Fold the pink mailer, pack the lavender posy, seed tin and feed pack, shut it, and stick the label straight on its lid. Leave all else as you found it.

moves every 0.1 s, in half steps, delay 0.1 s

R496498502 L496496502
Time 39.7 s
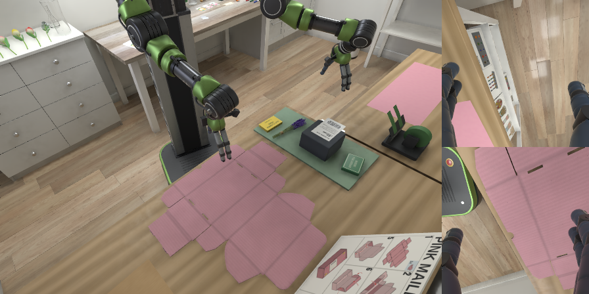C546 R488655407500600500541500409126t500425646i512574647m488574647e438571451 L617655499500600500459500591126t500575645i512426647m488426647e548577519

R507480478493512490500 L501488482494496494500
R525452443481530475500 L509474450487492485500
R540422400472556458500 L515460413475486477500
R542404370467576444500 L517448385466480470500
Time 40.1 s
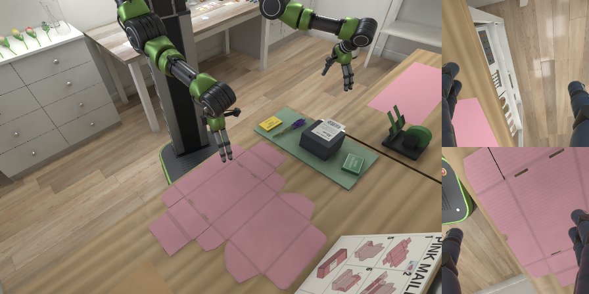C546 R491650402507600494532492405126t500425646i512574647m488574647e437573452 L618653495505600496457506590126t500575645i512426647m488426647e547577519

R526404355470594434500 L512444362458472468500
R507412352476608427500 L507440344452466467500
R478426362490616425500 L496442331445460473500
R451436379504618424500 L484444323439456478500
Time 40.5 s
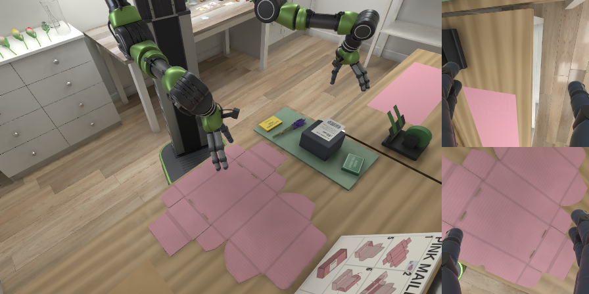C546 R496635377531589467472475407126t500425646i512574647m488574647e427578451 L621644471525594476447534577126t500575645i512426647m488426647e543579516

R428452402518614427500 L466448320435450488500
R412470423528606430500 L450452323432446496500
R411488445534592438500 L430458330433442510500
R416504463535578446500 L413464339435440522500
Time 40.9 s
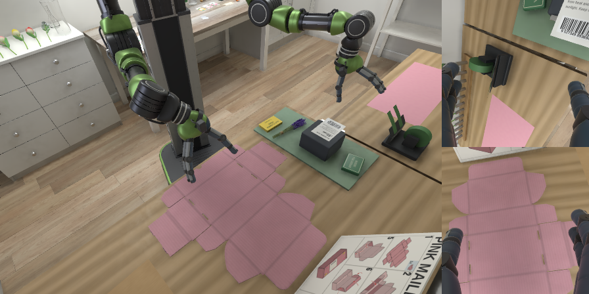C546 R485628361539579453418507444126t500425646i512574647m488574647e414584455 L616635440542578454432561542126t500575645i512426647m488426647e537581512

R437510478528556462500 L398470350438442536500
R463508490 L386478365441442547500
R486502497507512490500 L375484381447446557500
R496500502 L366488394454448565500
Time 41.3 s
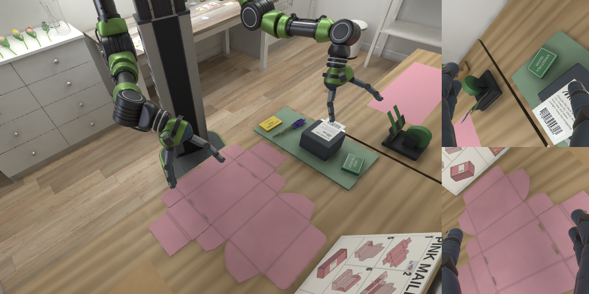C546 R476629356541578453409532473126t500425646i512574647m488574647e408588460 L600630415545569444415552495126t500575645i512426647m488426647e530583509

L359492410462454572500
L358492424470458574500
L361496438476464575500
L369498450482470573500
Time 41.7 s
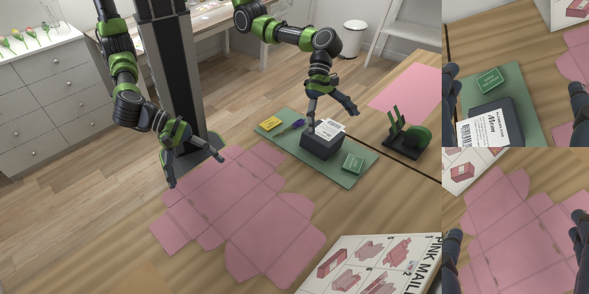C546 R476629356541578453409533474126t500425646i512574647m488574647e407588460 L577629399533573440408511463126t500575645i512426647m488426647e523586508

L382498461486476565500
L398498470491482560500
L425498482495488544500
L456498491
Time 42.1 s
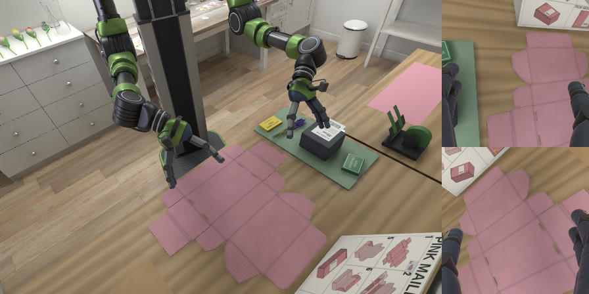C546 R476629357541578453409532474126t500425646i512574647m488574647e407588460 L557629392513577438417474450126t500575645i512426647m488426647e518587508

L482498499
hold
hold
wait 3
R498498504
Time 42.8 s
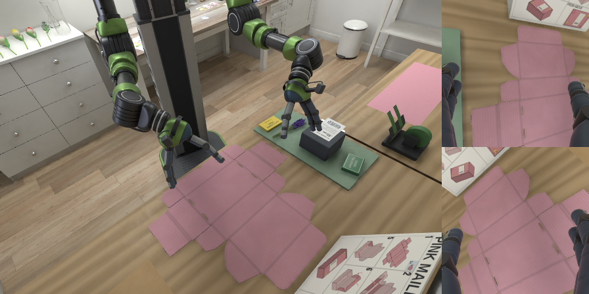C546 R476629357541578453409532474126t500425646i512574647m488574647e407588460 L554629391508578438420468449126t500575645i512426647m488426647e517588508

L498496504500498500500
hold
hold
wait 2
B501497502
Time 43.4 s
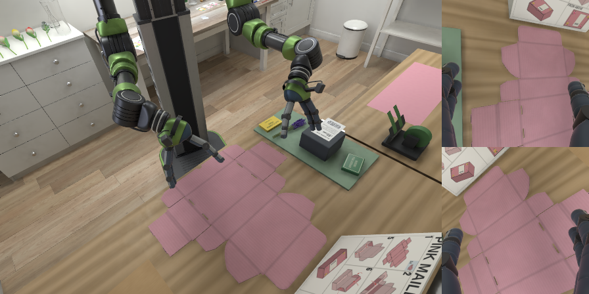C546 R476629357541578453409532474126t500425646i512574647m488574647e407588460 L553629392509578438420468449126t500575645i512426647m488426647e517588509

B502489507
B504477514
L494498498 B506466521
B508456527
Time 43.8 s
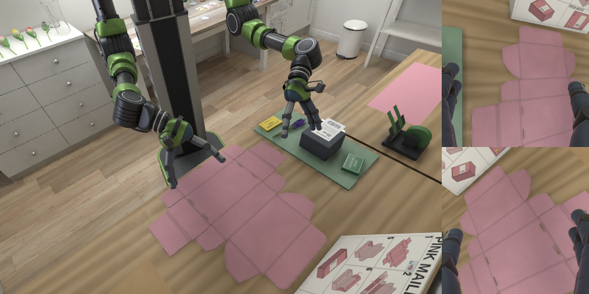C546 R477629356542578453409532472126t500425646i512574647m488574647e405588457 L554629392510578438422467447126t500575645i512426647m488426647e513588508

R490500495 B510448531
B511442535
B512439538
B512437539
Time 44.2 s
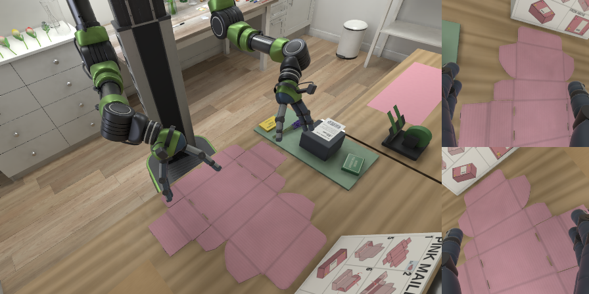C546 R474629346546578457413533464126t500425646i512574647m488574647e395588442 L548629390516578439427468440126t500575645i512426647m488426647e498588502

B513437539
B512440537
B511445534
B509451530
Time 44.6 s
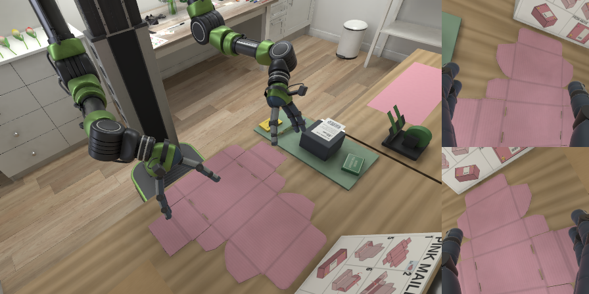C546 R474629336551578463417533454126t500425646i512574647m488574647e385588422 L543629387522578442434468432126t500575645i512426647m488426647e481588493

B508460525
B505470519
R504496508 B503481512
hold
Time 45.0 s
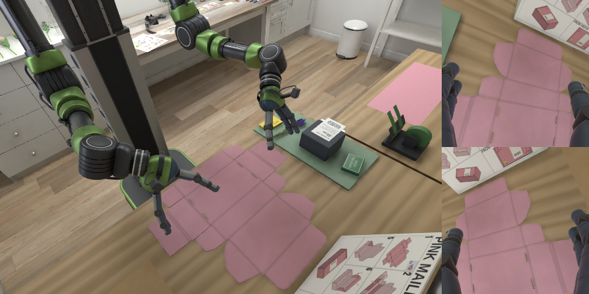C546 R475629328554578467421533448126t500425646i512574647m488574647e379588408 L539629385527578444439468427126t500575645i512426647m488426647e469588486

hold
hold
hold
hold
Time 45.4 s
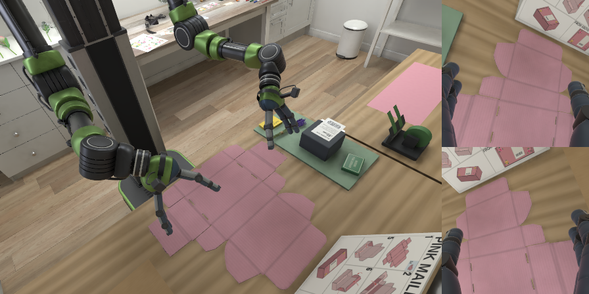C546 R476629329554578468421532447126t500425646i512574647m488574647e379588406 L539629386527578444440468427126t500575645i512426647m488426647e468588486

hold
hold
R498506502e502506496 L498506502e502506498
R500518504e502518496 L500518504e502518498
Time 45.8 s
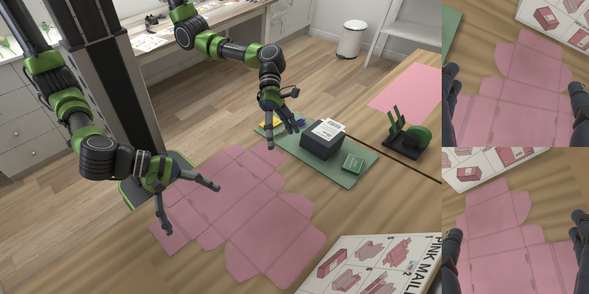C546 R475629328554578468421533447126t500425646i512574647m488574647e379588406 L539629385527578444440468427126t500575645i512426647m488426647e468588486

R500534504e502534496 L500536504e502534498
R500550502e502544496 L500550502e504544496
R498562502e502550496 L498562500e504550496
R498560500e502552496 L498560500e504552496
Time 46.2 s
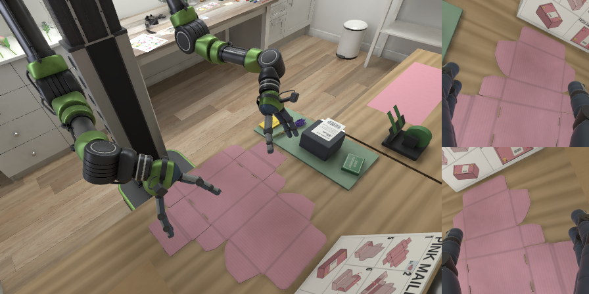C546 R475634329554578468421532447126t500425646i512574647m488574647e379593406 L539634385527578444440468427126t500575645i512426647m488426647e468592486

R498558502e502552496 L498558502e502552498
R498554502e502552496 L498552502e502552498
R498552502e502552496 L498552502e502552498
R498550502e502552496 L498550502e502552496
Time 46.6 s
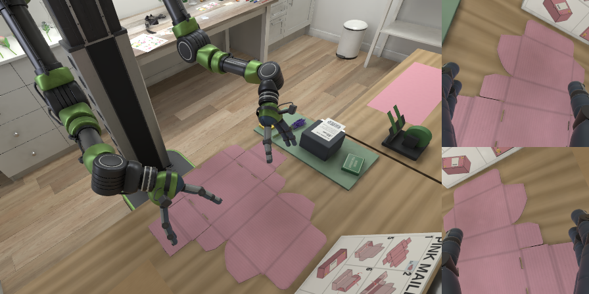C546 R475644328554578468421533447126t500425646i512574647m488574647e379602406 L539644385527578444440468427126t500575645i512426647m488426647e468601486

R498550502e502552496 L498552502e502552496
R498550502e502552496 L498550502e504552498
R498552502e502552496 L498552502e504552498
R498550502e502552496 L498550502e504552496
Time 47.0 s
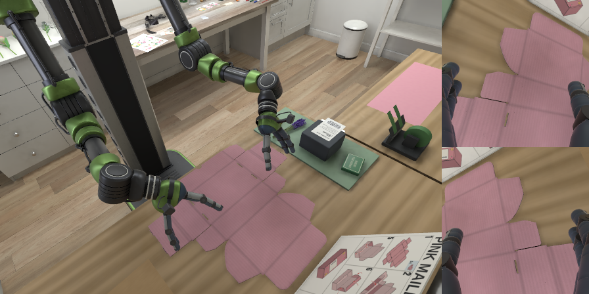C546 R475653328554578468421532447126t500425646i512574647m488574647e379611406 L539653385527578444440468427126t500575645i512426647m488426647e468610486

R500544502e502552496 L500544502e502552498
R500532502e502546496 L500532502e502546498
hold
hold
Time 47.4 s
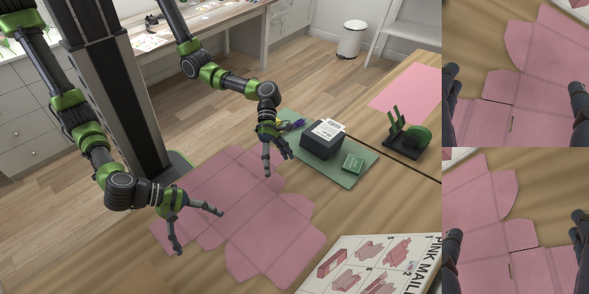C546 R475661329554578468421532447126t500425646i512574647m488574647e379620406 L539661385527578444440468427126t500575645i512426647m488426647e468619486

hold
hold
R508534502504498504500 L506534504504502504500
R516566505508498506500 L512566507508502506500
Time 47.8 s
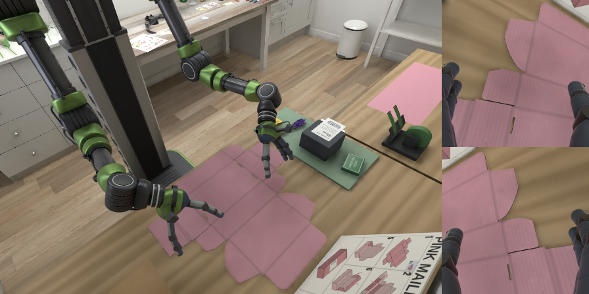C546 R475662329554578468421532447126t500425646i512574647m488574647e379621406 L539662385527578444440468427126t500575645i512426647m488426647e468621486

R516572505508498506500 L514570507508502506500
R508552504 L508552504
R502532504 L502532504
R498520504 L496522506
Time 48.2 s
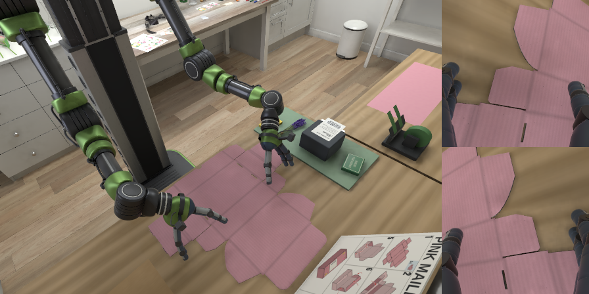C546 R478672329552581471421532448126t500425646i512574647m488574647e382619403 L541672386524581446440469426126t500575645i512426647m488426647e471619484

R496516504 L496514504
hold
hold
hold
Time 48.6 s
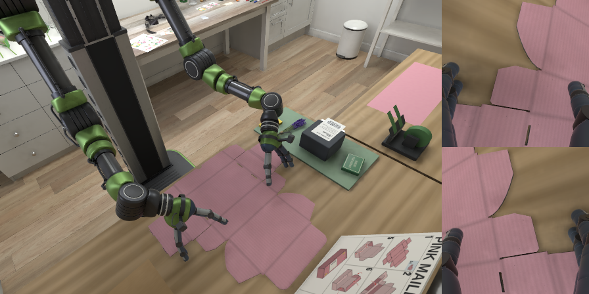C546 R478673329551581470421531447126t500425646i512574647m488573647e382619403 L541673386525581446440470426126t500575645i512426647m488427647e472618483

Lm500498499
Rm500502499
R494510508 L494508508
R487504515m500503499 L487502515m500497499
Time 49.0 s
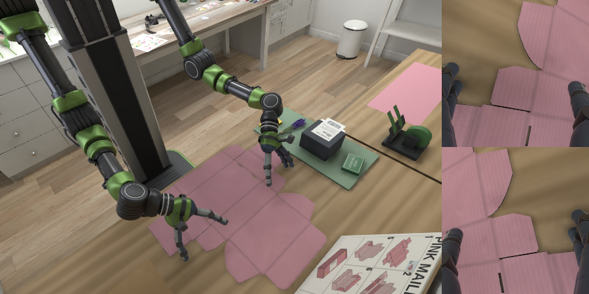C546 R478673329550581470420530447126t500425646i512574647m488573647e383619403 L541674386526581447440471426126t500575645i512426647m488427647e472618483

R483500519 L472500528
R481500519 L455500545
R483502515 L434500562m500497499
R483502513 L416502575
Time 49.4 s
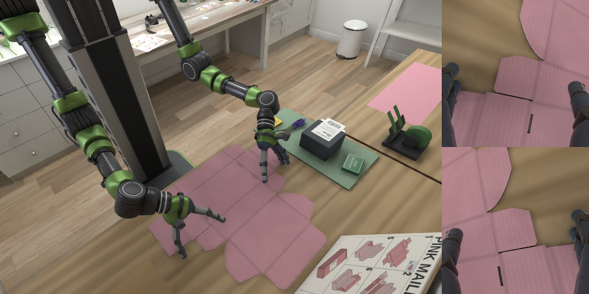C546 R476673331551581470421530447126t500425646i512574647m488574646e380621405 L537673391525581447440470426126t500575645i512426647m488426646e468621487

R479502515m500502500 L405502581
R471502522 L407502577m500499500
R456504534 L418502565
R441504549 L435502552m500500501
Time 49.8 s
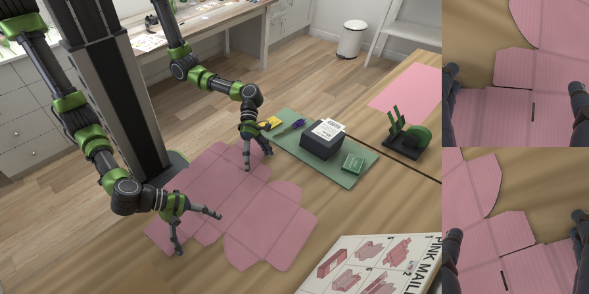C546 R472673334551581471421531447126t500425646i512574647m488575647e378622408 L523673403525581447440470426126t500575645i512426647m488424646e453628499

R424504564m500501499 L452502537m500501501
R411504579 L468502526
R411504583m500501499 L481502517m500502500
R423504578m500501499 Lm500502500
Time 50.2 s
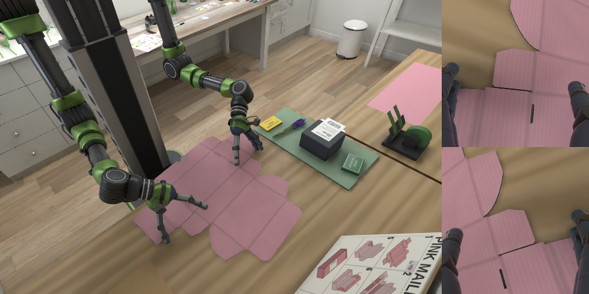C546 R460673344551581470421531447126t500425646i512574647m488575647e369627419 L515673409525581447440470426126t500575645i512426647m488424647e445630506

R445504559 L496502506m500502500
hold
hold
Rm500500501
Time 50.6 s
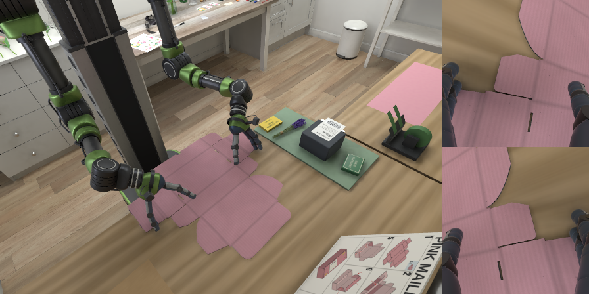C546 R452673352551581470421531447126t500425646i512574647m488575646e360630430 L515673410525581447440470426126t500575645i512426647m488426646e444630506

Rm500500501
hold
R496500504t500504500i500496500m500496500 L498500502t500496500i500504500m500505500
R496480504t500512500i500488500m500488500 L498488502t500490500i500509500m500509500
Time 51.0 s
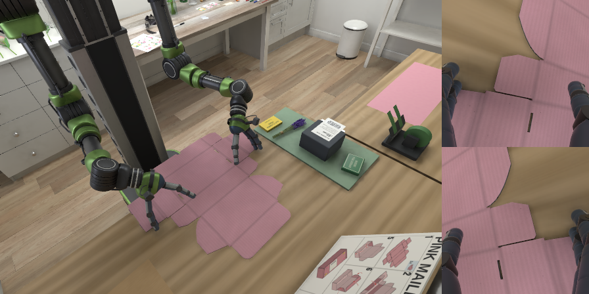C546 R452673352551581470421531447126t500425646i512574647m488574647e360630430 L515673410525581447440470426126t500575645i512426647m488426646e444630506

R498458504498498498500 L494476502t500490503i500507502m500508503
R498448504478488497500t500511499i500489499m500490499 L480476503500502498500t500477504i500518504m500518504
R498454504454474495500t500511499i500490499m500490499 L458488506502504492500t500463502i500529503m500529503
R496458506422456494500t500503500i500498500m500499500 L429500508507506484500t500503497i500500498m500499498
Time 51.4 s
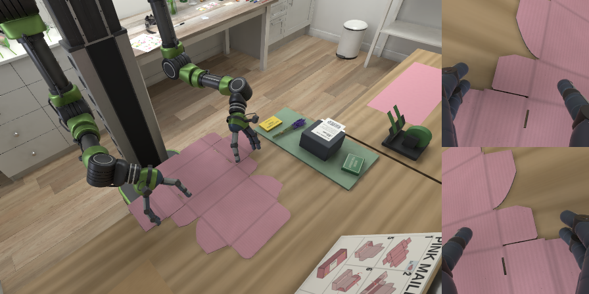C546 R452667353553579468423528443104t500439646i512559647m488561647e359630431 L513671410525581447440470426100t500557649i512440650m488440650e443630507

R496454504396440492500t500516501i500488501m500488501 L405508511509506478500t500513497i500490497m500490497
R494450504382432489500t500502500i500498500m500499500 L391512512511508477500t500521496i500485496m500485496
R492446498378430489500t500515500i500488500m500488500 L387512512511508475500i500494498
R491450489378432489500t500496499i500502499m500500499 L387512512511510475500
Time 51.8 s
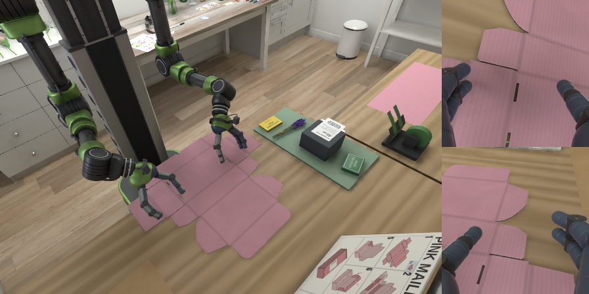C546 R451659353570551450448489415086t500449646i512551647m488553647e355630437 L498672412532581450434481427107t500562646i512438647m488438647e434630514

R487456477380434489500i500502500 L387514512511510475500
R484470465384434491500 L385514511511510477500
R483484455386436491500t500497500 L389514512511508477500
R483504449390434496500 L403510510509508480500
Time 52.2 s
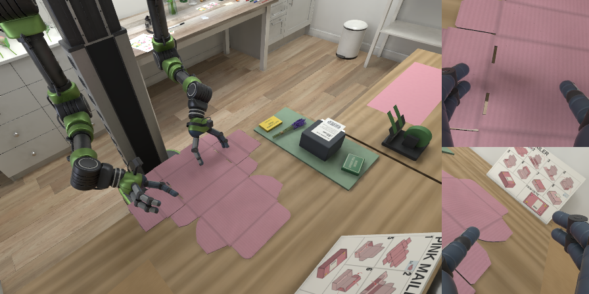C546 R450652348591513460477435428089t500447645i512552647m488552647e355630436 L480674414541579454429497430110t500564645i512437647m488437646e428629526

R485522453392430498500 L425510510507506484500
R492536463396424500500 L453516507
R501546480398418500500 L478526505502502496500
R508550492398412500500 L492528504
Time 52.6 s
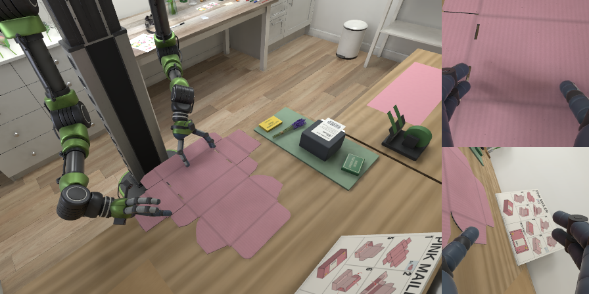C546 R448655341600496498496403475090t500446646i512552647m488553646e361629421 L468677415547577456427506432110t500564645i512437647m488437646e430628534

R512550503402408498500 L496522504
R512542507414416499500 L496514504
R512534507434432498500 L498516506
R506520504458458500500 L498516506
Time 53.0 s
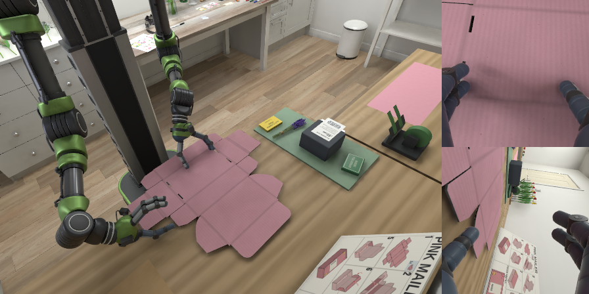C546 R450664342588507546494404527090t500446646i512552647m488553646e368621401 L467679415547576455427505432110t500564645i512437647m488437646e430628534

R506510506
R523502525
R547500547
R565500562
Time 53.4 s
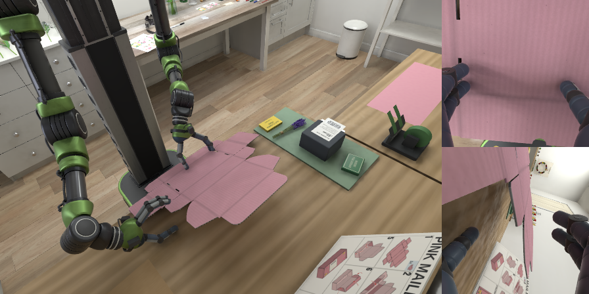C546 R452666344582513556489408538090t500446646i512552647m488553646e372618396 L467681415546577456427505432110t500564645i512437647m488437646e430628534

R572500566
R572500568 Lt500500501
R568500564500500500500
R547500547 Lt500499501
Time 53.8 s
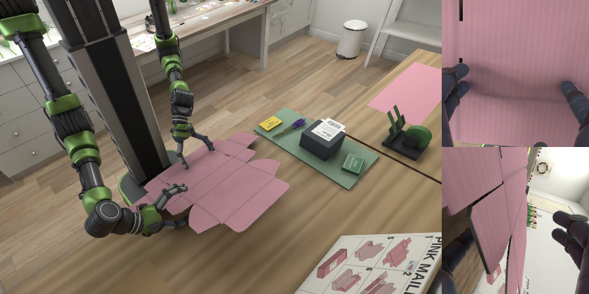C546 R464666355582514556489408538090t500446646i512552647m488553646e374621402 L467681415546577455426505432111t500565645i512437647m488437646e430628534

R525500525
hold
hold
hold
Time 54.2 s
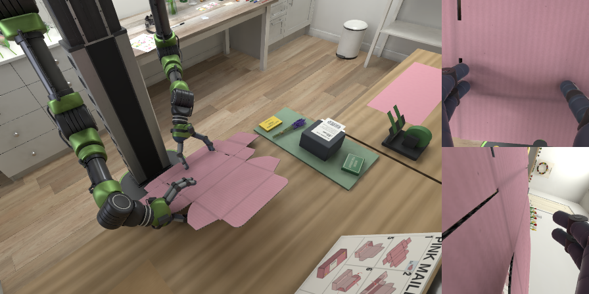C546 R469666360582514556489408538090t500446646i512552647m488553646e376622405 L467681415546577455426505433111t500565646i512437647m488437646e430628534

hold
Lt500498500
R500498502
hold
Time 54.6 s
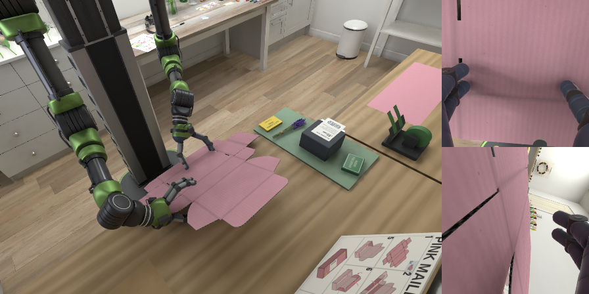C546 R469666360582514556489408538090t500446646i512552647m488553646e376622405 L467681415546577455426505433111t500565646i512437647m488437646e430628534

Lt500498500
R500500502
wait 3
L502490500493500490500
L506478498485502481500
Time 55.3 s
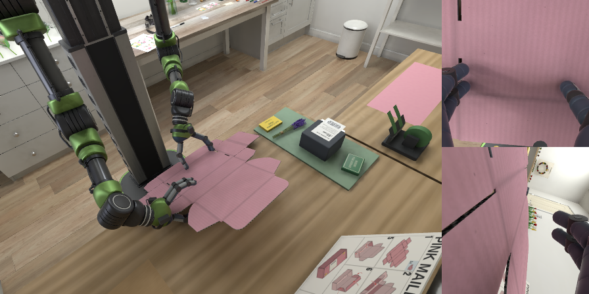C546 R469666360582514556489408538090t500446646i512552647m488553646e376622406 L467681415546577455426505433110t500564645i512437647m488437646e430628534

L513470491478502473500
L517470481474502470500
L521484475472502472500
L526500471473504474500t500501500
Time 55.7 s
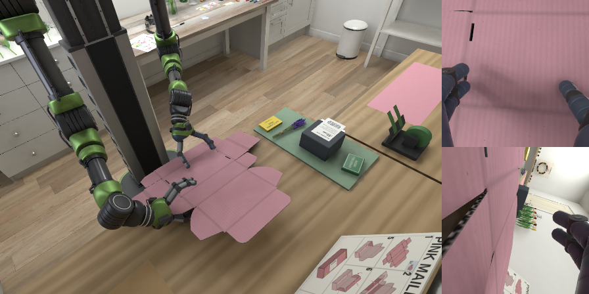C546 R469666360582514556489408538090t500446646i512552647m488553646e376622406 L469677413554565448426507433109t500563645i512437647m488437646e430627537

L521516479477502479500
L513526489483502481500
L502538502495500482500
L495548510505500482500
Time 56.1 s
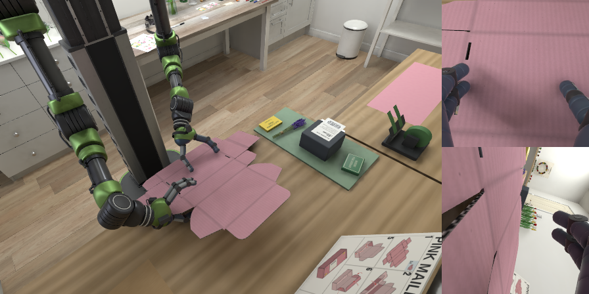C546 R469666360582514556489408538090t500446646i512552647m488553646e376622406 L473678409561550439426507433110t500564645i512437647m488437646e430627536

L495544510
L495544510
R502498498
Rt500505501
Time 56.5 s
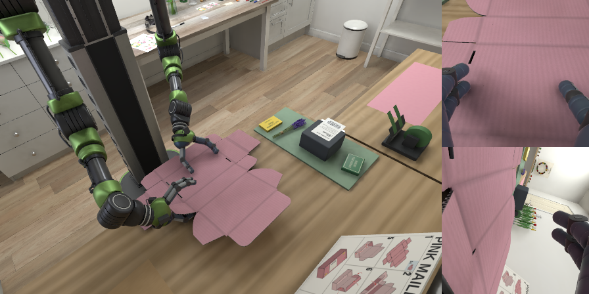C546 R469666360582513556489408538094t500442645i512552647m488553646e376622405 L472679409565543437428509431109t500563645i512437647m488437646e431627536

Rt500506501 Lt500503500
Lt500504500
R496494502492500498500t500507501
R490488507482498493500 Lt500505500
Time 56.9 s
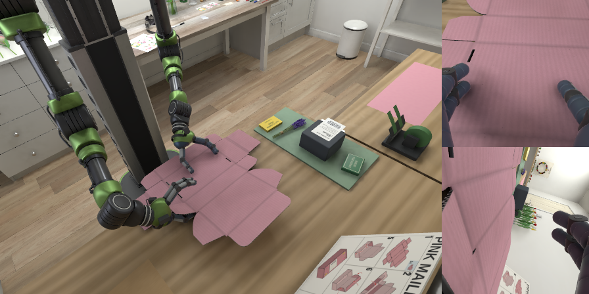C546 R469666360582513556489408538093t500443645i512552647m488553646e376622405 L472679409564543437428507431107t500561646i512437647m488437646e431627536

R481480519471496488500t500508500 Lt500506500
R472472530461494484500 L503540510t500506499
R464468540457490481500 Lt500506499
R455470547459484482500t500507501 Lt500506499
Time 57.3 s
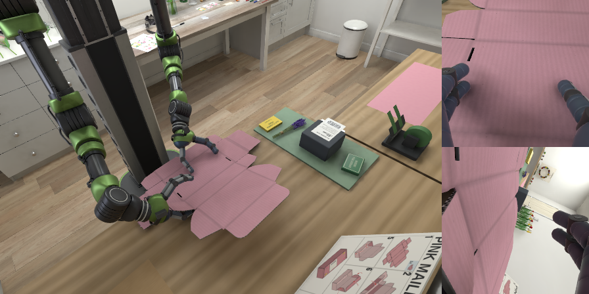C546 R467664362582516556483415550091t500445645i512552647m488553646e372625411 L472679409564543437428507431108t500562647i512437647m488437646e431627537

R449476551467478486500 Lt500506499
R447484553477474491500 Lt500507498
R447494553486474495500
R449502549494478500500t500508501
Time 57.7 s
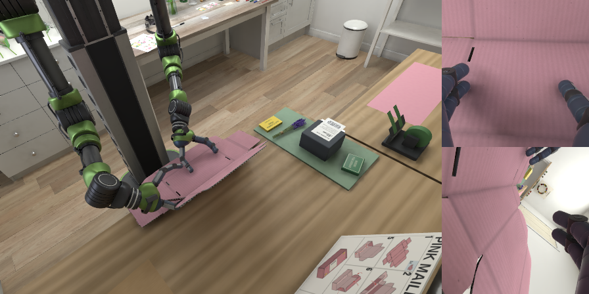C546 R459659370577521560470429564091t500444645i512552647m488553646e365628420 L471678409565542436427509432109t500563646i512437647m488437646e431627537

R453510543498482504500
R460516540498484508500t500509501 Lt500507498
R466522536497488510500 Lt500507498
R472528532499492510500t500509501
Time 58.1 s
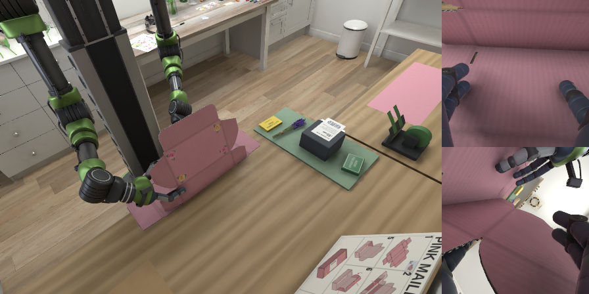C546 R452659377570524567463432563091t500445645i512552647m488553646e362629425 L472679409564543437427508432109t500563646i512437647m488437646e431627537

R478528527
R487518515t500507500
R500510500504500502500t500506500 Lm500501501
R515502481506502496500m500501500 Lt500505500
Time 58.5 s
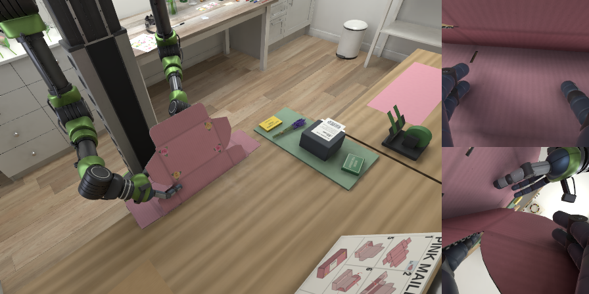C546 R449662381568528568463433564088t500448646i512552647m488553646e361630428 L471679410564544437427508432111t500565645i512437647m488436646e431627536

R532496464510508497500t500505500
R547490453516516501500t500503500 Lt500504500
R557492445525526511500t500500501
R564500440537532520500t500498500
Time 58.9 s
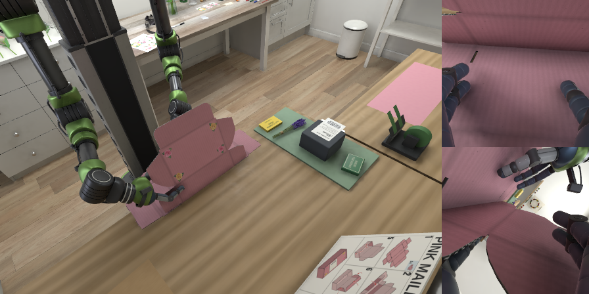C546 R453661376571524566464432563084t500452646i512552647m488553646e363629424 L471679410564544437427508432111t500565646i512437647m488437647e431627536

R547518419540536536500t500497500
R511544386537536554500t500497500 Lt500504499
R485550385527528556500t500496500 Lm500501500
R479536419516518539500 Lt500503499
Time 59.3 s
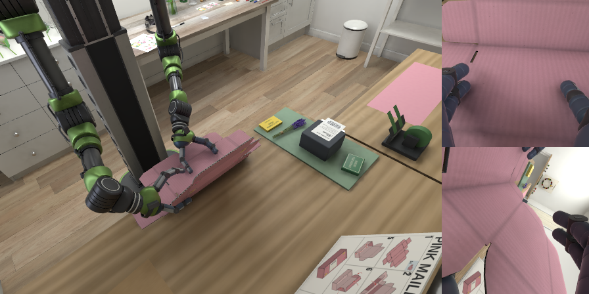C546 R461663364579524557488415552087t500450646i512552647m488553646e370626413 L471679410564544437427508432111t500565646i512437647m488437647e431627537

hold
hold
hold
hold
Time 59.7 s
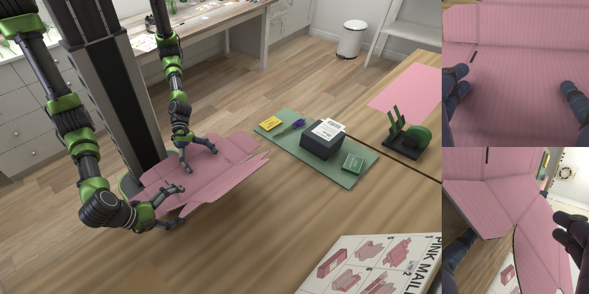C546 R458668354578533553507411546089t500447646i512552647m488553646e373623406 L471679409564544437427508432111t500565645i512437647m488437647e431627537

Lt500503500
Lm500501500
R502504496
R502506496 Lt500502500
hold
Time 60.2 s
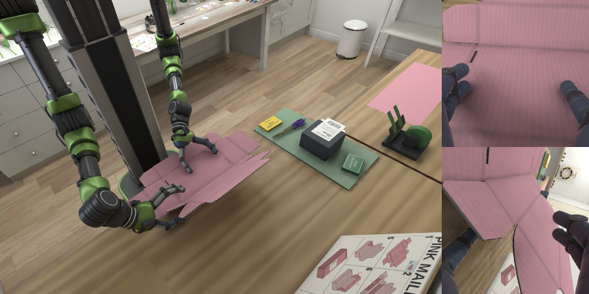C546 R458668353578534553507412546089t500447646i512552647m488553646e373623406 L471679410564544437427508432110t500565645i512437647m488437647e431627537

R502504496
hold
hold
hold
R465480522500504500500
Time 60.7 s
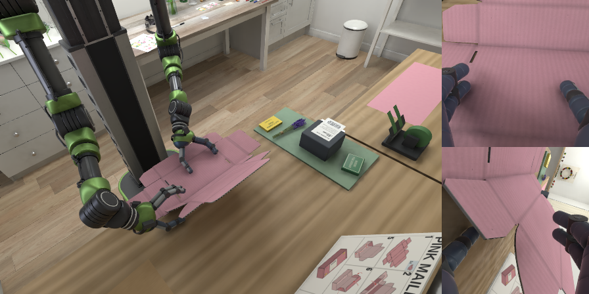C546 R458668353578534553507412546089t500447646i512552647m488553646e373622405 L471679409564544437427508432110t500565646i512437647m488437647e431627537

R435462546500506500500
R430456566
R452460573
R482472573t500499500 Lm500499500
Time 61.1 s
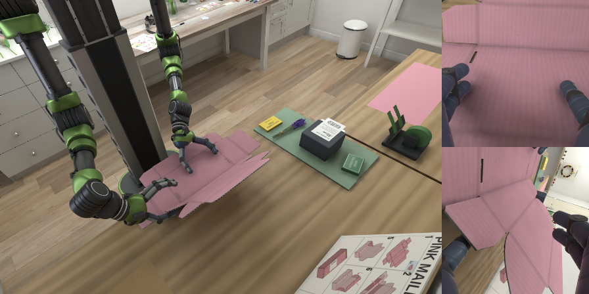C546 R450663359579534551508412547090t500447646i512552647m488553646e367626415 L471679409564544436427508432110t500564646i512437647m488437647e431627537

R506480570
R526490566502500500500
R539498560t500501499
R549508551
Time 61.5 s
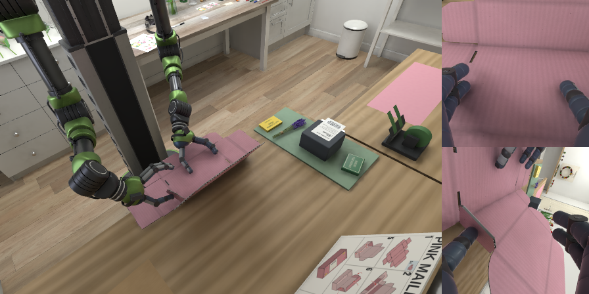C546 R449659371579534550509412547091t500445646i512552647m488553646e362629425 L471679409564544437427508432110t500564646i512437647m488437647e431627536

R556516541 Lt500502499
R561524526 Lm500501500
R561528512t500501500
R556530499t500501501
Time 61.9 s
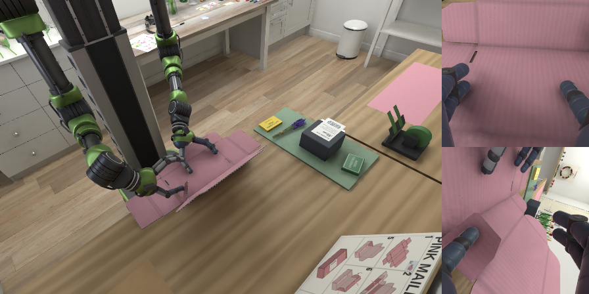C546 R458661379579534550509412546090t500446645i512552647m488553646e363629427 L471679409564544437427508432110t500564645i512437647m488437647e431627536

R546532495 Lt500501500
R531524492 Lt500501501
R512510497502502500500
R488486507512516499500t500498500
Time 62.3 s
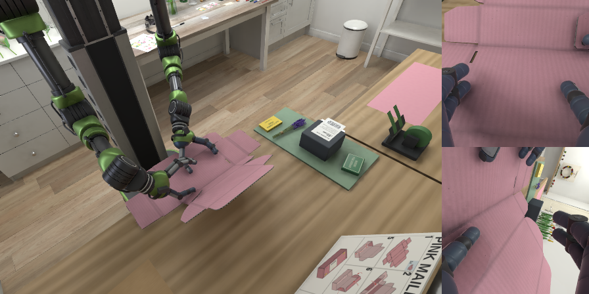C546 R466666379579534551508412546088t500448646i512552647m488553646e367628424 L471679409564544437427508432111t500565645i512437647m488437646e431627536

R463462522526532500500
R425442542544556497500t500498500
R392432558558574495500t500498500 L508532506518502495500t500501500
R366444572570586494500 L510512505518504503500
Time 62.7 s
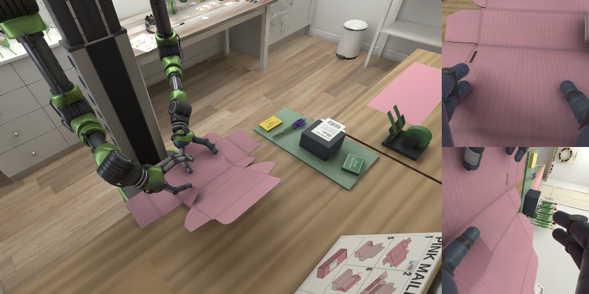C546 R461661382587528541514407533089t500447646i512552647m488553646e360630431 L471679409564544437427508432110t500564645i512437647m488437646e431627537

R353468580574592494500 L512490501519506515500
R364506598577594492500 L516484493529506526500
R385540614573590492500 L521482483538504534500m500500501
R415578617552564495500 L523486475544500539500t500499500m500499500
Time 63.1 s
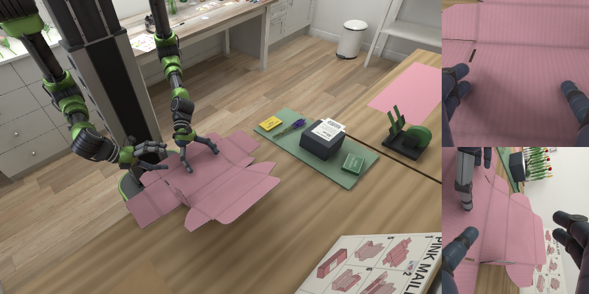C546 R439654393599517501517403485091t500445646i512552647m488553646e338626462 L472679409558554439425506435111t500565645i512437647m488438646e429628535

R440604603 L525492475548496543500
R470610562t500501500 L526496473548496543500
R497598520 L526496471548496543500
R523566479 L526498471547496545500
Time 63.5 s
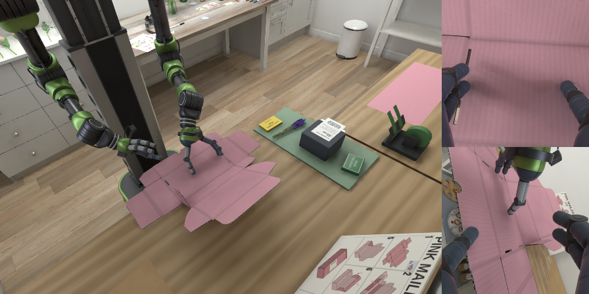C546 R427669410596517477507409460091t500445646i512552647m488553646e320616476 L476677405542579456424505436110t500565645i512437647m488437647e433630521

R538534458500500500500 L526498473546496543500
R534510462 L519504483534498528500
L508512494521498511500
L500520504512500499500
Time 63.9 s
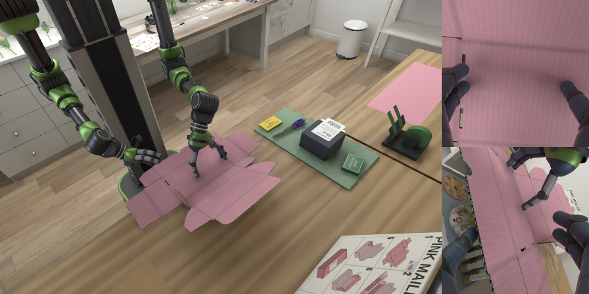C546 R432677405596517477506409460090t500446646i512552647m488553646e325620470 L480678401522595478424503435110t500564645i512437647m488437647e442630502

L496522506508500492500
R498500502 L496524508t500499500
hold
Lt500498501
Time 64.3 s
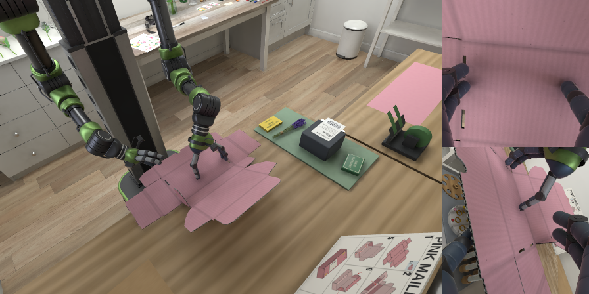C546 R433677405596517477507409460090t500446646i512552647m488553646e326620469 L480679401523596482424506435111t500565645i512437647m488437647e443629499

hold
L496522506
Lt500497502
hold
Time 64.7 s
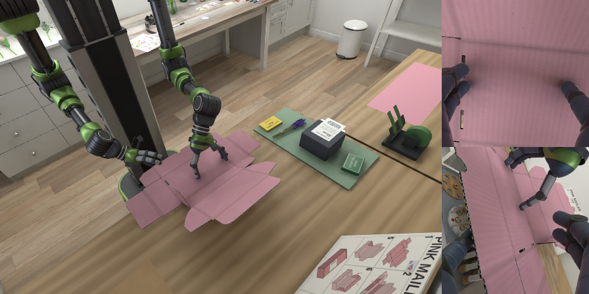C546 R433677405596517477507409460090t500446646i512552647m488553646e326621469 L480679401522596481425504435111t500565645i512437647m488437647e443629500

hold
R500498500
R498498500
hold
Lt500497501
hold
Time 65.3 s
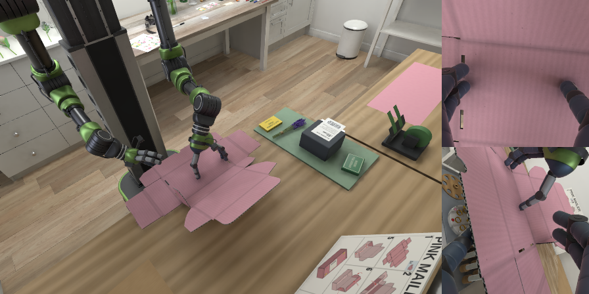C546 R432677405596517477507409460090t500446646i512552647m488553646e326620469 L480679401522596481424504435111t500565645i512437647m488437647e443629500

hold
R496484502500500502500
R494464504500498504500
R500444502502496506500
R508432492503494510500 Lt500497502
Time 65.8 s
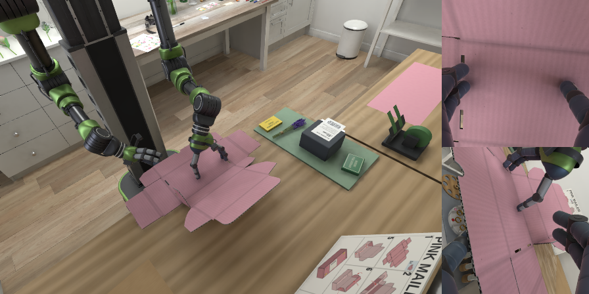C546 R432673405596518478508409460090t500446646i512552647m488553646e325620470 L480679401522596481424504435110t500564645i512437647m488437647e443629500

R521428481503492514500
R534428468503490518500t500502500
R551438455504488526500t500505500
R565450444506488536500t500508501
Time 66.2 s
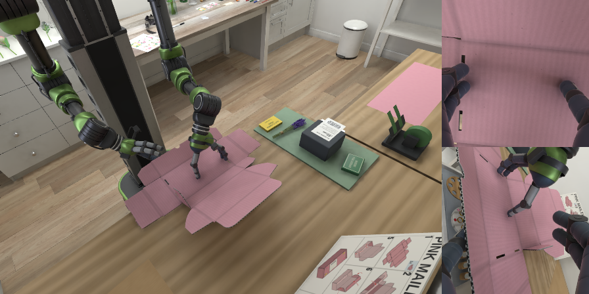C546 R435663403595527483518411459097t500439644i512552647m488553646e326621468 L480678401521596481424504435110t500564646i512437647m488437647e443629500

R576470434507490545500t500511501 Lt500496501
R580490431507490547500t500512501
R578510434505492546500t500513502
R567520444502488542500t500513502
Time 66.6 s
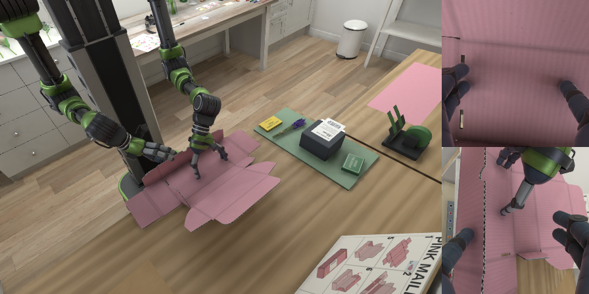C546 R446659393586550491542420457095t500441644i512553647m488553646e341629451 L480679401522596481424504435110t500564646i512437647m488437647e443629500

R533506476495476522500t500513502 Lt500496501
R494488508488460497500
R450482531481446477500
R420488539478436467500t500503500 Lt500496501
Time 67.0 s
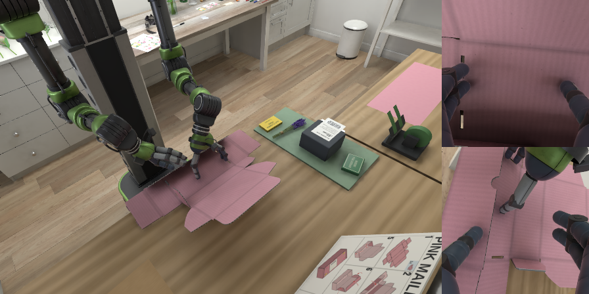C546 R450659390580559502557424467084t500452646i512553647m488553646e353630439 L480679401521596481424504435111t500565645i512437647m488437647e443629500

R396508528476428463500t500500499
R383524511476424461500t500497500
R380538493476422459500t500496500
R387542483478426461500t500495500
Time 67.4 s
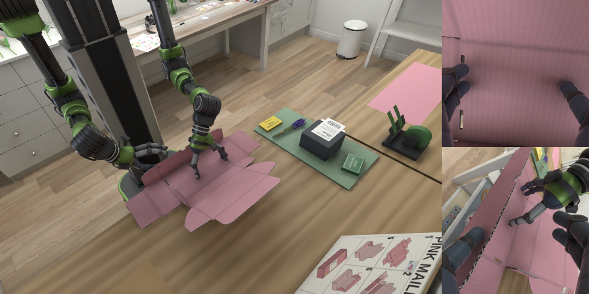C546 R434660395585543530546411499084t500452646i512553647m488553646e347630448 L480679401522596481424504435110t500564645i512437647m488437647e443629500

R421532485484446471500t500495500
R456518491
R484508497t500497500
Lt500496502
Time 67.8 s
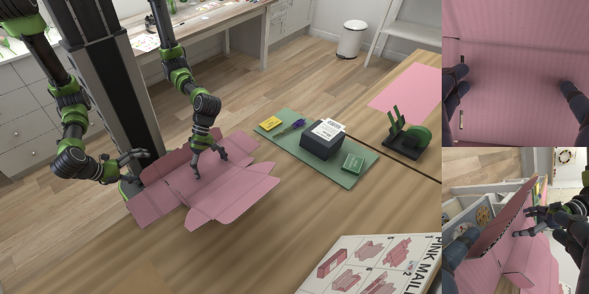C546 R421665393580534550529406518089t500447646i512553647m488553646e350630448 L480679401521596481424504435110t500564645i512437647m488437647e443629500

hold
hold
R518486473
R533474450
R553472441 Lt500495501
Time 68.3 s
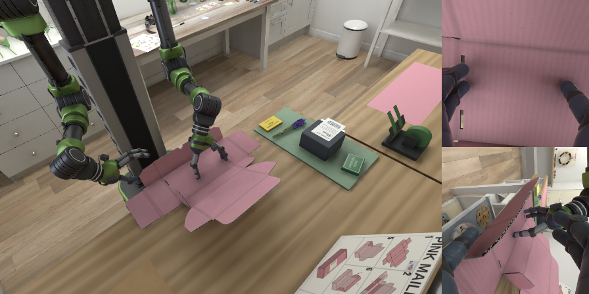C546 R421664392579534550529406518090t500446646i512553647m488553646e351630447 L480679401521596481424504435110t500564646i512437647m488437647e443629500

R563478452
R572486472
R573490492t500500499
R569494514
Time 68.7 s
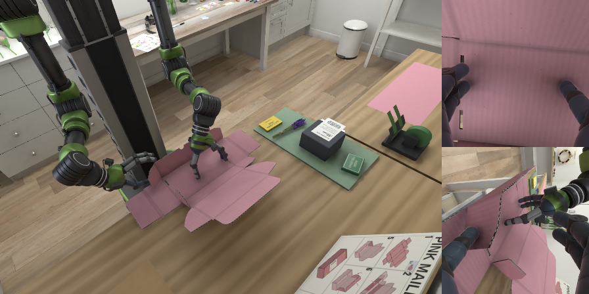C546 R431660384579534551529406518091t500445646i512553647m488553646e355630437 L480679401521596481424504435110t500564645i512437647m488437647e443629500

R564498530
R558506543t500501500 Lt500496502
R547512553
R533516560
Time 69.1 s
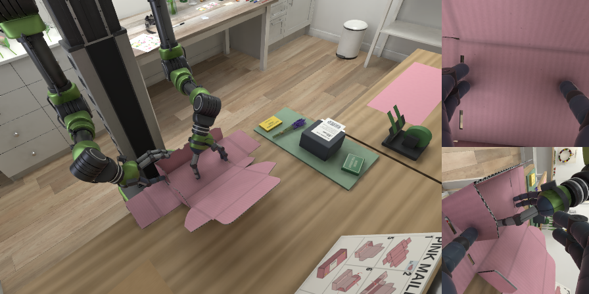C546 R442660387579534551529406518091t500445645i512553647m488553646e357630435 L480679401521596481424504435110t500564645i512437647m488437647e443629500

R519518561
R505520558
R497520550
R494514532
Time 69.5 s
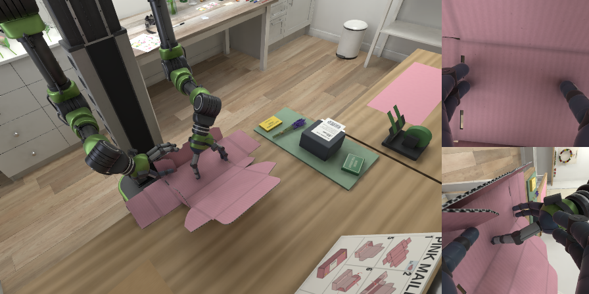C546 R446663397579534550529406518090t500446645i512553647m488553646e353630439 L480679401521596481424504435110t500564646i512437647m488437647e443629500

R495504512
R491470479t500500501
R486444457
R486444459
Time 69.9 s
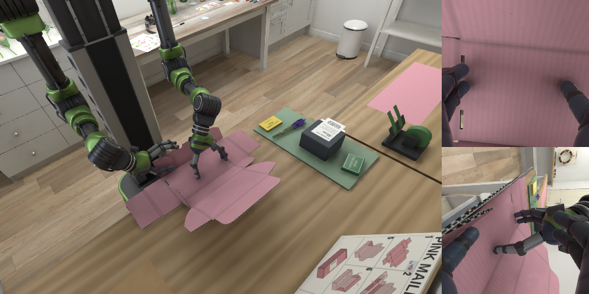C546 R445664400579534550529406518090t500446645i512553647m488553646e351630442 L480679401521596481424504435110t500564646i512437647m488437647e443629500

R491466475 Lt500495502
R496488492
Rt500500499
Lt500495501
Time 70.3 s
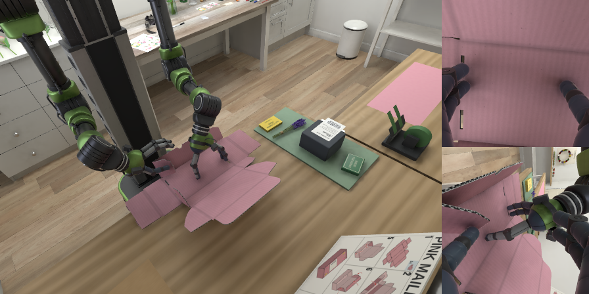C546 R444656395579534550529406518090t500446646i512553647m488553646e354630439 L480679401521596481424504435110t500564646i512437647m488437647e443629500

hold
R501482490t500507500i500492500m500491500
R502450472t500513500i500489500m500488500
R496430458494508506500t500513500i500489500m500488500
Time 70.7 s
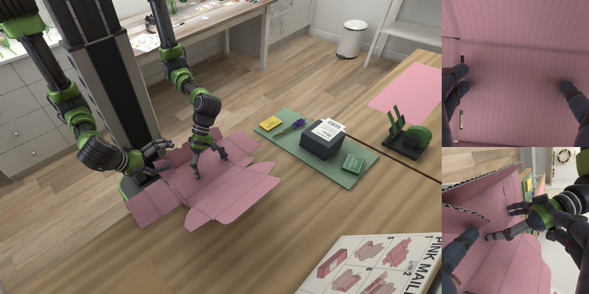C546 R444656395579534550529406518088t500447645i512551647m488552646e354630439 L480679401521596481424504435110t500564645i512437647m488437647e443629500

R487432455483524513500t500512500i500488500m500488500
R465448454472548526500t500503500i500498500m500497500
R435464450466574540500t500515498i500489499m500488499
R411484449459592552500t500505500i500495500m500495500
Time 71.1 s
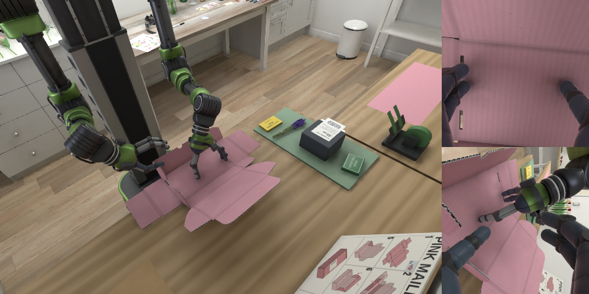C546 R442646387582543538537410521060t500461645i512538647m488538646e355630437 L480679401521596481424504435110t500564645i512437647m488437647e443629500

R397508452453600557500i500495500
R400538470440592563500
R410568495428576566500
R423590520414548565500 Lt500495502
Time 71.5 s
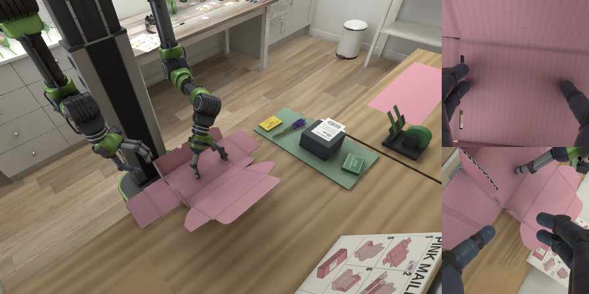C546 R426647378569570481573432512050t500467645i512533647m488533646e345630447 L480679401521596481424504435110t500564645i512437647m488437647e443629500

R434606536400518558500
R443612543391486546500
R450618541388458534500
R462622528395442520500
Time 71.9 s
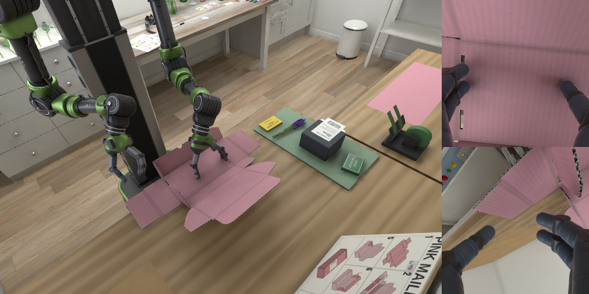C546 R414664382536565433593471522050t500466645i512533647m488533646e327626446 L480679401521596481424504435111t500565645i512437647m488437647e443629500

R479628509407438511500
R496622496426446502500
R509602488446460499500
R513572489466476500500
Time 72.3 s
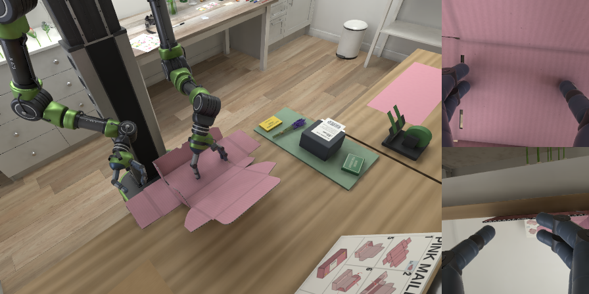C546 R409683384556525421581503558050t500466645i512533647m488533646e320624439 L480679401522596481424504435110t500564646i512437647m488437647e443629500

R508538492484488501500
R504516496
hold
hold
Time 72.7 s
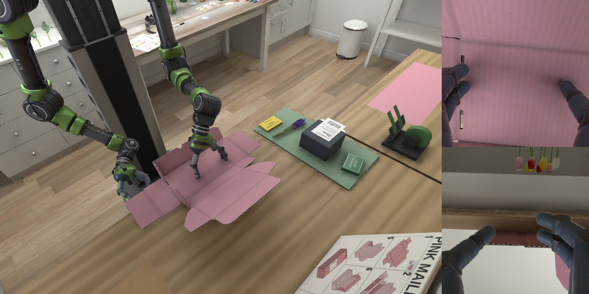C546 R411692382564514425574512566050t500466645i512533647m488533646e327626440 L480679401521596481424504435110t500564646i512437647m488437647e443629500

R500500500
R504500494 Lt500495501
R526500471
R545496447
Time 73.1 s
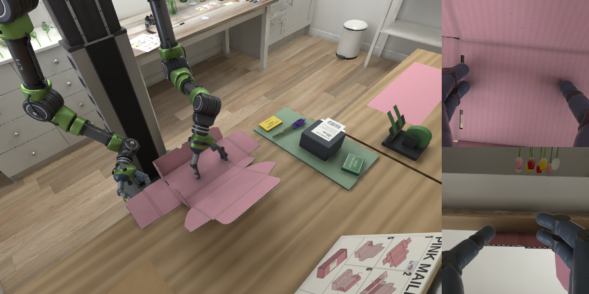C546 R411692382564514425574512566050t500466645i512533647m488533646e327626440 L480679401522596481424504435110t500564646i512437647m488437647e443629500

R537474444
R514454459504500498500
R494442474519496485500
R487444477540494468500
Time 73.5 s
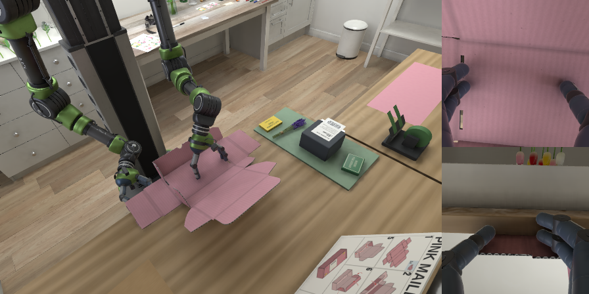C546 R417688374565515425574511566050t500466645i512533647m488533646e331627445 L480679401521596481424504435110t500564645i512437647m488437647e443629500

R491444479563492454500m500499500 Lt500495502
R501440482577492444500
R512436493581496443500
R524434501581502445500
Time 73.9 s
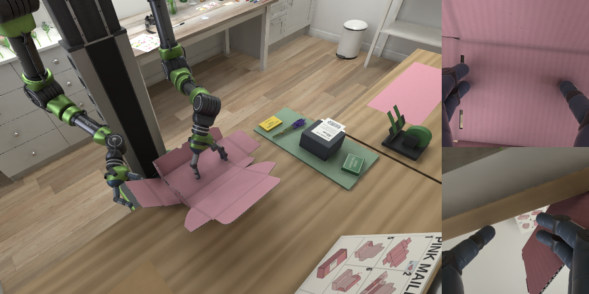C546 R415680370572523434569468565049t500466645i512533647m488532646e322623456 L480679401522596481424504435110t500564645i512437647m488437647e443629500

R532436508581510449500
R539436516591524447500
R551438527601538444500
R573442548606554436500
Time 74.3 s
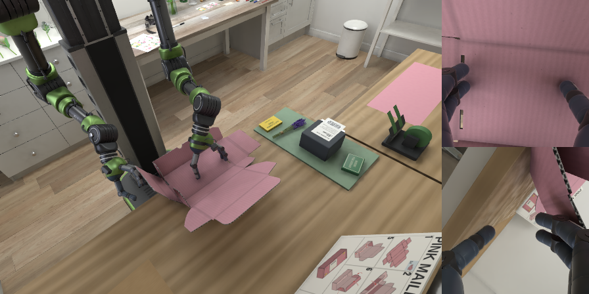C546 R420669371574530440557424532049t500466645i512532647m488532646e323621464 L480679401522596481424504435110t500564645i512437647m488437647e443629500

R590452565600562440500i500501500
R596472564561550478500
R589490555517524523500
R578500543478488565500i500502500
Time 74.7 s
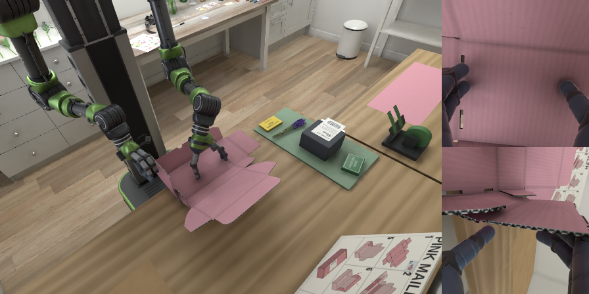C546 R434661381564541435535409477049t500466645i512532647m488533646e326625454 L480679401522596481424504435110t500564646i512437647m488437647e443629500

R566506534459460588500
R551510527459448592500
R537512522467450582500i500501500
R521510513481466555500
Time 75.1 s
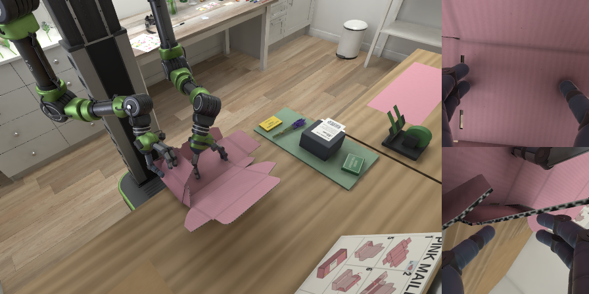C546 R444662386555555438573432504050t500466645i512534647m488533646e341629442 L480679401521596481424504435110t500564646i512437647m488437647e443629500

R504506502494486528500
R470500468514514493500i500499500
R436492432532538466500
R411488407539548456500
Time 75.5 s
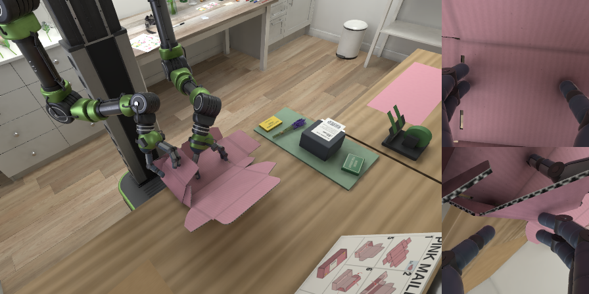C546 R444662385552561441580441509051t500466645i512535647m488533646e347630440 L480679401521596481424504435110t500564645i512437647m488437647e443629500

R405484404534546458500i500498500
R432486434524530473500
R462492466511516487500
hold
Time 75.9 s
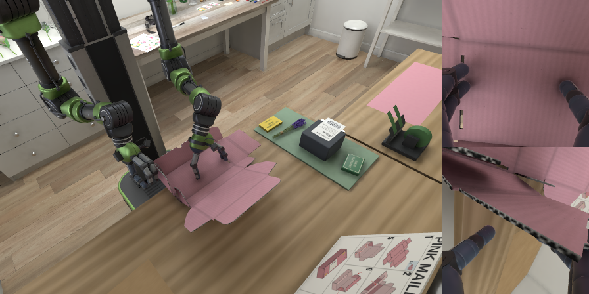C546 R430660371552562441564426480050t500466645i512533647m488533646e342629446 L480679401521596481424504435110t500564646i512437647m488437647e443629500

hold
hold
hold
hold
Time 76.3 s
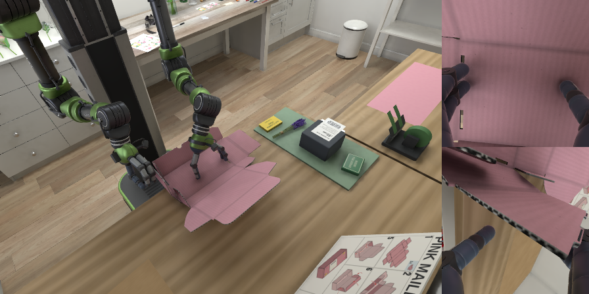C546 R429660370551561440563426478049t500466645i512533647m488533646e341629447 L480679401521596481424504435110t500564646i512437647m488437647e443629500

R500474500503514484500t500496500i500503500m500504500 L496512504504500498500
R498444498506532466500t500488500i500512500m500512500 L498502504500500502500
R496400498511554443500t500480500i500520500m500520500 L515500519
R500370502516570425500 L536498536500502498500m500501500
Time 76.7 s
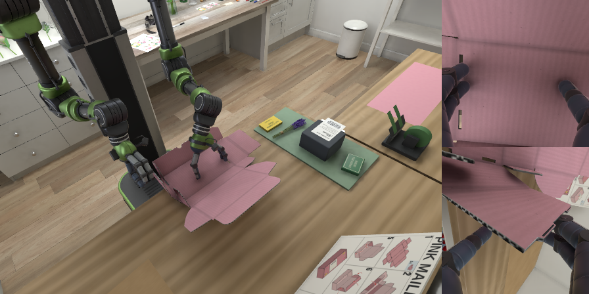C546 R429655370551557436552420471063t500459645i512539647m488539647e341629447 L480679401519596480424502435108t500562646i512437647m488436646e443630500

R519360519527574415500 L555500551498502496500
R546374541539568414500 L561500558t500499500
R583414563555558423500 L563500558498500496500
R608460580568548434500 L561500554498500496500t500501499
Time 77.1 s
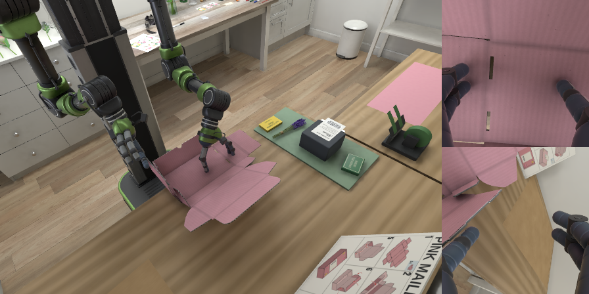C546 R433632373546546424495416446089t500446645i512552647m488553646e340629447 L488679409520596479424502435106t500560647i512437647m488437646e442630503

R623500587581546447500 L544500539498500496500t500502499
R623530585591548459500 Lt500503499
R601572562601558478500
R572608534607568494500
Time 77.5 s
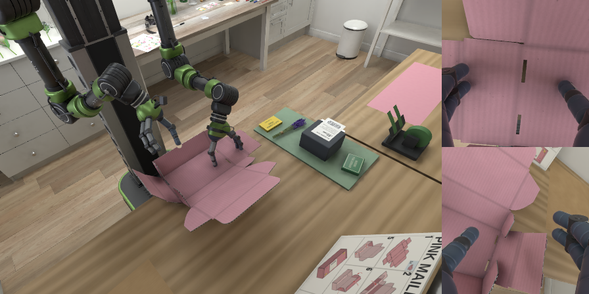C546 R453633387542565437454454423090t500446645i512553647m488553646e351630440 L495679415522595478424503435108t500562646i512437647m488437646e442630505

R543616511596566506500 Lt500501500
R524608499578558510500
R510612499548538507500
R502626500524518503500
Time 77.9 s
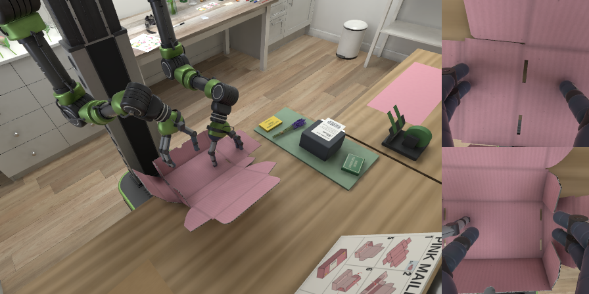C546 R461652390522592467427492432090t500446645i512553647m488553646e363630434 L495679415522595479424503435110t500564646i512437647m488437646e442630505

R498640502508506500500
R496640502
R494616502496500504500
R492582504491500510500
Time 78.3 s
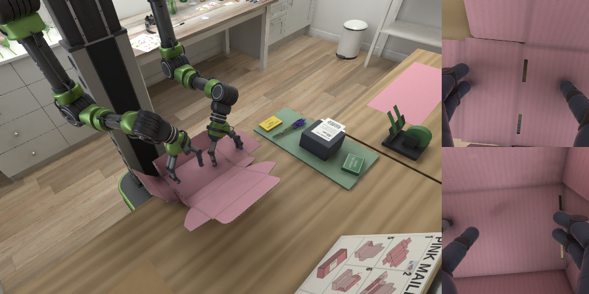C546 R461674390519594472424496435090t500446645i512553647m488553646e362630434 L495679415522595479424503435110t500564646i512437647m488437646e442630505

R494544504
R492526504494500508500
hold
R492526502
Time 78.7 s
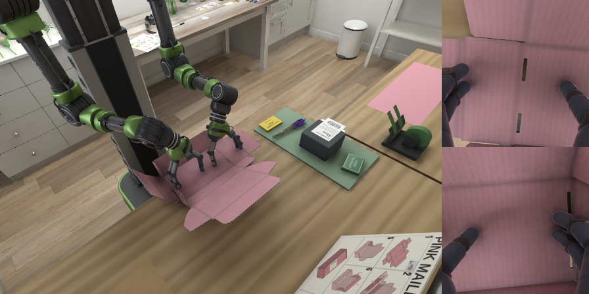C546 R461679390519593470424494436090t500446644i512553647m488553646e361630435 L495679415522595479424503435110t500564646i512437647m488437646e442630505

Rt500500501
Rt500499502
hold
hold
L504500500
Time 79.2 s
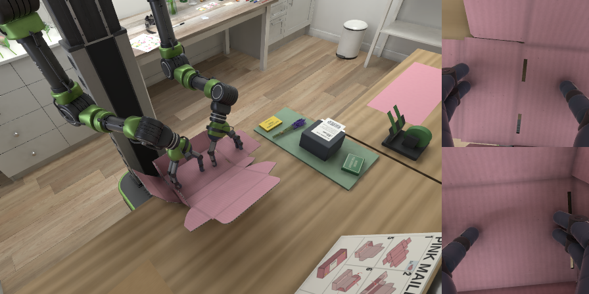C546 R461679390519593470424495436090t500446645i512553647m488553646e360630435 L495679415522595479424503435110t500564646i512437647m488437646e442630505

hold
hold
hold
hold
L498482502t500492500i500508500m500506500
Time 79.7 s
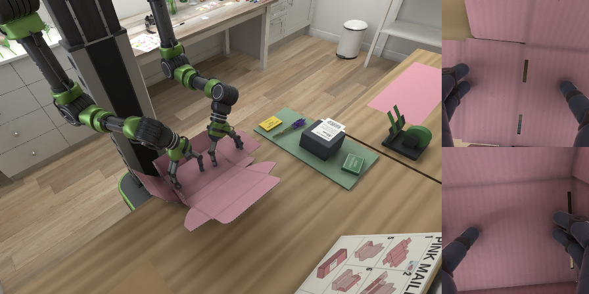C546 R461679390520593470424496435090t500446645i512553647m488553646e360630435 L495679415522595479424503435110t500564646i512437647m488437646e442630505

L496462506t500490500i500510500
L494446508t500496500i500505500m500506500
L493444510498502498500t500496500i500504500m500506500
L495452510493518486500t500493501i500505501m500507501
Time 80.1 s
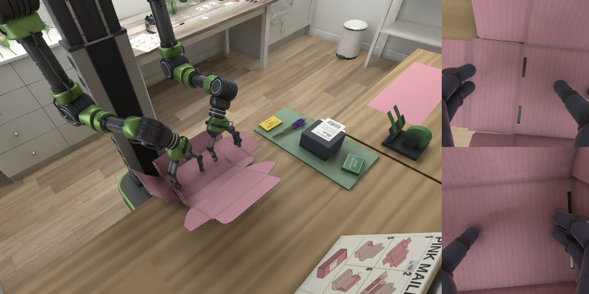C546 R461679390520593470424496435090t500446645i512553647m488553646e360630435 L495673416522595478424503435096t500557646i512445647m488443646e442630505

Rt500498501 L497460514484538469500t500497500i500502500m500503500
L499460520473566446500t500493500i500506500m500507500
L503454524466586430500t500502499i500499499m500499500
L504448526462596422500
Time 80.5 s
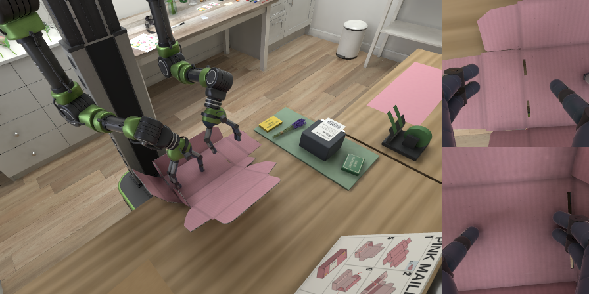C546 R461679390520594470424496435090t500446646i512553647m488553646e360630435 L495665418533586462412514455084t500551646i512450647m488450647e438630510

L510446527463598420500i500497500
L519448525462594422500
L531454522462590424500
L545468517462588424500
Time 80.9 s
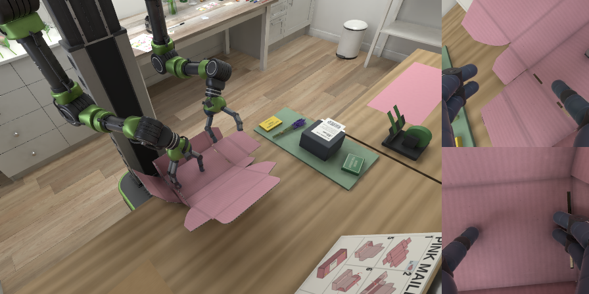C546 R461679390520593470424495436090t500446646i512553647m488553646e360630435 L497656422535557425414551498090t500554645i512447647m488447647e429630519

L557482511464588424500
L564498504466590424500
L566510496468592422500
L563522486473596420500
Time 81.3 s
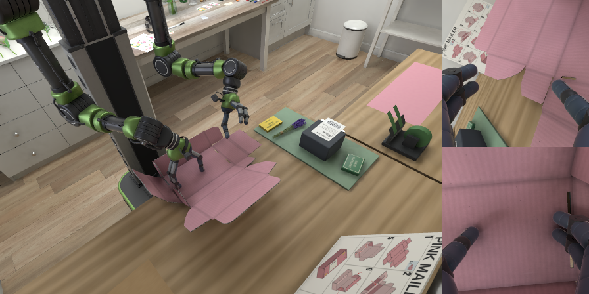C546 R461679390520593470424495436090t500446646i512553647m488553646e360630435 L505652423509528404449584520090t500554645i512447647m488447647e433630514

L556532475473600416500
L548538469475606412500
L540542464477608411500
L536542462483596419500
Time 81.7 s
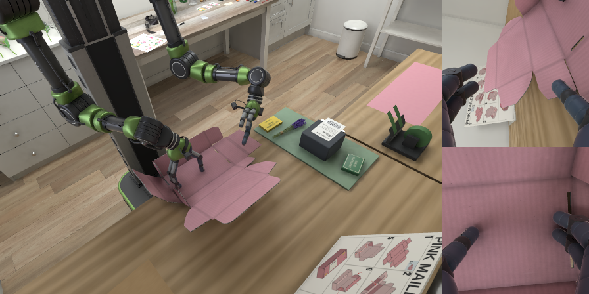C546 R461679390520593470424495435090t500446646i512553647m488553646e360630435 L514657419463519409507598518090t500554645i512447647m488447647e452629505

L530544460488576433500
L526542457496546458500
L523540457501520478500
L518532463505506490500
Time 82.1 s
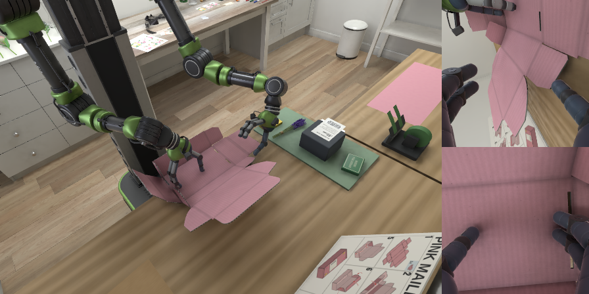C546 R461679390520594470424496435090t500446646i512553647m488553646e360630435 L518664412437531429545589500090t500554645i512447647m488447647e469623494

Rt500497500 L510524467
L486514461
L464506456
L462502466
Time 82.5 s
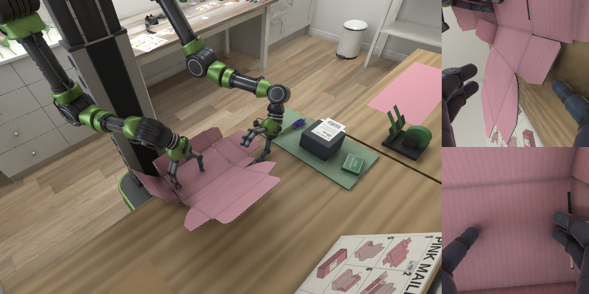C546 R461679390520594470424495435090t500446645i512553647m488553646e360630435 L519668406437534430547588501090t500554645i512447647m488447647e473620490

Rt500497501 L475500481
L492500494500498500500
hold
L500500500
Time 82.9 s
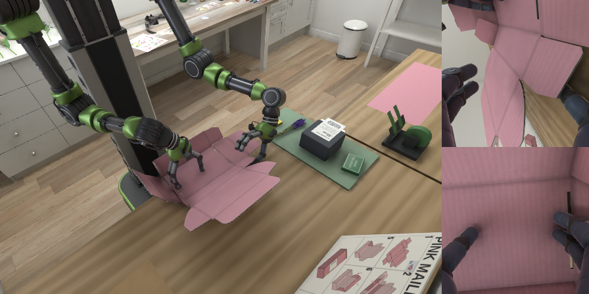C546 R461679390520594470424496435090t500446645i512553647m488553646e360630435 L515668403438534430547588501090t500554645i512447647m488447647e471621489

hold
hold
L485482525500502500500
L467464548500504500500
L451454555
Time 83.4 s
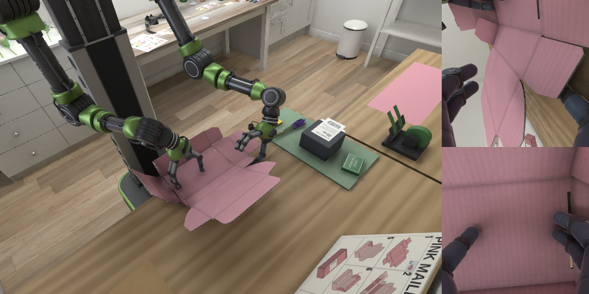C546 R461679390520594471424496435090t500446646i512553647m488553646e360630435 L514668403438534430547588501090t500554645i512447647m488447647e470621490

L442452541
L435460518
L432468500
L431480484t500498501
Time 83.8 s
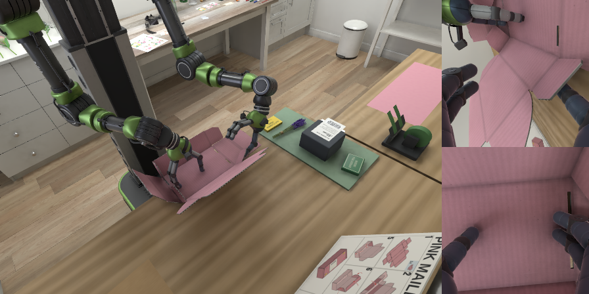C546 R461679390520594470424495435090t500446646i512553647m488553646e360630435 L505660411437535430548588501092t500556645i512447647m488447647e460626497

L433490472
L438504462
L447516455
L459528452t500498500
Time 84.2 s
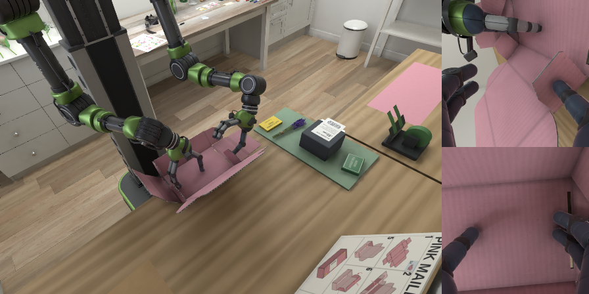C546 R461679390520593470424495435090t500446646i512553647m488553646e360630435 L494658407437535430548588501091t500555646i512447647m488447647e453628499

L471534450
Rt500497500 L485538455
L492536461
L499526476
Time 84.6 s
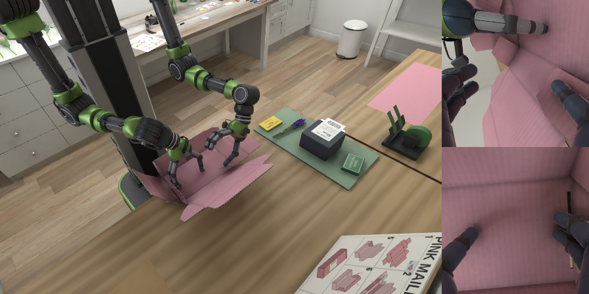C546 R461679390520593470424495436090t500446646i512553647m488553646e360630435 L488663399437534431547588501089t500553646i512447647m488447647e453628497

L501508490
Rt500497501 L501476512t500502500
L500448530t500503500
L497454548502498502500
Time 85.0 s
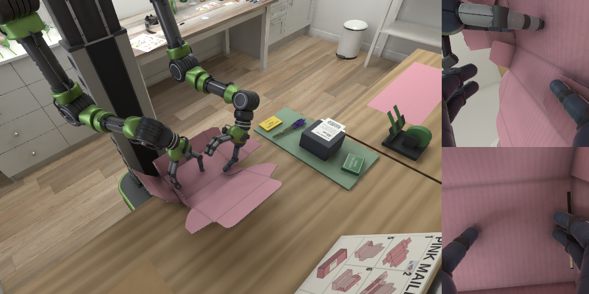C546 R461679390519594470424495435090t500446645i512553647m488553646e360630435 L488665396437534431547588501088t500552646i512447647m488447647e454627495

L490480562504498504500t500502500
L487510587508496508500t500502500
L492522610509496513500t500501500
L513522625511494515500t500500499
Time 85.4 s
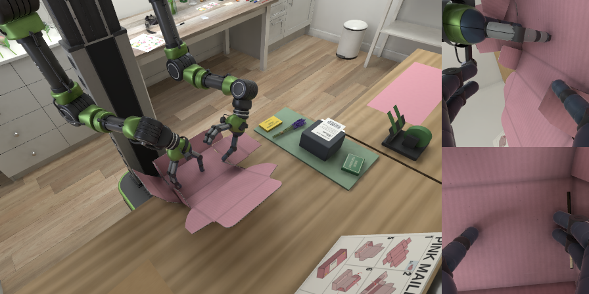C546 R461679390520594470424496435090t500446645i512553647m488553646e360630435 L487660406437535430546589503090t500554646i512447647m488447647e449629501

L537514630513494515500t500499500
L555510629513494515500
L559508628513494515500
L539512628513494515500
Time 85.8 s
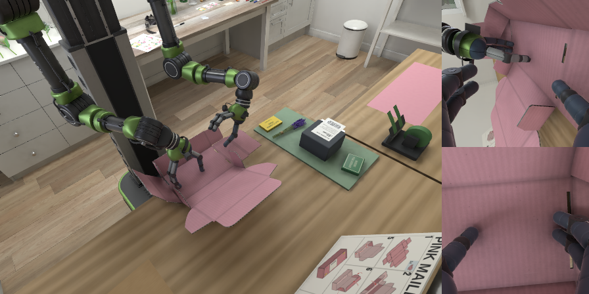C546 R461679390520593470424495436090t500446646i512553647m488553646e360630435 L491663427437534430538592511090t500554646i512447647m488447647e445630507

L509516621513494515500
Rt500497501 L461518586513494515500
L424518540513496513500
L412514497511496511500
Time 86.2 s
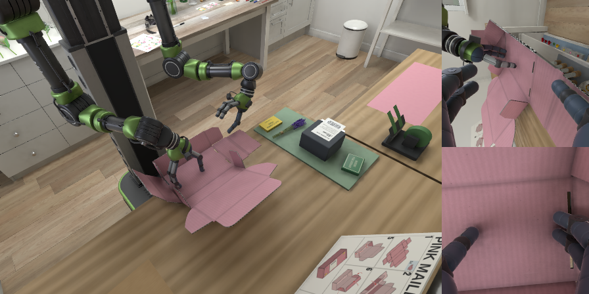C546 R461679390520593470424495435090t500446646i512553647m488553646e360630435 L494665447437534430529594519090t500554646i512447647m488447647e442630510

L430504470510498509500
Rt500497500 L477484453506498506500
L517466443
L538460436
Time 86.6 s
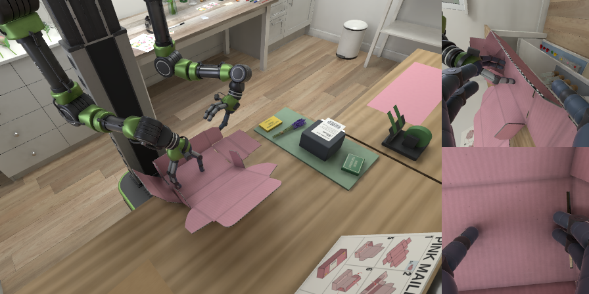C546 R461679390520593470424495436091t500445646i512553647m488553646e360630435 L482666445437535431524594525090t500554646i512447647m488447647e434630513

L532466430
L514476427
L494482428
L476490434
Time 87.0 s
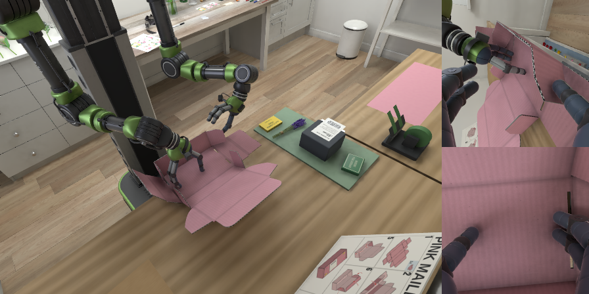C546 R461679390519593470424495436090t500446645i512553647m488553646e360630435 L487660434437535431523594526091t500555646i512447647m488447647e443630509

L461496440
L451504451
L442512461
L437520476
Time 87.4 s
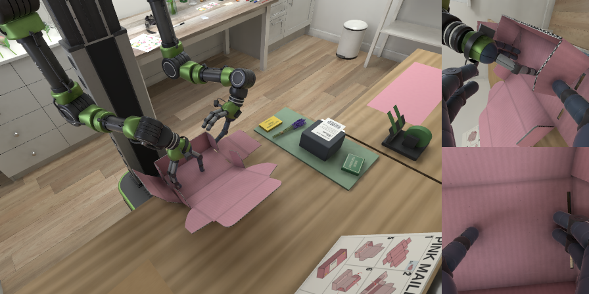C546 R461679390519593470424495436090t500446645i512553647m488553646e360630435 L481659423437535431524594526091t500555646i512447647m488447647e443630507

L439526488
L444528501t500499499
L455526509
L471520508
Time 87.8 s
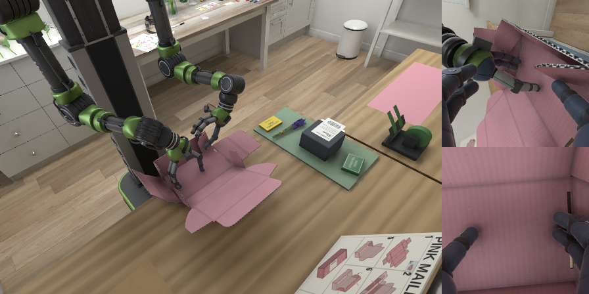C546 R461679390519593470424495436090t500446645i512553647m488553646e360630435 L471662420437535431524594525090t500554646i512447647m488447647e438630511

Rt500498501 L490506507
L515468511t500501500
L535434518
L541428516498498498500
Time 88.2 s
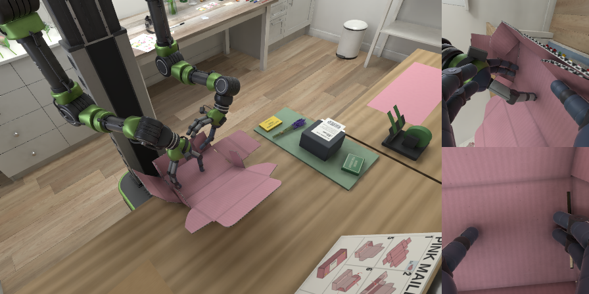C546 R461679390519593470424495436090t500446646i512553647m488553646e360630435 L468663422437535431524594525089t500553645i512447647m488447647e435630513

L533444512496498496500t500501501
L527454510494496494500
L529454510492492494500
L535454510496472506500
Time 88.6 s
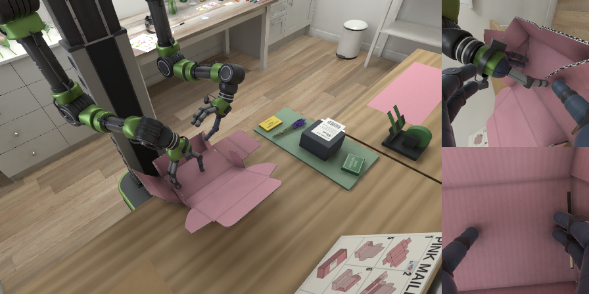C546 R461679390520593470424495435090t500446646i512553647m488553646e360630435 L474653424439535429525594524090t500554645i512447647m488447647e437630512

L539460512501450522500
L545470515509424545500
L549478515514406563500
L553490515518398577500
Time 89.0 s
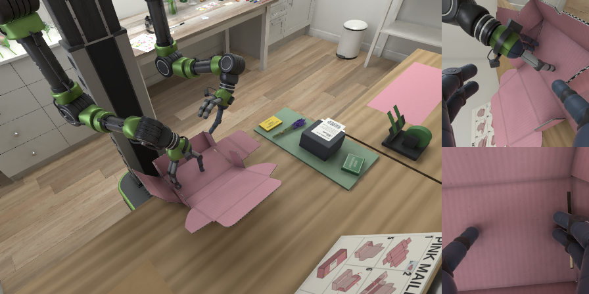C546 R461679390520593470424496435090t500446646i512553647m488553646e360630435 L481645426455530416510595529090t500554646i512447647m488447647e434630514

Rt500498500 L551498515519402579500
L537502510515432559500
L522504505508464533500
hold
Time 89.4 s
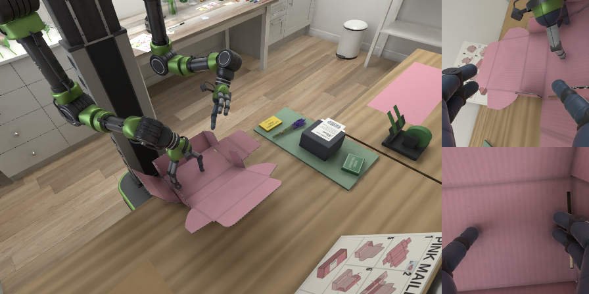C546 R461679390519593470424495436090t500446645i512553647m488553646e360630435 L489644428493528404455585529090t500554646i512447647m488447647e428630517

Rt500498501 L504502500500496502500
hold
hold
hold
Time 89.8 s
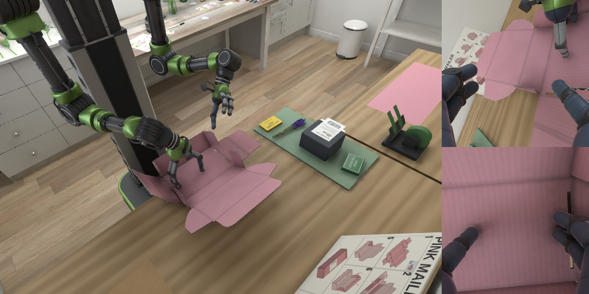C546 R461679390519593470424495436090t500446645i512553647m488553646e360630435 L491644428497529404449582527090t500554646i512447647m488447647e427630517

hold
hold
L502502498
hold
Rt500498501
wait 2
L518502503508472529500
L538504506517444555500
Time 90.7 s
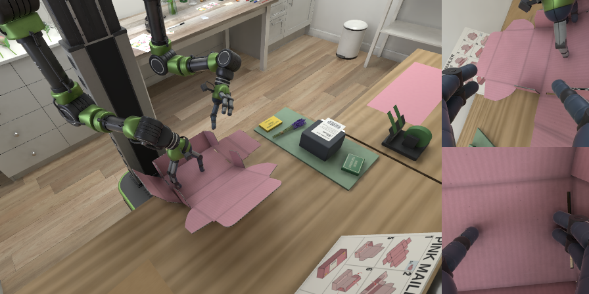C546 R461679390519593470424495436090t500446645i512553647m488553646e360630435 L491644428497529404449582526090t500554646i512447647m488447647e427630517

L552508509524426577500
L558512507527424584500
L558518505529426588500
L556522503533430590500
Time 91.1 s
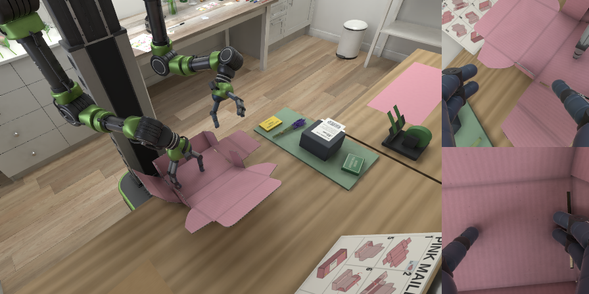C546 R461679390519593470424495436090t500446646i512553647m488553646e360630435 L500646429519545413413550507090t500554646i512447647m488447647e429630516

L552530499537432594500
L548538497539432596500
L543544492542432601500
L539550490546430603500
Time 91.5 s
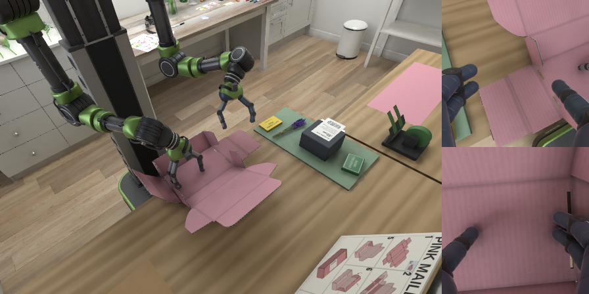C546 R461679390519593470424495436090t500446646i512553647m488553646e360630435 L508652430518572433403500474090t500554646i512447647m488447647e439630511

L533552488550428609500
L527554486550426611500
L517548487544432599500
L511540491539442584500
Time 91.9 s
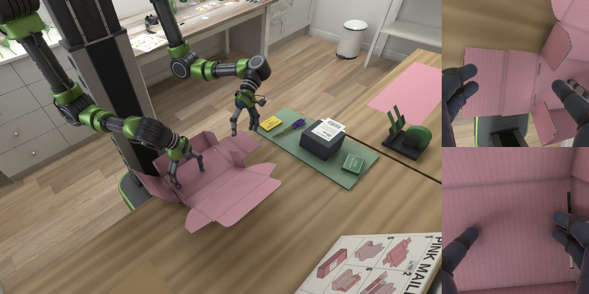C546 R461679390520593470424495435090t500446646i512553647m488553646e360630435 L513661428488590458437461433090t500554646i512447647m488447647e454628503

L504534492534452572500
L502532492532456566500
L500532492530454566500
L500532492530452568500
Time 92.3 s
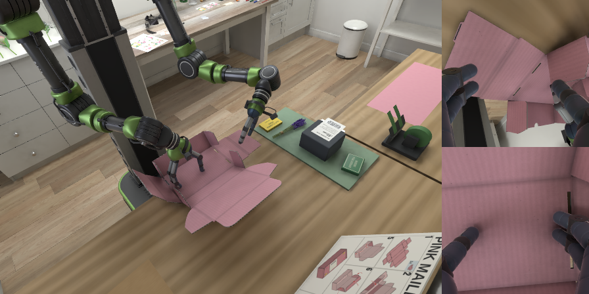C546 R461679390520593470424496435090t500446646i512553647m488553646e360630435 L513667427459586469478458412090t500554646i512447647m488447647e462626499

L498532494528450570500
L496532494528448570500
L494534494530448574500
L494532494528452572500
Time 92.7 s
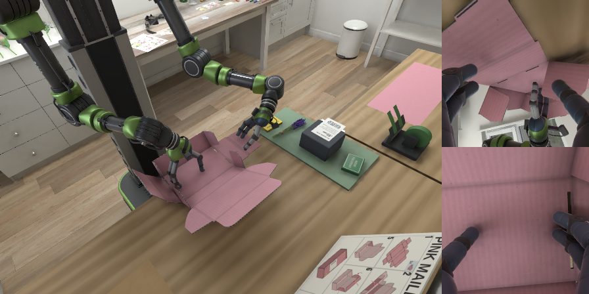C546 R461679390520594470424496435090t500446646i512553647m488553646e360630435 L512672426436569467520473406090t500554646i512447647m488447647e468624497

L496524496519466551500
L498512498510482527500
hold
hold
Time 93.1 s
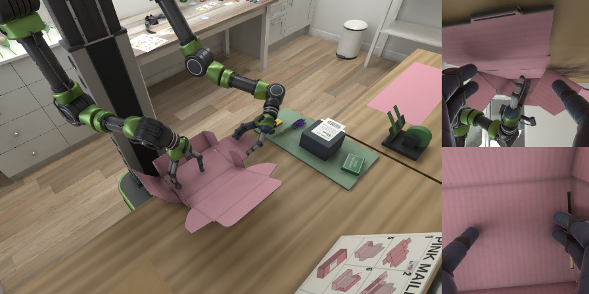C546 R461679390520594470424496435090t500446646i512553647m488553646e360630435 L511675425425553461542492409090t500554646i512447647m488447647e471623497

hold
L500500500500500500500
hold
Lt500503500i500497500m500497500
Rt500497500 Lt500516498i500485498m500484498
Lt500532492i500467492m500467492
Lt500541484i500462487m500462487
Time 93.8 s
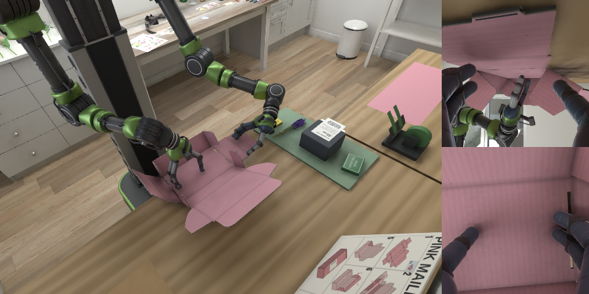C546 R461679390520594470424496435090t500446646i512553647m488553646e360630435 L511675425425553461542492410099t500559646i512443647m488443647e471623497

Rt500497501 Lt500532484i500466483m500466483
Lt500520487i500479487m500479487
hold
hold
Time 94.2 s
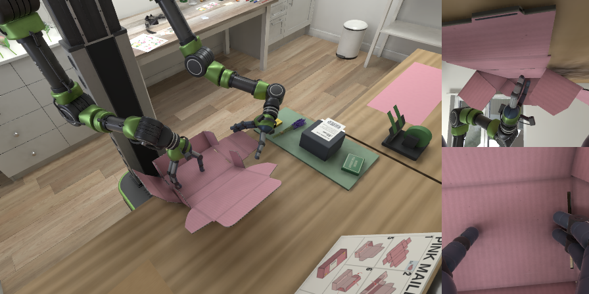C546 R461679390519594470424495435090t500446645i512553647m488553646e360630435 L511675425425553461542492410126t500599630i512402631m488402631e471623497

hold
L485508453506494502500
L467514410512490507500
L442516392
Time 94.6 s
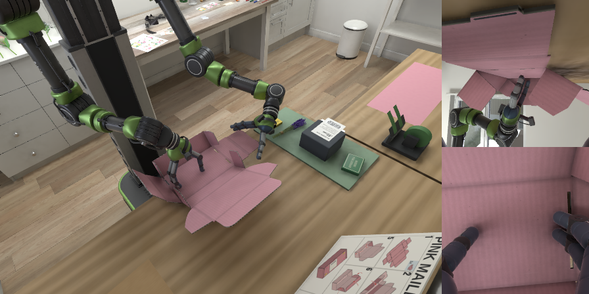C546 R461679390520593470424495435090t500446646i512553647m488553646e360630435 L511675424425553460543493410126t500603627i512398629m488398629e470623496

L427514414
L422510469494500496500
L427504522486504491500
L433498558479504489500
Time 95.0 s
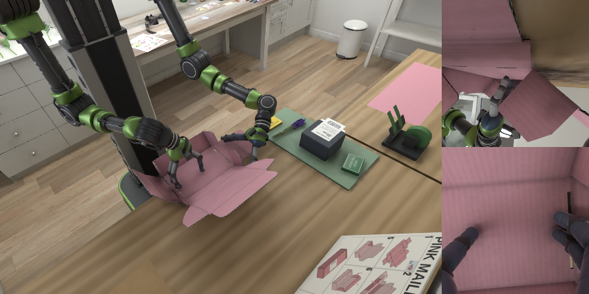C546 R461679390520594471424496435090t500446646i512553647m488553646e360630435 L500678409425553460546498411126t500603627i512398629m488398629e466624493

L438494569479498489500
L444496541480482491500
L449496509484470495500
L464498492490472499500
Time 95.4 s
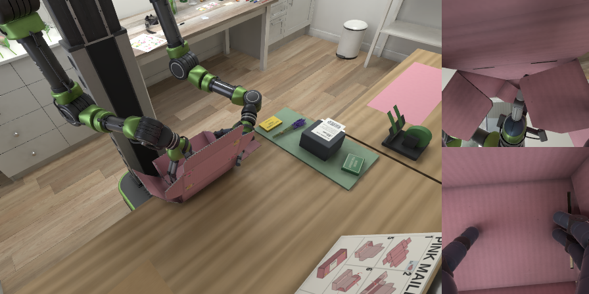C546 R461679390520594470424495435090t500446646i512553647m488553646e360630435 L490677418430553453547485413126t500604626i512398629m488398629e450629504

Lt500498502
L492498496498494500500
hold
Lt500497502
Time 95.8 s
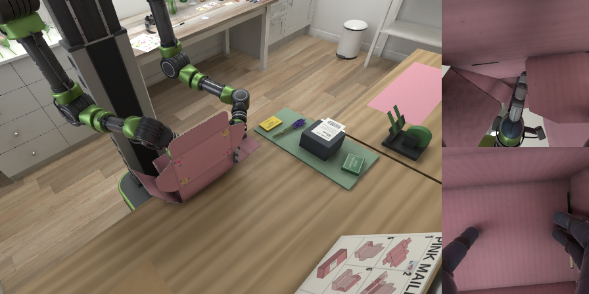C546 R461679390519593470424495435090t500446646i512553647m488553646e360630435 L486677417437551442558481420126t500604626i512398629m488398628e441630509

hold
Rt500496500 L500500496t500499501i500510506
L500500492502500500500t500497503i500504503m500504503
L503498490504500502500
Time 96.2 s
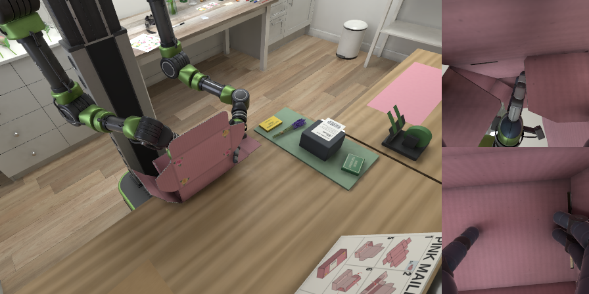C546 R461679390520594470424495435090t500446646i512553647m488553646e360630435 L486676417437551442558481421126t500602628i512400630m488398628e441630509

L503496488506498504500t500494504i500499500m500504503
L501494488506496504500
L499494490508496506500t500497502
L497492490508494506500t500498502i500503502m500505504
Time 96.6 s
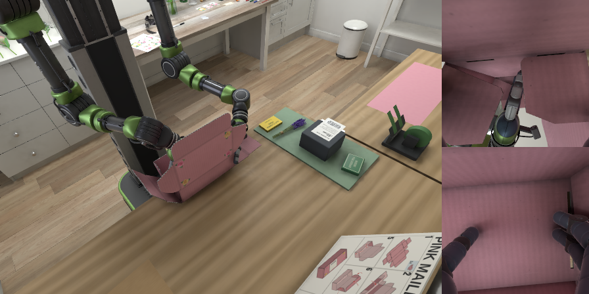C546 R461679390519593470424495436090t500446645i512553647m488553646e360630435 L487676416437551442559484421126t500599630i512402632m488400630e442630508

L497492488510494507500m500506504
L499494490508494504500t500498502
L498496492506496504500
hold
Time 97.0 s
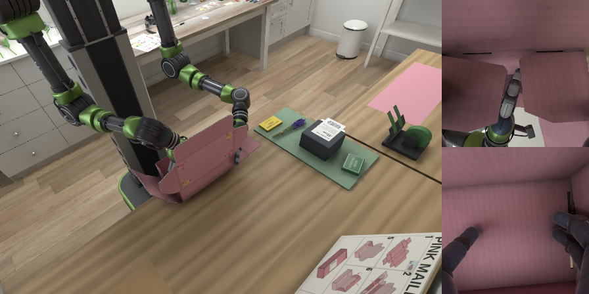C546 R461679390519593470424495435090t500446645i512553647m488553646e360630435 L487675415437551442562489422126t500598630i512405634m488402631e442630508

hold
hold
hold
hold
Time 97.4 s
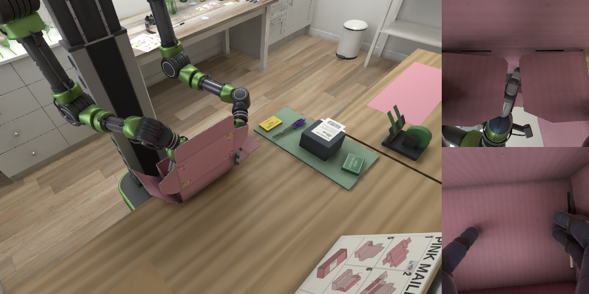C546 R461679390519593470424495435090t500446646i512553647m488553646e360630435 L487674414437551442563490423126t500598631i512405634m488403632e442630508

hold
Rt500496501
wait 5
R496520502498498508500
R502510500502500504500
R504500498502500502500
R504492498
R502488498498500502500i500499500m500498500 Lt500498501m500502502
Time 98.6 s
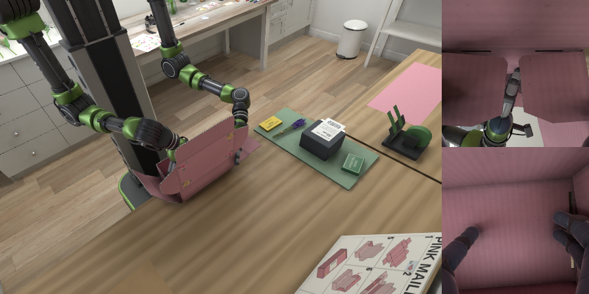C546 R461679390520594472424497435091t500445646i512553647m488554646e361630435 L487674414437551442563491423126t500598631i512405634m488403632e442630508

R500488500t500506500i500495501m500493501
Rt500516500i500488501m500488501
Rt500500499i500501500m500501500 Lt500498501i500501501m500503502
Rt500497499
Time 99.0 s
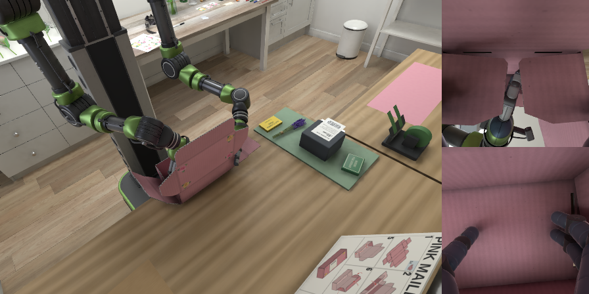C546 R462677390519594472424496435083t500449646i512548647m488548647e361630435 L487674414436551442563491423126t500597631i512405634m488404633e442630508

hold
Lt500497502i500502500
Li500502500m500502501
L496498502t500496502i500502500
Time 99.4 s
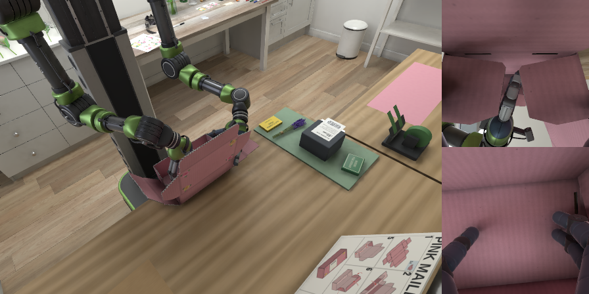C546 R462677390519594472424496435089t500446646i512552647m488552646e361630435 L487674414436551442563491423126t500595632i512407635m488405634e442630508

Ri500501500 Lt500496503i500502501m500504502
Lt500496503i500503502m500505503
Lt500496503i500503502m500506503
Lt500495503i500504502m500506503
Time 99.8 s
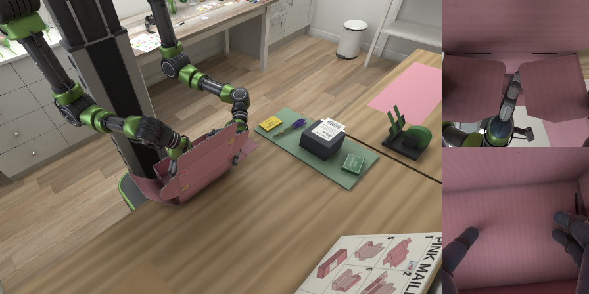C546 R461677390519594472424496435090t500446646i512553647m488552646e361630435 L487674414437551442563491423126t500593634i512410636m488407635e442630508

Lt500494503i500504502m500506503
Lt500493504i500505502m500506503
Lt500494504i500504502m500506503
Lt500494504i500504503m500506504
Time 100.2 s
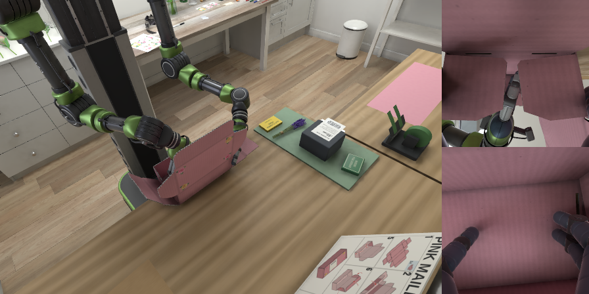C546 R461677390519594472424496435090t500446646i512553647m488552646e361630435 L487674414437551442563491423126t500589636i512414638m488411636e442630508

Li500505503
Lt500494503i500506503m500505503
Lt500493504i500508504m500506504
Lt500495503
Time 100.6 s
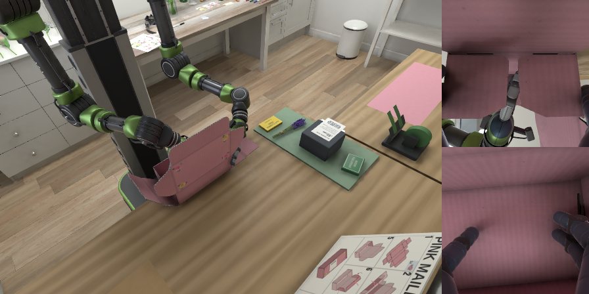C546 R461677390519594472424496435090t500446646i512553647m488552646e361630435 L487674414436551442563491423126t500585638i512416639m488414639e442630508

Lt500499501i500504503m500503502
hold
Lt500501500m500500501
R494490498t500507500i500494500m500493500 Lt500501500i500501501m500499500
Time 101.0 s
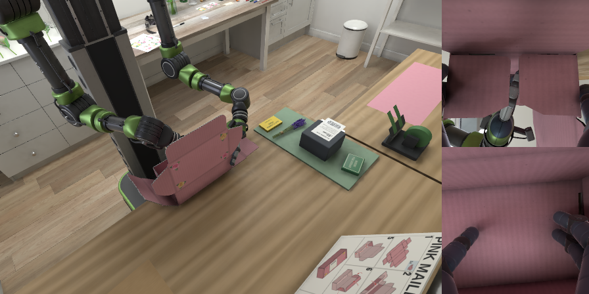C546 R461677390519594472424496435090t500446646i512553647m488552646e361630435 L487674414436551443563491423126t500585639i512417641m488416640e442630508

R483466489t500512500i500489500m500487500 Li500500499
R477436483t500512500i500489500 Li500499500
R481400485t500512500i500488500m500488500 Lt500499500i500499500
R486380493494496498500t500510500i500489500m500495500 Li500499500m500500499
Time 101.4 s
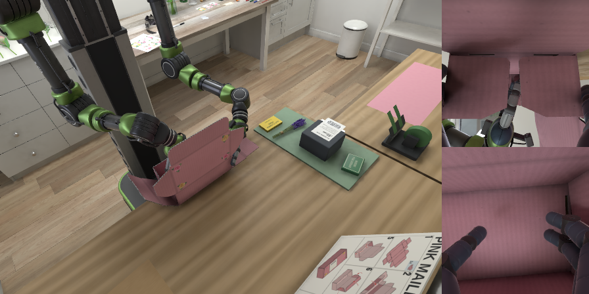C546 R459671388519594472424496435068t500457646i512543647m488541646e361630435 L487674414436552443563491423126t500587638i512416640m488414639e442630508

R492386502476482495500t500505500i500495500m500495500 Li500499499m500501500
R490394505453462489500t500504500i500495500m500496500 Lt500500501
R485386509425440486500t500505499i500496499m500495500
R476370505407428487500t500502500i500498500m500499500
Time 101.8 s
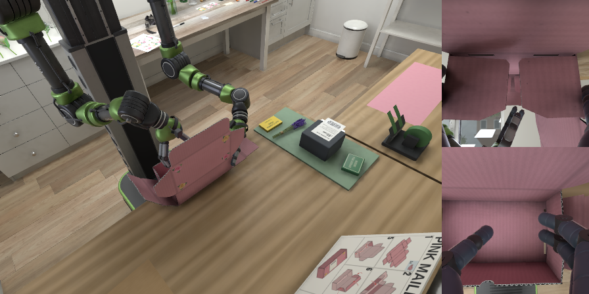C546 R458652387528587460432488427054t500465646i512535647m488535646e360630435 L487674414436551442563491423126t500588638i512415640m488413638e442630508

R455370489398428494500i500499500m500499500 Lt500499500
R430392468399436506500
R401432440405446523500m500499500
R384468421410456537500
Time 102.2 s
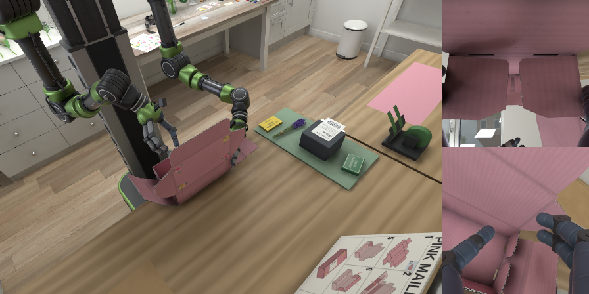C546 R450631384551555434463445425051t500466646i512533647m488534646e348630441 L487674414436551442563491423126t500588638i512415639m488413638e442630508

R373490411417462549500
R369500408425468558500
R369506408434470564500
R381526415444468571500
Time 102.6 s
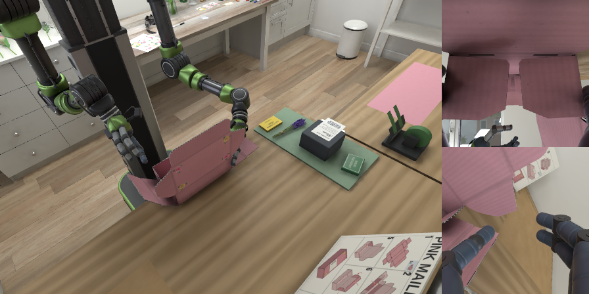C546 R430628369556536425498411455050t500466646i512533647m488533646e338628451 L487674414436551442563491423126t500588637i512415639m488413638e442630508

R410568435460460576500
R442610459480458575500
R473640480501468560500
R492644494514484541500
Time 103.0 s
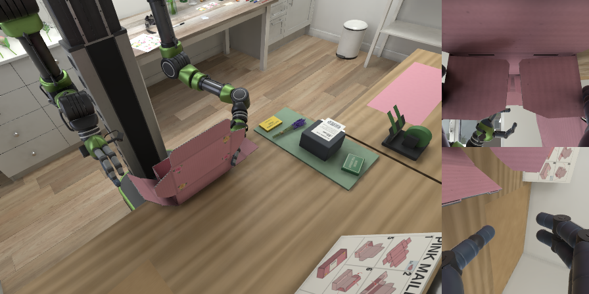C546 R416640359557543430543412480050t500466646i512533647m488533646e338627457 L487674414436551442563491423126t500588637i512415639m488413638e442630508

R502624502519494525500
R502592504515498515500
R500552504
hold
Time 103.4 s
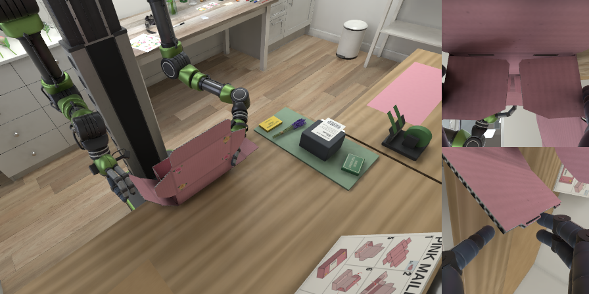C546 R416660359553557437557421476050t500466646i512533647m488533646e341628454 L487674414436552443563491423126t500588637i512415639m488413638e442630508

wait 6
R498498502
hold
hold
hold
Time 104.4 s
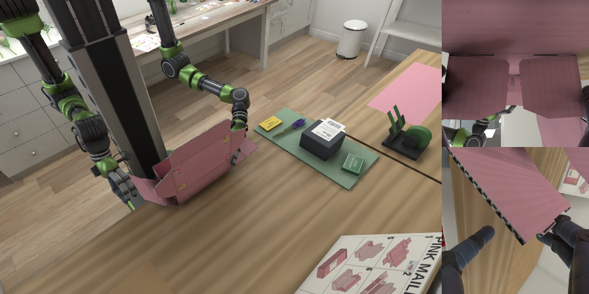C546 R416662359552558438557422475050t500466646i512533647m488533646e341628454 L487674414436551442563491423126t500588637i512415639m488413638e442630508

R540500536498496506500
R578502571493492510500
R595502586489488511500
R584502577485488509500
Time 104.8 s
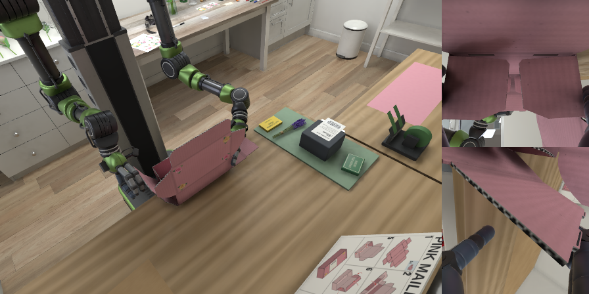C546 R423662365552559438561424478050t500466646i512533647m488533646e340628451 L487674414436552442563491423126t500588637i512415639m488413638e442630508

R567502562485488509500
R557502553487486511500
R551502547489484517500
R548500543491482523500
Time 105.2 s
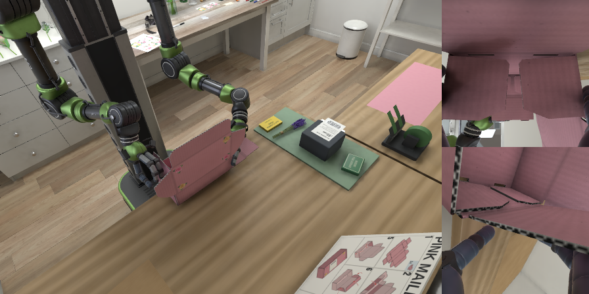C546 R435663376552557437567426488050t500466646i512533647m488533646e340629446 L487674414436552443563491423126t500588637i512415639m488413638e442630508

R534500530493484520500
R519502517497490512500
Ri500501500
R500500502
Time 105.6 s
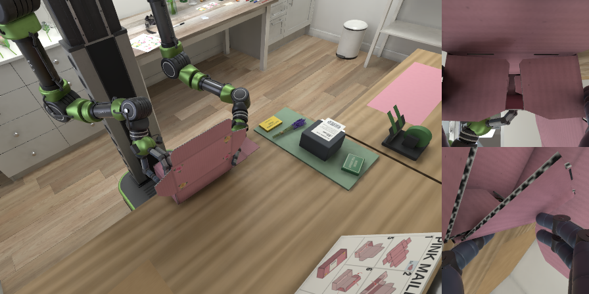C546 R440663380551560438574433496050t500466646i512533647m488533646e344630442 L487674414436551442563491423126t500589637i512414639m488412638e442630508

hold
hold
hold
hold
R503504510492480528500 Lt500497502i500501501m500503502
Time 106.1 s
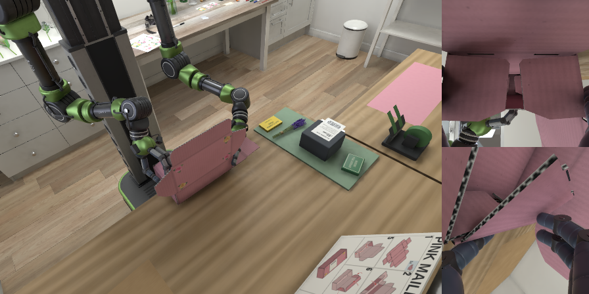C546 R440663380551560439574433496051t500466646i512534646m488533646e344630442 L487674414436551442563491423126t500589637i512414639m488412638e442630508

R507506516487464549500 Lt500493504i500505503m500506504
R507506516487466547500 Lt500488506i500509504m500510505
R503504510492476534500 Lt500487507i500511505m500512506
R504510506498466542500i500498500 Lt500492504i500508504m500508504
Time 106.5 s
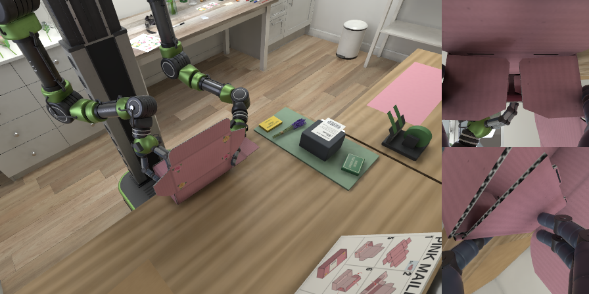C546 R441663382548567443585448511051t500466646i512534646m488533646e348630440 L487674414436551442563491423126t500586639i512416640m488414639e442630508

R508520506500446562500 Lt500497502i500507503m500504502
R510530507501426578500 Lt500499500i500505502m500500501
R510536503505420580500i500497501 Lt500501500i500503502m500499500
R506538500506434564500 Li500501501m500498499
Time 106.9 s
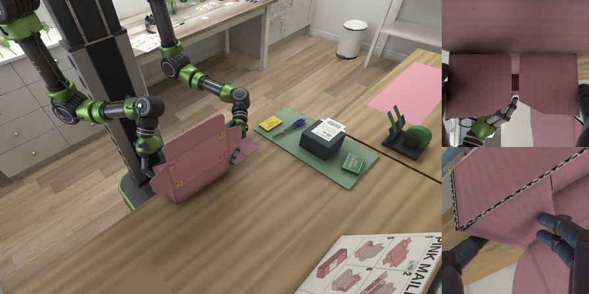C546 R443667383540579454590476535051t500466646i512534647m488533646e354630438 L487674414436551442563491423126t500583640i512419642m488418641e442630508

R502538496508454543500i500497500 Lt500501500
R500530498505476522500 Li500500499m500498499
Lt500499501i500502501m500502501
Lt500498501i500500501m500502501
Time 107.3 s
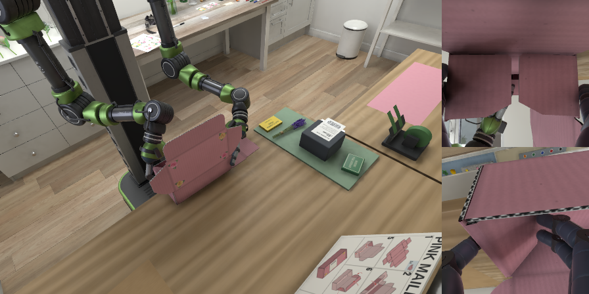C546 R443673383526591468579499562051t500465646i512533647m488533646e360630437 L487674414436551443563491423126t500585640i512418642m488416640e442630508

Li500500501m500502501
Rt500502499
Lt500499500i500501500
R496502500t500501500m500495500
R496504498
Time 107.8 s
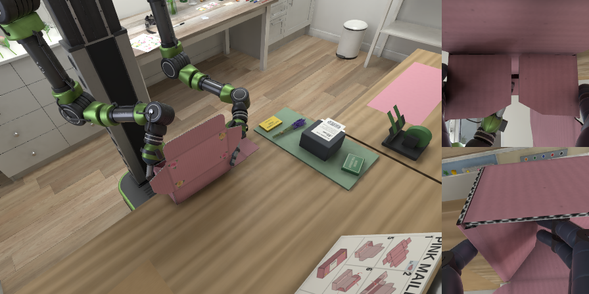C546 R443674383525591468578500563050t500466645i512532647m488533646e360630437 L487674414436551442563491423126t500584640i512417642m488417641e442630508

R494504496t500500501m500495500
R492504496m500495500
R490502495m500495500
R490500495m500495500
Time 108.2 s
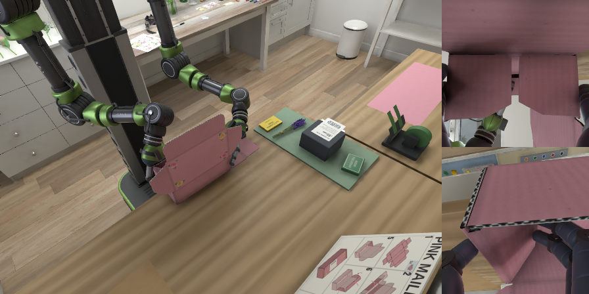C546 R443674383526591468578500563047t500466646i512532647m488527647e360630437 L487674414436551442563491423126t500584640i512417641m488417641e442630508

R490500495t500500499m500495500
R492500496m500495500 Lt500503498i500497498m500497498
R492500496502500498500t500507498i500495499m500496499
R492498494504500494500 Lm500498499
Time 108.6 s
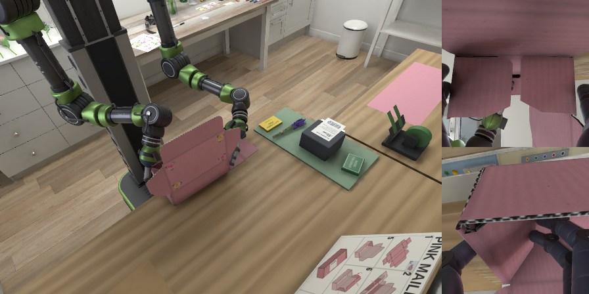C546 R441674382525591468578500563045t500465645i512532647m488523647e359630437 L487674414436551442563491423126t500585639i512417641m488416640e442630508

R490496493507500490500t500507499 Lt500501500m500499500
R490496493509500488500t500507499i500496499m500495498
R490496493509500488500t500507499i500495499m500494498
R490498493509500488500t500507499i500494499m500493498
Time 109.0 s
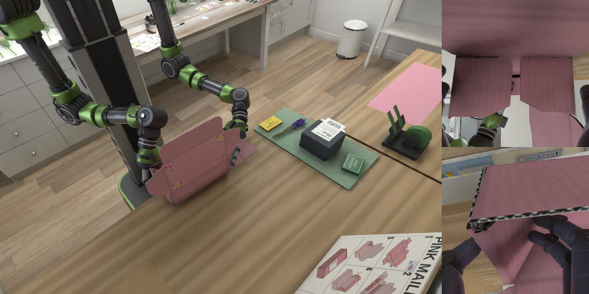C546 R440674381530591472578493563039t500470645i512529646m488522646e357630437 L487674414436551442563491423126t500587639i512415640m488414640e442630508

R492496496507500490500t500507499i500494499m500492498
Rt500508499i500494499m500491498
Rt500509498i500493499m500491498
Rt500509498i500494499m500490498
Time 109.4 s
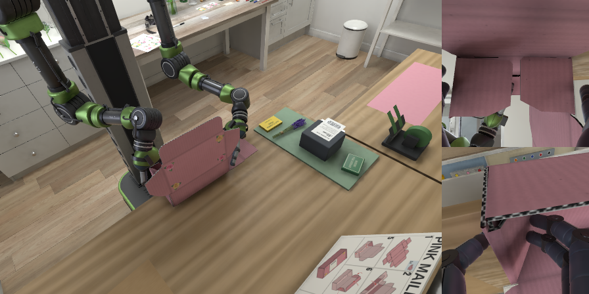C546 R439674380534591475577487562031t500474644i512524645m488519646e355630438 L487674414436551442563491423126t500587639i512415640m488414640e442630508

Rt500510497i500493499m500489497
Rt500509498i500494499m500489497
Rt500509498i500494499m500488496
Rt500510498i500494499m500488496
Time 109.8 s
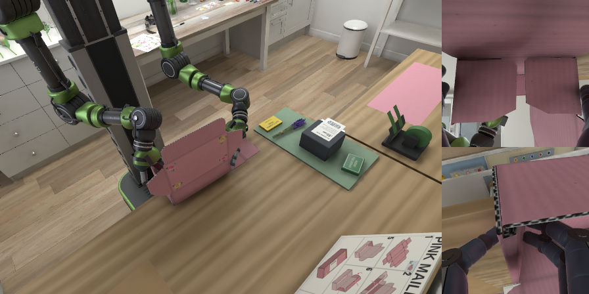C546 R439674380535591476577487562020t500479643i512519645m488515645e355630438 L487674414436551442563491423126t500587639i512415640m488414640e442630508

Rt500511497i500493499m500487496
Rt500512496i500493498m500486495
Rt500513496i500492498m500485495
Rt500515495i500491497m500484494
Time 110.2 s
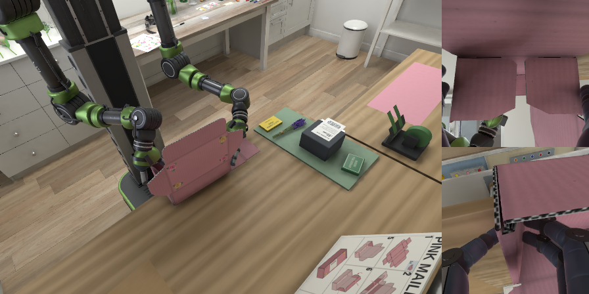C546 R439674380534591475577487562018t500480644i512517645m488513646e355630438 L487674414437551442563491423126t500587638i512415640m488414640e442630508

Lt500499500
R498500500506500492500t500517494i500491497m500483493
R498500500513500483500i500490497
R498498500515500481500t500518493m500482492
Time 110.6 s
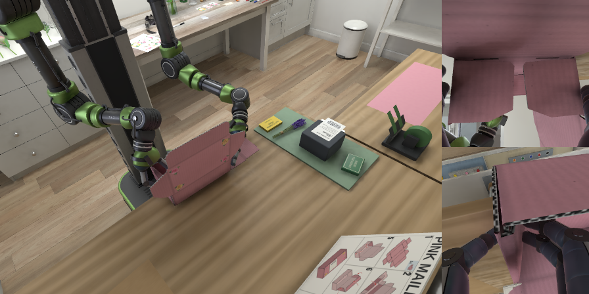C546 R439674380536590477577485562018t500480644i512516645m488513646e354630438 L487674414437551442563491423126t500587638i512415640m488414640e442630508

Rt500518493i500489496m500480491 Lt500498501
Rt500519492i500488495
Rm500479490
hold
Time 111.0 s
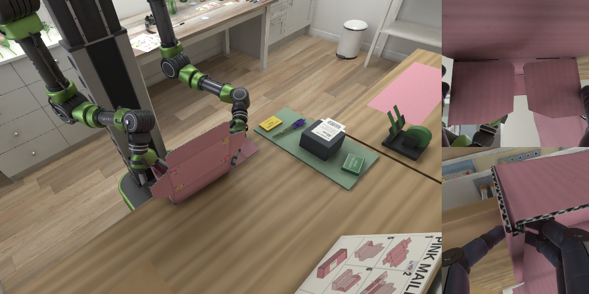C546 R439674380542589482575476561017t500481643i512516645m488514646e352630439 L487674414437551442563491423126t500588638i512415640m488414640e442630508

Rt500520492i500487495m500477489 Lt500497502
hold
Rt500521491i500486494m500476488
Rt500522490i500486494m500476488
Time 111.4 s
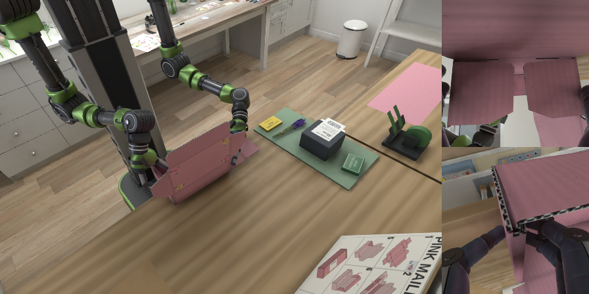C546 R439674380542589482575476561015t500482643i512514645m488513646e352630439 L487674414437551442563491423126t500588638i512415640m488414640e442630508

Lt500496502
Rt500523489m500477488
Rt500524489i500489495m500477488 Lt500496503
Lt500496503
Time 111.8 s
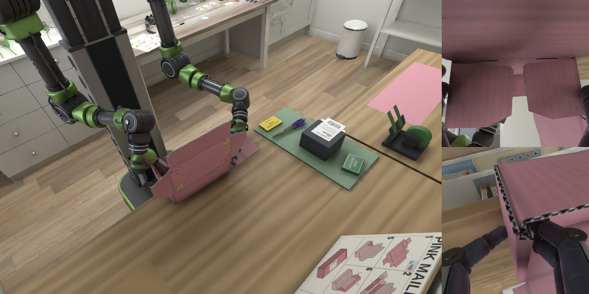C546 R439674380543589482575476561004t500486642i512507642m488507644e352630439 L487674414437551442563491423126t500587638i512415640m488414640e442630509

R502500502493500510500t500522490i500488495m500478489
R504502504483500519500i500487494m500477488 Lt500495503
R506502504483500521500
Rt500524488i500486493m500477487
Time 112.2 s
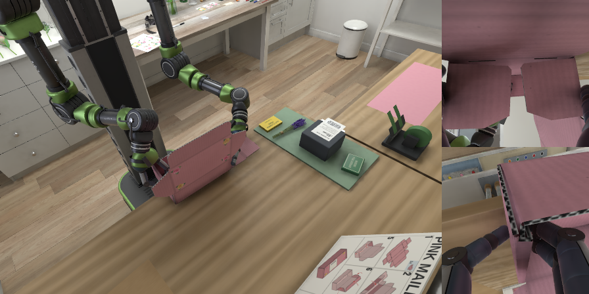C546 R439674380537590478576484562004t500486642i512507642m488507644e353630439 L487674414437551442564491423126t500587639i512415640m488414640e442630509

hold
hold
hold
R504498492498496502500 Lt500495502
R511498485496490504500i500486492m500479488
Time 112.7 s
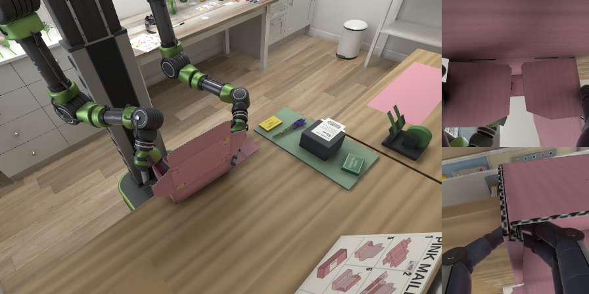C546 R440674380533591475577489563004t500486643i512506642m488506644e355630438 L487674414437551442564491423126t500587639i512415640m488414640e441630509

R517496477496486504500
R517500477496486504500
R515512483494490506500
R508526492494494508500 Lt500497502
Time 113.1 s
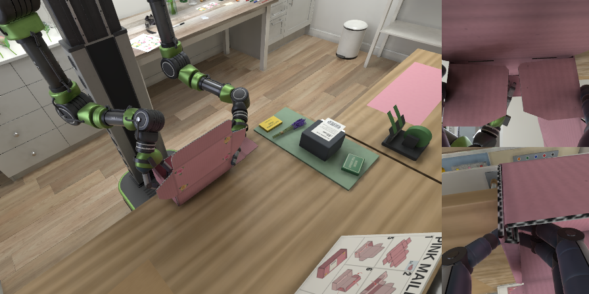C546 R442674377533591475573492568004t500486643i512506642m488506644e357630437 L487674414437551442564491423126t500586639i512415640m488414640e441630509

R504536500492498508500 Lm500501500
R502540504494498508500i500486492m500480490
R500540502t500526485i500488494
R500540502
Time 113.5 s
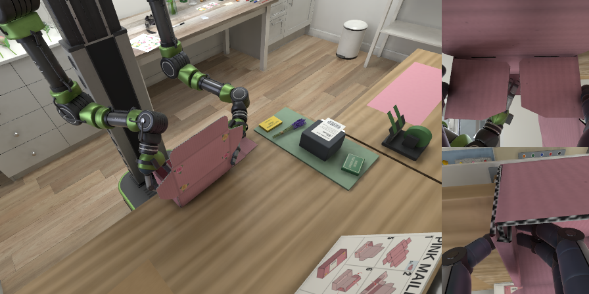C546 R443676376531591471572498570003t500486642i512506641m488505643e359630437 L487674414437551442564491423126t500586639i512415640m488415640e442630508

R500538502502500504500
hold
hold
hold
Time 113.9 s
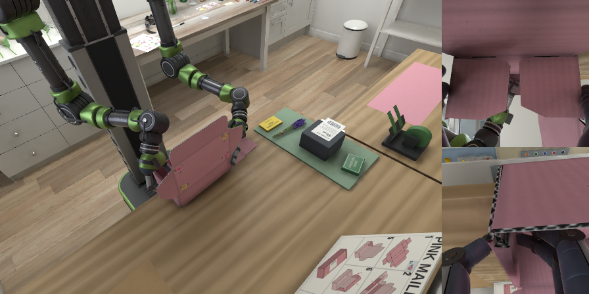C546 R443676376530590469572500570003t500486641i512506641m488505643e359630437 L487674414437551442564491423126t500586639i512415640m488415640e442630508

hold
R496516500t500520491i500491497m500486494 Lt500497501
R494498498t500507497i500497499m500495498
R494496498t500499500i500501500m500501500
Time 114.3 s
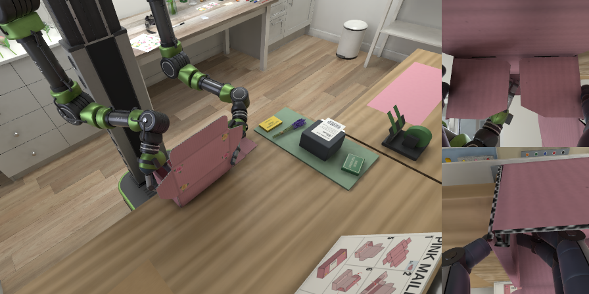C546 R443676376530590469572500570004t500486641i512506641m488506643e359630437 L487674414437551442564491423126t500586639i512415640m488415640e442630508

R494492498t500498500i500501500m500501500 Lt500498501
R496464498t500497500i500502500m500502500 Lt500500501
R496432500t500497500i500503500m500503500
R498406498t500488502i500514503m500518502 Lt500501500
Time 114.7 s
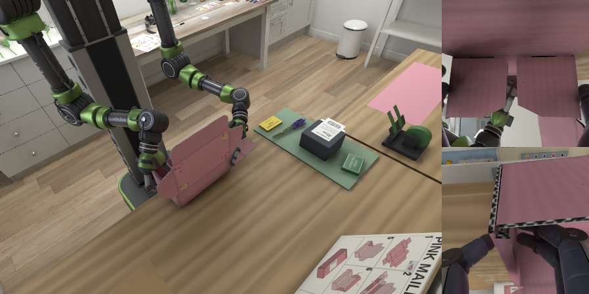C546 R442673375529591471571500570010t500482642i512509642m488508643e359630436 L487674414437551442563491423126t500584640i512415640m488415640e442630508

R498404492t500486503i500516504m500518503 Lt500501499
R498430466t500490503i500514504 Lt500502499
R497462442t500498502i500509502m500507501
R497494446t500501501i500505501m500504500
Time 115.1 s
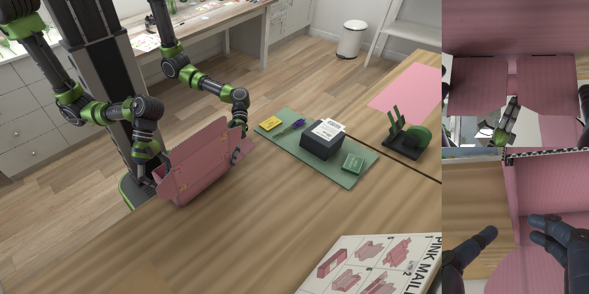C546 R442659372529591471572500570038t500470645i512524646m488525646e362630435 L487674414436551442563491423126t500586639i512415640m488415640e442630508

R498512468
R497526490m500501500
R498530500500500500500 L500498504
R498524502 L504498508
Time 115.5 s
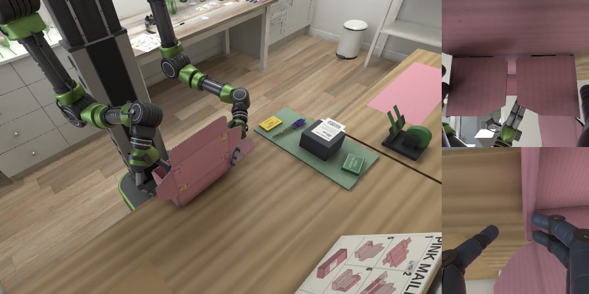C546 R442661367529591471572500570040t500471645i512527646m488528646e364630433 L487674414436552442563491423126t500587639i512415640m488415639e442630508

hold
hold
hold
R498498500 L509496511
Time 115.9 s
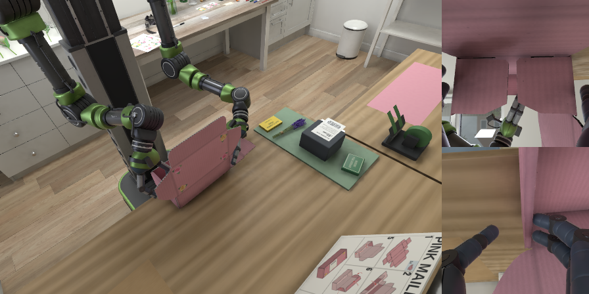C546 R442663367528591471572500570040t500471645i512528646m488528646e363630434 L487674415436551442563491423126t500587639i512415640m488415639e442630508

Ri500499501 L523494523
L542488542
R498498502 L553486553
L544486545
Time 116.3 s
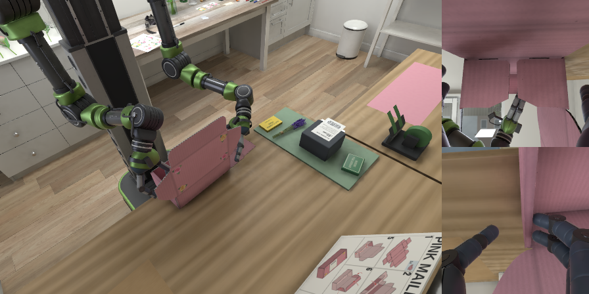C546 R442663367529591471572500570040t500471645i512528647m488528646e363630434 L492673419437551442563491423126t500587639i512415640m488415639e443630508

L525492525
hold
hold
Ri500500499
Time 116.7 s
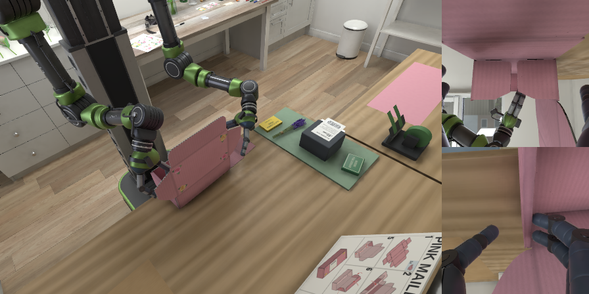C546 R442663367528591471572500570040t500471645i512528647m488528646e363630434 L496672423436551442563491423126t500587639i512415640m488415639e445630508

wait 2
R496478504
R492462504500502500500
R486462499
R482480491
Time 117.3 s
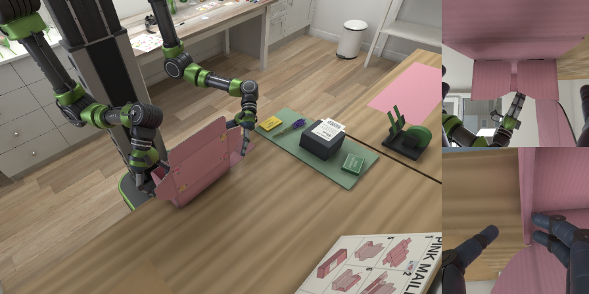C546 R442661367528591471572500570040t500471645i512528646m488528646e363630434 L496672423436551442563491423126t500587639i512415640m488415639e445630508

R484500491
R490514493
R496524498
R498530500
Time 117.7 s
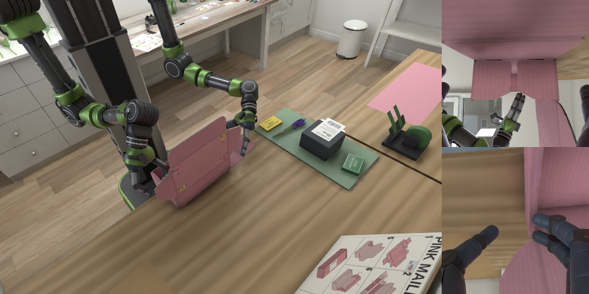C546 R440659366528591471572500569040t500471645i512528646m488528646e363630434 L496672423436551442563491423126t500587639i512415640m488415639e445630508

R498526502
R496524500i500502502
Ri500503503
Ri500504504
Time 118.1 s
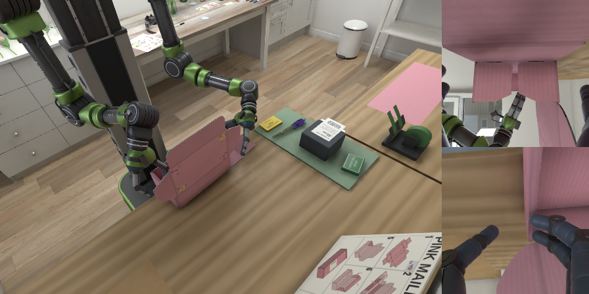C546 R440660366529591471572499569039t500471645i512525643m488528646e363630434 L496672424436551442563491423126t500587639i512415640m488415639e445630508

R494520500i500505505
Ri500506505
Ri500507506
hold
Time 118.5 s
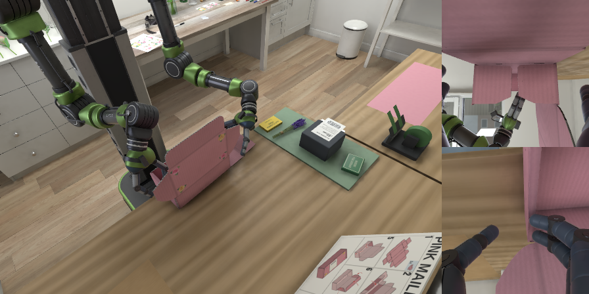C546 R440661366530591471572498569039t500471645i512525644m488528646e363630434 L496672424436551442563491423126t500587639i512415640m488415639e445630508

Ri500507505
Ri500507505
R496510500t500493500i500515504m500507500 L500496502503504490500t500491505i500506504m500506504
R496480500t500484500i500526503m500516500 L502490508506514468500t500486507i500512507m500511507
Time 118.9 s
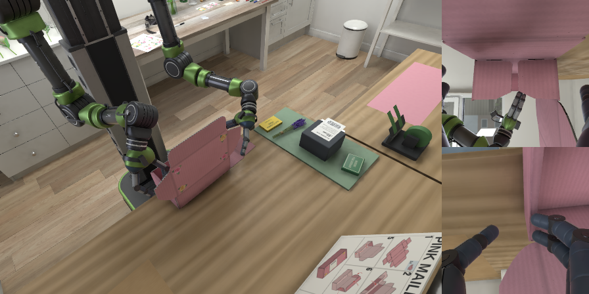C546 R440660366530591472572498569040t500471645i512527646m488528646e363630434 L496672424437552442563491423126t500587639i512415640m488415640e445630508

R498458500t500477500i500539500m500523500 L501484514511524449500t500486506m500511507
R500456502t500481500i500532497m500520500 L501480520516534439500t500489503i500512504m500512504
R500466506i500508497m500512500 L501476524518540439500t500488501i500511502m500512502
R500484508498498500500i500495499 L500476526520544439500t500488500i500513500m500512500
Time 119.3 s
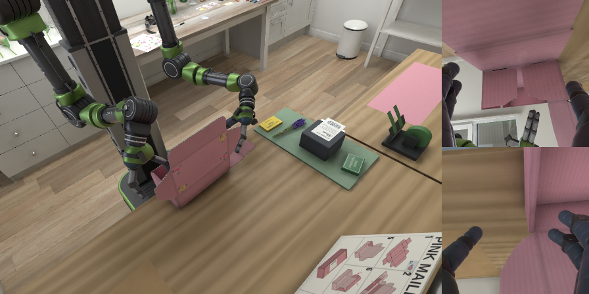C546 R440655366528592471572499569090t500449646i512562647m488550647e364630433 L497670426446571455547481414125t500571646i512429647m488428647e443630508

R504488508498498498500i500492500 L500474526522552435500t500489500i500512500m500511500
R505488510498498496500i500495500 L498470530532570424500t500489500i500511500m500511500
R507484512498496496500 L496464532539580418500t500489500i500512500m500512500
R507486512498496496500 L496464530542576426500t500489500i500512500m500511500
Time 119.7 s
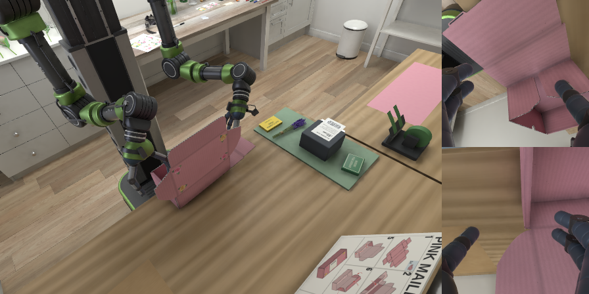C546 R441653367530591471571499570090t500446646i512554646m488552647e364630433 L498667432470593482508483402096t500556646i512443647m488443647e443630508

R505486510 L495468526540564438500t500489500i500511500m500511500
R505488510498498496500 L495474522537554448500t500489500i500512500m500511500
R505488510 L493478522537550452500t500489500i500512500m500512500
R505492510498498498500 L491482522539546452500t500490500i500512500m500512500
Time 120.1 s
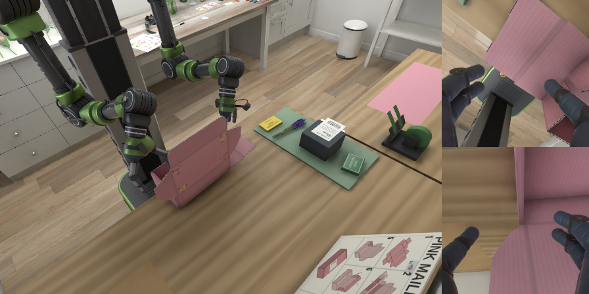C546 R442651369532590470570499571090t500446646i512553646m488552647e364630434 L498662436504599509469510405069t500543646i512457647m488456647e442630506

R505492510500496498500 L487486523541546452500t500494499i500505499m500505499
R505494510500496498500 L485488523541544450500t500498500i500501500m500501500
R507494512500498494500 L479498525547552447500t500495499i500504499m500504499
R511496517501506484500 L468512528558566439500t500483496i500513498m500513498
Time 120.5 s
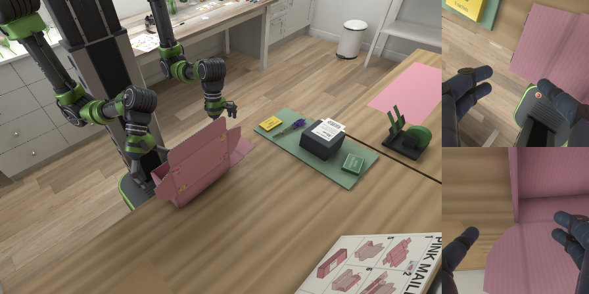C546 R443650370533590471569498573090t500446646i512553646m488552647e364630434 L497659441537589526453542422055t500536645i512465646m488463646e440630507

R513498521506520464500 L458528532568584432500t500499500i500501500m500501500
R515502523516544437500 L454540531572596432500i500498501m500500501
R513506523527568415500 L454546529574602436500m500496501
R515510523535584406500 L456550528574606440500
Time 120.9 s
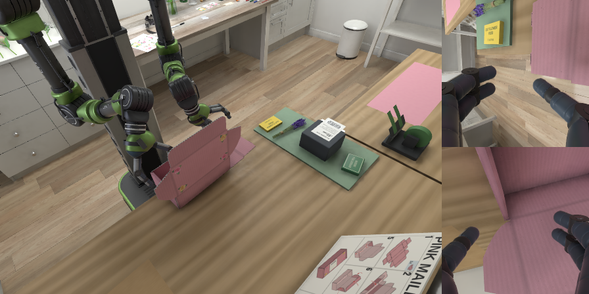C546 R446649373549581469576478561090t500446646i512553646m488552647e360630436 L491664445579556526451582471047t500532645i512468646m488468646e435630517

R513510521541586412500 L460548526571602446500
R511510517538574430500 L471542522561588453500
R509508515535562446500 L477534517550574461500
R509508513533554456500 L483530515544564464500
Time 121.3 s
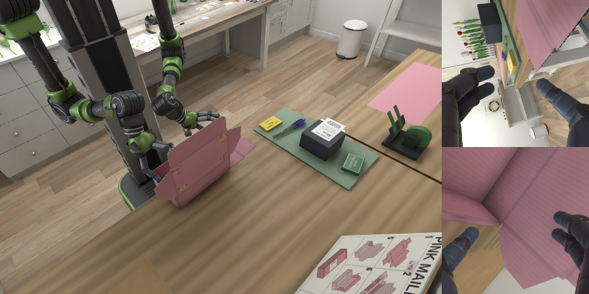C546 R449651376566561456572432515090t500446645i512553646m488552647e351630440 L486670448597524491479594528050t500534645i512467647m488467646e436628532

R511506513537558456500 L483532515548564463500
R513508515547572449500 L485542513563572452500
R517510519561590443500 L487552511580578440500
R519512521573602442500 L496560506590574435500
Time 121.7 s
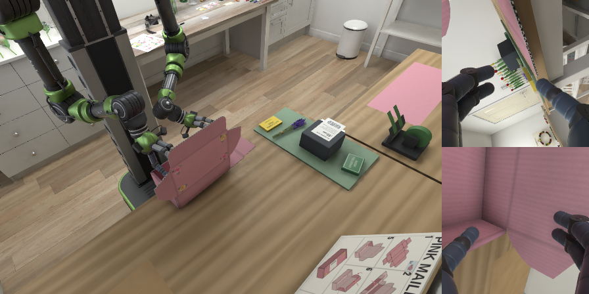C546 R451652378564554445549417474090t500446646i512553646m488552647e350630441 L483676450590510458518580557050t500534645i512467647m488467646e440626542

R519510519577602448500 L502558500588560437500
R515508515570588462500 L506548494575542446500
R513506511560572471500 L506538492561528455500
R510504509553562479500 L506530492552520461500
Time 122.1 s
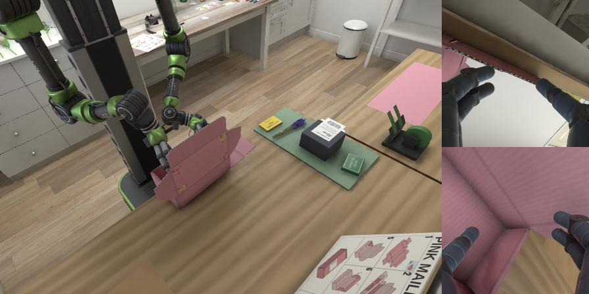C546 R454654381546563438498431428090t500446645i512553646m488552647e353630439 L483685449574507434561533572050t500534645i512467647m488467646e441625543

R510504509551558481500 L506526494546516467500
R510504509553556483500 L506520494538512472500
R510504509555556485500 L504518496529510478500
R510502507555558487500 L502514496525508481500
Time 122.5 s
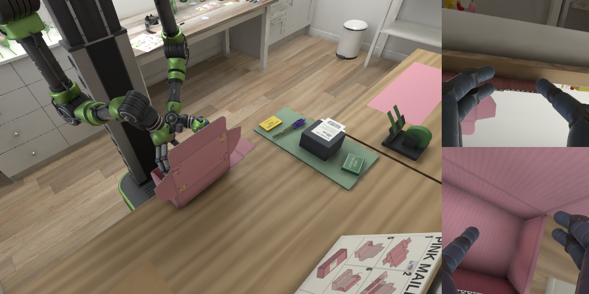C546 R456655383534577446464457417090t500446645i512553646m488552647e357630437 L485690448570512429571502570050t500534645i512467647m488467646e439626540

R510502507557558489500 L502512496521506483500
R510502507559558491500
R508518504554550495500
R506556502536532496500
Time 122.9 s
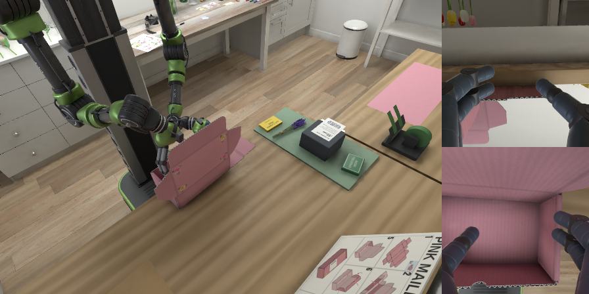C546 R457656384523591464435487425090t500446646i512553646m488552647e362630434 L485692447568514428573488567050t500534645i512467647m488467646e438627537

R502592502
R498616502
R496614502498502502500
R492592504494500506500
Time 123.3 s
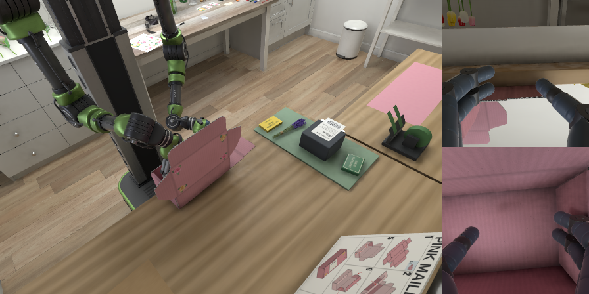C546 R458671384521594473428496431090t500446646i512553646m488552647e362630433 L485692447568514428573488567050t500534645i512467647m488467646e438627537

R492562506489500509500
R494532506
hold
hold
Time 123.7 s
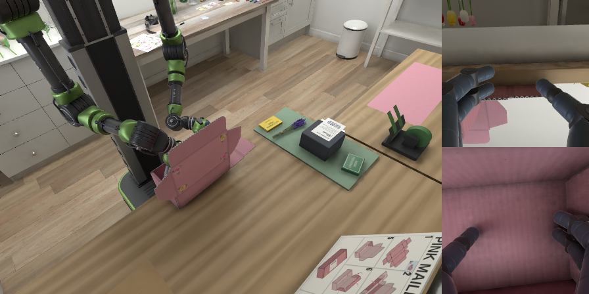C546 R458678384519593470427493432089t500447645i512553646m488552647e361630434 L485692447569513428573488567050t500534645i512467647m488467646e438627537

hold
Rt500498501
hold
hold
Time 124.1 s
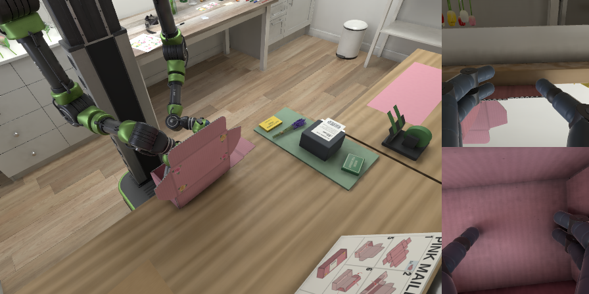C546 R458679384520593470427494432090t500447645i512553646m488552647e361630434 L485692447569514428573488567050t500534645i512467647m488467646e438627537

hold
L502500498
Rt500498501
hold
Rt500498502
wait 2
Rt500497501 L528500474
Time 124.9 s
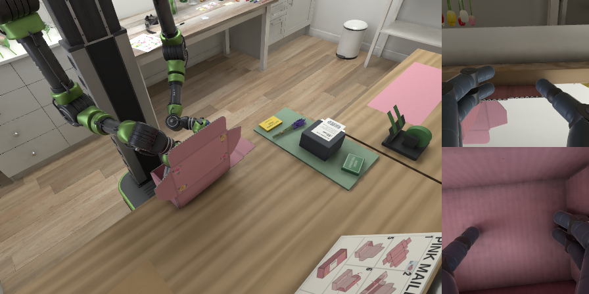C546 R458678384521593471427495432090t500447646i512553646m488552647e361630434 L485692447569513428573488567050t500534645i512467647m488467646e438627537

L551496451500498500500
Rt500497500 L555474457
L541454482500500504500
L528442504489504521500
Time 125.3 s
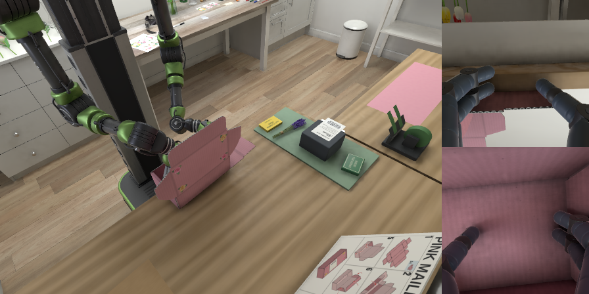C546 R458678384521593471427495432090t500446646i512553646m488552647e361630434 L492690441569513429572488568050t500534645i512467647m488467646e435628533

Rt500497500 L523442509473506545500
L522442505458508570500
L518438495449508587500
L507432484449502593500m500501500
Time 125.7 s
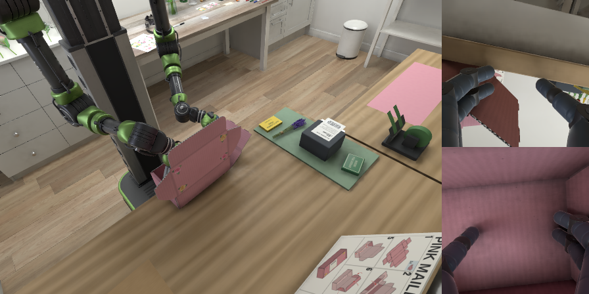C546 R458679384521593471427495432090t500446646i512553646m488552647e361630434 L496681442562521424574518565050t500534645i512467647m488467646e428625543

L495430476451496593500
L486430467452486595500
L476434459452470603500
Rt500497500 L461438444450454609500m500499500
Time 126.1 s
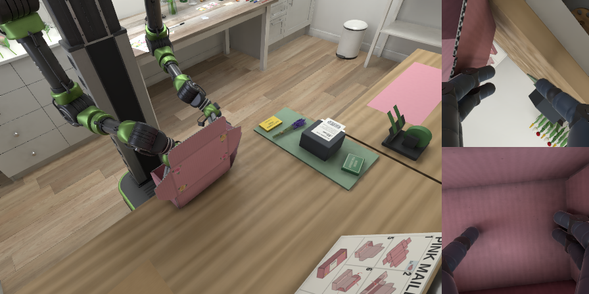C546 R458679384521593470427494432090t500446646i512553646m488552647e361630434 L495670439552529420546570555049t500534645i512468647m488468646e417622547

L438444422445440613500
L427458412461440592500
L435476414497458548500
L452492429536486502500
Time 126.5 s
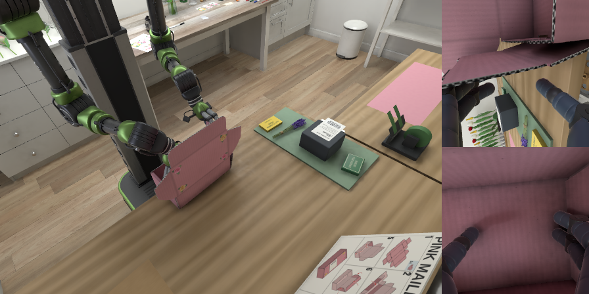C546 R458679384520593470427494432090t500446645i512553646m488552647e361630434 L486661427558539428482592535049t500534645i512467647m488467646e423625542

L469502444564516472500
L482508457580540461500
L488514463592558461500
L492520467602570466500
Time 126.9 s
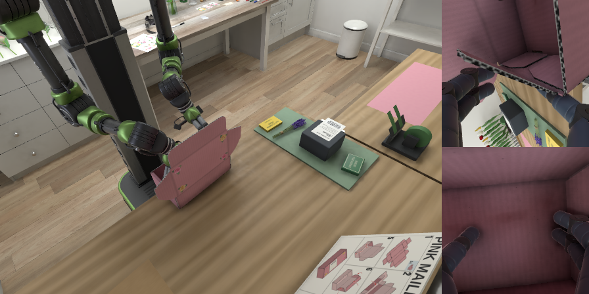C546 R458679384520593470427494432090t500446645i512553646m488552647e361630434 L481661418558554438499576565049t500534645i512468646m488467646e434629527

L494528472606580474500i500499500
L495534478603584482500i500499500
Rt500496501 L497538484597588488500
L499542490582580495500
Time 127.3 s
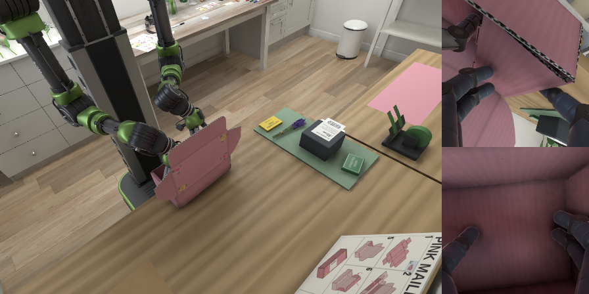C546 R458679384521593471427494432090t500446645i512553646m488552647e361630434 L480665413542578454544528586051t500534645i512466647m488467646e437630510

L502544494560560499500i500501500
R496524504 L504540498536536502500i500502500
L504526500518518501500i500501500
Rt500497500 Lt500496500i500503500m500503500
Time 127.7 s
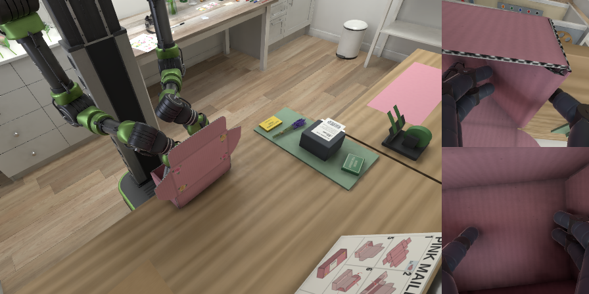C546 R457679384521593471427495432091t500445646i512553646m488552647e361630434 L479672412529591470570501571052t500535645i512465647m488467646e438630502

Lt500494499i500504499m500504499
hold
Lt500494499i500506500m500504500
L500502500t500494499i500507499m500503500
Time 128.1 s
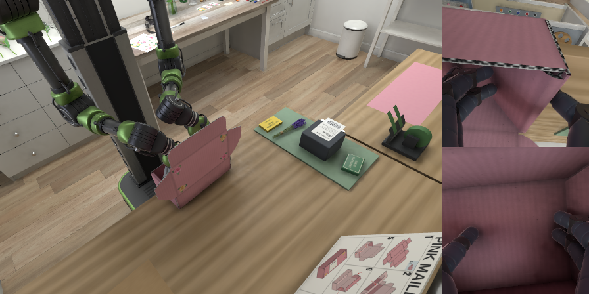C546 R458679384521593471427495432091t500446645i512553646m488552647e361630434 L479673413529591471572500570047t500533645i512466646m488471646e438630501

L502504502t500493499m500504500
L504506502t500491499i500508499m500504500
Rt500497501 L506506504t500490498i500509498m500504499
L506506504t500490498i500511498m500504499
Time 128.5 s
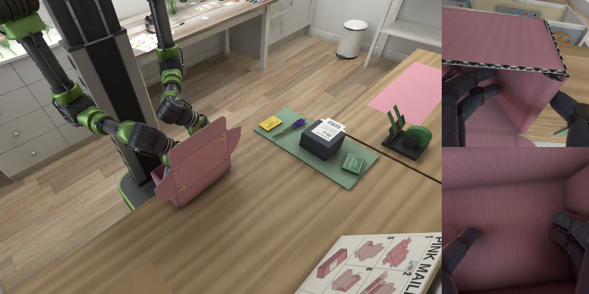C546 R458679384521593471427495432091t500446645i512553646m488552647e361630434 L480673413529591471572499570042t500530645i512468646m488475646e438630501

L506504506t500489498i500510499m500505499
L506504506t500489498i500510499m500505499
Rt500497500 L508504506t500489497i500510498m500506499
L508502506500500502500t500488497i500511498m500507499
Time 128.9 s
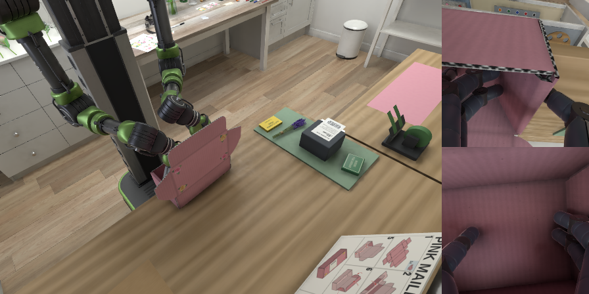C546 R458679384521593471427495431090t500446646i512553646m488552647e361630434 L481674414529591471572499570031t500525644i512474646m488479645e438630502

L506502506496500504500t500488497i500510498m500507499
L506500506494500508500t500489497i500509498m500507498
L506498506491500510500t500488497i500509498m500508498
L508498506489500511500t500488497i500509498m500509498
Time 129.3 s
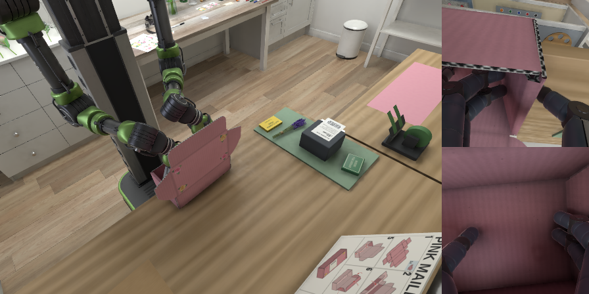C546 R458679384521593471427495431090t500446645i512553646m488552647e361630434 L482674415527591469572503570019t500519643i512481645m488484644e438630504

L508498508489500511500t500488497i500510498m500510497
L508498508489500509500t500488496i500512497m500513496
L506498506492500508500t500487495i500513496m500514495
Rt500498501 Lt500487495i500515495m500516494
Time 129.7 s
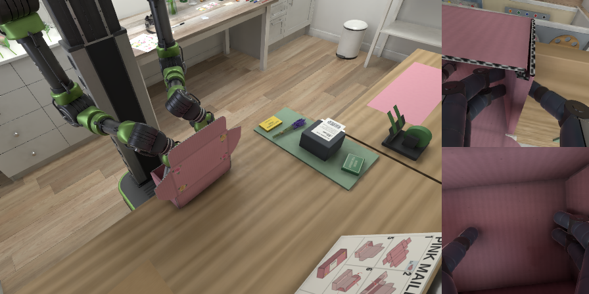C546 R457679384521593471427495432091t500445645i512553646m488552647e361630434 L483674416521591464572511569017t500516643i512481646m488483645e438630507

Lt500486495m500517493
Lt500485494i500516494m500518492
hold
Lt500484494i500517494m500520492
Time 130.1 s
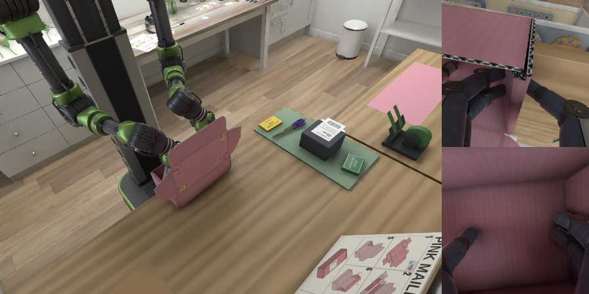C546 R458679384521593471427495431091t500445645i512553646m488552647e361630434 L483674416520590462572513569016t500515643i512481646m488483645e438630508

Lt500484493i500518493m500521491
hold
Lt500482492i500519492m500522490
Rt500499501
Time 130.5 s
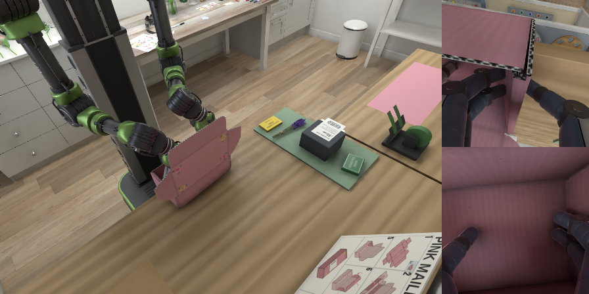C546 R458679384521593471427495431091t500445645i512553646m488552647e361630434 L483674416520590462572513569015t500515643i512482646m488484646e438630508

hold
Lt500480491i500520491m500523489
L504500504498498502500t500479490i500520492m500524489
L502498502491498510500
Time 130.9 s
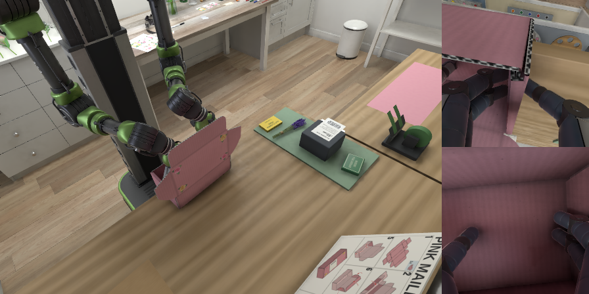C546 R458679384521593471427495431090t500446646i512553646m488552647e361630434 L483674416520590462571513569009t500513643i512487644m488487644e438630508

L500496502485500517500t500479490m500521490
L500496502485500515500t500478489m500521489
Lt500477488m500522488
Lt500476488i500514494m500524487
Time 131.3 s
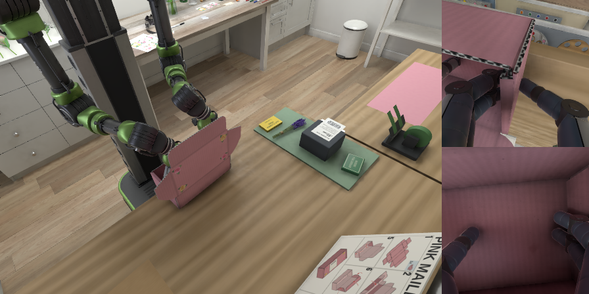C546 R458679384521593471428495431090t500447646i512553646m488552647e361630434 L483674416514589456570523568004t500511643i512491643m488490644e437630510

Rt500497500
Lt500476487i500515493m500525486
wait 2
Rt500497501 L496514498515500485500
L496528496530500470500
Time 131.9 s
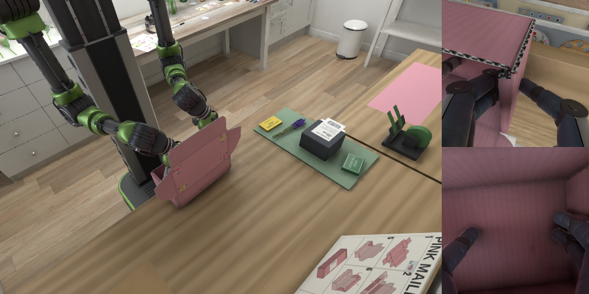C546 R458679384521593471427495431090t500446645i512553646m488552647e361630434 L483674416513589456570524568003t500511643i512491644m488490644e437630510

L494540496532500468500
L496548498523500477500t500475485i500518491m500521490
L498548500
hold
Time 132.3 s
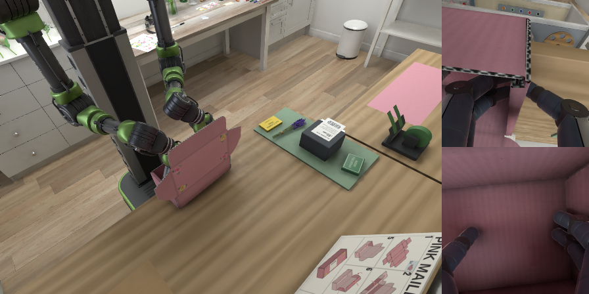C546 R457678384521593470427494432091t500446646i512553646m488552647e361630434 L483675416528590468572503570003t500511642i512491643m488491643e438630505

hold
hold
L498524502t500480491i500513495m500515495
Rt500497500 L498506502t500493498i500505499m500505499
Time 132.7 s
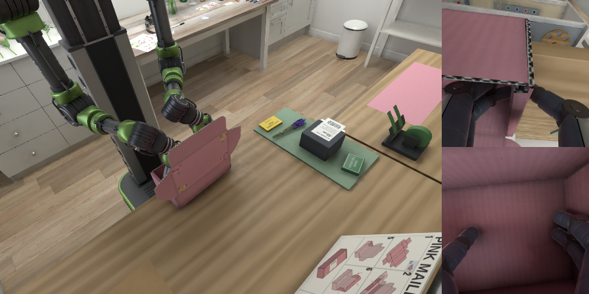C546 R457678384521593470427494432090t500446646i512553646m488552647e361630434 L483675416530590469572501570003t500511641i512491643m488491643e438630505

L498502500t500501500i500499500m500499500
L500498500t500502500i500498500m500498500
L500472500t500502500i500497500m500497500
L500436500t500503500i500496500m500496500
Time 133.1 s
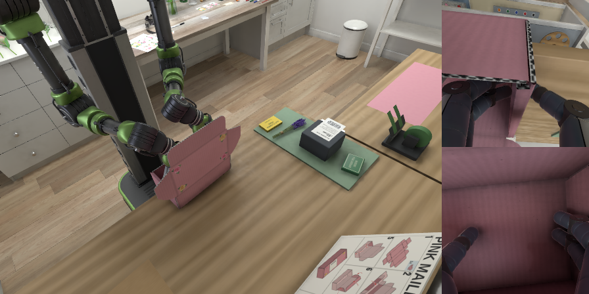C546 R458679384521593471427495432091t500446645i512553646m488552647e361630434 L483675416528591470572500569008t500514642i512489643m488489644e438630504

L502408500t500512502i500486502m500488502
Rt500498500 L510404501t500516502i500486502m500487502
L538430500t500512502i500488502m500488502
L560464499t500505502i500494502
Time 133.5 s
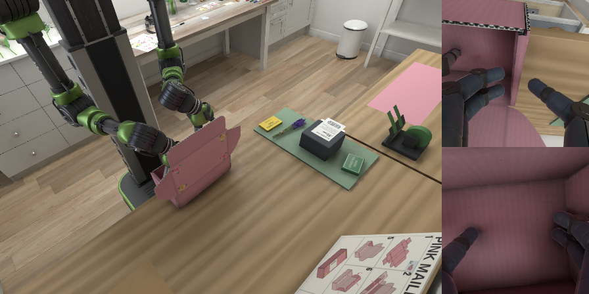C546 R457679384521593471427495432091t500445645i512553646m488552647e361630434 L484661416528591470572500569032t500527644i512477645m488478645e438630503

L556496499i500497501m500496501
L534514500i500498501
Rt500498501 L512526501
L502532502m500499500
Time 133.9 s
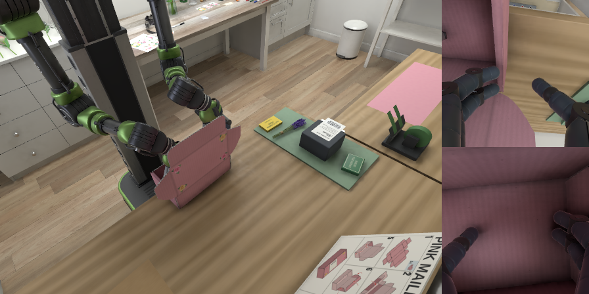C546 R458679384520593471427495431090t500446645i512553646m488552647e361630434 L492659416528591470572500569039t500529646i512473646m488473646e440630500

L500526502
Rt500498501
hold
Rt500499501
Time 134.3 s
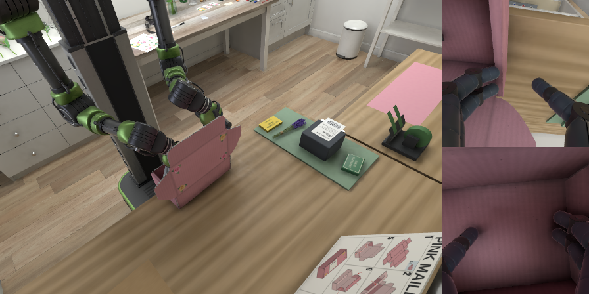C546 R457679384521593471427495432091t500445645i512553646m488552647e361630434 L491661416528591469572501569039t500529646i512473645m488472646e440630501

hold
Li500498502
Rt500499501
hold
L502498502i500498503
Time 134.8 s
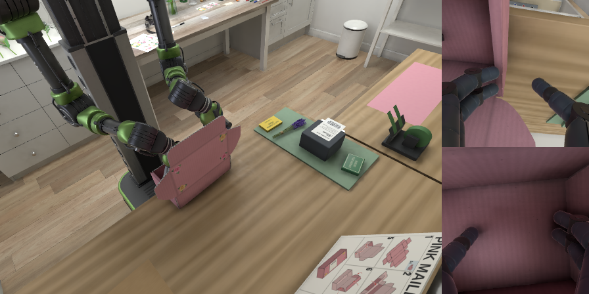C546 R458679384521593471427495432091t500446645i512553646m488552647e361630434 L491661416528591469572501570039t500529646i512473645m488472646e440630501

L502470502
R496514504 L507446520
R496498504t500499501 L515434553
R504490504490500503500 L523436587i500501499
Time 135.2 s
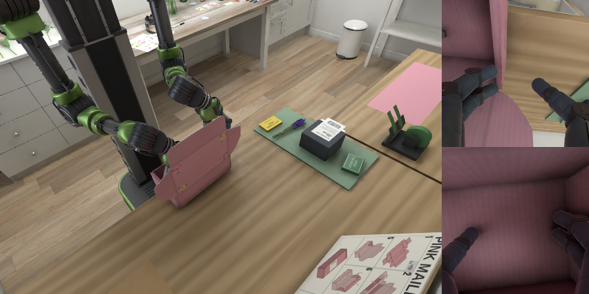C546 R458678384520594471427494431091t500446646i512553646m488552647e361630434 L492656417528591470572501569041t500529646i512470648m488472646e440630500

R520488503479502487500 L528438608
R536488502470504472500 L527438616
R544490501466504462500 L527438616i500501499
R548494499466504458500t500501499 L523450595
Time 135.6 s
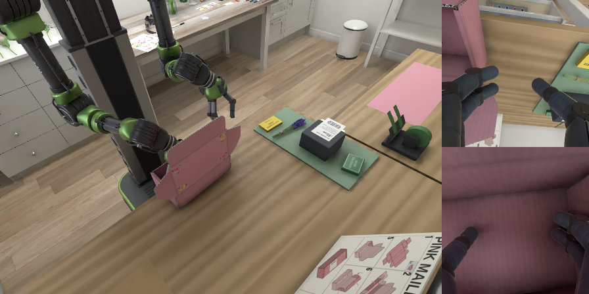C546 R462677384527588461426493433091t500445646i512553646m488552647e358630436 L497646434528591470572501569040t500529646i512472647m488472646e437631509

R548496497466504456500 L513470559
R545498489472506462500
R539498478
R534498470
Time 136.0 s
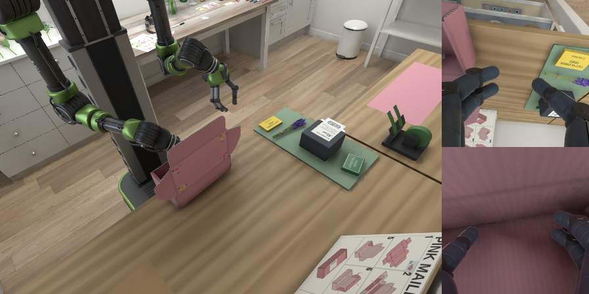C546 R470676383544572446423499436090t500446646i512553646m488552647e354630439 L499641444528591470572501569039t500529646i512473647m488472646e435630515

R534498466496502496500
R532498464
R532498462500502498500
R532498462500502500500
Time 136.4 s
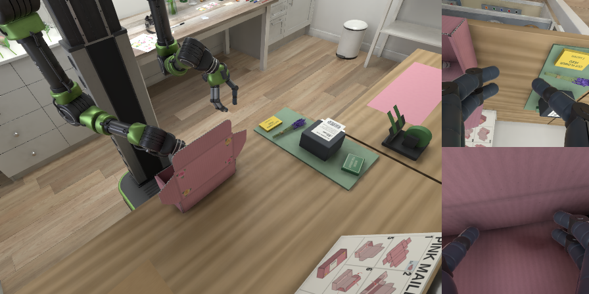C546 R476676377545569443422500437090t500446645i512553646m488552647e359630436 L499641444528591470572500569039t500529646i512473647m488472646e435630515

R532500462500504500500
R526498469
R515500481
hold
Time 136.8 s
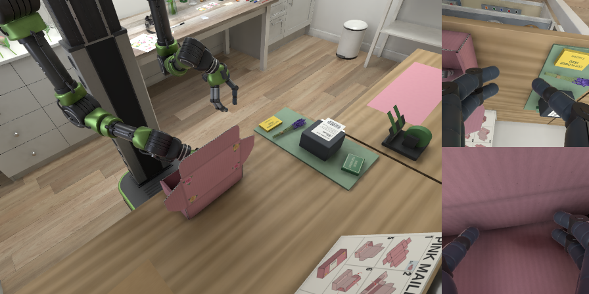C546 R481676371544569443421500439090t500446645i512553646m488552647e366630432 L499641444528591470572500569039t500529646i512473647m488472646e435630515

hold
hold
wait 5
R491482510 L494504494506514500500
R483466519 L489508483512530501500
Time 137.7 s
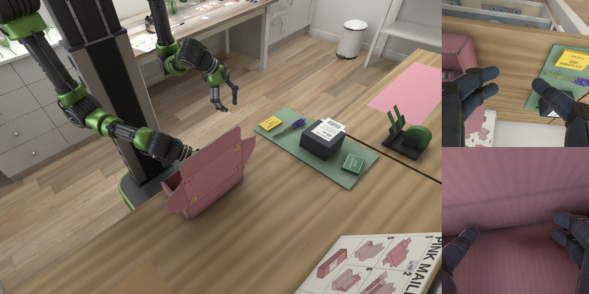C546 R481676370544569443421500439090t500446645i512553646m488552647e367629432 L499641444528591470572500569039t500529646i512473647m488472646e435630515

R477444525 L484514467520554501500
R474428527 L478518457524574501500
R464398530 L475520448528586504500
R448376527 L475522446530590504500
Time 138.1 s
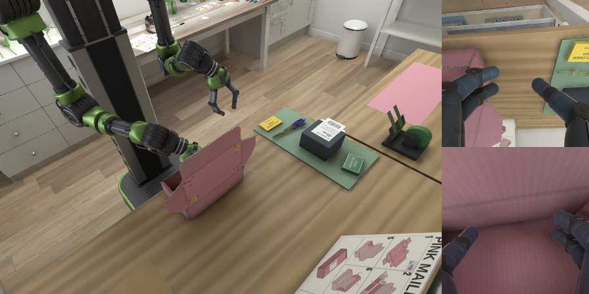C546 R479668373544569443421500439090t500446645i512553646m488552647e363630434 L497643439520594473587495549039t500529646i512473647m488472646e435630514

R418388497 L475522444530590502500
R388420459 L473522444530590502500
R366458426 L473524444528590502500
R357482410 L473522446528588504500
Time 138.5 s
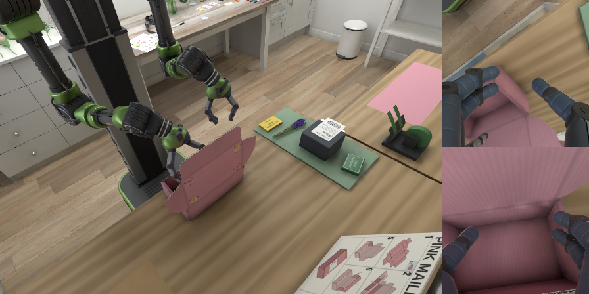C546 R467651374544569443421500439090t500446645i512553646m488552647e355630438 L493647430507599484600493497039t500529646i512473647m488472646e437630510

R353496401 L477520455524576503500
R354500399 L482514465518560503500
R354500399 L489508479510538501500
R351498405
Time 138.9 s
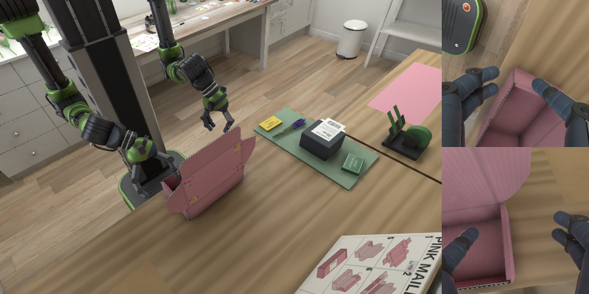C546 R443648358545569443421500438090t500446645i512553646m488552647e350630443 L489651422500600498588499453039t500529646i512473647m488472646e440630504

R344496423 L498500498502506500500
R335494446
R327492470498512502500
R326492488498526504500
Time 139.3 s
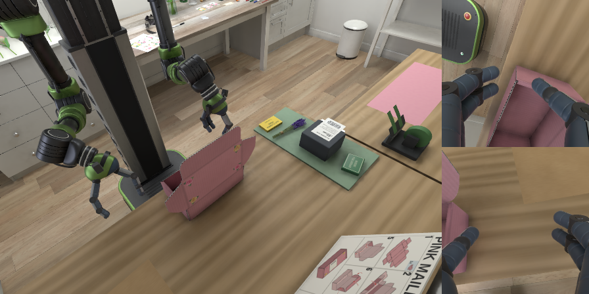C546 R418648345545569443421500438090t500446645i512553646m488552647e352630445 L488651421500600500584500446039t500529646i512473647m488472646e441630503

R326490498496544508500
R328490502493560512500
R328490502491568514500
R330488502491572514500
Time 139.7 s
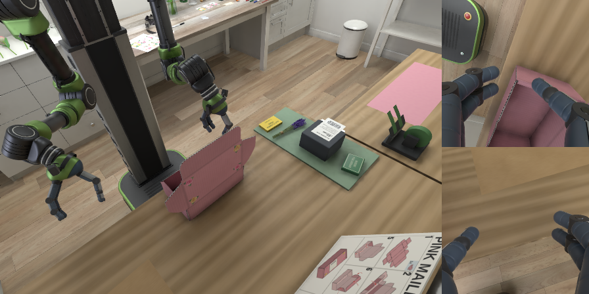C546 R389646343531569434411497455090t500446645i512553646m488553647e354629455 L488651421500600500584500446039t500529646i512473647m488472646e441630503

R328488500489574513500 L500500502
R328490500489574513500
R328490500489574513500
R328490500491574512500
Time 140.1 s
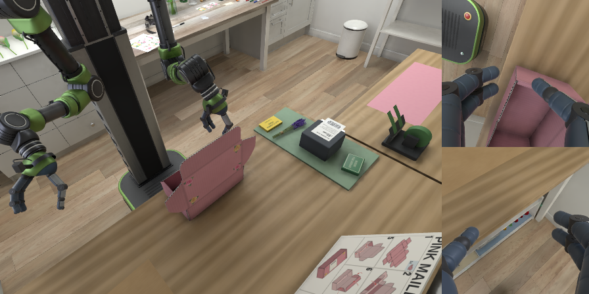C546 R360645342497566425401489494090t500446645i512553646m488553647e359626465 L488651421500600500584500446039t500529646i512473647m488472646e441630503

R326490500491574512500
R326490498491574514500
R326490498491574514500
R330490498491572514500
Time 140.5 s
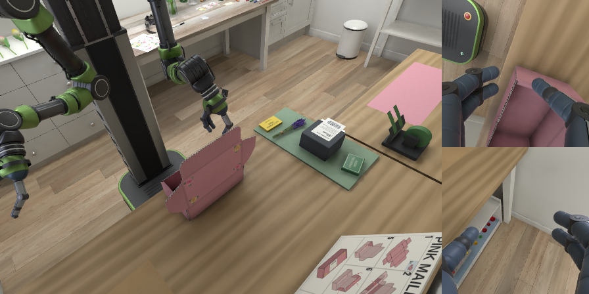C546 R331643342463562431408484535090t500446645i512553646m488553647e364626465 L488651421500600500584500446039t500529646i512473647m488472646e441630503

R352490499491562512500
R384492499491548510500
R428494500496530506500
R464498502498516504500
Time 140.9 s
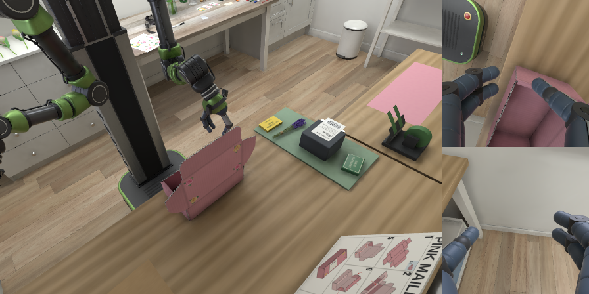C546 R305641342437556446427481566090t500446645i512553646m488553647e364628459 L488651421500600500584500446039t500529646i512473647m488472646e441630503

hold
hold
hold
hold
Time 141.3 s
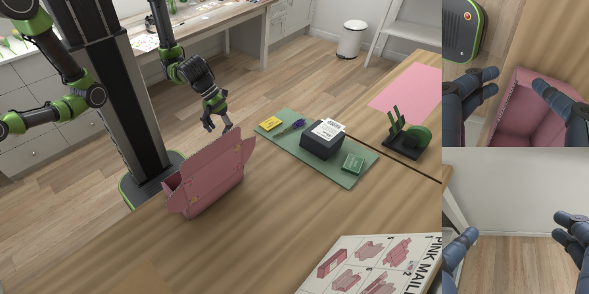C546 R301641342432554450432480571090t500446645i512553646m488553647e363628457 L488651421500600500584500446039t500529646i512473647m488472646e441630503

B502505500
B507515500
B512526500
B516536500
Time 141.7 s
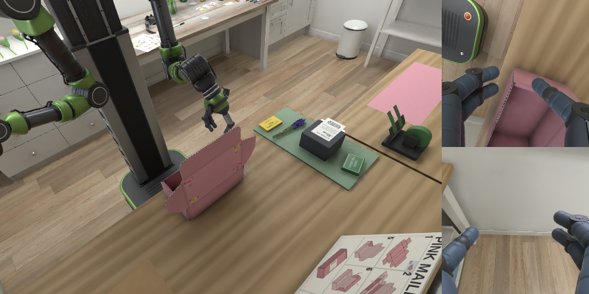C546 R304642343432555450432480571090t500446645i512553646m488553647e366628458 L491651422501600500584500446039t500529646i512473647m488472646e443630503

B520545500
B524552499
B526557499
B527560499
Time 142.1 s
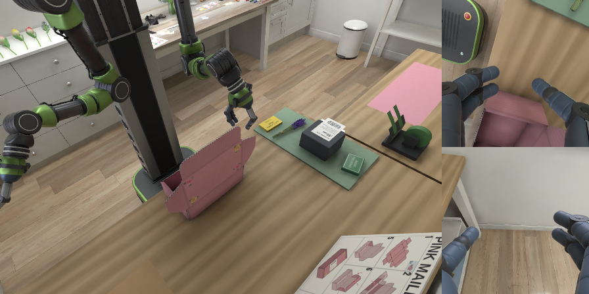C546 R326641350432554450432480571090t500446645i512553646m488553647e385628464 L513651429500600500584500446039t500529646i512473647m488472646e462630510

B527561500
B527560500
B525557500
B523552499
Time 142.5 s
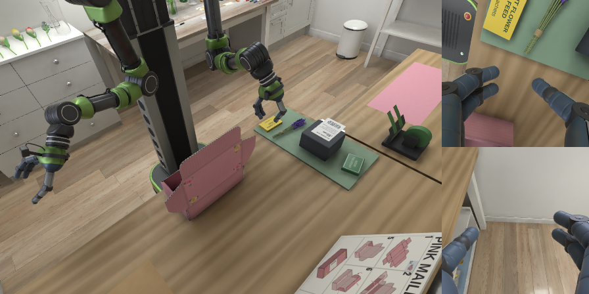C546 R353641358432554450432480571090t500446645i512553646m488553647e412628473 L540651437500600500584500446039t500529646i512473647m488472646e489630518

L496498502 B520545500
R494502500 B517537500
B513528500
B508517499
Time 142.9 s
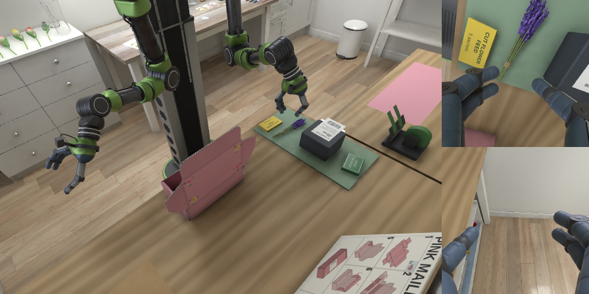C546 R372641365432554450433480571090t500446645i512553646m488553647e433628479 L559651444500600500584500446039t500529646i512473647m488472646e510630525

hold
hold
L494504502 B500500500
L500542508500498500500
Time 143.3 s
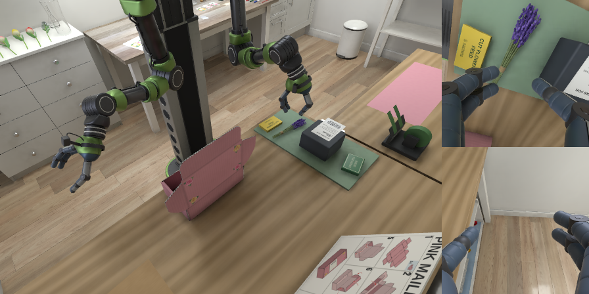C546 R374641366432554451433480571090t500446645i512553646m488553647e437628480 L561651444500600500584500446039t500529646i512473647m488472646e515630526

L509584517500496500500
L509608517
L503608512
L498590506
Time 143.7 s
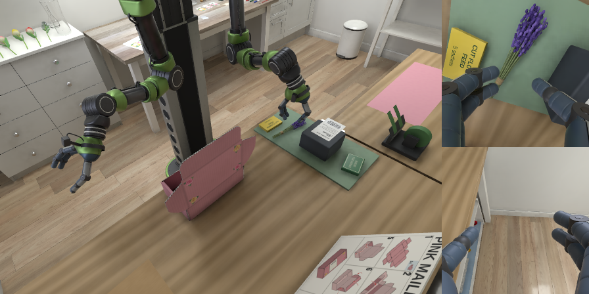C546 R374641366432554451433480571090t500446645i512553646m488553647e437628481 L563664446500600501585500447040t500529646i512472647m488472646e513630530

L496570504
L498548502
L500530502
hold
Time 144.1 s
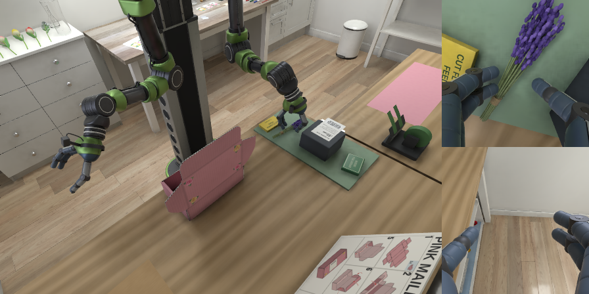C546 R374641366432554451433480571090t500446645i512553646m488553647e437628481 L562676446500600500585500447040t500529646i512472647m488472646e512630533

L500506502
hold
hold
hold
Lt500495500i500504500m500504500
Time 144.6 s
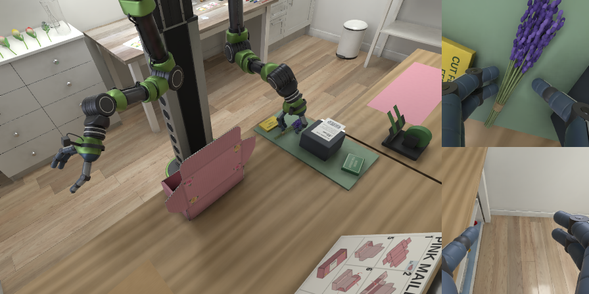C546 R374641366432554451433480571090t500446645i512553646m488553647e437628481 L562677446500600500585500447040t500529646i512472647m488472646e511630533

L500498502500498500500i500505500
Lt500495500i500505500m500504500
Lt500495500i500505500m500504500
Lt500495500i500505500m500504500
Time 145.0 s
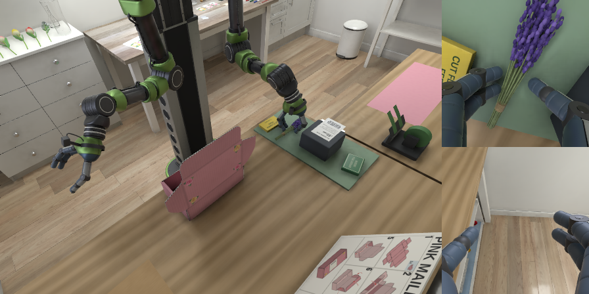C546 R374641366432554451433480571090t500446645i512553646m488553647e437628481 L562677446500600500585500448030t500524646i512477647m488476646e512630533

Lt500495500i500505500m500504500
Lt500495500i500505500m500504500
Lt500495500i500505500m500504500
Lt500499500i500505500m500504500
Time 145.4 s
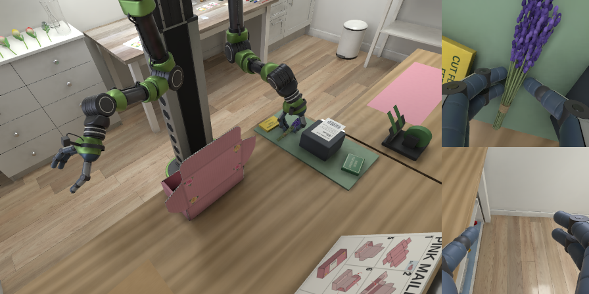C546 R374641366432554451433480571090t500446645i512553646m488553647e437628481 L562677446500600500585500448021t500519646i512482647m488480646e512630533

Lt500496498i500502499m500501499
Lt500492497i500505498m500504499
Lt500488495i500507497m500507498
Li500508497m500508498
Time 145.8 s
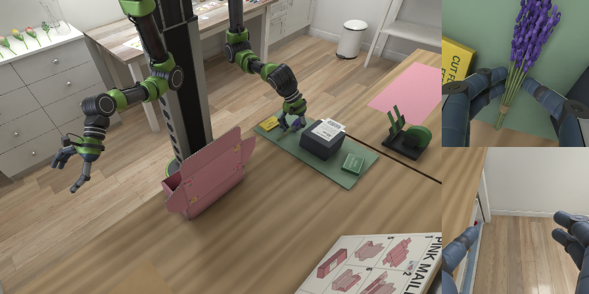C546 R374641366432554451433480571090t500446645i512553646m488553647e437628481 L562677446500600500585500448019t500517645i512483647m488481646e512630533

Li500510496m500508497
hold
hold
L500488502
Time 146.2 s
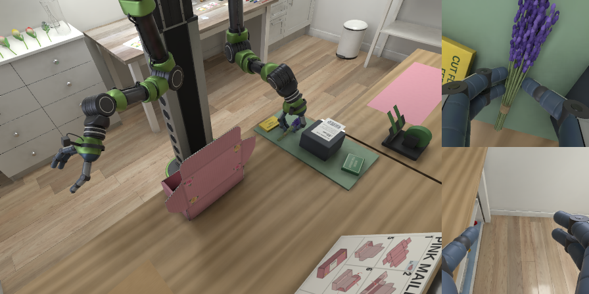C546 R374641366432554451433480571090t500446645i512553646m488553647e437628481 L562677446500600500585500448017t500516645i512483647m488481646e512630533

L500474502
L500450502
L498432502
L498420502
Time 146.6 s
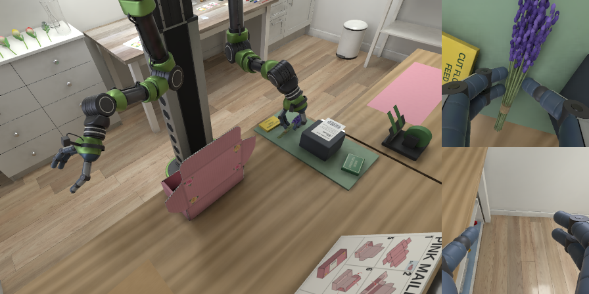C546 R374641366432554451433480571090t500446645i512553646m488553647e437628481 L563672446500600500585500448017t500516645i512483646m488481646e512630533

L496412500
L482392495500502500500
L461378488498504498500
L418400471492508492500
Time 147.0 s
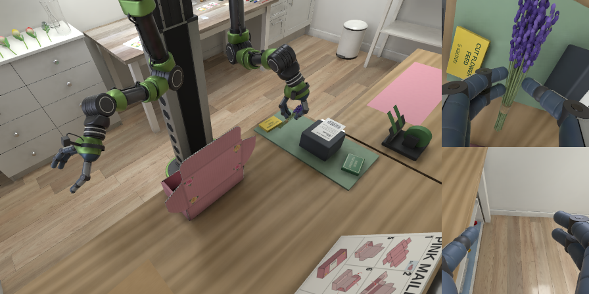C546 R374641366432554451433480571090t500446645i512553646m488553647e437628481 L561657446501600500585499447017t500516645i512483646m488481646e513630530

L378440459489512485500
L349476447485514483500
L339494443483516481500
L339504437483516481500
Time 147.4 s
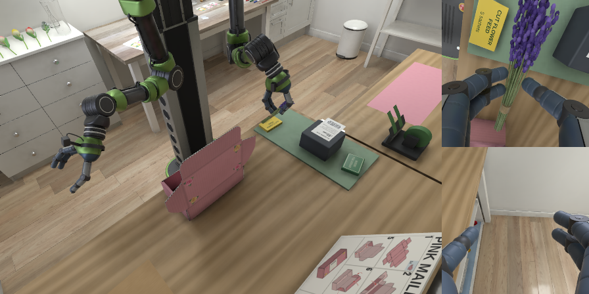C546 R374641366432554451433480571090t500446645i512553646m488553647e437628481 L542646438509599493581489442017t500516645i512483646m488481646e512630529

L344508427483518481500
L357508410483518481500
L370510392481518481500
L381510379481516481500
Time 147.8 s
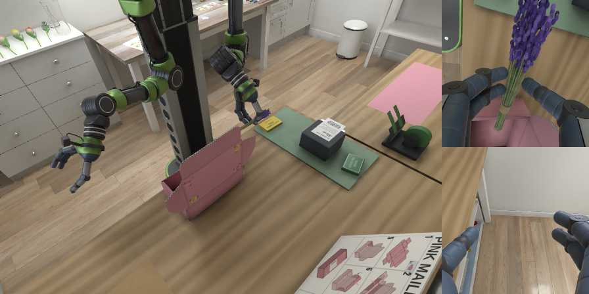C546 R374641366432554451433480571090t500446645i512553646m488553647e437628481 L517647425520597483573474436017t500516645i512483646m488481646e509630526

L385512373481516483500
L389512369483516483500
L391512368487514485500
L393512368490510491500
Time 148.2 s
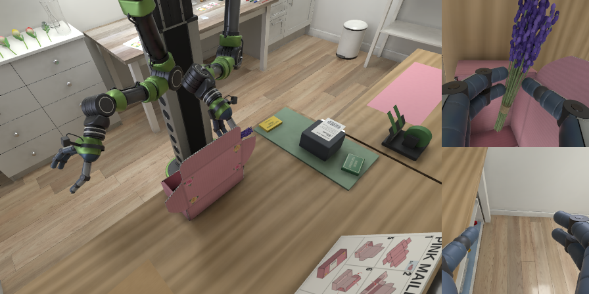C546 R374641365432554451433480571090t500446645i512553646m488553647e437628481 L498650403528592471563460434017t500516645i512483646m488481646e502627511

L397510370
L412508389
L431504414
L459502450
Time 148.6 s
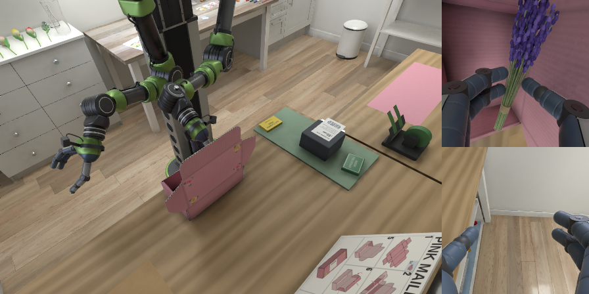C546 R374641365432554451433480571090t500446645i512553646m488553647e437628481 L481652382530590468560456433017t500516645i512483646m488481646e491617492

L481500477
hold
hold
hold
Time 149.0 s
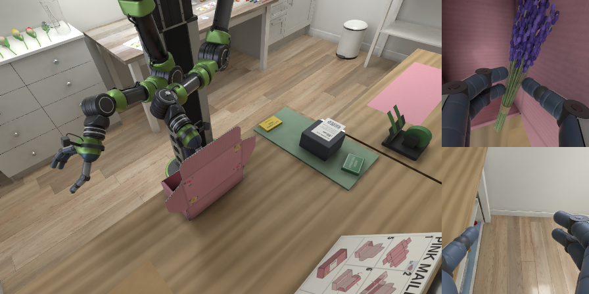C546 R374641366432554451433480571090t500446645i512553646m488553647e438628481 L477652377529590468560456433017t500516645i512483646m488481646e487612485

hold
hold
hold
L502498504
Lt500491497
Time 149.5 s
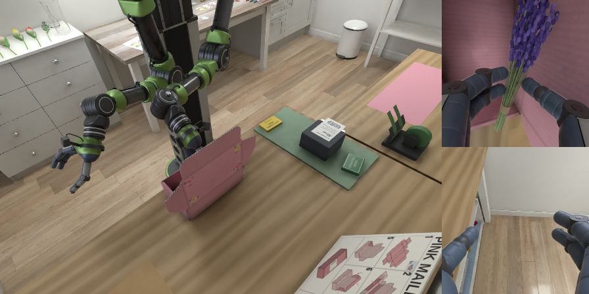C546 R374641365432554451433480571090t500446645i512553646m488553647e437628481 L477652377529590468560456433017t500516645i512483646m488481646e487612485

hold
hold
hold
L496526502
L494558502500502500500
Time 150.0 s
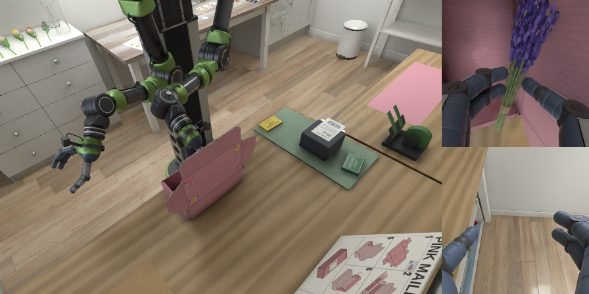C546 R374641365432554451433480571090t500446645i512553646m488553647e437628481 L478652377529590468560456433017t500517645i512483646m488482646e487613485

L498590498
L506602492
L511596491
L510580493
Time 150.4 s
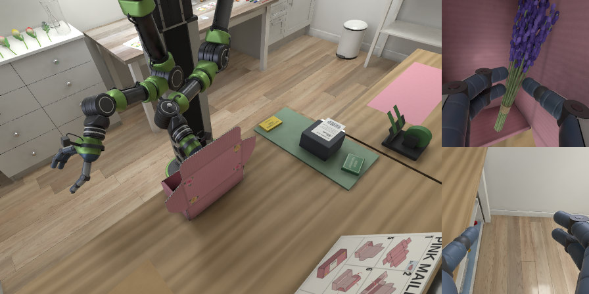C546 R374641365432554451433480571090t500446645i512553646m488553647e437628481 L477664376529590468559456432017t500517645i512483646m488482646e487612484

L506556494
L504538498
L502518500
hold
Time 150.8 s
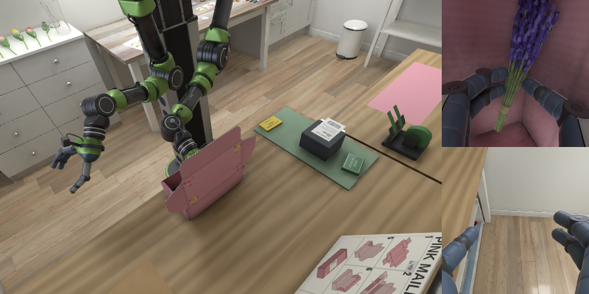C546 R374641365432554451433480571090t500446645i512553646m488553647e437628481 L479676375529590468559456432017t500517645i512483646m488482646e486609481

hold
hold
Lt500495499i500505498m500504499
L500496502t500499500i500501500m500501500
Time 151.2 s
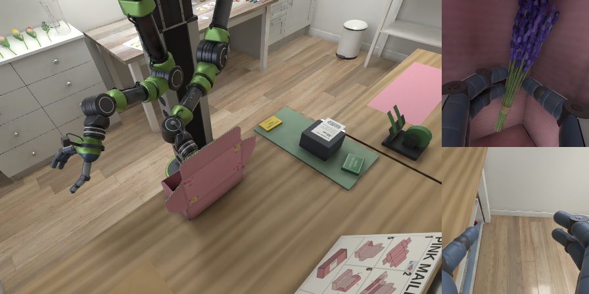C546 R374641365432554451433480571090t500446645i512553646m488553647e437628481 L479677375529590467559456432017t500517645i512483646m488482646e486608480

L500494502t500501500i500498500m500498500
L500490504t500502500i500497500m500497500
L498480506t500504500i500496500m500496500
L496466508498498502500t500507500i500494500m500494500
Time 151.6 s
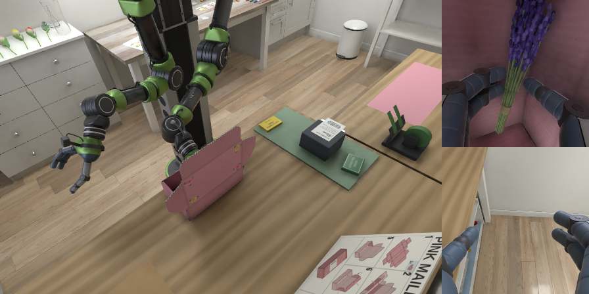C546 R374641365432554451433480571090t500446645i512553646m488553647e437628481 L479676375529590468559457432022t500519645i512480647m488479646e486609480

L493450510487486513500m500497500
L493434514472468530500m500498500
L493412522457446552500t500502500
L496390532446428565500
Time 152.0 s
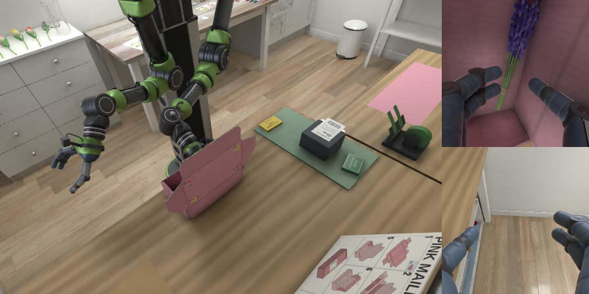C546 R374641365432554451433480571090t500446645i512553646m488553647e437628481 L478668376523589462570457443033t500525646i512475647m488475646e487612484

L517394553442418569500
L542414577444412567500
L567448596450412563500
L582472605456414560500
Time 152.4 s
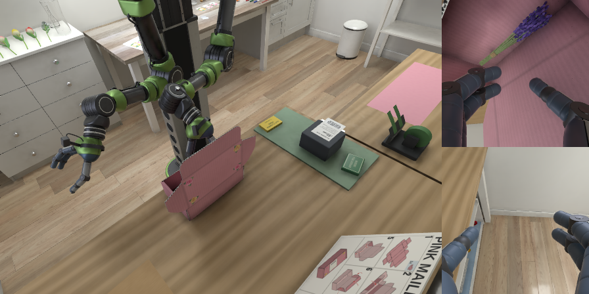C546 R374641365432554451433480571090t500446645i512553646m488553647e437628481 L480651384512580442598481494034t500526646i512475647m488475646e491619494

L592490609463416556500
L594496612465416554500
L594498612465420550500
L594498612463424546500
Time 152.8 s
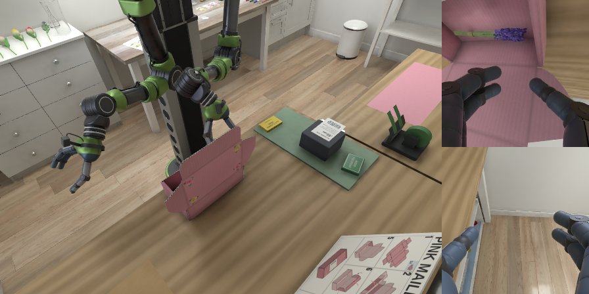C546 R374641365432554451433480571090t500446645i512553646m488553647e437628481 L495649402518570431590518541034t500526646i512475647m488475646e500626509

L594500610462428542500
L596500608462430540500
L605500590462428538500
L614500567462422540500
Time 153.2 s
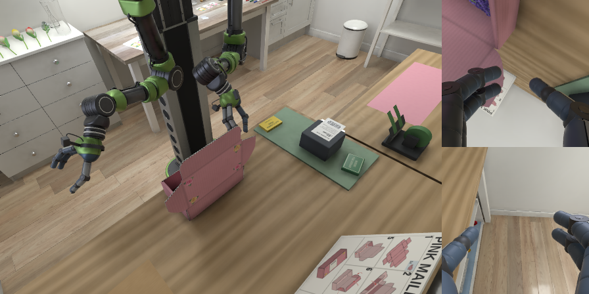C546 R374641365432554451433480571090t500446645i512553646m488553647e437628481 L511649419531560427558549565034t500526646i512475647m488475646e507630526

L623500527461414546500
L627502493463408552500
L630500467465404556500
L631500457467404558500
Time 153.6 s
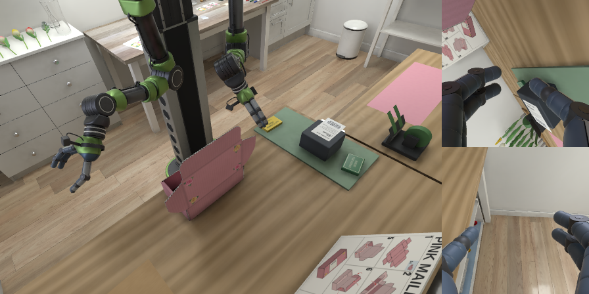C546 R374641366432554451433480571090t500446645i512553646m488553647e437628481 L532649424551556434507573568034t500526646i512475647m488475646e510630532

L633500454468404560500
L633500452470404562500
L635498452472404563500
L635498452474406565500
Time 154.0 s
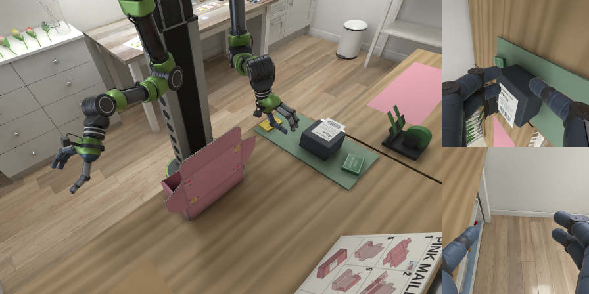C546 R374641365432554451433480571090t500446645i512553646m488553647e437628481 L554650416561566455448575541034t500526646i512475647m488475646e514628516

L635498454472406565500
L637498456470404564500
L637496456468402564500
L637496456468400564500
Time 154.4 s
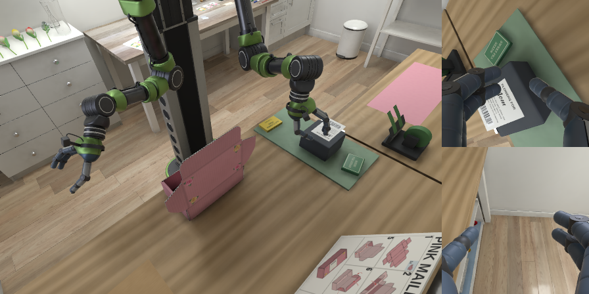C546 R374641365432554451433480571090t500446645i512553646m488553647e437628481 L577650408552582476415551491034t500526646i512475647m488475646e526622499

L637498454470396564500
L633500456474396563500
L614498463481408555500
L590498473485426543500
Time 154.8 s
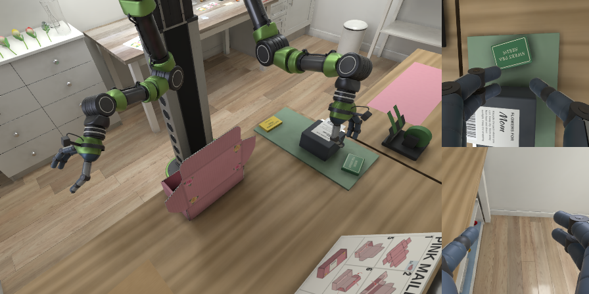C546 R374641366432554451433480571090t500446645i512553646m488553647e438628481 L599650400529595487425514435034t500526646i512475647m488475646e544611489

L553498485491454525500
L524498493495478512500
hold
hold
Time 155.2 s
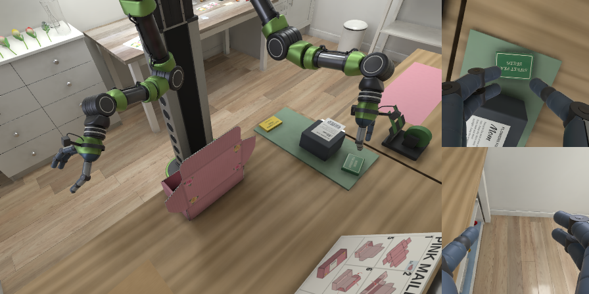C546 R374641366432554451433480571090t500446645i512553646m488553647e438628481 L608650397517598489444500417034t500526646i512475647m488475646e553603485

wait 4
L498500502
hold
hold
L498506502t500509500i500492500m500491500
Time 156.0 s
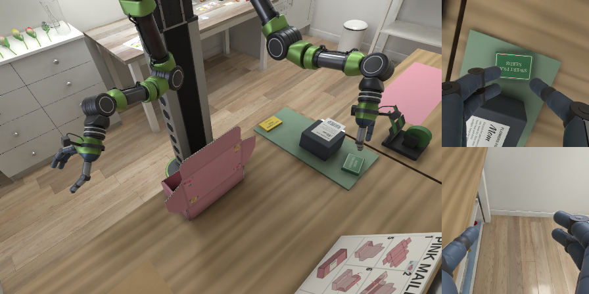C546 R374641366432554451433480571090t500446645i512553646m488553647e438628481 L608651397518598489444501417034t500526646i512475647m488475646e553603484

L498516502t500517500i500483500m500483500
L496522502t500524500i500476500m500476500
L498524500t500526500i500473500m500473500
L498524500t500524500i500476500m500476500
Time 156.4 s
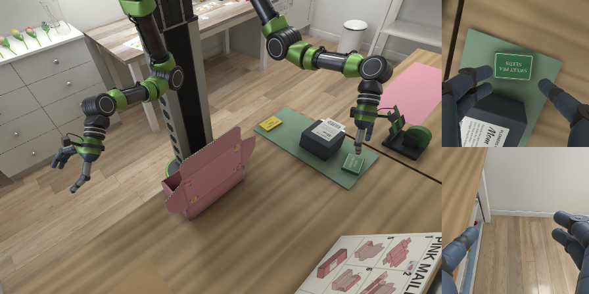C546 R374641366432554451433480571090t500446645i512553646m488553647e438628481 L608653397517598489444501417063t500541646i512461647m488461647e553603485

L498526502i500484499
L498524502
L496526502
L498524502
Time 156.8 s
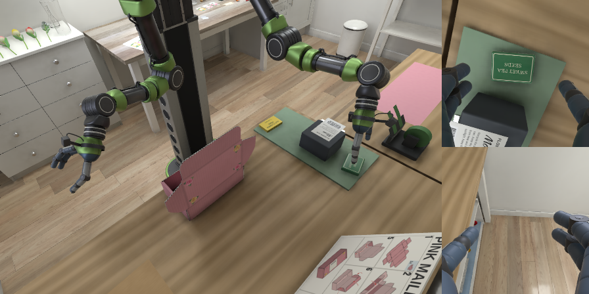C546 R374641366432554451433480571090t500446645i512553646m488553647e438628481 L608657397518598489444501417109t500564646i512438647m488438647e553603485

L498528500m500499500
L498550502
L498574502
L498580502
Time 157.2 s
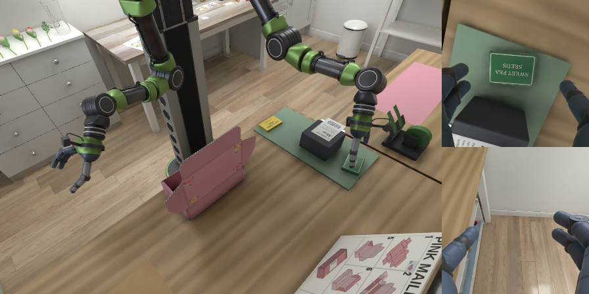C546 R374641366432554451433480571090t500446645i512553646m488553647e438628481 L608663397517598489444501417111t500565646i512437646m488437647e553603484

L500566502
L500546502
L500528504
L500514504
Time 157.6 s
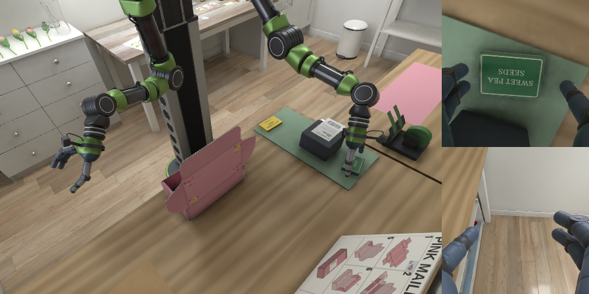C546 R374641365432554451433480571090t500446645i512553646m488553647e438628481 L608675397517598489444501417111t500565646i512437646m488437647e554601483

hold
L498500502
hold
hold
Lt500496500i500505500m500505500
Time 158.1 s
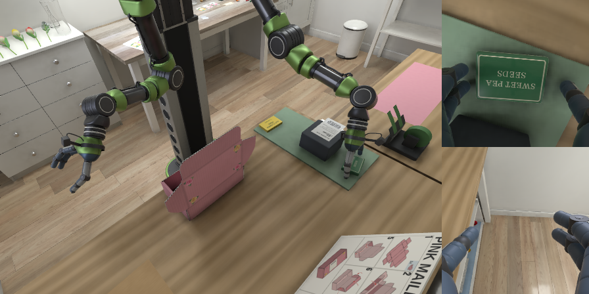C546 R374641366432554451433480571090t500446645i512553646m488553647e438628481 L608677397518598489444501417111t500565646i512437646m488437647e554601483

hold
Li500505500m500505500
L500498502t500497499i500505500m500505500
Lt500497499i500506500m500505500
Lt500496500i500506500m500505500
Lt500495500i500506500m500505500
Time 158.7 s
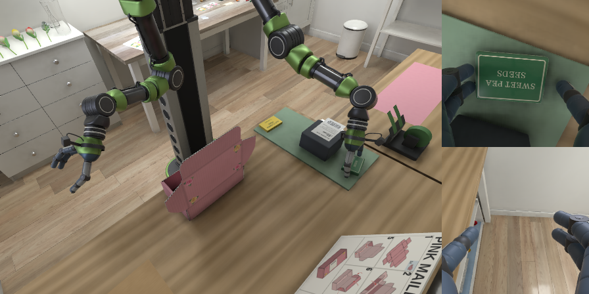C546 R374641366432554451433480571090t500446645i512553646m488553647e438628481 L608677397518598489444501417098t500559645i512444646m488444647e554601483

Lt500494500i500506500m500505500
Li500506500m500505500
Lt500495500i500506500m500505500
Lt500495500i500506500m500505500
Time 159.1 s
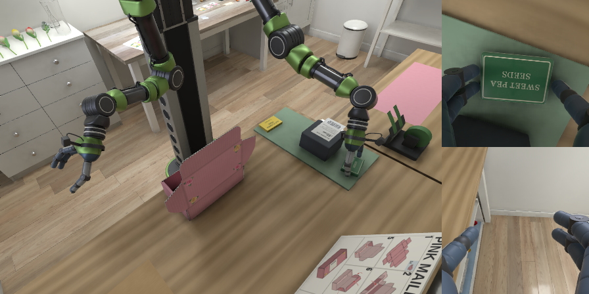C546 R374641366432554451433480571090t500446645i512553646m488553647e438628481 L608677397518598489444501417086t500553645i512451646m488450647e554601483

Lt500499500i500501500m500505500
Lt500497500i500503500m500502500
Lt500490500i500507500m500506500
Lt500483500i500512500m500511500
Lt500482500i500514500m500513500
Lt500482499i500515499m500514499
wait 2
L498486502
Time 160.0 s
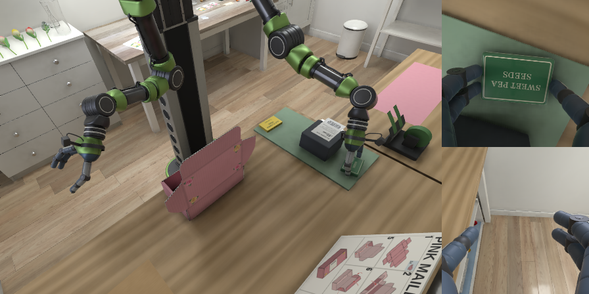C546 R374641366432554451433480571090t500446645i512553646m488553647e438628481 L608677397518598489444501417080t500549645i512453646m488453646e554601482

L498472502
L498450502
L500432502
L500418502
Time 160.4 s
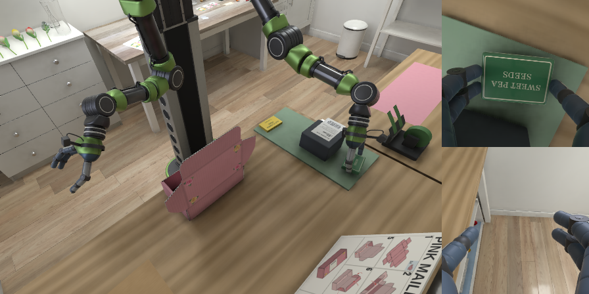C546 R374641366432554451433480571090t500446645i512553646m488553647e438628481 L608672397518598489444501417080t500549645i512453646m488453646e554602483

L496408504
L479388509
L455376517
L412402533500502500500
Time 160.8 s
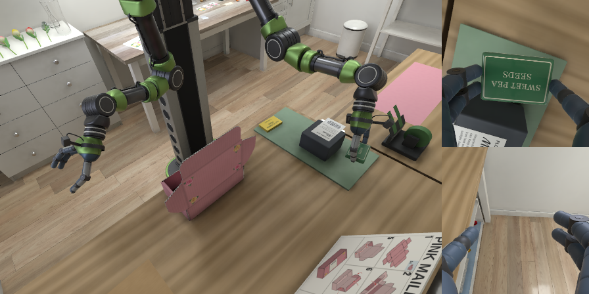C546 R374641366432554451433480571090t500446645i512553646m488553647e438628481 L606656397518598488444500417080t500549645i512453646m488453646e552604485

L371442549500504500500
L342478559500508500500
L332494562500510500500
L330500562500512500500
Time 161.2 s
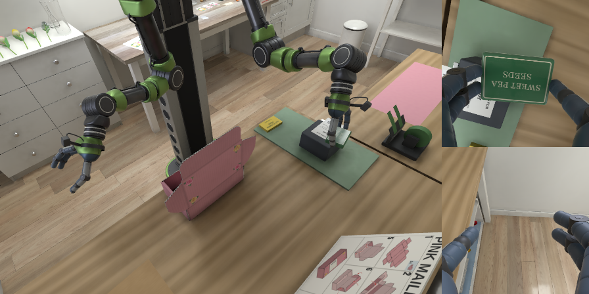C546 R374641366432554451433480571090t500446645i512553646m488553647e438628481 L586646405518598487442500419080t500549645i512453646m488453646e541614493

L328504562500512500500
L328504562500512500500
L328504564500512500500
L328504564500512500500
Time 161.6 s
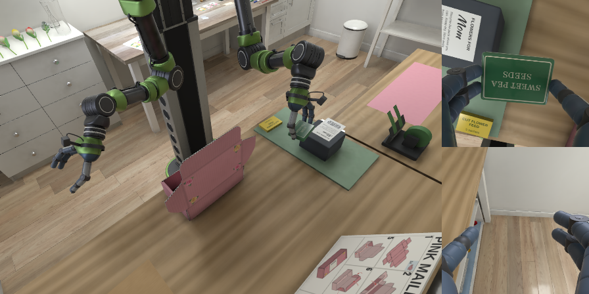C546 R374641366432554451433480571090t500446645i512553646m488553647e437628481 L557646414518597486436500423080t500549645i512453646m488453646e526624506

L328504562500512500500
L327506550500512502500
L328506532500512502500
L336508489500512500500
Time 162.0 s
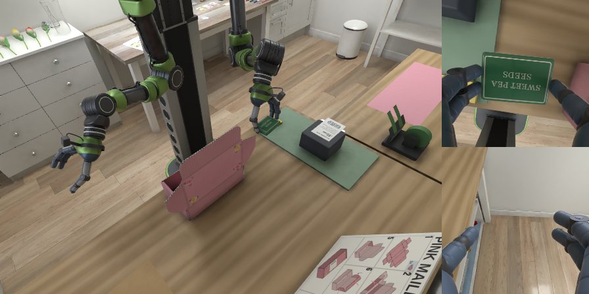C546 R374641366432554451433480571090t500446645i512553646m488553647e437628481 L529647424518597484431501427080t500549645i512453646m488453646e515629520

L345508447498512500500
L353510411498512500500
L358510394498510500500
L362512388500508502500
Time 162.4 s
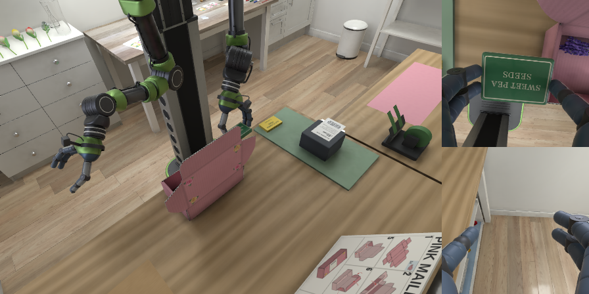C546 R374641366432554451433480571090t500446645i512553646m488553647e437628481 L503648415517597483427501432080t500549645i512453646m488453646e510629517

L362510386
L362510386
L366508388
L385508405
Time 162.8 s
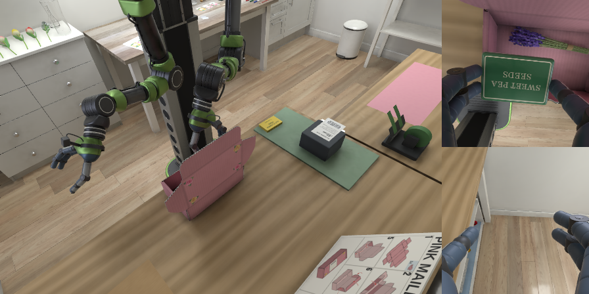C546 R374641365432554451433480571090t500446645i512553646m488553647e437628481 L480651395517597483425501434080t500549645i512453646m488453646e503623499

L410504427
L447502455
L475500479
hold
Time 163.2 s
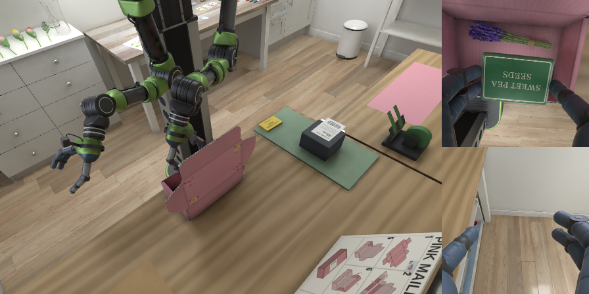C546 R374641365432554451433480571090t500446645i512553646m488553647e437628481 L466652383516597483425501434080t500549645i512453646m488453646e495615486

hold
L500498502498500500500
hold
hold
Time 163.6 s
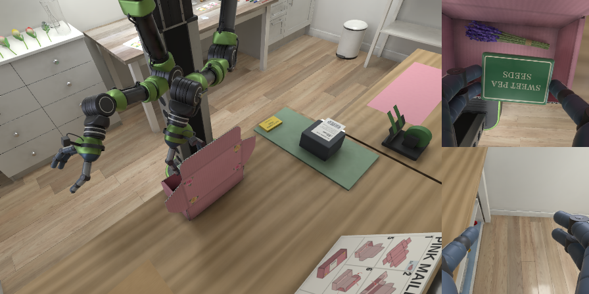C546 R374641366432554451433480571090t500446645i512553646m488553647e437628481 L466652383516597482425500434080t500549645i512453646m488453646e495614485

hold
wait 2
L502496504
hold
hold
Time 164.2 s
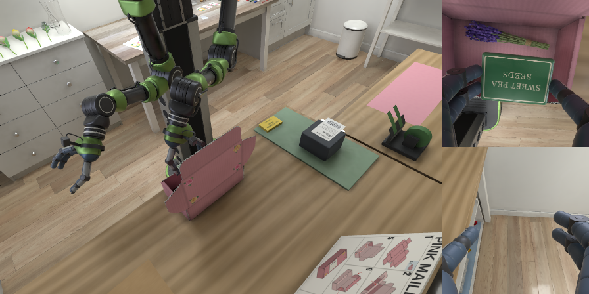C546 R374641365432554451433480571090t500446645i512553646m488553647e437628481 L466652383516597482425500434080t500549645i512453646m488453646e495615486

hold
L506528496
L512560493
L512596493500498500500
L508612496
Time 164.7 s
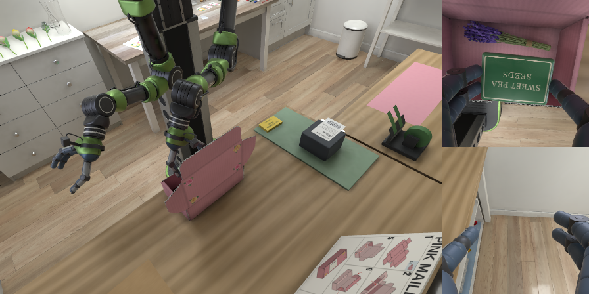C546 R374641365432554451433480571090t500446645i512553646m488553647e437628481 L466656382516597482425500434080t500549645i512453646m488453646e495615486

L504606500
L502586502
L500558504
L500538504
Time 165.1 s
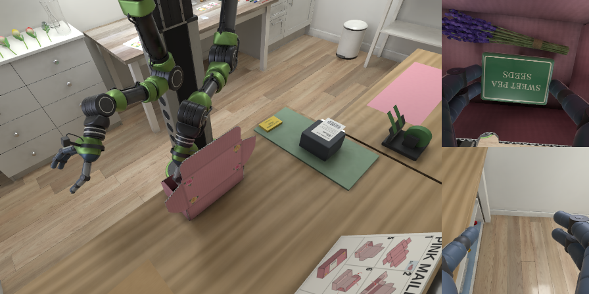C546 R374641365432554451433480571090t500446645i512553646m488553647e437628481 L467673381517597483426501433080t500549645i512453646m488453646e496615486

hold
hold
L500500502
hold
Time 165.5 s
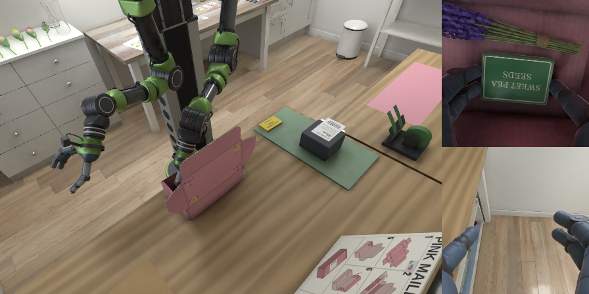C546 R374641365432554451433480571090t500446645i512553646m488553647e437628481 L467678382516597482426501433080t500549645i512453646m488453646e496615486

hold
hold
Lt500491500i500508500m500507500
L500496502t500501500i500500501m500500501
Lt500501500i500498500m500499500
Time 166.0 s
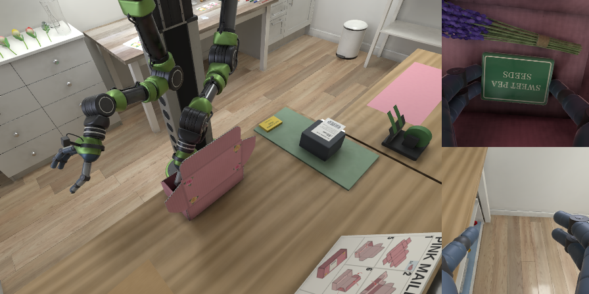C546 R374641365432554451433480571090t500446645i512553646m488553647e437628481 L467678382516597482426500433080t500550645i512453646m488452646e496615486

L500490502t500502500i500497500m500497500
L500480502t500503500i500497500m500497500
L500464502t500506500i500494500m500494500
L500446504t500504500
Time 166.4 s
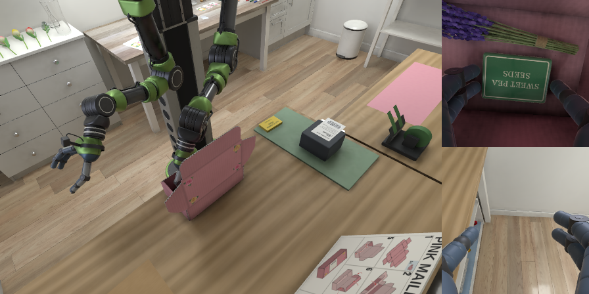C546 R374641365432554451433480571090t500446645i512553646m488553647e437628481 L467676381516597482426500433087t500553645i512449647m488449647e496615486

L502426504
L506392508502502502500m500499500
L517370517504502502500
L547382545504500502500
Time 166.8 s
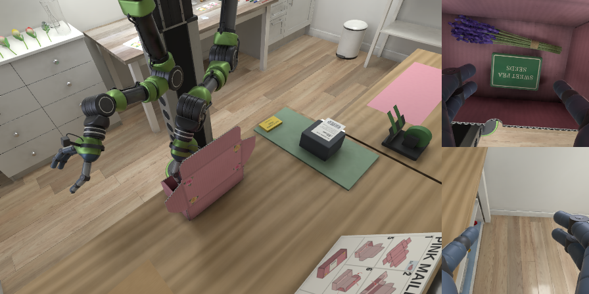C546 R374641365432554451433480571090t500446645i512553646m488553647e437628481 L468663382516597482425500434094t500556645i512445647m488445647e496615486

L582416577504500502500
L608456604504500502500
L622478615506500502500
L625492619506500502500
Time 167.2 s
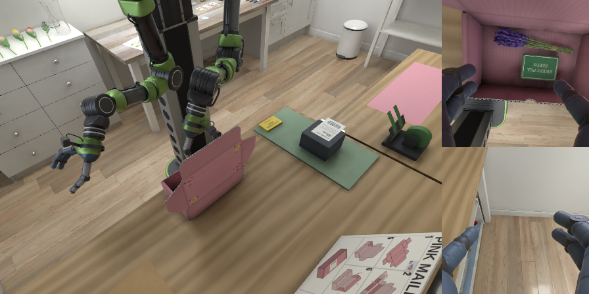C546 R374641365432554451433480571090t500446645i512553646m488553647e438628481 L481649394514598484425500434094t500556645i512445647m488445647e501620493

L625496619506500502500
L625498619506502502500
L625496619
L623498621506500502500
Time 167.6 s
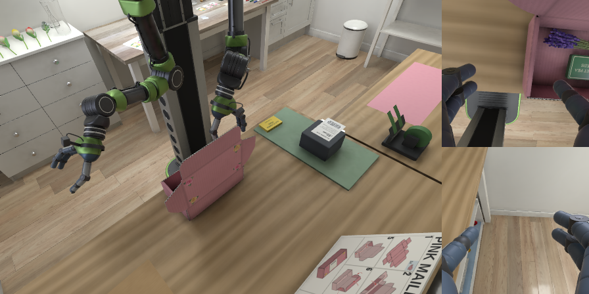C546 R374641365432554451433480571090t500446645i512553646m488553647e437628481 L502648413512598486425500434094t500556645i512445647m488445647e509627510

L623500623506500502500
L619504625506500502500
L617508627
L615510629504500502500
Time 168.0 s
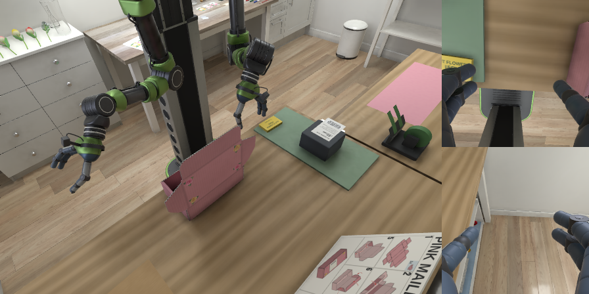C546 R374641365432554451433480571090t500446645i512553646m488553647e437628481 L522648433510599488424500435094t500556645i512445647m488445647e512630526

L609512626504500502500
L594512612504500502500
L573510586504502500500
L545506555
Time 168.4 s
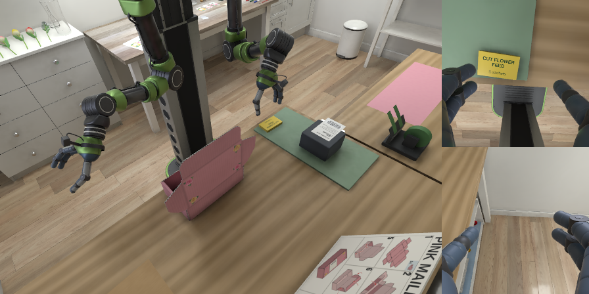C546 R374641366432554451433480571090t500446645i512553646m488553647e437628481 L539650453508599489424499435094t500556645i512445647m488445647e509630538

hold
hold
hold
hold
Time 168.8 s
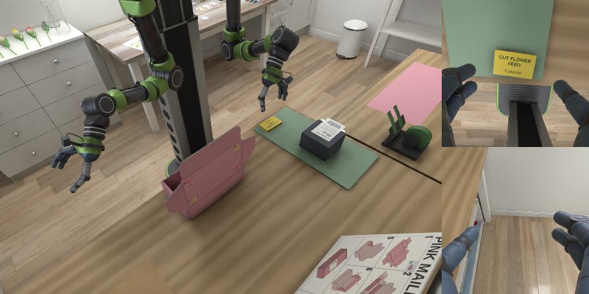C546 R374641366432554451433480571090t500446645i512553646m488553647e437628481 L543651458508599490424500435094t500556645i512445647m488445647e508630540

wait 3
L498500502
hold
hold
L494544502500506500500t500508500i500492500m500492500
L490586501500512500500t500511500i500490500m500489500
L490614501t500509500i500491500
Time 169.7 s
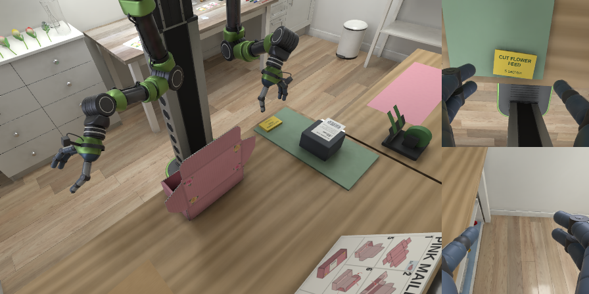C546 R374641366432554451433480571090t500446645i512553646m488553647e437628481 L543652458509599490423500436097t500557645i512443647m488444647e507630540

L494610502500508500500
L498592502
L500570502
L500546502
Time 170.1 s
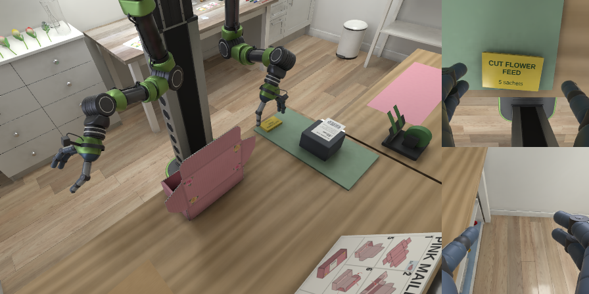C546 R374641366432554451433480571090t500446645i512553646m488553647e437628481 L542671458508599491420501440115t500566645i512435647m488435647e505630544

L500530502
hold
L500506502
hold
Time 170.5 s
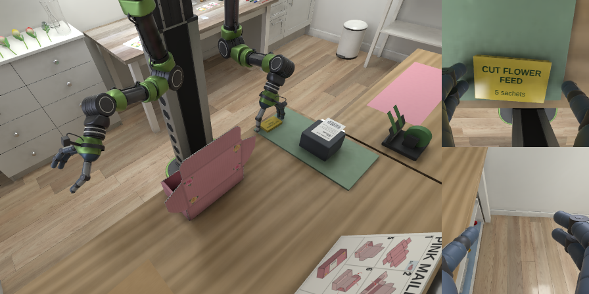C546 R374641366432554451433480571090t500446645i512553646m488553647e437628481 L542677458508599491420501440115t500567645i512435647m488435647e504630545

hold
Lt500495500i500504500m500504500
hold
Lt500495500i500504500m500504500
Lt500495500i500504500m500504500
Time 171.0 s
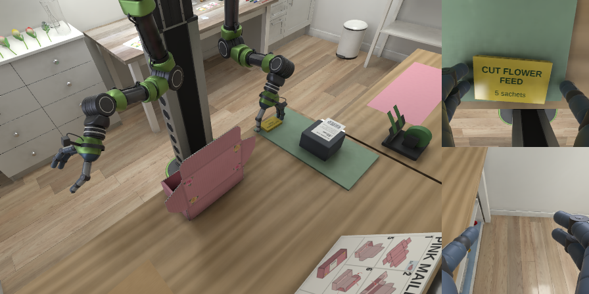C546 R374641366432554451433480571090t500446645i512553646m488553647e437628481 L542677458508599490420501440108t500563645i512438647m488437647e504630545

Lt500495500i500504500m500504500
Lt500495500i500504500m500504500
Lt500495500i500504500m500504500
Lt500495500i500504500m500504500
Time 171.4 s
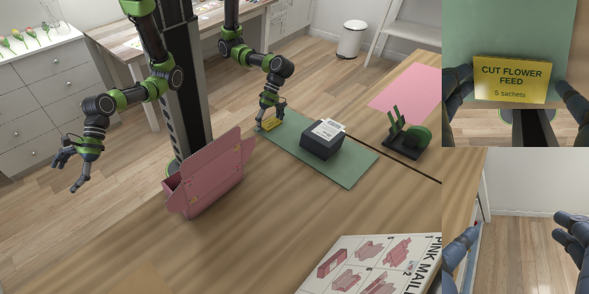C546 R374641366432554451433480571090t500446645i512553646m488553647e437628481 L542677458508599490420501440098t500557645i512442647m488442647e504630545

Lt500495500i500505500m500504500
Lt500495500i500505500m500505500
Lt500495500i500505500m500505500
Lt500499500i500499500m500505500
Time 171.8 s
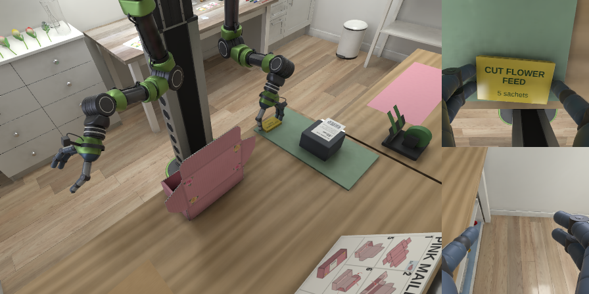C546 R374641366432554451433480571090t500446645i512553646m488553647e437628481 L542677458508599490420501440088t500551645i512447647m488447647e504630545

Lt500496500i500503500m500502500
Lt500489500i500508500m500507500
Lt500482499i500513500m500511500
Lm500513500
Lt500482499i500515500m500515500
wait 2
L500488502
L500474502
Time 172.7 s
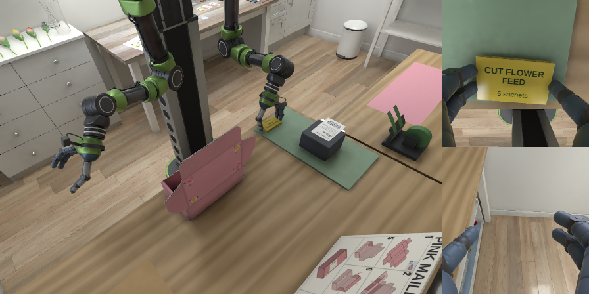C546 R374641366432554451433480571090t500446645i512553646m488553647e437628481 L542677458508599490420501440084t500549645i512448646m488448646e504630545

L500452502
L498434500
L498422500
L496414500
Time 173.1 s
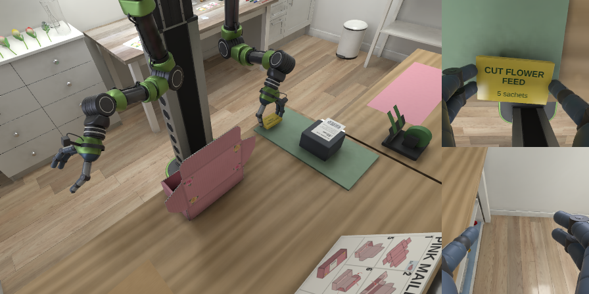C546 R374641366432554451433480571090t500446645i512553646m488553647e437628481 L542671458508599490420500440084t500549645i512448646m488448646e505630544

L490394491
L477380475500498500500
L451400443
L425438412500496500500
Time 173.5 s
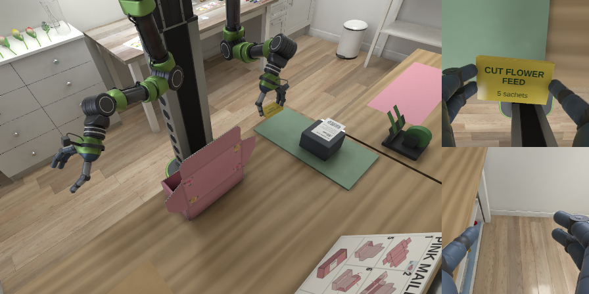C546 R374641366432554451433480571090t500446645i512553646m488553647e437628481 L541654456508599490420501440084t500549645i512448646m488448646e508630540

L404474388498496500500
L395492380498496500500
L389500379496496500500
L385504381496496500500
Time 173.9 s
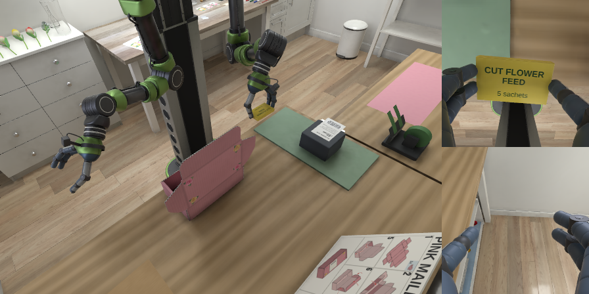C546 R374641366432554451433480571090t500446645i512553646m488553647e437628481 L527647440509599491422501438084t500549645i512448646m488448646e513630529

L380508387496494500500
L376510391
L374510393496496500500
L374510393496496500500
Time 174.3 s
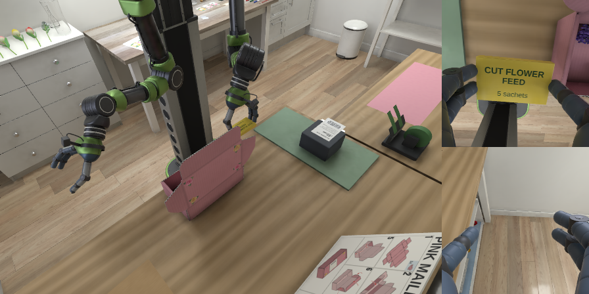C546 R374641365432554451433480571090t500446645i512553646m488553647e437628481 L508648420510599490423501436084t500549645i512448646m488448646e512628515

L376510395496496500500
L376512395496496500500
L376512395
L380510397
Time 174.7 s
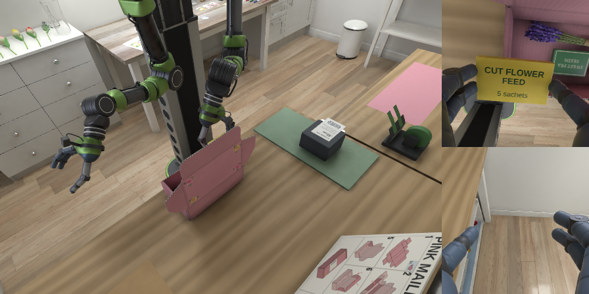C546 R374641365432554451433480571090t500446645i512553646m488553647e437628481 L487650402511599490425501434084t500549645i512448646m488448646e505623500

L397508412
L420506431
L452504459
hold
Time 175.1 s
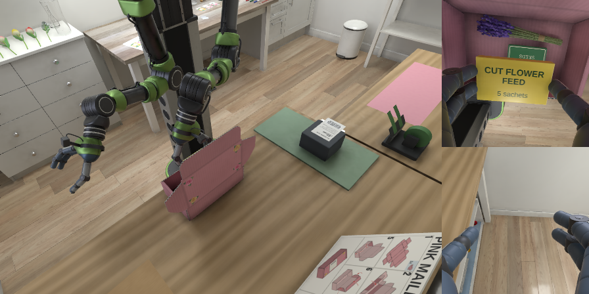C546 R374641365432554451433480571090t500446645i512553646m488553647e437628481 L468651386511599489425501433084t500549645i512448646m488448646e497615485

hold
hold
hold
hold
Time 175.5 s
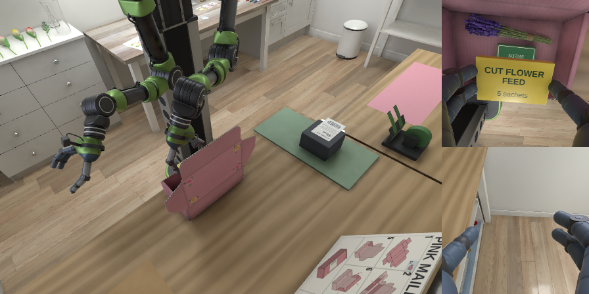C546 R374641366432554451433480571090t500446645i512553646m488553647e438628481 L466652383511599489425500433084t500549645i512448646m488448646e496613483

L506528494
L513556489
L513582489
L508588494
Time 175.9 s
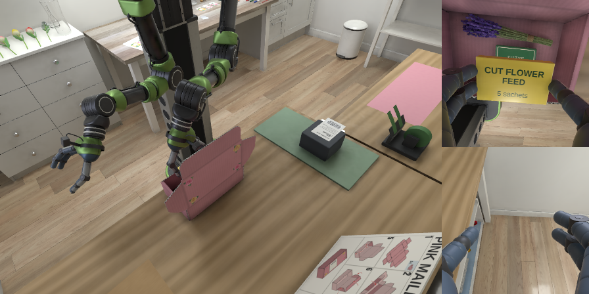C546 R374641365432554451433480571090t500446645i512553646m488553647e437628481 L466656382511599489425500433084t500549645i512448646m488448646e496613483

L502582500
L500570504
L500552504
L502536504
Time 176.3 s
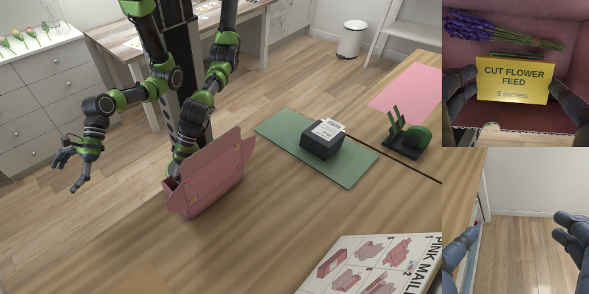C546 R374641365432554451433480571090t500446645i512553646m488553647e437628481 L467670381511599489425501433084t500549645i512448646m488448646e497613483

L502520502
hold
hold
hold
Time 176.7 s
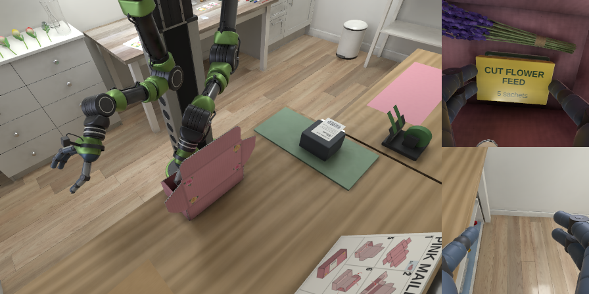C546 R374641365432554451433480571090t500446645i512553646m488553647e437628481 L467675381511599488425500434084t500549645i512448646m488448646e497613483

Rt500496500i500504500m500504500 Lt500487500i500511501m500511501
Rt500488500i500512500m500513500 L500496502t500496500i500504500m500504500
Rt500480500i500520500m500520500 L500494502t500501500i500499500m500499500
Rt500484500i500516500 L500490502t500502500i500498500m500498500
Rt500490500i500509500m500510500 L500478502t500503500i500497500m500497500
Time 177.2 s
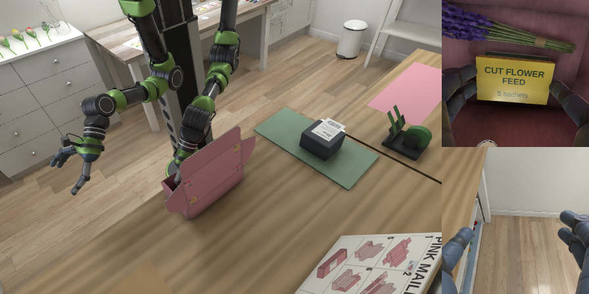C546 R374641365432554451433480571113t500435646i512565647m488564647e437628481 L467674381511599488425500434086t500550645i512447646m488447646e497613483

Rm500503500 L500464504t500504500i500496500m500496500
Rt500499500 L500446504496510494500t500508500i500495500m500495500
L502428506491520485500t500506500i500498500m500498500
L511400517485536475500t500503500i500501500m500501500
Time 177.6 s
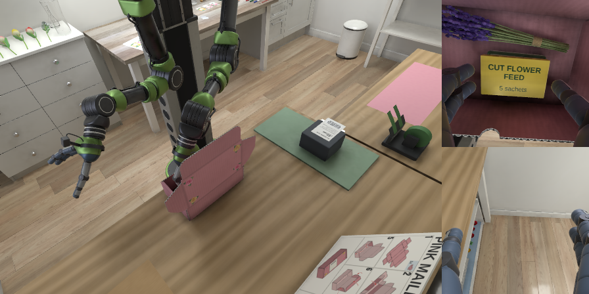C546 R374641365432554451433480571126t500425646i512574647m488574647e437628481 L467670381511599488425500434095t500555645i512443646m488443646e497613483

R504498504500498502500 L526384534480550467500
R518496507505486510500 L556402563478558461500i500501500m500501500
R535494510513472519500 L589440593476560459500
R559492513520450533500 L612474613476560457500
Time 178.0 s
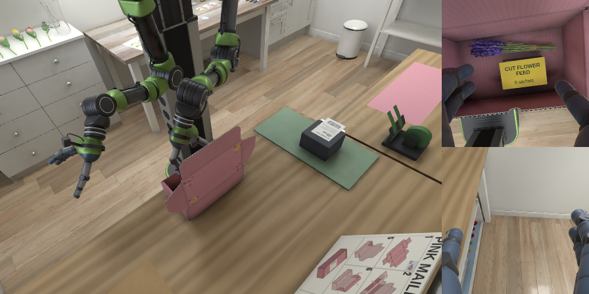C546 R375641366432553450432479570126t500425646i512574647m488574647e438628481 L471653385522594473411508455098t500558645i512443646m488443646e498617490

R581490517524432543500 L621490621476562457500
R593490519525420550500 L623496621476562457500
R597490520523414551500 L623498623476562457500
R597490520519412549500 L623500621476560457500
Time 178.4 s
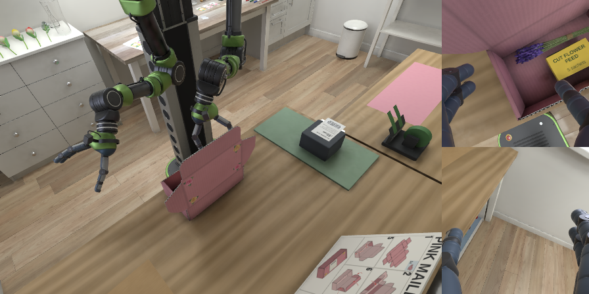C546 R387640367441546434420454540126t500425646i512574647m488574647e440626488 L491649403530582451405527485098t500558645i512443646m488443646e506628513

R597488520515410547500 L625500621476560457500
R597488520512410543500 L627496618476560457500
R595488518508408539500 L632492612476560457500
R593490517502406536500 L636486600476560457500
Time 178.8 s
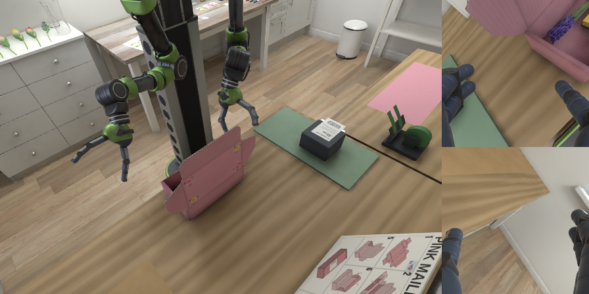C546 R404638370468541415428431494126t500425646i512574647m488574647e442624494 L512648422527566430414549513098t500558645i512443646m488443646e510630541

R593490515498404532500 L641484590476560457500
R593490513494402530500 L645480583476560457500
R592488511491400525500 L650478581476560457500
R592490511487396523500 L652478579476560457500
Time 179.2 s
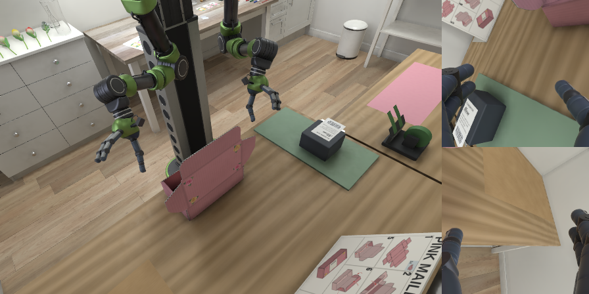C546 R421636373509538408457418462126t500425646i512574647m488574647e442624492 L535645438513550414436570532098t500558645i512443646m488443646e501628554

R592490509483394521500 L652478579474560456500
R594490509473394518500 L652478579475558454500
R594490509463396516500 L654476581473556452500
R596490510449398511500 L654476581471554450500
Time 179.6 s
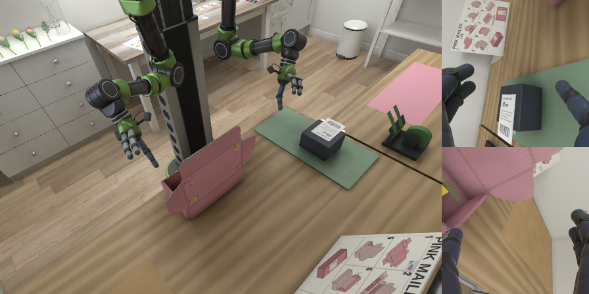C546 R437635375556534425494411455126t500425646i512574647m488574647e437628483 L559641450491536407469588537098t500558645i512443646m488443646e501630542

R596490510439402509500 L650476579469552448500
R596490510430404506500 L630480568476546459500
R594490509428404506500 L603482554486538469500
R580492505450398505500 L564488534495526484500
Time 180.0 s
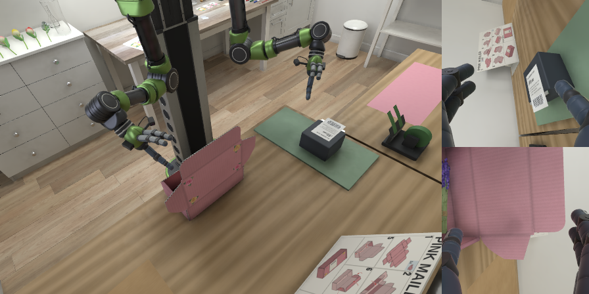C546 R455633377589520459517402490126t500425646i512574647m488574647e433629476 L583637463471525408504597525098t500558645i512443646m488443646e519630533

R562492502477400509500
R534494498496426508500
R514494499 L500498500500500498500
hold
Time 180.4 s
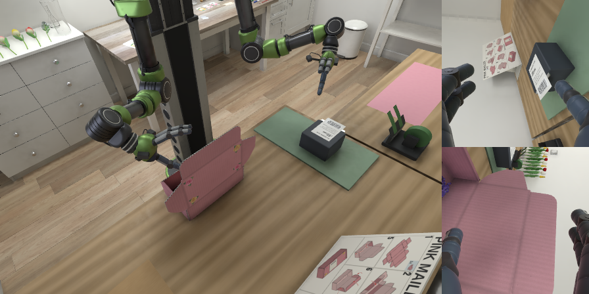C546 R467632378598519508517404521126t500425646i512574647m488574647e428630458 L591636467462525411514597522098t500558645i512443646m488443646e529629531

hold
hold
hold
R500498500 L498496500
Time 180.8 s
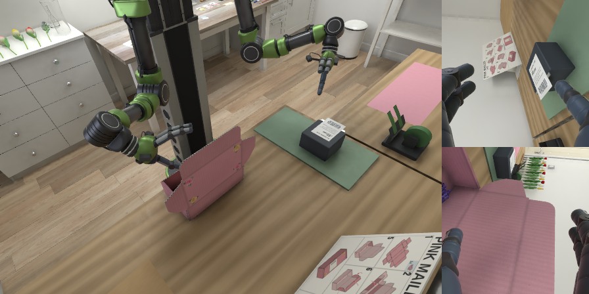C546 R467631379597519514516404521126t500425646i512574647m488574647e427630455 L591636467463526411514597522098t500558645i512443646m488443646e528629531

R498488500e500486498 L498486500e500486500
R498470502e500470500 L498470502e500470500
R498452502e500454498 L498454502e502454500
R498440502e500448496 L498440504e504448498
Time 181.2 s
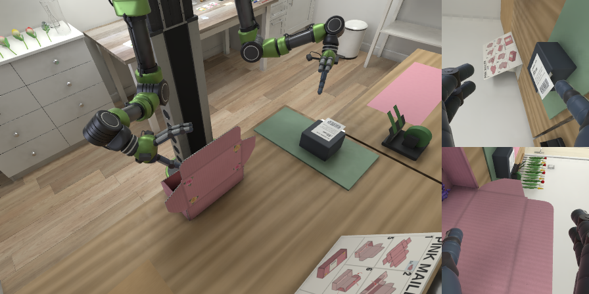C546 R467629378597519514516404521126t500425646i512574647m488574647e427628455 L591634467463526411514597522098t500558645i512443646m488443646e528627531

R498434502e500446494 L498434502e504446498
R498438502e500446496 L500436502e504446498
R500442502e500446498 L500442500e502446498
R500446502e500446498 L500446502e502446500
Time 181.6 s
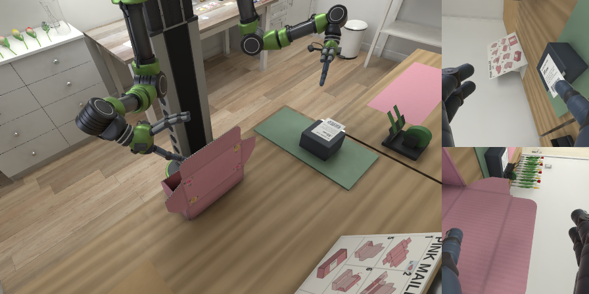C546 R467619378597519514516404521126t500425646i512574647m488574647e427620455 L591624467463526411514597522098t500558645i512443646m488443646e529618531

R500448502e500446498 L498448502e500446500
R498446502e500446498 L498446502e500446500
R498446502e500446498 L498446502e500446500
R498446502e500446498 L498444502e502446500
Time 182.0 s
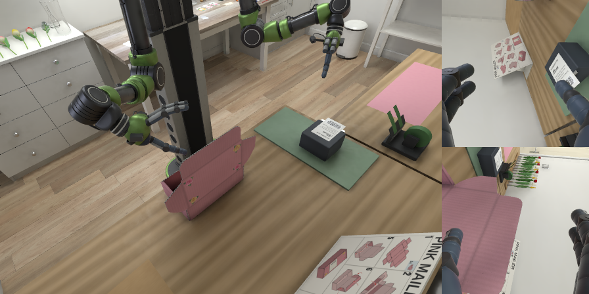C546 R467610378597519514516404521126t500425646i512574647m488574647e427611455 L591615467463526411514597522098t500558645i512443646m488443646e529609531

R498446502e500446498 L500446502e502446500
R498452502e500446500 L500452502e500446500
R498464502e500452502 L500464502e498452500
R500480502e500468502 L498480502e498468500
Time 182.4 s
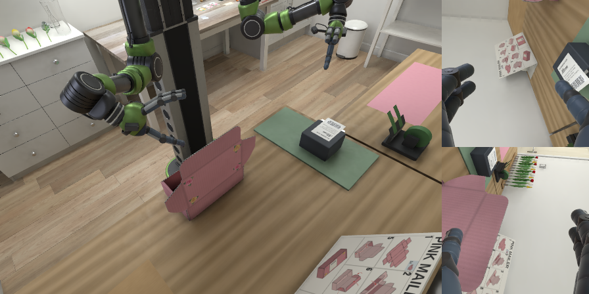C546 R467601378597519514516404521126t500425646i512574647m488574647e427602455 L591606467463526411514597522098t500558645i512443646m488443646e529600531

hold
hold
hold
B500499500
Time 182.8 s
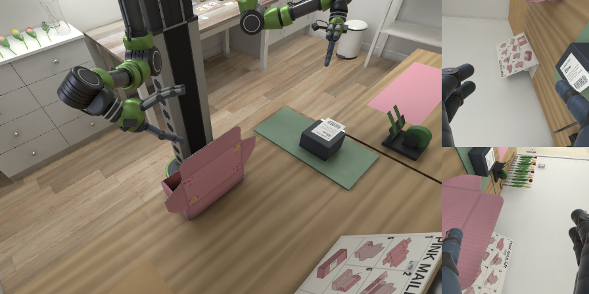C546 R467599378597519514516404521126t500425646i512574647m488574647e427598455 L591604467463526411514597522098t500558645i512443646m488443646e528596531

B499493500
B497483500
R492498500500500500500 B495472500
B493461501
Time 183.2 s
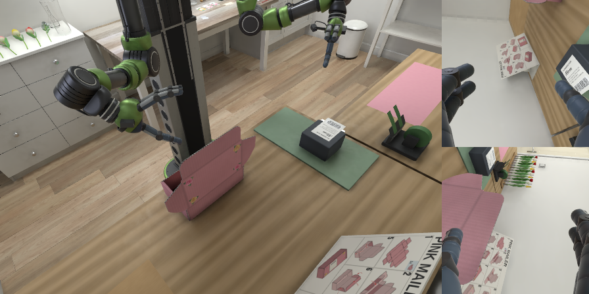C546 R465599377597520514516404521126t500425646i512574647m488574647e424598454 L588604465463525411514597521098t500558645i512443646m488443646e526596530

B492452501
B491445501
B490440500
B490437500
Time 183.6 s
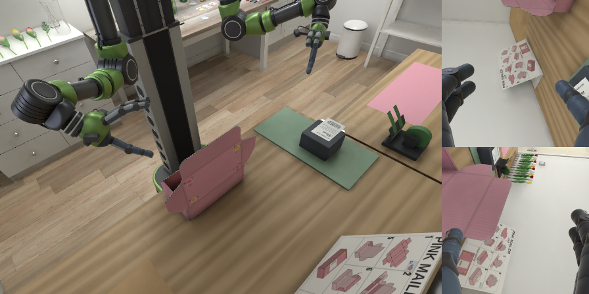C546 R445599364597519514516404521126t500425646i512574647m488574647e408598443 L568604453463526411514597522098t500558645i512443646m488443646e509596519

B490437501
B490439501
B490442501
B491447500
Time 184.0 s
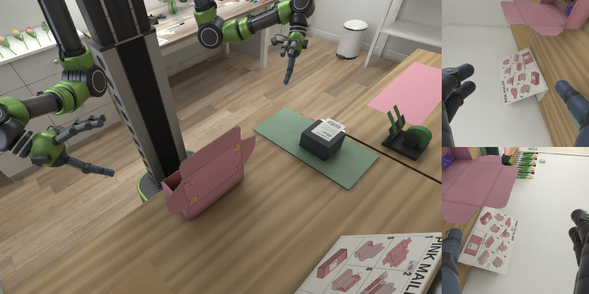C546 R423599350597519515516404521126t500425646i512574647m488574647e385598429 L546604439463526411514597522098t500558645i512443646m488443646e486596505

B492455500
R504498504 B494465500
B496476501
B498487501
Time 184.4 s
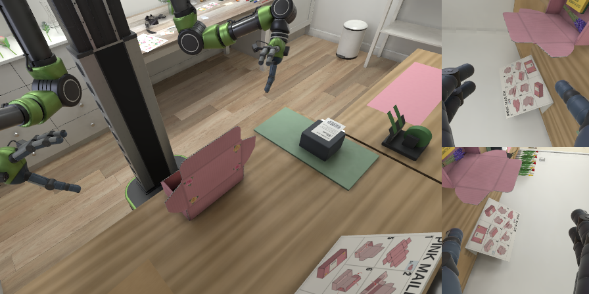C546 R407599340597519515516403521126t500425646i512574647m488574647e368598418 L530603429463526411514596522098t500558645i512443646m488443646e469596494

hold
hold
hold
hold
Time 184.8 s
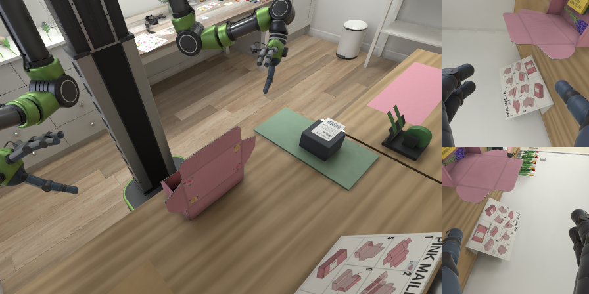C546 R407599340597520515516404521126t500425646i512574647m488574647e366598416 L530604429463525410514597522098t500558645i512443646m488443646e466596493

hold
R506518498508502496500t500504500i500496500m500496500 L493516490502498508500t500494500i500505500m500505500
R524540497516504493500t500512500i500488500m500488500 L493540480503496520500i500506500
R548568495533504490500 L494574468504492536500t500494500m500506500
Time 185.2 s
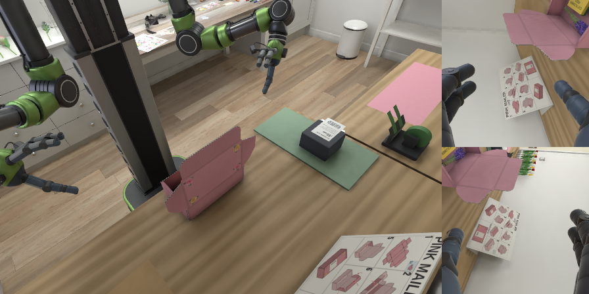C546 R407600339597518515515403519126t500427646i512571647m488571647e366598416 L529605428463525410512597522093t500555645i512445646m488445646e466596493

R564590494547500489500t500510499i500490499m500490499 L492598457505488548500t500495500i500505500m500506500
R573604490559500491500t500510499i500490499m500489499 L491614449507486554500t500494501
R575608490563498492500t500511500i500489500m500489500 L487618445509486557500t500498500i500503500
R575610488566500496500t500505500i500499500m500499500 L485618443509486557500m500501500
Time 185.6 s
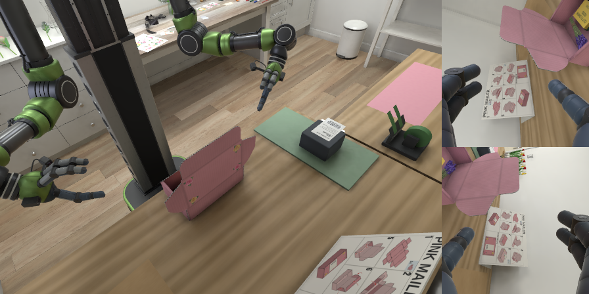C546 R418615338598508518509401492098t500442645i512556646m488556646e366598413 L528621420463517409484595525080t500549645i512451646m488452646e468596491

R575608490566500500500t500511501i500492501m500492501 L485618445509486557500t500501500
R575608492566504504500t500503500i500497500m500496500 L485618447509486553500
R575608492562506510500t500504500i500496500 L485618447507488545500
R577608492551506517500t500504500i500497500m500497500 L475610442506492528500
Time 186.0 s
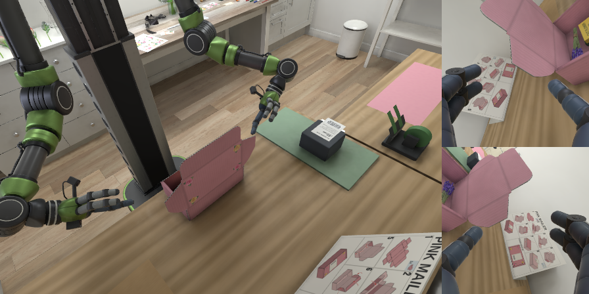C546 R431633336598499519508411455083t500450646i512550647m488550647e368596402 L526641410465509407452584526081t500549645i512452646m488452646e475594487

R576606494537504522500t500518499i500487500m500487500 L462598438
R580600505521500525500t500504500i500497500m500496500 L453572441
R581588519507496524500t500495500i500501500m500502500 L451544449
R572564530499494518500t500490500 L450520459
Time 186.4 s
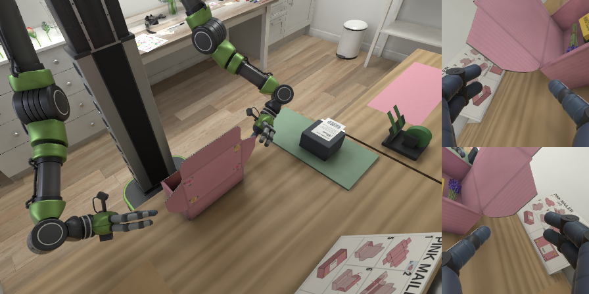C546 R444651335598506518516424438067t500460646i512543647m488542647e374591388 L520656400467508406444579526081t500549645i512452646m488452646e484590480

R560540540497492512500 L452506463
R550518541 L458500470
R544506541 L467498474
R538502538 L479498485
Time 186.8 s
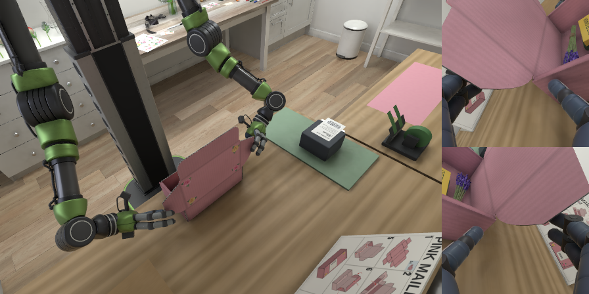C546 R455658341597513521524424439079t500451646i512547647m488548647e380589385 L513658394467509406444579527080t500549645i512452646m488452646e480591478

R530498530
R526498528 L486500493
R521498523t500495501 Lt500504501
Rt500494501 L483498489496498506500
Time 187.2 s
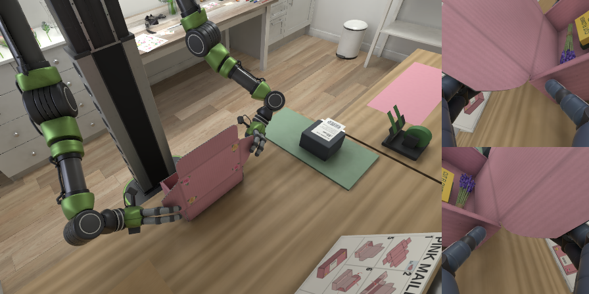C546 R458659343596516522526424441076t500455645i512548647m488548647e380591389 L513658394467511406446579529076t500545644i512452646m488452646e479591479

Rt500493501 Lt500507501
Rt500492501
Rt500491502 Lt500509502
R509498521497508484500t500490502 L477498491488490499500t500509502i500501501
R500494526480520467500t500490501 L470494496475478487500t500509502
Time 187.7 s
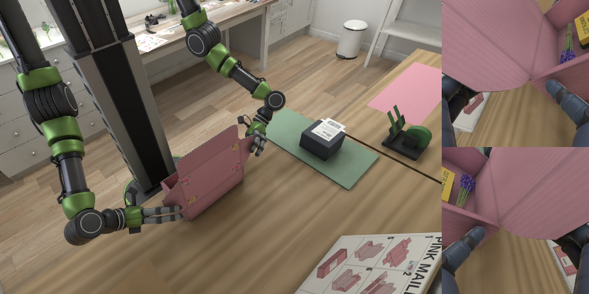C546 R458659343596517523527423442077t500454645i512548647m488548647e381591389 L513658394466512407447579529077t500546645i512452646m488452646e479591479

R492494534467528450500 L462494504457468475500t500508501
R488494539457532439500 L457494510444466469500t500510501
R489496543453532439500t500490500 L455496511438468462500
R493500546451530443500t500489500i500500499 L455498509440472458500t500511500i500500499
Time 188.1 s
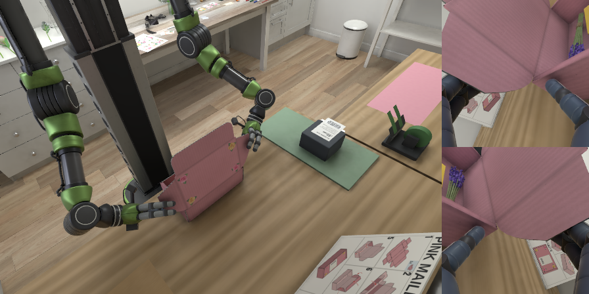C546 R455657345599501511506411456078t500453645i512548647m488548647e375595399 L512657396479501402457590510077t500546646i512452647m488452646e468595486

R499502546449526451500 L454500505447474455500t500512500
R501504548446522459500t500486500i500501499 L454502503453478451500t500514500
R505504548446516469500 L452502501461484450500t500515500
R507502548447510479500t500485500i500501500 L452502497473490450500t500515500
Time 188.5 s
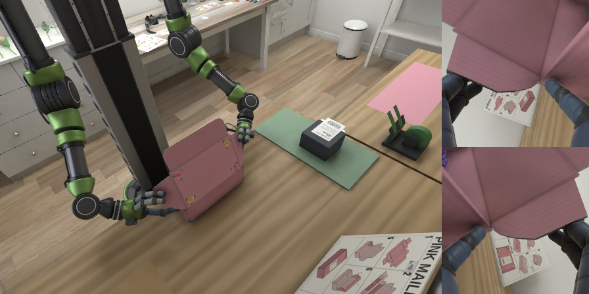C546 R452657348597477501477403488076t500455645i512547646m488548647e372597408 L508656399489477403486597479076t500545646i512453646m488452646e459597491

R513500545452504493500t500485500 L454500491489498451500
R520500541455496509500t500483500 L455500485505504452500t500515499
R528500540460488528500i500498501 L457500477525512455500t500515499i500502501
R532496536467480546500t500484499i500498501 L460496472542520462500t500515499i500502501
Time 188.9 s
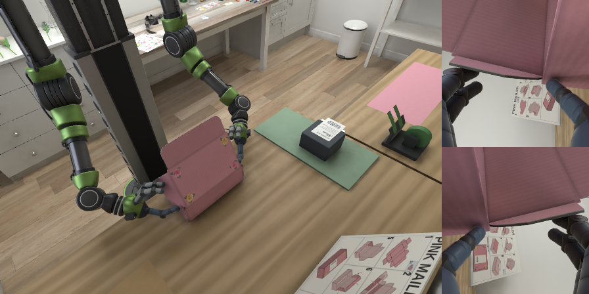C546 R452656352597474502474405518079t500453646i512550646m488548647e370598414 L505656400487474404516595472080t500548646i512450646m488452646e454598493

R536490530479478559500t500489499 L466490466558522471500
R539494524490476570500t500503501i500493501m500495500 L474494464567524482500t500498500i500505500m500504500
R533496512497482560500t500523500i500485499m500487499 L486496469559518491500t500483501i500509500m500509500
R522498505502490538500t500541498i500476498m500477498 L495498480538510498500t500473501i500513500m500513500
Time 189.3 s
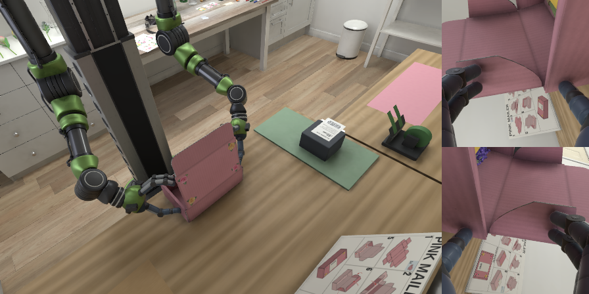C546 R456656355599508514503406534094t500437645i512548647m488547647e366598423 L500656396476508403534594499094t500563644i512452646m488452646e447598498

Rt500546494i500475496m500475496 Lt500475501
Rt500535494i500488498m500487498 L490498491t500478500i500505500m500504500
Rt500516498i500502501m500501501 Lt500483500i500498500m500497500
Rt500497502i500512502m500512502 L484498491t500486501i500494500m500494501
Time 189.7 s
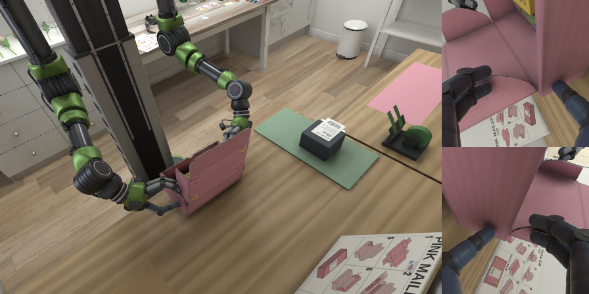C546 R457656354595527516520409535035t500471642i512523644m488523644e366598423 L502656395474527407538591516073t500554645i512464647m488464646e447598498

Rt500487504i500515502m500516502 Lt500489501i500493500m500493501
Rt500487503i500513501m500516502 Lt500490501i500494500m500493500
Rt500492502i500510501m500513502 Lt500491501i500496500m500494500
Rt500498501i500507500m500510501 Li500497500m500495500
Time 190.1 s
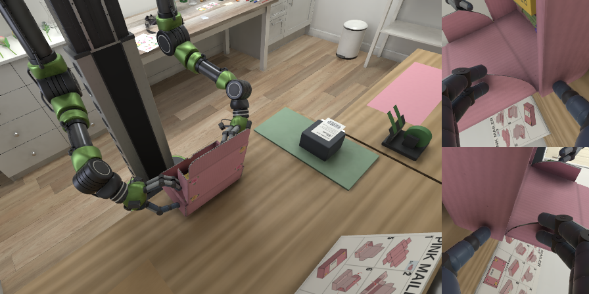C546 R457656355595526517519408535061t500458644i512537646m488534646e367598423 L501656395473527408538591516079t500555644i512458647m488459647e447598498

Ri500505500m500507500 Lt500491501m500496500
Rt500504501i500504500m500506500 Lt500492501i500498500
Rt500505501 Li500498500m500497500
Ri500502500m500504500 Lm500497500
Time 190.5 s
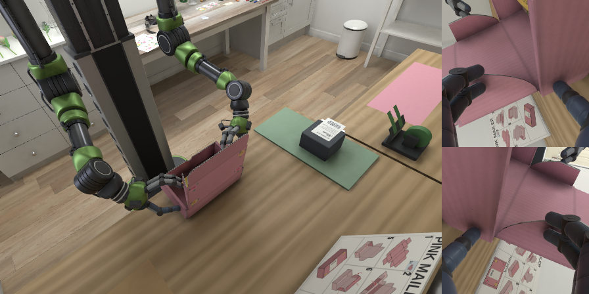C546 R458656355595526517519408535078t500448645i512544647m488542646e367598423 L501656394473527407537592515083t500555644i512455647m488456646e448598497

Rt500505501i500502500m500504500 Lt500493501i500498500m500497500
Rt500504501i500503500m500505500 Lt500494501i500498500m500496500
Rt500503501i500504500m500505500 Lt500495501i500497500m500496500
Lm500496500
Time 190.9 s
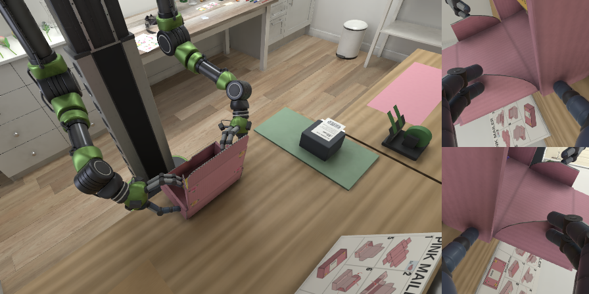C546 R458656355595526517519408535083t500446645i512546647m488545646e367598423 L501656394473526407537592515085t500556644i512453647m488454646e448598497

Rt500506501m500504500 Lt500493501m500496500
Rt500507501m500504500 Lt500492502
Rt500505501i500498500m500501500 Lt500491502
Rt500509501i500495500m500496500 Lt500490502m500497500
Rt500514501i500491500m500492500 Lt500493501m500499500
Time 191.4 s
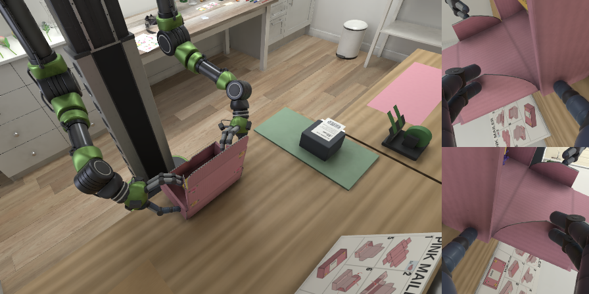C546 R458656355595526517519408535087t500444645i512548647m488548646e367598423 L501656394473526407537592515088t500556645i512451647m488451646e448598497

Rt500515501i500492500m500492500 Lt500491501i500504500m500504500
Rt500513500i500497500m500496500 Lt500487501i500508500m500508500
Ri500502500m500501500 Lt500482500i500511500m500511500
Rt500509500i500504500m500503500 Lt500483500i500506500m500507500
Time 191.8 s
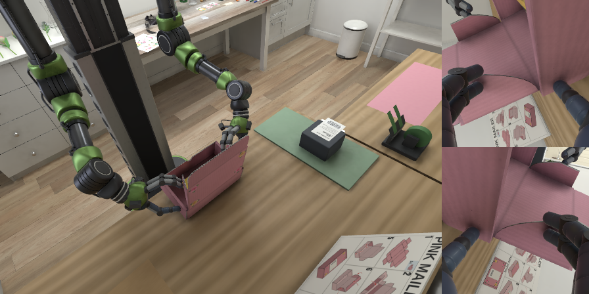C546 R458656355595526517519408535078t500447645i512541647m488542646e367598423 L501656394473526407537592515083t500555645i512456647m488455646e448598497

Rt500507501i500504500m500504500 Lt500486500i500501500m500501500
Rt500506501i500504500m500505500 Lt500491501i500496500m500497500
Rt500505501 Lt500494501i500495500m500495500
Ri500503500 Lt500495501i500495500
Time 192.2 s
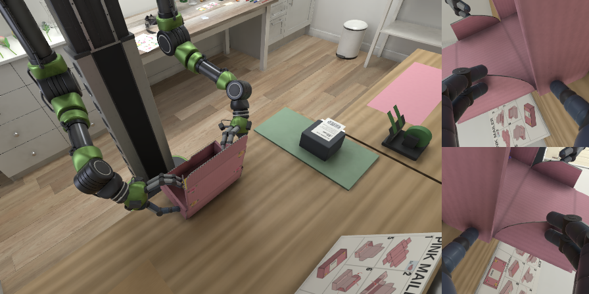C546 R458656355595526517519408535082t500446645i512546647m488544646e367598423 L501656394473526407537592515077t500552644i512458647m488459646e448598497

R504500506506498492500t500506501m500504500 L492500496494502508500t500495501i500496500m500495500
R496500502517498475500 L498500504477500521500t500495501i500497500m500495500
R488502495534500460500 L507502510464500538500
R485504485553502453500i500501500 L517502513459498558500t500493501i500498500
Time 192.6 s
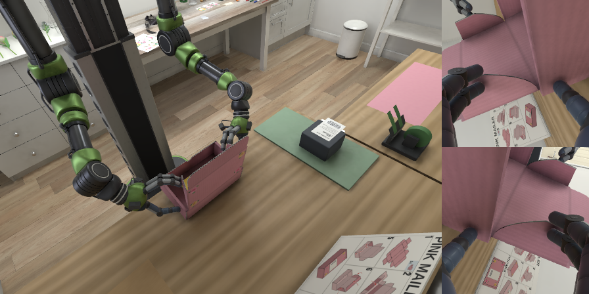C546 R457656355596520518513406532086t500444644i512548647m488547646e367598422 L501656395472520406533594510085t500556644i512454647m488454646e448598497

R485506475564500462500 L527504512470500566500t500494501
R480510465561494491500t500506501 L539508516498506562500
R474512456547486521500 L547512521526514544500
R471504448518480541500 L555506521541520512500
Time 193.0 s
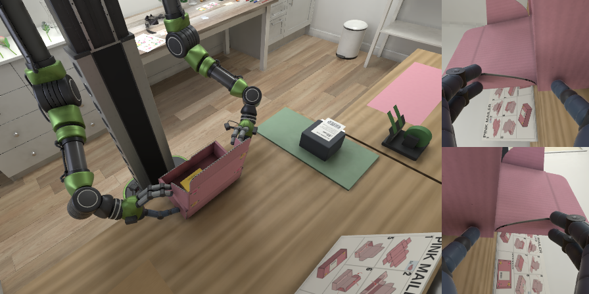C546 R454657350598500521500400501083t500449645i512549647m488548646e371597410 L506657398469500405501600500083t500552645i512452647m488452646e457597491

R473496450493478544500i500501500m500502500 L553498519543522488500t500500501i500499500m500498500
R482492465486482531500 L537494514529516482500t500501500
Li500499500
hold
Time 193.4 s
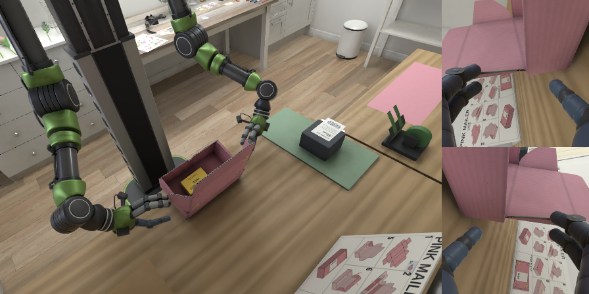C546 R450658343593520531521402502083t500450645i512549647m488549646e374595401 L514658400459521411505598521083t500551646i512451647m488451646e466596487

hold
L500498500
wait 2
R491498512 L491496512
R483496521 L483494521
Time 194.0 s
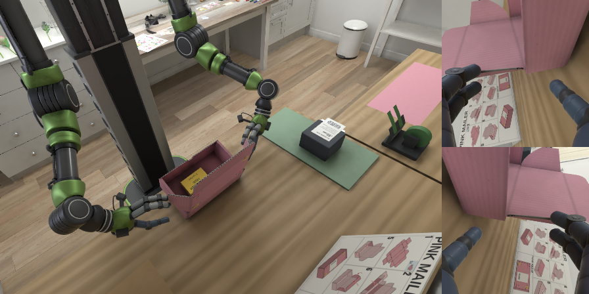C546 R450658342592522532522403503083t500450645i512550647m488550646e375595400 L514658400459522411506597522083t500551645i512451647m488451646e467596486

R472494530 L474494533
R466494532 L472494536
R462496528 L476496541
R463498518 L484498539
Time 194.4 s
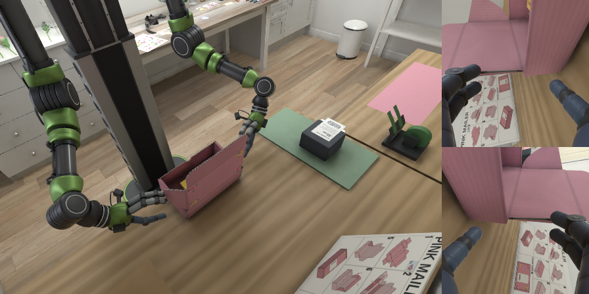C546 R446657346592522532522403503083t500450645i512550647m488550646e373596405 L511657405459522411506597522083t500551645i512451647m488451646e462597489

R460498504 L502500540
R461498490 L514500539
R471498486i500499500 L518500529
R482500491i500499500 L511498517500502500500
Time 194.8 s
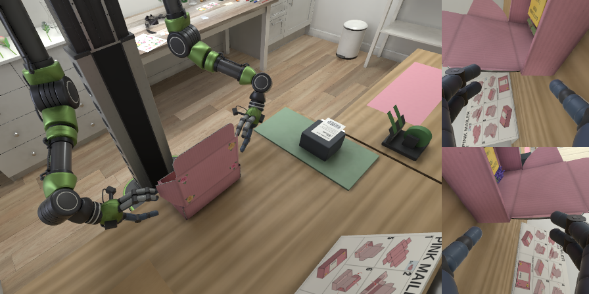C546 R440657347592522532522403503083t500450645i512550647m488550646e371597408 L510657411459522411506597522083t500551645i512451647m488451646e459597492

Ri500499500
Ri500501500
Ri500501500
hold
R512484497511498513500t500506500i500495500m500494500 L501486486513502511500t500495500i500505500m500506500
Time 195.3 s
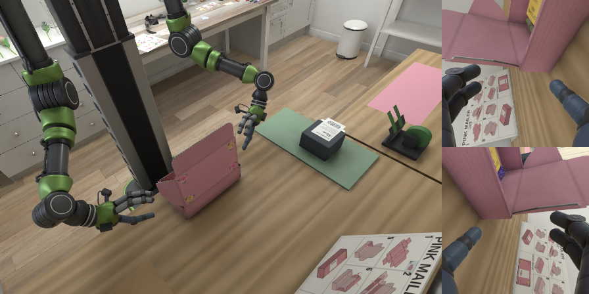C546 R438657346592522532522403503083t500450645i512550647m488550646e370597407 L512657413459522412506597522083t500551645i512451647m488451646e460597492

R537458486534494534500 L506460458538504530500
R561434478553492553500i500495500 L512436435561508550500t500495500i500505500
R574424470566490566500t500503500 L517424419573508558500i500502500
R577434486557490559500t500509500i500493500m500493500 L503434420565508552500t500492500i500506500m500506500
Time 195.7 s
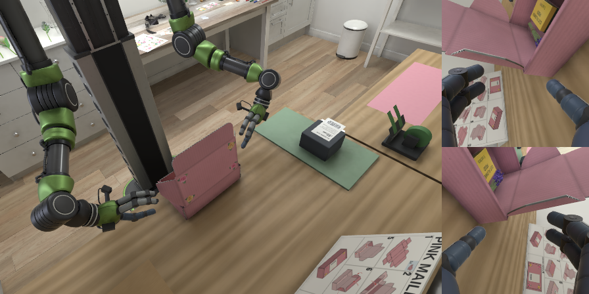C546 R442652345588530538536407489073t500455645i512545647m488545646e374595400 L512652408453530417493593537074t500547645i512455647m488456646e466596487

R575456514536492538500t500501500i500498500m500499500 L474456426542506532500t500497500i500502500m500503500
R566478544515496517500t500498500 L447478439519504513500t500499500m500500501
R553490559502498502500t500496500 L435490454502502500500t500502500i500499500m500498500
R537494556492500492500 L442496471490502493500t500502500m500498500
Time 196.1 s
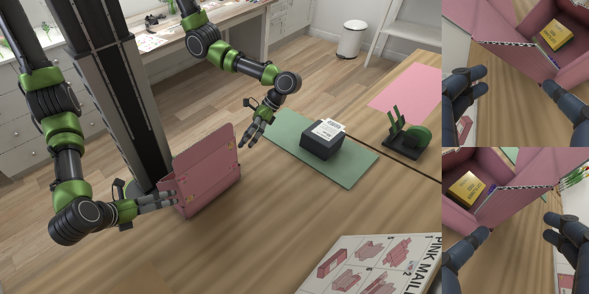C546 R455645345577540550559425470067t500458645i512542647m488542646e384590388 L510645395443541429476574562067t500542645i512458647m488459646e478591475

R519500547485500485500t500499500 L455500485483500487500
R506504534479500479500 L466504500477500481500t500501500
R492510528473500474500 L471510512471500476500
R480514529464500468500 L473514522464500468500
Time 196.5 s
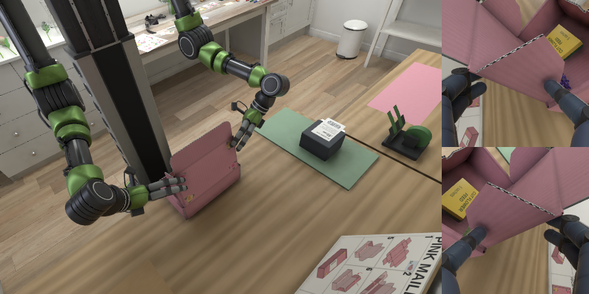C546 R459644353579539547554420475070t500456645i512542647m488543646e382593396 L502644391445540426481580557070t500544645i512458647m488457646e471593478

R470518534454502459500 L468518532454500459500
R466524538447500453500 L466524538449500453500
R466530538445500453500 L466530540447500449500
R468534534443500453500 L470534536447500447500
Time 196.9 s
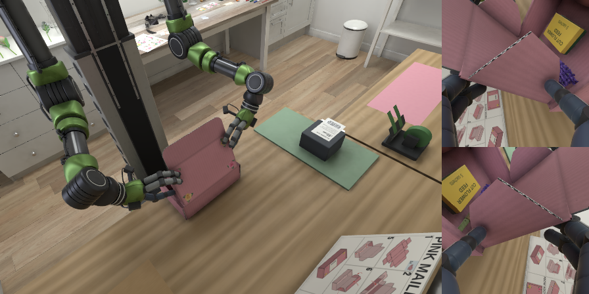C546 R456647358586532539536407496071t500456645i512543647m488543646e373597410 L497647395452532418500593536071t500545645i512456647m488457646e458597489

R470538530439498452500 L474538533447502443500
R474536527437498452500 L478536527445504443500
R477530523439496452500t500501501i500498500 L481530525447506445500i500503500
R483522517452496463500 L485522519456504455500t500500501
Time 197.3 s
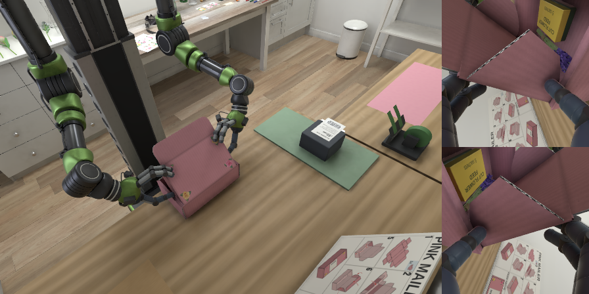C546 R451652363593518532509405529070t500457645i512544647m488543646e366598424 L493652400458519411530595506070t500544645i512456647m488457646e446598499

R489516511471498478500t500496501 L491516514474502472500t500503501
L496510506t500505501
Rt500492500i500499500 Lt500507500
Rt500491500 Lt500508500
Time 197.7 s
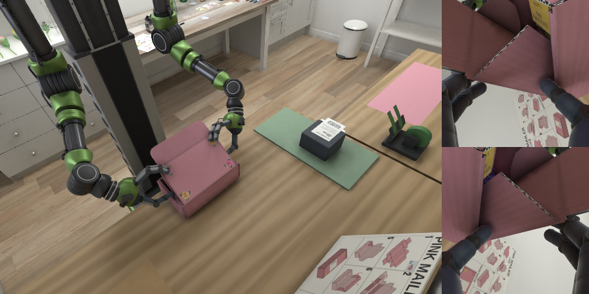C546 R449654364595510530493413549064t500462646i512543647m488543646e364598428 L491654403460510409549586488064t500539646i512458647m488457646e442598502

R500506502500500500500t500489500 Lt500510500
Rt500488500 Lt500511500
Rt500487500 Lt500512500
Rt500486499 Lt500513499
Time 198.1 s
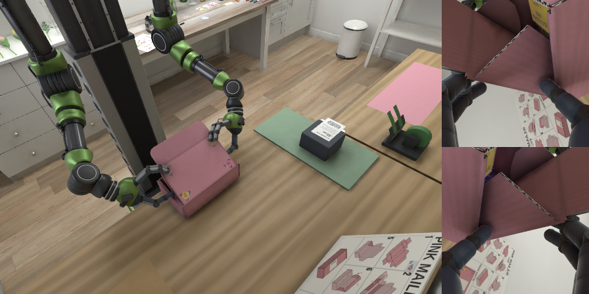C546 R449654365595509530493414550064t500462646i512543647m488543646e364598428 L491654403460510409549586488065t500539646i512458647m488457646e442598502

Rt500485499 Lt500513499
Rt500484499 Lt500514499i500500499
Rt500483499 Lt500514499
Rt500482499 L500502500t500515499i500499500
Rt500482499i500501500 L500494500t500515499
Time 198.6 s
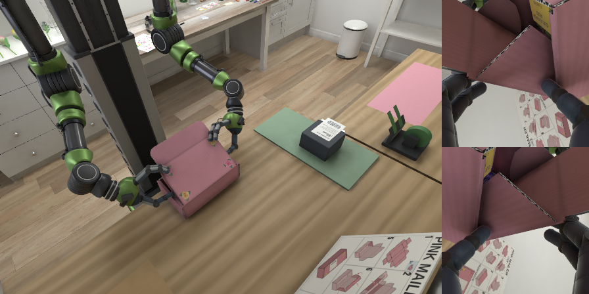C546 R449654365595509530492414550065t500461645i512542647m488543646e364598428 L491654403460510409549586487066t500541645i512458646m488457646e442598502

Rt500481499 L500490500511498513500t500515499
Rt500480499 L498492500528494528500t500514499
R498508500t500480498 L498496500542490542500
Rt500479498 L496500502551488551500t500508500
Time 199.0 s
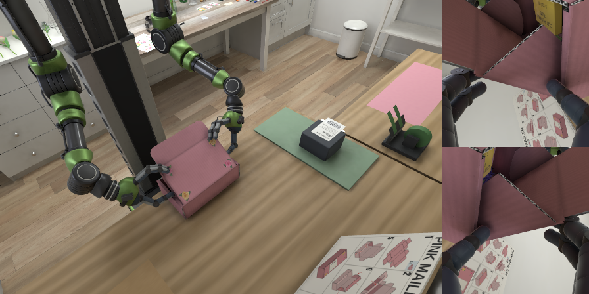C546 R449654365595509530492414550066t500460645i512543647m488543646e364598428 L491652403460512409545589492074t500548645i512457646m488457646e441598502

Rt500478498 L494502504555488553500t500507500
Rt500477498 L492504504557490555500t500506500
L492504502557490555500
Rt500477498 L494504500555490555500t500506500
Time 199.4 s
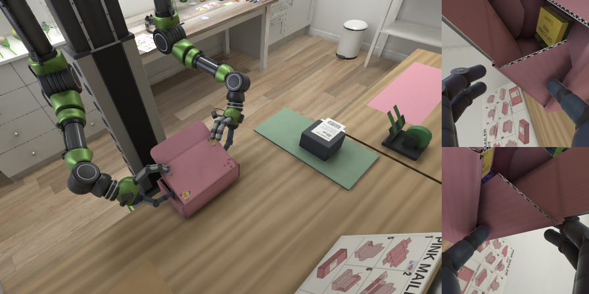C546 R449654365595509530492414550067t500459645i512543647m488543646e364598429 L490651403461526412518596520073t500547646i512457646m488457646e444598500

Rt500476497 L494506498545490545500
L494508496528494528500t500504500
Rt500475497i500501499 L494516498
Rt500475497 L496530500t500503499
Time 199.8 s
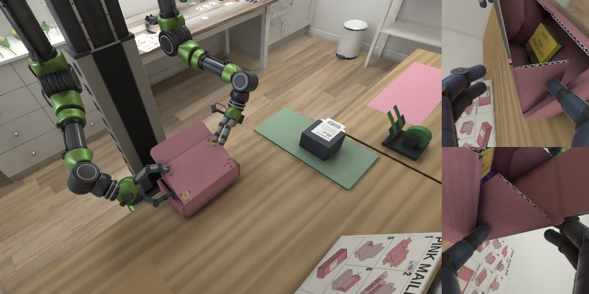C546 R449654365595509530492414550067t500459645i512543647m488543646e364598429 L490652403458537418492589545074t500548646i512457646m488457646e450598495

Rt500474497 L498532500t500503499
Ri500501500
R494502492t500475497 L498520496t500511500
R489486481t500475497 Lt500515501
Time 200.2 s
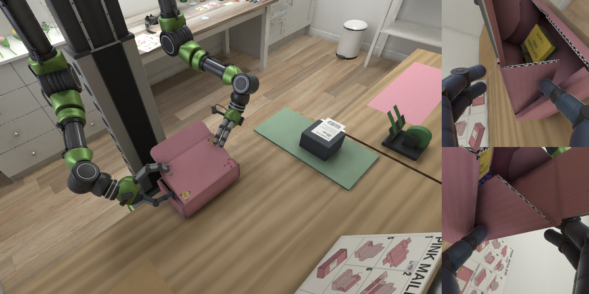C546 R449653365595509530492414550070t500457645i512543646m488543646e364598428 L489654404457538418490588547063t500537644i512457646m488457646e451598494

R476462467 Lt500517501
R462440456t500481497 Lt500519501
R464440462t500513501i500493500m500493500 Lt500521501
R477460477t500538500i500482498m500483498 Lt500522500
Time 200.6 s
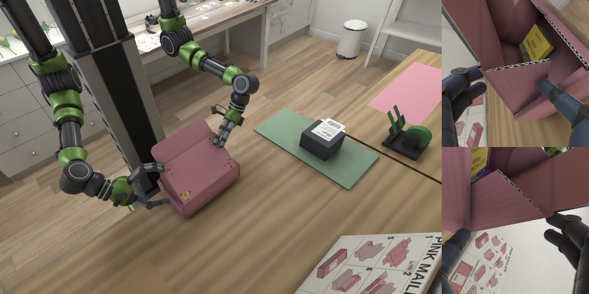C546 R446648361595509530493414550092t500434643i512544646m488543646e364598429 L489655404457539419490587548062t500536644i512457646m488457646e451598494

R491482489t500550495i500473496m500473496 Lt500524500
Rt500541491i500477495m500478495 Lt500525500
Rt500488502i500514502m500515502 Lt500526499
R502502498t500475505 Lt500527499
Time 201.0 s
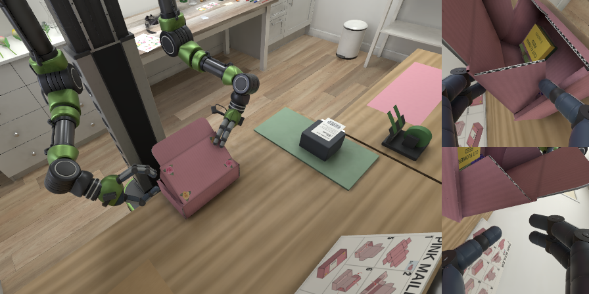C546 R443643358595510530493413550023t500481640i512521643m488520643e365598429 L489654403457540419490587548064t500538645i512457646m488457646e451598494

Lt500527498
Lt500528498
R504502498 Lt500529497
R506504496 Lt500530497
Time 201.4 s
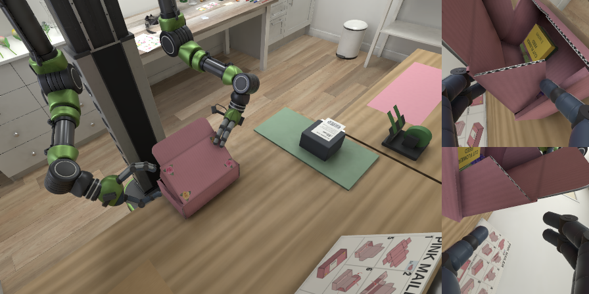C546 R443643358595509530493413550068t500457645i512542647m488542647e365598429 L489654403457540419490587548065t500539645i512457646m488457646e452598494

Lt500531497
Lt500532496
Lt500533496
Lt500533496
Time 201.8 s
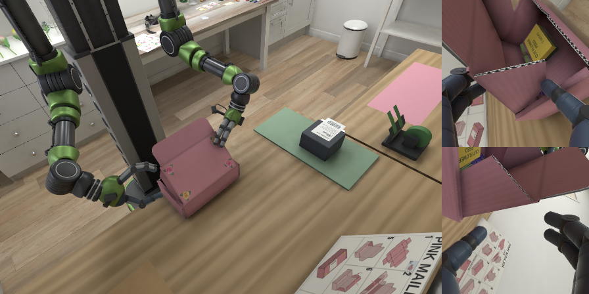C546 R443643358595509530493413550070t500456645i512543647m488543647e365598428 L489654403457539419490587548066t500540645i512457646m488457646e452598494

Lt500533496
Rt500502500i500498500m500498500 Lt500534495
R500496498t500510500i500490500m500490500
R498488500498500498500t500512500i500488500m500488500 Lt500534495
R494476502496500498500t500512500i500488500m500488500 Lt500534495
R492466504492500496500t500512500i500488500m500488500 Lt500535494
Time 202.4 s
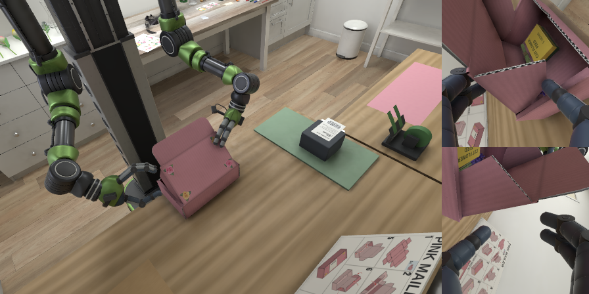C546 R443642358595509530493414550055t500464645i512536647m488536647e365598429 L490654403457539419490587548067t500541645i512457646m488457646e452598494

R494458508492500496500t500506499i500495499m500495499
R497458514492498494500t500501500i500499500m500499500
R501458520494496494500t500503499i500497499m500497499 Lt500535494
R503460522494494494500t500516495i500487497m500487497
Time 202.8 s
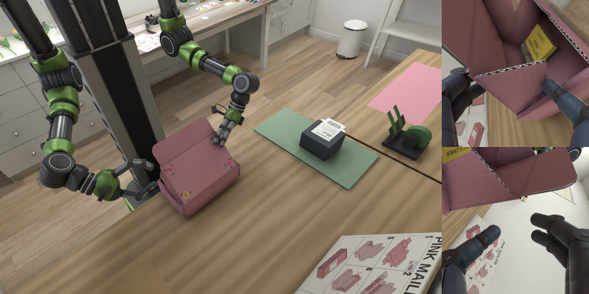C546 R441636360595508530490416553037t500473645i512527646m488527646e364597433 L490654403457539419490587548068t500542645i512457646m488457646e452598494

R504460526494494494500t500503500i500496500m500496500
R506462526496494494500t500508498i500493499m500493499
R508462529496492494500t500494503i500504502m500504502
R510464529496490494500i500503501m500503501
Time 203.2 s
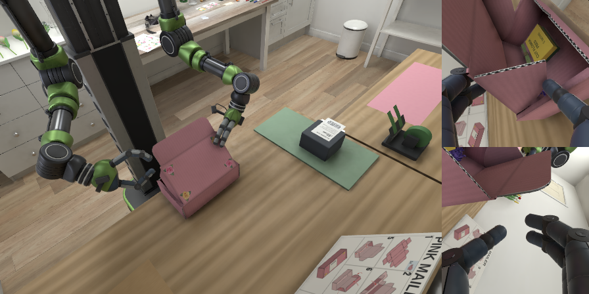C546 R442629364594506533486418556023t500480643i512520646m488520646e362597437 L490654403457539419490587548068t500542645i512457646m488457646e452598494

R512464529496490494500
R514466529498488496500
R516472533498488496500
R520476535498486496500
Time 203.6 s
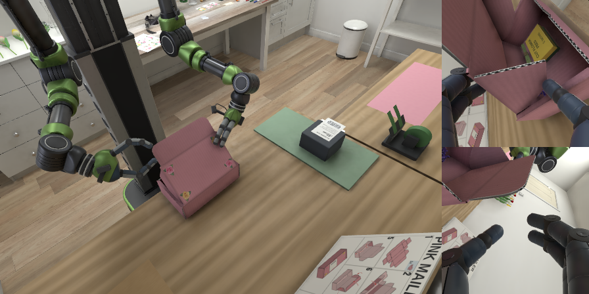C546 R443623369593504538480420557029t500477645i512523646m488523646e361596439 L490654403457539419490587547068t500542645i512457646m488457646e452598494

R524482535498486496500
R528488536500484498500
R530496536514492501500
R532504536532502506500
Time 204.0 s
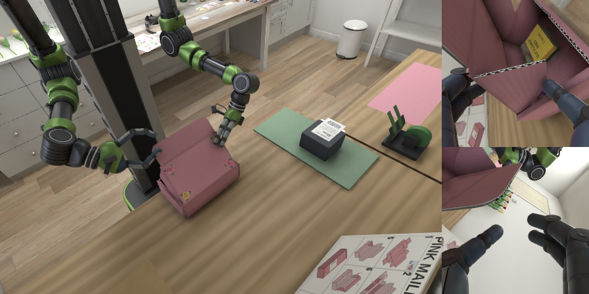C546 R446619376589502545474421556030t500476646i512523646m488523646e360596439 L490654403457539419490587547068t500542645i512457646m488457646e452598494

R532510536557520511500
R534512538581534517500
R534514538595542524500
R534514538601544526500
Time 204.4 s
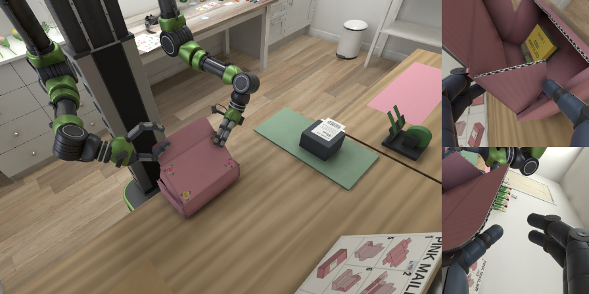C546 R451620382592495538481408533030t500476646i512523646m488523646e356596442 L490654403457539419490587548068t500542645i512457646m488457646e452598494

R532514538601544528500
R532514538596544530500t500499500
R534512536592542533500
R534512536588540535500
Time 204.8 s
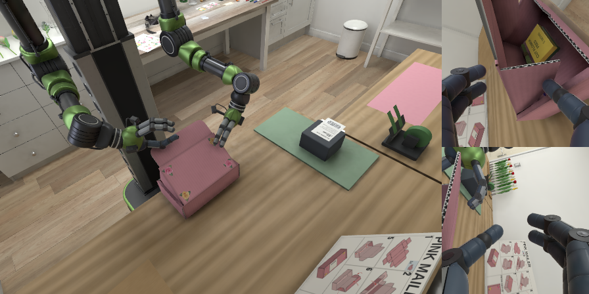C546 R457621388599496510498402480030t500476646i512523646m488523646e349594445 L490654403457539419490587547068t500542645i512457647m488457646e452598494

R536510536584540535500
R536510536582540537500
R536512534578542539500
R536510534576542538500
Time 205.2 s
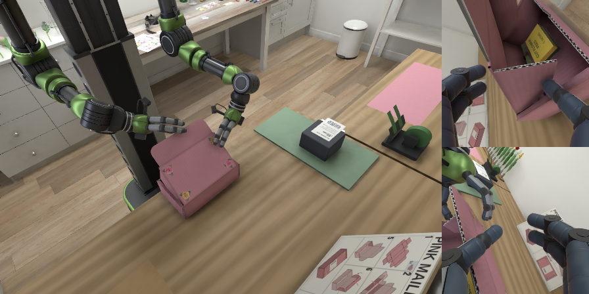C546 R462624394598517489506424435030t500476646i512523646m488523646e342593442 L489654403457539419490588547068t500542645i512457647m488457646e452598494

R536510534576544540500
R538508534574546540500
R538510534574548542500
R538508532572550544500
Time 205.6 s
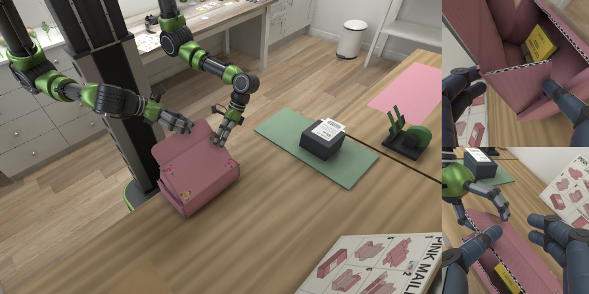C546 R468626400587545479499460409030t500476645i512523646m488523646e343594435 L489654403457539419490587547068t500542645i512457647m488457646e452598494

R534508528566546540500
R529506524554540535500
R519506515537528524500
hold
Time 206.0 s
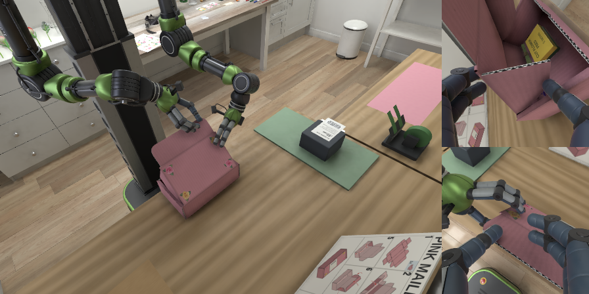C546 R473627405567571480478494403030t500476645i512523646m488523646e352597428 L490654403457539419490587547068t500542645i512457647m488457646e452598494

hold
hold
hold
R483530519
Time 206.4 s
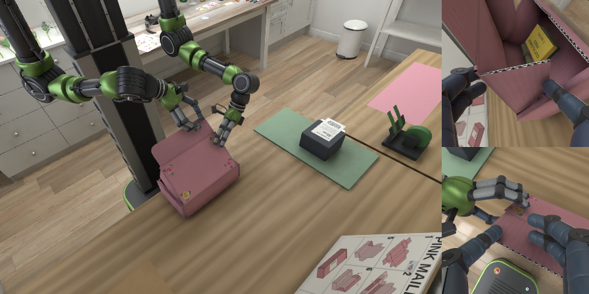C546 R474628406562577482472500404030t500476645i512523646m488523646e354597427 L490654403457539419490587547068t500542645i512457647m488457646e452598494

R462560538500498500500
R449582549498498496500
R451586547498498492500
R460586540497500490500
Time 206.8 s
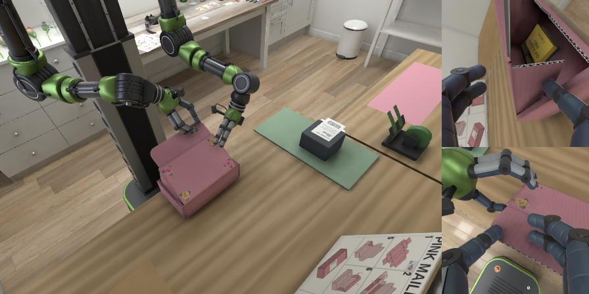C546 R468637412563576482473500404030t500476645i512523646m488523646e347596428 L490654403457539419490587548068t500542645i512457647m488457646e452598494

R466588534497500490500
R474586527497500490500
R481586521499500488500
R489584509497500486500
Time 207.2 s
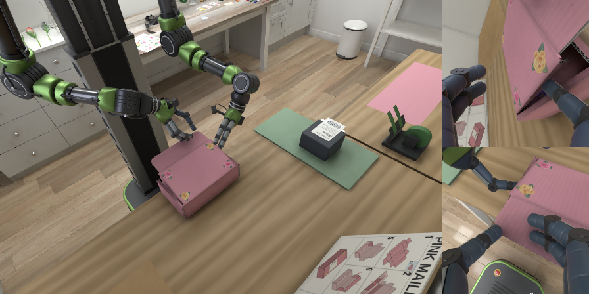C546 R463650418568571480473499404031t500476645i512523646m488524647e338594429 L490654403457539419490587547068t500542645i512457647m488457646e452598494

R498584498497500486500m500498500
R511574485497500484500m500498500
R521560475497500482500
R521538477497500486500m500501501
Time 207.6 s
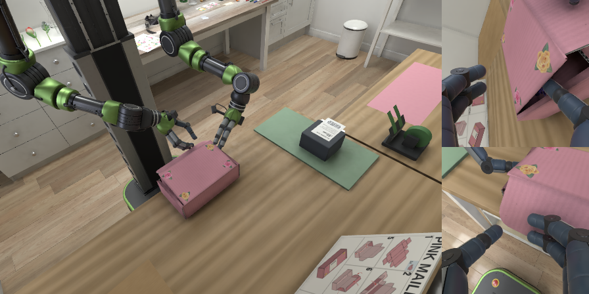C546 R462663418574564479473500404029t500476645i512523646m488521646e338594428 L490653403457539419490587547068t500542645i512457647m488457646e452598494

hold
Rm500503502
Rm500504502
Ri500502501
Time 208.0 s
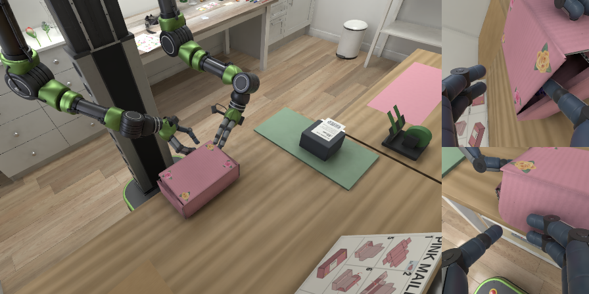C546 R464666416577560478473499404029t500476645i512522646m488520646e341594429 L490653403457539419490588547068t500542645i512457647m488457646e452598494

Rm500505501
Ri500502501 L496524500498500502500
R510496493500500496500m500505501
R517488487499502490500i500503501m500505501
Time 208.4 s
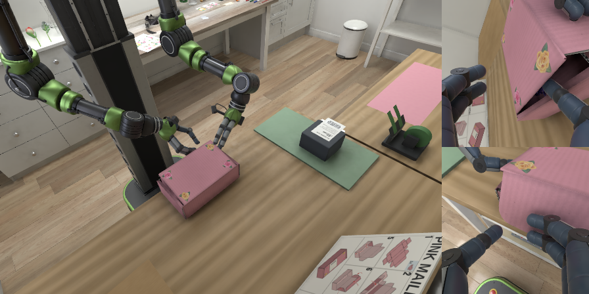C546 R464666416577560478473500404029t500476645i512522646m488521646e341594428 L490653403457539419490588547068t500542645i512457647m488457646e452598494

R523476481497502488500m500506501
R525464479497502486500
R525458477497500488500
R525456475499500490500
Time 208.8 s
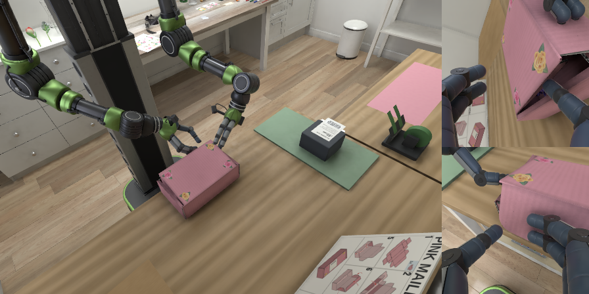C546 R466662414580555476472500404030t500476645i512522646m488522646e342594429 L490653403457539419490588547068t500542645i512457647m488457646e452598494

R526460473498500492500i500503501
R530466470498500492500m500507502
R528476472
R523486477498500496500
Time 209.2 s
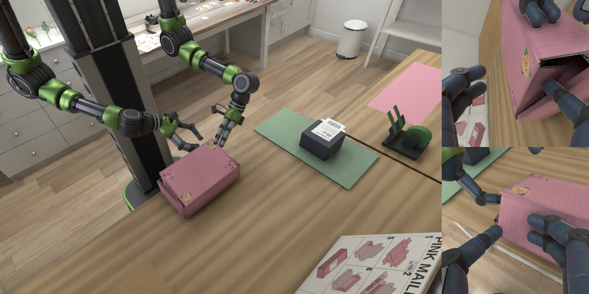C546 R469656411582551476472500404029t500476645i512522646m488521646e342594430 L490653403457539419490588547068t500542645i512457647m488457646e452598494

R517492485i500504502m500508502
Ri500506502
hold
hold
Ri500507503m500509503
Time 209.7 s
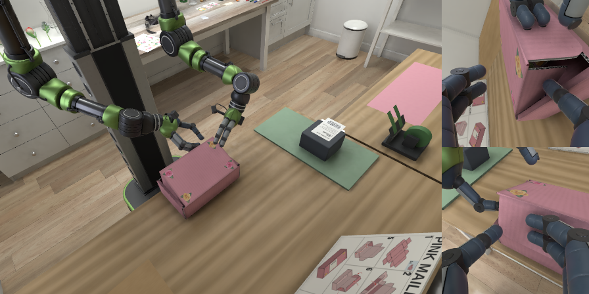C546 R470654410583550475472500404029t500476645i512521646m488522646e343595430 L490653403457539419490588547069t500543645i512457647m488457646e452598494

Ri500508503
R513494491498498494500
R513486489497498488500i500509503m500509502
R513480489495498484500m500509502
R513480487495500484500
R511486489497500488500
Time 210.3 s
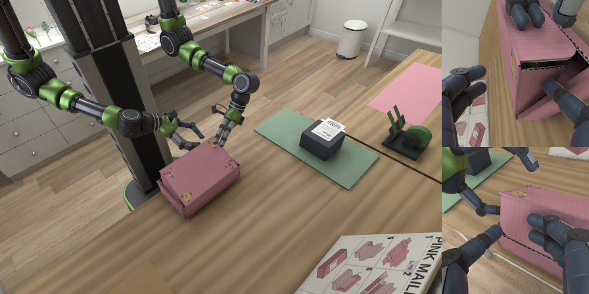C546 R470653410586545475472500404031t500476645i512523647m488524647e342595430 L490653403457539419490588547068t500542645i512457647m488457646e452598494

Ri500507501
Ri500506500
hold
Ri500504500m500506501
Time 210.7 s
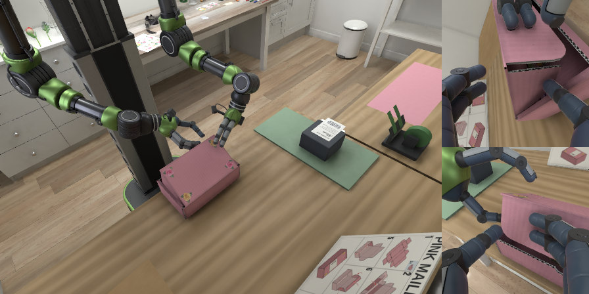C546 R471651409588541475472500404032t500476645i512525648m488524647e342594431 L490653403457539419490588547068t500542645i512457647m488457646e452598494

hold
R506504494i500502500 L492524494513504491500
R506510494 L483524481540510470500
R504516496i500501500m500505501 L477522475555518451500
R504518498 L473522478549524441500
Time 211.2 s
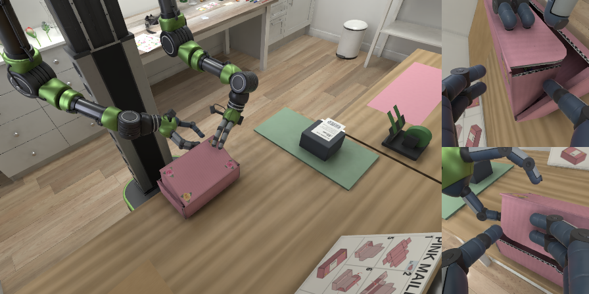C546 R471651409588541474472500404032t500476645i512525647m488524647e342594431 L488654401458552426500582558069t500543645i512457647m488457646e452598493

R504518500i500501501 L475520489537530442500
R504518500502500502500 L480520497529532448500
R504518502502500504500i500502501 L484518501527532455500t500527495
R502518506502498506500i500498500m500504501 L486514501524532461500t500514497
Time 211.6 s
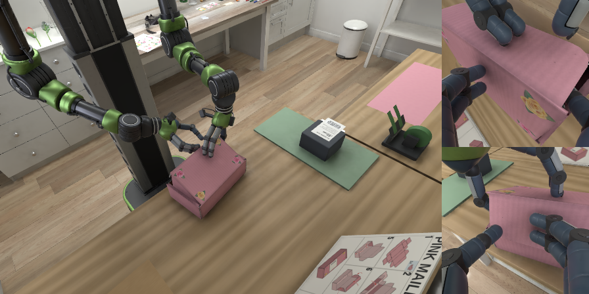C546 R470655409587541475472500404033t500476645i512525647m488525647e343595430 L484656399470580448534560572092t500565643i512457646m488457646e452598490

R497516510502498506500 L486508501526530465500t500492503i500504500m500504500
R493516510504500508500i500498499m500502500 L486504501526526467500t500481505i500505500m500505500
R491512510503500510500m500501500 L486506501528524470500t500481504i500508500
R491510510505500514500m500499500 L486510501532520472500t500485502m500503500
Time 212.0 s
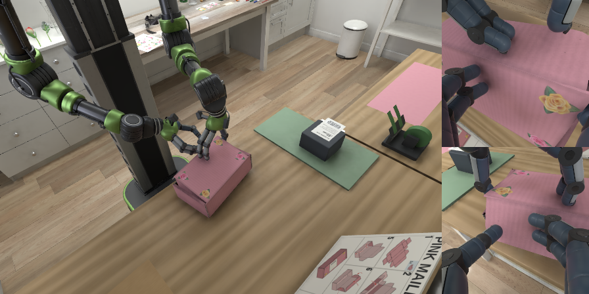C546 R470658411586545475472500404033t500476645i512523647m488527647e343595430 L483658399479590463556542571091t500562645i512450646m488459646e452598488

R494506508503500512500m500498500 L490512501529516476500t500488501i500515500m500506500
Rm500497500 L492516504
R498502502502500504500 Lt500492500i500520501m500512501
Rm500497499
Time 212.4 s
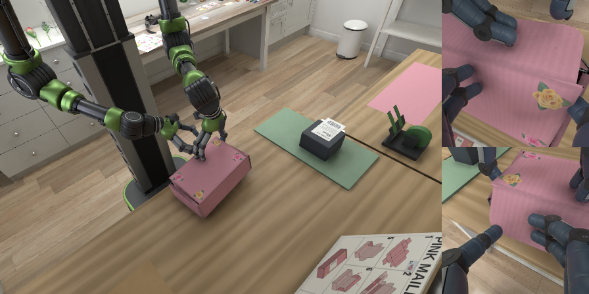C546 R469659412583551476472500404032t500476645i512523646m488525647e343595430 L482657399484594471563533570088t500553646i512444645m488452645e453597484

Lt500491500i500522501m500514501
hold
Rm500499500 Lt500489501i500524501m500516501
L492518506
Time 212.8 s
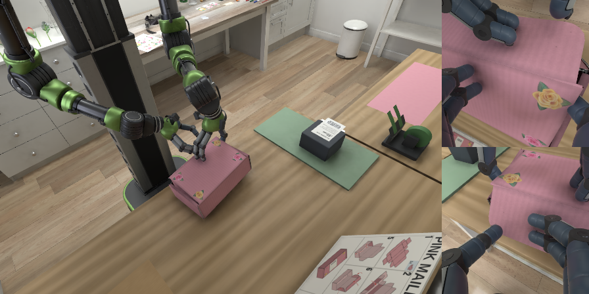C546 R469659412582552476472500404031t500476645i512523646m488523646e343595430 L482657399483594470563533570087t500552646i512444645m488452645e453597485

R496498500 Lt500487500i500525500m500517500
hold
R494498500
hold
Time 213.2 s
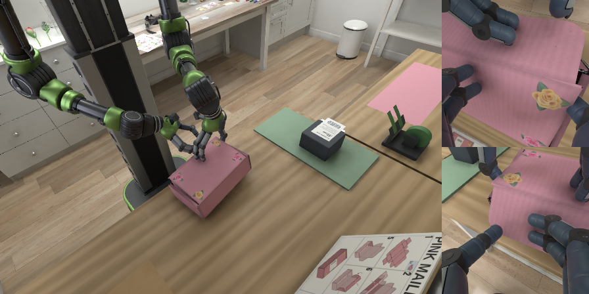C546 R469659412582552476472500404030t500476645i512523646m488522646e342595430 L482657399483594470563533570085t500550646i512444645m488452645e453597485

hold
hold
Rm500501501 L492512500512502493500i500526500m500518500
L490506495506498496500t500492500i500523501m500515501
L494500496498492502500t500497501i500514502m500506502
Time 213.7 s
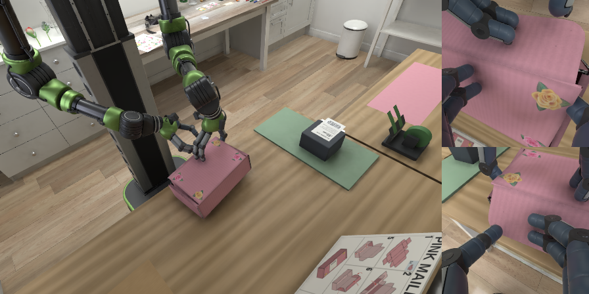C546 R468658412582551476472500404030t500476645i512523646m488522646e342594430 L482657399483594470563533570084t500549646i512444645m488452645e453597484

Rm500501500 L500494498492488508500t500502500i500506501m500498501
L508488502483484511500t500503500i500503501m500494501
L516482505477480517500
L524478507471478520500t500502500
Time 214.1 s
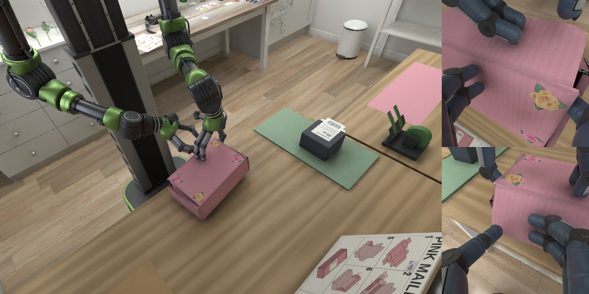C546 R468658412582552476472500404030t500476645i512523646m488522647e342595430 L482656398480591463557541571083t500551646i512449646m488453647e452598487

R500500502 L531480510469478522500
L541482510467480522500
Rm500501500 L549486511471482520500t500499500
L552490507479486515500
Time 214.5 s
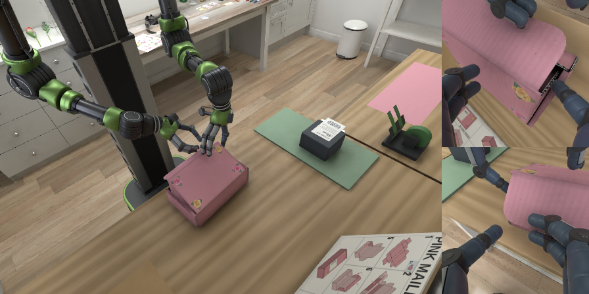C546 R468658412582551477472500404031t500476645i512523646m488523647e342594430 L487653399475580446542560569086t500553646i512450647m488450647e451598492

L548494503
L532496502t500499500
L516498501
hold
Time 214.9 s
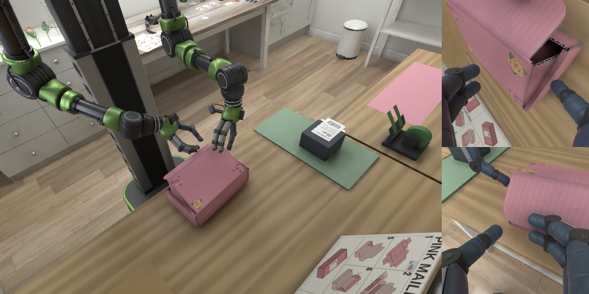C546 R468658412582551477472500404031t500476645i512523646m488523646e342594430 L495651399473573437533568565085t500552645i512450647m488450647e452598492

hold
hold
L485498485500502498500
Rm500502501 L472498470500504500500
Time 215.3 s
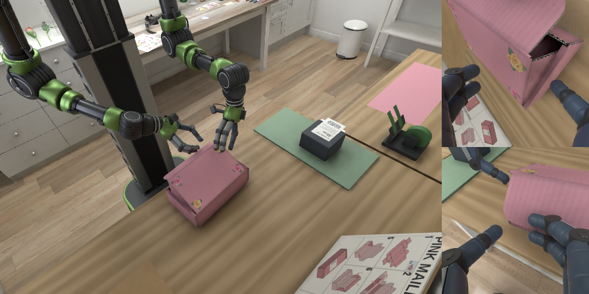C546 R468658412582551477472500404031t500476645i512523646m488523646e342595430 L495651399473573437533568565085t500552645i512450647m488450647e452598492

L472504470500504500500
R500498500500498502500 L481514481
R506490492502492508500 L492524494
R513482487503486516500 L496528500
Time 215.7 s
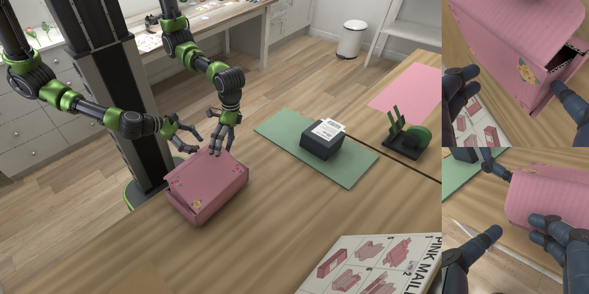C546 R468658412582552477473500404031t500476645i512523646m488524647e342595430 L492653395472573438535568565085t500552645i512450647m488450647e453598490

R511482487503488516500m500499500 L498522502
R507490490 Lt500505500
Ri500500501m500499499 L496516498
Lt500510501
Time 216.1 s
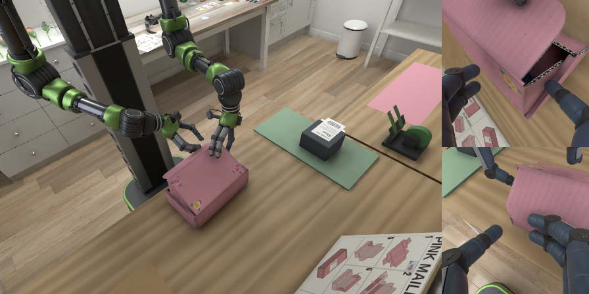C546 R470656410579558483479500402031t500476645i512523646m488523647e345595430 L492654395473574438535567565078t500544645i512450647m488450647e453598490

Lt500512501
Lt500513501
Lt500515500
Ri500502500 Lt500516499
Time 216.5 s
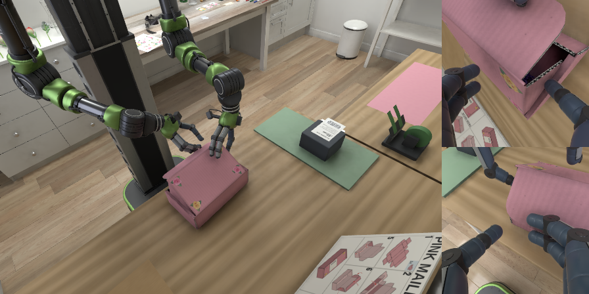C546 R470656410579558483479500402030t500476645i512522647m488523646e346595430 L492654395473574439535567565078t500545646i512450647m488450647e453598489

R502498494 Lt500517499
R507490484 Lt500518499
R511484475500502498500i500502501 Lt500519499
R518488471500502496500i500503501m500502501 Lt500520498
R520494473498502492500 Lt500520498
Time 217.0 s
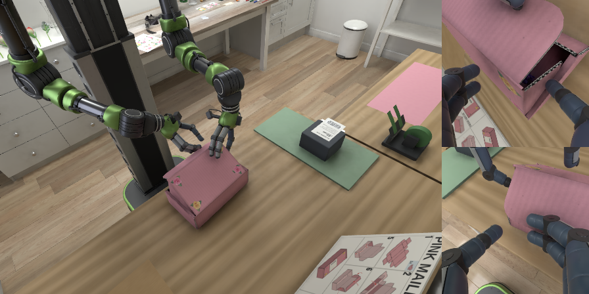C546 R470655408579558483479500402029t500476645i512521646m488521646e346596431 L492654395473574439535567565080t500546646i512450647m488450647e453598489

R522498473499502490500i500504501 Lt500521497
R521496475497500488500i500505501m500503501 Lt500522497
R521492477497500488500m500504501 Lt500522497
R519492481497500488500i500507502m500505502 Lt500522497
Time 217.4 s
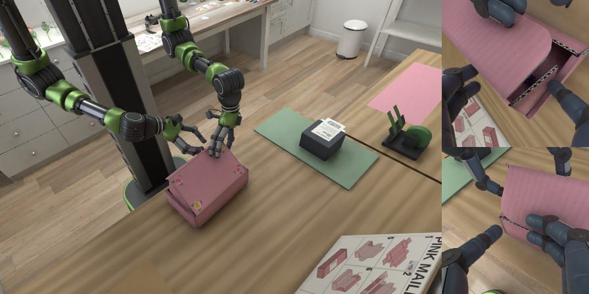C546 R473654405582554482478500402028t500476645i512520646m488520646e349596430 L492653395473574438535567565083t500548646i512448646m488450647e453598489

R517492483497500488500m500506502
R515492485497500488500i500508503 Lt500522497i500505501
Ri500509502m500507501 Lt500522496
Lt500522496i500507501
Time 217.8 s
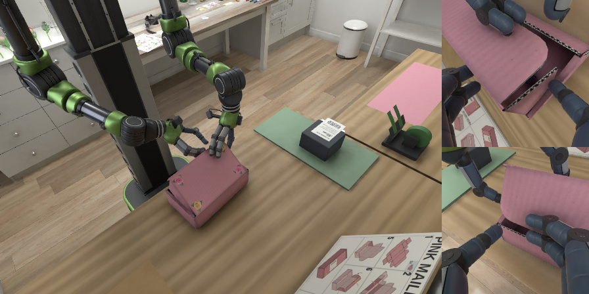C546 R475654403585549482478501402028t500476645i512520646m488520646e351596430 L492653395473573438533568566085t500550646i512445646m488450647e454598489

R511492491i500510502m500508501 Lt500522496
Lt500522496i500509502
R508492492496500498500i500511503m500509502 Lt500523496
R508492492 Li500510502
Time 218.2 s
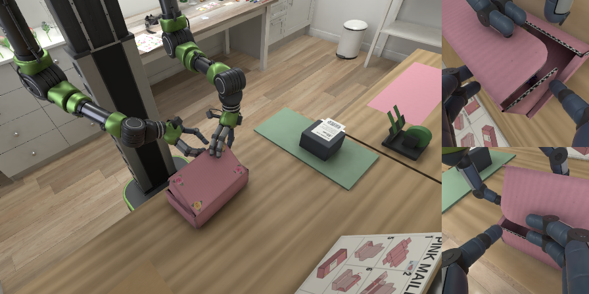C546 R475654403586548482478501402028t500476645i512521646m488521646e351596430 L492653394472573437532568565086t500550646i512445646m488450647e454598489

Ri500511503m500509502 Lt500523495i500511501
R506494494499500510500i500511503m500509501 Li500511501
R502494498503500524500i500511503m500509501 Lt500508499i500506501m500501500
R502492498506500538500i500512503m500509501 Lt500497500m500504500
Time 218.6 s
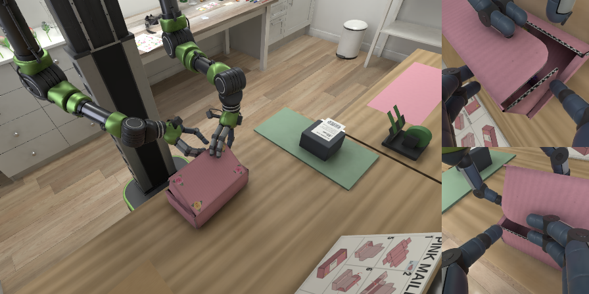C546 R475654403585549482478501402029t500476645i512521646m488522647e351596430 L492653394472573437532569565086t500551646i512447646m488450647e454598489

R504494494507500545500m500509501 Lt500495500i500506501
R507496490506500538500 Lt500499500i500506501m500502500
R509502488504500526500i500508501m500498500 Lt500500501i500508500m500504499
R509502490503500514500m500494499 Li500508500
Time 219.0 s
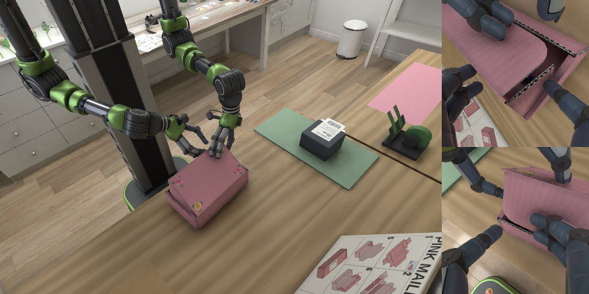C546 R475654403573567484478500402036t500476645i512526648m488530648e354597428 L492655395473573438534568565075t500542645i512446646m488453647e453598489

Ri500506501m500493499 Lt500503501i500507500m500502500
Ri500506501 Lt500504500
Lt500505500
Ri500505501
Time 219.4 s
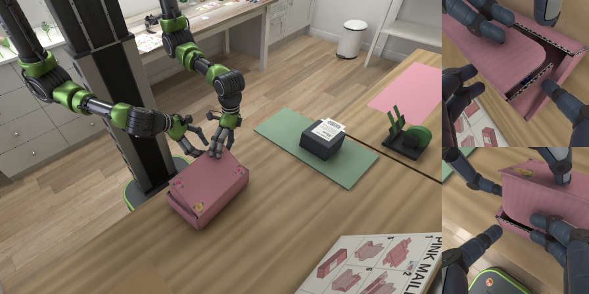C546 R475654402568572485478500402032t500476645i512525647m488524647e356597427 L492655395473573438535568565072t500541645i512447646m488455647e453598489

Li500506500
R502502498500498500500i500505501 Li500505500
R502508498500496500500i500504501 Lm500499500
R504516500500494500500
R506522504i500504501
R507524510i500503501
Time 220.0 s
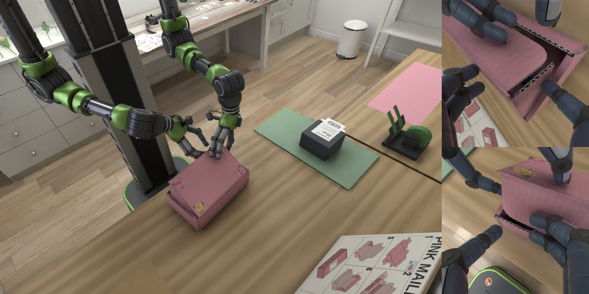C546 R475655402568572486480500402032t500476645i512525647m488523647e357597427 L492655395473573438535568565071t500540645i512450646m488455647e453598490

R509524515
R507520514i500503501 Lt500511501i500499501m500497500
R505514510 Lt500515501i500497501m500495500
Ri500502501 Lt500517500i500498500
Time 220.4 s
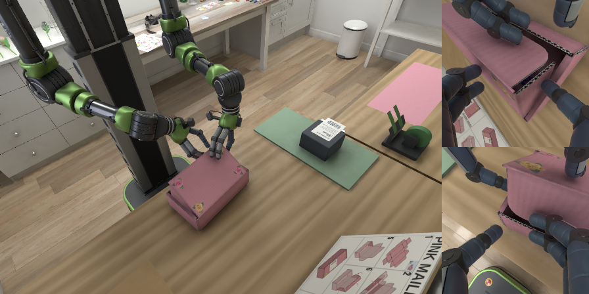C546 R476659404568572486481500402032t500476645i512525647m488523647e358598426 L492655395473573438535568565071t500540645i512451647m488453647e453598490

Lt500519500
Ri500501501 Lt500520499
Lt500521499
Lt500522498
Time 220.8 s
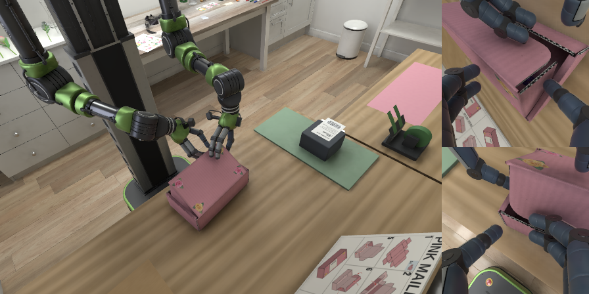C546 R476659404569572487481500402031t500476645i512524647m488523647e358598426 L492654394473573438535568564076t500543646i512450647m488450647e453598490

Ri500501501 Lt500523497
Lt500525497
Lt500526497
Lt500526496
Lt500527496
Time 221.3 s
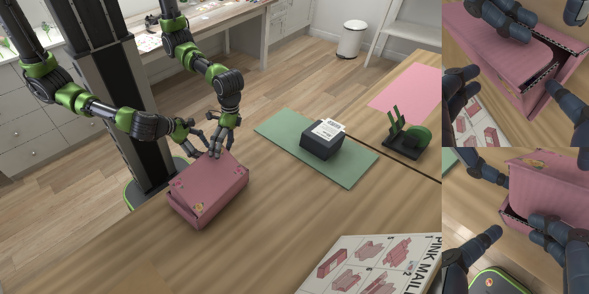C546 R476659404569572487481500402031t500476645i512523647m488523647e358598426 L491654394473573438535568564079t500546646i512450646m488450647e453598489

Ri500502500 Lt500527495i500511500m500510500
Lt500517498m500511500
Li500507501m500508501
Li500505502m500506502
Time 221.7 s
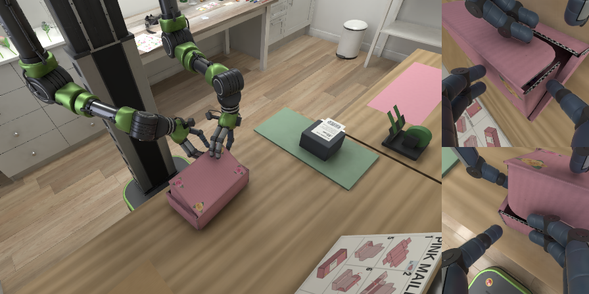C546 R476659404569572487481500402031t500476645i512522646m488523647e358598426 L491654394473573438535568564071t500546646i512459647m488458647e453598489

Li500505502m500506502
Li500507501m500507501
Lt500512499i500508500m500509500
Li500508500m500509500
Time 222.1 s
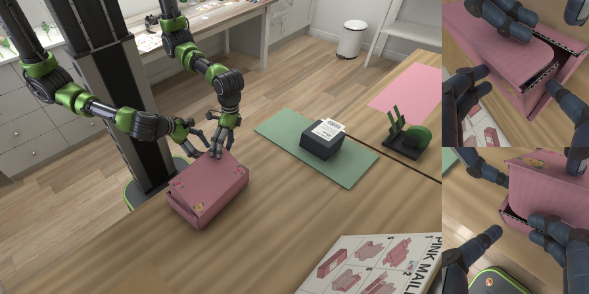C546 R476660404568572487481500402031t500476645i512523646m488523647e358598426 L491654394473573438535568564066t500545645i512461648m488465649e453598489

Lm500508500
Lm500508500
Ri500503501 Lm500508500
Lm500508499
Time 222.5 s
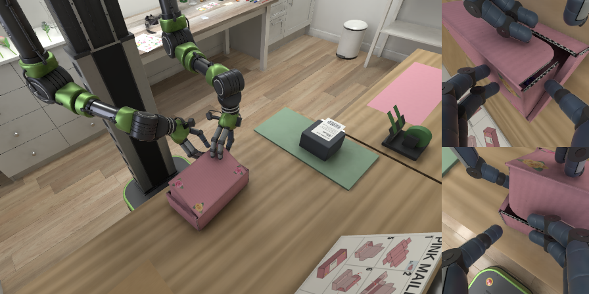C546 R476660405568572487481500402031t500476645i512523646m488523647e358598426 L491654394473573438535568564059t500544645i512462649m488474649e453598489

hold
hold
hold
R498504500
R494508500
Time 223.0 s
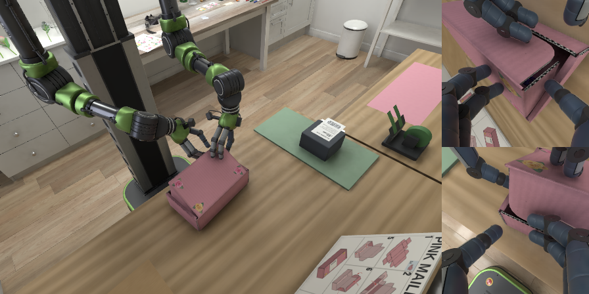C546 R476660405568572487481500402031t500476645i512522646m488523647e358598426 L491654394473573438535568564056t500544645i512463649m488479648e453598489

R492514502i500504501
R494514502
Lt500512500i500505500
Li500505500
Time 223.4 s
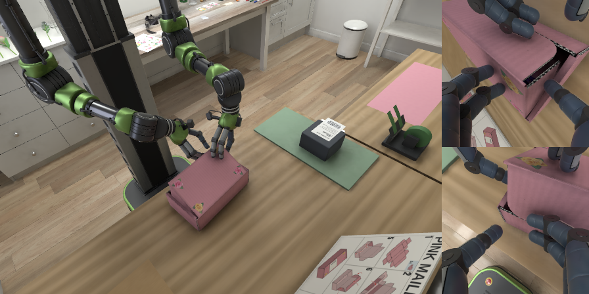C546 R475661405569572487481500402030t500476645i512522646m488523647e357597427 L491654394473573438535568564053t500544645i512466649m488481648e453598489

Ri500505502 Li500505500
hold
R502502500
Ri500505501
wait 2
R506500498
R508498496
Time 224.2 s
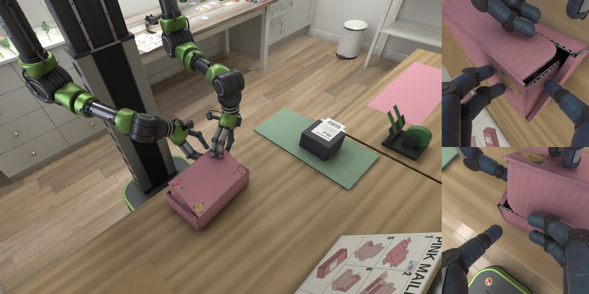C546 R475662405569572487481500402031t500476645i512523647m488523647e357597427 L492654394472573438535568564053t500544645i512467649m488481648e453598489

R510498495
R512498493i500505501
hold
L498512504502500500500
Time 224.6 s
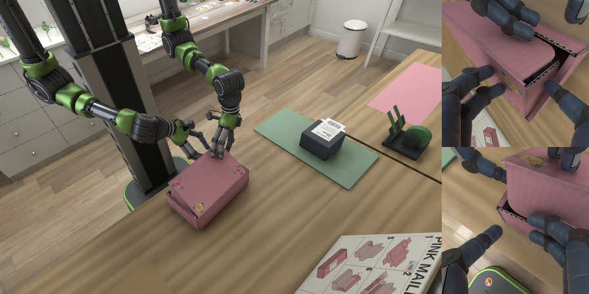C546 R476662404568572487481500402031t500476645i512523647m488523647e358598426 L492654394472573438535568564053t500544645i512467649m488481648e453598489

R504502498 L494516500510500493500
R502504498 L490518495519500485500
L490518495517500485500
R502502498
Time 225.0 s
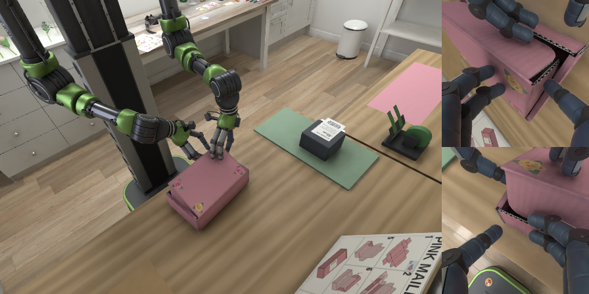C546 R476662404568572487481500402031t500476645i512523647m488523647e359598426 L491655394476578442538562568052t500543645i512468649m488481648e454598488

hold
hold
hold
R486486499500498500500
R468468498500496500500
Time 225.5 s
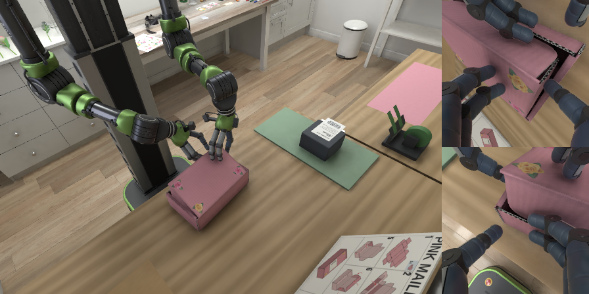C546 R476663404568572487481500402031t500476645i512523647m488523647e359598426 L491655394479580444540559570052t500543645i512468649m488481648e454597487

R455438483500496506500 Lt500510500
R456414463501498512500i500501500
R474406434501500516500i500497500
R495416412503500518500i500496499
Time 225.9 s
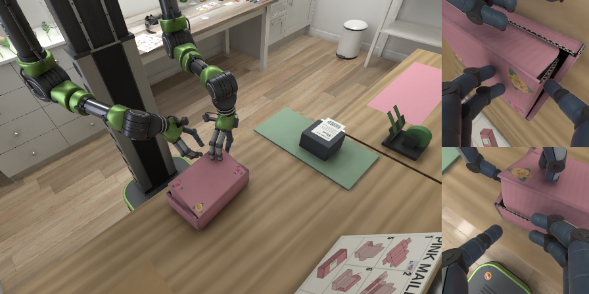C546 R470654402567573488483500402033t500476645i512527647m488523647e354597429 L491655394479580444540559570052t500543645i512468649m488481648e454597487

R509458410503500516500
R514502423503500514500 L498512504
R509536454501500510500 L500500506
R503546480 L503486510
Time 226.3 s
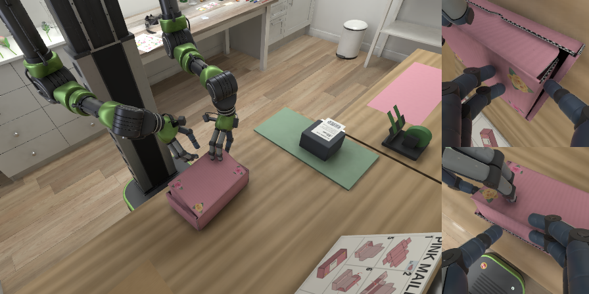C546 R470645388560579490483500402031t500476645i512523647m488523647e363598425 L491655394479580444540559570052t500543645i512468649m488481648e454597487

R498552498 L517466525500500500500
R496552504m500504501 L530448538
R496550504m500504501 L539440550
R498546504m500505502 L543444557
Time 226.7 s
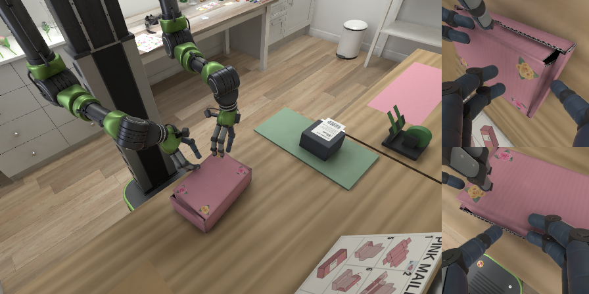C546 R470653385558581490483500402029t500476645i512523646m488520646e365598424 L493651396479581445540559570059t500552645i512471649m488481648e453598489

R500540500m500505502 L545448559
R500534500m500505502 L545450559
R498522500m500501500 L545450559
L541452556
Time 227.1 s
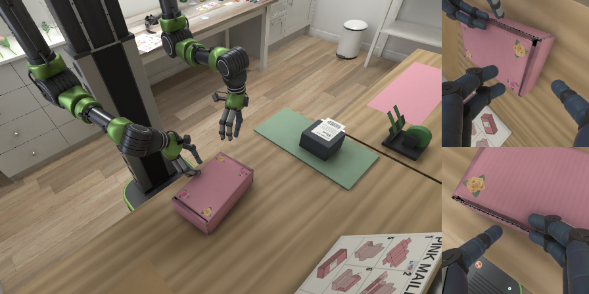C546 R470660386558581490483500402031t500476645i512523646m488523647e366598423 L501642406479580444540559570060t500553645i512471649m488481648e452598492

R498510502 L530466540
hold
hold
Ri500501501m500503501
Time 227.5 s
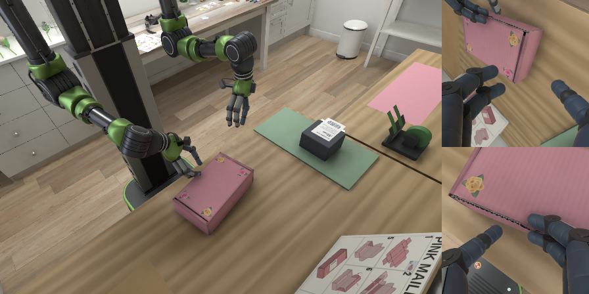C546 R470662386558581489482500402030t500476645i512523646m488522646e366598423 L506636413479580444540559570060t500553645i512471649m488481648e452598493

hold
Rm500504501
R498490500502496502500m500504502
R494468498502488506500m500505502
R505456490502484508500
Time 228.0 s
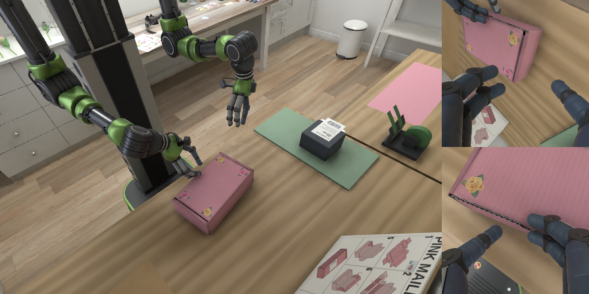C546 R470662386558581490483500401030t500476645i512523647m488522646e366598423 L506635413479580445540559570060t500553645i512471649m488481648e453598493

R525462481501488510500m500501500
R535486480501494510500m500498499
R533510486
R518528495
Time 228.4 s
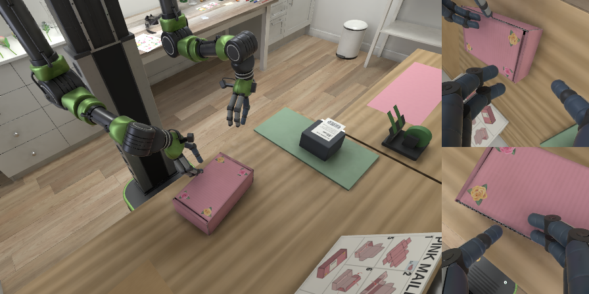C546 R473656383554584494490500401032t500476645i512523647m488525647e371598419 L506635413479580445540559570060t500553645i512471649m488481648e452598493

R506538500
R500534502m500499500
R498522502
hold
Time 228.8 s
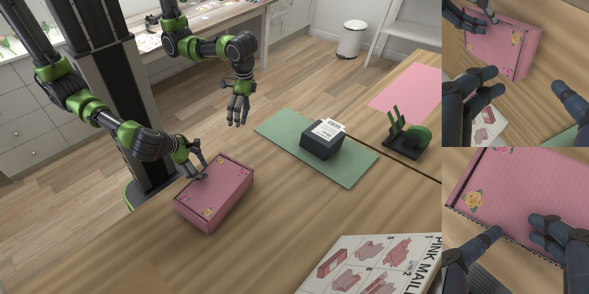C546 R475661382553585494490500401031t500476645i512523647m488523646e375597417 L506635413479580445540559570060t500553645i512471649m488481648e452598493

hold
hold
R496486504m500501502 L497486478496510508500t500491500i500498498m500489499
R494460504502498500500 L491472453489520517500t500487500
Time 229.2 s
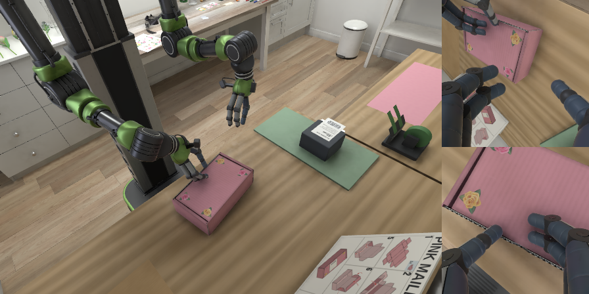C546 R476661382553584494490499401030t500476645i512523647m488522645e375597417 L506635413479580445540559570060t500553645i512471649m488481648e452598492

R482438499492490494500m500501502 L483450417482534529500t500487500m500490499
R467426490481478485500m500499500 L476434388476544539500t500488500
R441416477461464474500 L473424370473552545500t500499500i500501499m500499499
R422402459446452465500m500500499 L472420362471554546500t500496500i500505499m500504499
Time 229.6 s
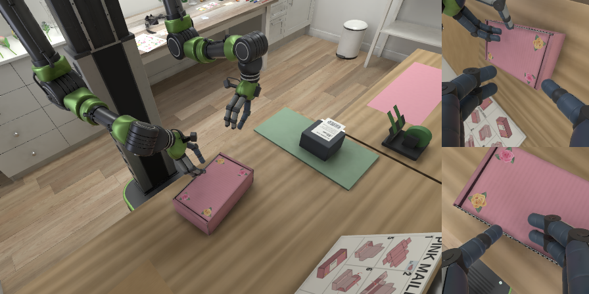C546 R473653382556583493495495400031t500476645i512523647m488523647e372598419 L504629401459571443542570558052t500539645i512469647m488470647e461596484

R409398441430446458500 L472418360471554548500t500495500i500499500m500499500
R406402426418444455500 L470418360471552546500t500495500i500499500
R405408416410446457500 L468418360478538535500t500495500
R405412410406448459500 L466416362487522519500t500496499i500503499m500503499
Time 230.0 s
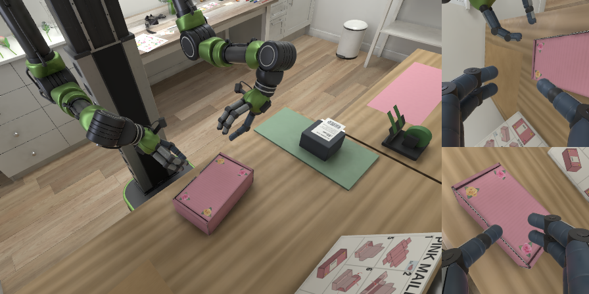C546 R460637373576564486518459410031t500476645i512523647m488523647e362598428 L498616378426547452534588533047t500534645i512471646m488471646e477587464

R403412408404452462500 L464416362494510508500t500498500i500499500m500499500
R403412408400454466500 L464418366m500499500
R403412406393456472500 L469428384
R405412406387456475500 L475444410
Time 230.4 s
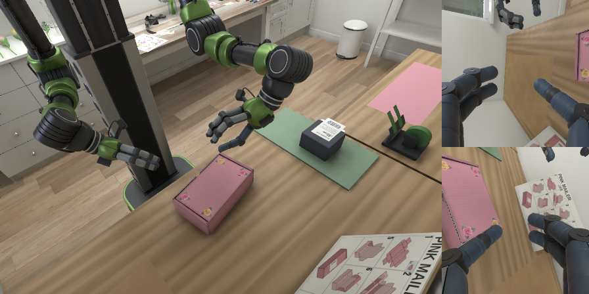C546 R445621357592535484523416452031t500476645i512523647m488523646e361597435 L493602355417537458529592525044t500531645i512470646m488470646e485574445

R407412404383454483500 L485466447
R407410404380456489500 L493482476
R407408404386464491500
R405408404399476486500
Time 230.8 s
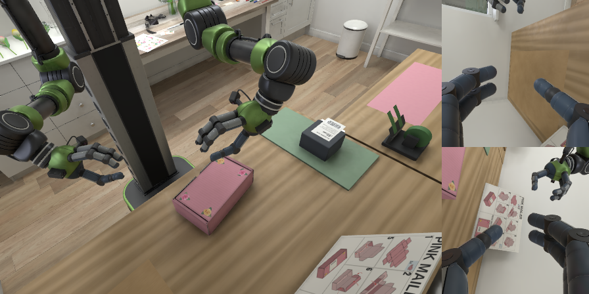C546 R430606341599515494516403519031t500476645i512523647m488523646e365598432 L490595343417537458529592525045t500531645i512469646m488469646e486565436

R405410406421492479500
R409414411447502479500
R430430430488500499500
R453446451523492525500
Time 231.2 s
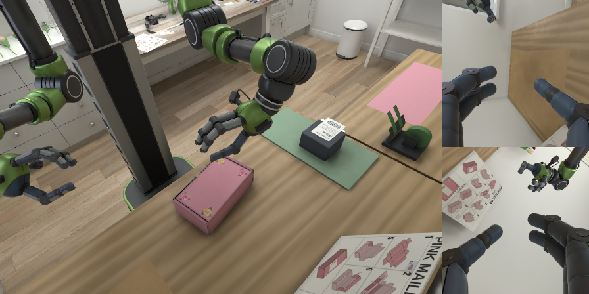C546 R415591326600504499504423564031t500476645i512523647m488523646e366598421 L490594343417537458529592524045t500531645i512469646m488469646e486565436

R470460468547486547500
R477468475555484553500
R485478483542488540500
hold
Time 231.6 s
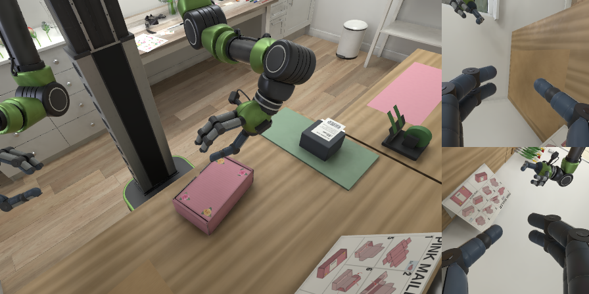C546 R408584318597522507516415550031t500476645i512523647m488523646e364595400 L490594343418537458529592524045t500531645i512469646m488469646e486565436

R498494502
hold
L500498506
hold
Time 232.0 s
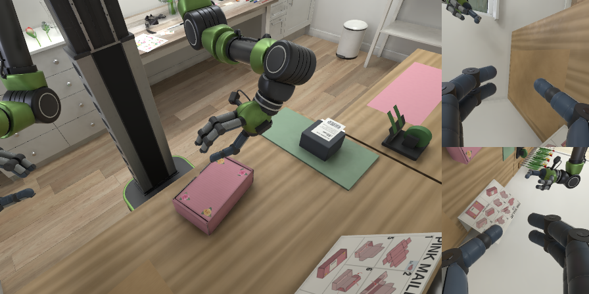C546 R407583317594531513523412541031t500476645i512523647m488523646e364593392 L490594343417537458529592525045t500531645i512469646m488469646e486566436

hold
hold
R502498504 L502498504
hold
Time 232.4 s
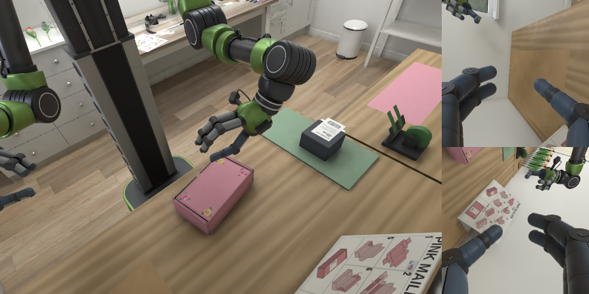C546 R407583317594531513523412541031t500476645i512523647m488523646e364593392 L490595343417537458529592525045t500531645i512469646m488469646e486565436

hold
R502498506
hold
hold
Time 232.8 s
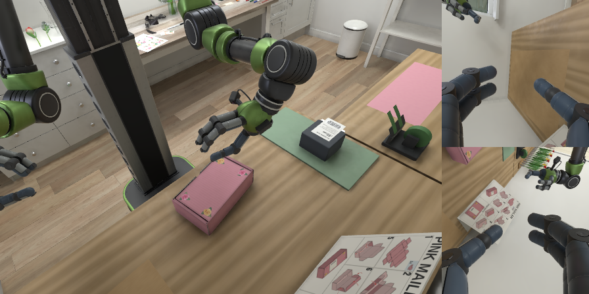C546 R407583317594531513523412541031t500476645i512523647m488523646e364593392 L490594343417537458529592524045t500531645i512469646m488469646e486566436

hold
B500502500
B500507500
B501513500
B502520500
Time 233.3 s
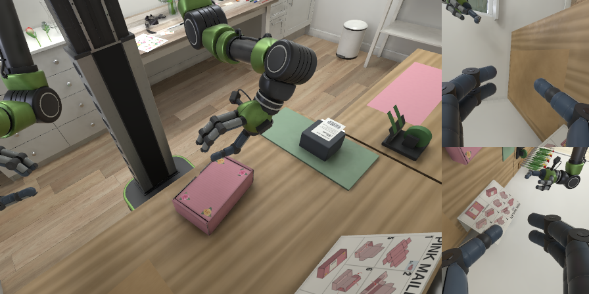C546 R407583318594531513523412541031t500476645i512523647m488523646e365593393 L490595343418537458529592525045t500531645i512469646m488469646e487565437

B502528500
B502535500
B502541500
B503546500
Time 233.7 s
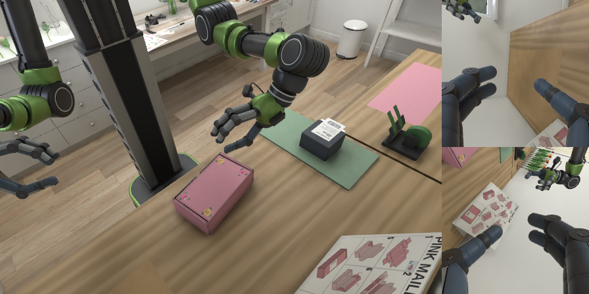C546 R417583325594531513523412541031t500476645i512523647m488523646e374593400 L500595350417537458529592525045t500531645i512469646m488469646e496566444

B503552500
B504557500
B504561500
B504564500
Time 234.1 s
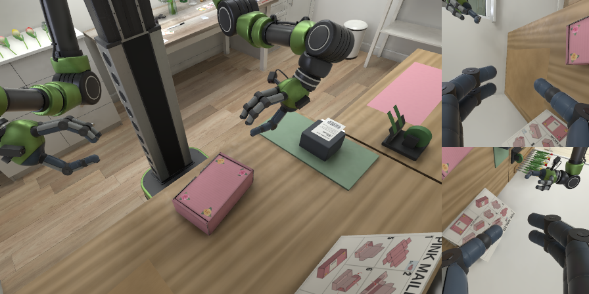C546 R433583339594531513523412541031t500476645i512523647m488523646e391593414 L516595364418537458529592525045t500531645i512469646m488469646e513566457

B504568500
L500498504 B504571500
B505572500
B505573500
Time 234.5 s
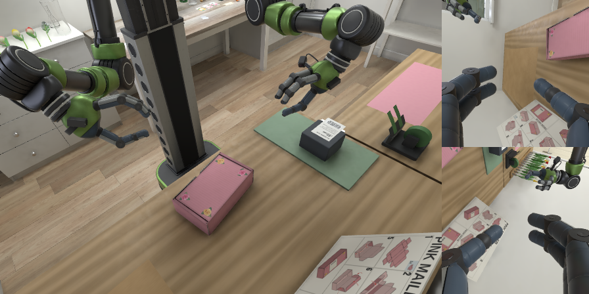C546 R456583357594531513523412541031t500476645i512523647m488523646e413593432 L539595382417537458529592525045t500531645i512469646m488469646e535566475

B505574500
B504573500
B504572500
B504570500
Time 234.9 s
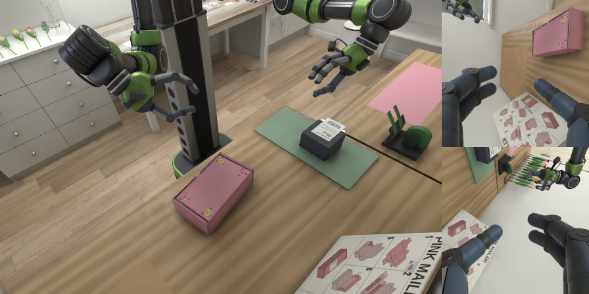C546 R481583376594531513523412541031t500476645i512523647m488523646e438593451 L564595401417537458529592525045t500531645i512469646m488469646e560565495

B505568500
B504564500
B504561500
B503556500
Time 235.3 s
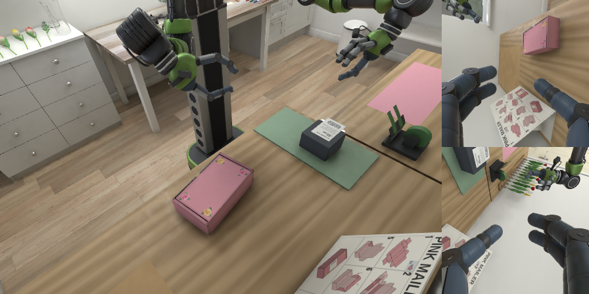C546 R504582395594531513523412541031t500476645i512523647m488523646e461593469 L587595420417537458529593524045t500531645i512469646m488469646e583565513

B503552500
R496498502 B503546500
B503540500
B502534500
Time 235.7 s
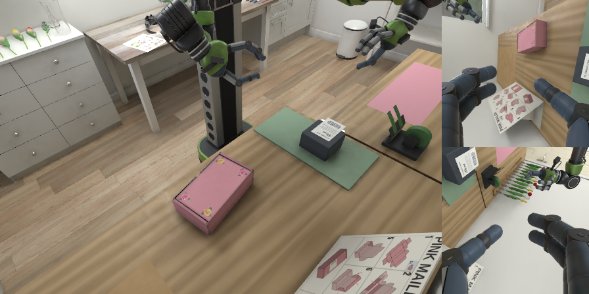C546 R522582409594531513523412541031t500476645i512523647m488523646e479593483 L605594434417537458529593524045t500531645i512469646m488469646e600565527

B502527500
B501520500
B501513500
B500506500
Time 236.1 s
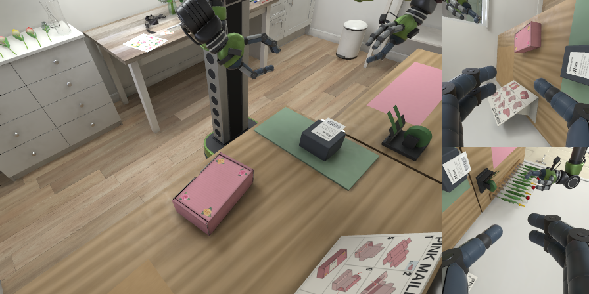C546 R532582416594531513523412542031t500476645i512523647m488523646e488593491 L615595442417537457529593524045t500531645i512469646m488469646e610565534

hold
hold
hold
hold
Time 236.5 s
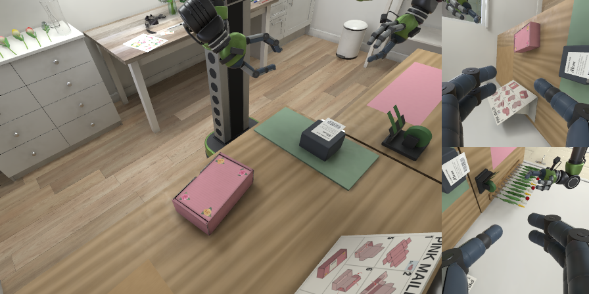C546 R532583417594531513523412541031t500476645i512523647m488523646e489593492 L615595442417537458529592524045t500531645i512469646m488469646e611565535

hold
hold
R500502504 L500502504
R498512502e500512498 L498512504e502510496
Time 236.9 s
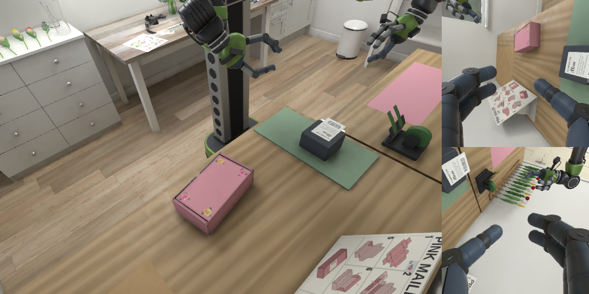C546 R532582417594531513523412541031t500476645i512523647m488523646e489593492 L615595442417537458529592524045t500531645i512469646m488469646e611565535

R498526502e500526498 L498526502e502524496
R500538504e500542496 L500540504e502540498
R502550504e502550498 L500550502e502546498
R502562504e502554502 L502562504e502550498
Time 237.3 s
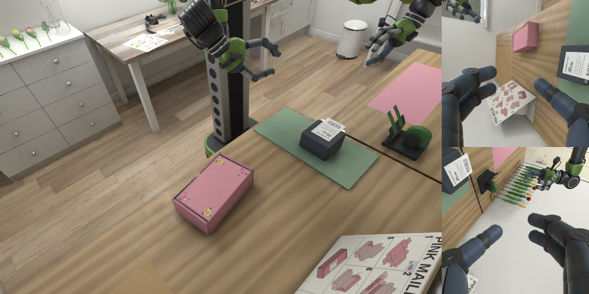C546 R532586417594531513523412541031t500476645i512523647m488523646e489597492 L615598442417537458529592525045t500531645i512469646m488469646e611569535

R502564504e502554504 L500562504e502550498
R500556504e500552500 L500556504e502550498
R500550502e500552498 L500550504e502550498
R498550502e500552496 L500550504e502550498
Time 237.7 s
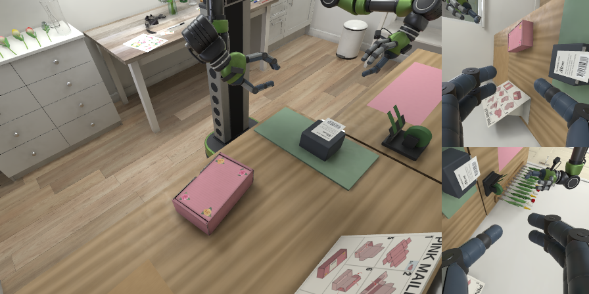C546 R532597417594531513523412541031t500476645i512523647m488523646e489606493 L615609442417537458529592524045t500531645i512469646m488469646e611578535

R500552502e500552498 L500552504e502550498
R500550504e500552498 L500550502e502548496
R500550504e500552498 L500552502e502548496
R500552504e500552498 L500552504e502550496
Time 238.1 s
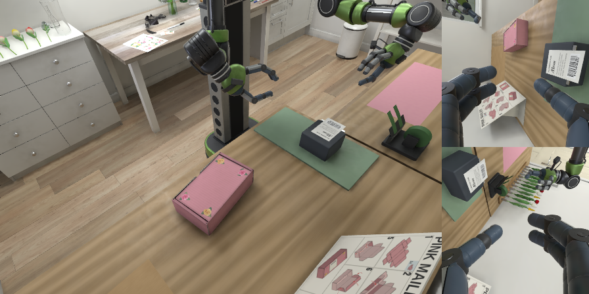C546 R532606417594531513523412541031t500476645i512523647m488523646e489615493 L615618442417537458529592525045t500531645i512469646m488469646e611587535

R500550504e500552498 L500550504e502550498
R500550504e500552498 L500550504e502550498
R500548504e500552496 L500548504e502548496
R500550502e500552498 L500550504e502550498
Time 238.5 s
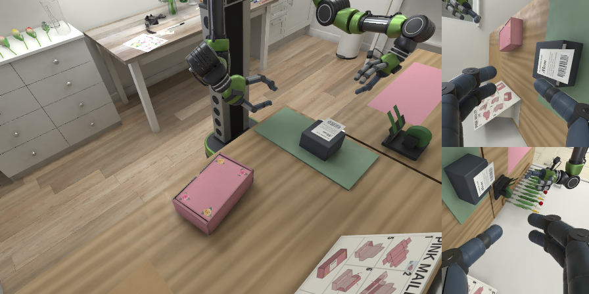C546 R532614417594531513523412541031t500476645i512523647m488523646e489623493 L615627442417537458529592524045t500531645i512469646m488469646e611596535

R502550502e500552498 L500550504e502550498
R502552502e500552498 L500552502e502550498
R500550504e500552498 L500550502e502550496
R500548504e500552496 L500548502e502550496
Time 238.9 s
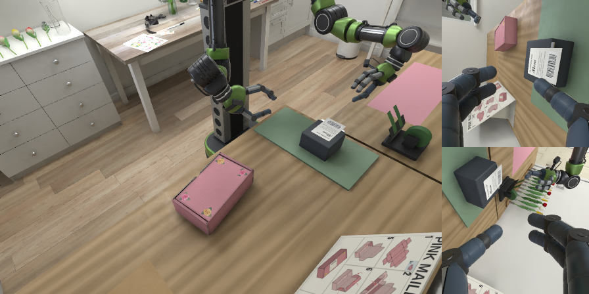C546 R532623417594531513523412541031t500476645i512523647m488523646e489632493 L615635442417537458529592524045t500531645i512469646m488469646e611605535

R500540504e500552492 L500540504e502550496
R500528502e500540492 L500528504e502538496
L500514504
hold
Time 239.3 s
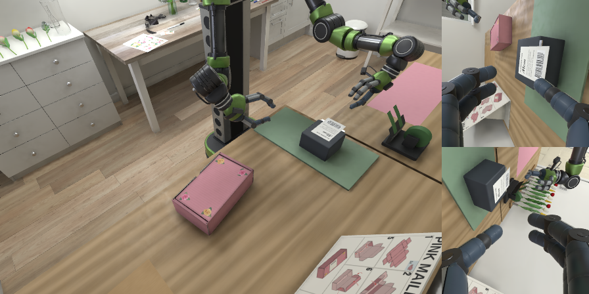C546 R532631417594531513523412541031t500476645i512523647m488523646e489641492 L615643442417537458529592525045t500531645i512469646m488469646e611613535

R500500504
hold
hold
hold
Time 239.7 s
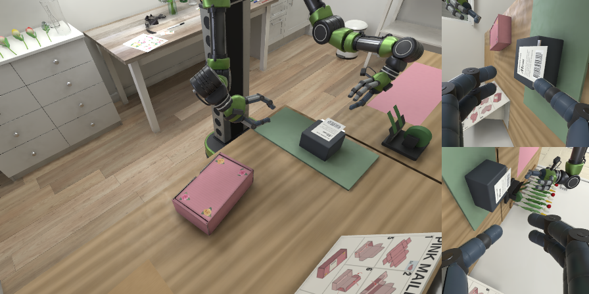C546 R532631417594531513523412541031t500476645i512523647m488523646e489642492 L615643442417537458529592524045t500531645i512469646m488469646e611614535

L494528500491500510500
L488556499483500521500
L484580499478498527500
L482582497479498525500
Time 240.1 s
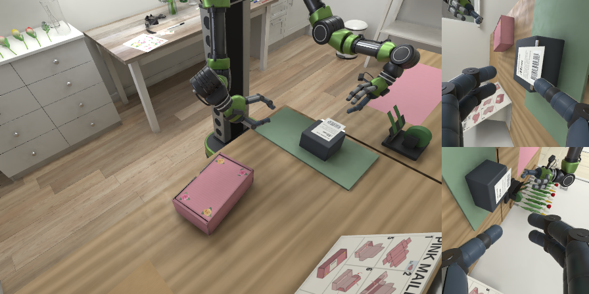C546 R532631417594531513523412541031t500476645i512523647m488523646e489642492 L614649442415529456523595519045t500531645i512469646m488469646e611615536

L473574490485498517500
L463562484
L455542481
L457522481498498500500
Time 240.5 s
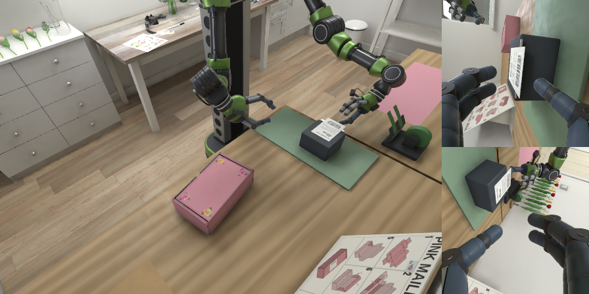C546 R532631417594531513523412541031t500476645i512523647m488523646e489642492 L609661439413517454513598512045t500531645i512469646m488469646e611614536

L467508486
L478502493
L488500497
hold
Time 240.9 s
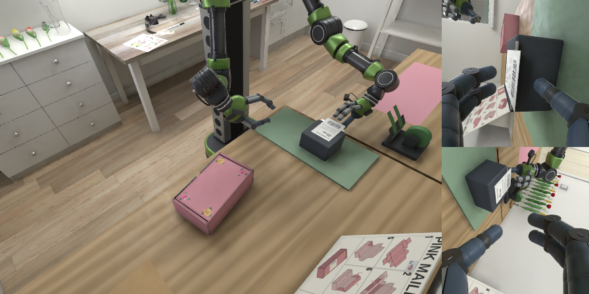C546 R532631417594531513523412541031t500476645i512523647m488523646e489642492 L604663437413517453513599511045t500531645i512469646m488469646e609615534

hold
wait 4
L498496506
hold
hold
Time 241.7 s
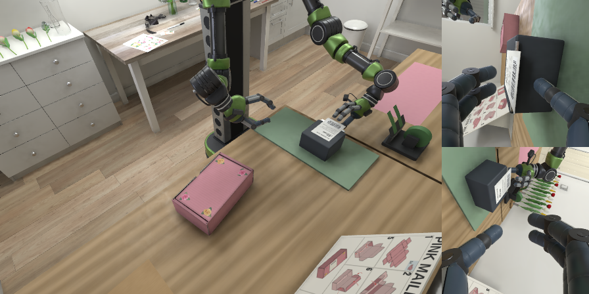C546 R532631417594531513523412541031t500476645i512523647m488523646e489642492 L603663436413517453513599511045t500531645i512469646m488469646e608615534

hold
hold
Lt500496500i500504500m500503500
Lt500495500m500504500
Li500504500m500504500
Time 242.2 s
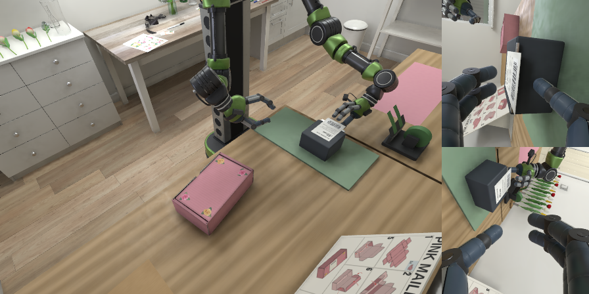C546 R532631417594531513523412541031t500476645i512523647m488523646e489642492 L603663437413517453513599511042t500530645i512471646m488470646e608615535

Lt500495500i500504500m500504500
Lt500495500i500504500m500504500
Li500504500m500504500
Lt500495500i500504500m500504500
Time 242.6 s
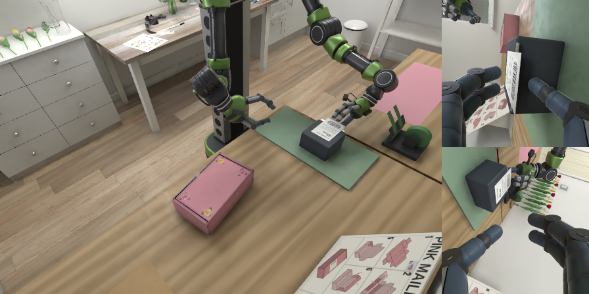C546 R532631417594531513523412541031t500476645i512523647m488523646e489642492 L603663437413517453513599511031t500524645i512476646m488475646e608615535

Lt500496500i500504500m500504500
Lt500496500i500504500m500504500
Lt500496500i500504500m500504500
Lt500496500i500504500m500504500
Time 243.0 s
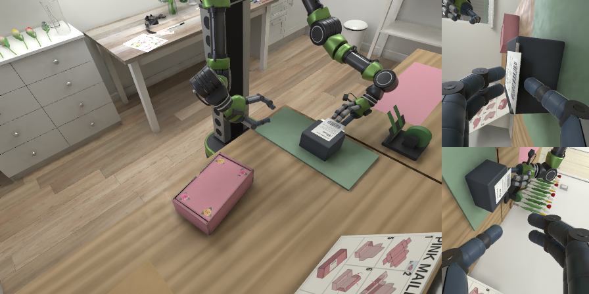C546 R532631417594531513523412541031t500476645i512523647m488523646e489642492 L603663437413517453513599511022t500519645i512480646m488480646e608615535

Lt500496500i500504500m500504500
Lt500496500i500504500m500504500
Lt500496500i500504500m500504500
Lt500496500i500504500m500504500
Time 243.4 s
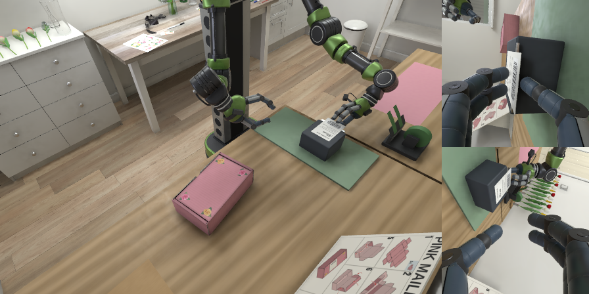C546 R532631417594531513523412541031t500476645i512523647m488523646e489642492 L603663437413517453513599511013t500514645i512485646m488484646e608615535

Lt500496500i500504500m500504500
Lt500496500i500504500m500504500
Lt500496500i500504500m500504500
Lt500495500i500504500m500504500
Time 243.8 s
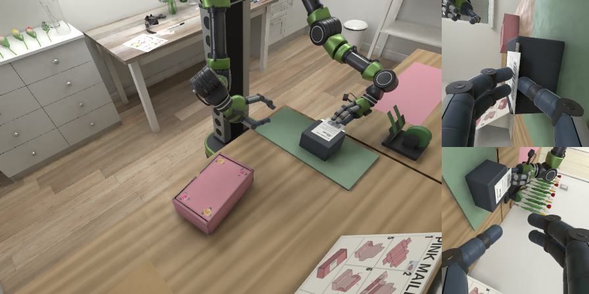C546 R532631417594531513523412541031t500476645i512523647m488523646e489642492 L603663437413517453513599511004t500509645i512489646m488489646e608615535

Li500504500m500504500
Li500504500m500504500
Lt500497498i500502499m500502499
Lt500491495i500506497m500506497
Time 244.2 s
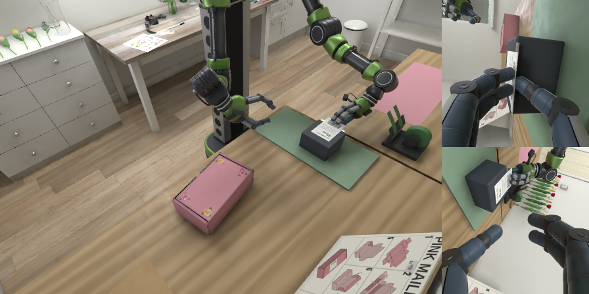C546 R532631417594531513523412541031t500476645i512523647m488523646e489642492 L603663437413517453513599511000t500507646i512492647m488491647e608615535

Lt500485492i500510495m500510495
Lt500485492i500511495m500511495
hold
Li500512495m500511495
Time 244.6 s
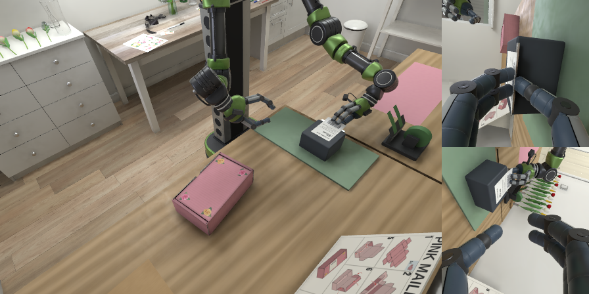C546 R532631417594531513523412541031t500476645i512523647m488523646e489642492 L603663437413517453513599511000t500505644i512492646m488492646e608615535

L502492502
L502482502
L500468502i500511495
L496456502
L492446500
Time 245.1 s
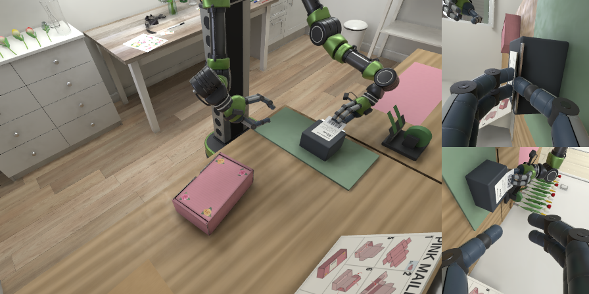C546 R532631417594531513523412541031t500476645i512523647m488523646e489642492 L603660436413517453513598511000t500505644i512492646m488493646e608616535

L488438495
L483434489
L479430485
L477428485
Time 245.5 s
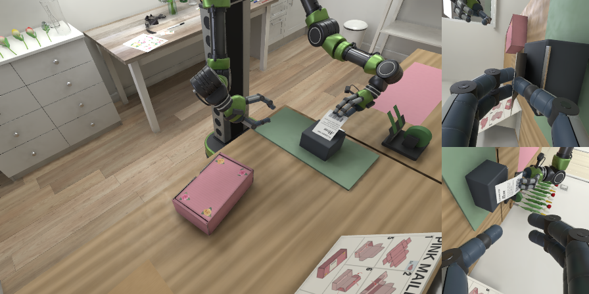C546 R532631417594531513523412541031t500476645i512523647m488523646e489642492 L601651435414517453513598511000t500505644i512492646m488492646e606617536

L477426485
L479426487
L483424487
L486438491
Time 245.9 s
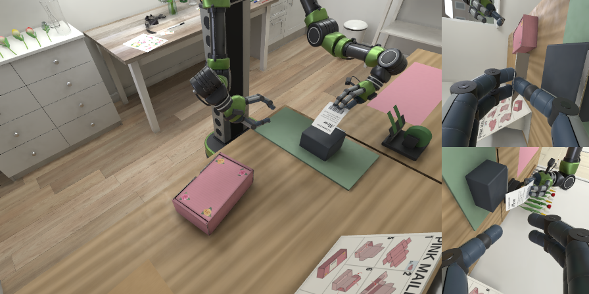C546 R532631417594531513523412541031t500476645i512523647m488523646e489642492 L598639432413517453513598511000t500505644i512492646m488492646e605616534

L492460498
hold
hold
hold
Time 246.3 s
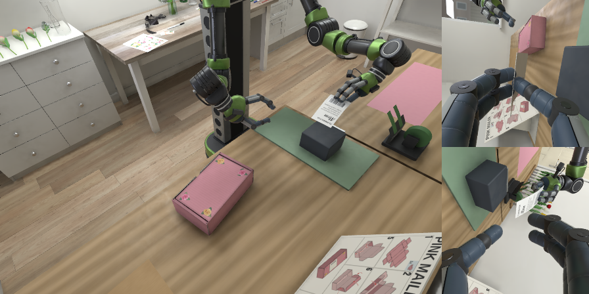C546 R532631417594531513523412541031t500476645i512523647m488523646e489642492 L596631431413517453513598511000t500505644i512492646m488492646e604615533

Lt500488494i500512494
L500498502
R500490502e500492498 L500490502e502488496
R500478502e500480498 L500478502e502476496
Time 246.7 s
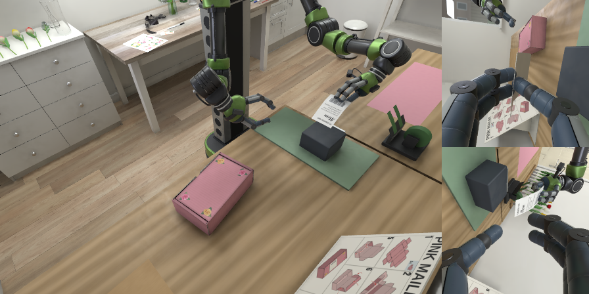C546 R532631417594531513523412541031t500476645i512523647m488523646e489642492 L596631431413517453513599511000t500505644i512493646m488492646e605615533

R500462502e500464498 L500462504e502460496
R500448504e500452496 L500448504e502448498
R500434504e500444494 L500434504e502442496
R500432504e500442492 L500432504e502440496
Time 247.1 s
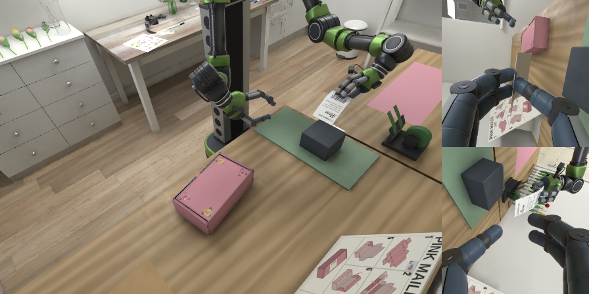C546 R532626417594531513523412541031t500476645i512523647m488523646e489637492 L596626431413517453513599511000t500505644i512493646m488492646e605610532

R500436504e500444494 L500436504e502440496
R500442502e500444498 L500444504e502442496
R502442502e500444498 L500442504e502442496
R502444502e500444498 L500444504e502442496
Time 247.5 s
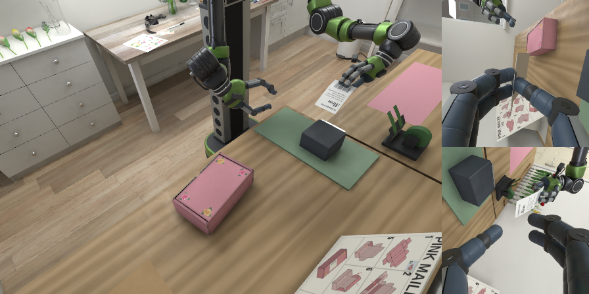C546 R532616417594531513523412541031t500476645i512523647m488523646e489628491 L596616431413517453513598511000t500505644i512493646m488492646e605601532

R500446504e500446498 L500444504e502442496
R500446504e500446498 L500446504e502442496
R500444504e500446498 L500444502e502442496
R500444502e500446498 L500446502e502442496
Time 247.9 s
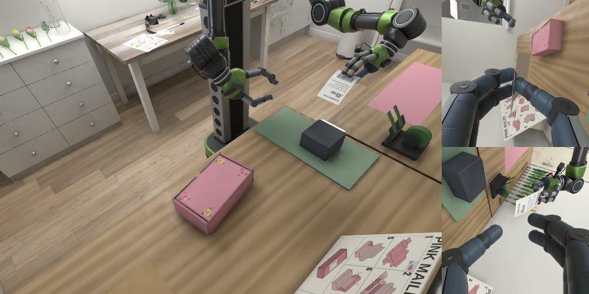C546 R532607417594531513523412541031t500476645i512523647m488523646e489619491 L596607431413517453513598511000t500505644i512493646m488492646e605592532

R500448502e500446500 L500448504e502442496
R500456502e502446504 L500456504e502444498
R500470504e502460504 L500470504e502456498
L500484504
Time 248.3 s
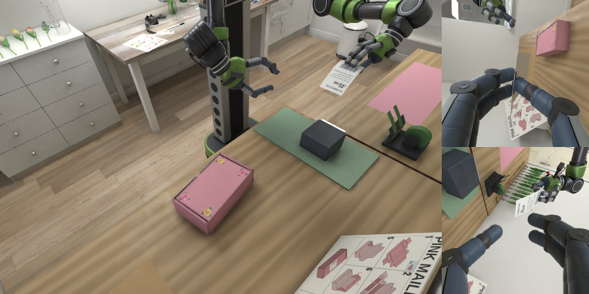C546 R532598417594531513523412541031t500476645i512523647m488523646e489610491 L596598431413517453513599511000t500505644i512493646m488492646e605583532

hold
hold
hold
R510512495t500493500i500507500m500507500 L490508505502486500500
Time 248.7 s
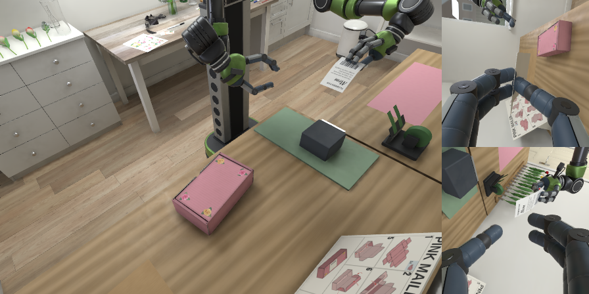C546 R532597417594531513523412541031t500476645i512523647m488523646e489607492 L596597431413517453513599511000t500505644i512493646m488492646e604580533

R523532487500500502500t500484500i500516500m500516500 L476522507502470500500
R542560474508498508500t500482500i500519500m500519500 L453542511504448500500
R554582463517496515500m500514500 L439554513506430500500
R563594456525494523500t500493500i500507499 L429564514508418500500
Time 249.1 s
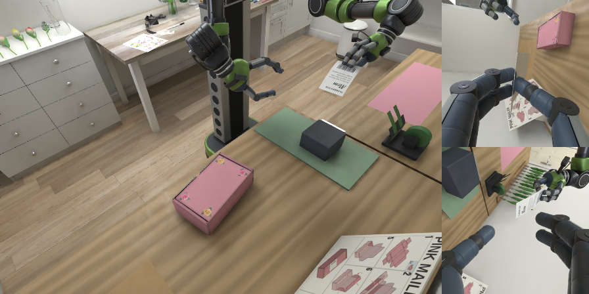C546 R535601415594532513524412540056t500463646i512536647m488536647e490607492 L593600431421518442512598514000t500505644i512493646m488492646e600588539

R565598452528492528500 L427566514506414500500
R567600452530492532500 L427566514506412500500
R567600452532492532500 L427566514506412502500
R569600452532492532500 L427566512506412502500
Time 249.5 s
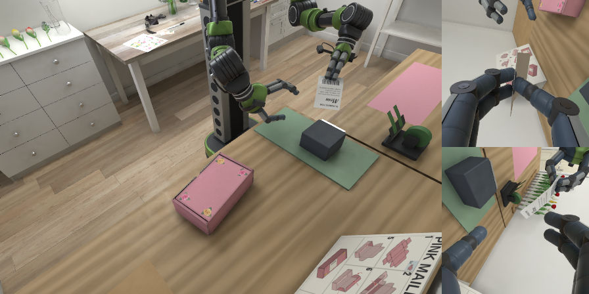C546 R545618407588541524535410528070t500456646i512542646m488543647e495603481 L582612431457522413503597523000t500505644i512493646m488492646e584603557

R567596454530492532500 L427566510506412500500t500489495m500511495
R556582461526494528500 L425566510506414500500
R544564472521496523500 L425566508506412500500
R525538485511498515500 L425566508506412500500
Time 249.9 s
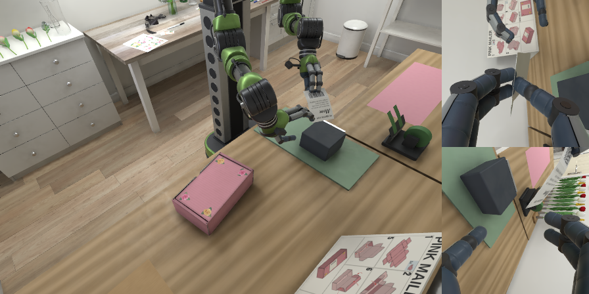C546 R556635398579550537549414513070t500456646i512543646m488543647e503592465 L570623432504526404490596526000t500505644i512493646m488493646e573607567

L428564506506414500500
R502504502500500504500 L438552506504426500500
R500498502500500502500 L452540507504442500500
L472522506502464500500
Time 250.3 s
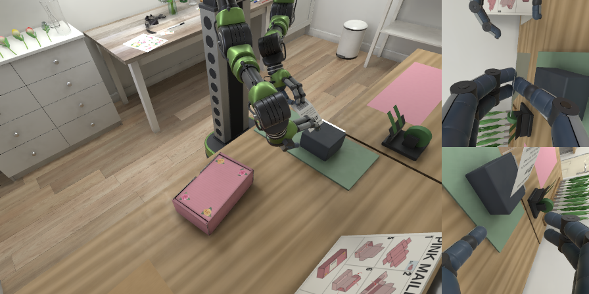C546 R559640396575553540554416510070t500456646i512543646m488543647e507587460 L559635433548529418479595522000t500505644i512493646m488493646e562603558

hold
L498502504
hold
hold
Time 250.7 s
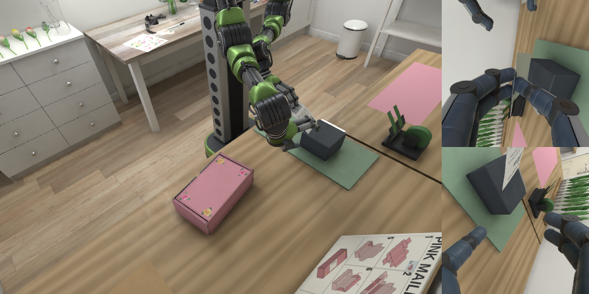C546 R560640396575553540554417509070t500456646i512543646m488543647e507586459 L556638433561530427476595519000t500505644i512493646m488493646e557599552

hold
hold
hold
R498496504
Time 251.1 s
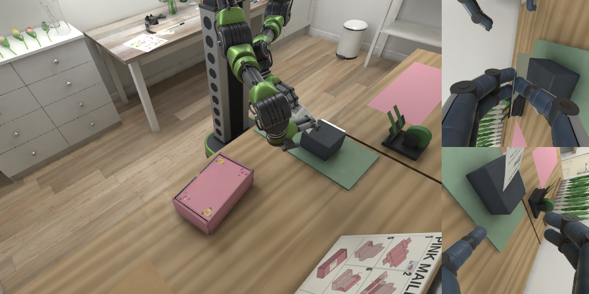C546 R559640396575553540554417509070t500456646i512543646m488543647e507586459 L556638433561530427476595519000t500505644i512493646m488493646e557599552

hold
L500498502
hold
hold
hold
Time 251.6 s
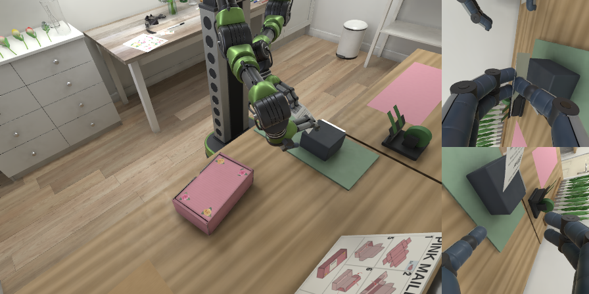C546 R559640396575553540554417509070t500456646i512543646m488543647e507586460 L556638433561530427476595519000t500505644i512493646m488493646e557599552

hold
B500498500
B499493500
L500498502 B498486500
B498479500
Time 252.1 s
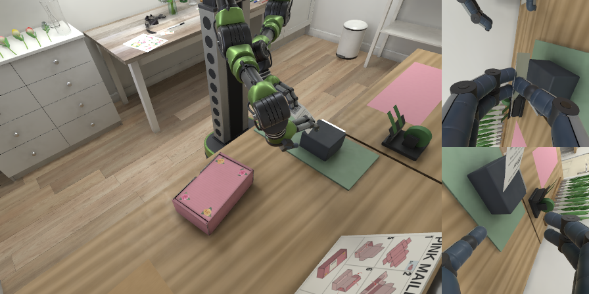C546 R558640396574553540554417510070t500456646i512543646m488543647e506586459 L555638432561530426475595519000t500505644i512493646m488493646e556599551

B497471499
B497464499
B496459499
B495454500
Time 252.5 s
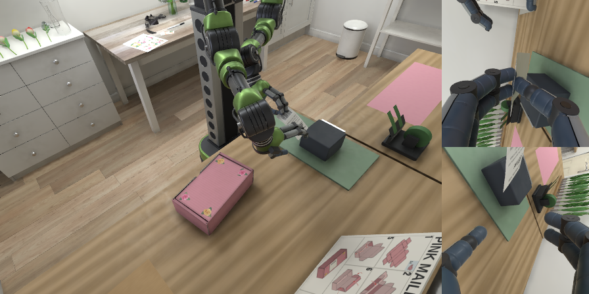C546 R547640387575553540554417509070t500456646i512543646m488543647e496586452 L544638424561530426476595519000t500505644i512493646m488493646e546599544

B495449500
B495445499
B494443499
B494441499
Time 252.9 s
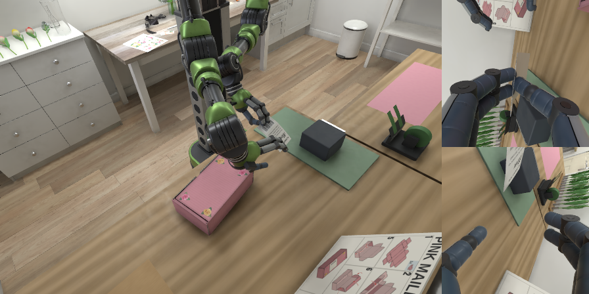C546 R528640374575553540554417509070t500456646i512543646m488543647e479586439 L525638411560530426476595519000t500505644i512493646m488493646e529599531

B494440499
B494440499
B494441499
B494443499
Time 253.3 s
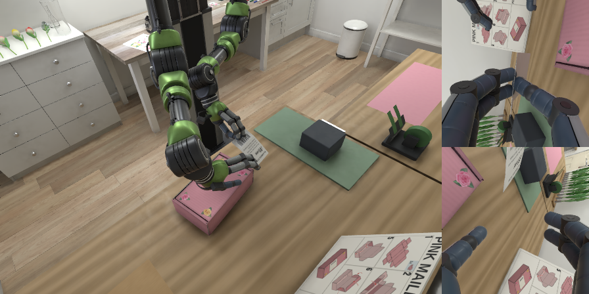C546 R507640359575553540554416509070t500456646i512543646m488543647e458586424 L504638395560530426476595519000t500505644i512493646m488493646e508599516

B494446499
B495450500
B496454500
B496460499
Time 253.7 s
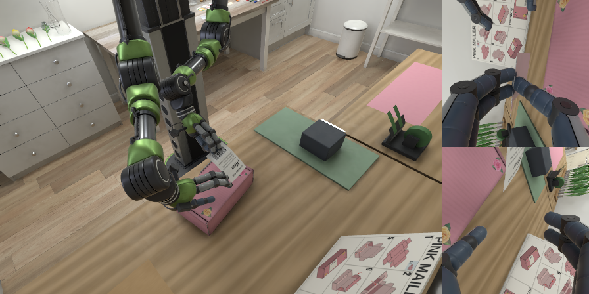C546 R488640345575553540554416509070t500456646i512543646m488543647e439586411 L485638382560530426476595519000t500505644i512493646m488493646e489599503

B496466499
B497472499
B498479500
B499487500
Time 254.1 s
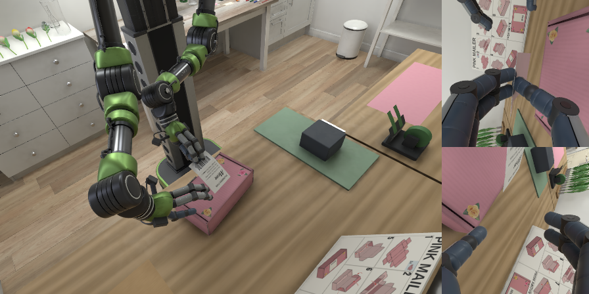C546 R476640337575553540554416509070t500456646i512543646m488543647e426587402 L474638374560530426476595519000t500505644i512493646m488493646e477599494

hold
hold
hold
hold
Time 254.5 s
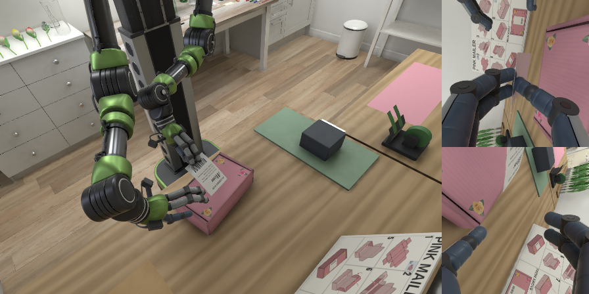C546 R475640336575553540554417509070t500456646i512543646m488543647e423587400 L472638373560530426476595519000t500505644i512493646m488493646e474599492

hold
hold
hold
hold
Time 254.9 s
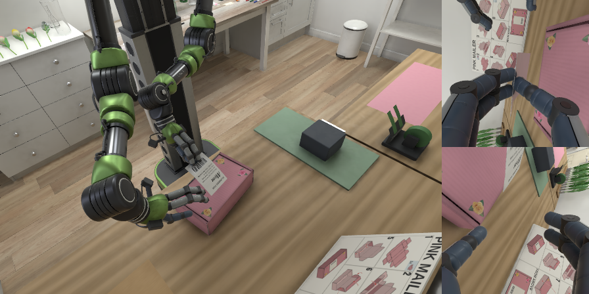C546 R475640336575553540554416509070t500456646i512543646m488543647e423586400 L472638373560530426476595519000t500505644i512493646m488493646e474599492

hold
L512528501
L518554495
L518560495500498500500
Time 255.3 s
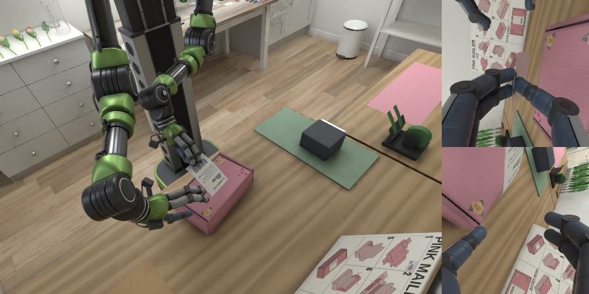C546 R475640336575553540554417509070t500456646i512543646m488543647e423586400 L473640373560530426476595519000t500505644i512493646m488493646e474599491

R502500504500498500500 L512544497
R517504523500488500500 L506532500t500490496i500513494m500512494
R535512546500476500500 L502526504
R550518565500468500500 L498522506502502504500
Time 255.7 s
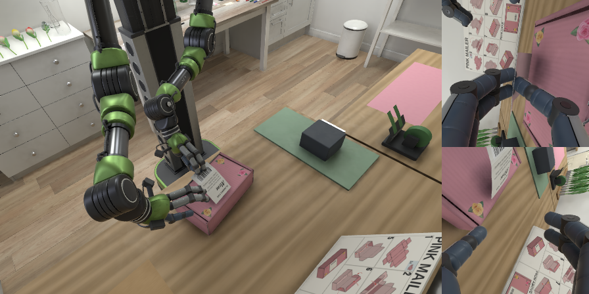C546 R476641337574553542554416511070t500456646i512543646m488543647e424586400 L475648371561530427476595519000t500505645i512493646m488493646e475598489

R558520571500466500500 L496520508506502506500
R558520569498464500500 L493520510507500510500
R556520569498464500500 L491520510507500510500
R556522569500464500500 L491518510507500512500
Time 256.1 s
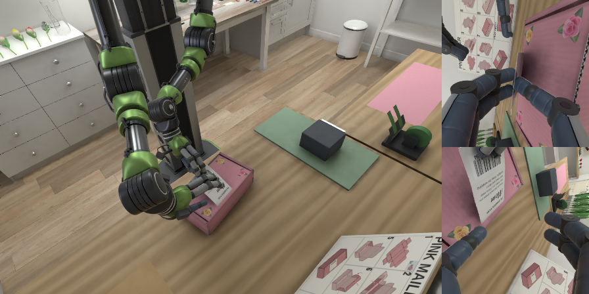C546 R485644349564553556551417521070t500456646i512543646m488543647e429587402 L474652372559534427472594522000t500505645i512493646m488493646e475598489

R552522567500466500500 L494516508509500513500
R539526548500476500500 L496514508511500513500
R520532529 L496512506511500515500
R507544510 L496512504513500517500
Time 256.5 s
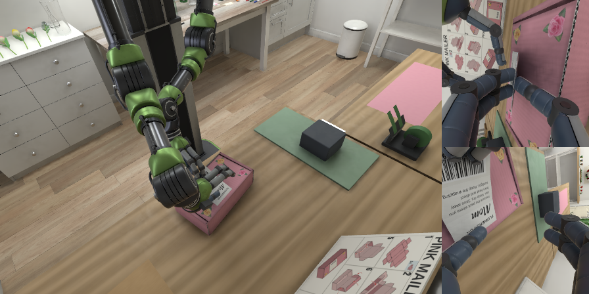C546 R493649359553553566546417530070t500456646i512543646m488543647e436587404 L473655373557543429466590527000t500505645i512493646m488493646e475598488

R500552506500498500500 L498510502515500519500
R498540504 L500506502511500515500
hold
R502514506t500490501
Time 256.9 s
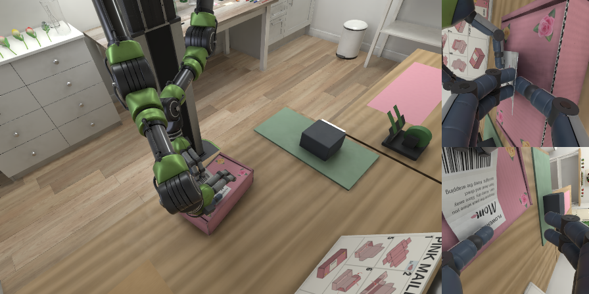C546 R493655359552553567546417530060t500466645i512543646m488543647e437583401 L473657373552552433458584533000t500506645i512493646m488493645e476597486

Rt500486501
Rt500482501
Rt500480501
Rt500478500
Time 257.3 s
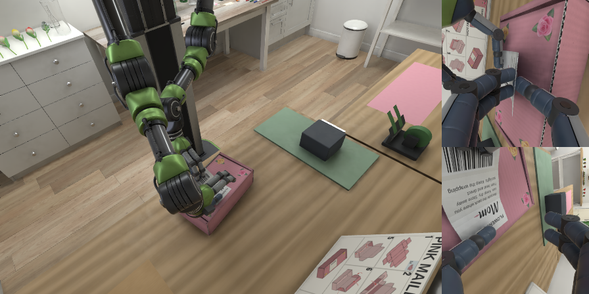C546 R493655359552554567547417531059t500467644i512543646m488543647e438583401 L473658374552553433457584533000t500506645i512493646m488493645e476596486

Rt500476500
Rt500474500 Lt500488494i500512494m500511495
Rt500472500
Rt500470499 Lt500493497i500507497m500507497
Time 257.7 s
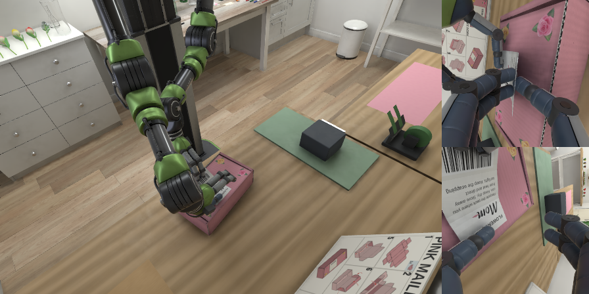C546 R493655359552554567547417531060t500466644i512543646m488543647e438583401 L473657374552553433457584533000t500506645i512493646m488493645e476596486

Rt500469499 Lt500499500i500501500m500501500
Rt500468498 Lt500501500i500499500m500499500
Rt500466497 Lt500503500i500498500m500498500
Rt500465497 Lt500504500i500496500m500496500
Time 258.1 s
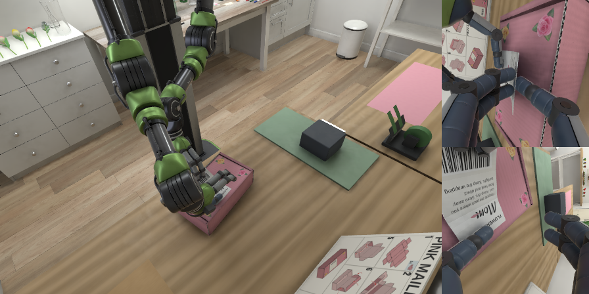C546 R493655359552554567547417531062t500464645i512543646m488543647e438583401 L473657374552553433457584533000t500507645i512492646m488492646e476596486

Rt500464496 Lt500508500i500493500m500493500
Rt500463495 Lt500510499
Rt500462495 Lt500509499i500495500
Rt500461495 Lt500506499
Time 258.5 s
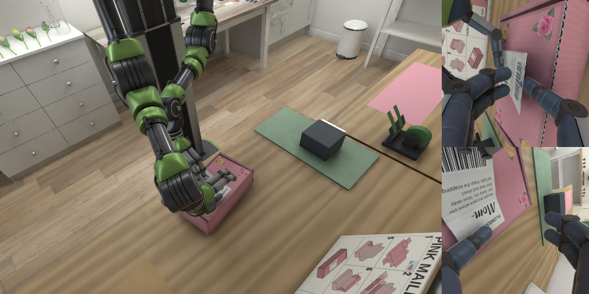C546 R494654359552554567546417531064t500462645i512543646m488543647e438582401 L473657374552553433457584533013t500517645i512486646m488486646e476596486

Rt500461494 Lt500503500m500499501
hold
hold
Lt500499500
L496498504t500498500
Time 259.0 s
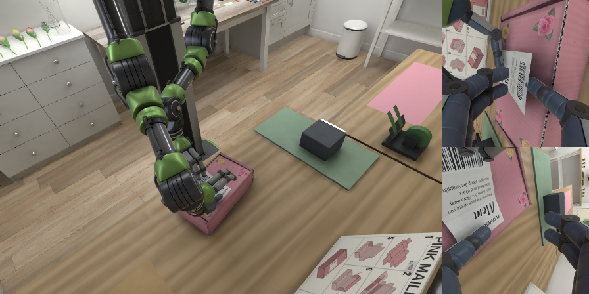C546 R494654359552554567546417531065t500461645i512543646m488543647e438582401 L473657374552553433457584533020t500521645i512484646m488484647e476596486

L487496509t500497500
L477492517
L464488528t500497499
L461482544
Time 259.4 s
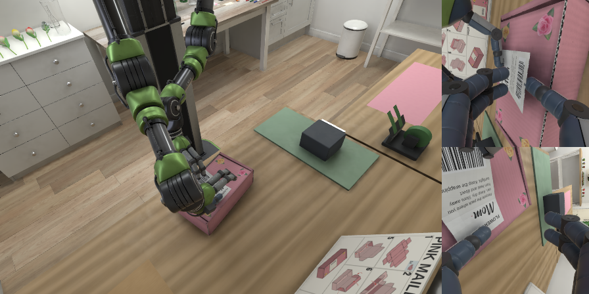C546 R494654359551553567547417530065t500461645i512543646m488543647e438582401 L472657374552553433457584533018t500519646i512484646m488484647e476597487

L470472564t500497498
Rt500463495 L482470571
L489474557
hold
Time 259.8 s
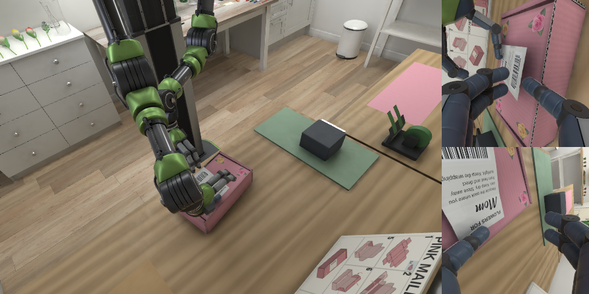C546 R493654359551554567548417530067t500459645i512543646m488543647e438583401 L468654382552553433457584533015t500517645i512484646m488484647e476601494

Lt500501501
L504502498
hold
L506502498502500500500
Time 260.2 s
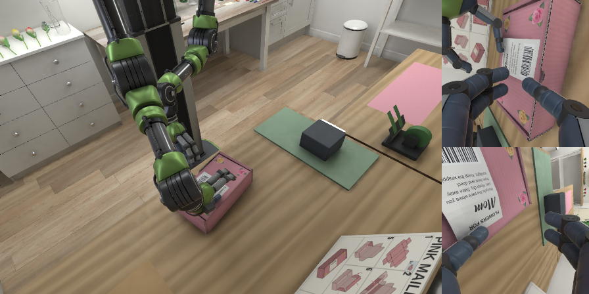C546 R493654359551554567547417531068t500458645i512543646m488543647e438582401 L468652386552553433457584533016t500517645i512484646m488484647e477603497

L534500500506500504500
L572498500512500509500
L604496504515500513500
L616494505519500515500
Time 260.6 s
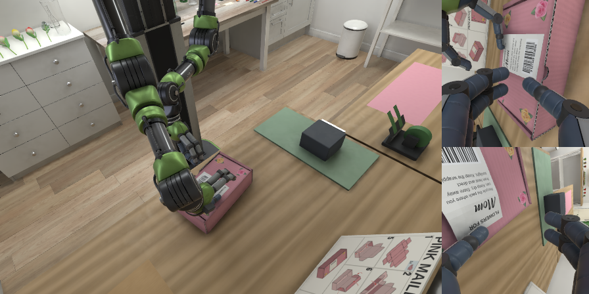C546 R493654359551554567547417531068t500458645i512543646m488543647e438582401 L472652386551556434456582535016t500517646i512484646m488484647e479603498

L613506517519500515500
L601524528519500515500
L570536528515500511500
L539538516
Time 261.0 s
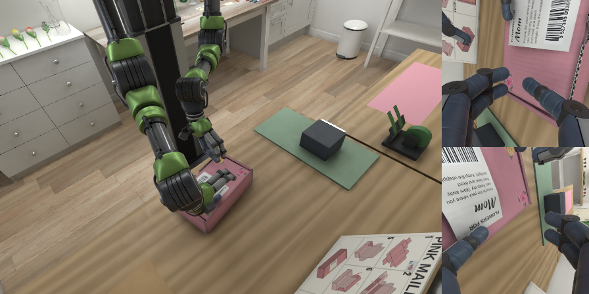C546 R493654359551554567547417531068t500458645i512543646m488543647e438582401 L490653389545566441449574544016t500517646i512484646m488484647e486604499

L516540505
R502522506 L506540500
R502500506 L502530498
R502476506
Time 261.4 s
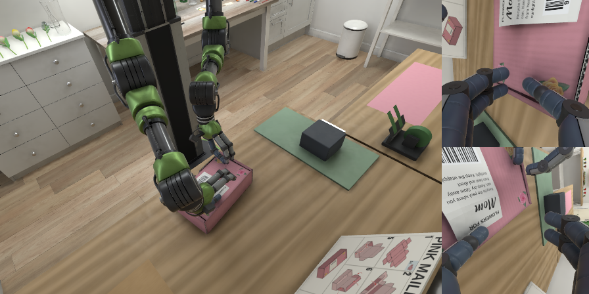C546 R493654359551554567547417531068t500458645i512543646m488543647e438582401 L495659391544570443447571547016t500517646i512484646m488484647e488605500

R485474515
R462490526500502498500 Lt500504501
R456516528t500481495 Lt500506502
R469534524t500487497 Lt500507502
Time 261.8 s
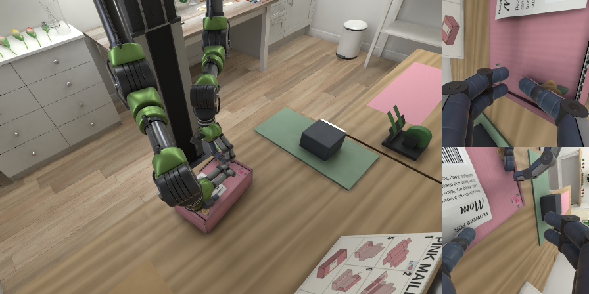C546 R492650360552554566546417531085t500441644i512543646m488543647e435588405 L495661391543570443447571547011t500512644i512484646m488484647e488605500

R483538517t500490498 Lt500508503
R491532514t500490498 Lt500509503
R495510516t500488499
R497488518t500487499 Lt500510503
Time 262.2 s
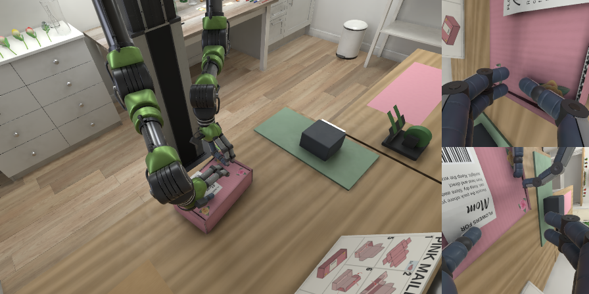C546 R488652361552555565546418533076t500450645i512543646m488543647e433591408 L495661391544570443447571547012t500513644i512484646m488484647e488605500

R485484525t500487500 Lt500511503
R470494532t500491500 Lt500512503
R468514528t500496500
R477530521t500500501 Lt500513504
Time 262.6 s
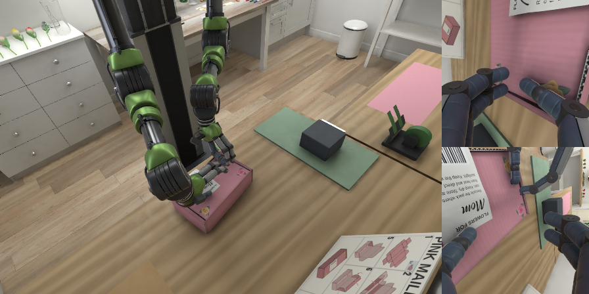C546 R487650364552554566546417532083t500443645i512543646m488543647e431594411 L495660391544570443447571547013t500514644i512484646m488484647e488605500

R489532511t500501500
R495524510t500499500 Lt500513504
R501502510t500496499 Lt500514504
R501478512t500493500
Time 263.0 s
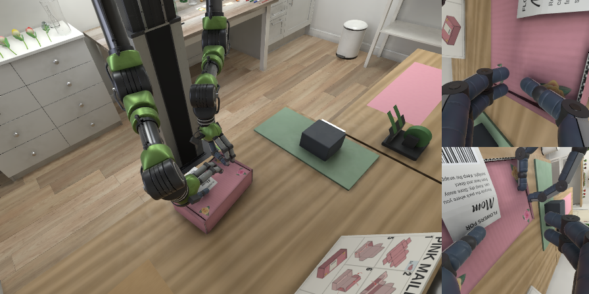C546 R484653365552554566546417532070t500456646i512543646m488543647e430595413 L495660391544570443447571546013t500515645i512484646m488484647e488605500

R487476521
R466486532 Lt500515504
R462510530t500503500
R475528521t500506500 Lt500516504
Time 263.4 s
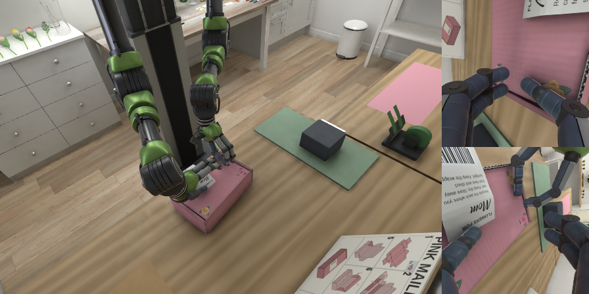C546 R482651368552554566546417531077t500449646i512543646m488543647e428597416 L495660391544570443447571547014t500515645i512484646m488484647e488605500

R489528509t500506500
hold
R502492502t500499500 Lt500516504
R502470504t500496500 Lt500517504
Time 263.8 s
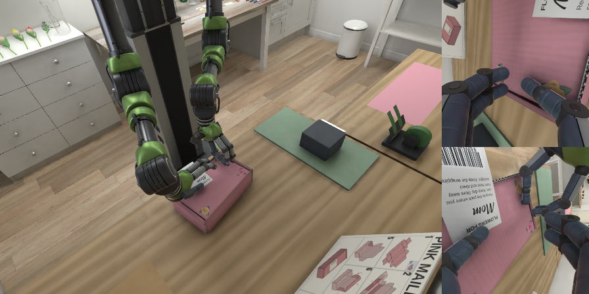C546 R479654370553553566546417531067t500459645i512543646m488543647e426599418 L495660391544570443447571546014t500515645i512484646m488484647e488605500

R487468515t500496500
R466484528
R464512530t500499500 Lt500518504
R475530521t500501500
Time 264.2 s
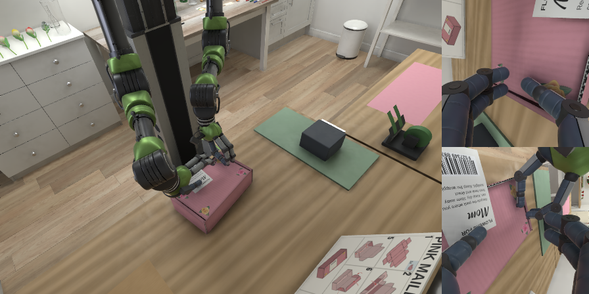C546 R477650372552554566546417531070t500456645i512543646m488543647e425601421 L496660391544570443447571547014t500515645i512484646m488484647e488605500

R489530509 Lt500518503
R498516502 Lt500519503
R500492502t500498500
R502468502t500495500
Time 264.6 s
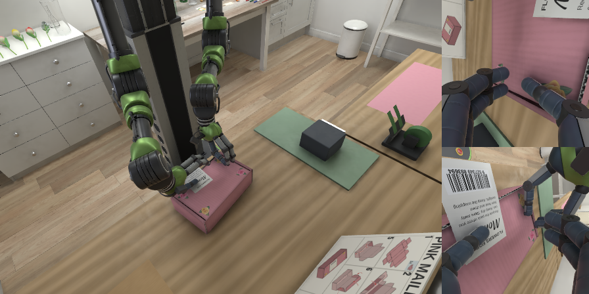C546 R473654374553553566546417530066t500460645i512543646m488543647e423602423 L496660390544570443447571546015t500516645i512484646m488484647e488605500

R502450502 Lt500519504
R502442502t500499500
R500454502
hold
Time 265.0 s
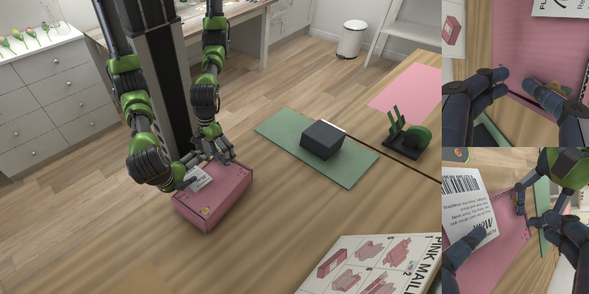C546 R474648374552554566546417531071t500455645i512543646m488543647e423603424 L496660390544570443447571546015t500516645i512484646m488484647e488605500

Lt500519504
hold
hold
Lt500520504
hold
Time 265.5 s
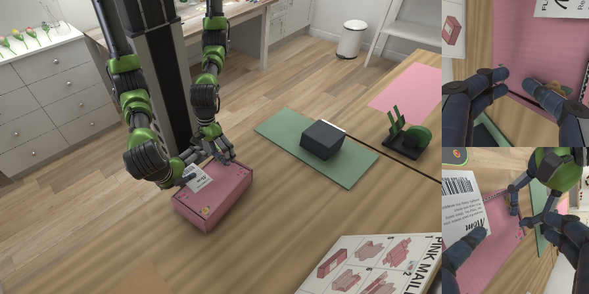C546 R474645374553553566546417530070t500456645i512543646m488543647e423602424 L496660390544570443447571546015t500517645i512484646m488484647e488605500

hold
R502500500
Lt500520505
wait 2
Lt500520504
hold
R498500500t500498500i500503500m500502500 Lt500523504i500498501m500498500
R495496486t500490500i500511500m500511500 L498492504t500530502i500492501m500492500
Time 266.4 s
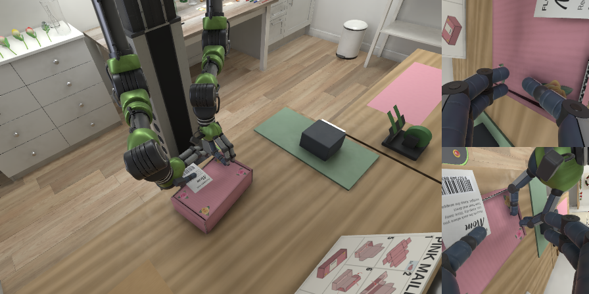C546 R474645374552553566546417530070t500456645i512543646m488543647e423602424 L496660390544570443447571546015t500517646i512484646m488484647e488605500

R492492465t500481500i500519500m500519500 L496466504t500532501i500492500
R488486437486498507500t500478501i500520501m500524500 L483460513494504498500t500531501
R483484415469494518500t500480501i500521500m500518500 L467468524486510493500t500522500
R480494401454490525500i500515499m500514499 L442476541475518487500t500511499
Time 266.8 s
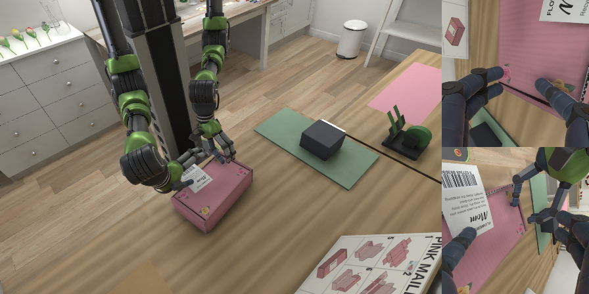C546 R473644369552554566547417531104t500439646i512559647m488560647e424600420 L495655390544569443448571546043t500538647i512477647m488477647e488605501

R480510399448488529500t500493499i500508499 L421478556465526480500t500503499
R482528401446488531500 L402484558459532476500t500493500
R482542403446488531500 L393492552455534475500t500482500
R483556407446488531500 L388508540453536475500t500481499
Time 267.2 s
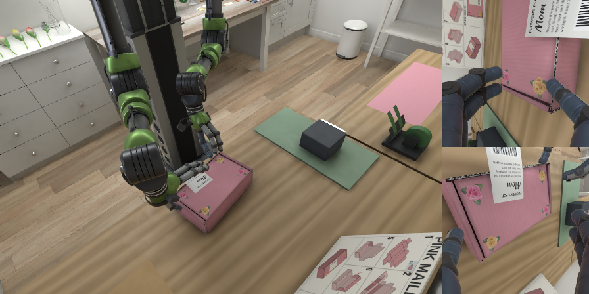C546 R469646352538577551555437554126t500426646i512574646m488574646e427596414 L483652397541554427461583539052t500545646i512476646m488476647e487610516

R485566413446488531500 L386522527455536475500t500485499
R489568439459490524500 L393538512461532478500
R494566468 L404550498469526484500
R499560490 L433554486478518491500
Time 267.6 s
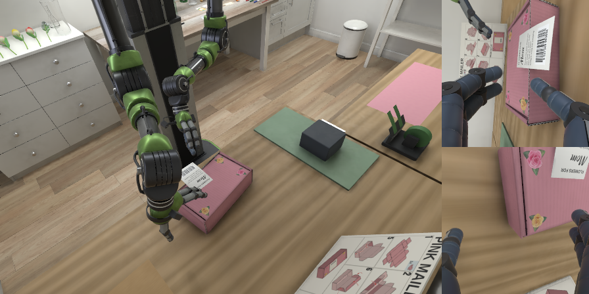C546 R466656336521593529559464572126t500425645i512574646m488574646e430595413 L465654402531528409480595523033t500526646i512476646m488476647e487611526

R500558500 L463552478
R500548502 L487538481
R500540502
R500526504 L502508498
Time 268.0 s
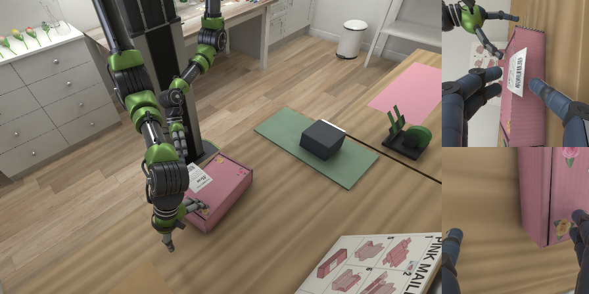C546 R466666334519595525559469574126t500425645i512574646m488574646e431594412 L456662398525518405485598515032t500525646i512476646m488476647e484611522

hold
hold
Ri500498501m500497502
Ri500497502m500496502
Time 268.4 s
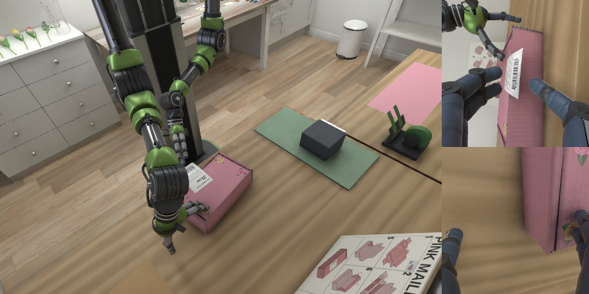C546 R466669334520595525559468574126t500425645i512576645m488577645e431593411 L456663398525518405485598515032t500525646i512476646m488476647e484610521

R502506506
Ri500496502m500494502
Ri500495502m500494503
Rm500494503 L505506488
Ri500495502m500493503 L510514469
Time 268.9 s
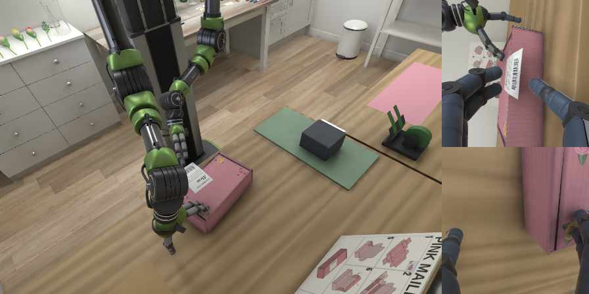C546 R466669334520595526559467574126t500425645i512576646m488576645e431593411 L456663398525518405485598515032t500525646i512476646m488476647e484610521

L512516459
Ri500495502 L512512459
Rm500493503 L510508471
L507504480
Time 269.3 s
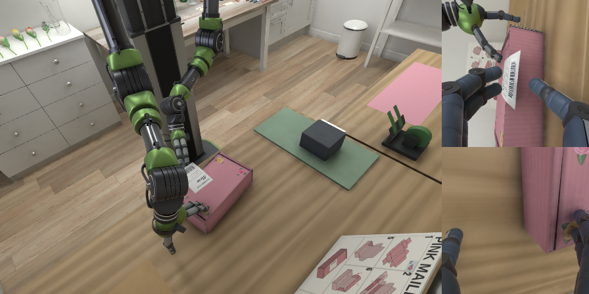C546 R466669334521594526558467574126t500425645i512575646m488576646e431593411 L458666392525518405485598515032t500525646i512476646m488476647e482609516

Rm500492503
Ri500494502
Rm500491503
hold
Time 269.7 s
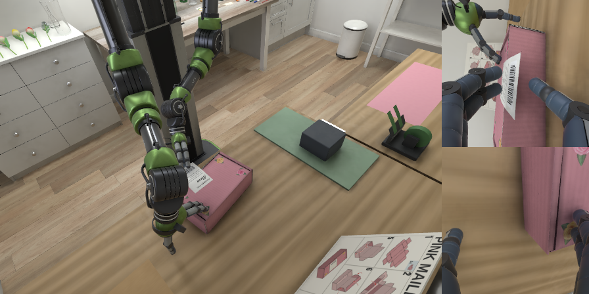C546 R466668334521594526558467574126t500425645i512575646m488575646e431593411 L458666389525518405485598515032t500525646i512476646m488476647e481609513

hold
Lt500494500i500504501m500506500
Rm500491503
Lt500494500i500505500m500506500
Lt500494500i500506500m500506500
Ri500494502 Lt500494500i500506500m500506500
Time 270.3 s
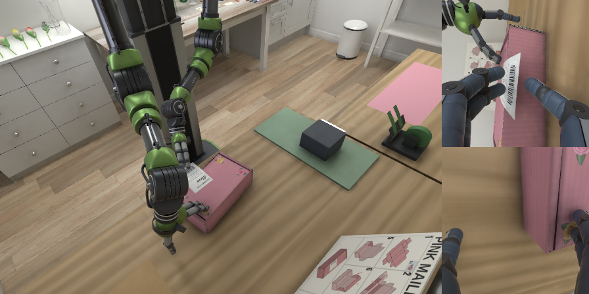C546 R466668334521594526558467574126t500425645i512574646m488575646e431593411 L458666389525518405485598515022t500520646i512479647m488482647e481609513

Lt500494500i500506500m500506500
Ri500494503m500490504 Lt500494500i500506500m500506500
Lt500494500i500506500m500506500
Lt500494500i500506500m500506500
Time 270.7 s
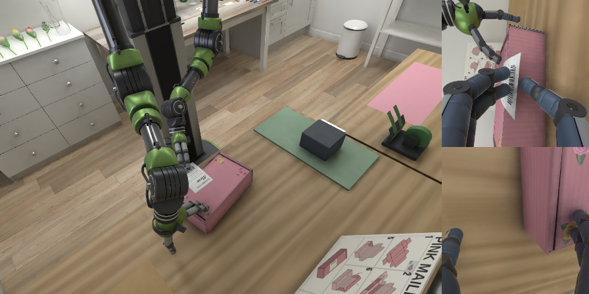C546 R466668334521594526558467574126t500425645i512574646m488575646e431593411 L458666389525518405485598515009t500513646i512486647m488488647e481609513

Lt500494499i500506499m500506499
Li500506499
Rm500489504 Lt500495497i500504498m500505498
Ri500493502 Lt500489495i500508496m500509496
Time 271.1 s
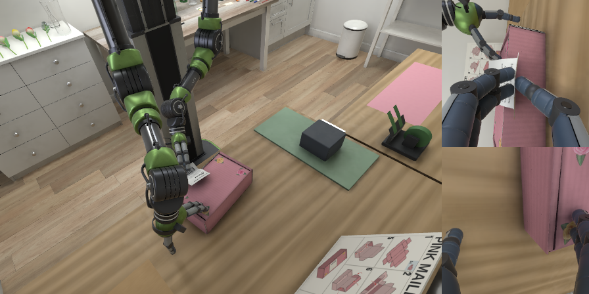C546 R466668334521594526558467574126t500425645i512574647m488575646e431593411 L458666389525518405485598515000t500508646i512492647m488493647e481609513

Lt500484491i500512494m500513493
Lt500485492
Lm500513494
L500498500
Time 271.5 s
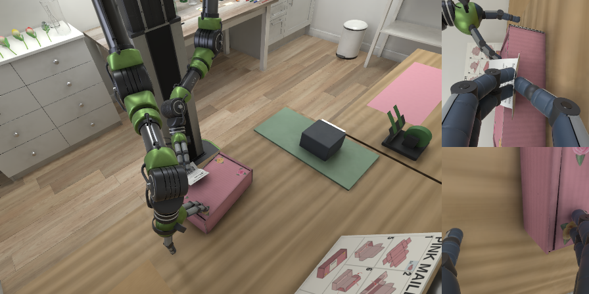C546 R466668334521594526558467574126t500425645i512574647m488575647e431593411 L458666389525518405485598515000t500506645i512493646m488494646e481609513

L500490500m500512495
L500476500
L502462500
Rm500489503 L504450498
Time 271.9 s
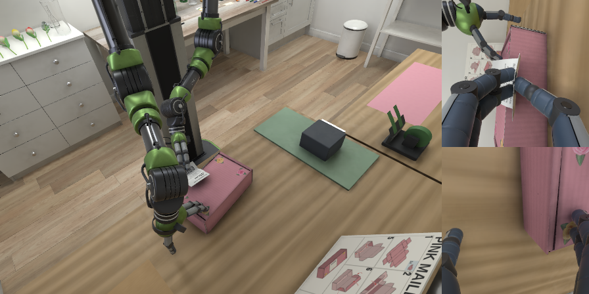C546 R466668334521594526558467574126t500425645i512574647m488575646e431593411 L458665389525518405485598515000t500506644i512493646m488494646e481609513

L508442494
Rm500488503 L513436491
Rm500489504 L515434485
Ri500494502m500489504 L519432481
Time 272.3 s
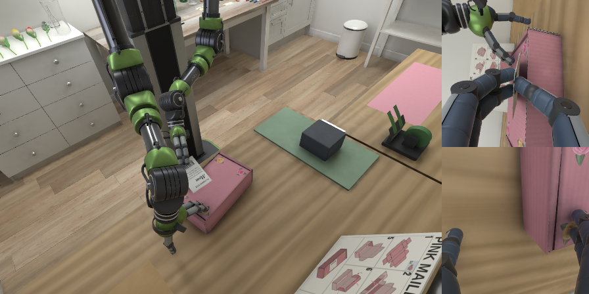C546 R466668334521594526558467574126t500425645i512574647m488574646e431593411 L459656388525519405485598515000t500506644i512493646m488494646e482609515

L523432477
L526432473
L521448479
hold
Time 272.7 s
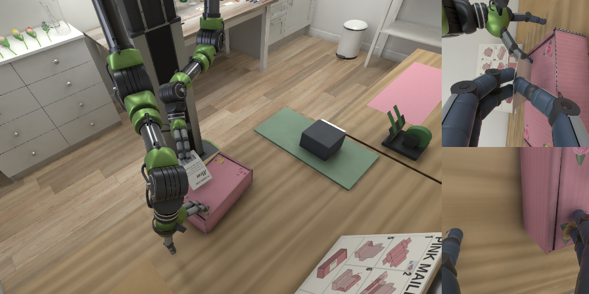C546 R466668334521594526558467574126t500425645i512574646m488574646e431593411 L463645384525519405485598515000t500506644i512493646m488494646e483609515

hold
hold
hold
L515508483502488502500
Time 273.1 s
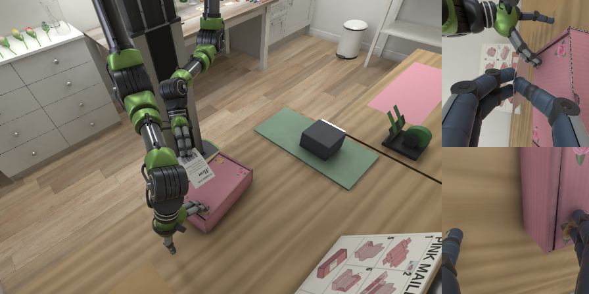C546 R466668334521594526558467574126t500425645i512574646m488574646e431593411 L464641383525519405485598515000t500506644i512493646m488494646e483609514

Rm500488505 L532518464504478504500
L545526447508470508500
L545526447508470508500
L532518462506478506500
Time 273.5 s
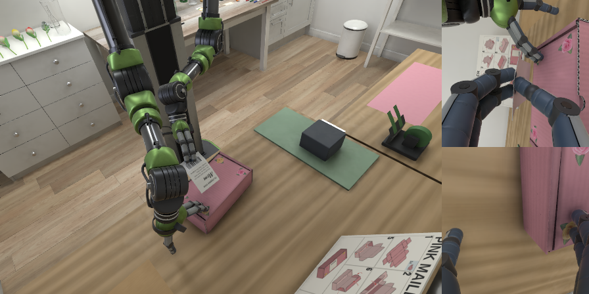C546 R466668334521594526558467574126t500425645i512574646m488574647e431593411 L469644378533521408482597515000t500506644i512493646m488494646e482607508

L517510481
Ri500494503m500487504
hold
hold
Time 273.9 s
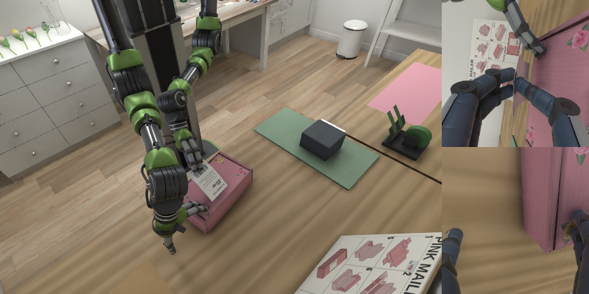C546 R466668334521594526558467574126t500425645i512574646m488575647e431593411 L473646373542524412478596516000t500506644i512493646m488494646e480604501

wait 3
L500500500
Ri500494502
hold
hold
L504506502502500502500
L506512504502502504500
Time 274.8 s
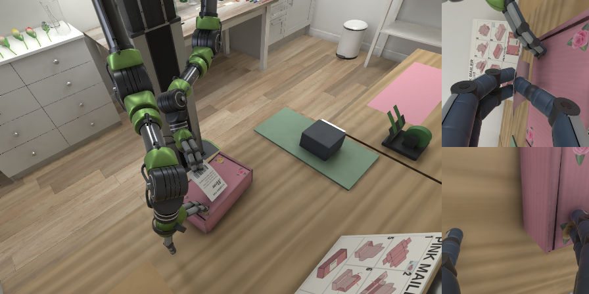C546 R466668334521594526558467574126t500425645i512574647m488574647e431593411 L473646373542524412478596516000t500506644i512493646m488494646e480604500

Ri500495501 L508518504504502504500
R500504506 L508520504504502504500t500487494i500512495m500513494
R500488506 L504520506506502506500
R502468508 L498520506506502508500
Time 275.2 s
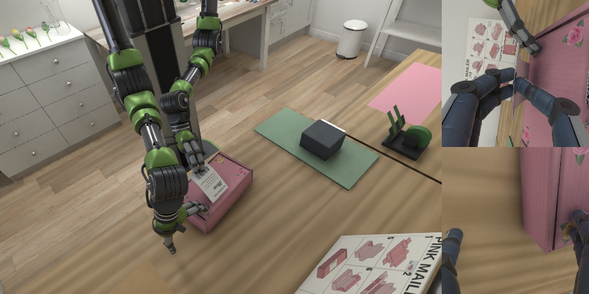C546 R466668334521594526558467574126t500425645i512574647m488574647e431593411 L474649373540526412476595518000t500506644i512493646m488494646e481605501

R515454523m500489503 L496520508505502510500
R530448544i500502500m500494501 L493520510507500510500
R548464565i500504499m500507498 L491522512511500517500
R556486575i500504499m500511497 L491522512517500521500
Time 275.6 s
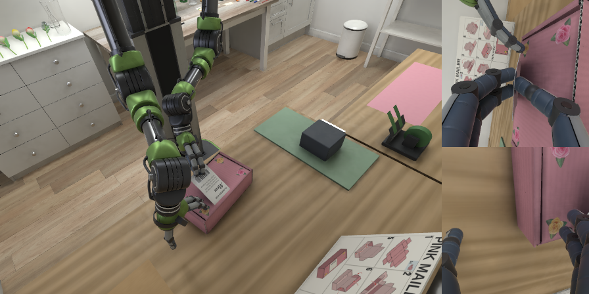C546 R468663337519595524559469574124t500425645i512570648m488562650e431596415 L473653374538532413471593521000t500506645i512493646m488495646e481605501

R545514561m500510497 L494520508519500525500
R528530538500500500500 L498514504519500523500
R511540517 L498508500513500517500
R504540506
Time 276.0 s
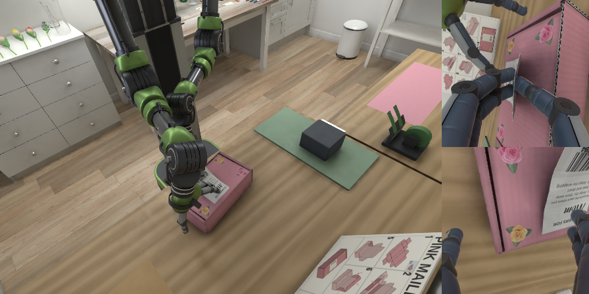C546 R476663347519595524559469575126t500425645i512573647m488573647e432599422 L472657375533544417460586530000t500506645i512493646m488495646e482604499

R502534502 L500500502
R502526502
R500518504
hold
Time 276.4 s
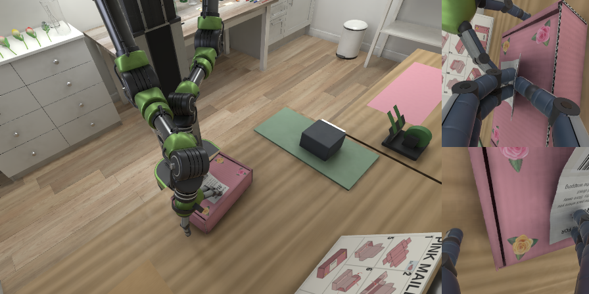C546 R476668347520595525559468574126t500425645i512576646m488576646e433599421 L472657375532548418456584532000t500506645i512494646m488494646e482604498

Ri500496502m500496502
Ri500495502m500495502
Ri500494502m500494503
Ri500493503m500493503
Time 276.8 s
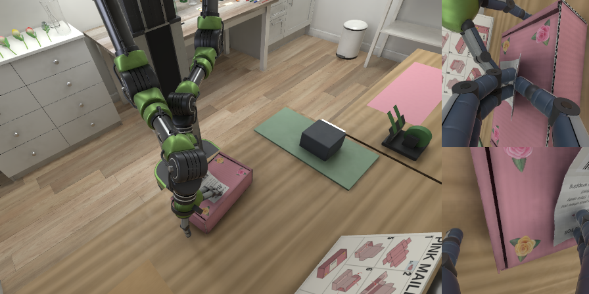C546 R476669347521594526558467574126t500425645i512578645m488578645e433598420 L472657375532548418456584533000t500506645i512494646m488494646e482604498

Ri500493503m500492503
Ri500492503m500491503
Ri500492503m500491504 Lt500493497i500505498m500507497
Ri500491503m500491504 L500496504t500499500i500501500m500501500
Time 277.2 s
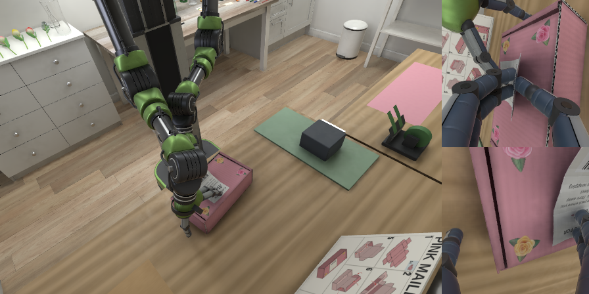C546 R476669347521594526558467574126t500425645i512577645m488577645e433598420 L472657375532548418456584532000t500506645i512494646m488494646e482604498

Rm500490504 Lt500502500i500498500m500498500
Ri500491504m500490504 L500496502t500503500i500497500m500497500
Ri500491504m500489504 Lt500504500i500496500m500496500
Ri500490504 Lt500508500i500492500m500492500
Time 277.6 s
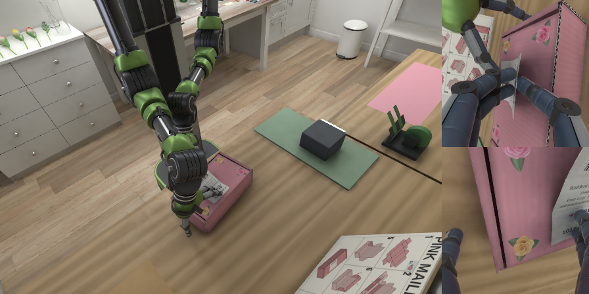C546 R476669347521594526558466574126t500425645i512576645m488576645e433598420 L472657375532548418456584532000t500508645i512492646m488492647e482604498

Lt500509500
Ri500490504m500489505 Lt500508500
Ri500490504m500488505 L500498502t500506500
Ri500489504
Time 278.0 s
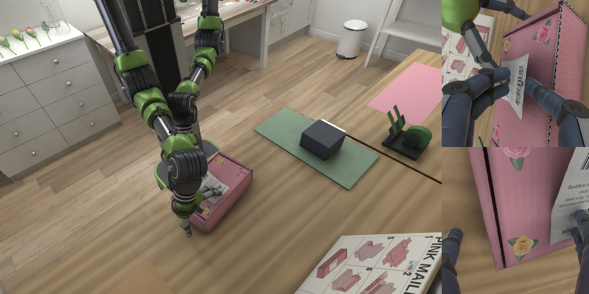C546 R476669347521594526558466574126t500425645i512576646m488576646e433598420 L472657375532548418456584532015t500517645i512485646m488485647e482604498

Lm500499500
Rm500487504 L494498508
Ri500489504 L485496513t500499500
L477494523t500498500
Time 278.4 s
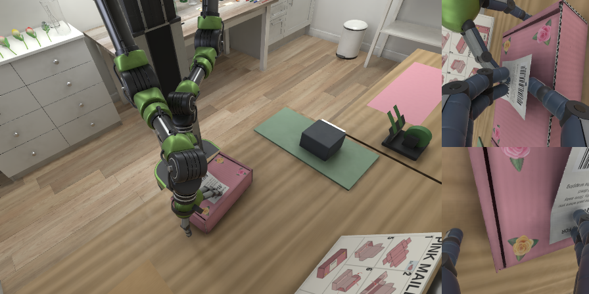C546 R476669347521594526558466574126t500425645i512575646m488575646e433598420 L472657375532548418456584532020t500521646i512484646m488484647e482604498

L470490534t500497499
Ri500488504m500486505 L477482553t500497499
L488474569
Ri500487504m500485505 L498474562t500497499
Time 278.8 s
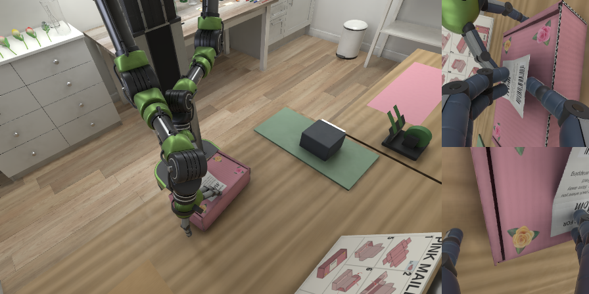C546 R476669347521594527557466575126t500425645i512576646m488576646e432599420 L469656379532548418457584532018t500520646i512484646m488484647e482605502

L504484538t500497499
Ri500487504m500485505 L503492516
hold
hold
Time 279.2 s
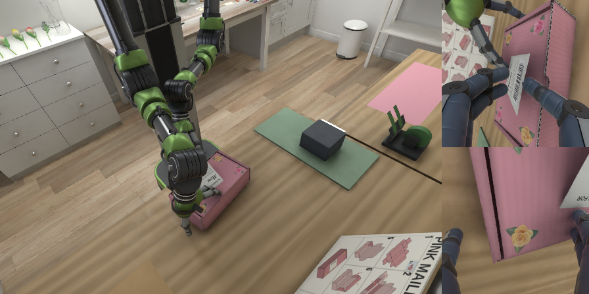C546 R476669348521594526558466574126t500425645i512574647m488575646e433598420 L469653387531548418456584532015t500517645i512484646m488484647e483608509

Rm500485505
hold
Lt500501500i500504500m500505500
hold
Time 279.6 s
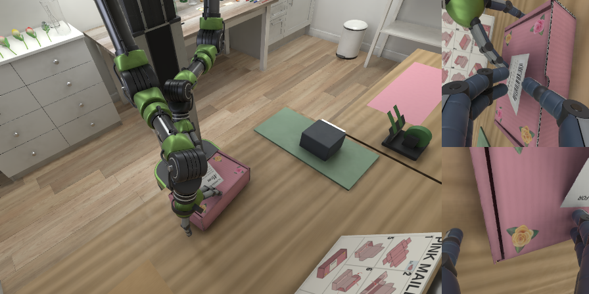C546 R476669347521594527558466574126t500425645i512574646m488575646e433598420 L469653387532548418456584532015t500516645i512484646m488484647e484608509

Rm500484505 Li500504500m500505500
Li500505500m500506500
Lt500501501i500505500m500506500
Li500505500m500506500
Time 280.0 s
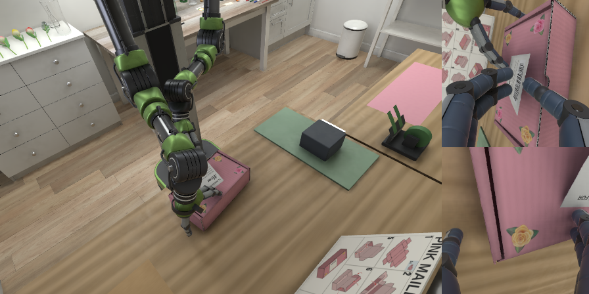C546 R476669347521594527558466574126t500425645i512574646m488575646e433598420 L469653387532548418456584532010t500517645i512490647m488490647e484608509

Li500505500
Lt500498499i500501499m500501499
Ri500488504m500483505 Lt500495498i500502499m500503498
Lt500492497i500503498m500505497
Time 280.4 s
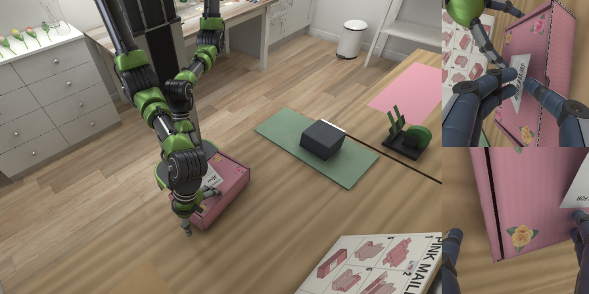C546 R476669347521594527557466574126t500425645i512574646m488575646e433598420 L469653387532548418456584532006t500517645i512494646m488495646e484608509

Lt500493497i500504498
Lt500496499i500503499m500503499
Ri500488505m500483506
Lm500503499
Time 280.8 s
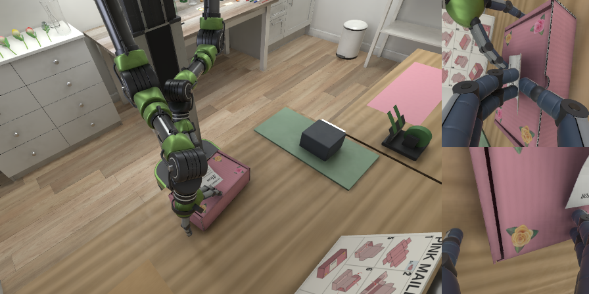C546 R476669347521594527557466574126t500425645i512574646m488574646e433598420 L469653387532548418456584532000t500512643i512496645m488498645e484608509

Lt500497499i500503499
Ri500488504 Lt500496499
Lm500503499
Lm500504499
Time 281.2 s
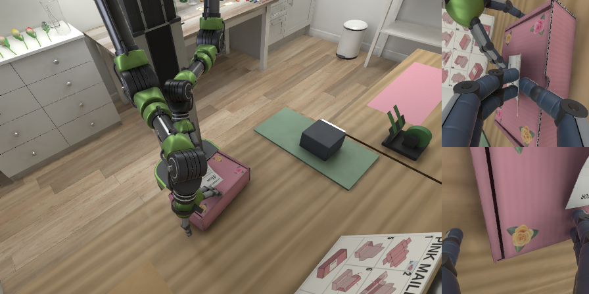C546 R476668347521594527557466574126t500425645i512574647m488575647e433598420 L469653387532548418456584532000t500512644i512496645m488498645e484608509

Rm500482505 Lt500495498i500504498
R500514504 L502500502m500505498
R502514506 L504500504 B500498500
R506514508i500489503 L506500506i500504499 B500496500
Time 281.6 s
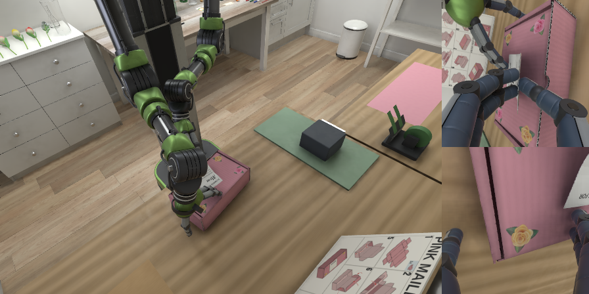C546 R476668347521594527557466574126t500425645i512574647m488574647e433598420 L469653387532548418456584532000t500511644i512496645m488498645e484608509

R507514510 L508500508 B500495500
R509514513 L510500509 B500493500
R513512515 L515500513 B500492500
R515512517 L517500515 B500490500
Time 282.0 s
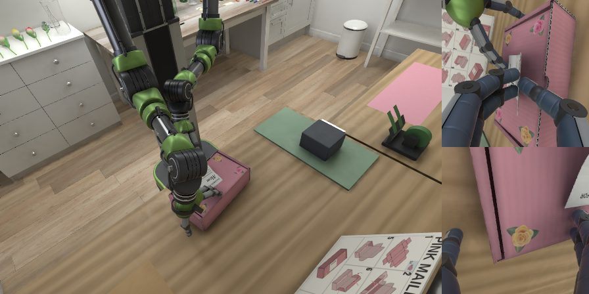C546 R476669347521594527557466574126t500425645i512574646m488575646e432599419 L468653387532548418456584532000t500511644i512496645m488498645e483608509

R517512519 L519500519 B501489500
R519512523 L521500521m500505498 B501488500
R521512523 L525502521 B500487500
R525512525m500481505 L527500524 B500486500
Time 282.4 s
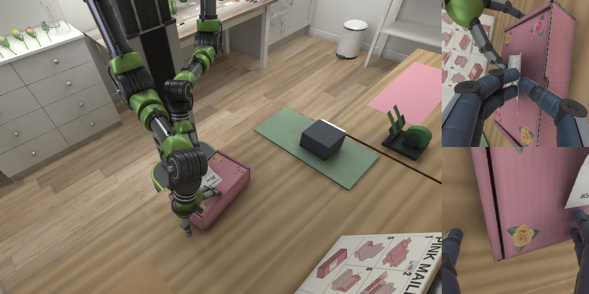C546 R476669347521594526557466574126t500425645i512575646m488575646e429599418 L468653386531548418456584532000t500511644i512496646m488498645e481609509

R524512527 L527500526 B500485500
R526512528i500488504 L526500528 B501484500
R526512528m500480506 L530500528 B501484500
R526512530 L530500528 B500484500
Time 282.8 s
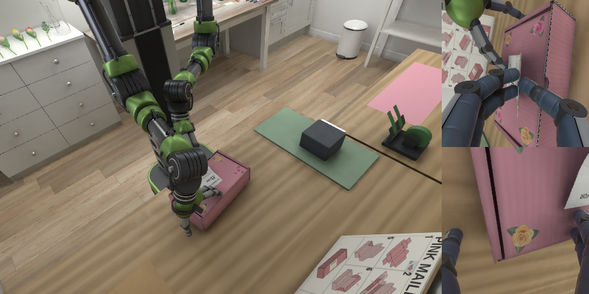C546 R476669347521594526558466574126t500425645i512574646m488575646e426600416 L468653386532548418456584532000t500511644i512496646m488499645e478610510

R528512530 L532500528 B500483500
R528512532i500487504 L530500532 B500483500
R528512532m500480506 L530500530 B501483500
R528512532 L532500530 B500483500
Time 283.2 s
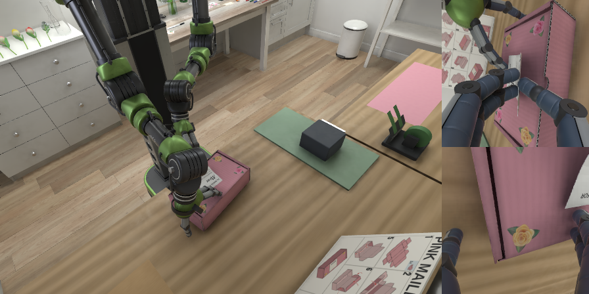C546 R476669347521594526558466574126t500425645i512574646m488575646e422600413 L468653386531548418456584533000t500511644i512496646m488499645e475611511

R528512530 L530500528 B500484500
R526512530 L530500528 B500485500
R524512529m500479506 L528500528 B501485500
R524512527i500488504 L527500526 B501485500
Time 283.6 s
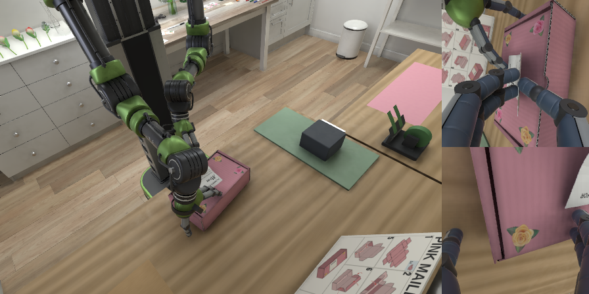C546 R476669347521594526558466574126t500425645i512574646m488574646e418600410 L468653387531548418456584533000t500511644i512496646m488499645e471612512

R523514525i500488505m500480506 L525500521 B500487500
R521514523 L523500521 B500488500
R519512523 L521498521 B500489500
R517512521 L519500519 B501490500
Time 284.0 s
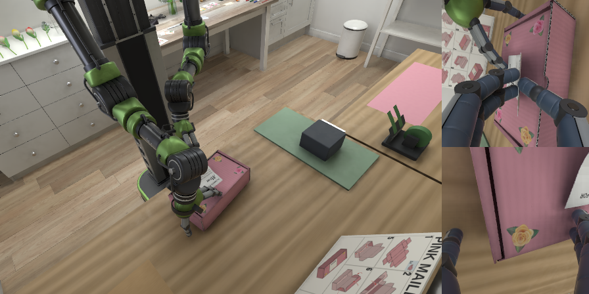C546 R476668347521594527558466574126t500425645i512574647m488574647e416601408 L468653386531548418456584532000t500511644i512496646m488499645e467612512

R513514517i500488504 L517502515 B500492500
R511514515 L513500511 B500494500
R509514513i500489503 L511500511 B500495500
R505514510 L510500509 B500496500
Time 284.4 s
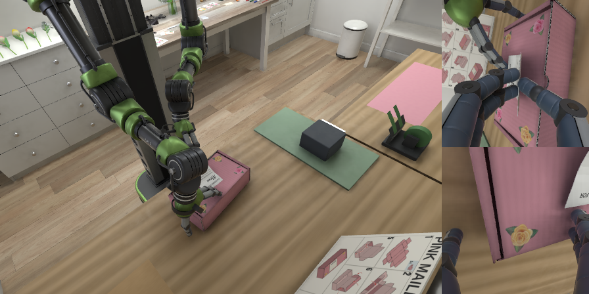C546 R477668347522594527557466574126t500425645i512573647m488573647e414600406 L469653387531548418456584532000t500511644i512496646m488499645e465612513

R504514508
Rm500482505
Ri500491503m500483505
hold
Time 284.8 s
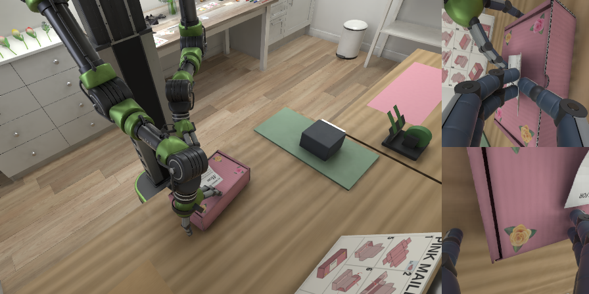C546 R477668348522594527557466574126t500425645i512572647m488572647e414600406 L469653387532548418456584532000t500511644i512496646m488499645e464612513

Ri500492502m500484505 L500500502
Ri500493502
Rm500485505
Ri500494502
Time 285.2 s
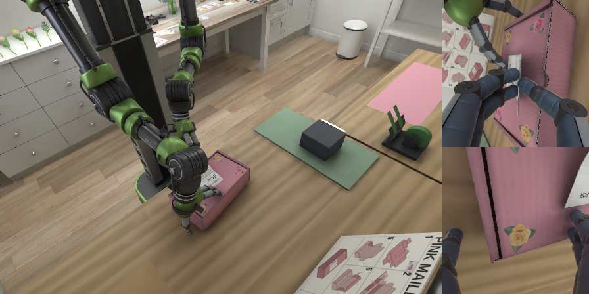C546 R477668348522594527557466574126t500425645i512572647m488572647e414600406 L469653387532548418456584532000t500511644i512496646m488499645e464612513

Rm500486504
Ri500495502
hold
Ri500495502m500487504
Ri500496502
Rm500487504
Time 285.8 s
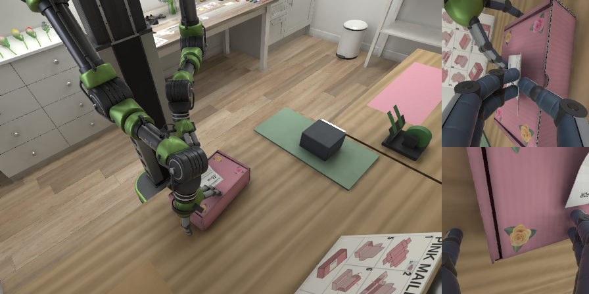C546 R477668348522594527557466574126t500425645i512572647m488572647e414600406 L469653387532548418456584532000t500511644i512496646m488499645e464612513

R500500500500500500500m500488504 L500496500498500496500
Ri500496502 L498486498493502488500
L498474496489502479500
Ri500498501m500490503 L498464492486496471500
R496492502i500499500m500492503 L499462486486490469500
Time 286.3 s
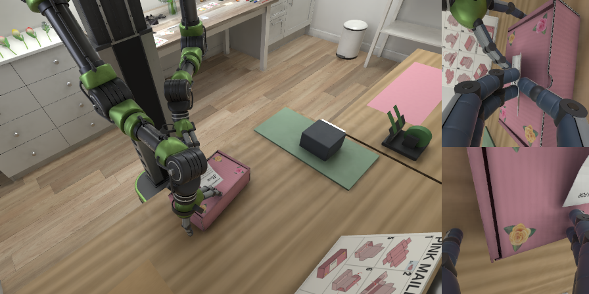C546 R477668347523593528556464574126t500425645i512571648m488570648e413601405 L469651387534544417461587530000t500511644i512496646m488499645e464612514

R492476498498504504500 L497466480486484471500
R479462485498506506500i500501499m500494502 L497474478489484477500
R456458461i500503498m500498500 L497484478493488486500
R437464448496502504500m500507497 L497492480495492490500
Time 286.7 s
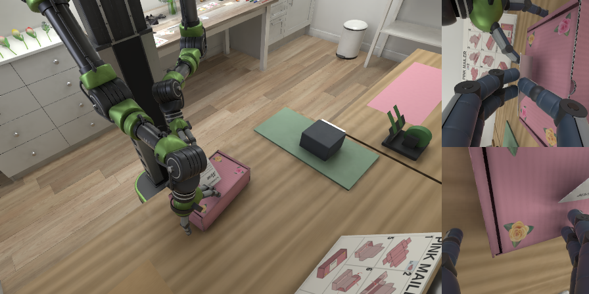C546 R476665347522594527558465574125t500425645i512570648m488564650e413601406 L469645383546531417474594521000t500511644i512496646m488499645e464612511

R429474444496500504500i500503499m500510496 L497500482496494494500
R437484454496500504500 L499504482496496494500
R456492469 L501506480
R475496487 L507508478
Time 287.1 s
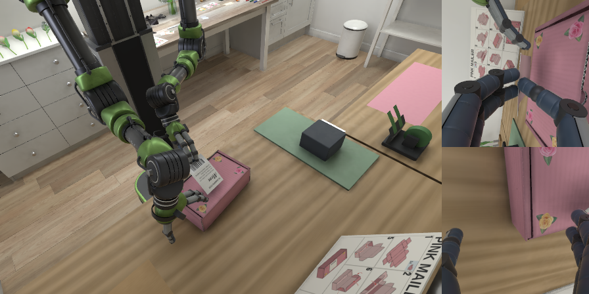C546 R466660338520595525560468574126t500425645i512574646m488572647e409601403 L469645380551527418478596518000t500511644i512496646m488499645e463612507

L509508480500498500500
R496498502m500501500 L509506486
L506504492
hold
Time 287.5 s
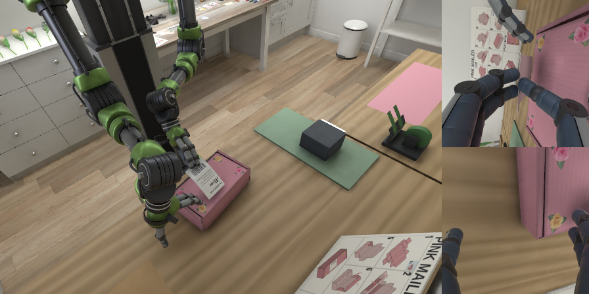C546 R462660336520595524560469574126t500425645i512574646m488574647e408601403 L470646376552526418479596517000t500511644i512496646m488499645e463612503

hold
hold
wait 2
L500508502502504502500
L502518502502506504500
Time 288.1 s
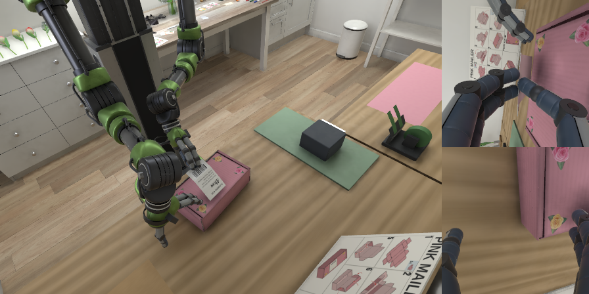C546 R462660336520595524560469574126t500425645i512574646m488574647e408601403 L471646376552526418479596517000t500511644i512496646m488499645e463612503

L502528502506504508500
L498530504507502512500
L494530506513500517500
R502500504 L491528510517500521500
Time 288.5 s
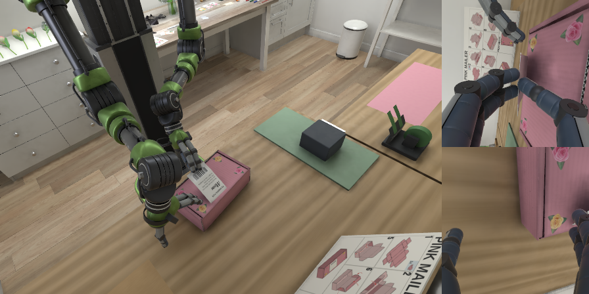C546 R462660336520595524560469574126t500425645i512574646m488574647e408601403 L471650376549530418475595520000t500511644i512496646m488499645e463612503

R513500515 L491524510521500523500
R526502530498502500500 L494522508521500525500
R543504549 L494516506522500529500
R553508561 L496514506524500531500
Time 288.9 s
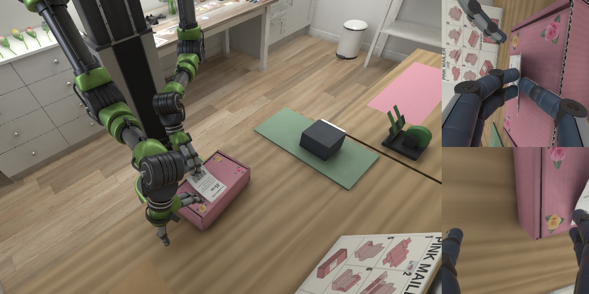C546 R464660337520595524560469574126t500425645i512574646m488574647e409601404 L470655377544544422464588530000t500511644i512496646m488499645e463611501

R549514559 L498506504524502531500
R539518548 L500502502522502527500
R522514531 L500500500517502519500t500496499m500506497
R511508517
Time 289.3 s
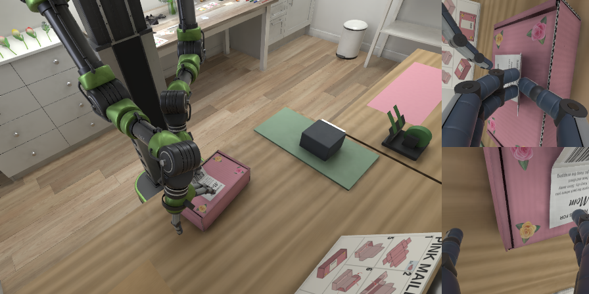C546 R472662346520595523561470573126t500425645i512574646m488574647e411602408 L469657377534561429450576541000t500511644i512496646m488499645e463611496

hold
hold
hold
hold
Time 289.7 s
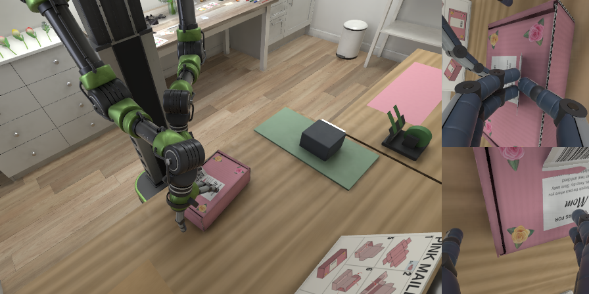C546 R474664348520595523561469573126t500425645i512574646m488574647e411602408 L469658377531566432447572545000t500512644i512497645m488499645e463611494

hold
L502500504
hold
hold
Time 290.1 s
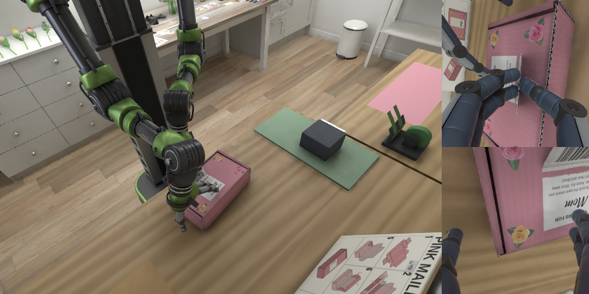C546 R474664348520595523561469573126t500425645i512574646m488574647e411602408 L469658377531566432447572545000t500512644i512497645m488499645e463611494

hold
R498510508 L500496504502500504500
R495522512 L500494506506500506500
R495528512 L500494504509500511500
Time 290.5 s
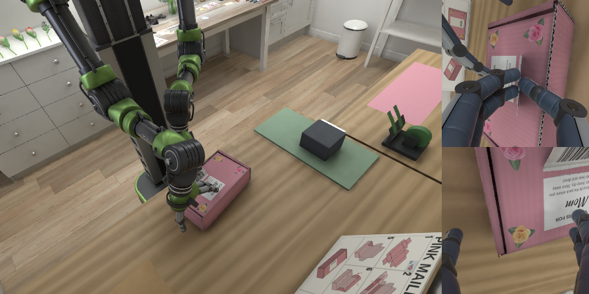C546 R473664348520595523561469573126t500425645i512574646m488574647e411602409 L469658378531566432446572545000t500512644i512497645m488499645e463611494

R496526508 L500496502511500515500t500494498
R498522506 L500498502513500517500
R498520504 L500498502515500519500
R500518504 L500498502515500517500
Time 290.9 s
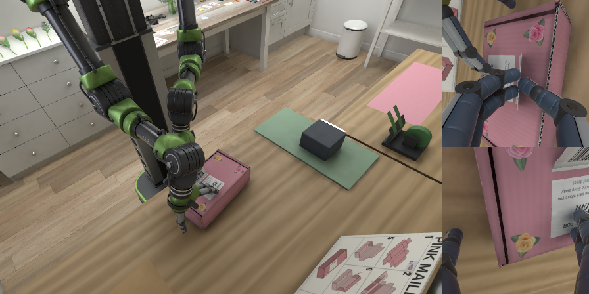C546 R473668349520595524560469573126t500425645i512575646m488576646e410603409 L469657378526572436441565549000t500512644i512497645m488499645e464610491

R500516504i500497501 L502498500513500515500
R500514506i500495502m500495502 L502498500507500510500
Rm500493503
Ri500493503
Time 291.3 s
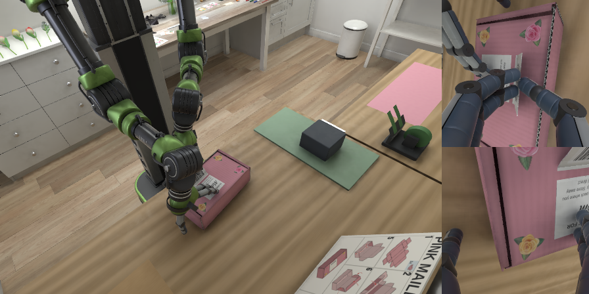C546 R473669349522594525560467573126t500425645i512578645m488579644e410603409 L469658378520579442436555553000t500512645i512497645m488498645e465609487

Rm500491504
Ri500492504m500490504
Ri500491504
Ri500490504m500489504 L502496502502500502500t500497499i500501500m500504499
Ri500490504m500489505 L504494502502502502500t500499500i500501500m500501500
Ri500490504m500488505 L508492500504502504500t500502500i500498500m500498500
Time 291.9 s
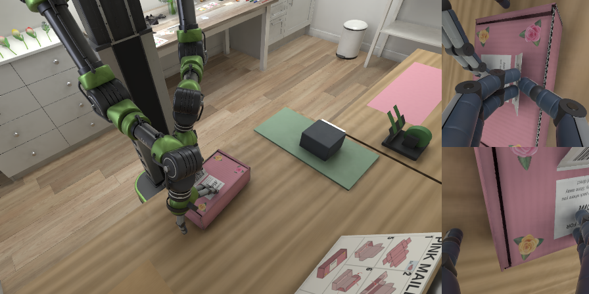C546 R473669349522594525559466573126t500425645i512577645m488577645e410603409 L469657378519579442436554554000t500512645i512497645m488498646e465609487

Ri500489504m500488505 L510492499506502506500t500503500i500497500m500497500
Rm500487505 L512492497508500508500t500504500i500495500m500496500
Ri500488504m500486505 L510492495508500508500t500508500i500488501m500487501
Ri500488505 L510494497508500508500t500518500i500480501m500479501
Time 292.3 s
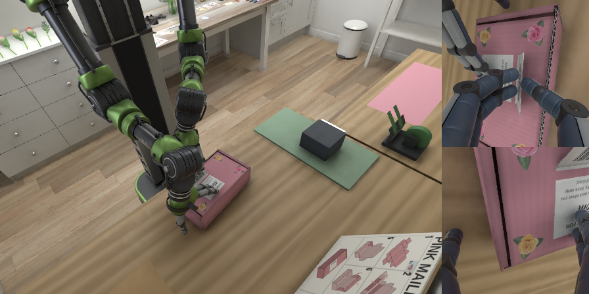C546 R473669349522594526559466573126t500425645i512576646m488577645e410603409 L470656377516581444434551556003t500515645i512495645m488496646e466608485

Ri500488505m500486505 L506498498506500508500t500519500
Ri500488505m500485505 Lt500516499i500488500
Ri500487504 Lt500510499
Lt500506499
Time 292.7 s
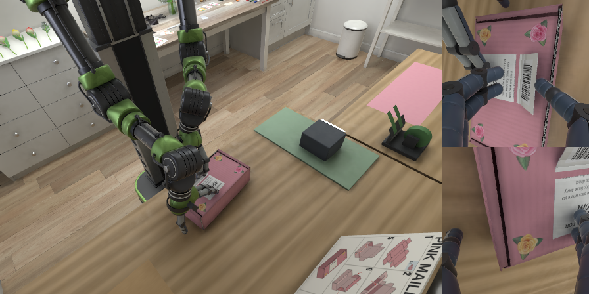C546 R473669349523594526559466573126t500425645i512576646m488576646e410603409 L471656377512584447432546557040t500534645i512477646m488476647e467607482

Ri500487504m500484505 Lt500503499m500499500
Ri500487504 Lt500501500
R498514504 Lt500497500
Ri500487504 Lt500491501
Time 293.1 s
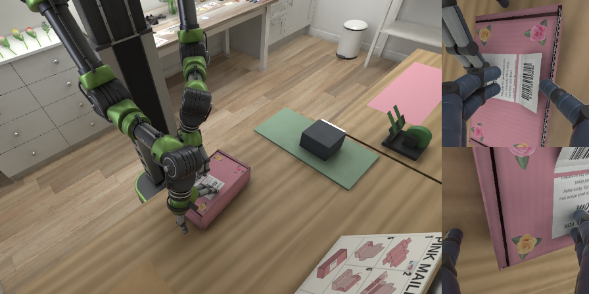C546 R473669350523594526559466573126t500425645i512575646m488575646e410603409 L471656377512584447432546557047t500538644i512475646m488475647e467607482

Rm500485505 Lt500490501
Ri500487505 L500500498
Rm500484505 L500500496t500496500
hold
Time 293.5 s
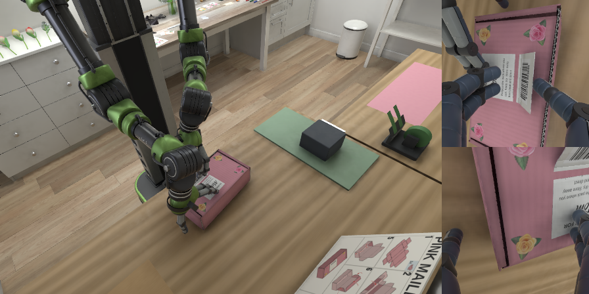C546 R473669350523594526559466573126t500425645i512575646m488575646e410603408 L471656377512584447432546557037t500529646i512474646m488474647e467607482

hold
hold
L498502502504500502500
Ri500486505m500483506 L496506504506500506500
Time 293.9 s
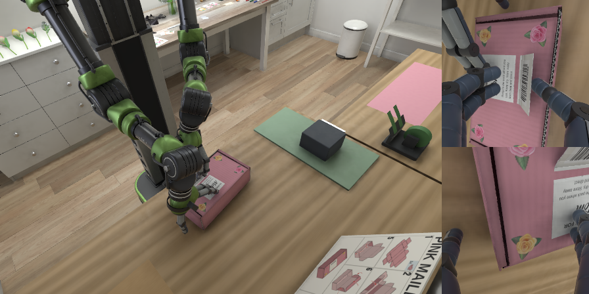C546 R473669350523594526559466573126t500425645i512575646m488575646e410603408 L471656376512584447432546557036t500527645i512474646m488474647e467607481

L496508506509500511500
L494508506509500513500
Ri500485504 L494506506509500513500
L494504506509500511500
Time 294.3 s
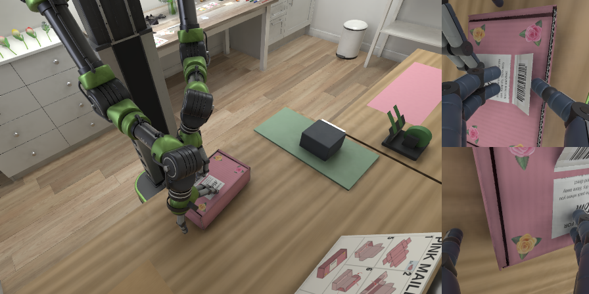C546 R473669350523594526559466573126t500425645i512575647m488575646e410603408 L470657377508587451430540559036t500527645i512474646m488474647e468607480

Rm500482505
hold
hold
hold
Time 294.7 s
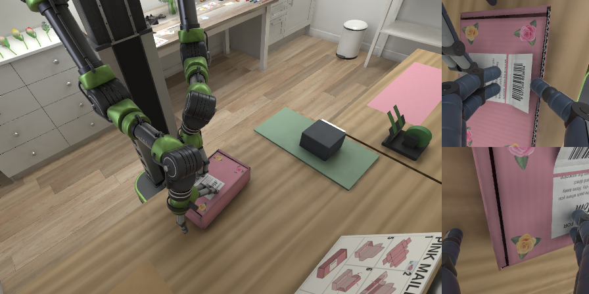C546 R473669350523594526559465573126t500425645i512574646m488574646e410603408 L469658378504589454428534561036t500527645i512474646m488474647e468606478

hold
hold
L496500504
L494500506
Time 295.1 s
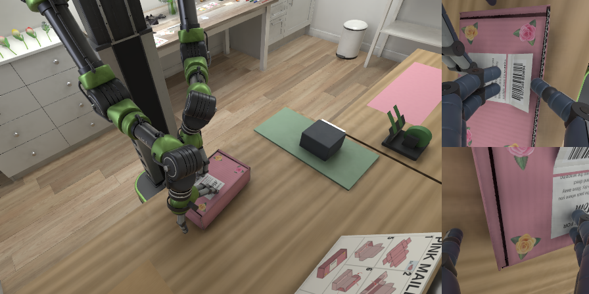C546 R473669350523594526559465573126t500425645i512574646m488574646e410603408 L469658378504589454428534561036t500527645i512474646m488474647e468606478

Ri500486505 L492500508
L492498508
L494498506
hold
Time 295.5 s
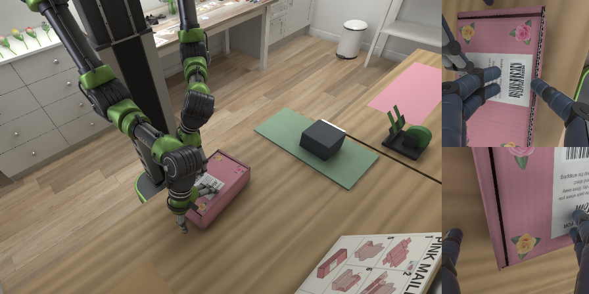C546 R473669350523594526559465573126t500425645i512574647m488574646e410603408 L468658379504589454428534561036t500527645i512474646m488474647e468607479

hold
Rm500482506
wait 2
L509486511498500498500
L521474521494500494500
L548468535491500489500
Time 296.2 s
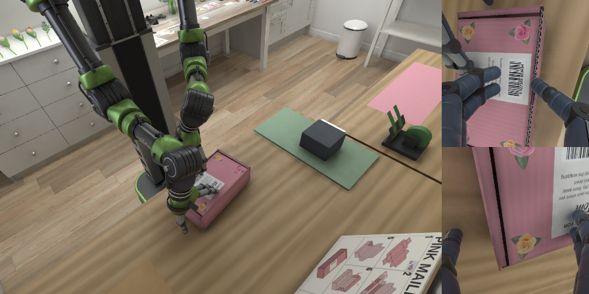C546 R473669350523594526559465573126t500425645i512574647m488575647e410603408 L469657380504589454428535561036t500527645i512474646m488474647e468607480

L576474544491500487500
Rm500481505 L599488550489500487500
L608504546489500487500
L594522539
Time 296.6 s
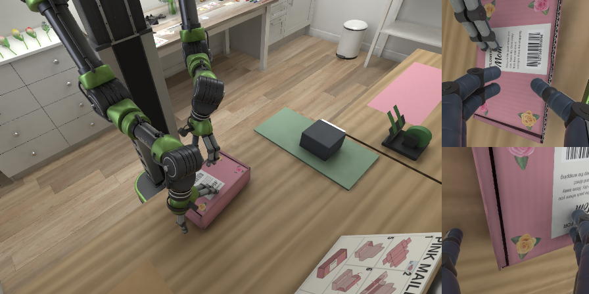C546 R473669350523594526559465573126t500425645i512574647m488574647e410603408 L481653387510585448431543558036t500527645i512474646m488474647e469609487

L569534526
Ri500486504 L539542514
R496514502 L518542507
R496502502 L504530502
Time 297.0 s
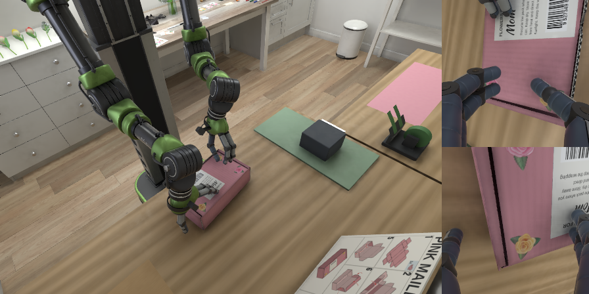C546 R473669350523594526559465573126t500425645i512574647m488574647e410603408 L492658391512584446432546557036t500527645i512474646m488474647e470610492

R496488502
R496474502i500488504m500483505
R496464500m500486504 Lt500505502
R498470500i500497501m500493502 Lt500506503
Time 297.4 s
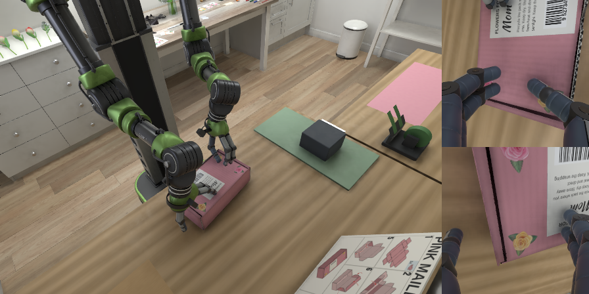C546 R473666350521595524560468573121t500425645i512564650m488562650e410603409 L492660392512584446432546557032t500523644i512474646m488474647e470610493

R500480502i500508497m500505499 Lt500507503
Ri500511496m500514496 L502510500t500508503
Ri500510497m500514496 Lt500509503
Ri500506498m500510496 Lt500510503
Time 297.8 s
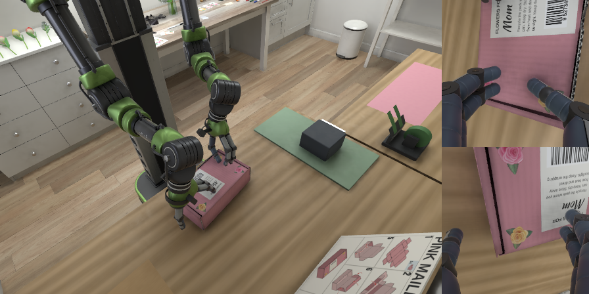C546 R473663350520595523561469573126t500425645i512570648m488566649e410603410 L492660391512584447432546557032t500523644i512474646m488474647e470610493

Rm500505498 Lt500510503
Lt500511503
R496500504 Lt500511503
R475504525 Lt500512503
R453510543500502500500 Lt500513503
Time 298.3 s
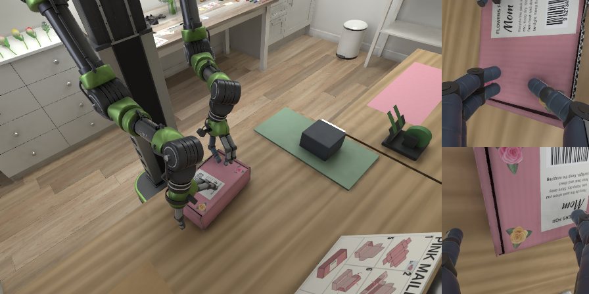C546 R473663350520595523561469573126t500425645i512574647m488574647e410603410 L493659391512584447432546557032t500524645i512474646m488474647e470610492

R456520542
R472530526 Lt500513503
R489536509 Lt500514503
R498536502
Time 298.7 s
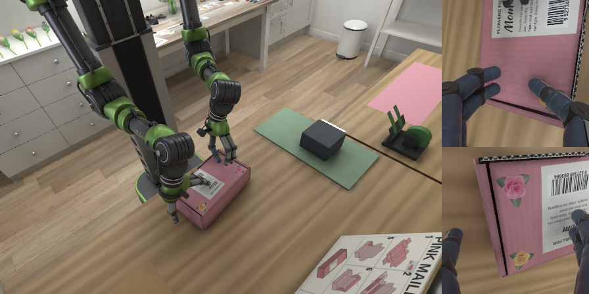C546 R466665356520595523561469573126t500425645i512574647m488574647e404607416 L493659391512584446432546557033t500525645i512474646m488474647e470610492

R500526500 Lt500515503
R500514502
R502498502 Lt500515503
R502480504i500496502m500496502 Lt500516503
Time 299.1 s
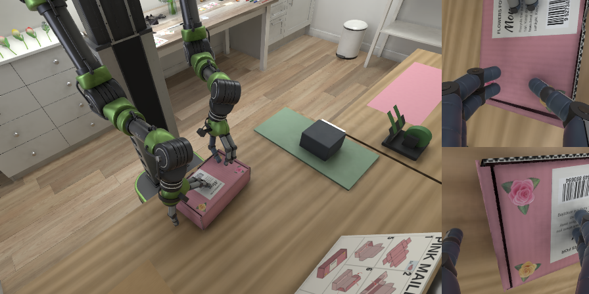C546 R466669356521595524561468573126t500425645i512577645m488577645e403607415 L493659391512584446432546557033t500525645i512474646m488474647e470610492

R502466502m500495502
R500460504 Lt500517503
R489474509i500500501m500499500 Lt500517502
R479494517i500501500m500501500
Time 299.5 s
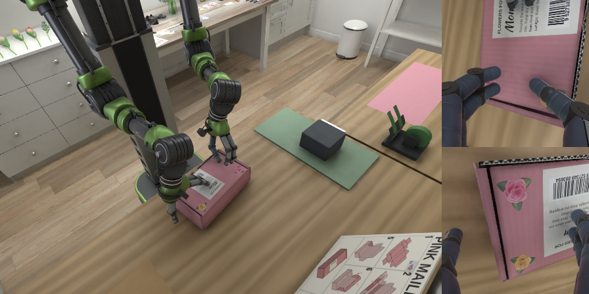C546 R466665356520595523561469573126t500425645i512573647m488573647e403607416 L493659391512584446432546557034t500526646i512474646m488474647e470610492

R481516517 Lt500517502
R487528511
R496534504 Lt500517502
R498536502
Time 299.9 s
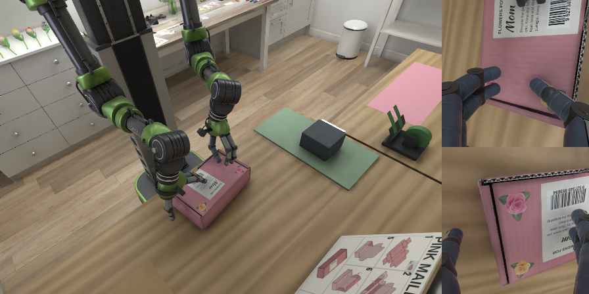C546 R464666358520595523561469573126t500425645i512574647m488574647e401608418 L493659391512584446432546557035t500526645i512474646m488474647e470610492

R500526500
R500514502
R500498502i500497501 Lt500518503
R500480502i500496501m500495502
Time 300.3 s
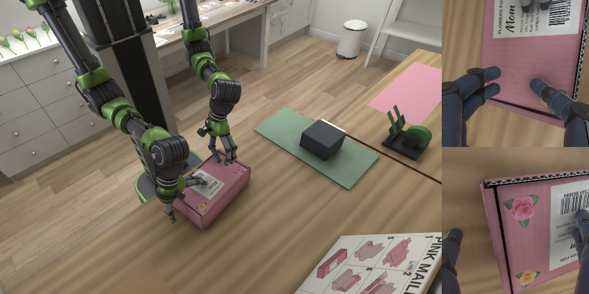C546 R463669358521595524561468573126t500425645i512577646m488577645e401608418 L493659391512583446432547557035t500526645i512474646m488474647e470610492

R502466502i500495501
R500460504i500497501
R489472511i500501500m500499500
R477494519m500501500 Lt500518502
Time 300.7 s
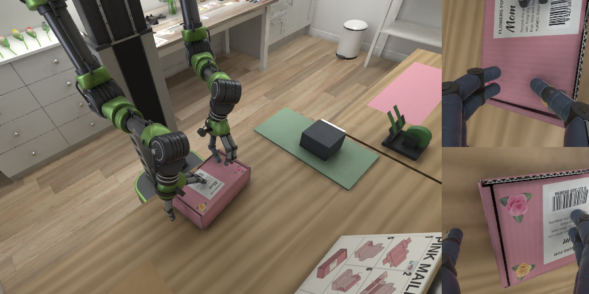C546 R463665359520595523561469573126t500425645i512572647m488573647e401608418 L493659391512584446432546557035t500527645i512474646m488474647e470610492

R477516519
R487528511
R496536504
R500536500
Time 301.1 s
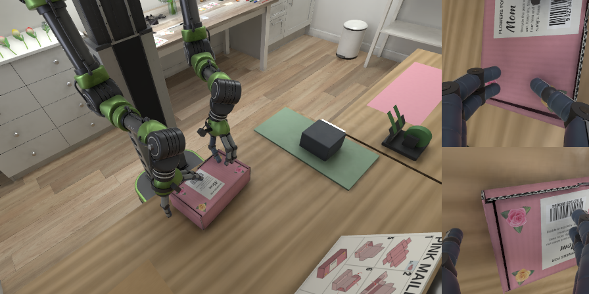C546 R460666361520595523561469573126t500425645i512574647m488574647e398609421 L493659391512583446432546557035t500527645i512474646m488474647e470610492

R500524500
hold
R500496502i500497501m500496501
R500478502
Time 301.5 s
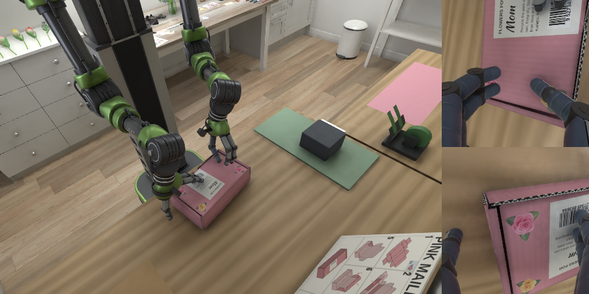C546 R460669361521595524561468573126t500425645i512577645m488578645e398609421 L493659391512583446432547557035t500527645i512474646m488474647e470610492

R502464502i500495502m500495502
R500460504i500498501m500497501 Lt500519503
R489474509m500499500
R481494515i500501500m500501500
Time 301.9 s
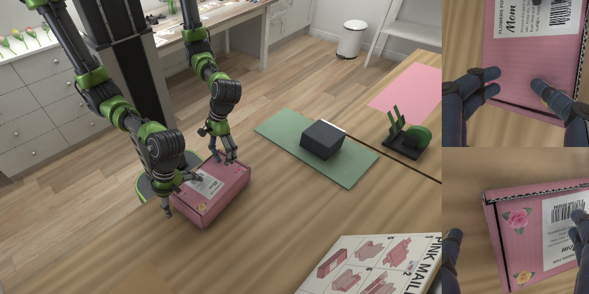C546 R460665361520595523561469573126t500425645i512573647m488573647e398609421 L493659391512584446432546557036t500527645i512474646m488474647e470610492

R483514515
R489528509
R496536504 Lt500519502
R498536500
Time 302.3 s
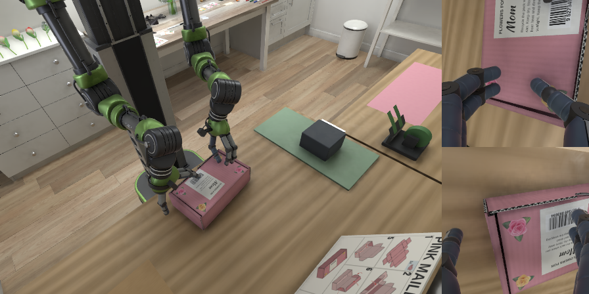C546 R458666363520595523561469573126t500425645i512574647m488574647e396610423 L493659391512583446432547557036t500527646i512474646m488474647e470610492

R500526500
R500512500i500499500
R500496502i500497501
R502478502i500496501m500495501
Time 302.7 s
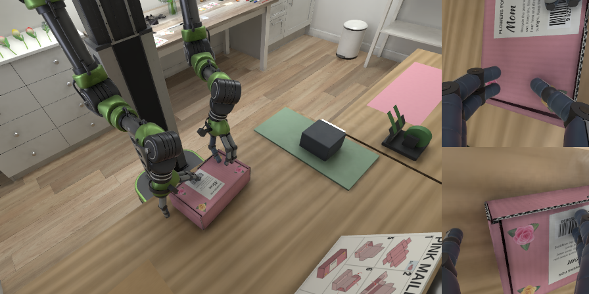C546 R458669363521595524561468573126t500425645i512577646m488577645e395610423 L493659391512583446432547557036t500527646i512474646m488474647e470610492

R502466502i500496501
R502458502i500498501m500497501
R500468502i500501500m500501500
R498482500i500501500
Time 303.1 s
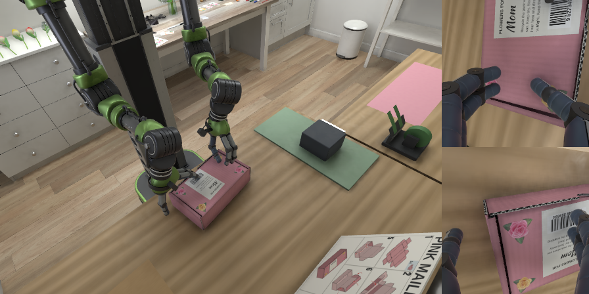C546 R458665363520595523561469573126t500425645i512573647m488572647e396610423 L493659391512584446432546557036t500527646i512474646m488474647e470610492

hold
hold
hold
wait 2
R494476496 L496496504t500528500i500491501m500491500
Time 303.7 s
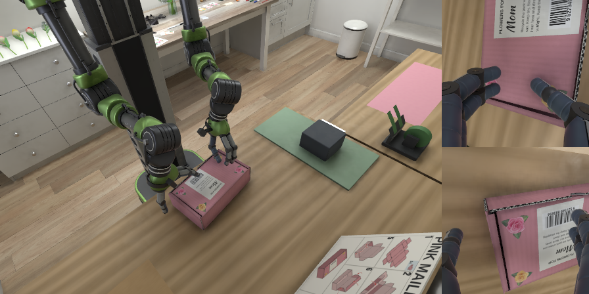C546 R458663363520595523561469573126t500425645i512574647m488574647e396610423 L493659391512583446432546557036t500527646i512474646m488474647e470610492

R485452487502500498500 L497474510500500496500t500539497i500483500m500483500
R464424466504500496500 L502444536497498490500t500548493i500476500m500476500
R441414447506500496500 L508420569491496481500t500547488i500474500m500474500
R418420427506500494500 L513400591487496477500t500521494
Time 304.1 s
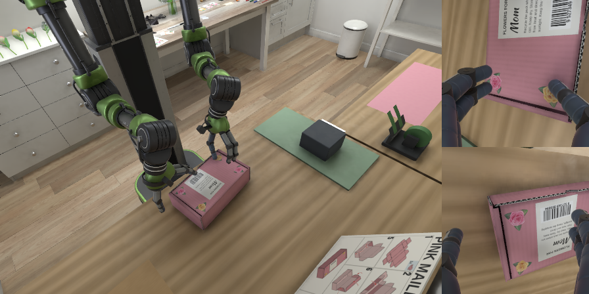C546 R456657361521595524561468573126t500425645i512574647m488574647e395610422 L493655392513583447433547557082t500559645i512460647m488460647e470610494

R405434414506500494500 L514394603485496475500t500492503m500490499
R397448406506500494500 L516394605486496473500t500479507
R397456404506500496500 L514400599487494475500t500481506
R411466417506500496500 L510428569491496481500
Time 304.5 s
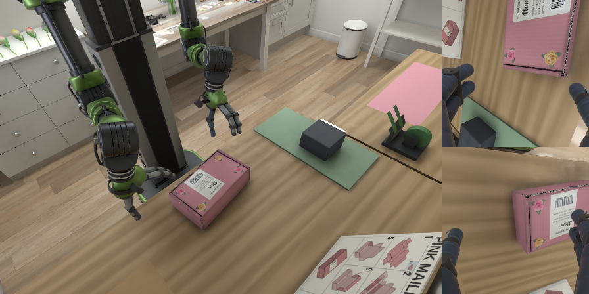C546 R441644347524593528560463571126t500425645i512574647m488574647e395608415 L496638408525576441439560552111t500570642i512442647m488442647e464612509

R430474434 L506460538
R456484461502500498500 Lt500498501
hold
hold
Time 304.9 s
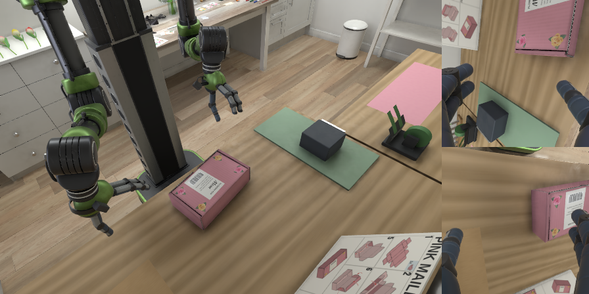C546 R429640335526591531559460570126t500425645i512574647m488574647e393606407 L497629417532572438443567548101t500560645i512442647m488442647e462612517

R500498502
hold
hold
hold
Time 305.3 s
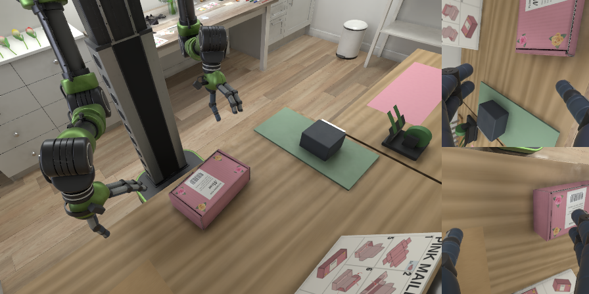C546 R428639334526591531559460570126t500425645i512574647m488574647e393606407 L498629417532572438443567548100t500559646i512442647m488442647e462612517

hold
hold
L498500504
hold
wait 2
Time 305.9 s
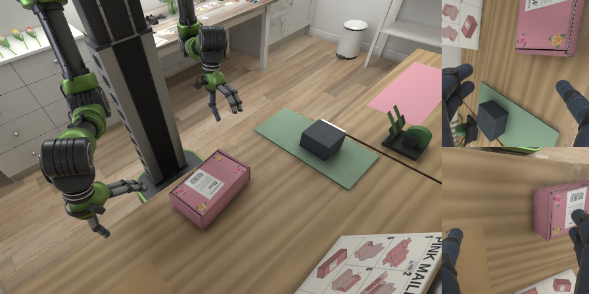C546 R428639334526592531559460570126t500425645i512574647m488574647e393606407 L497629417532572438443567548100t500559646i512442647m488442647e461612517

hold
hold
hold
hold
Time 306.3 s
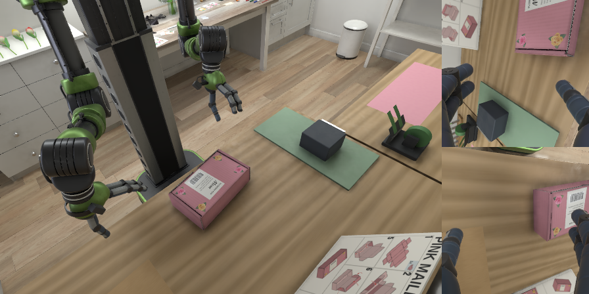C546 R428639334526592531559460570126t500425645i512574647m488574647e393606407 L497629417532572438443567548100t500559646i512442647m488442647e461612517

hold
hold
hold
hold
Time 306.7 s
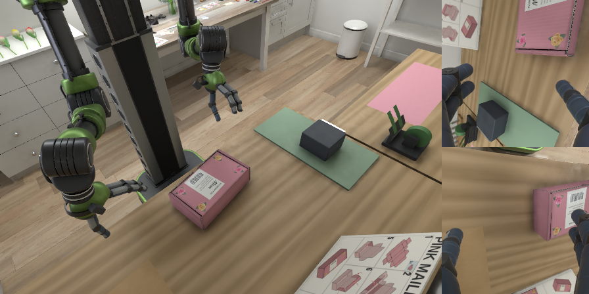C546 R428639334526592531559460570126t500425645i512574647m488574647e393606407 L497629417532572438443567548100t500559646i512442647m488442647e461612517

done
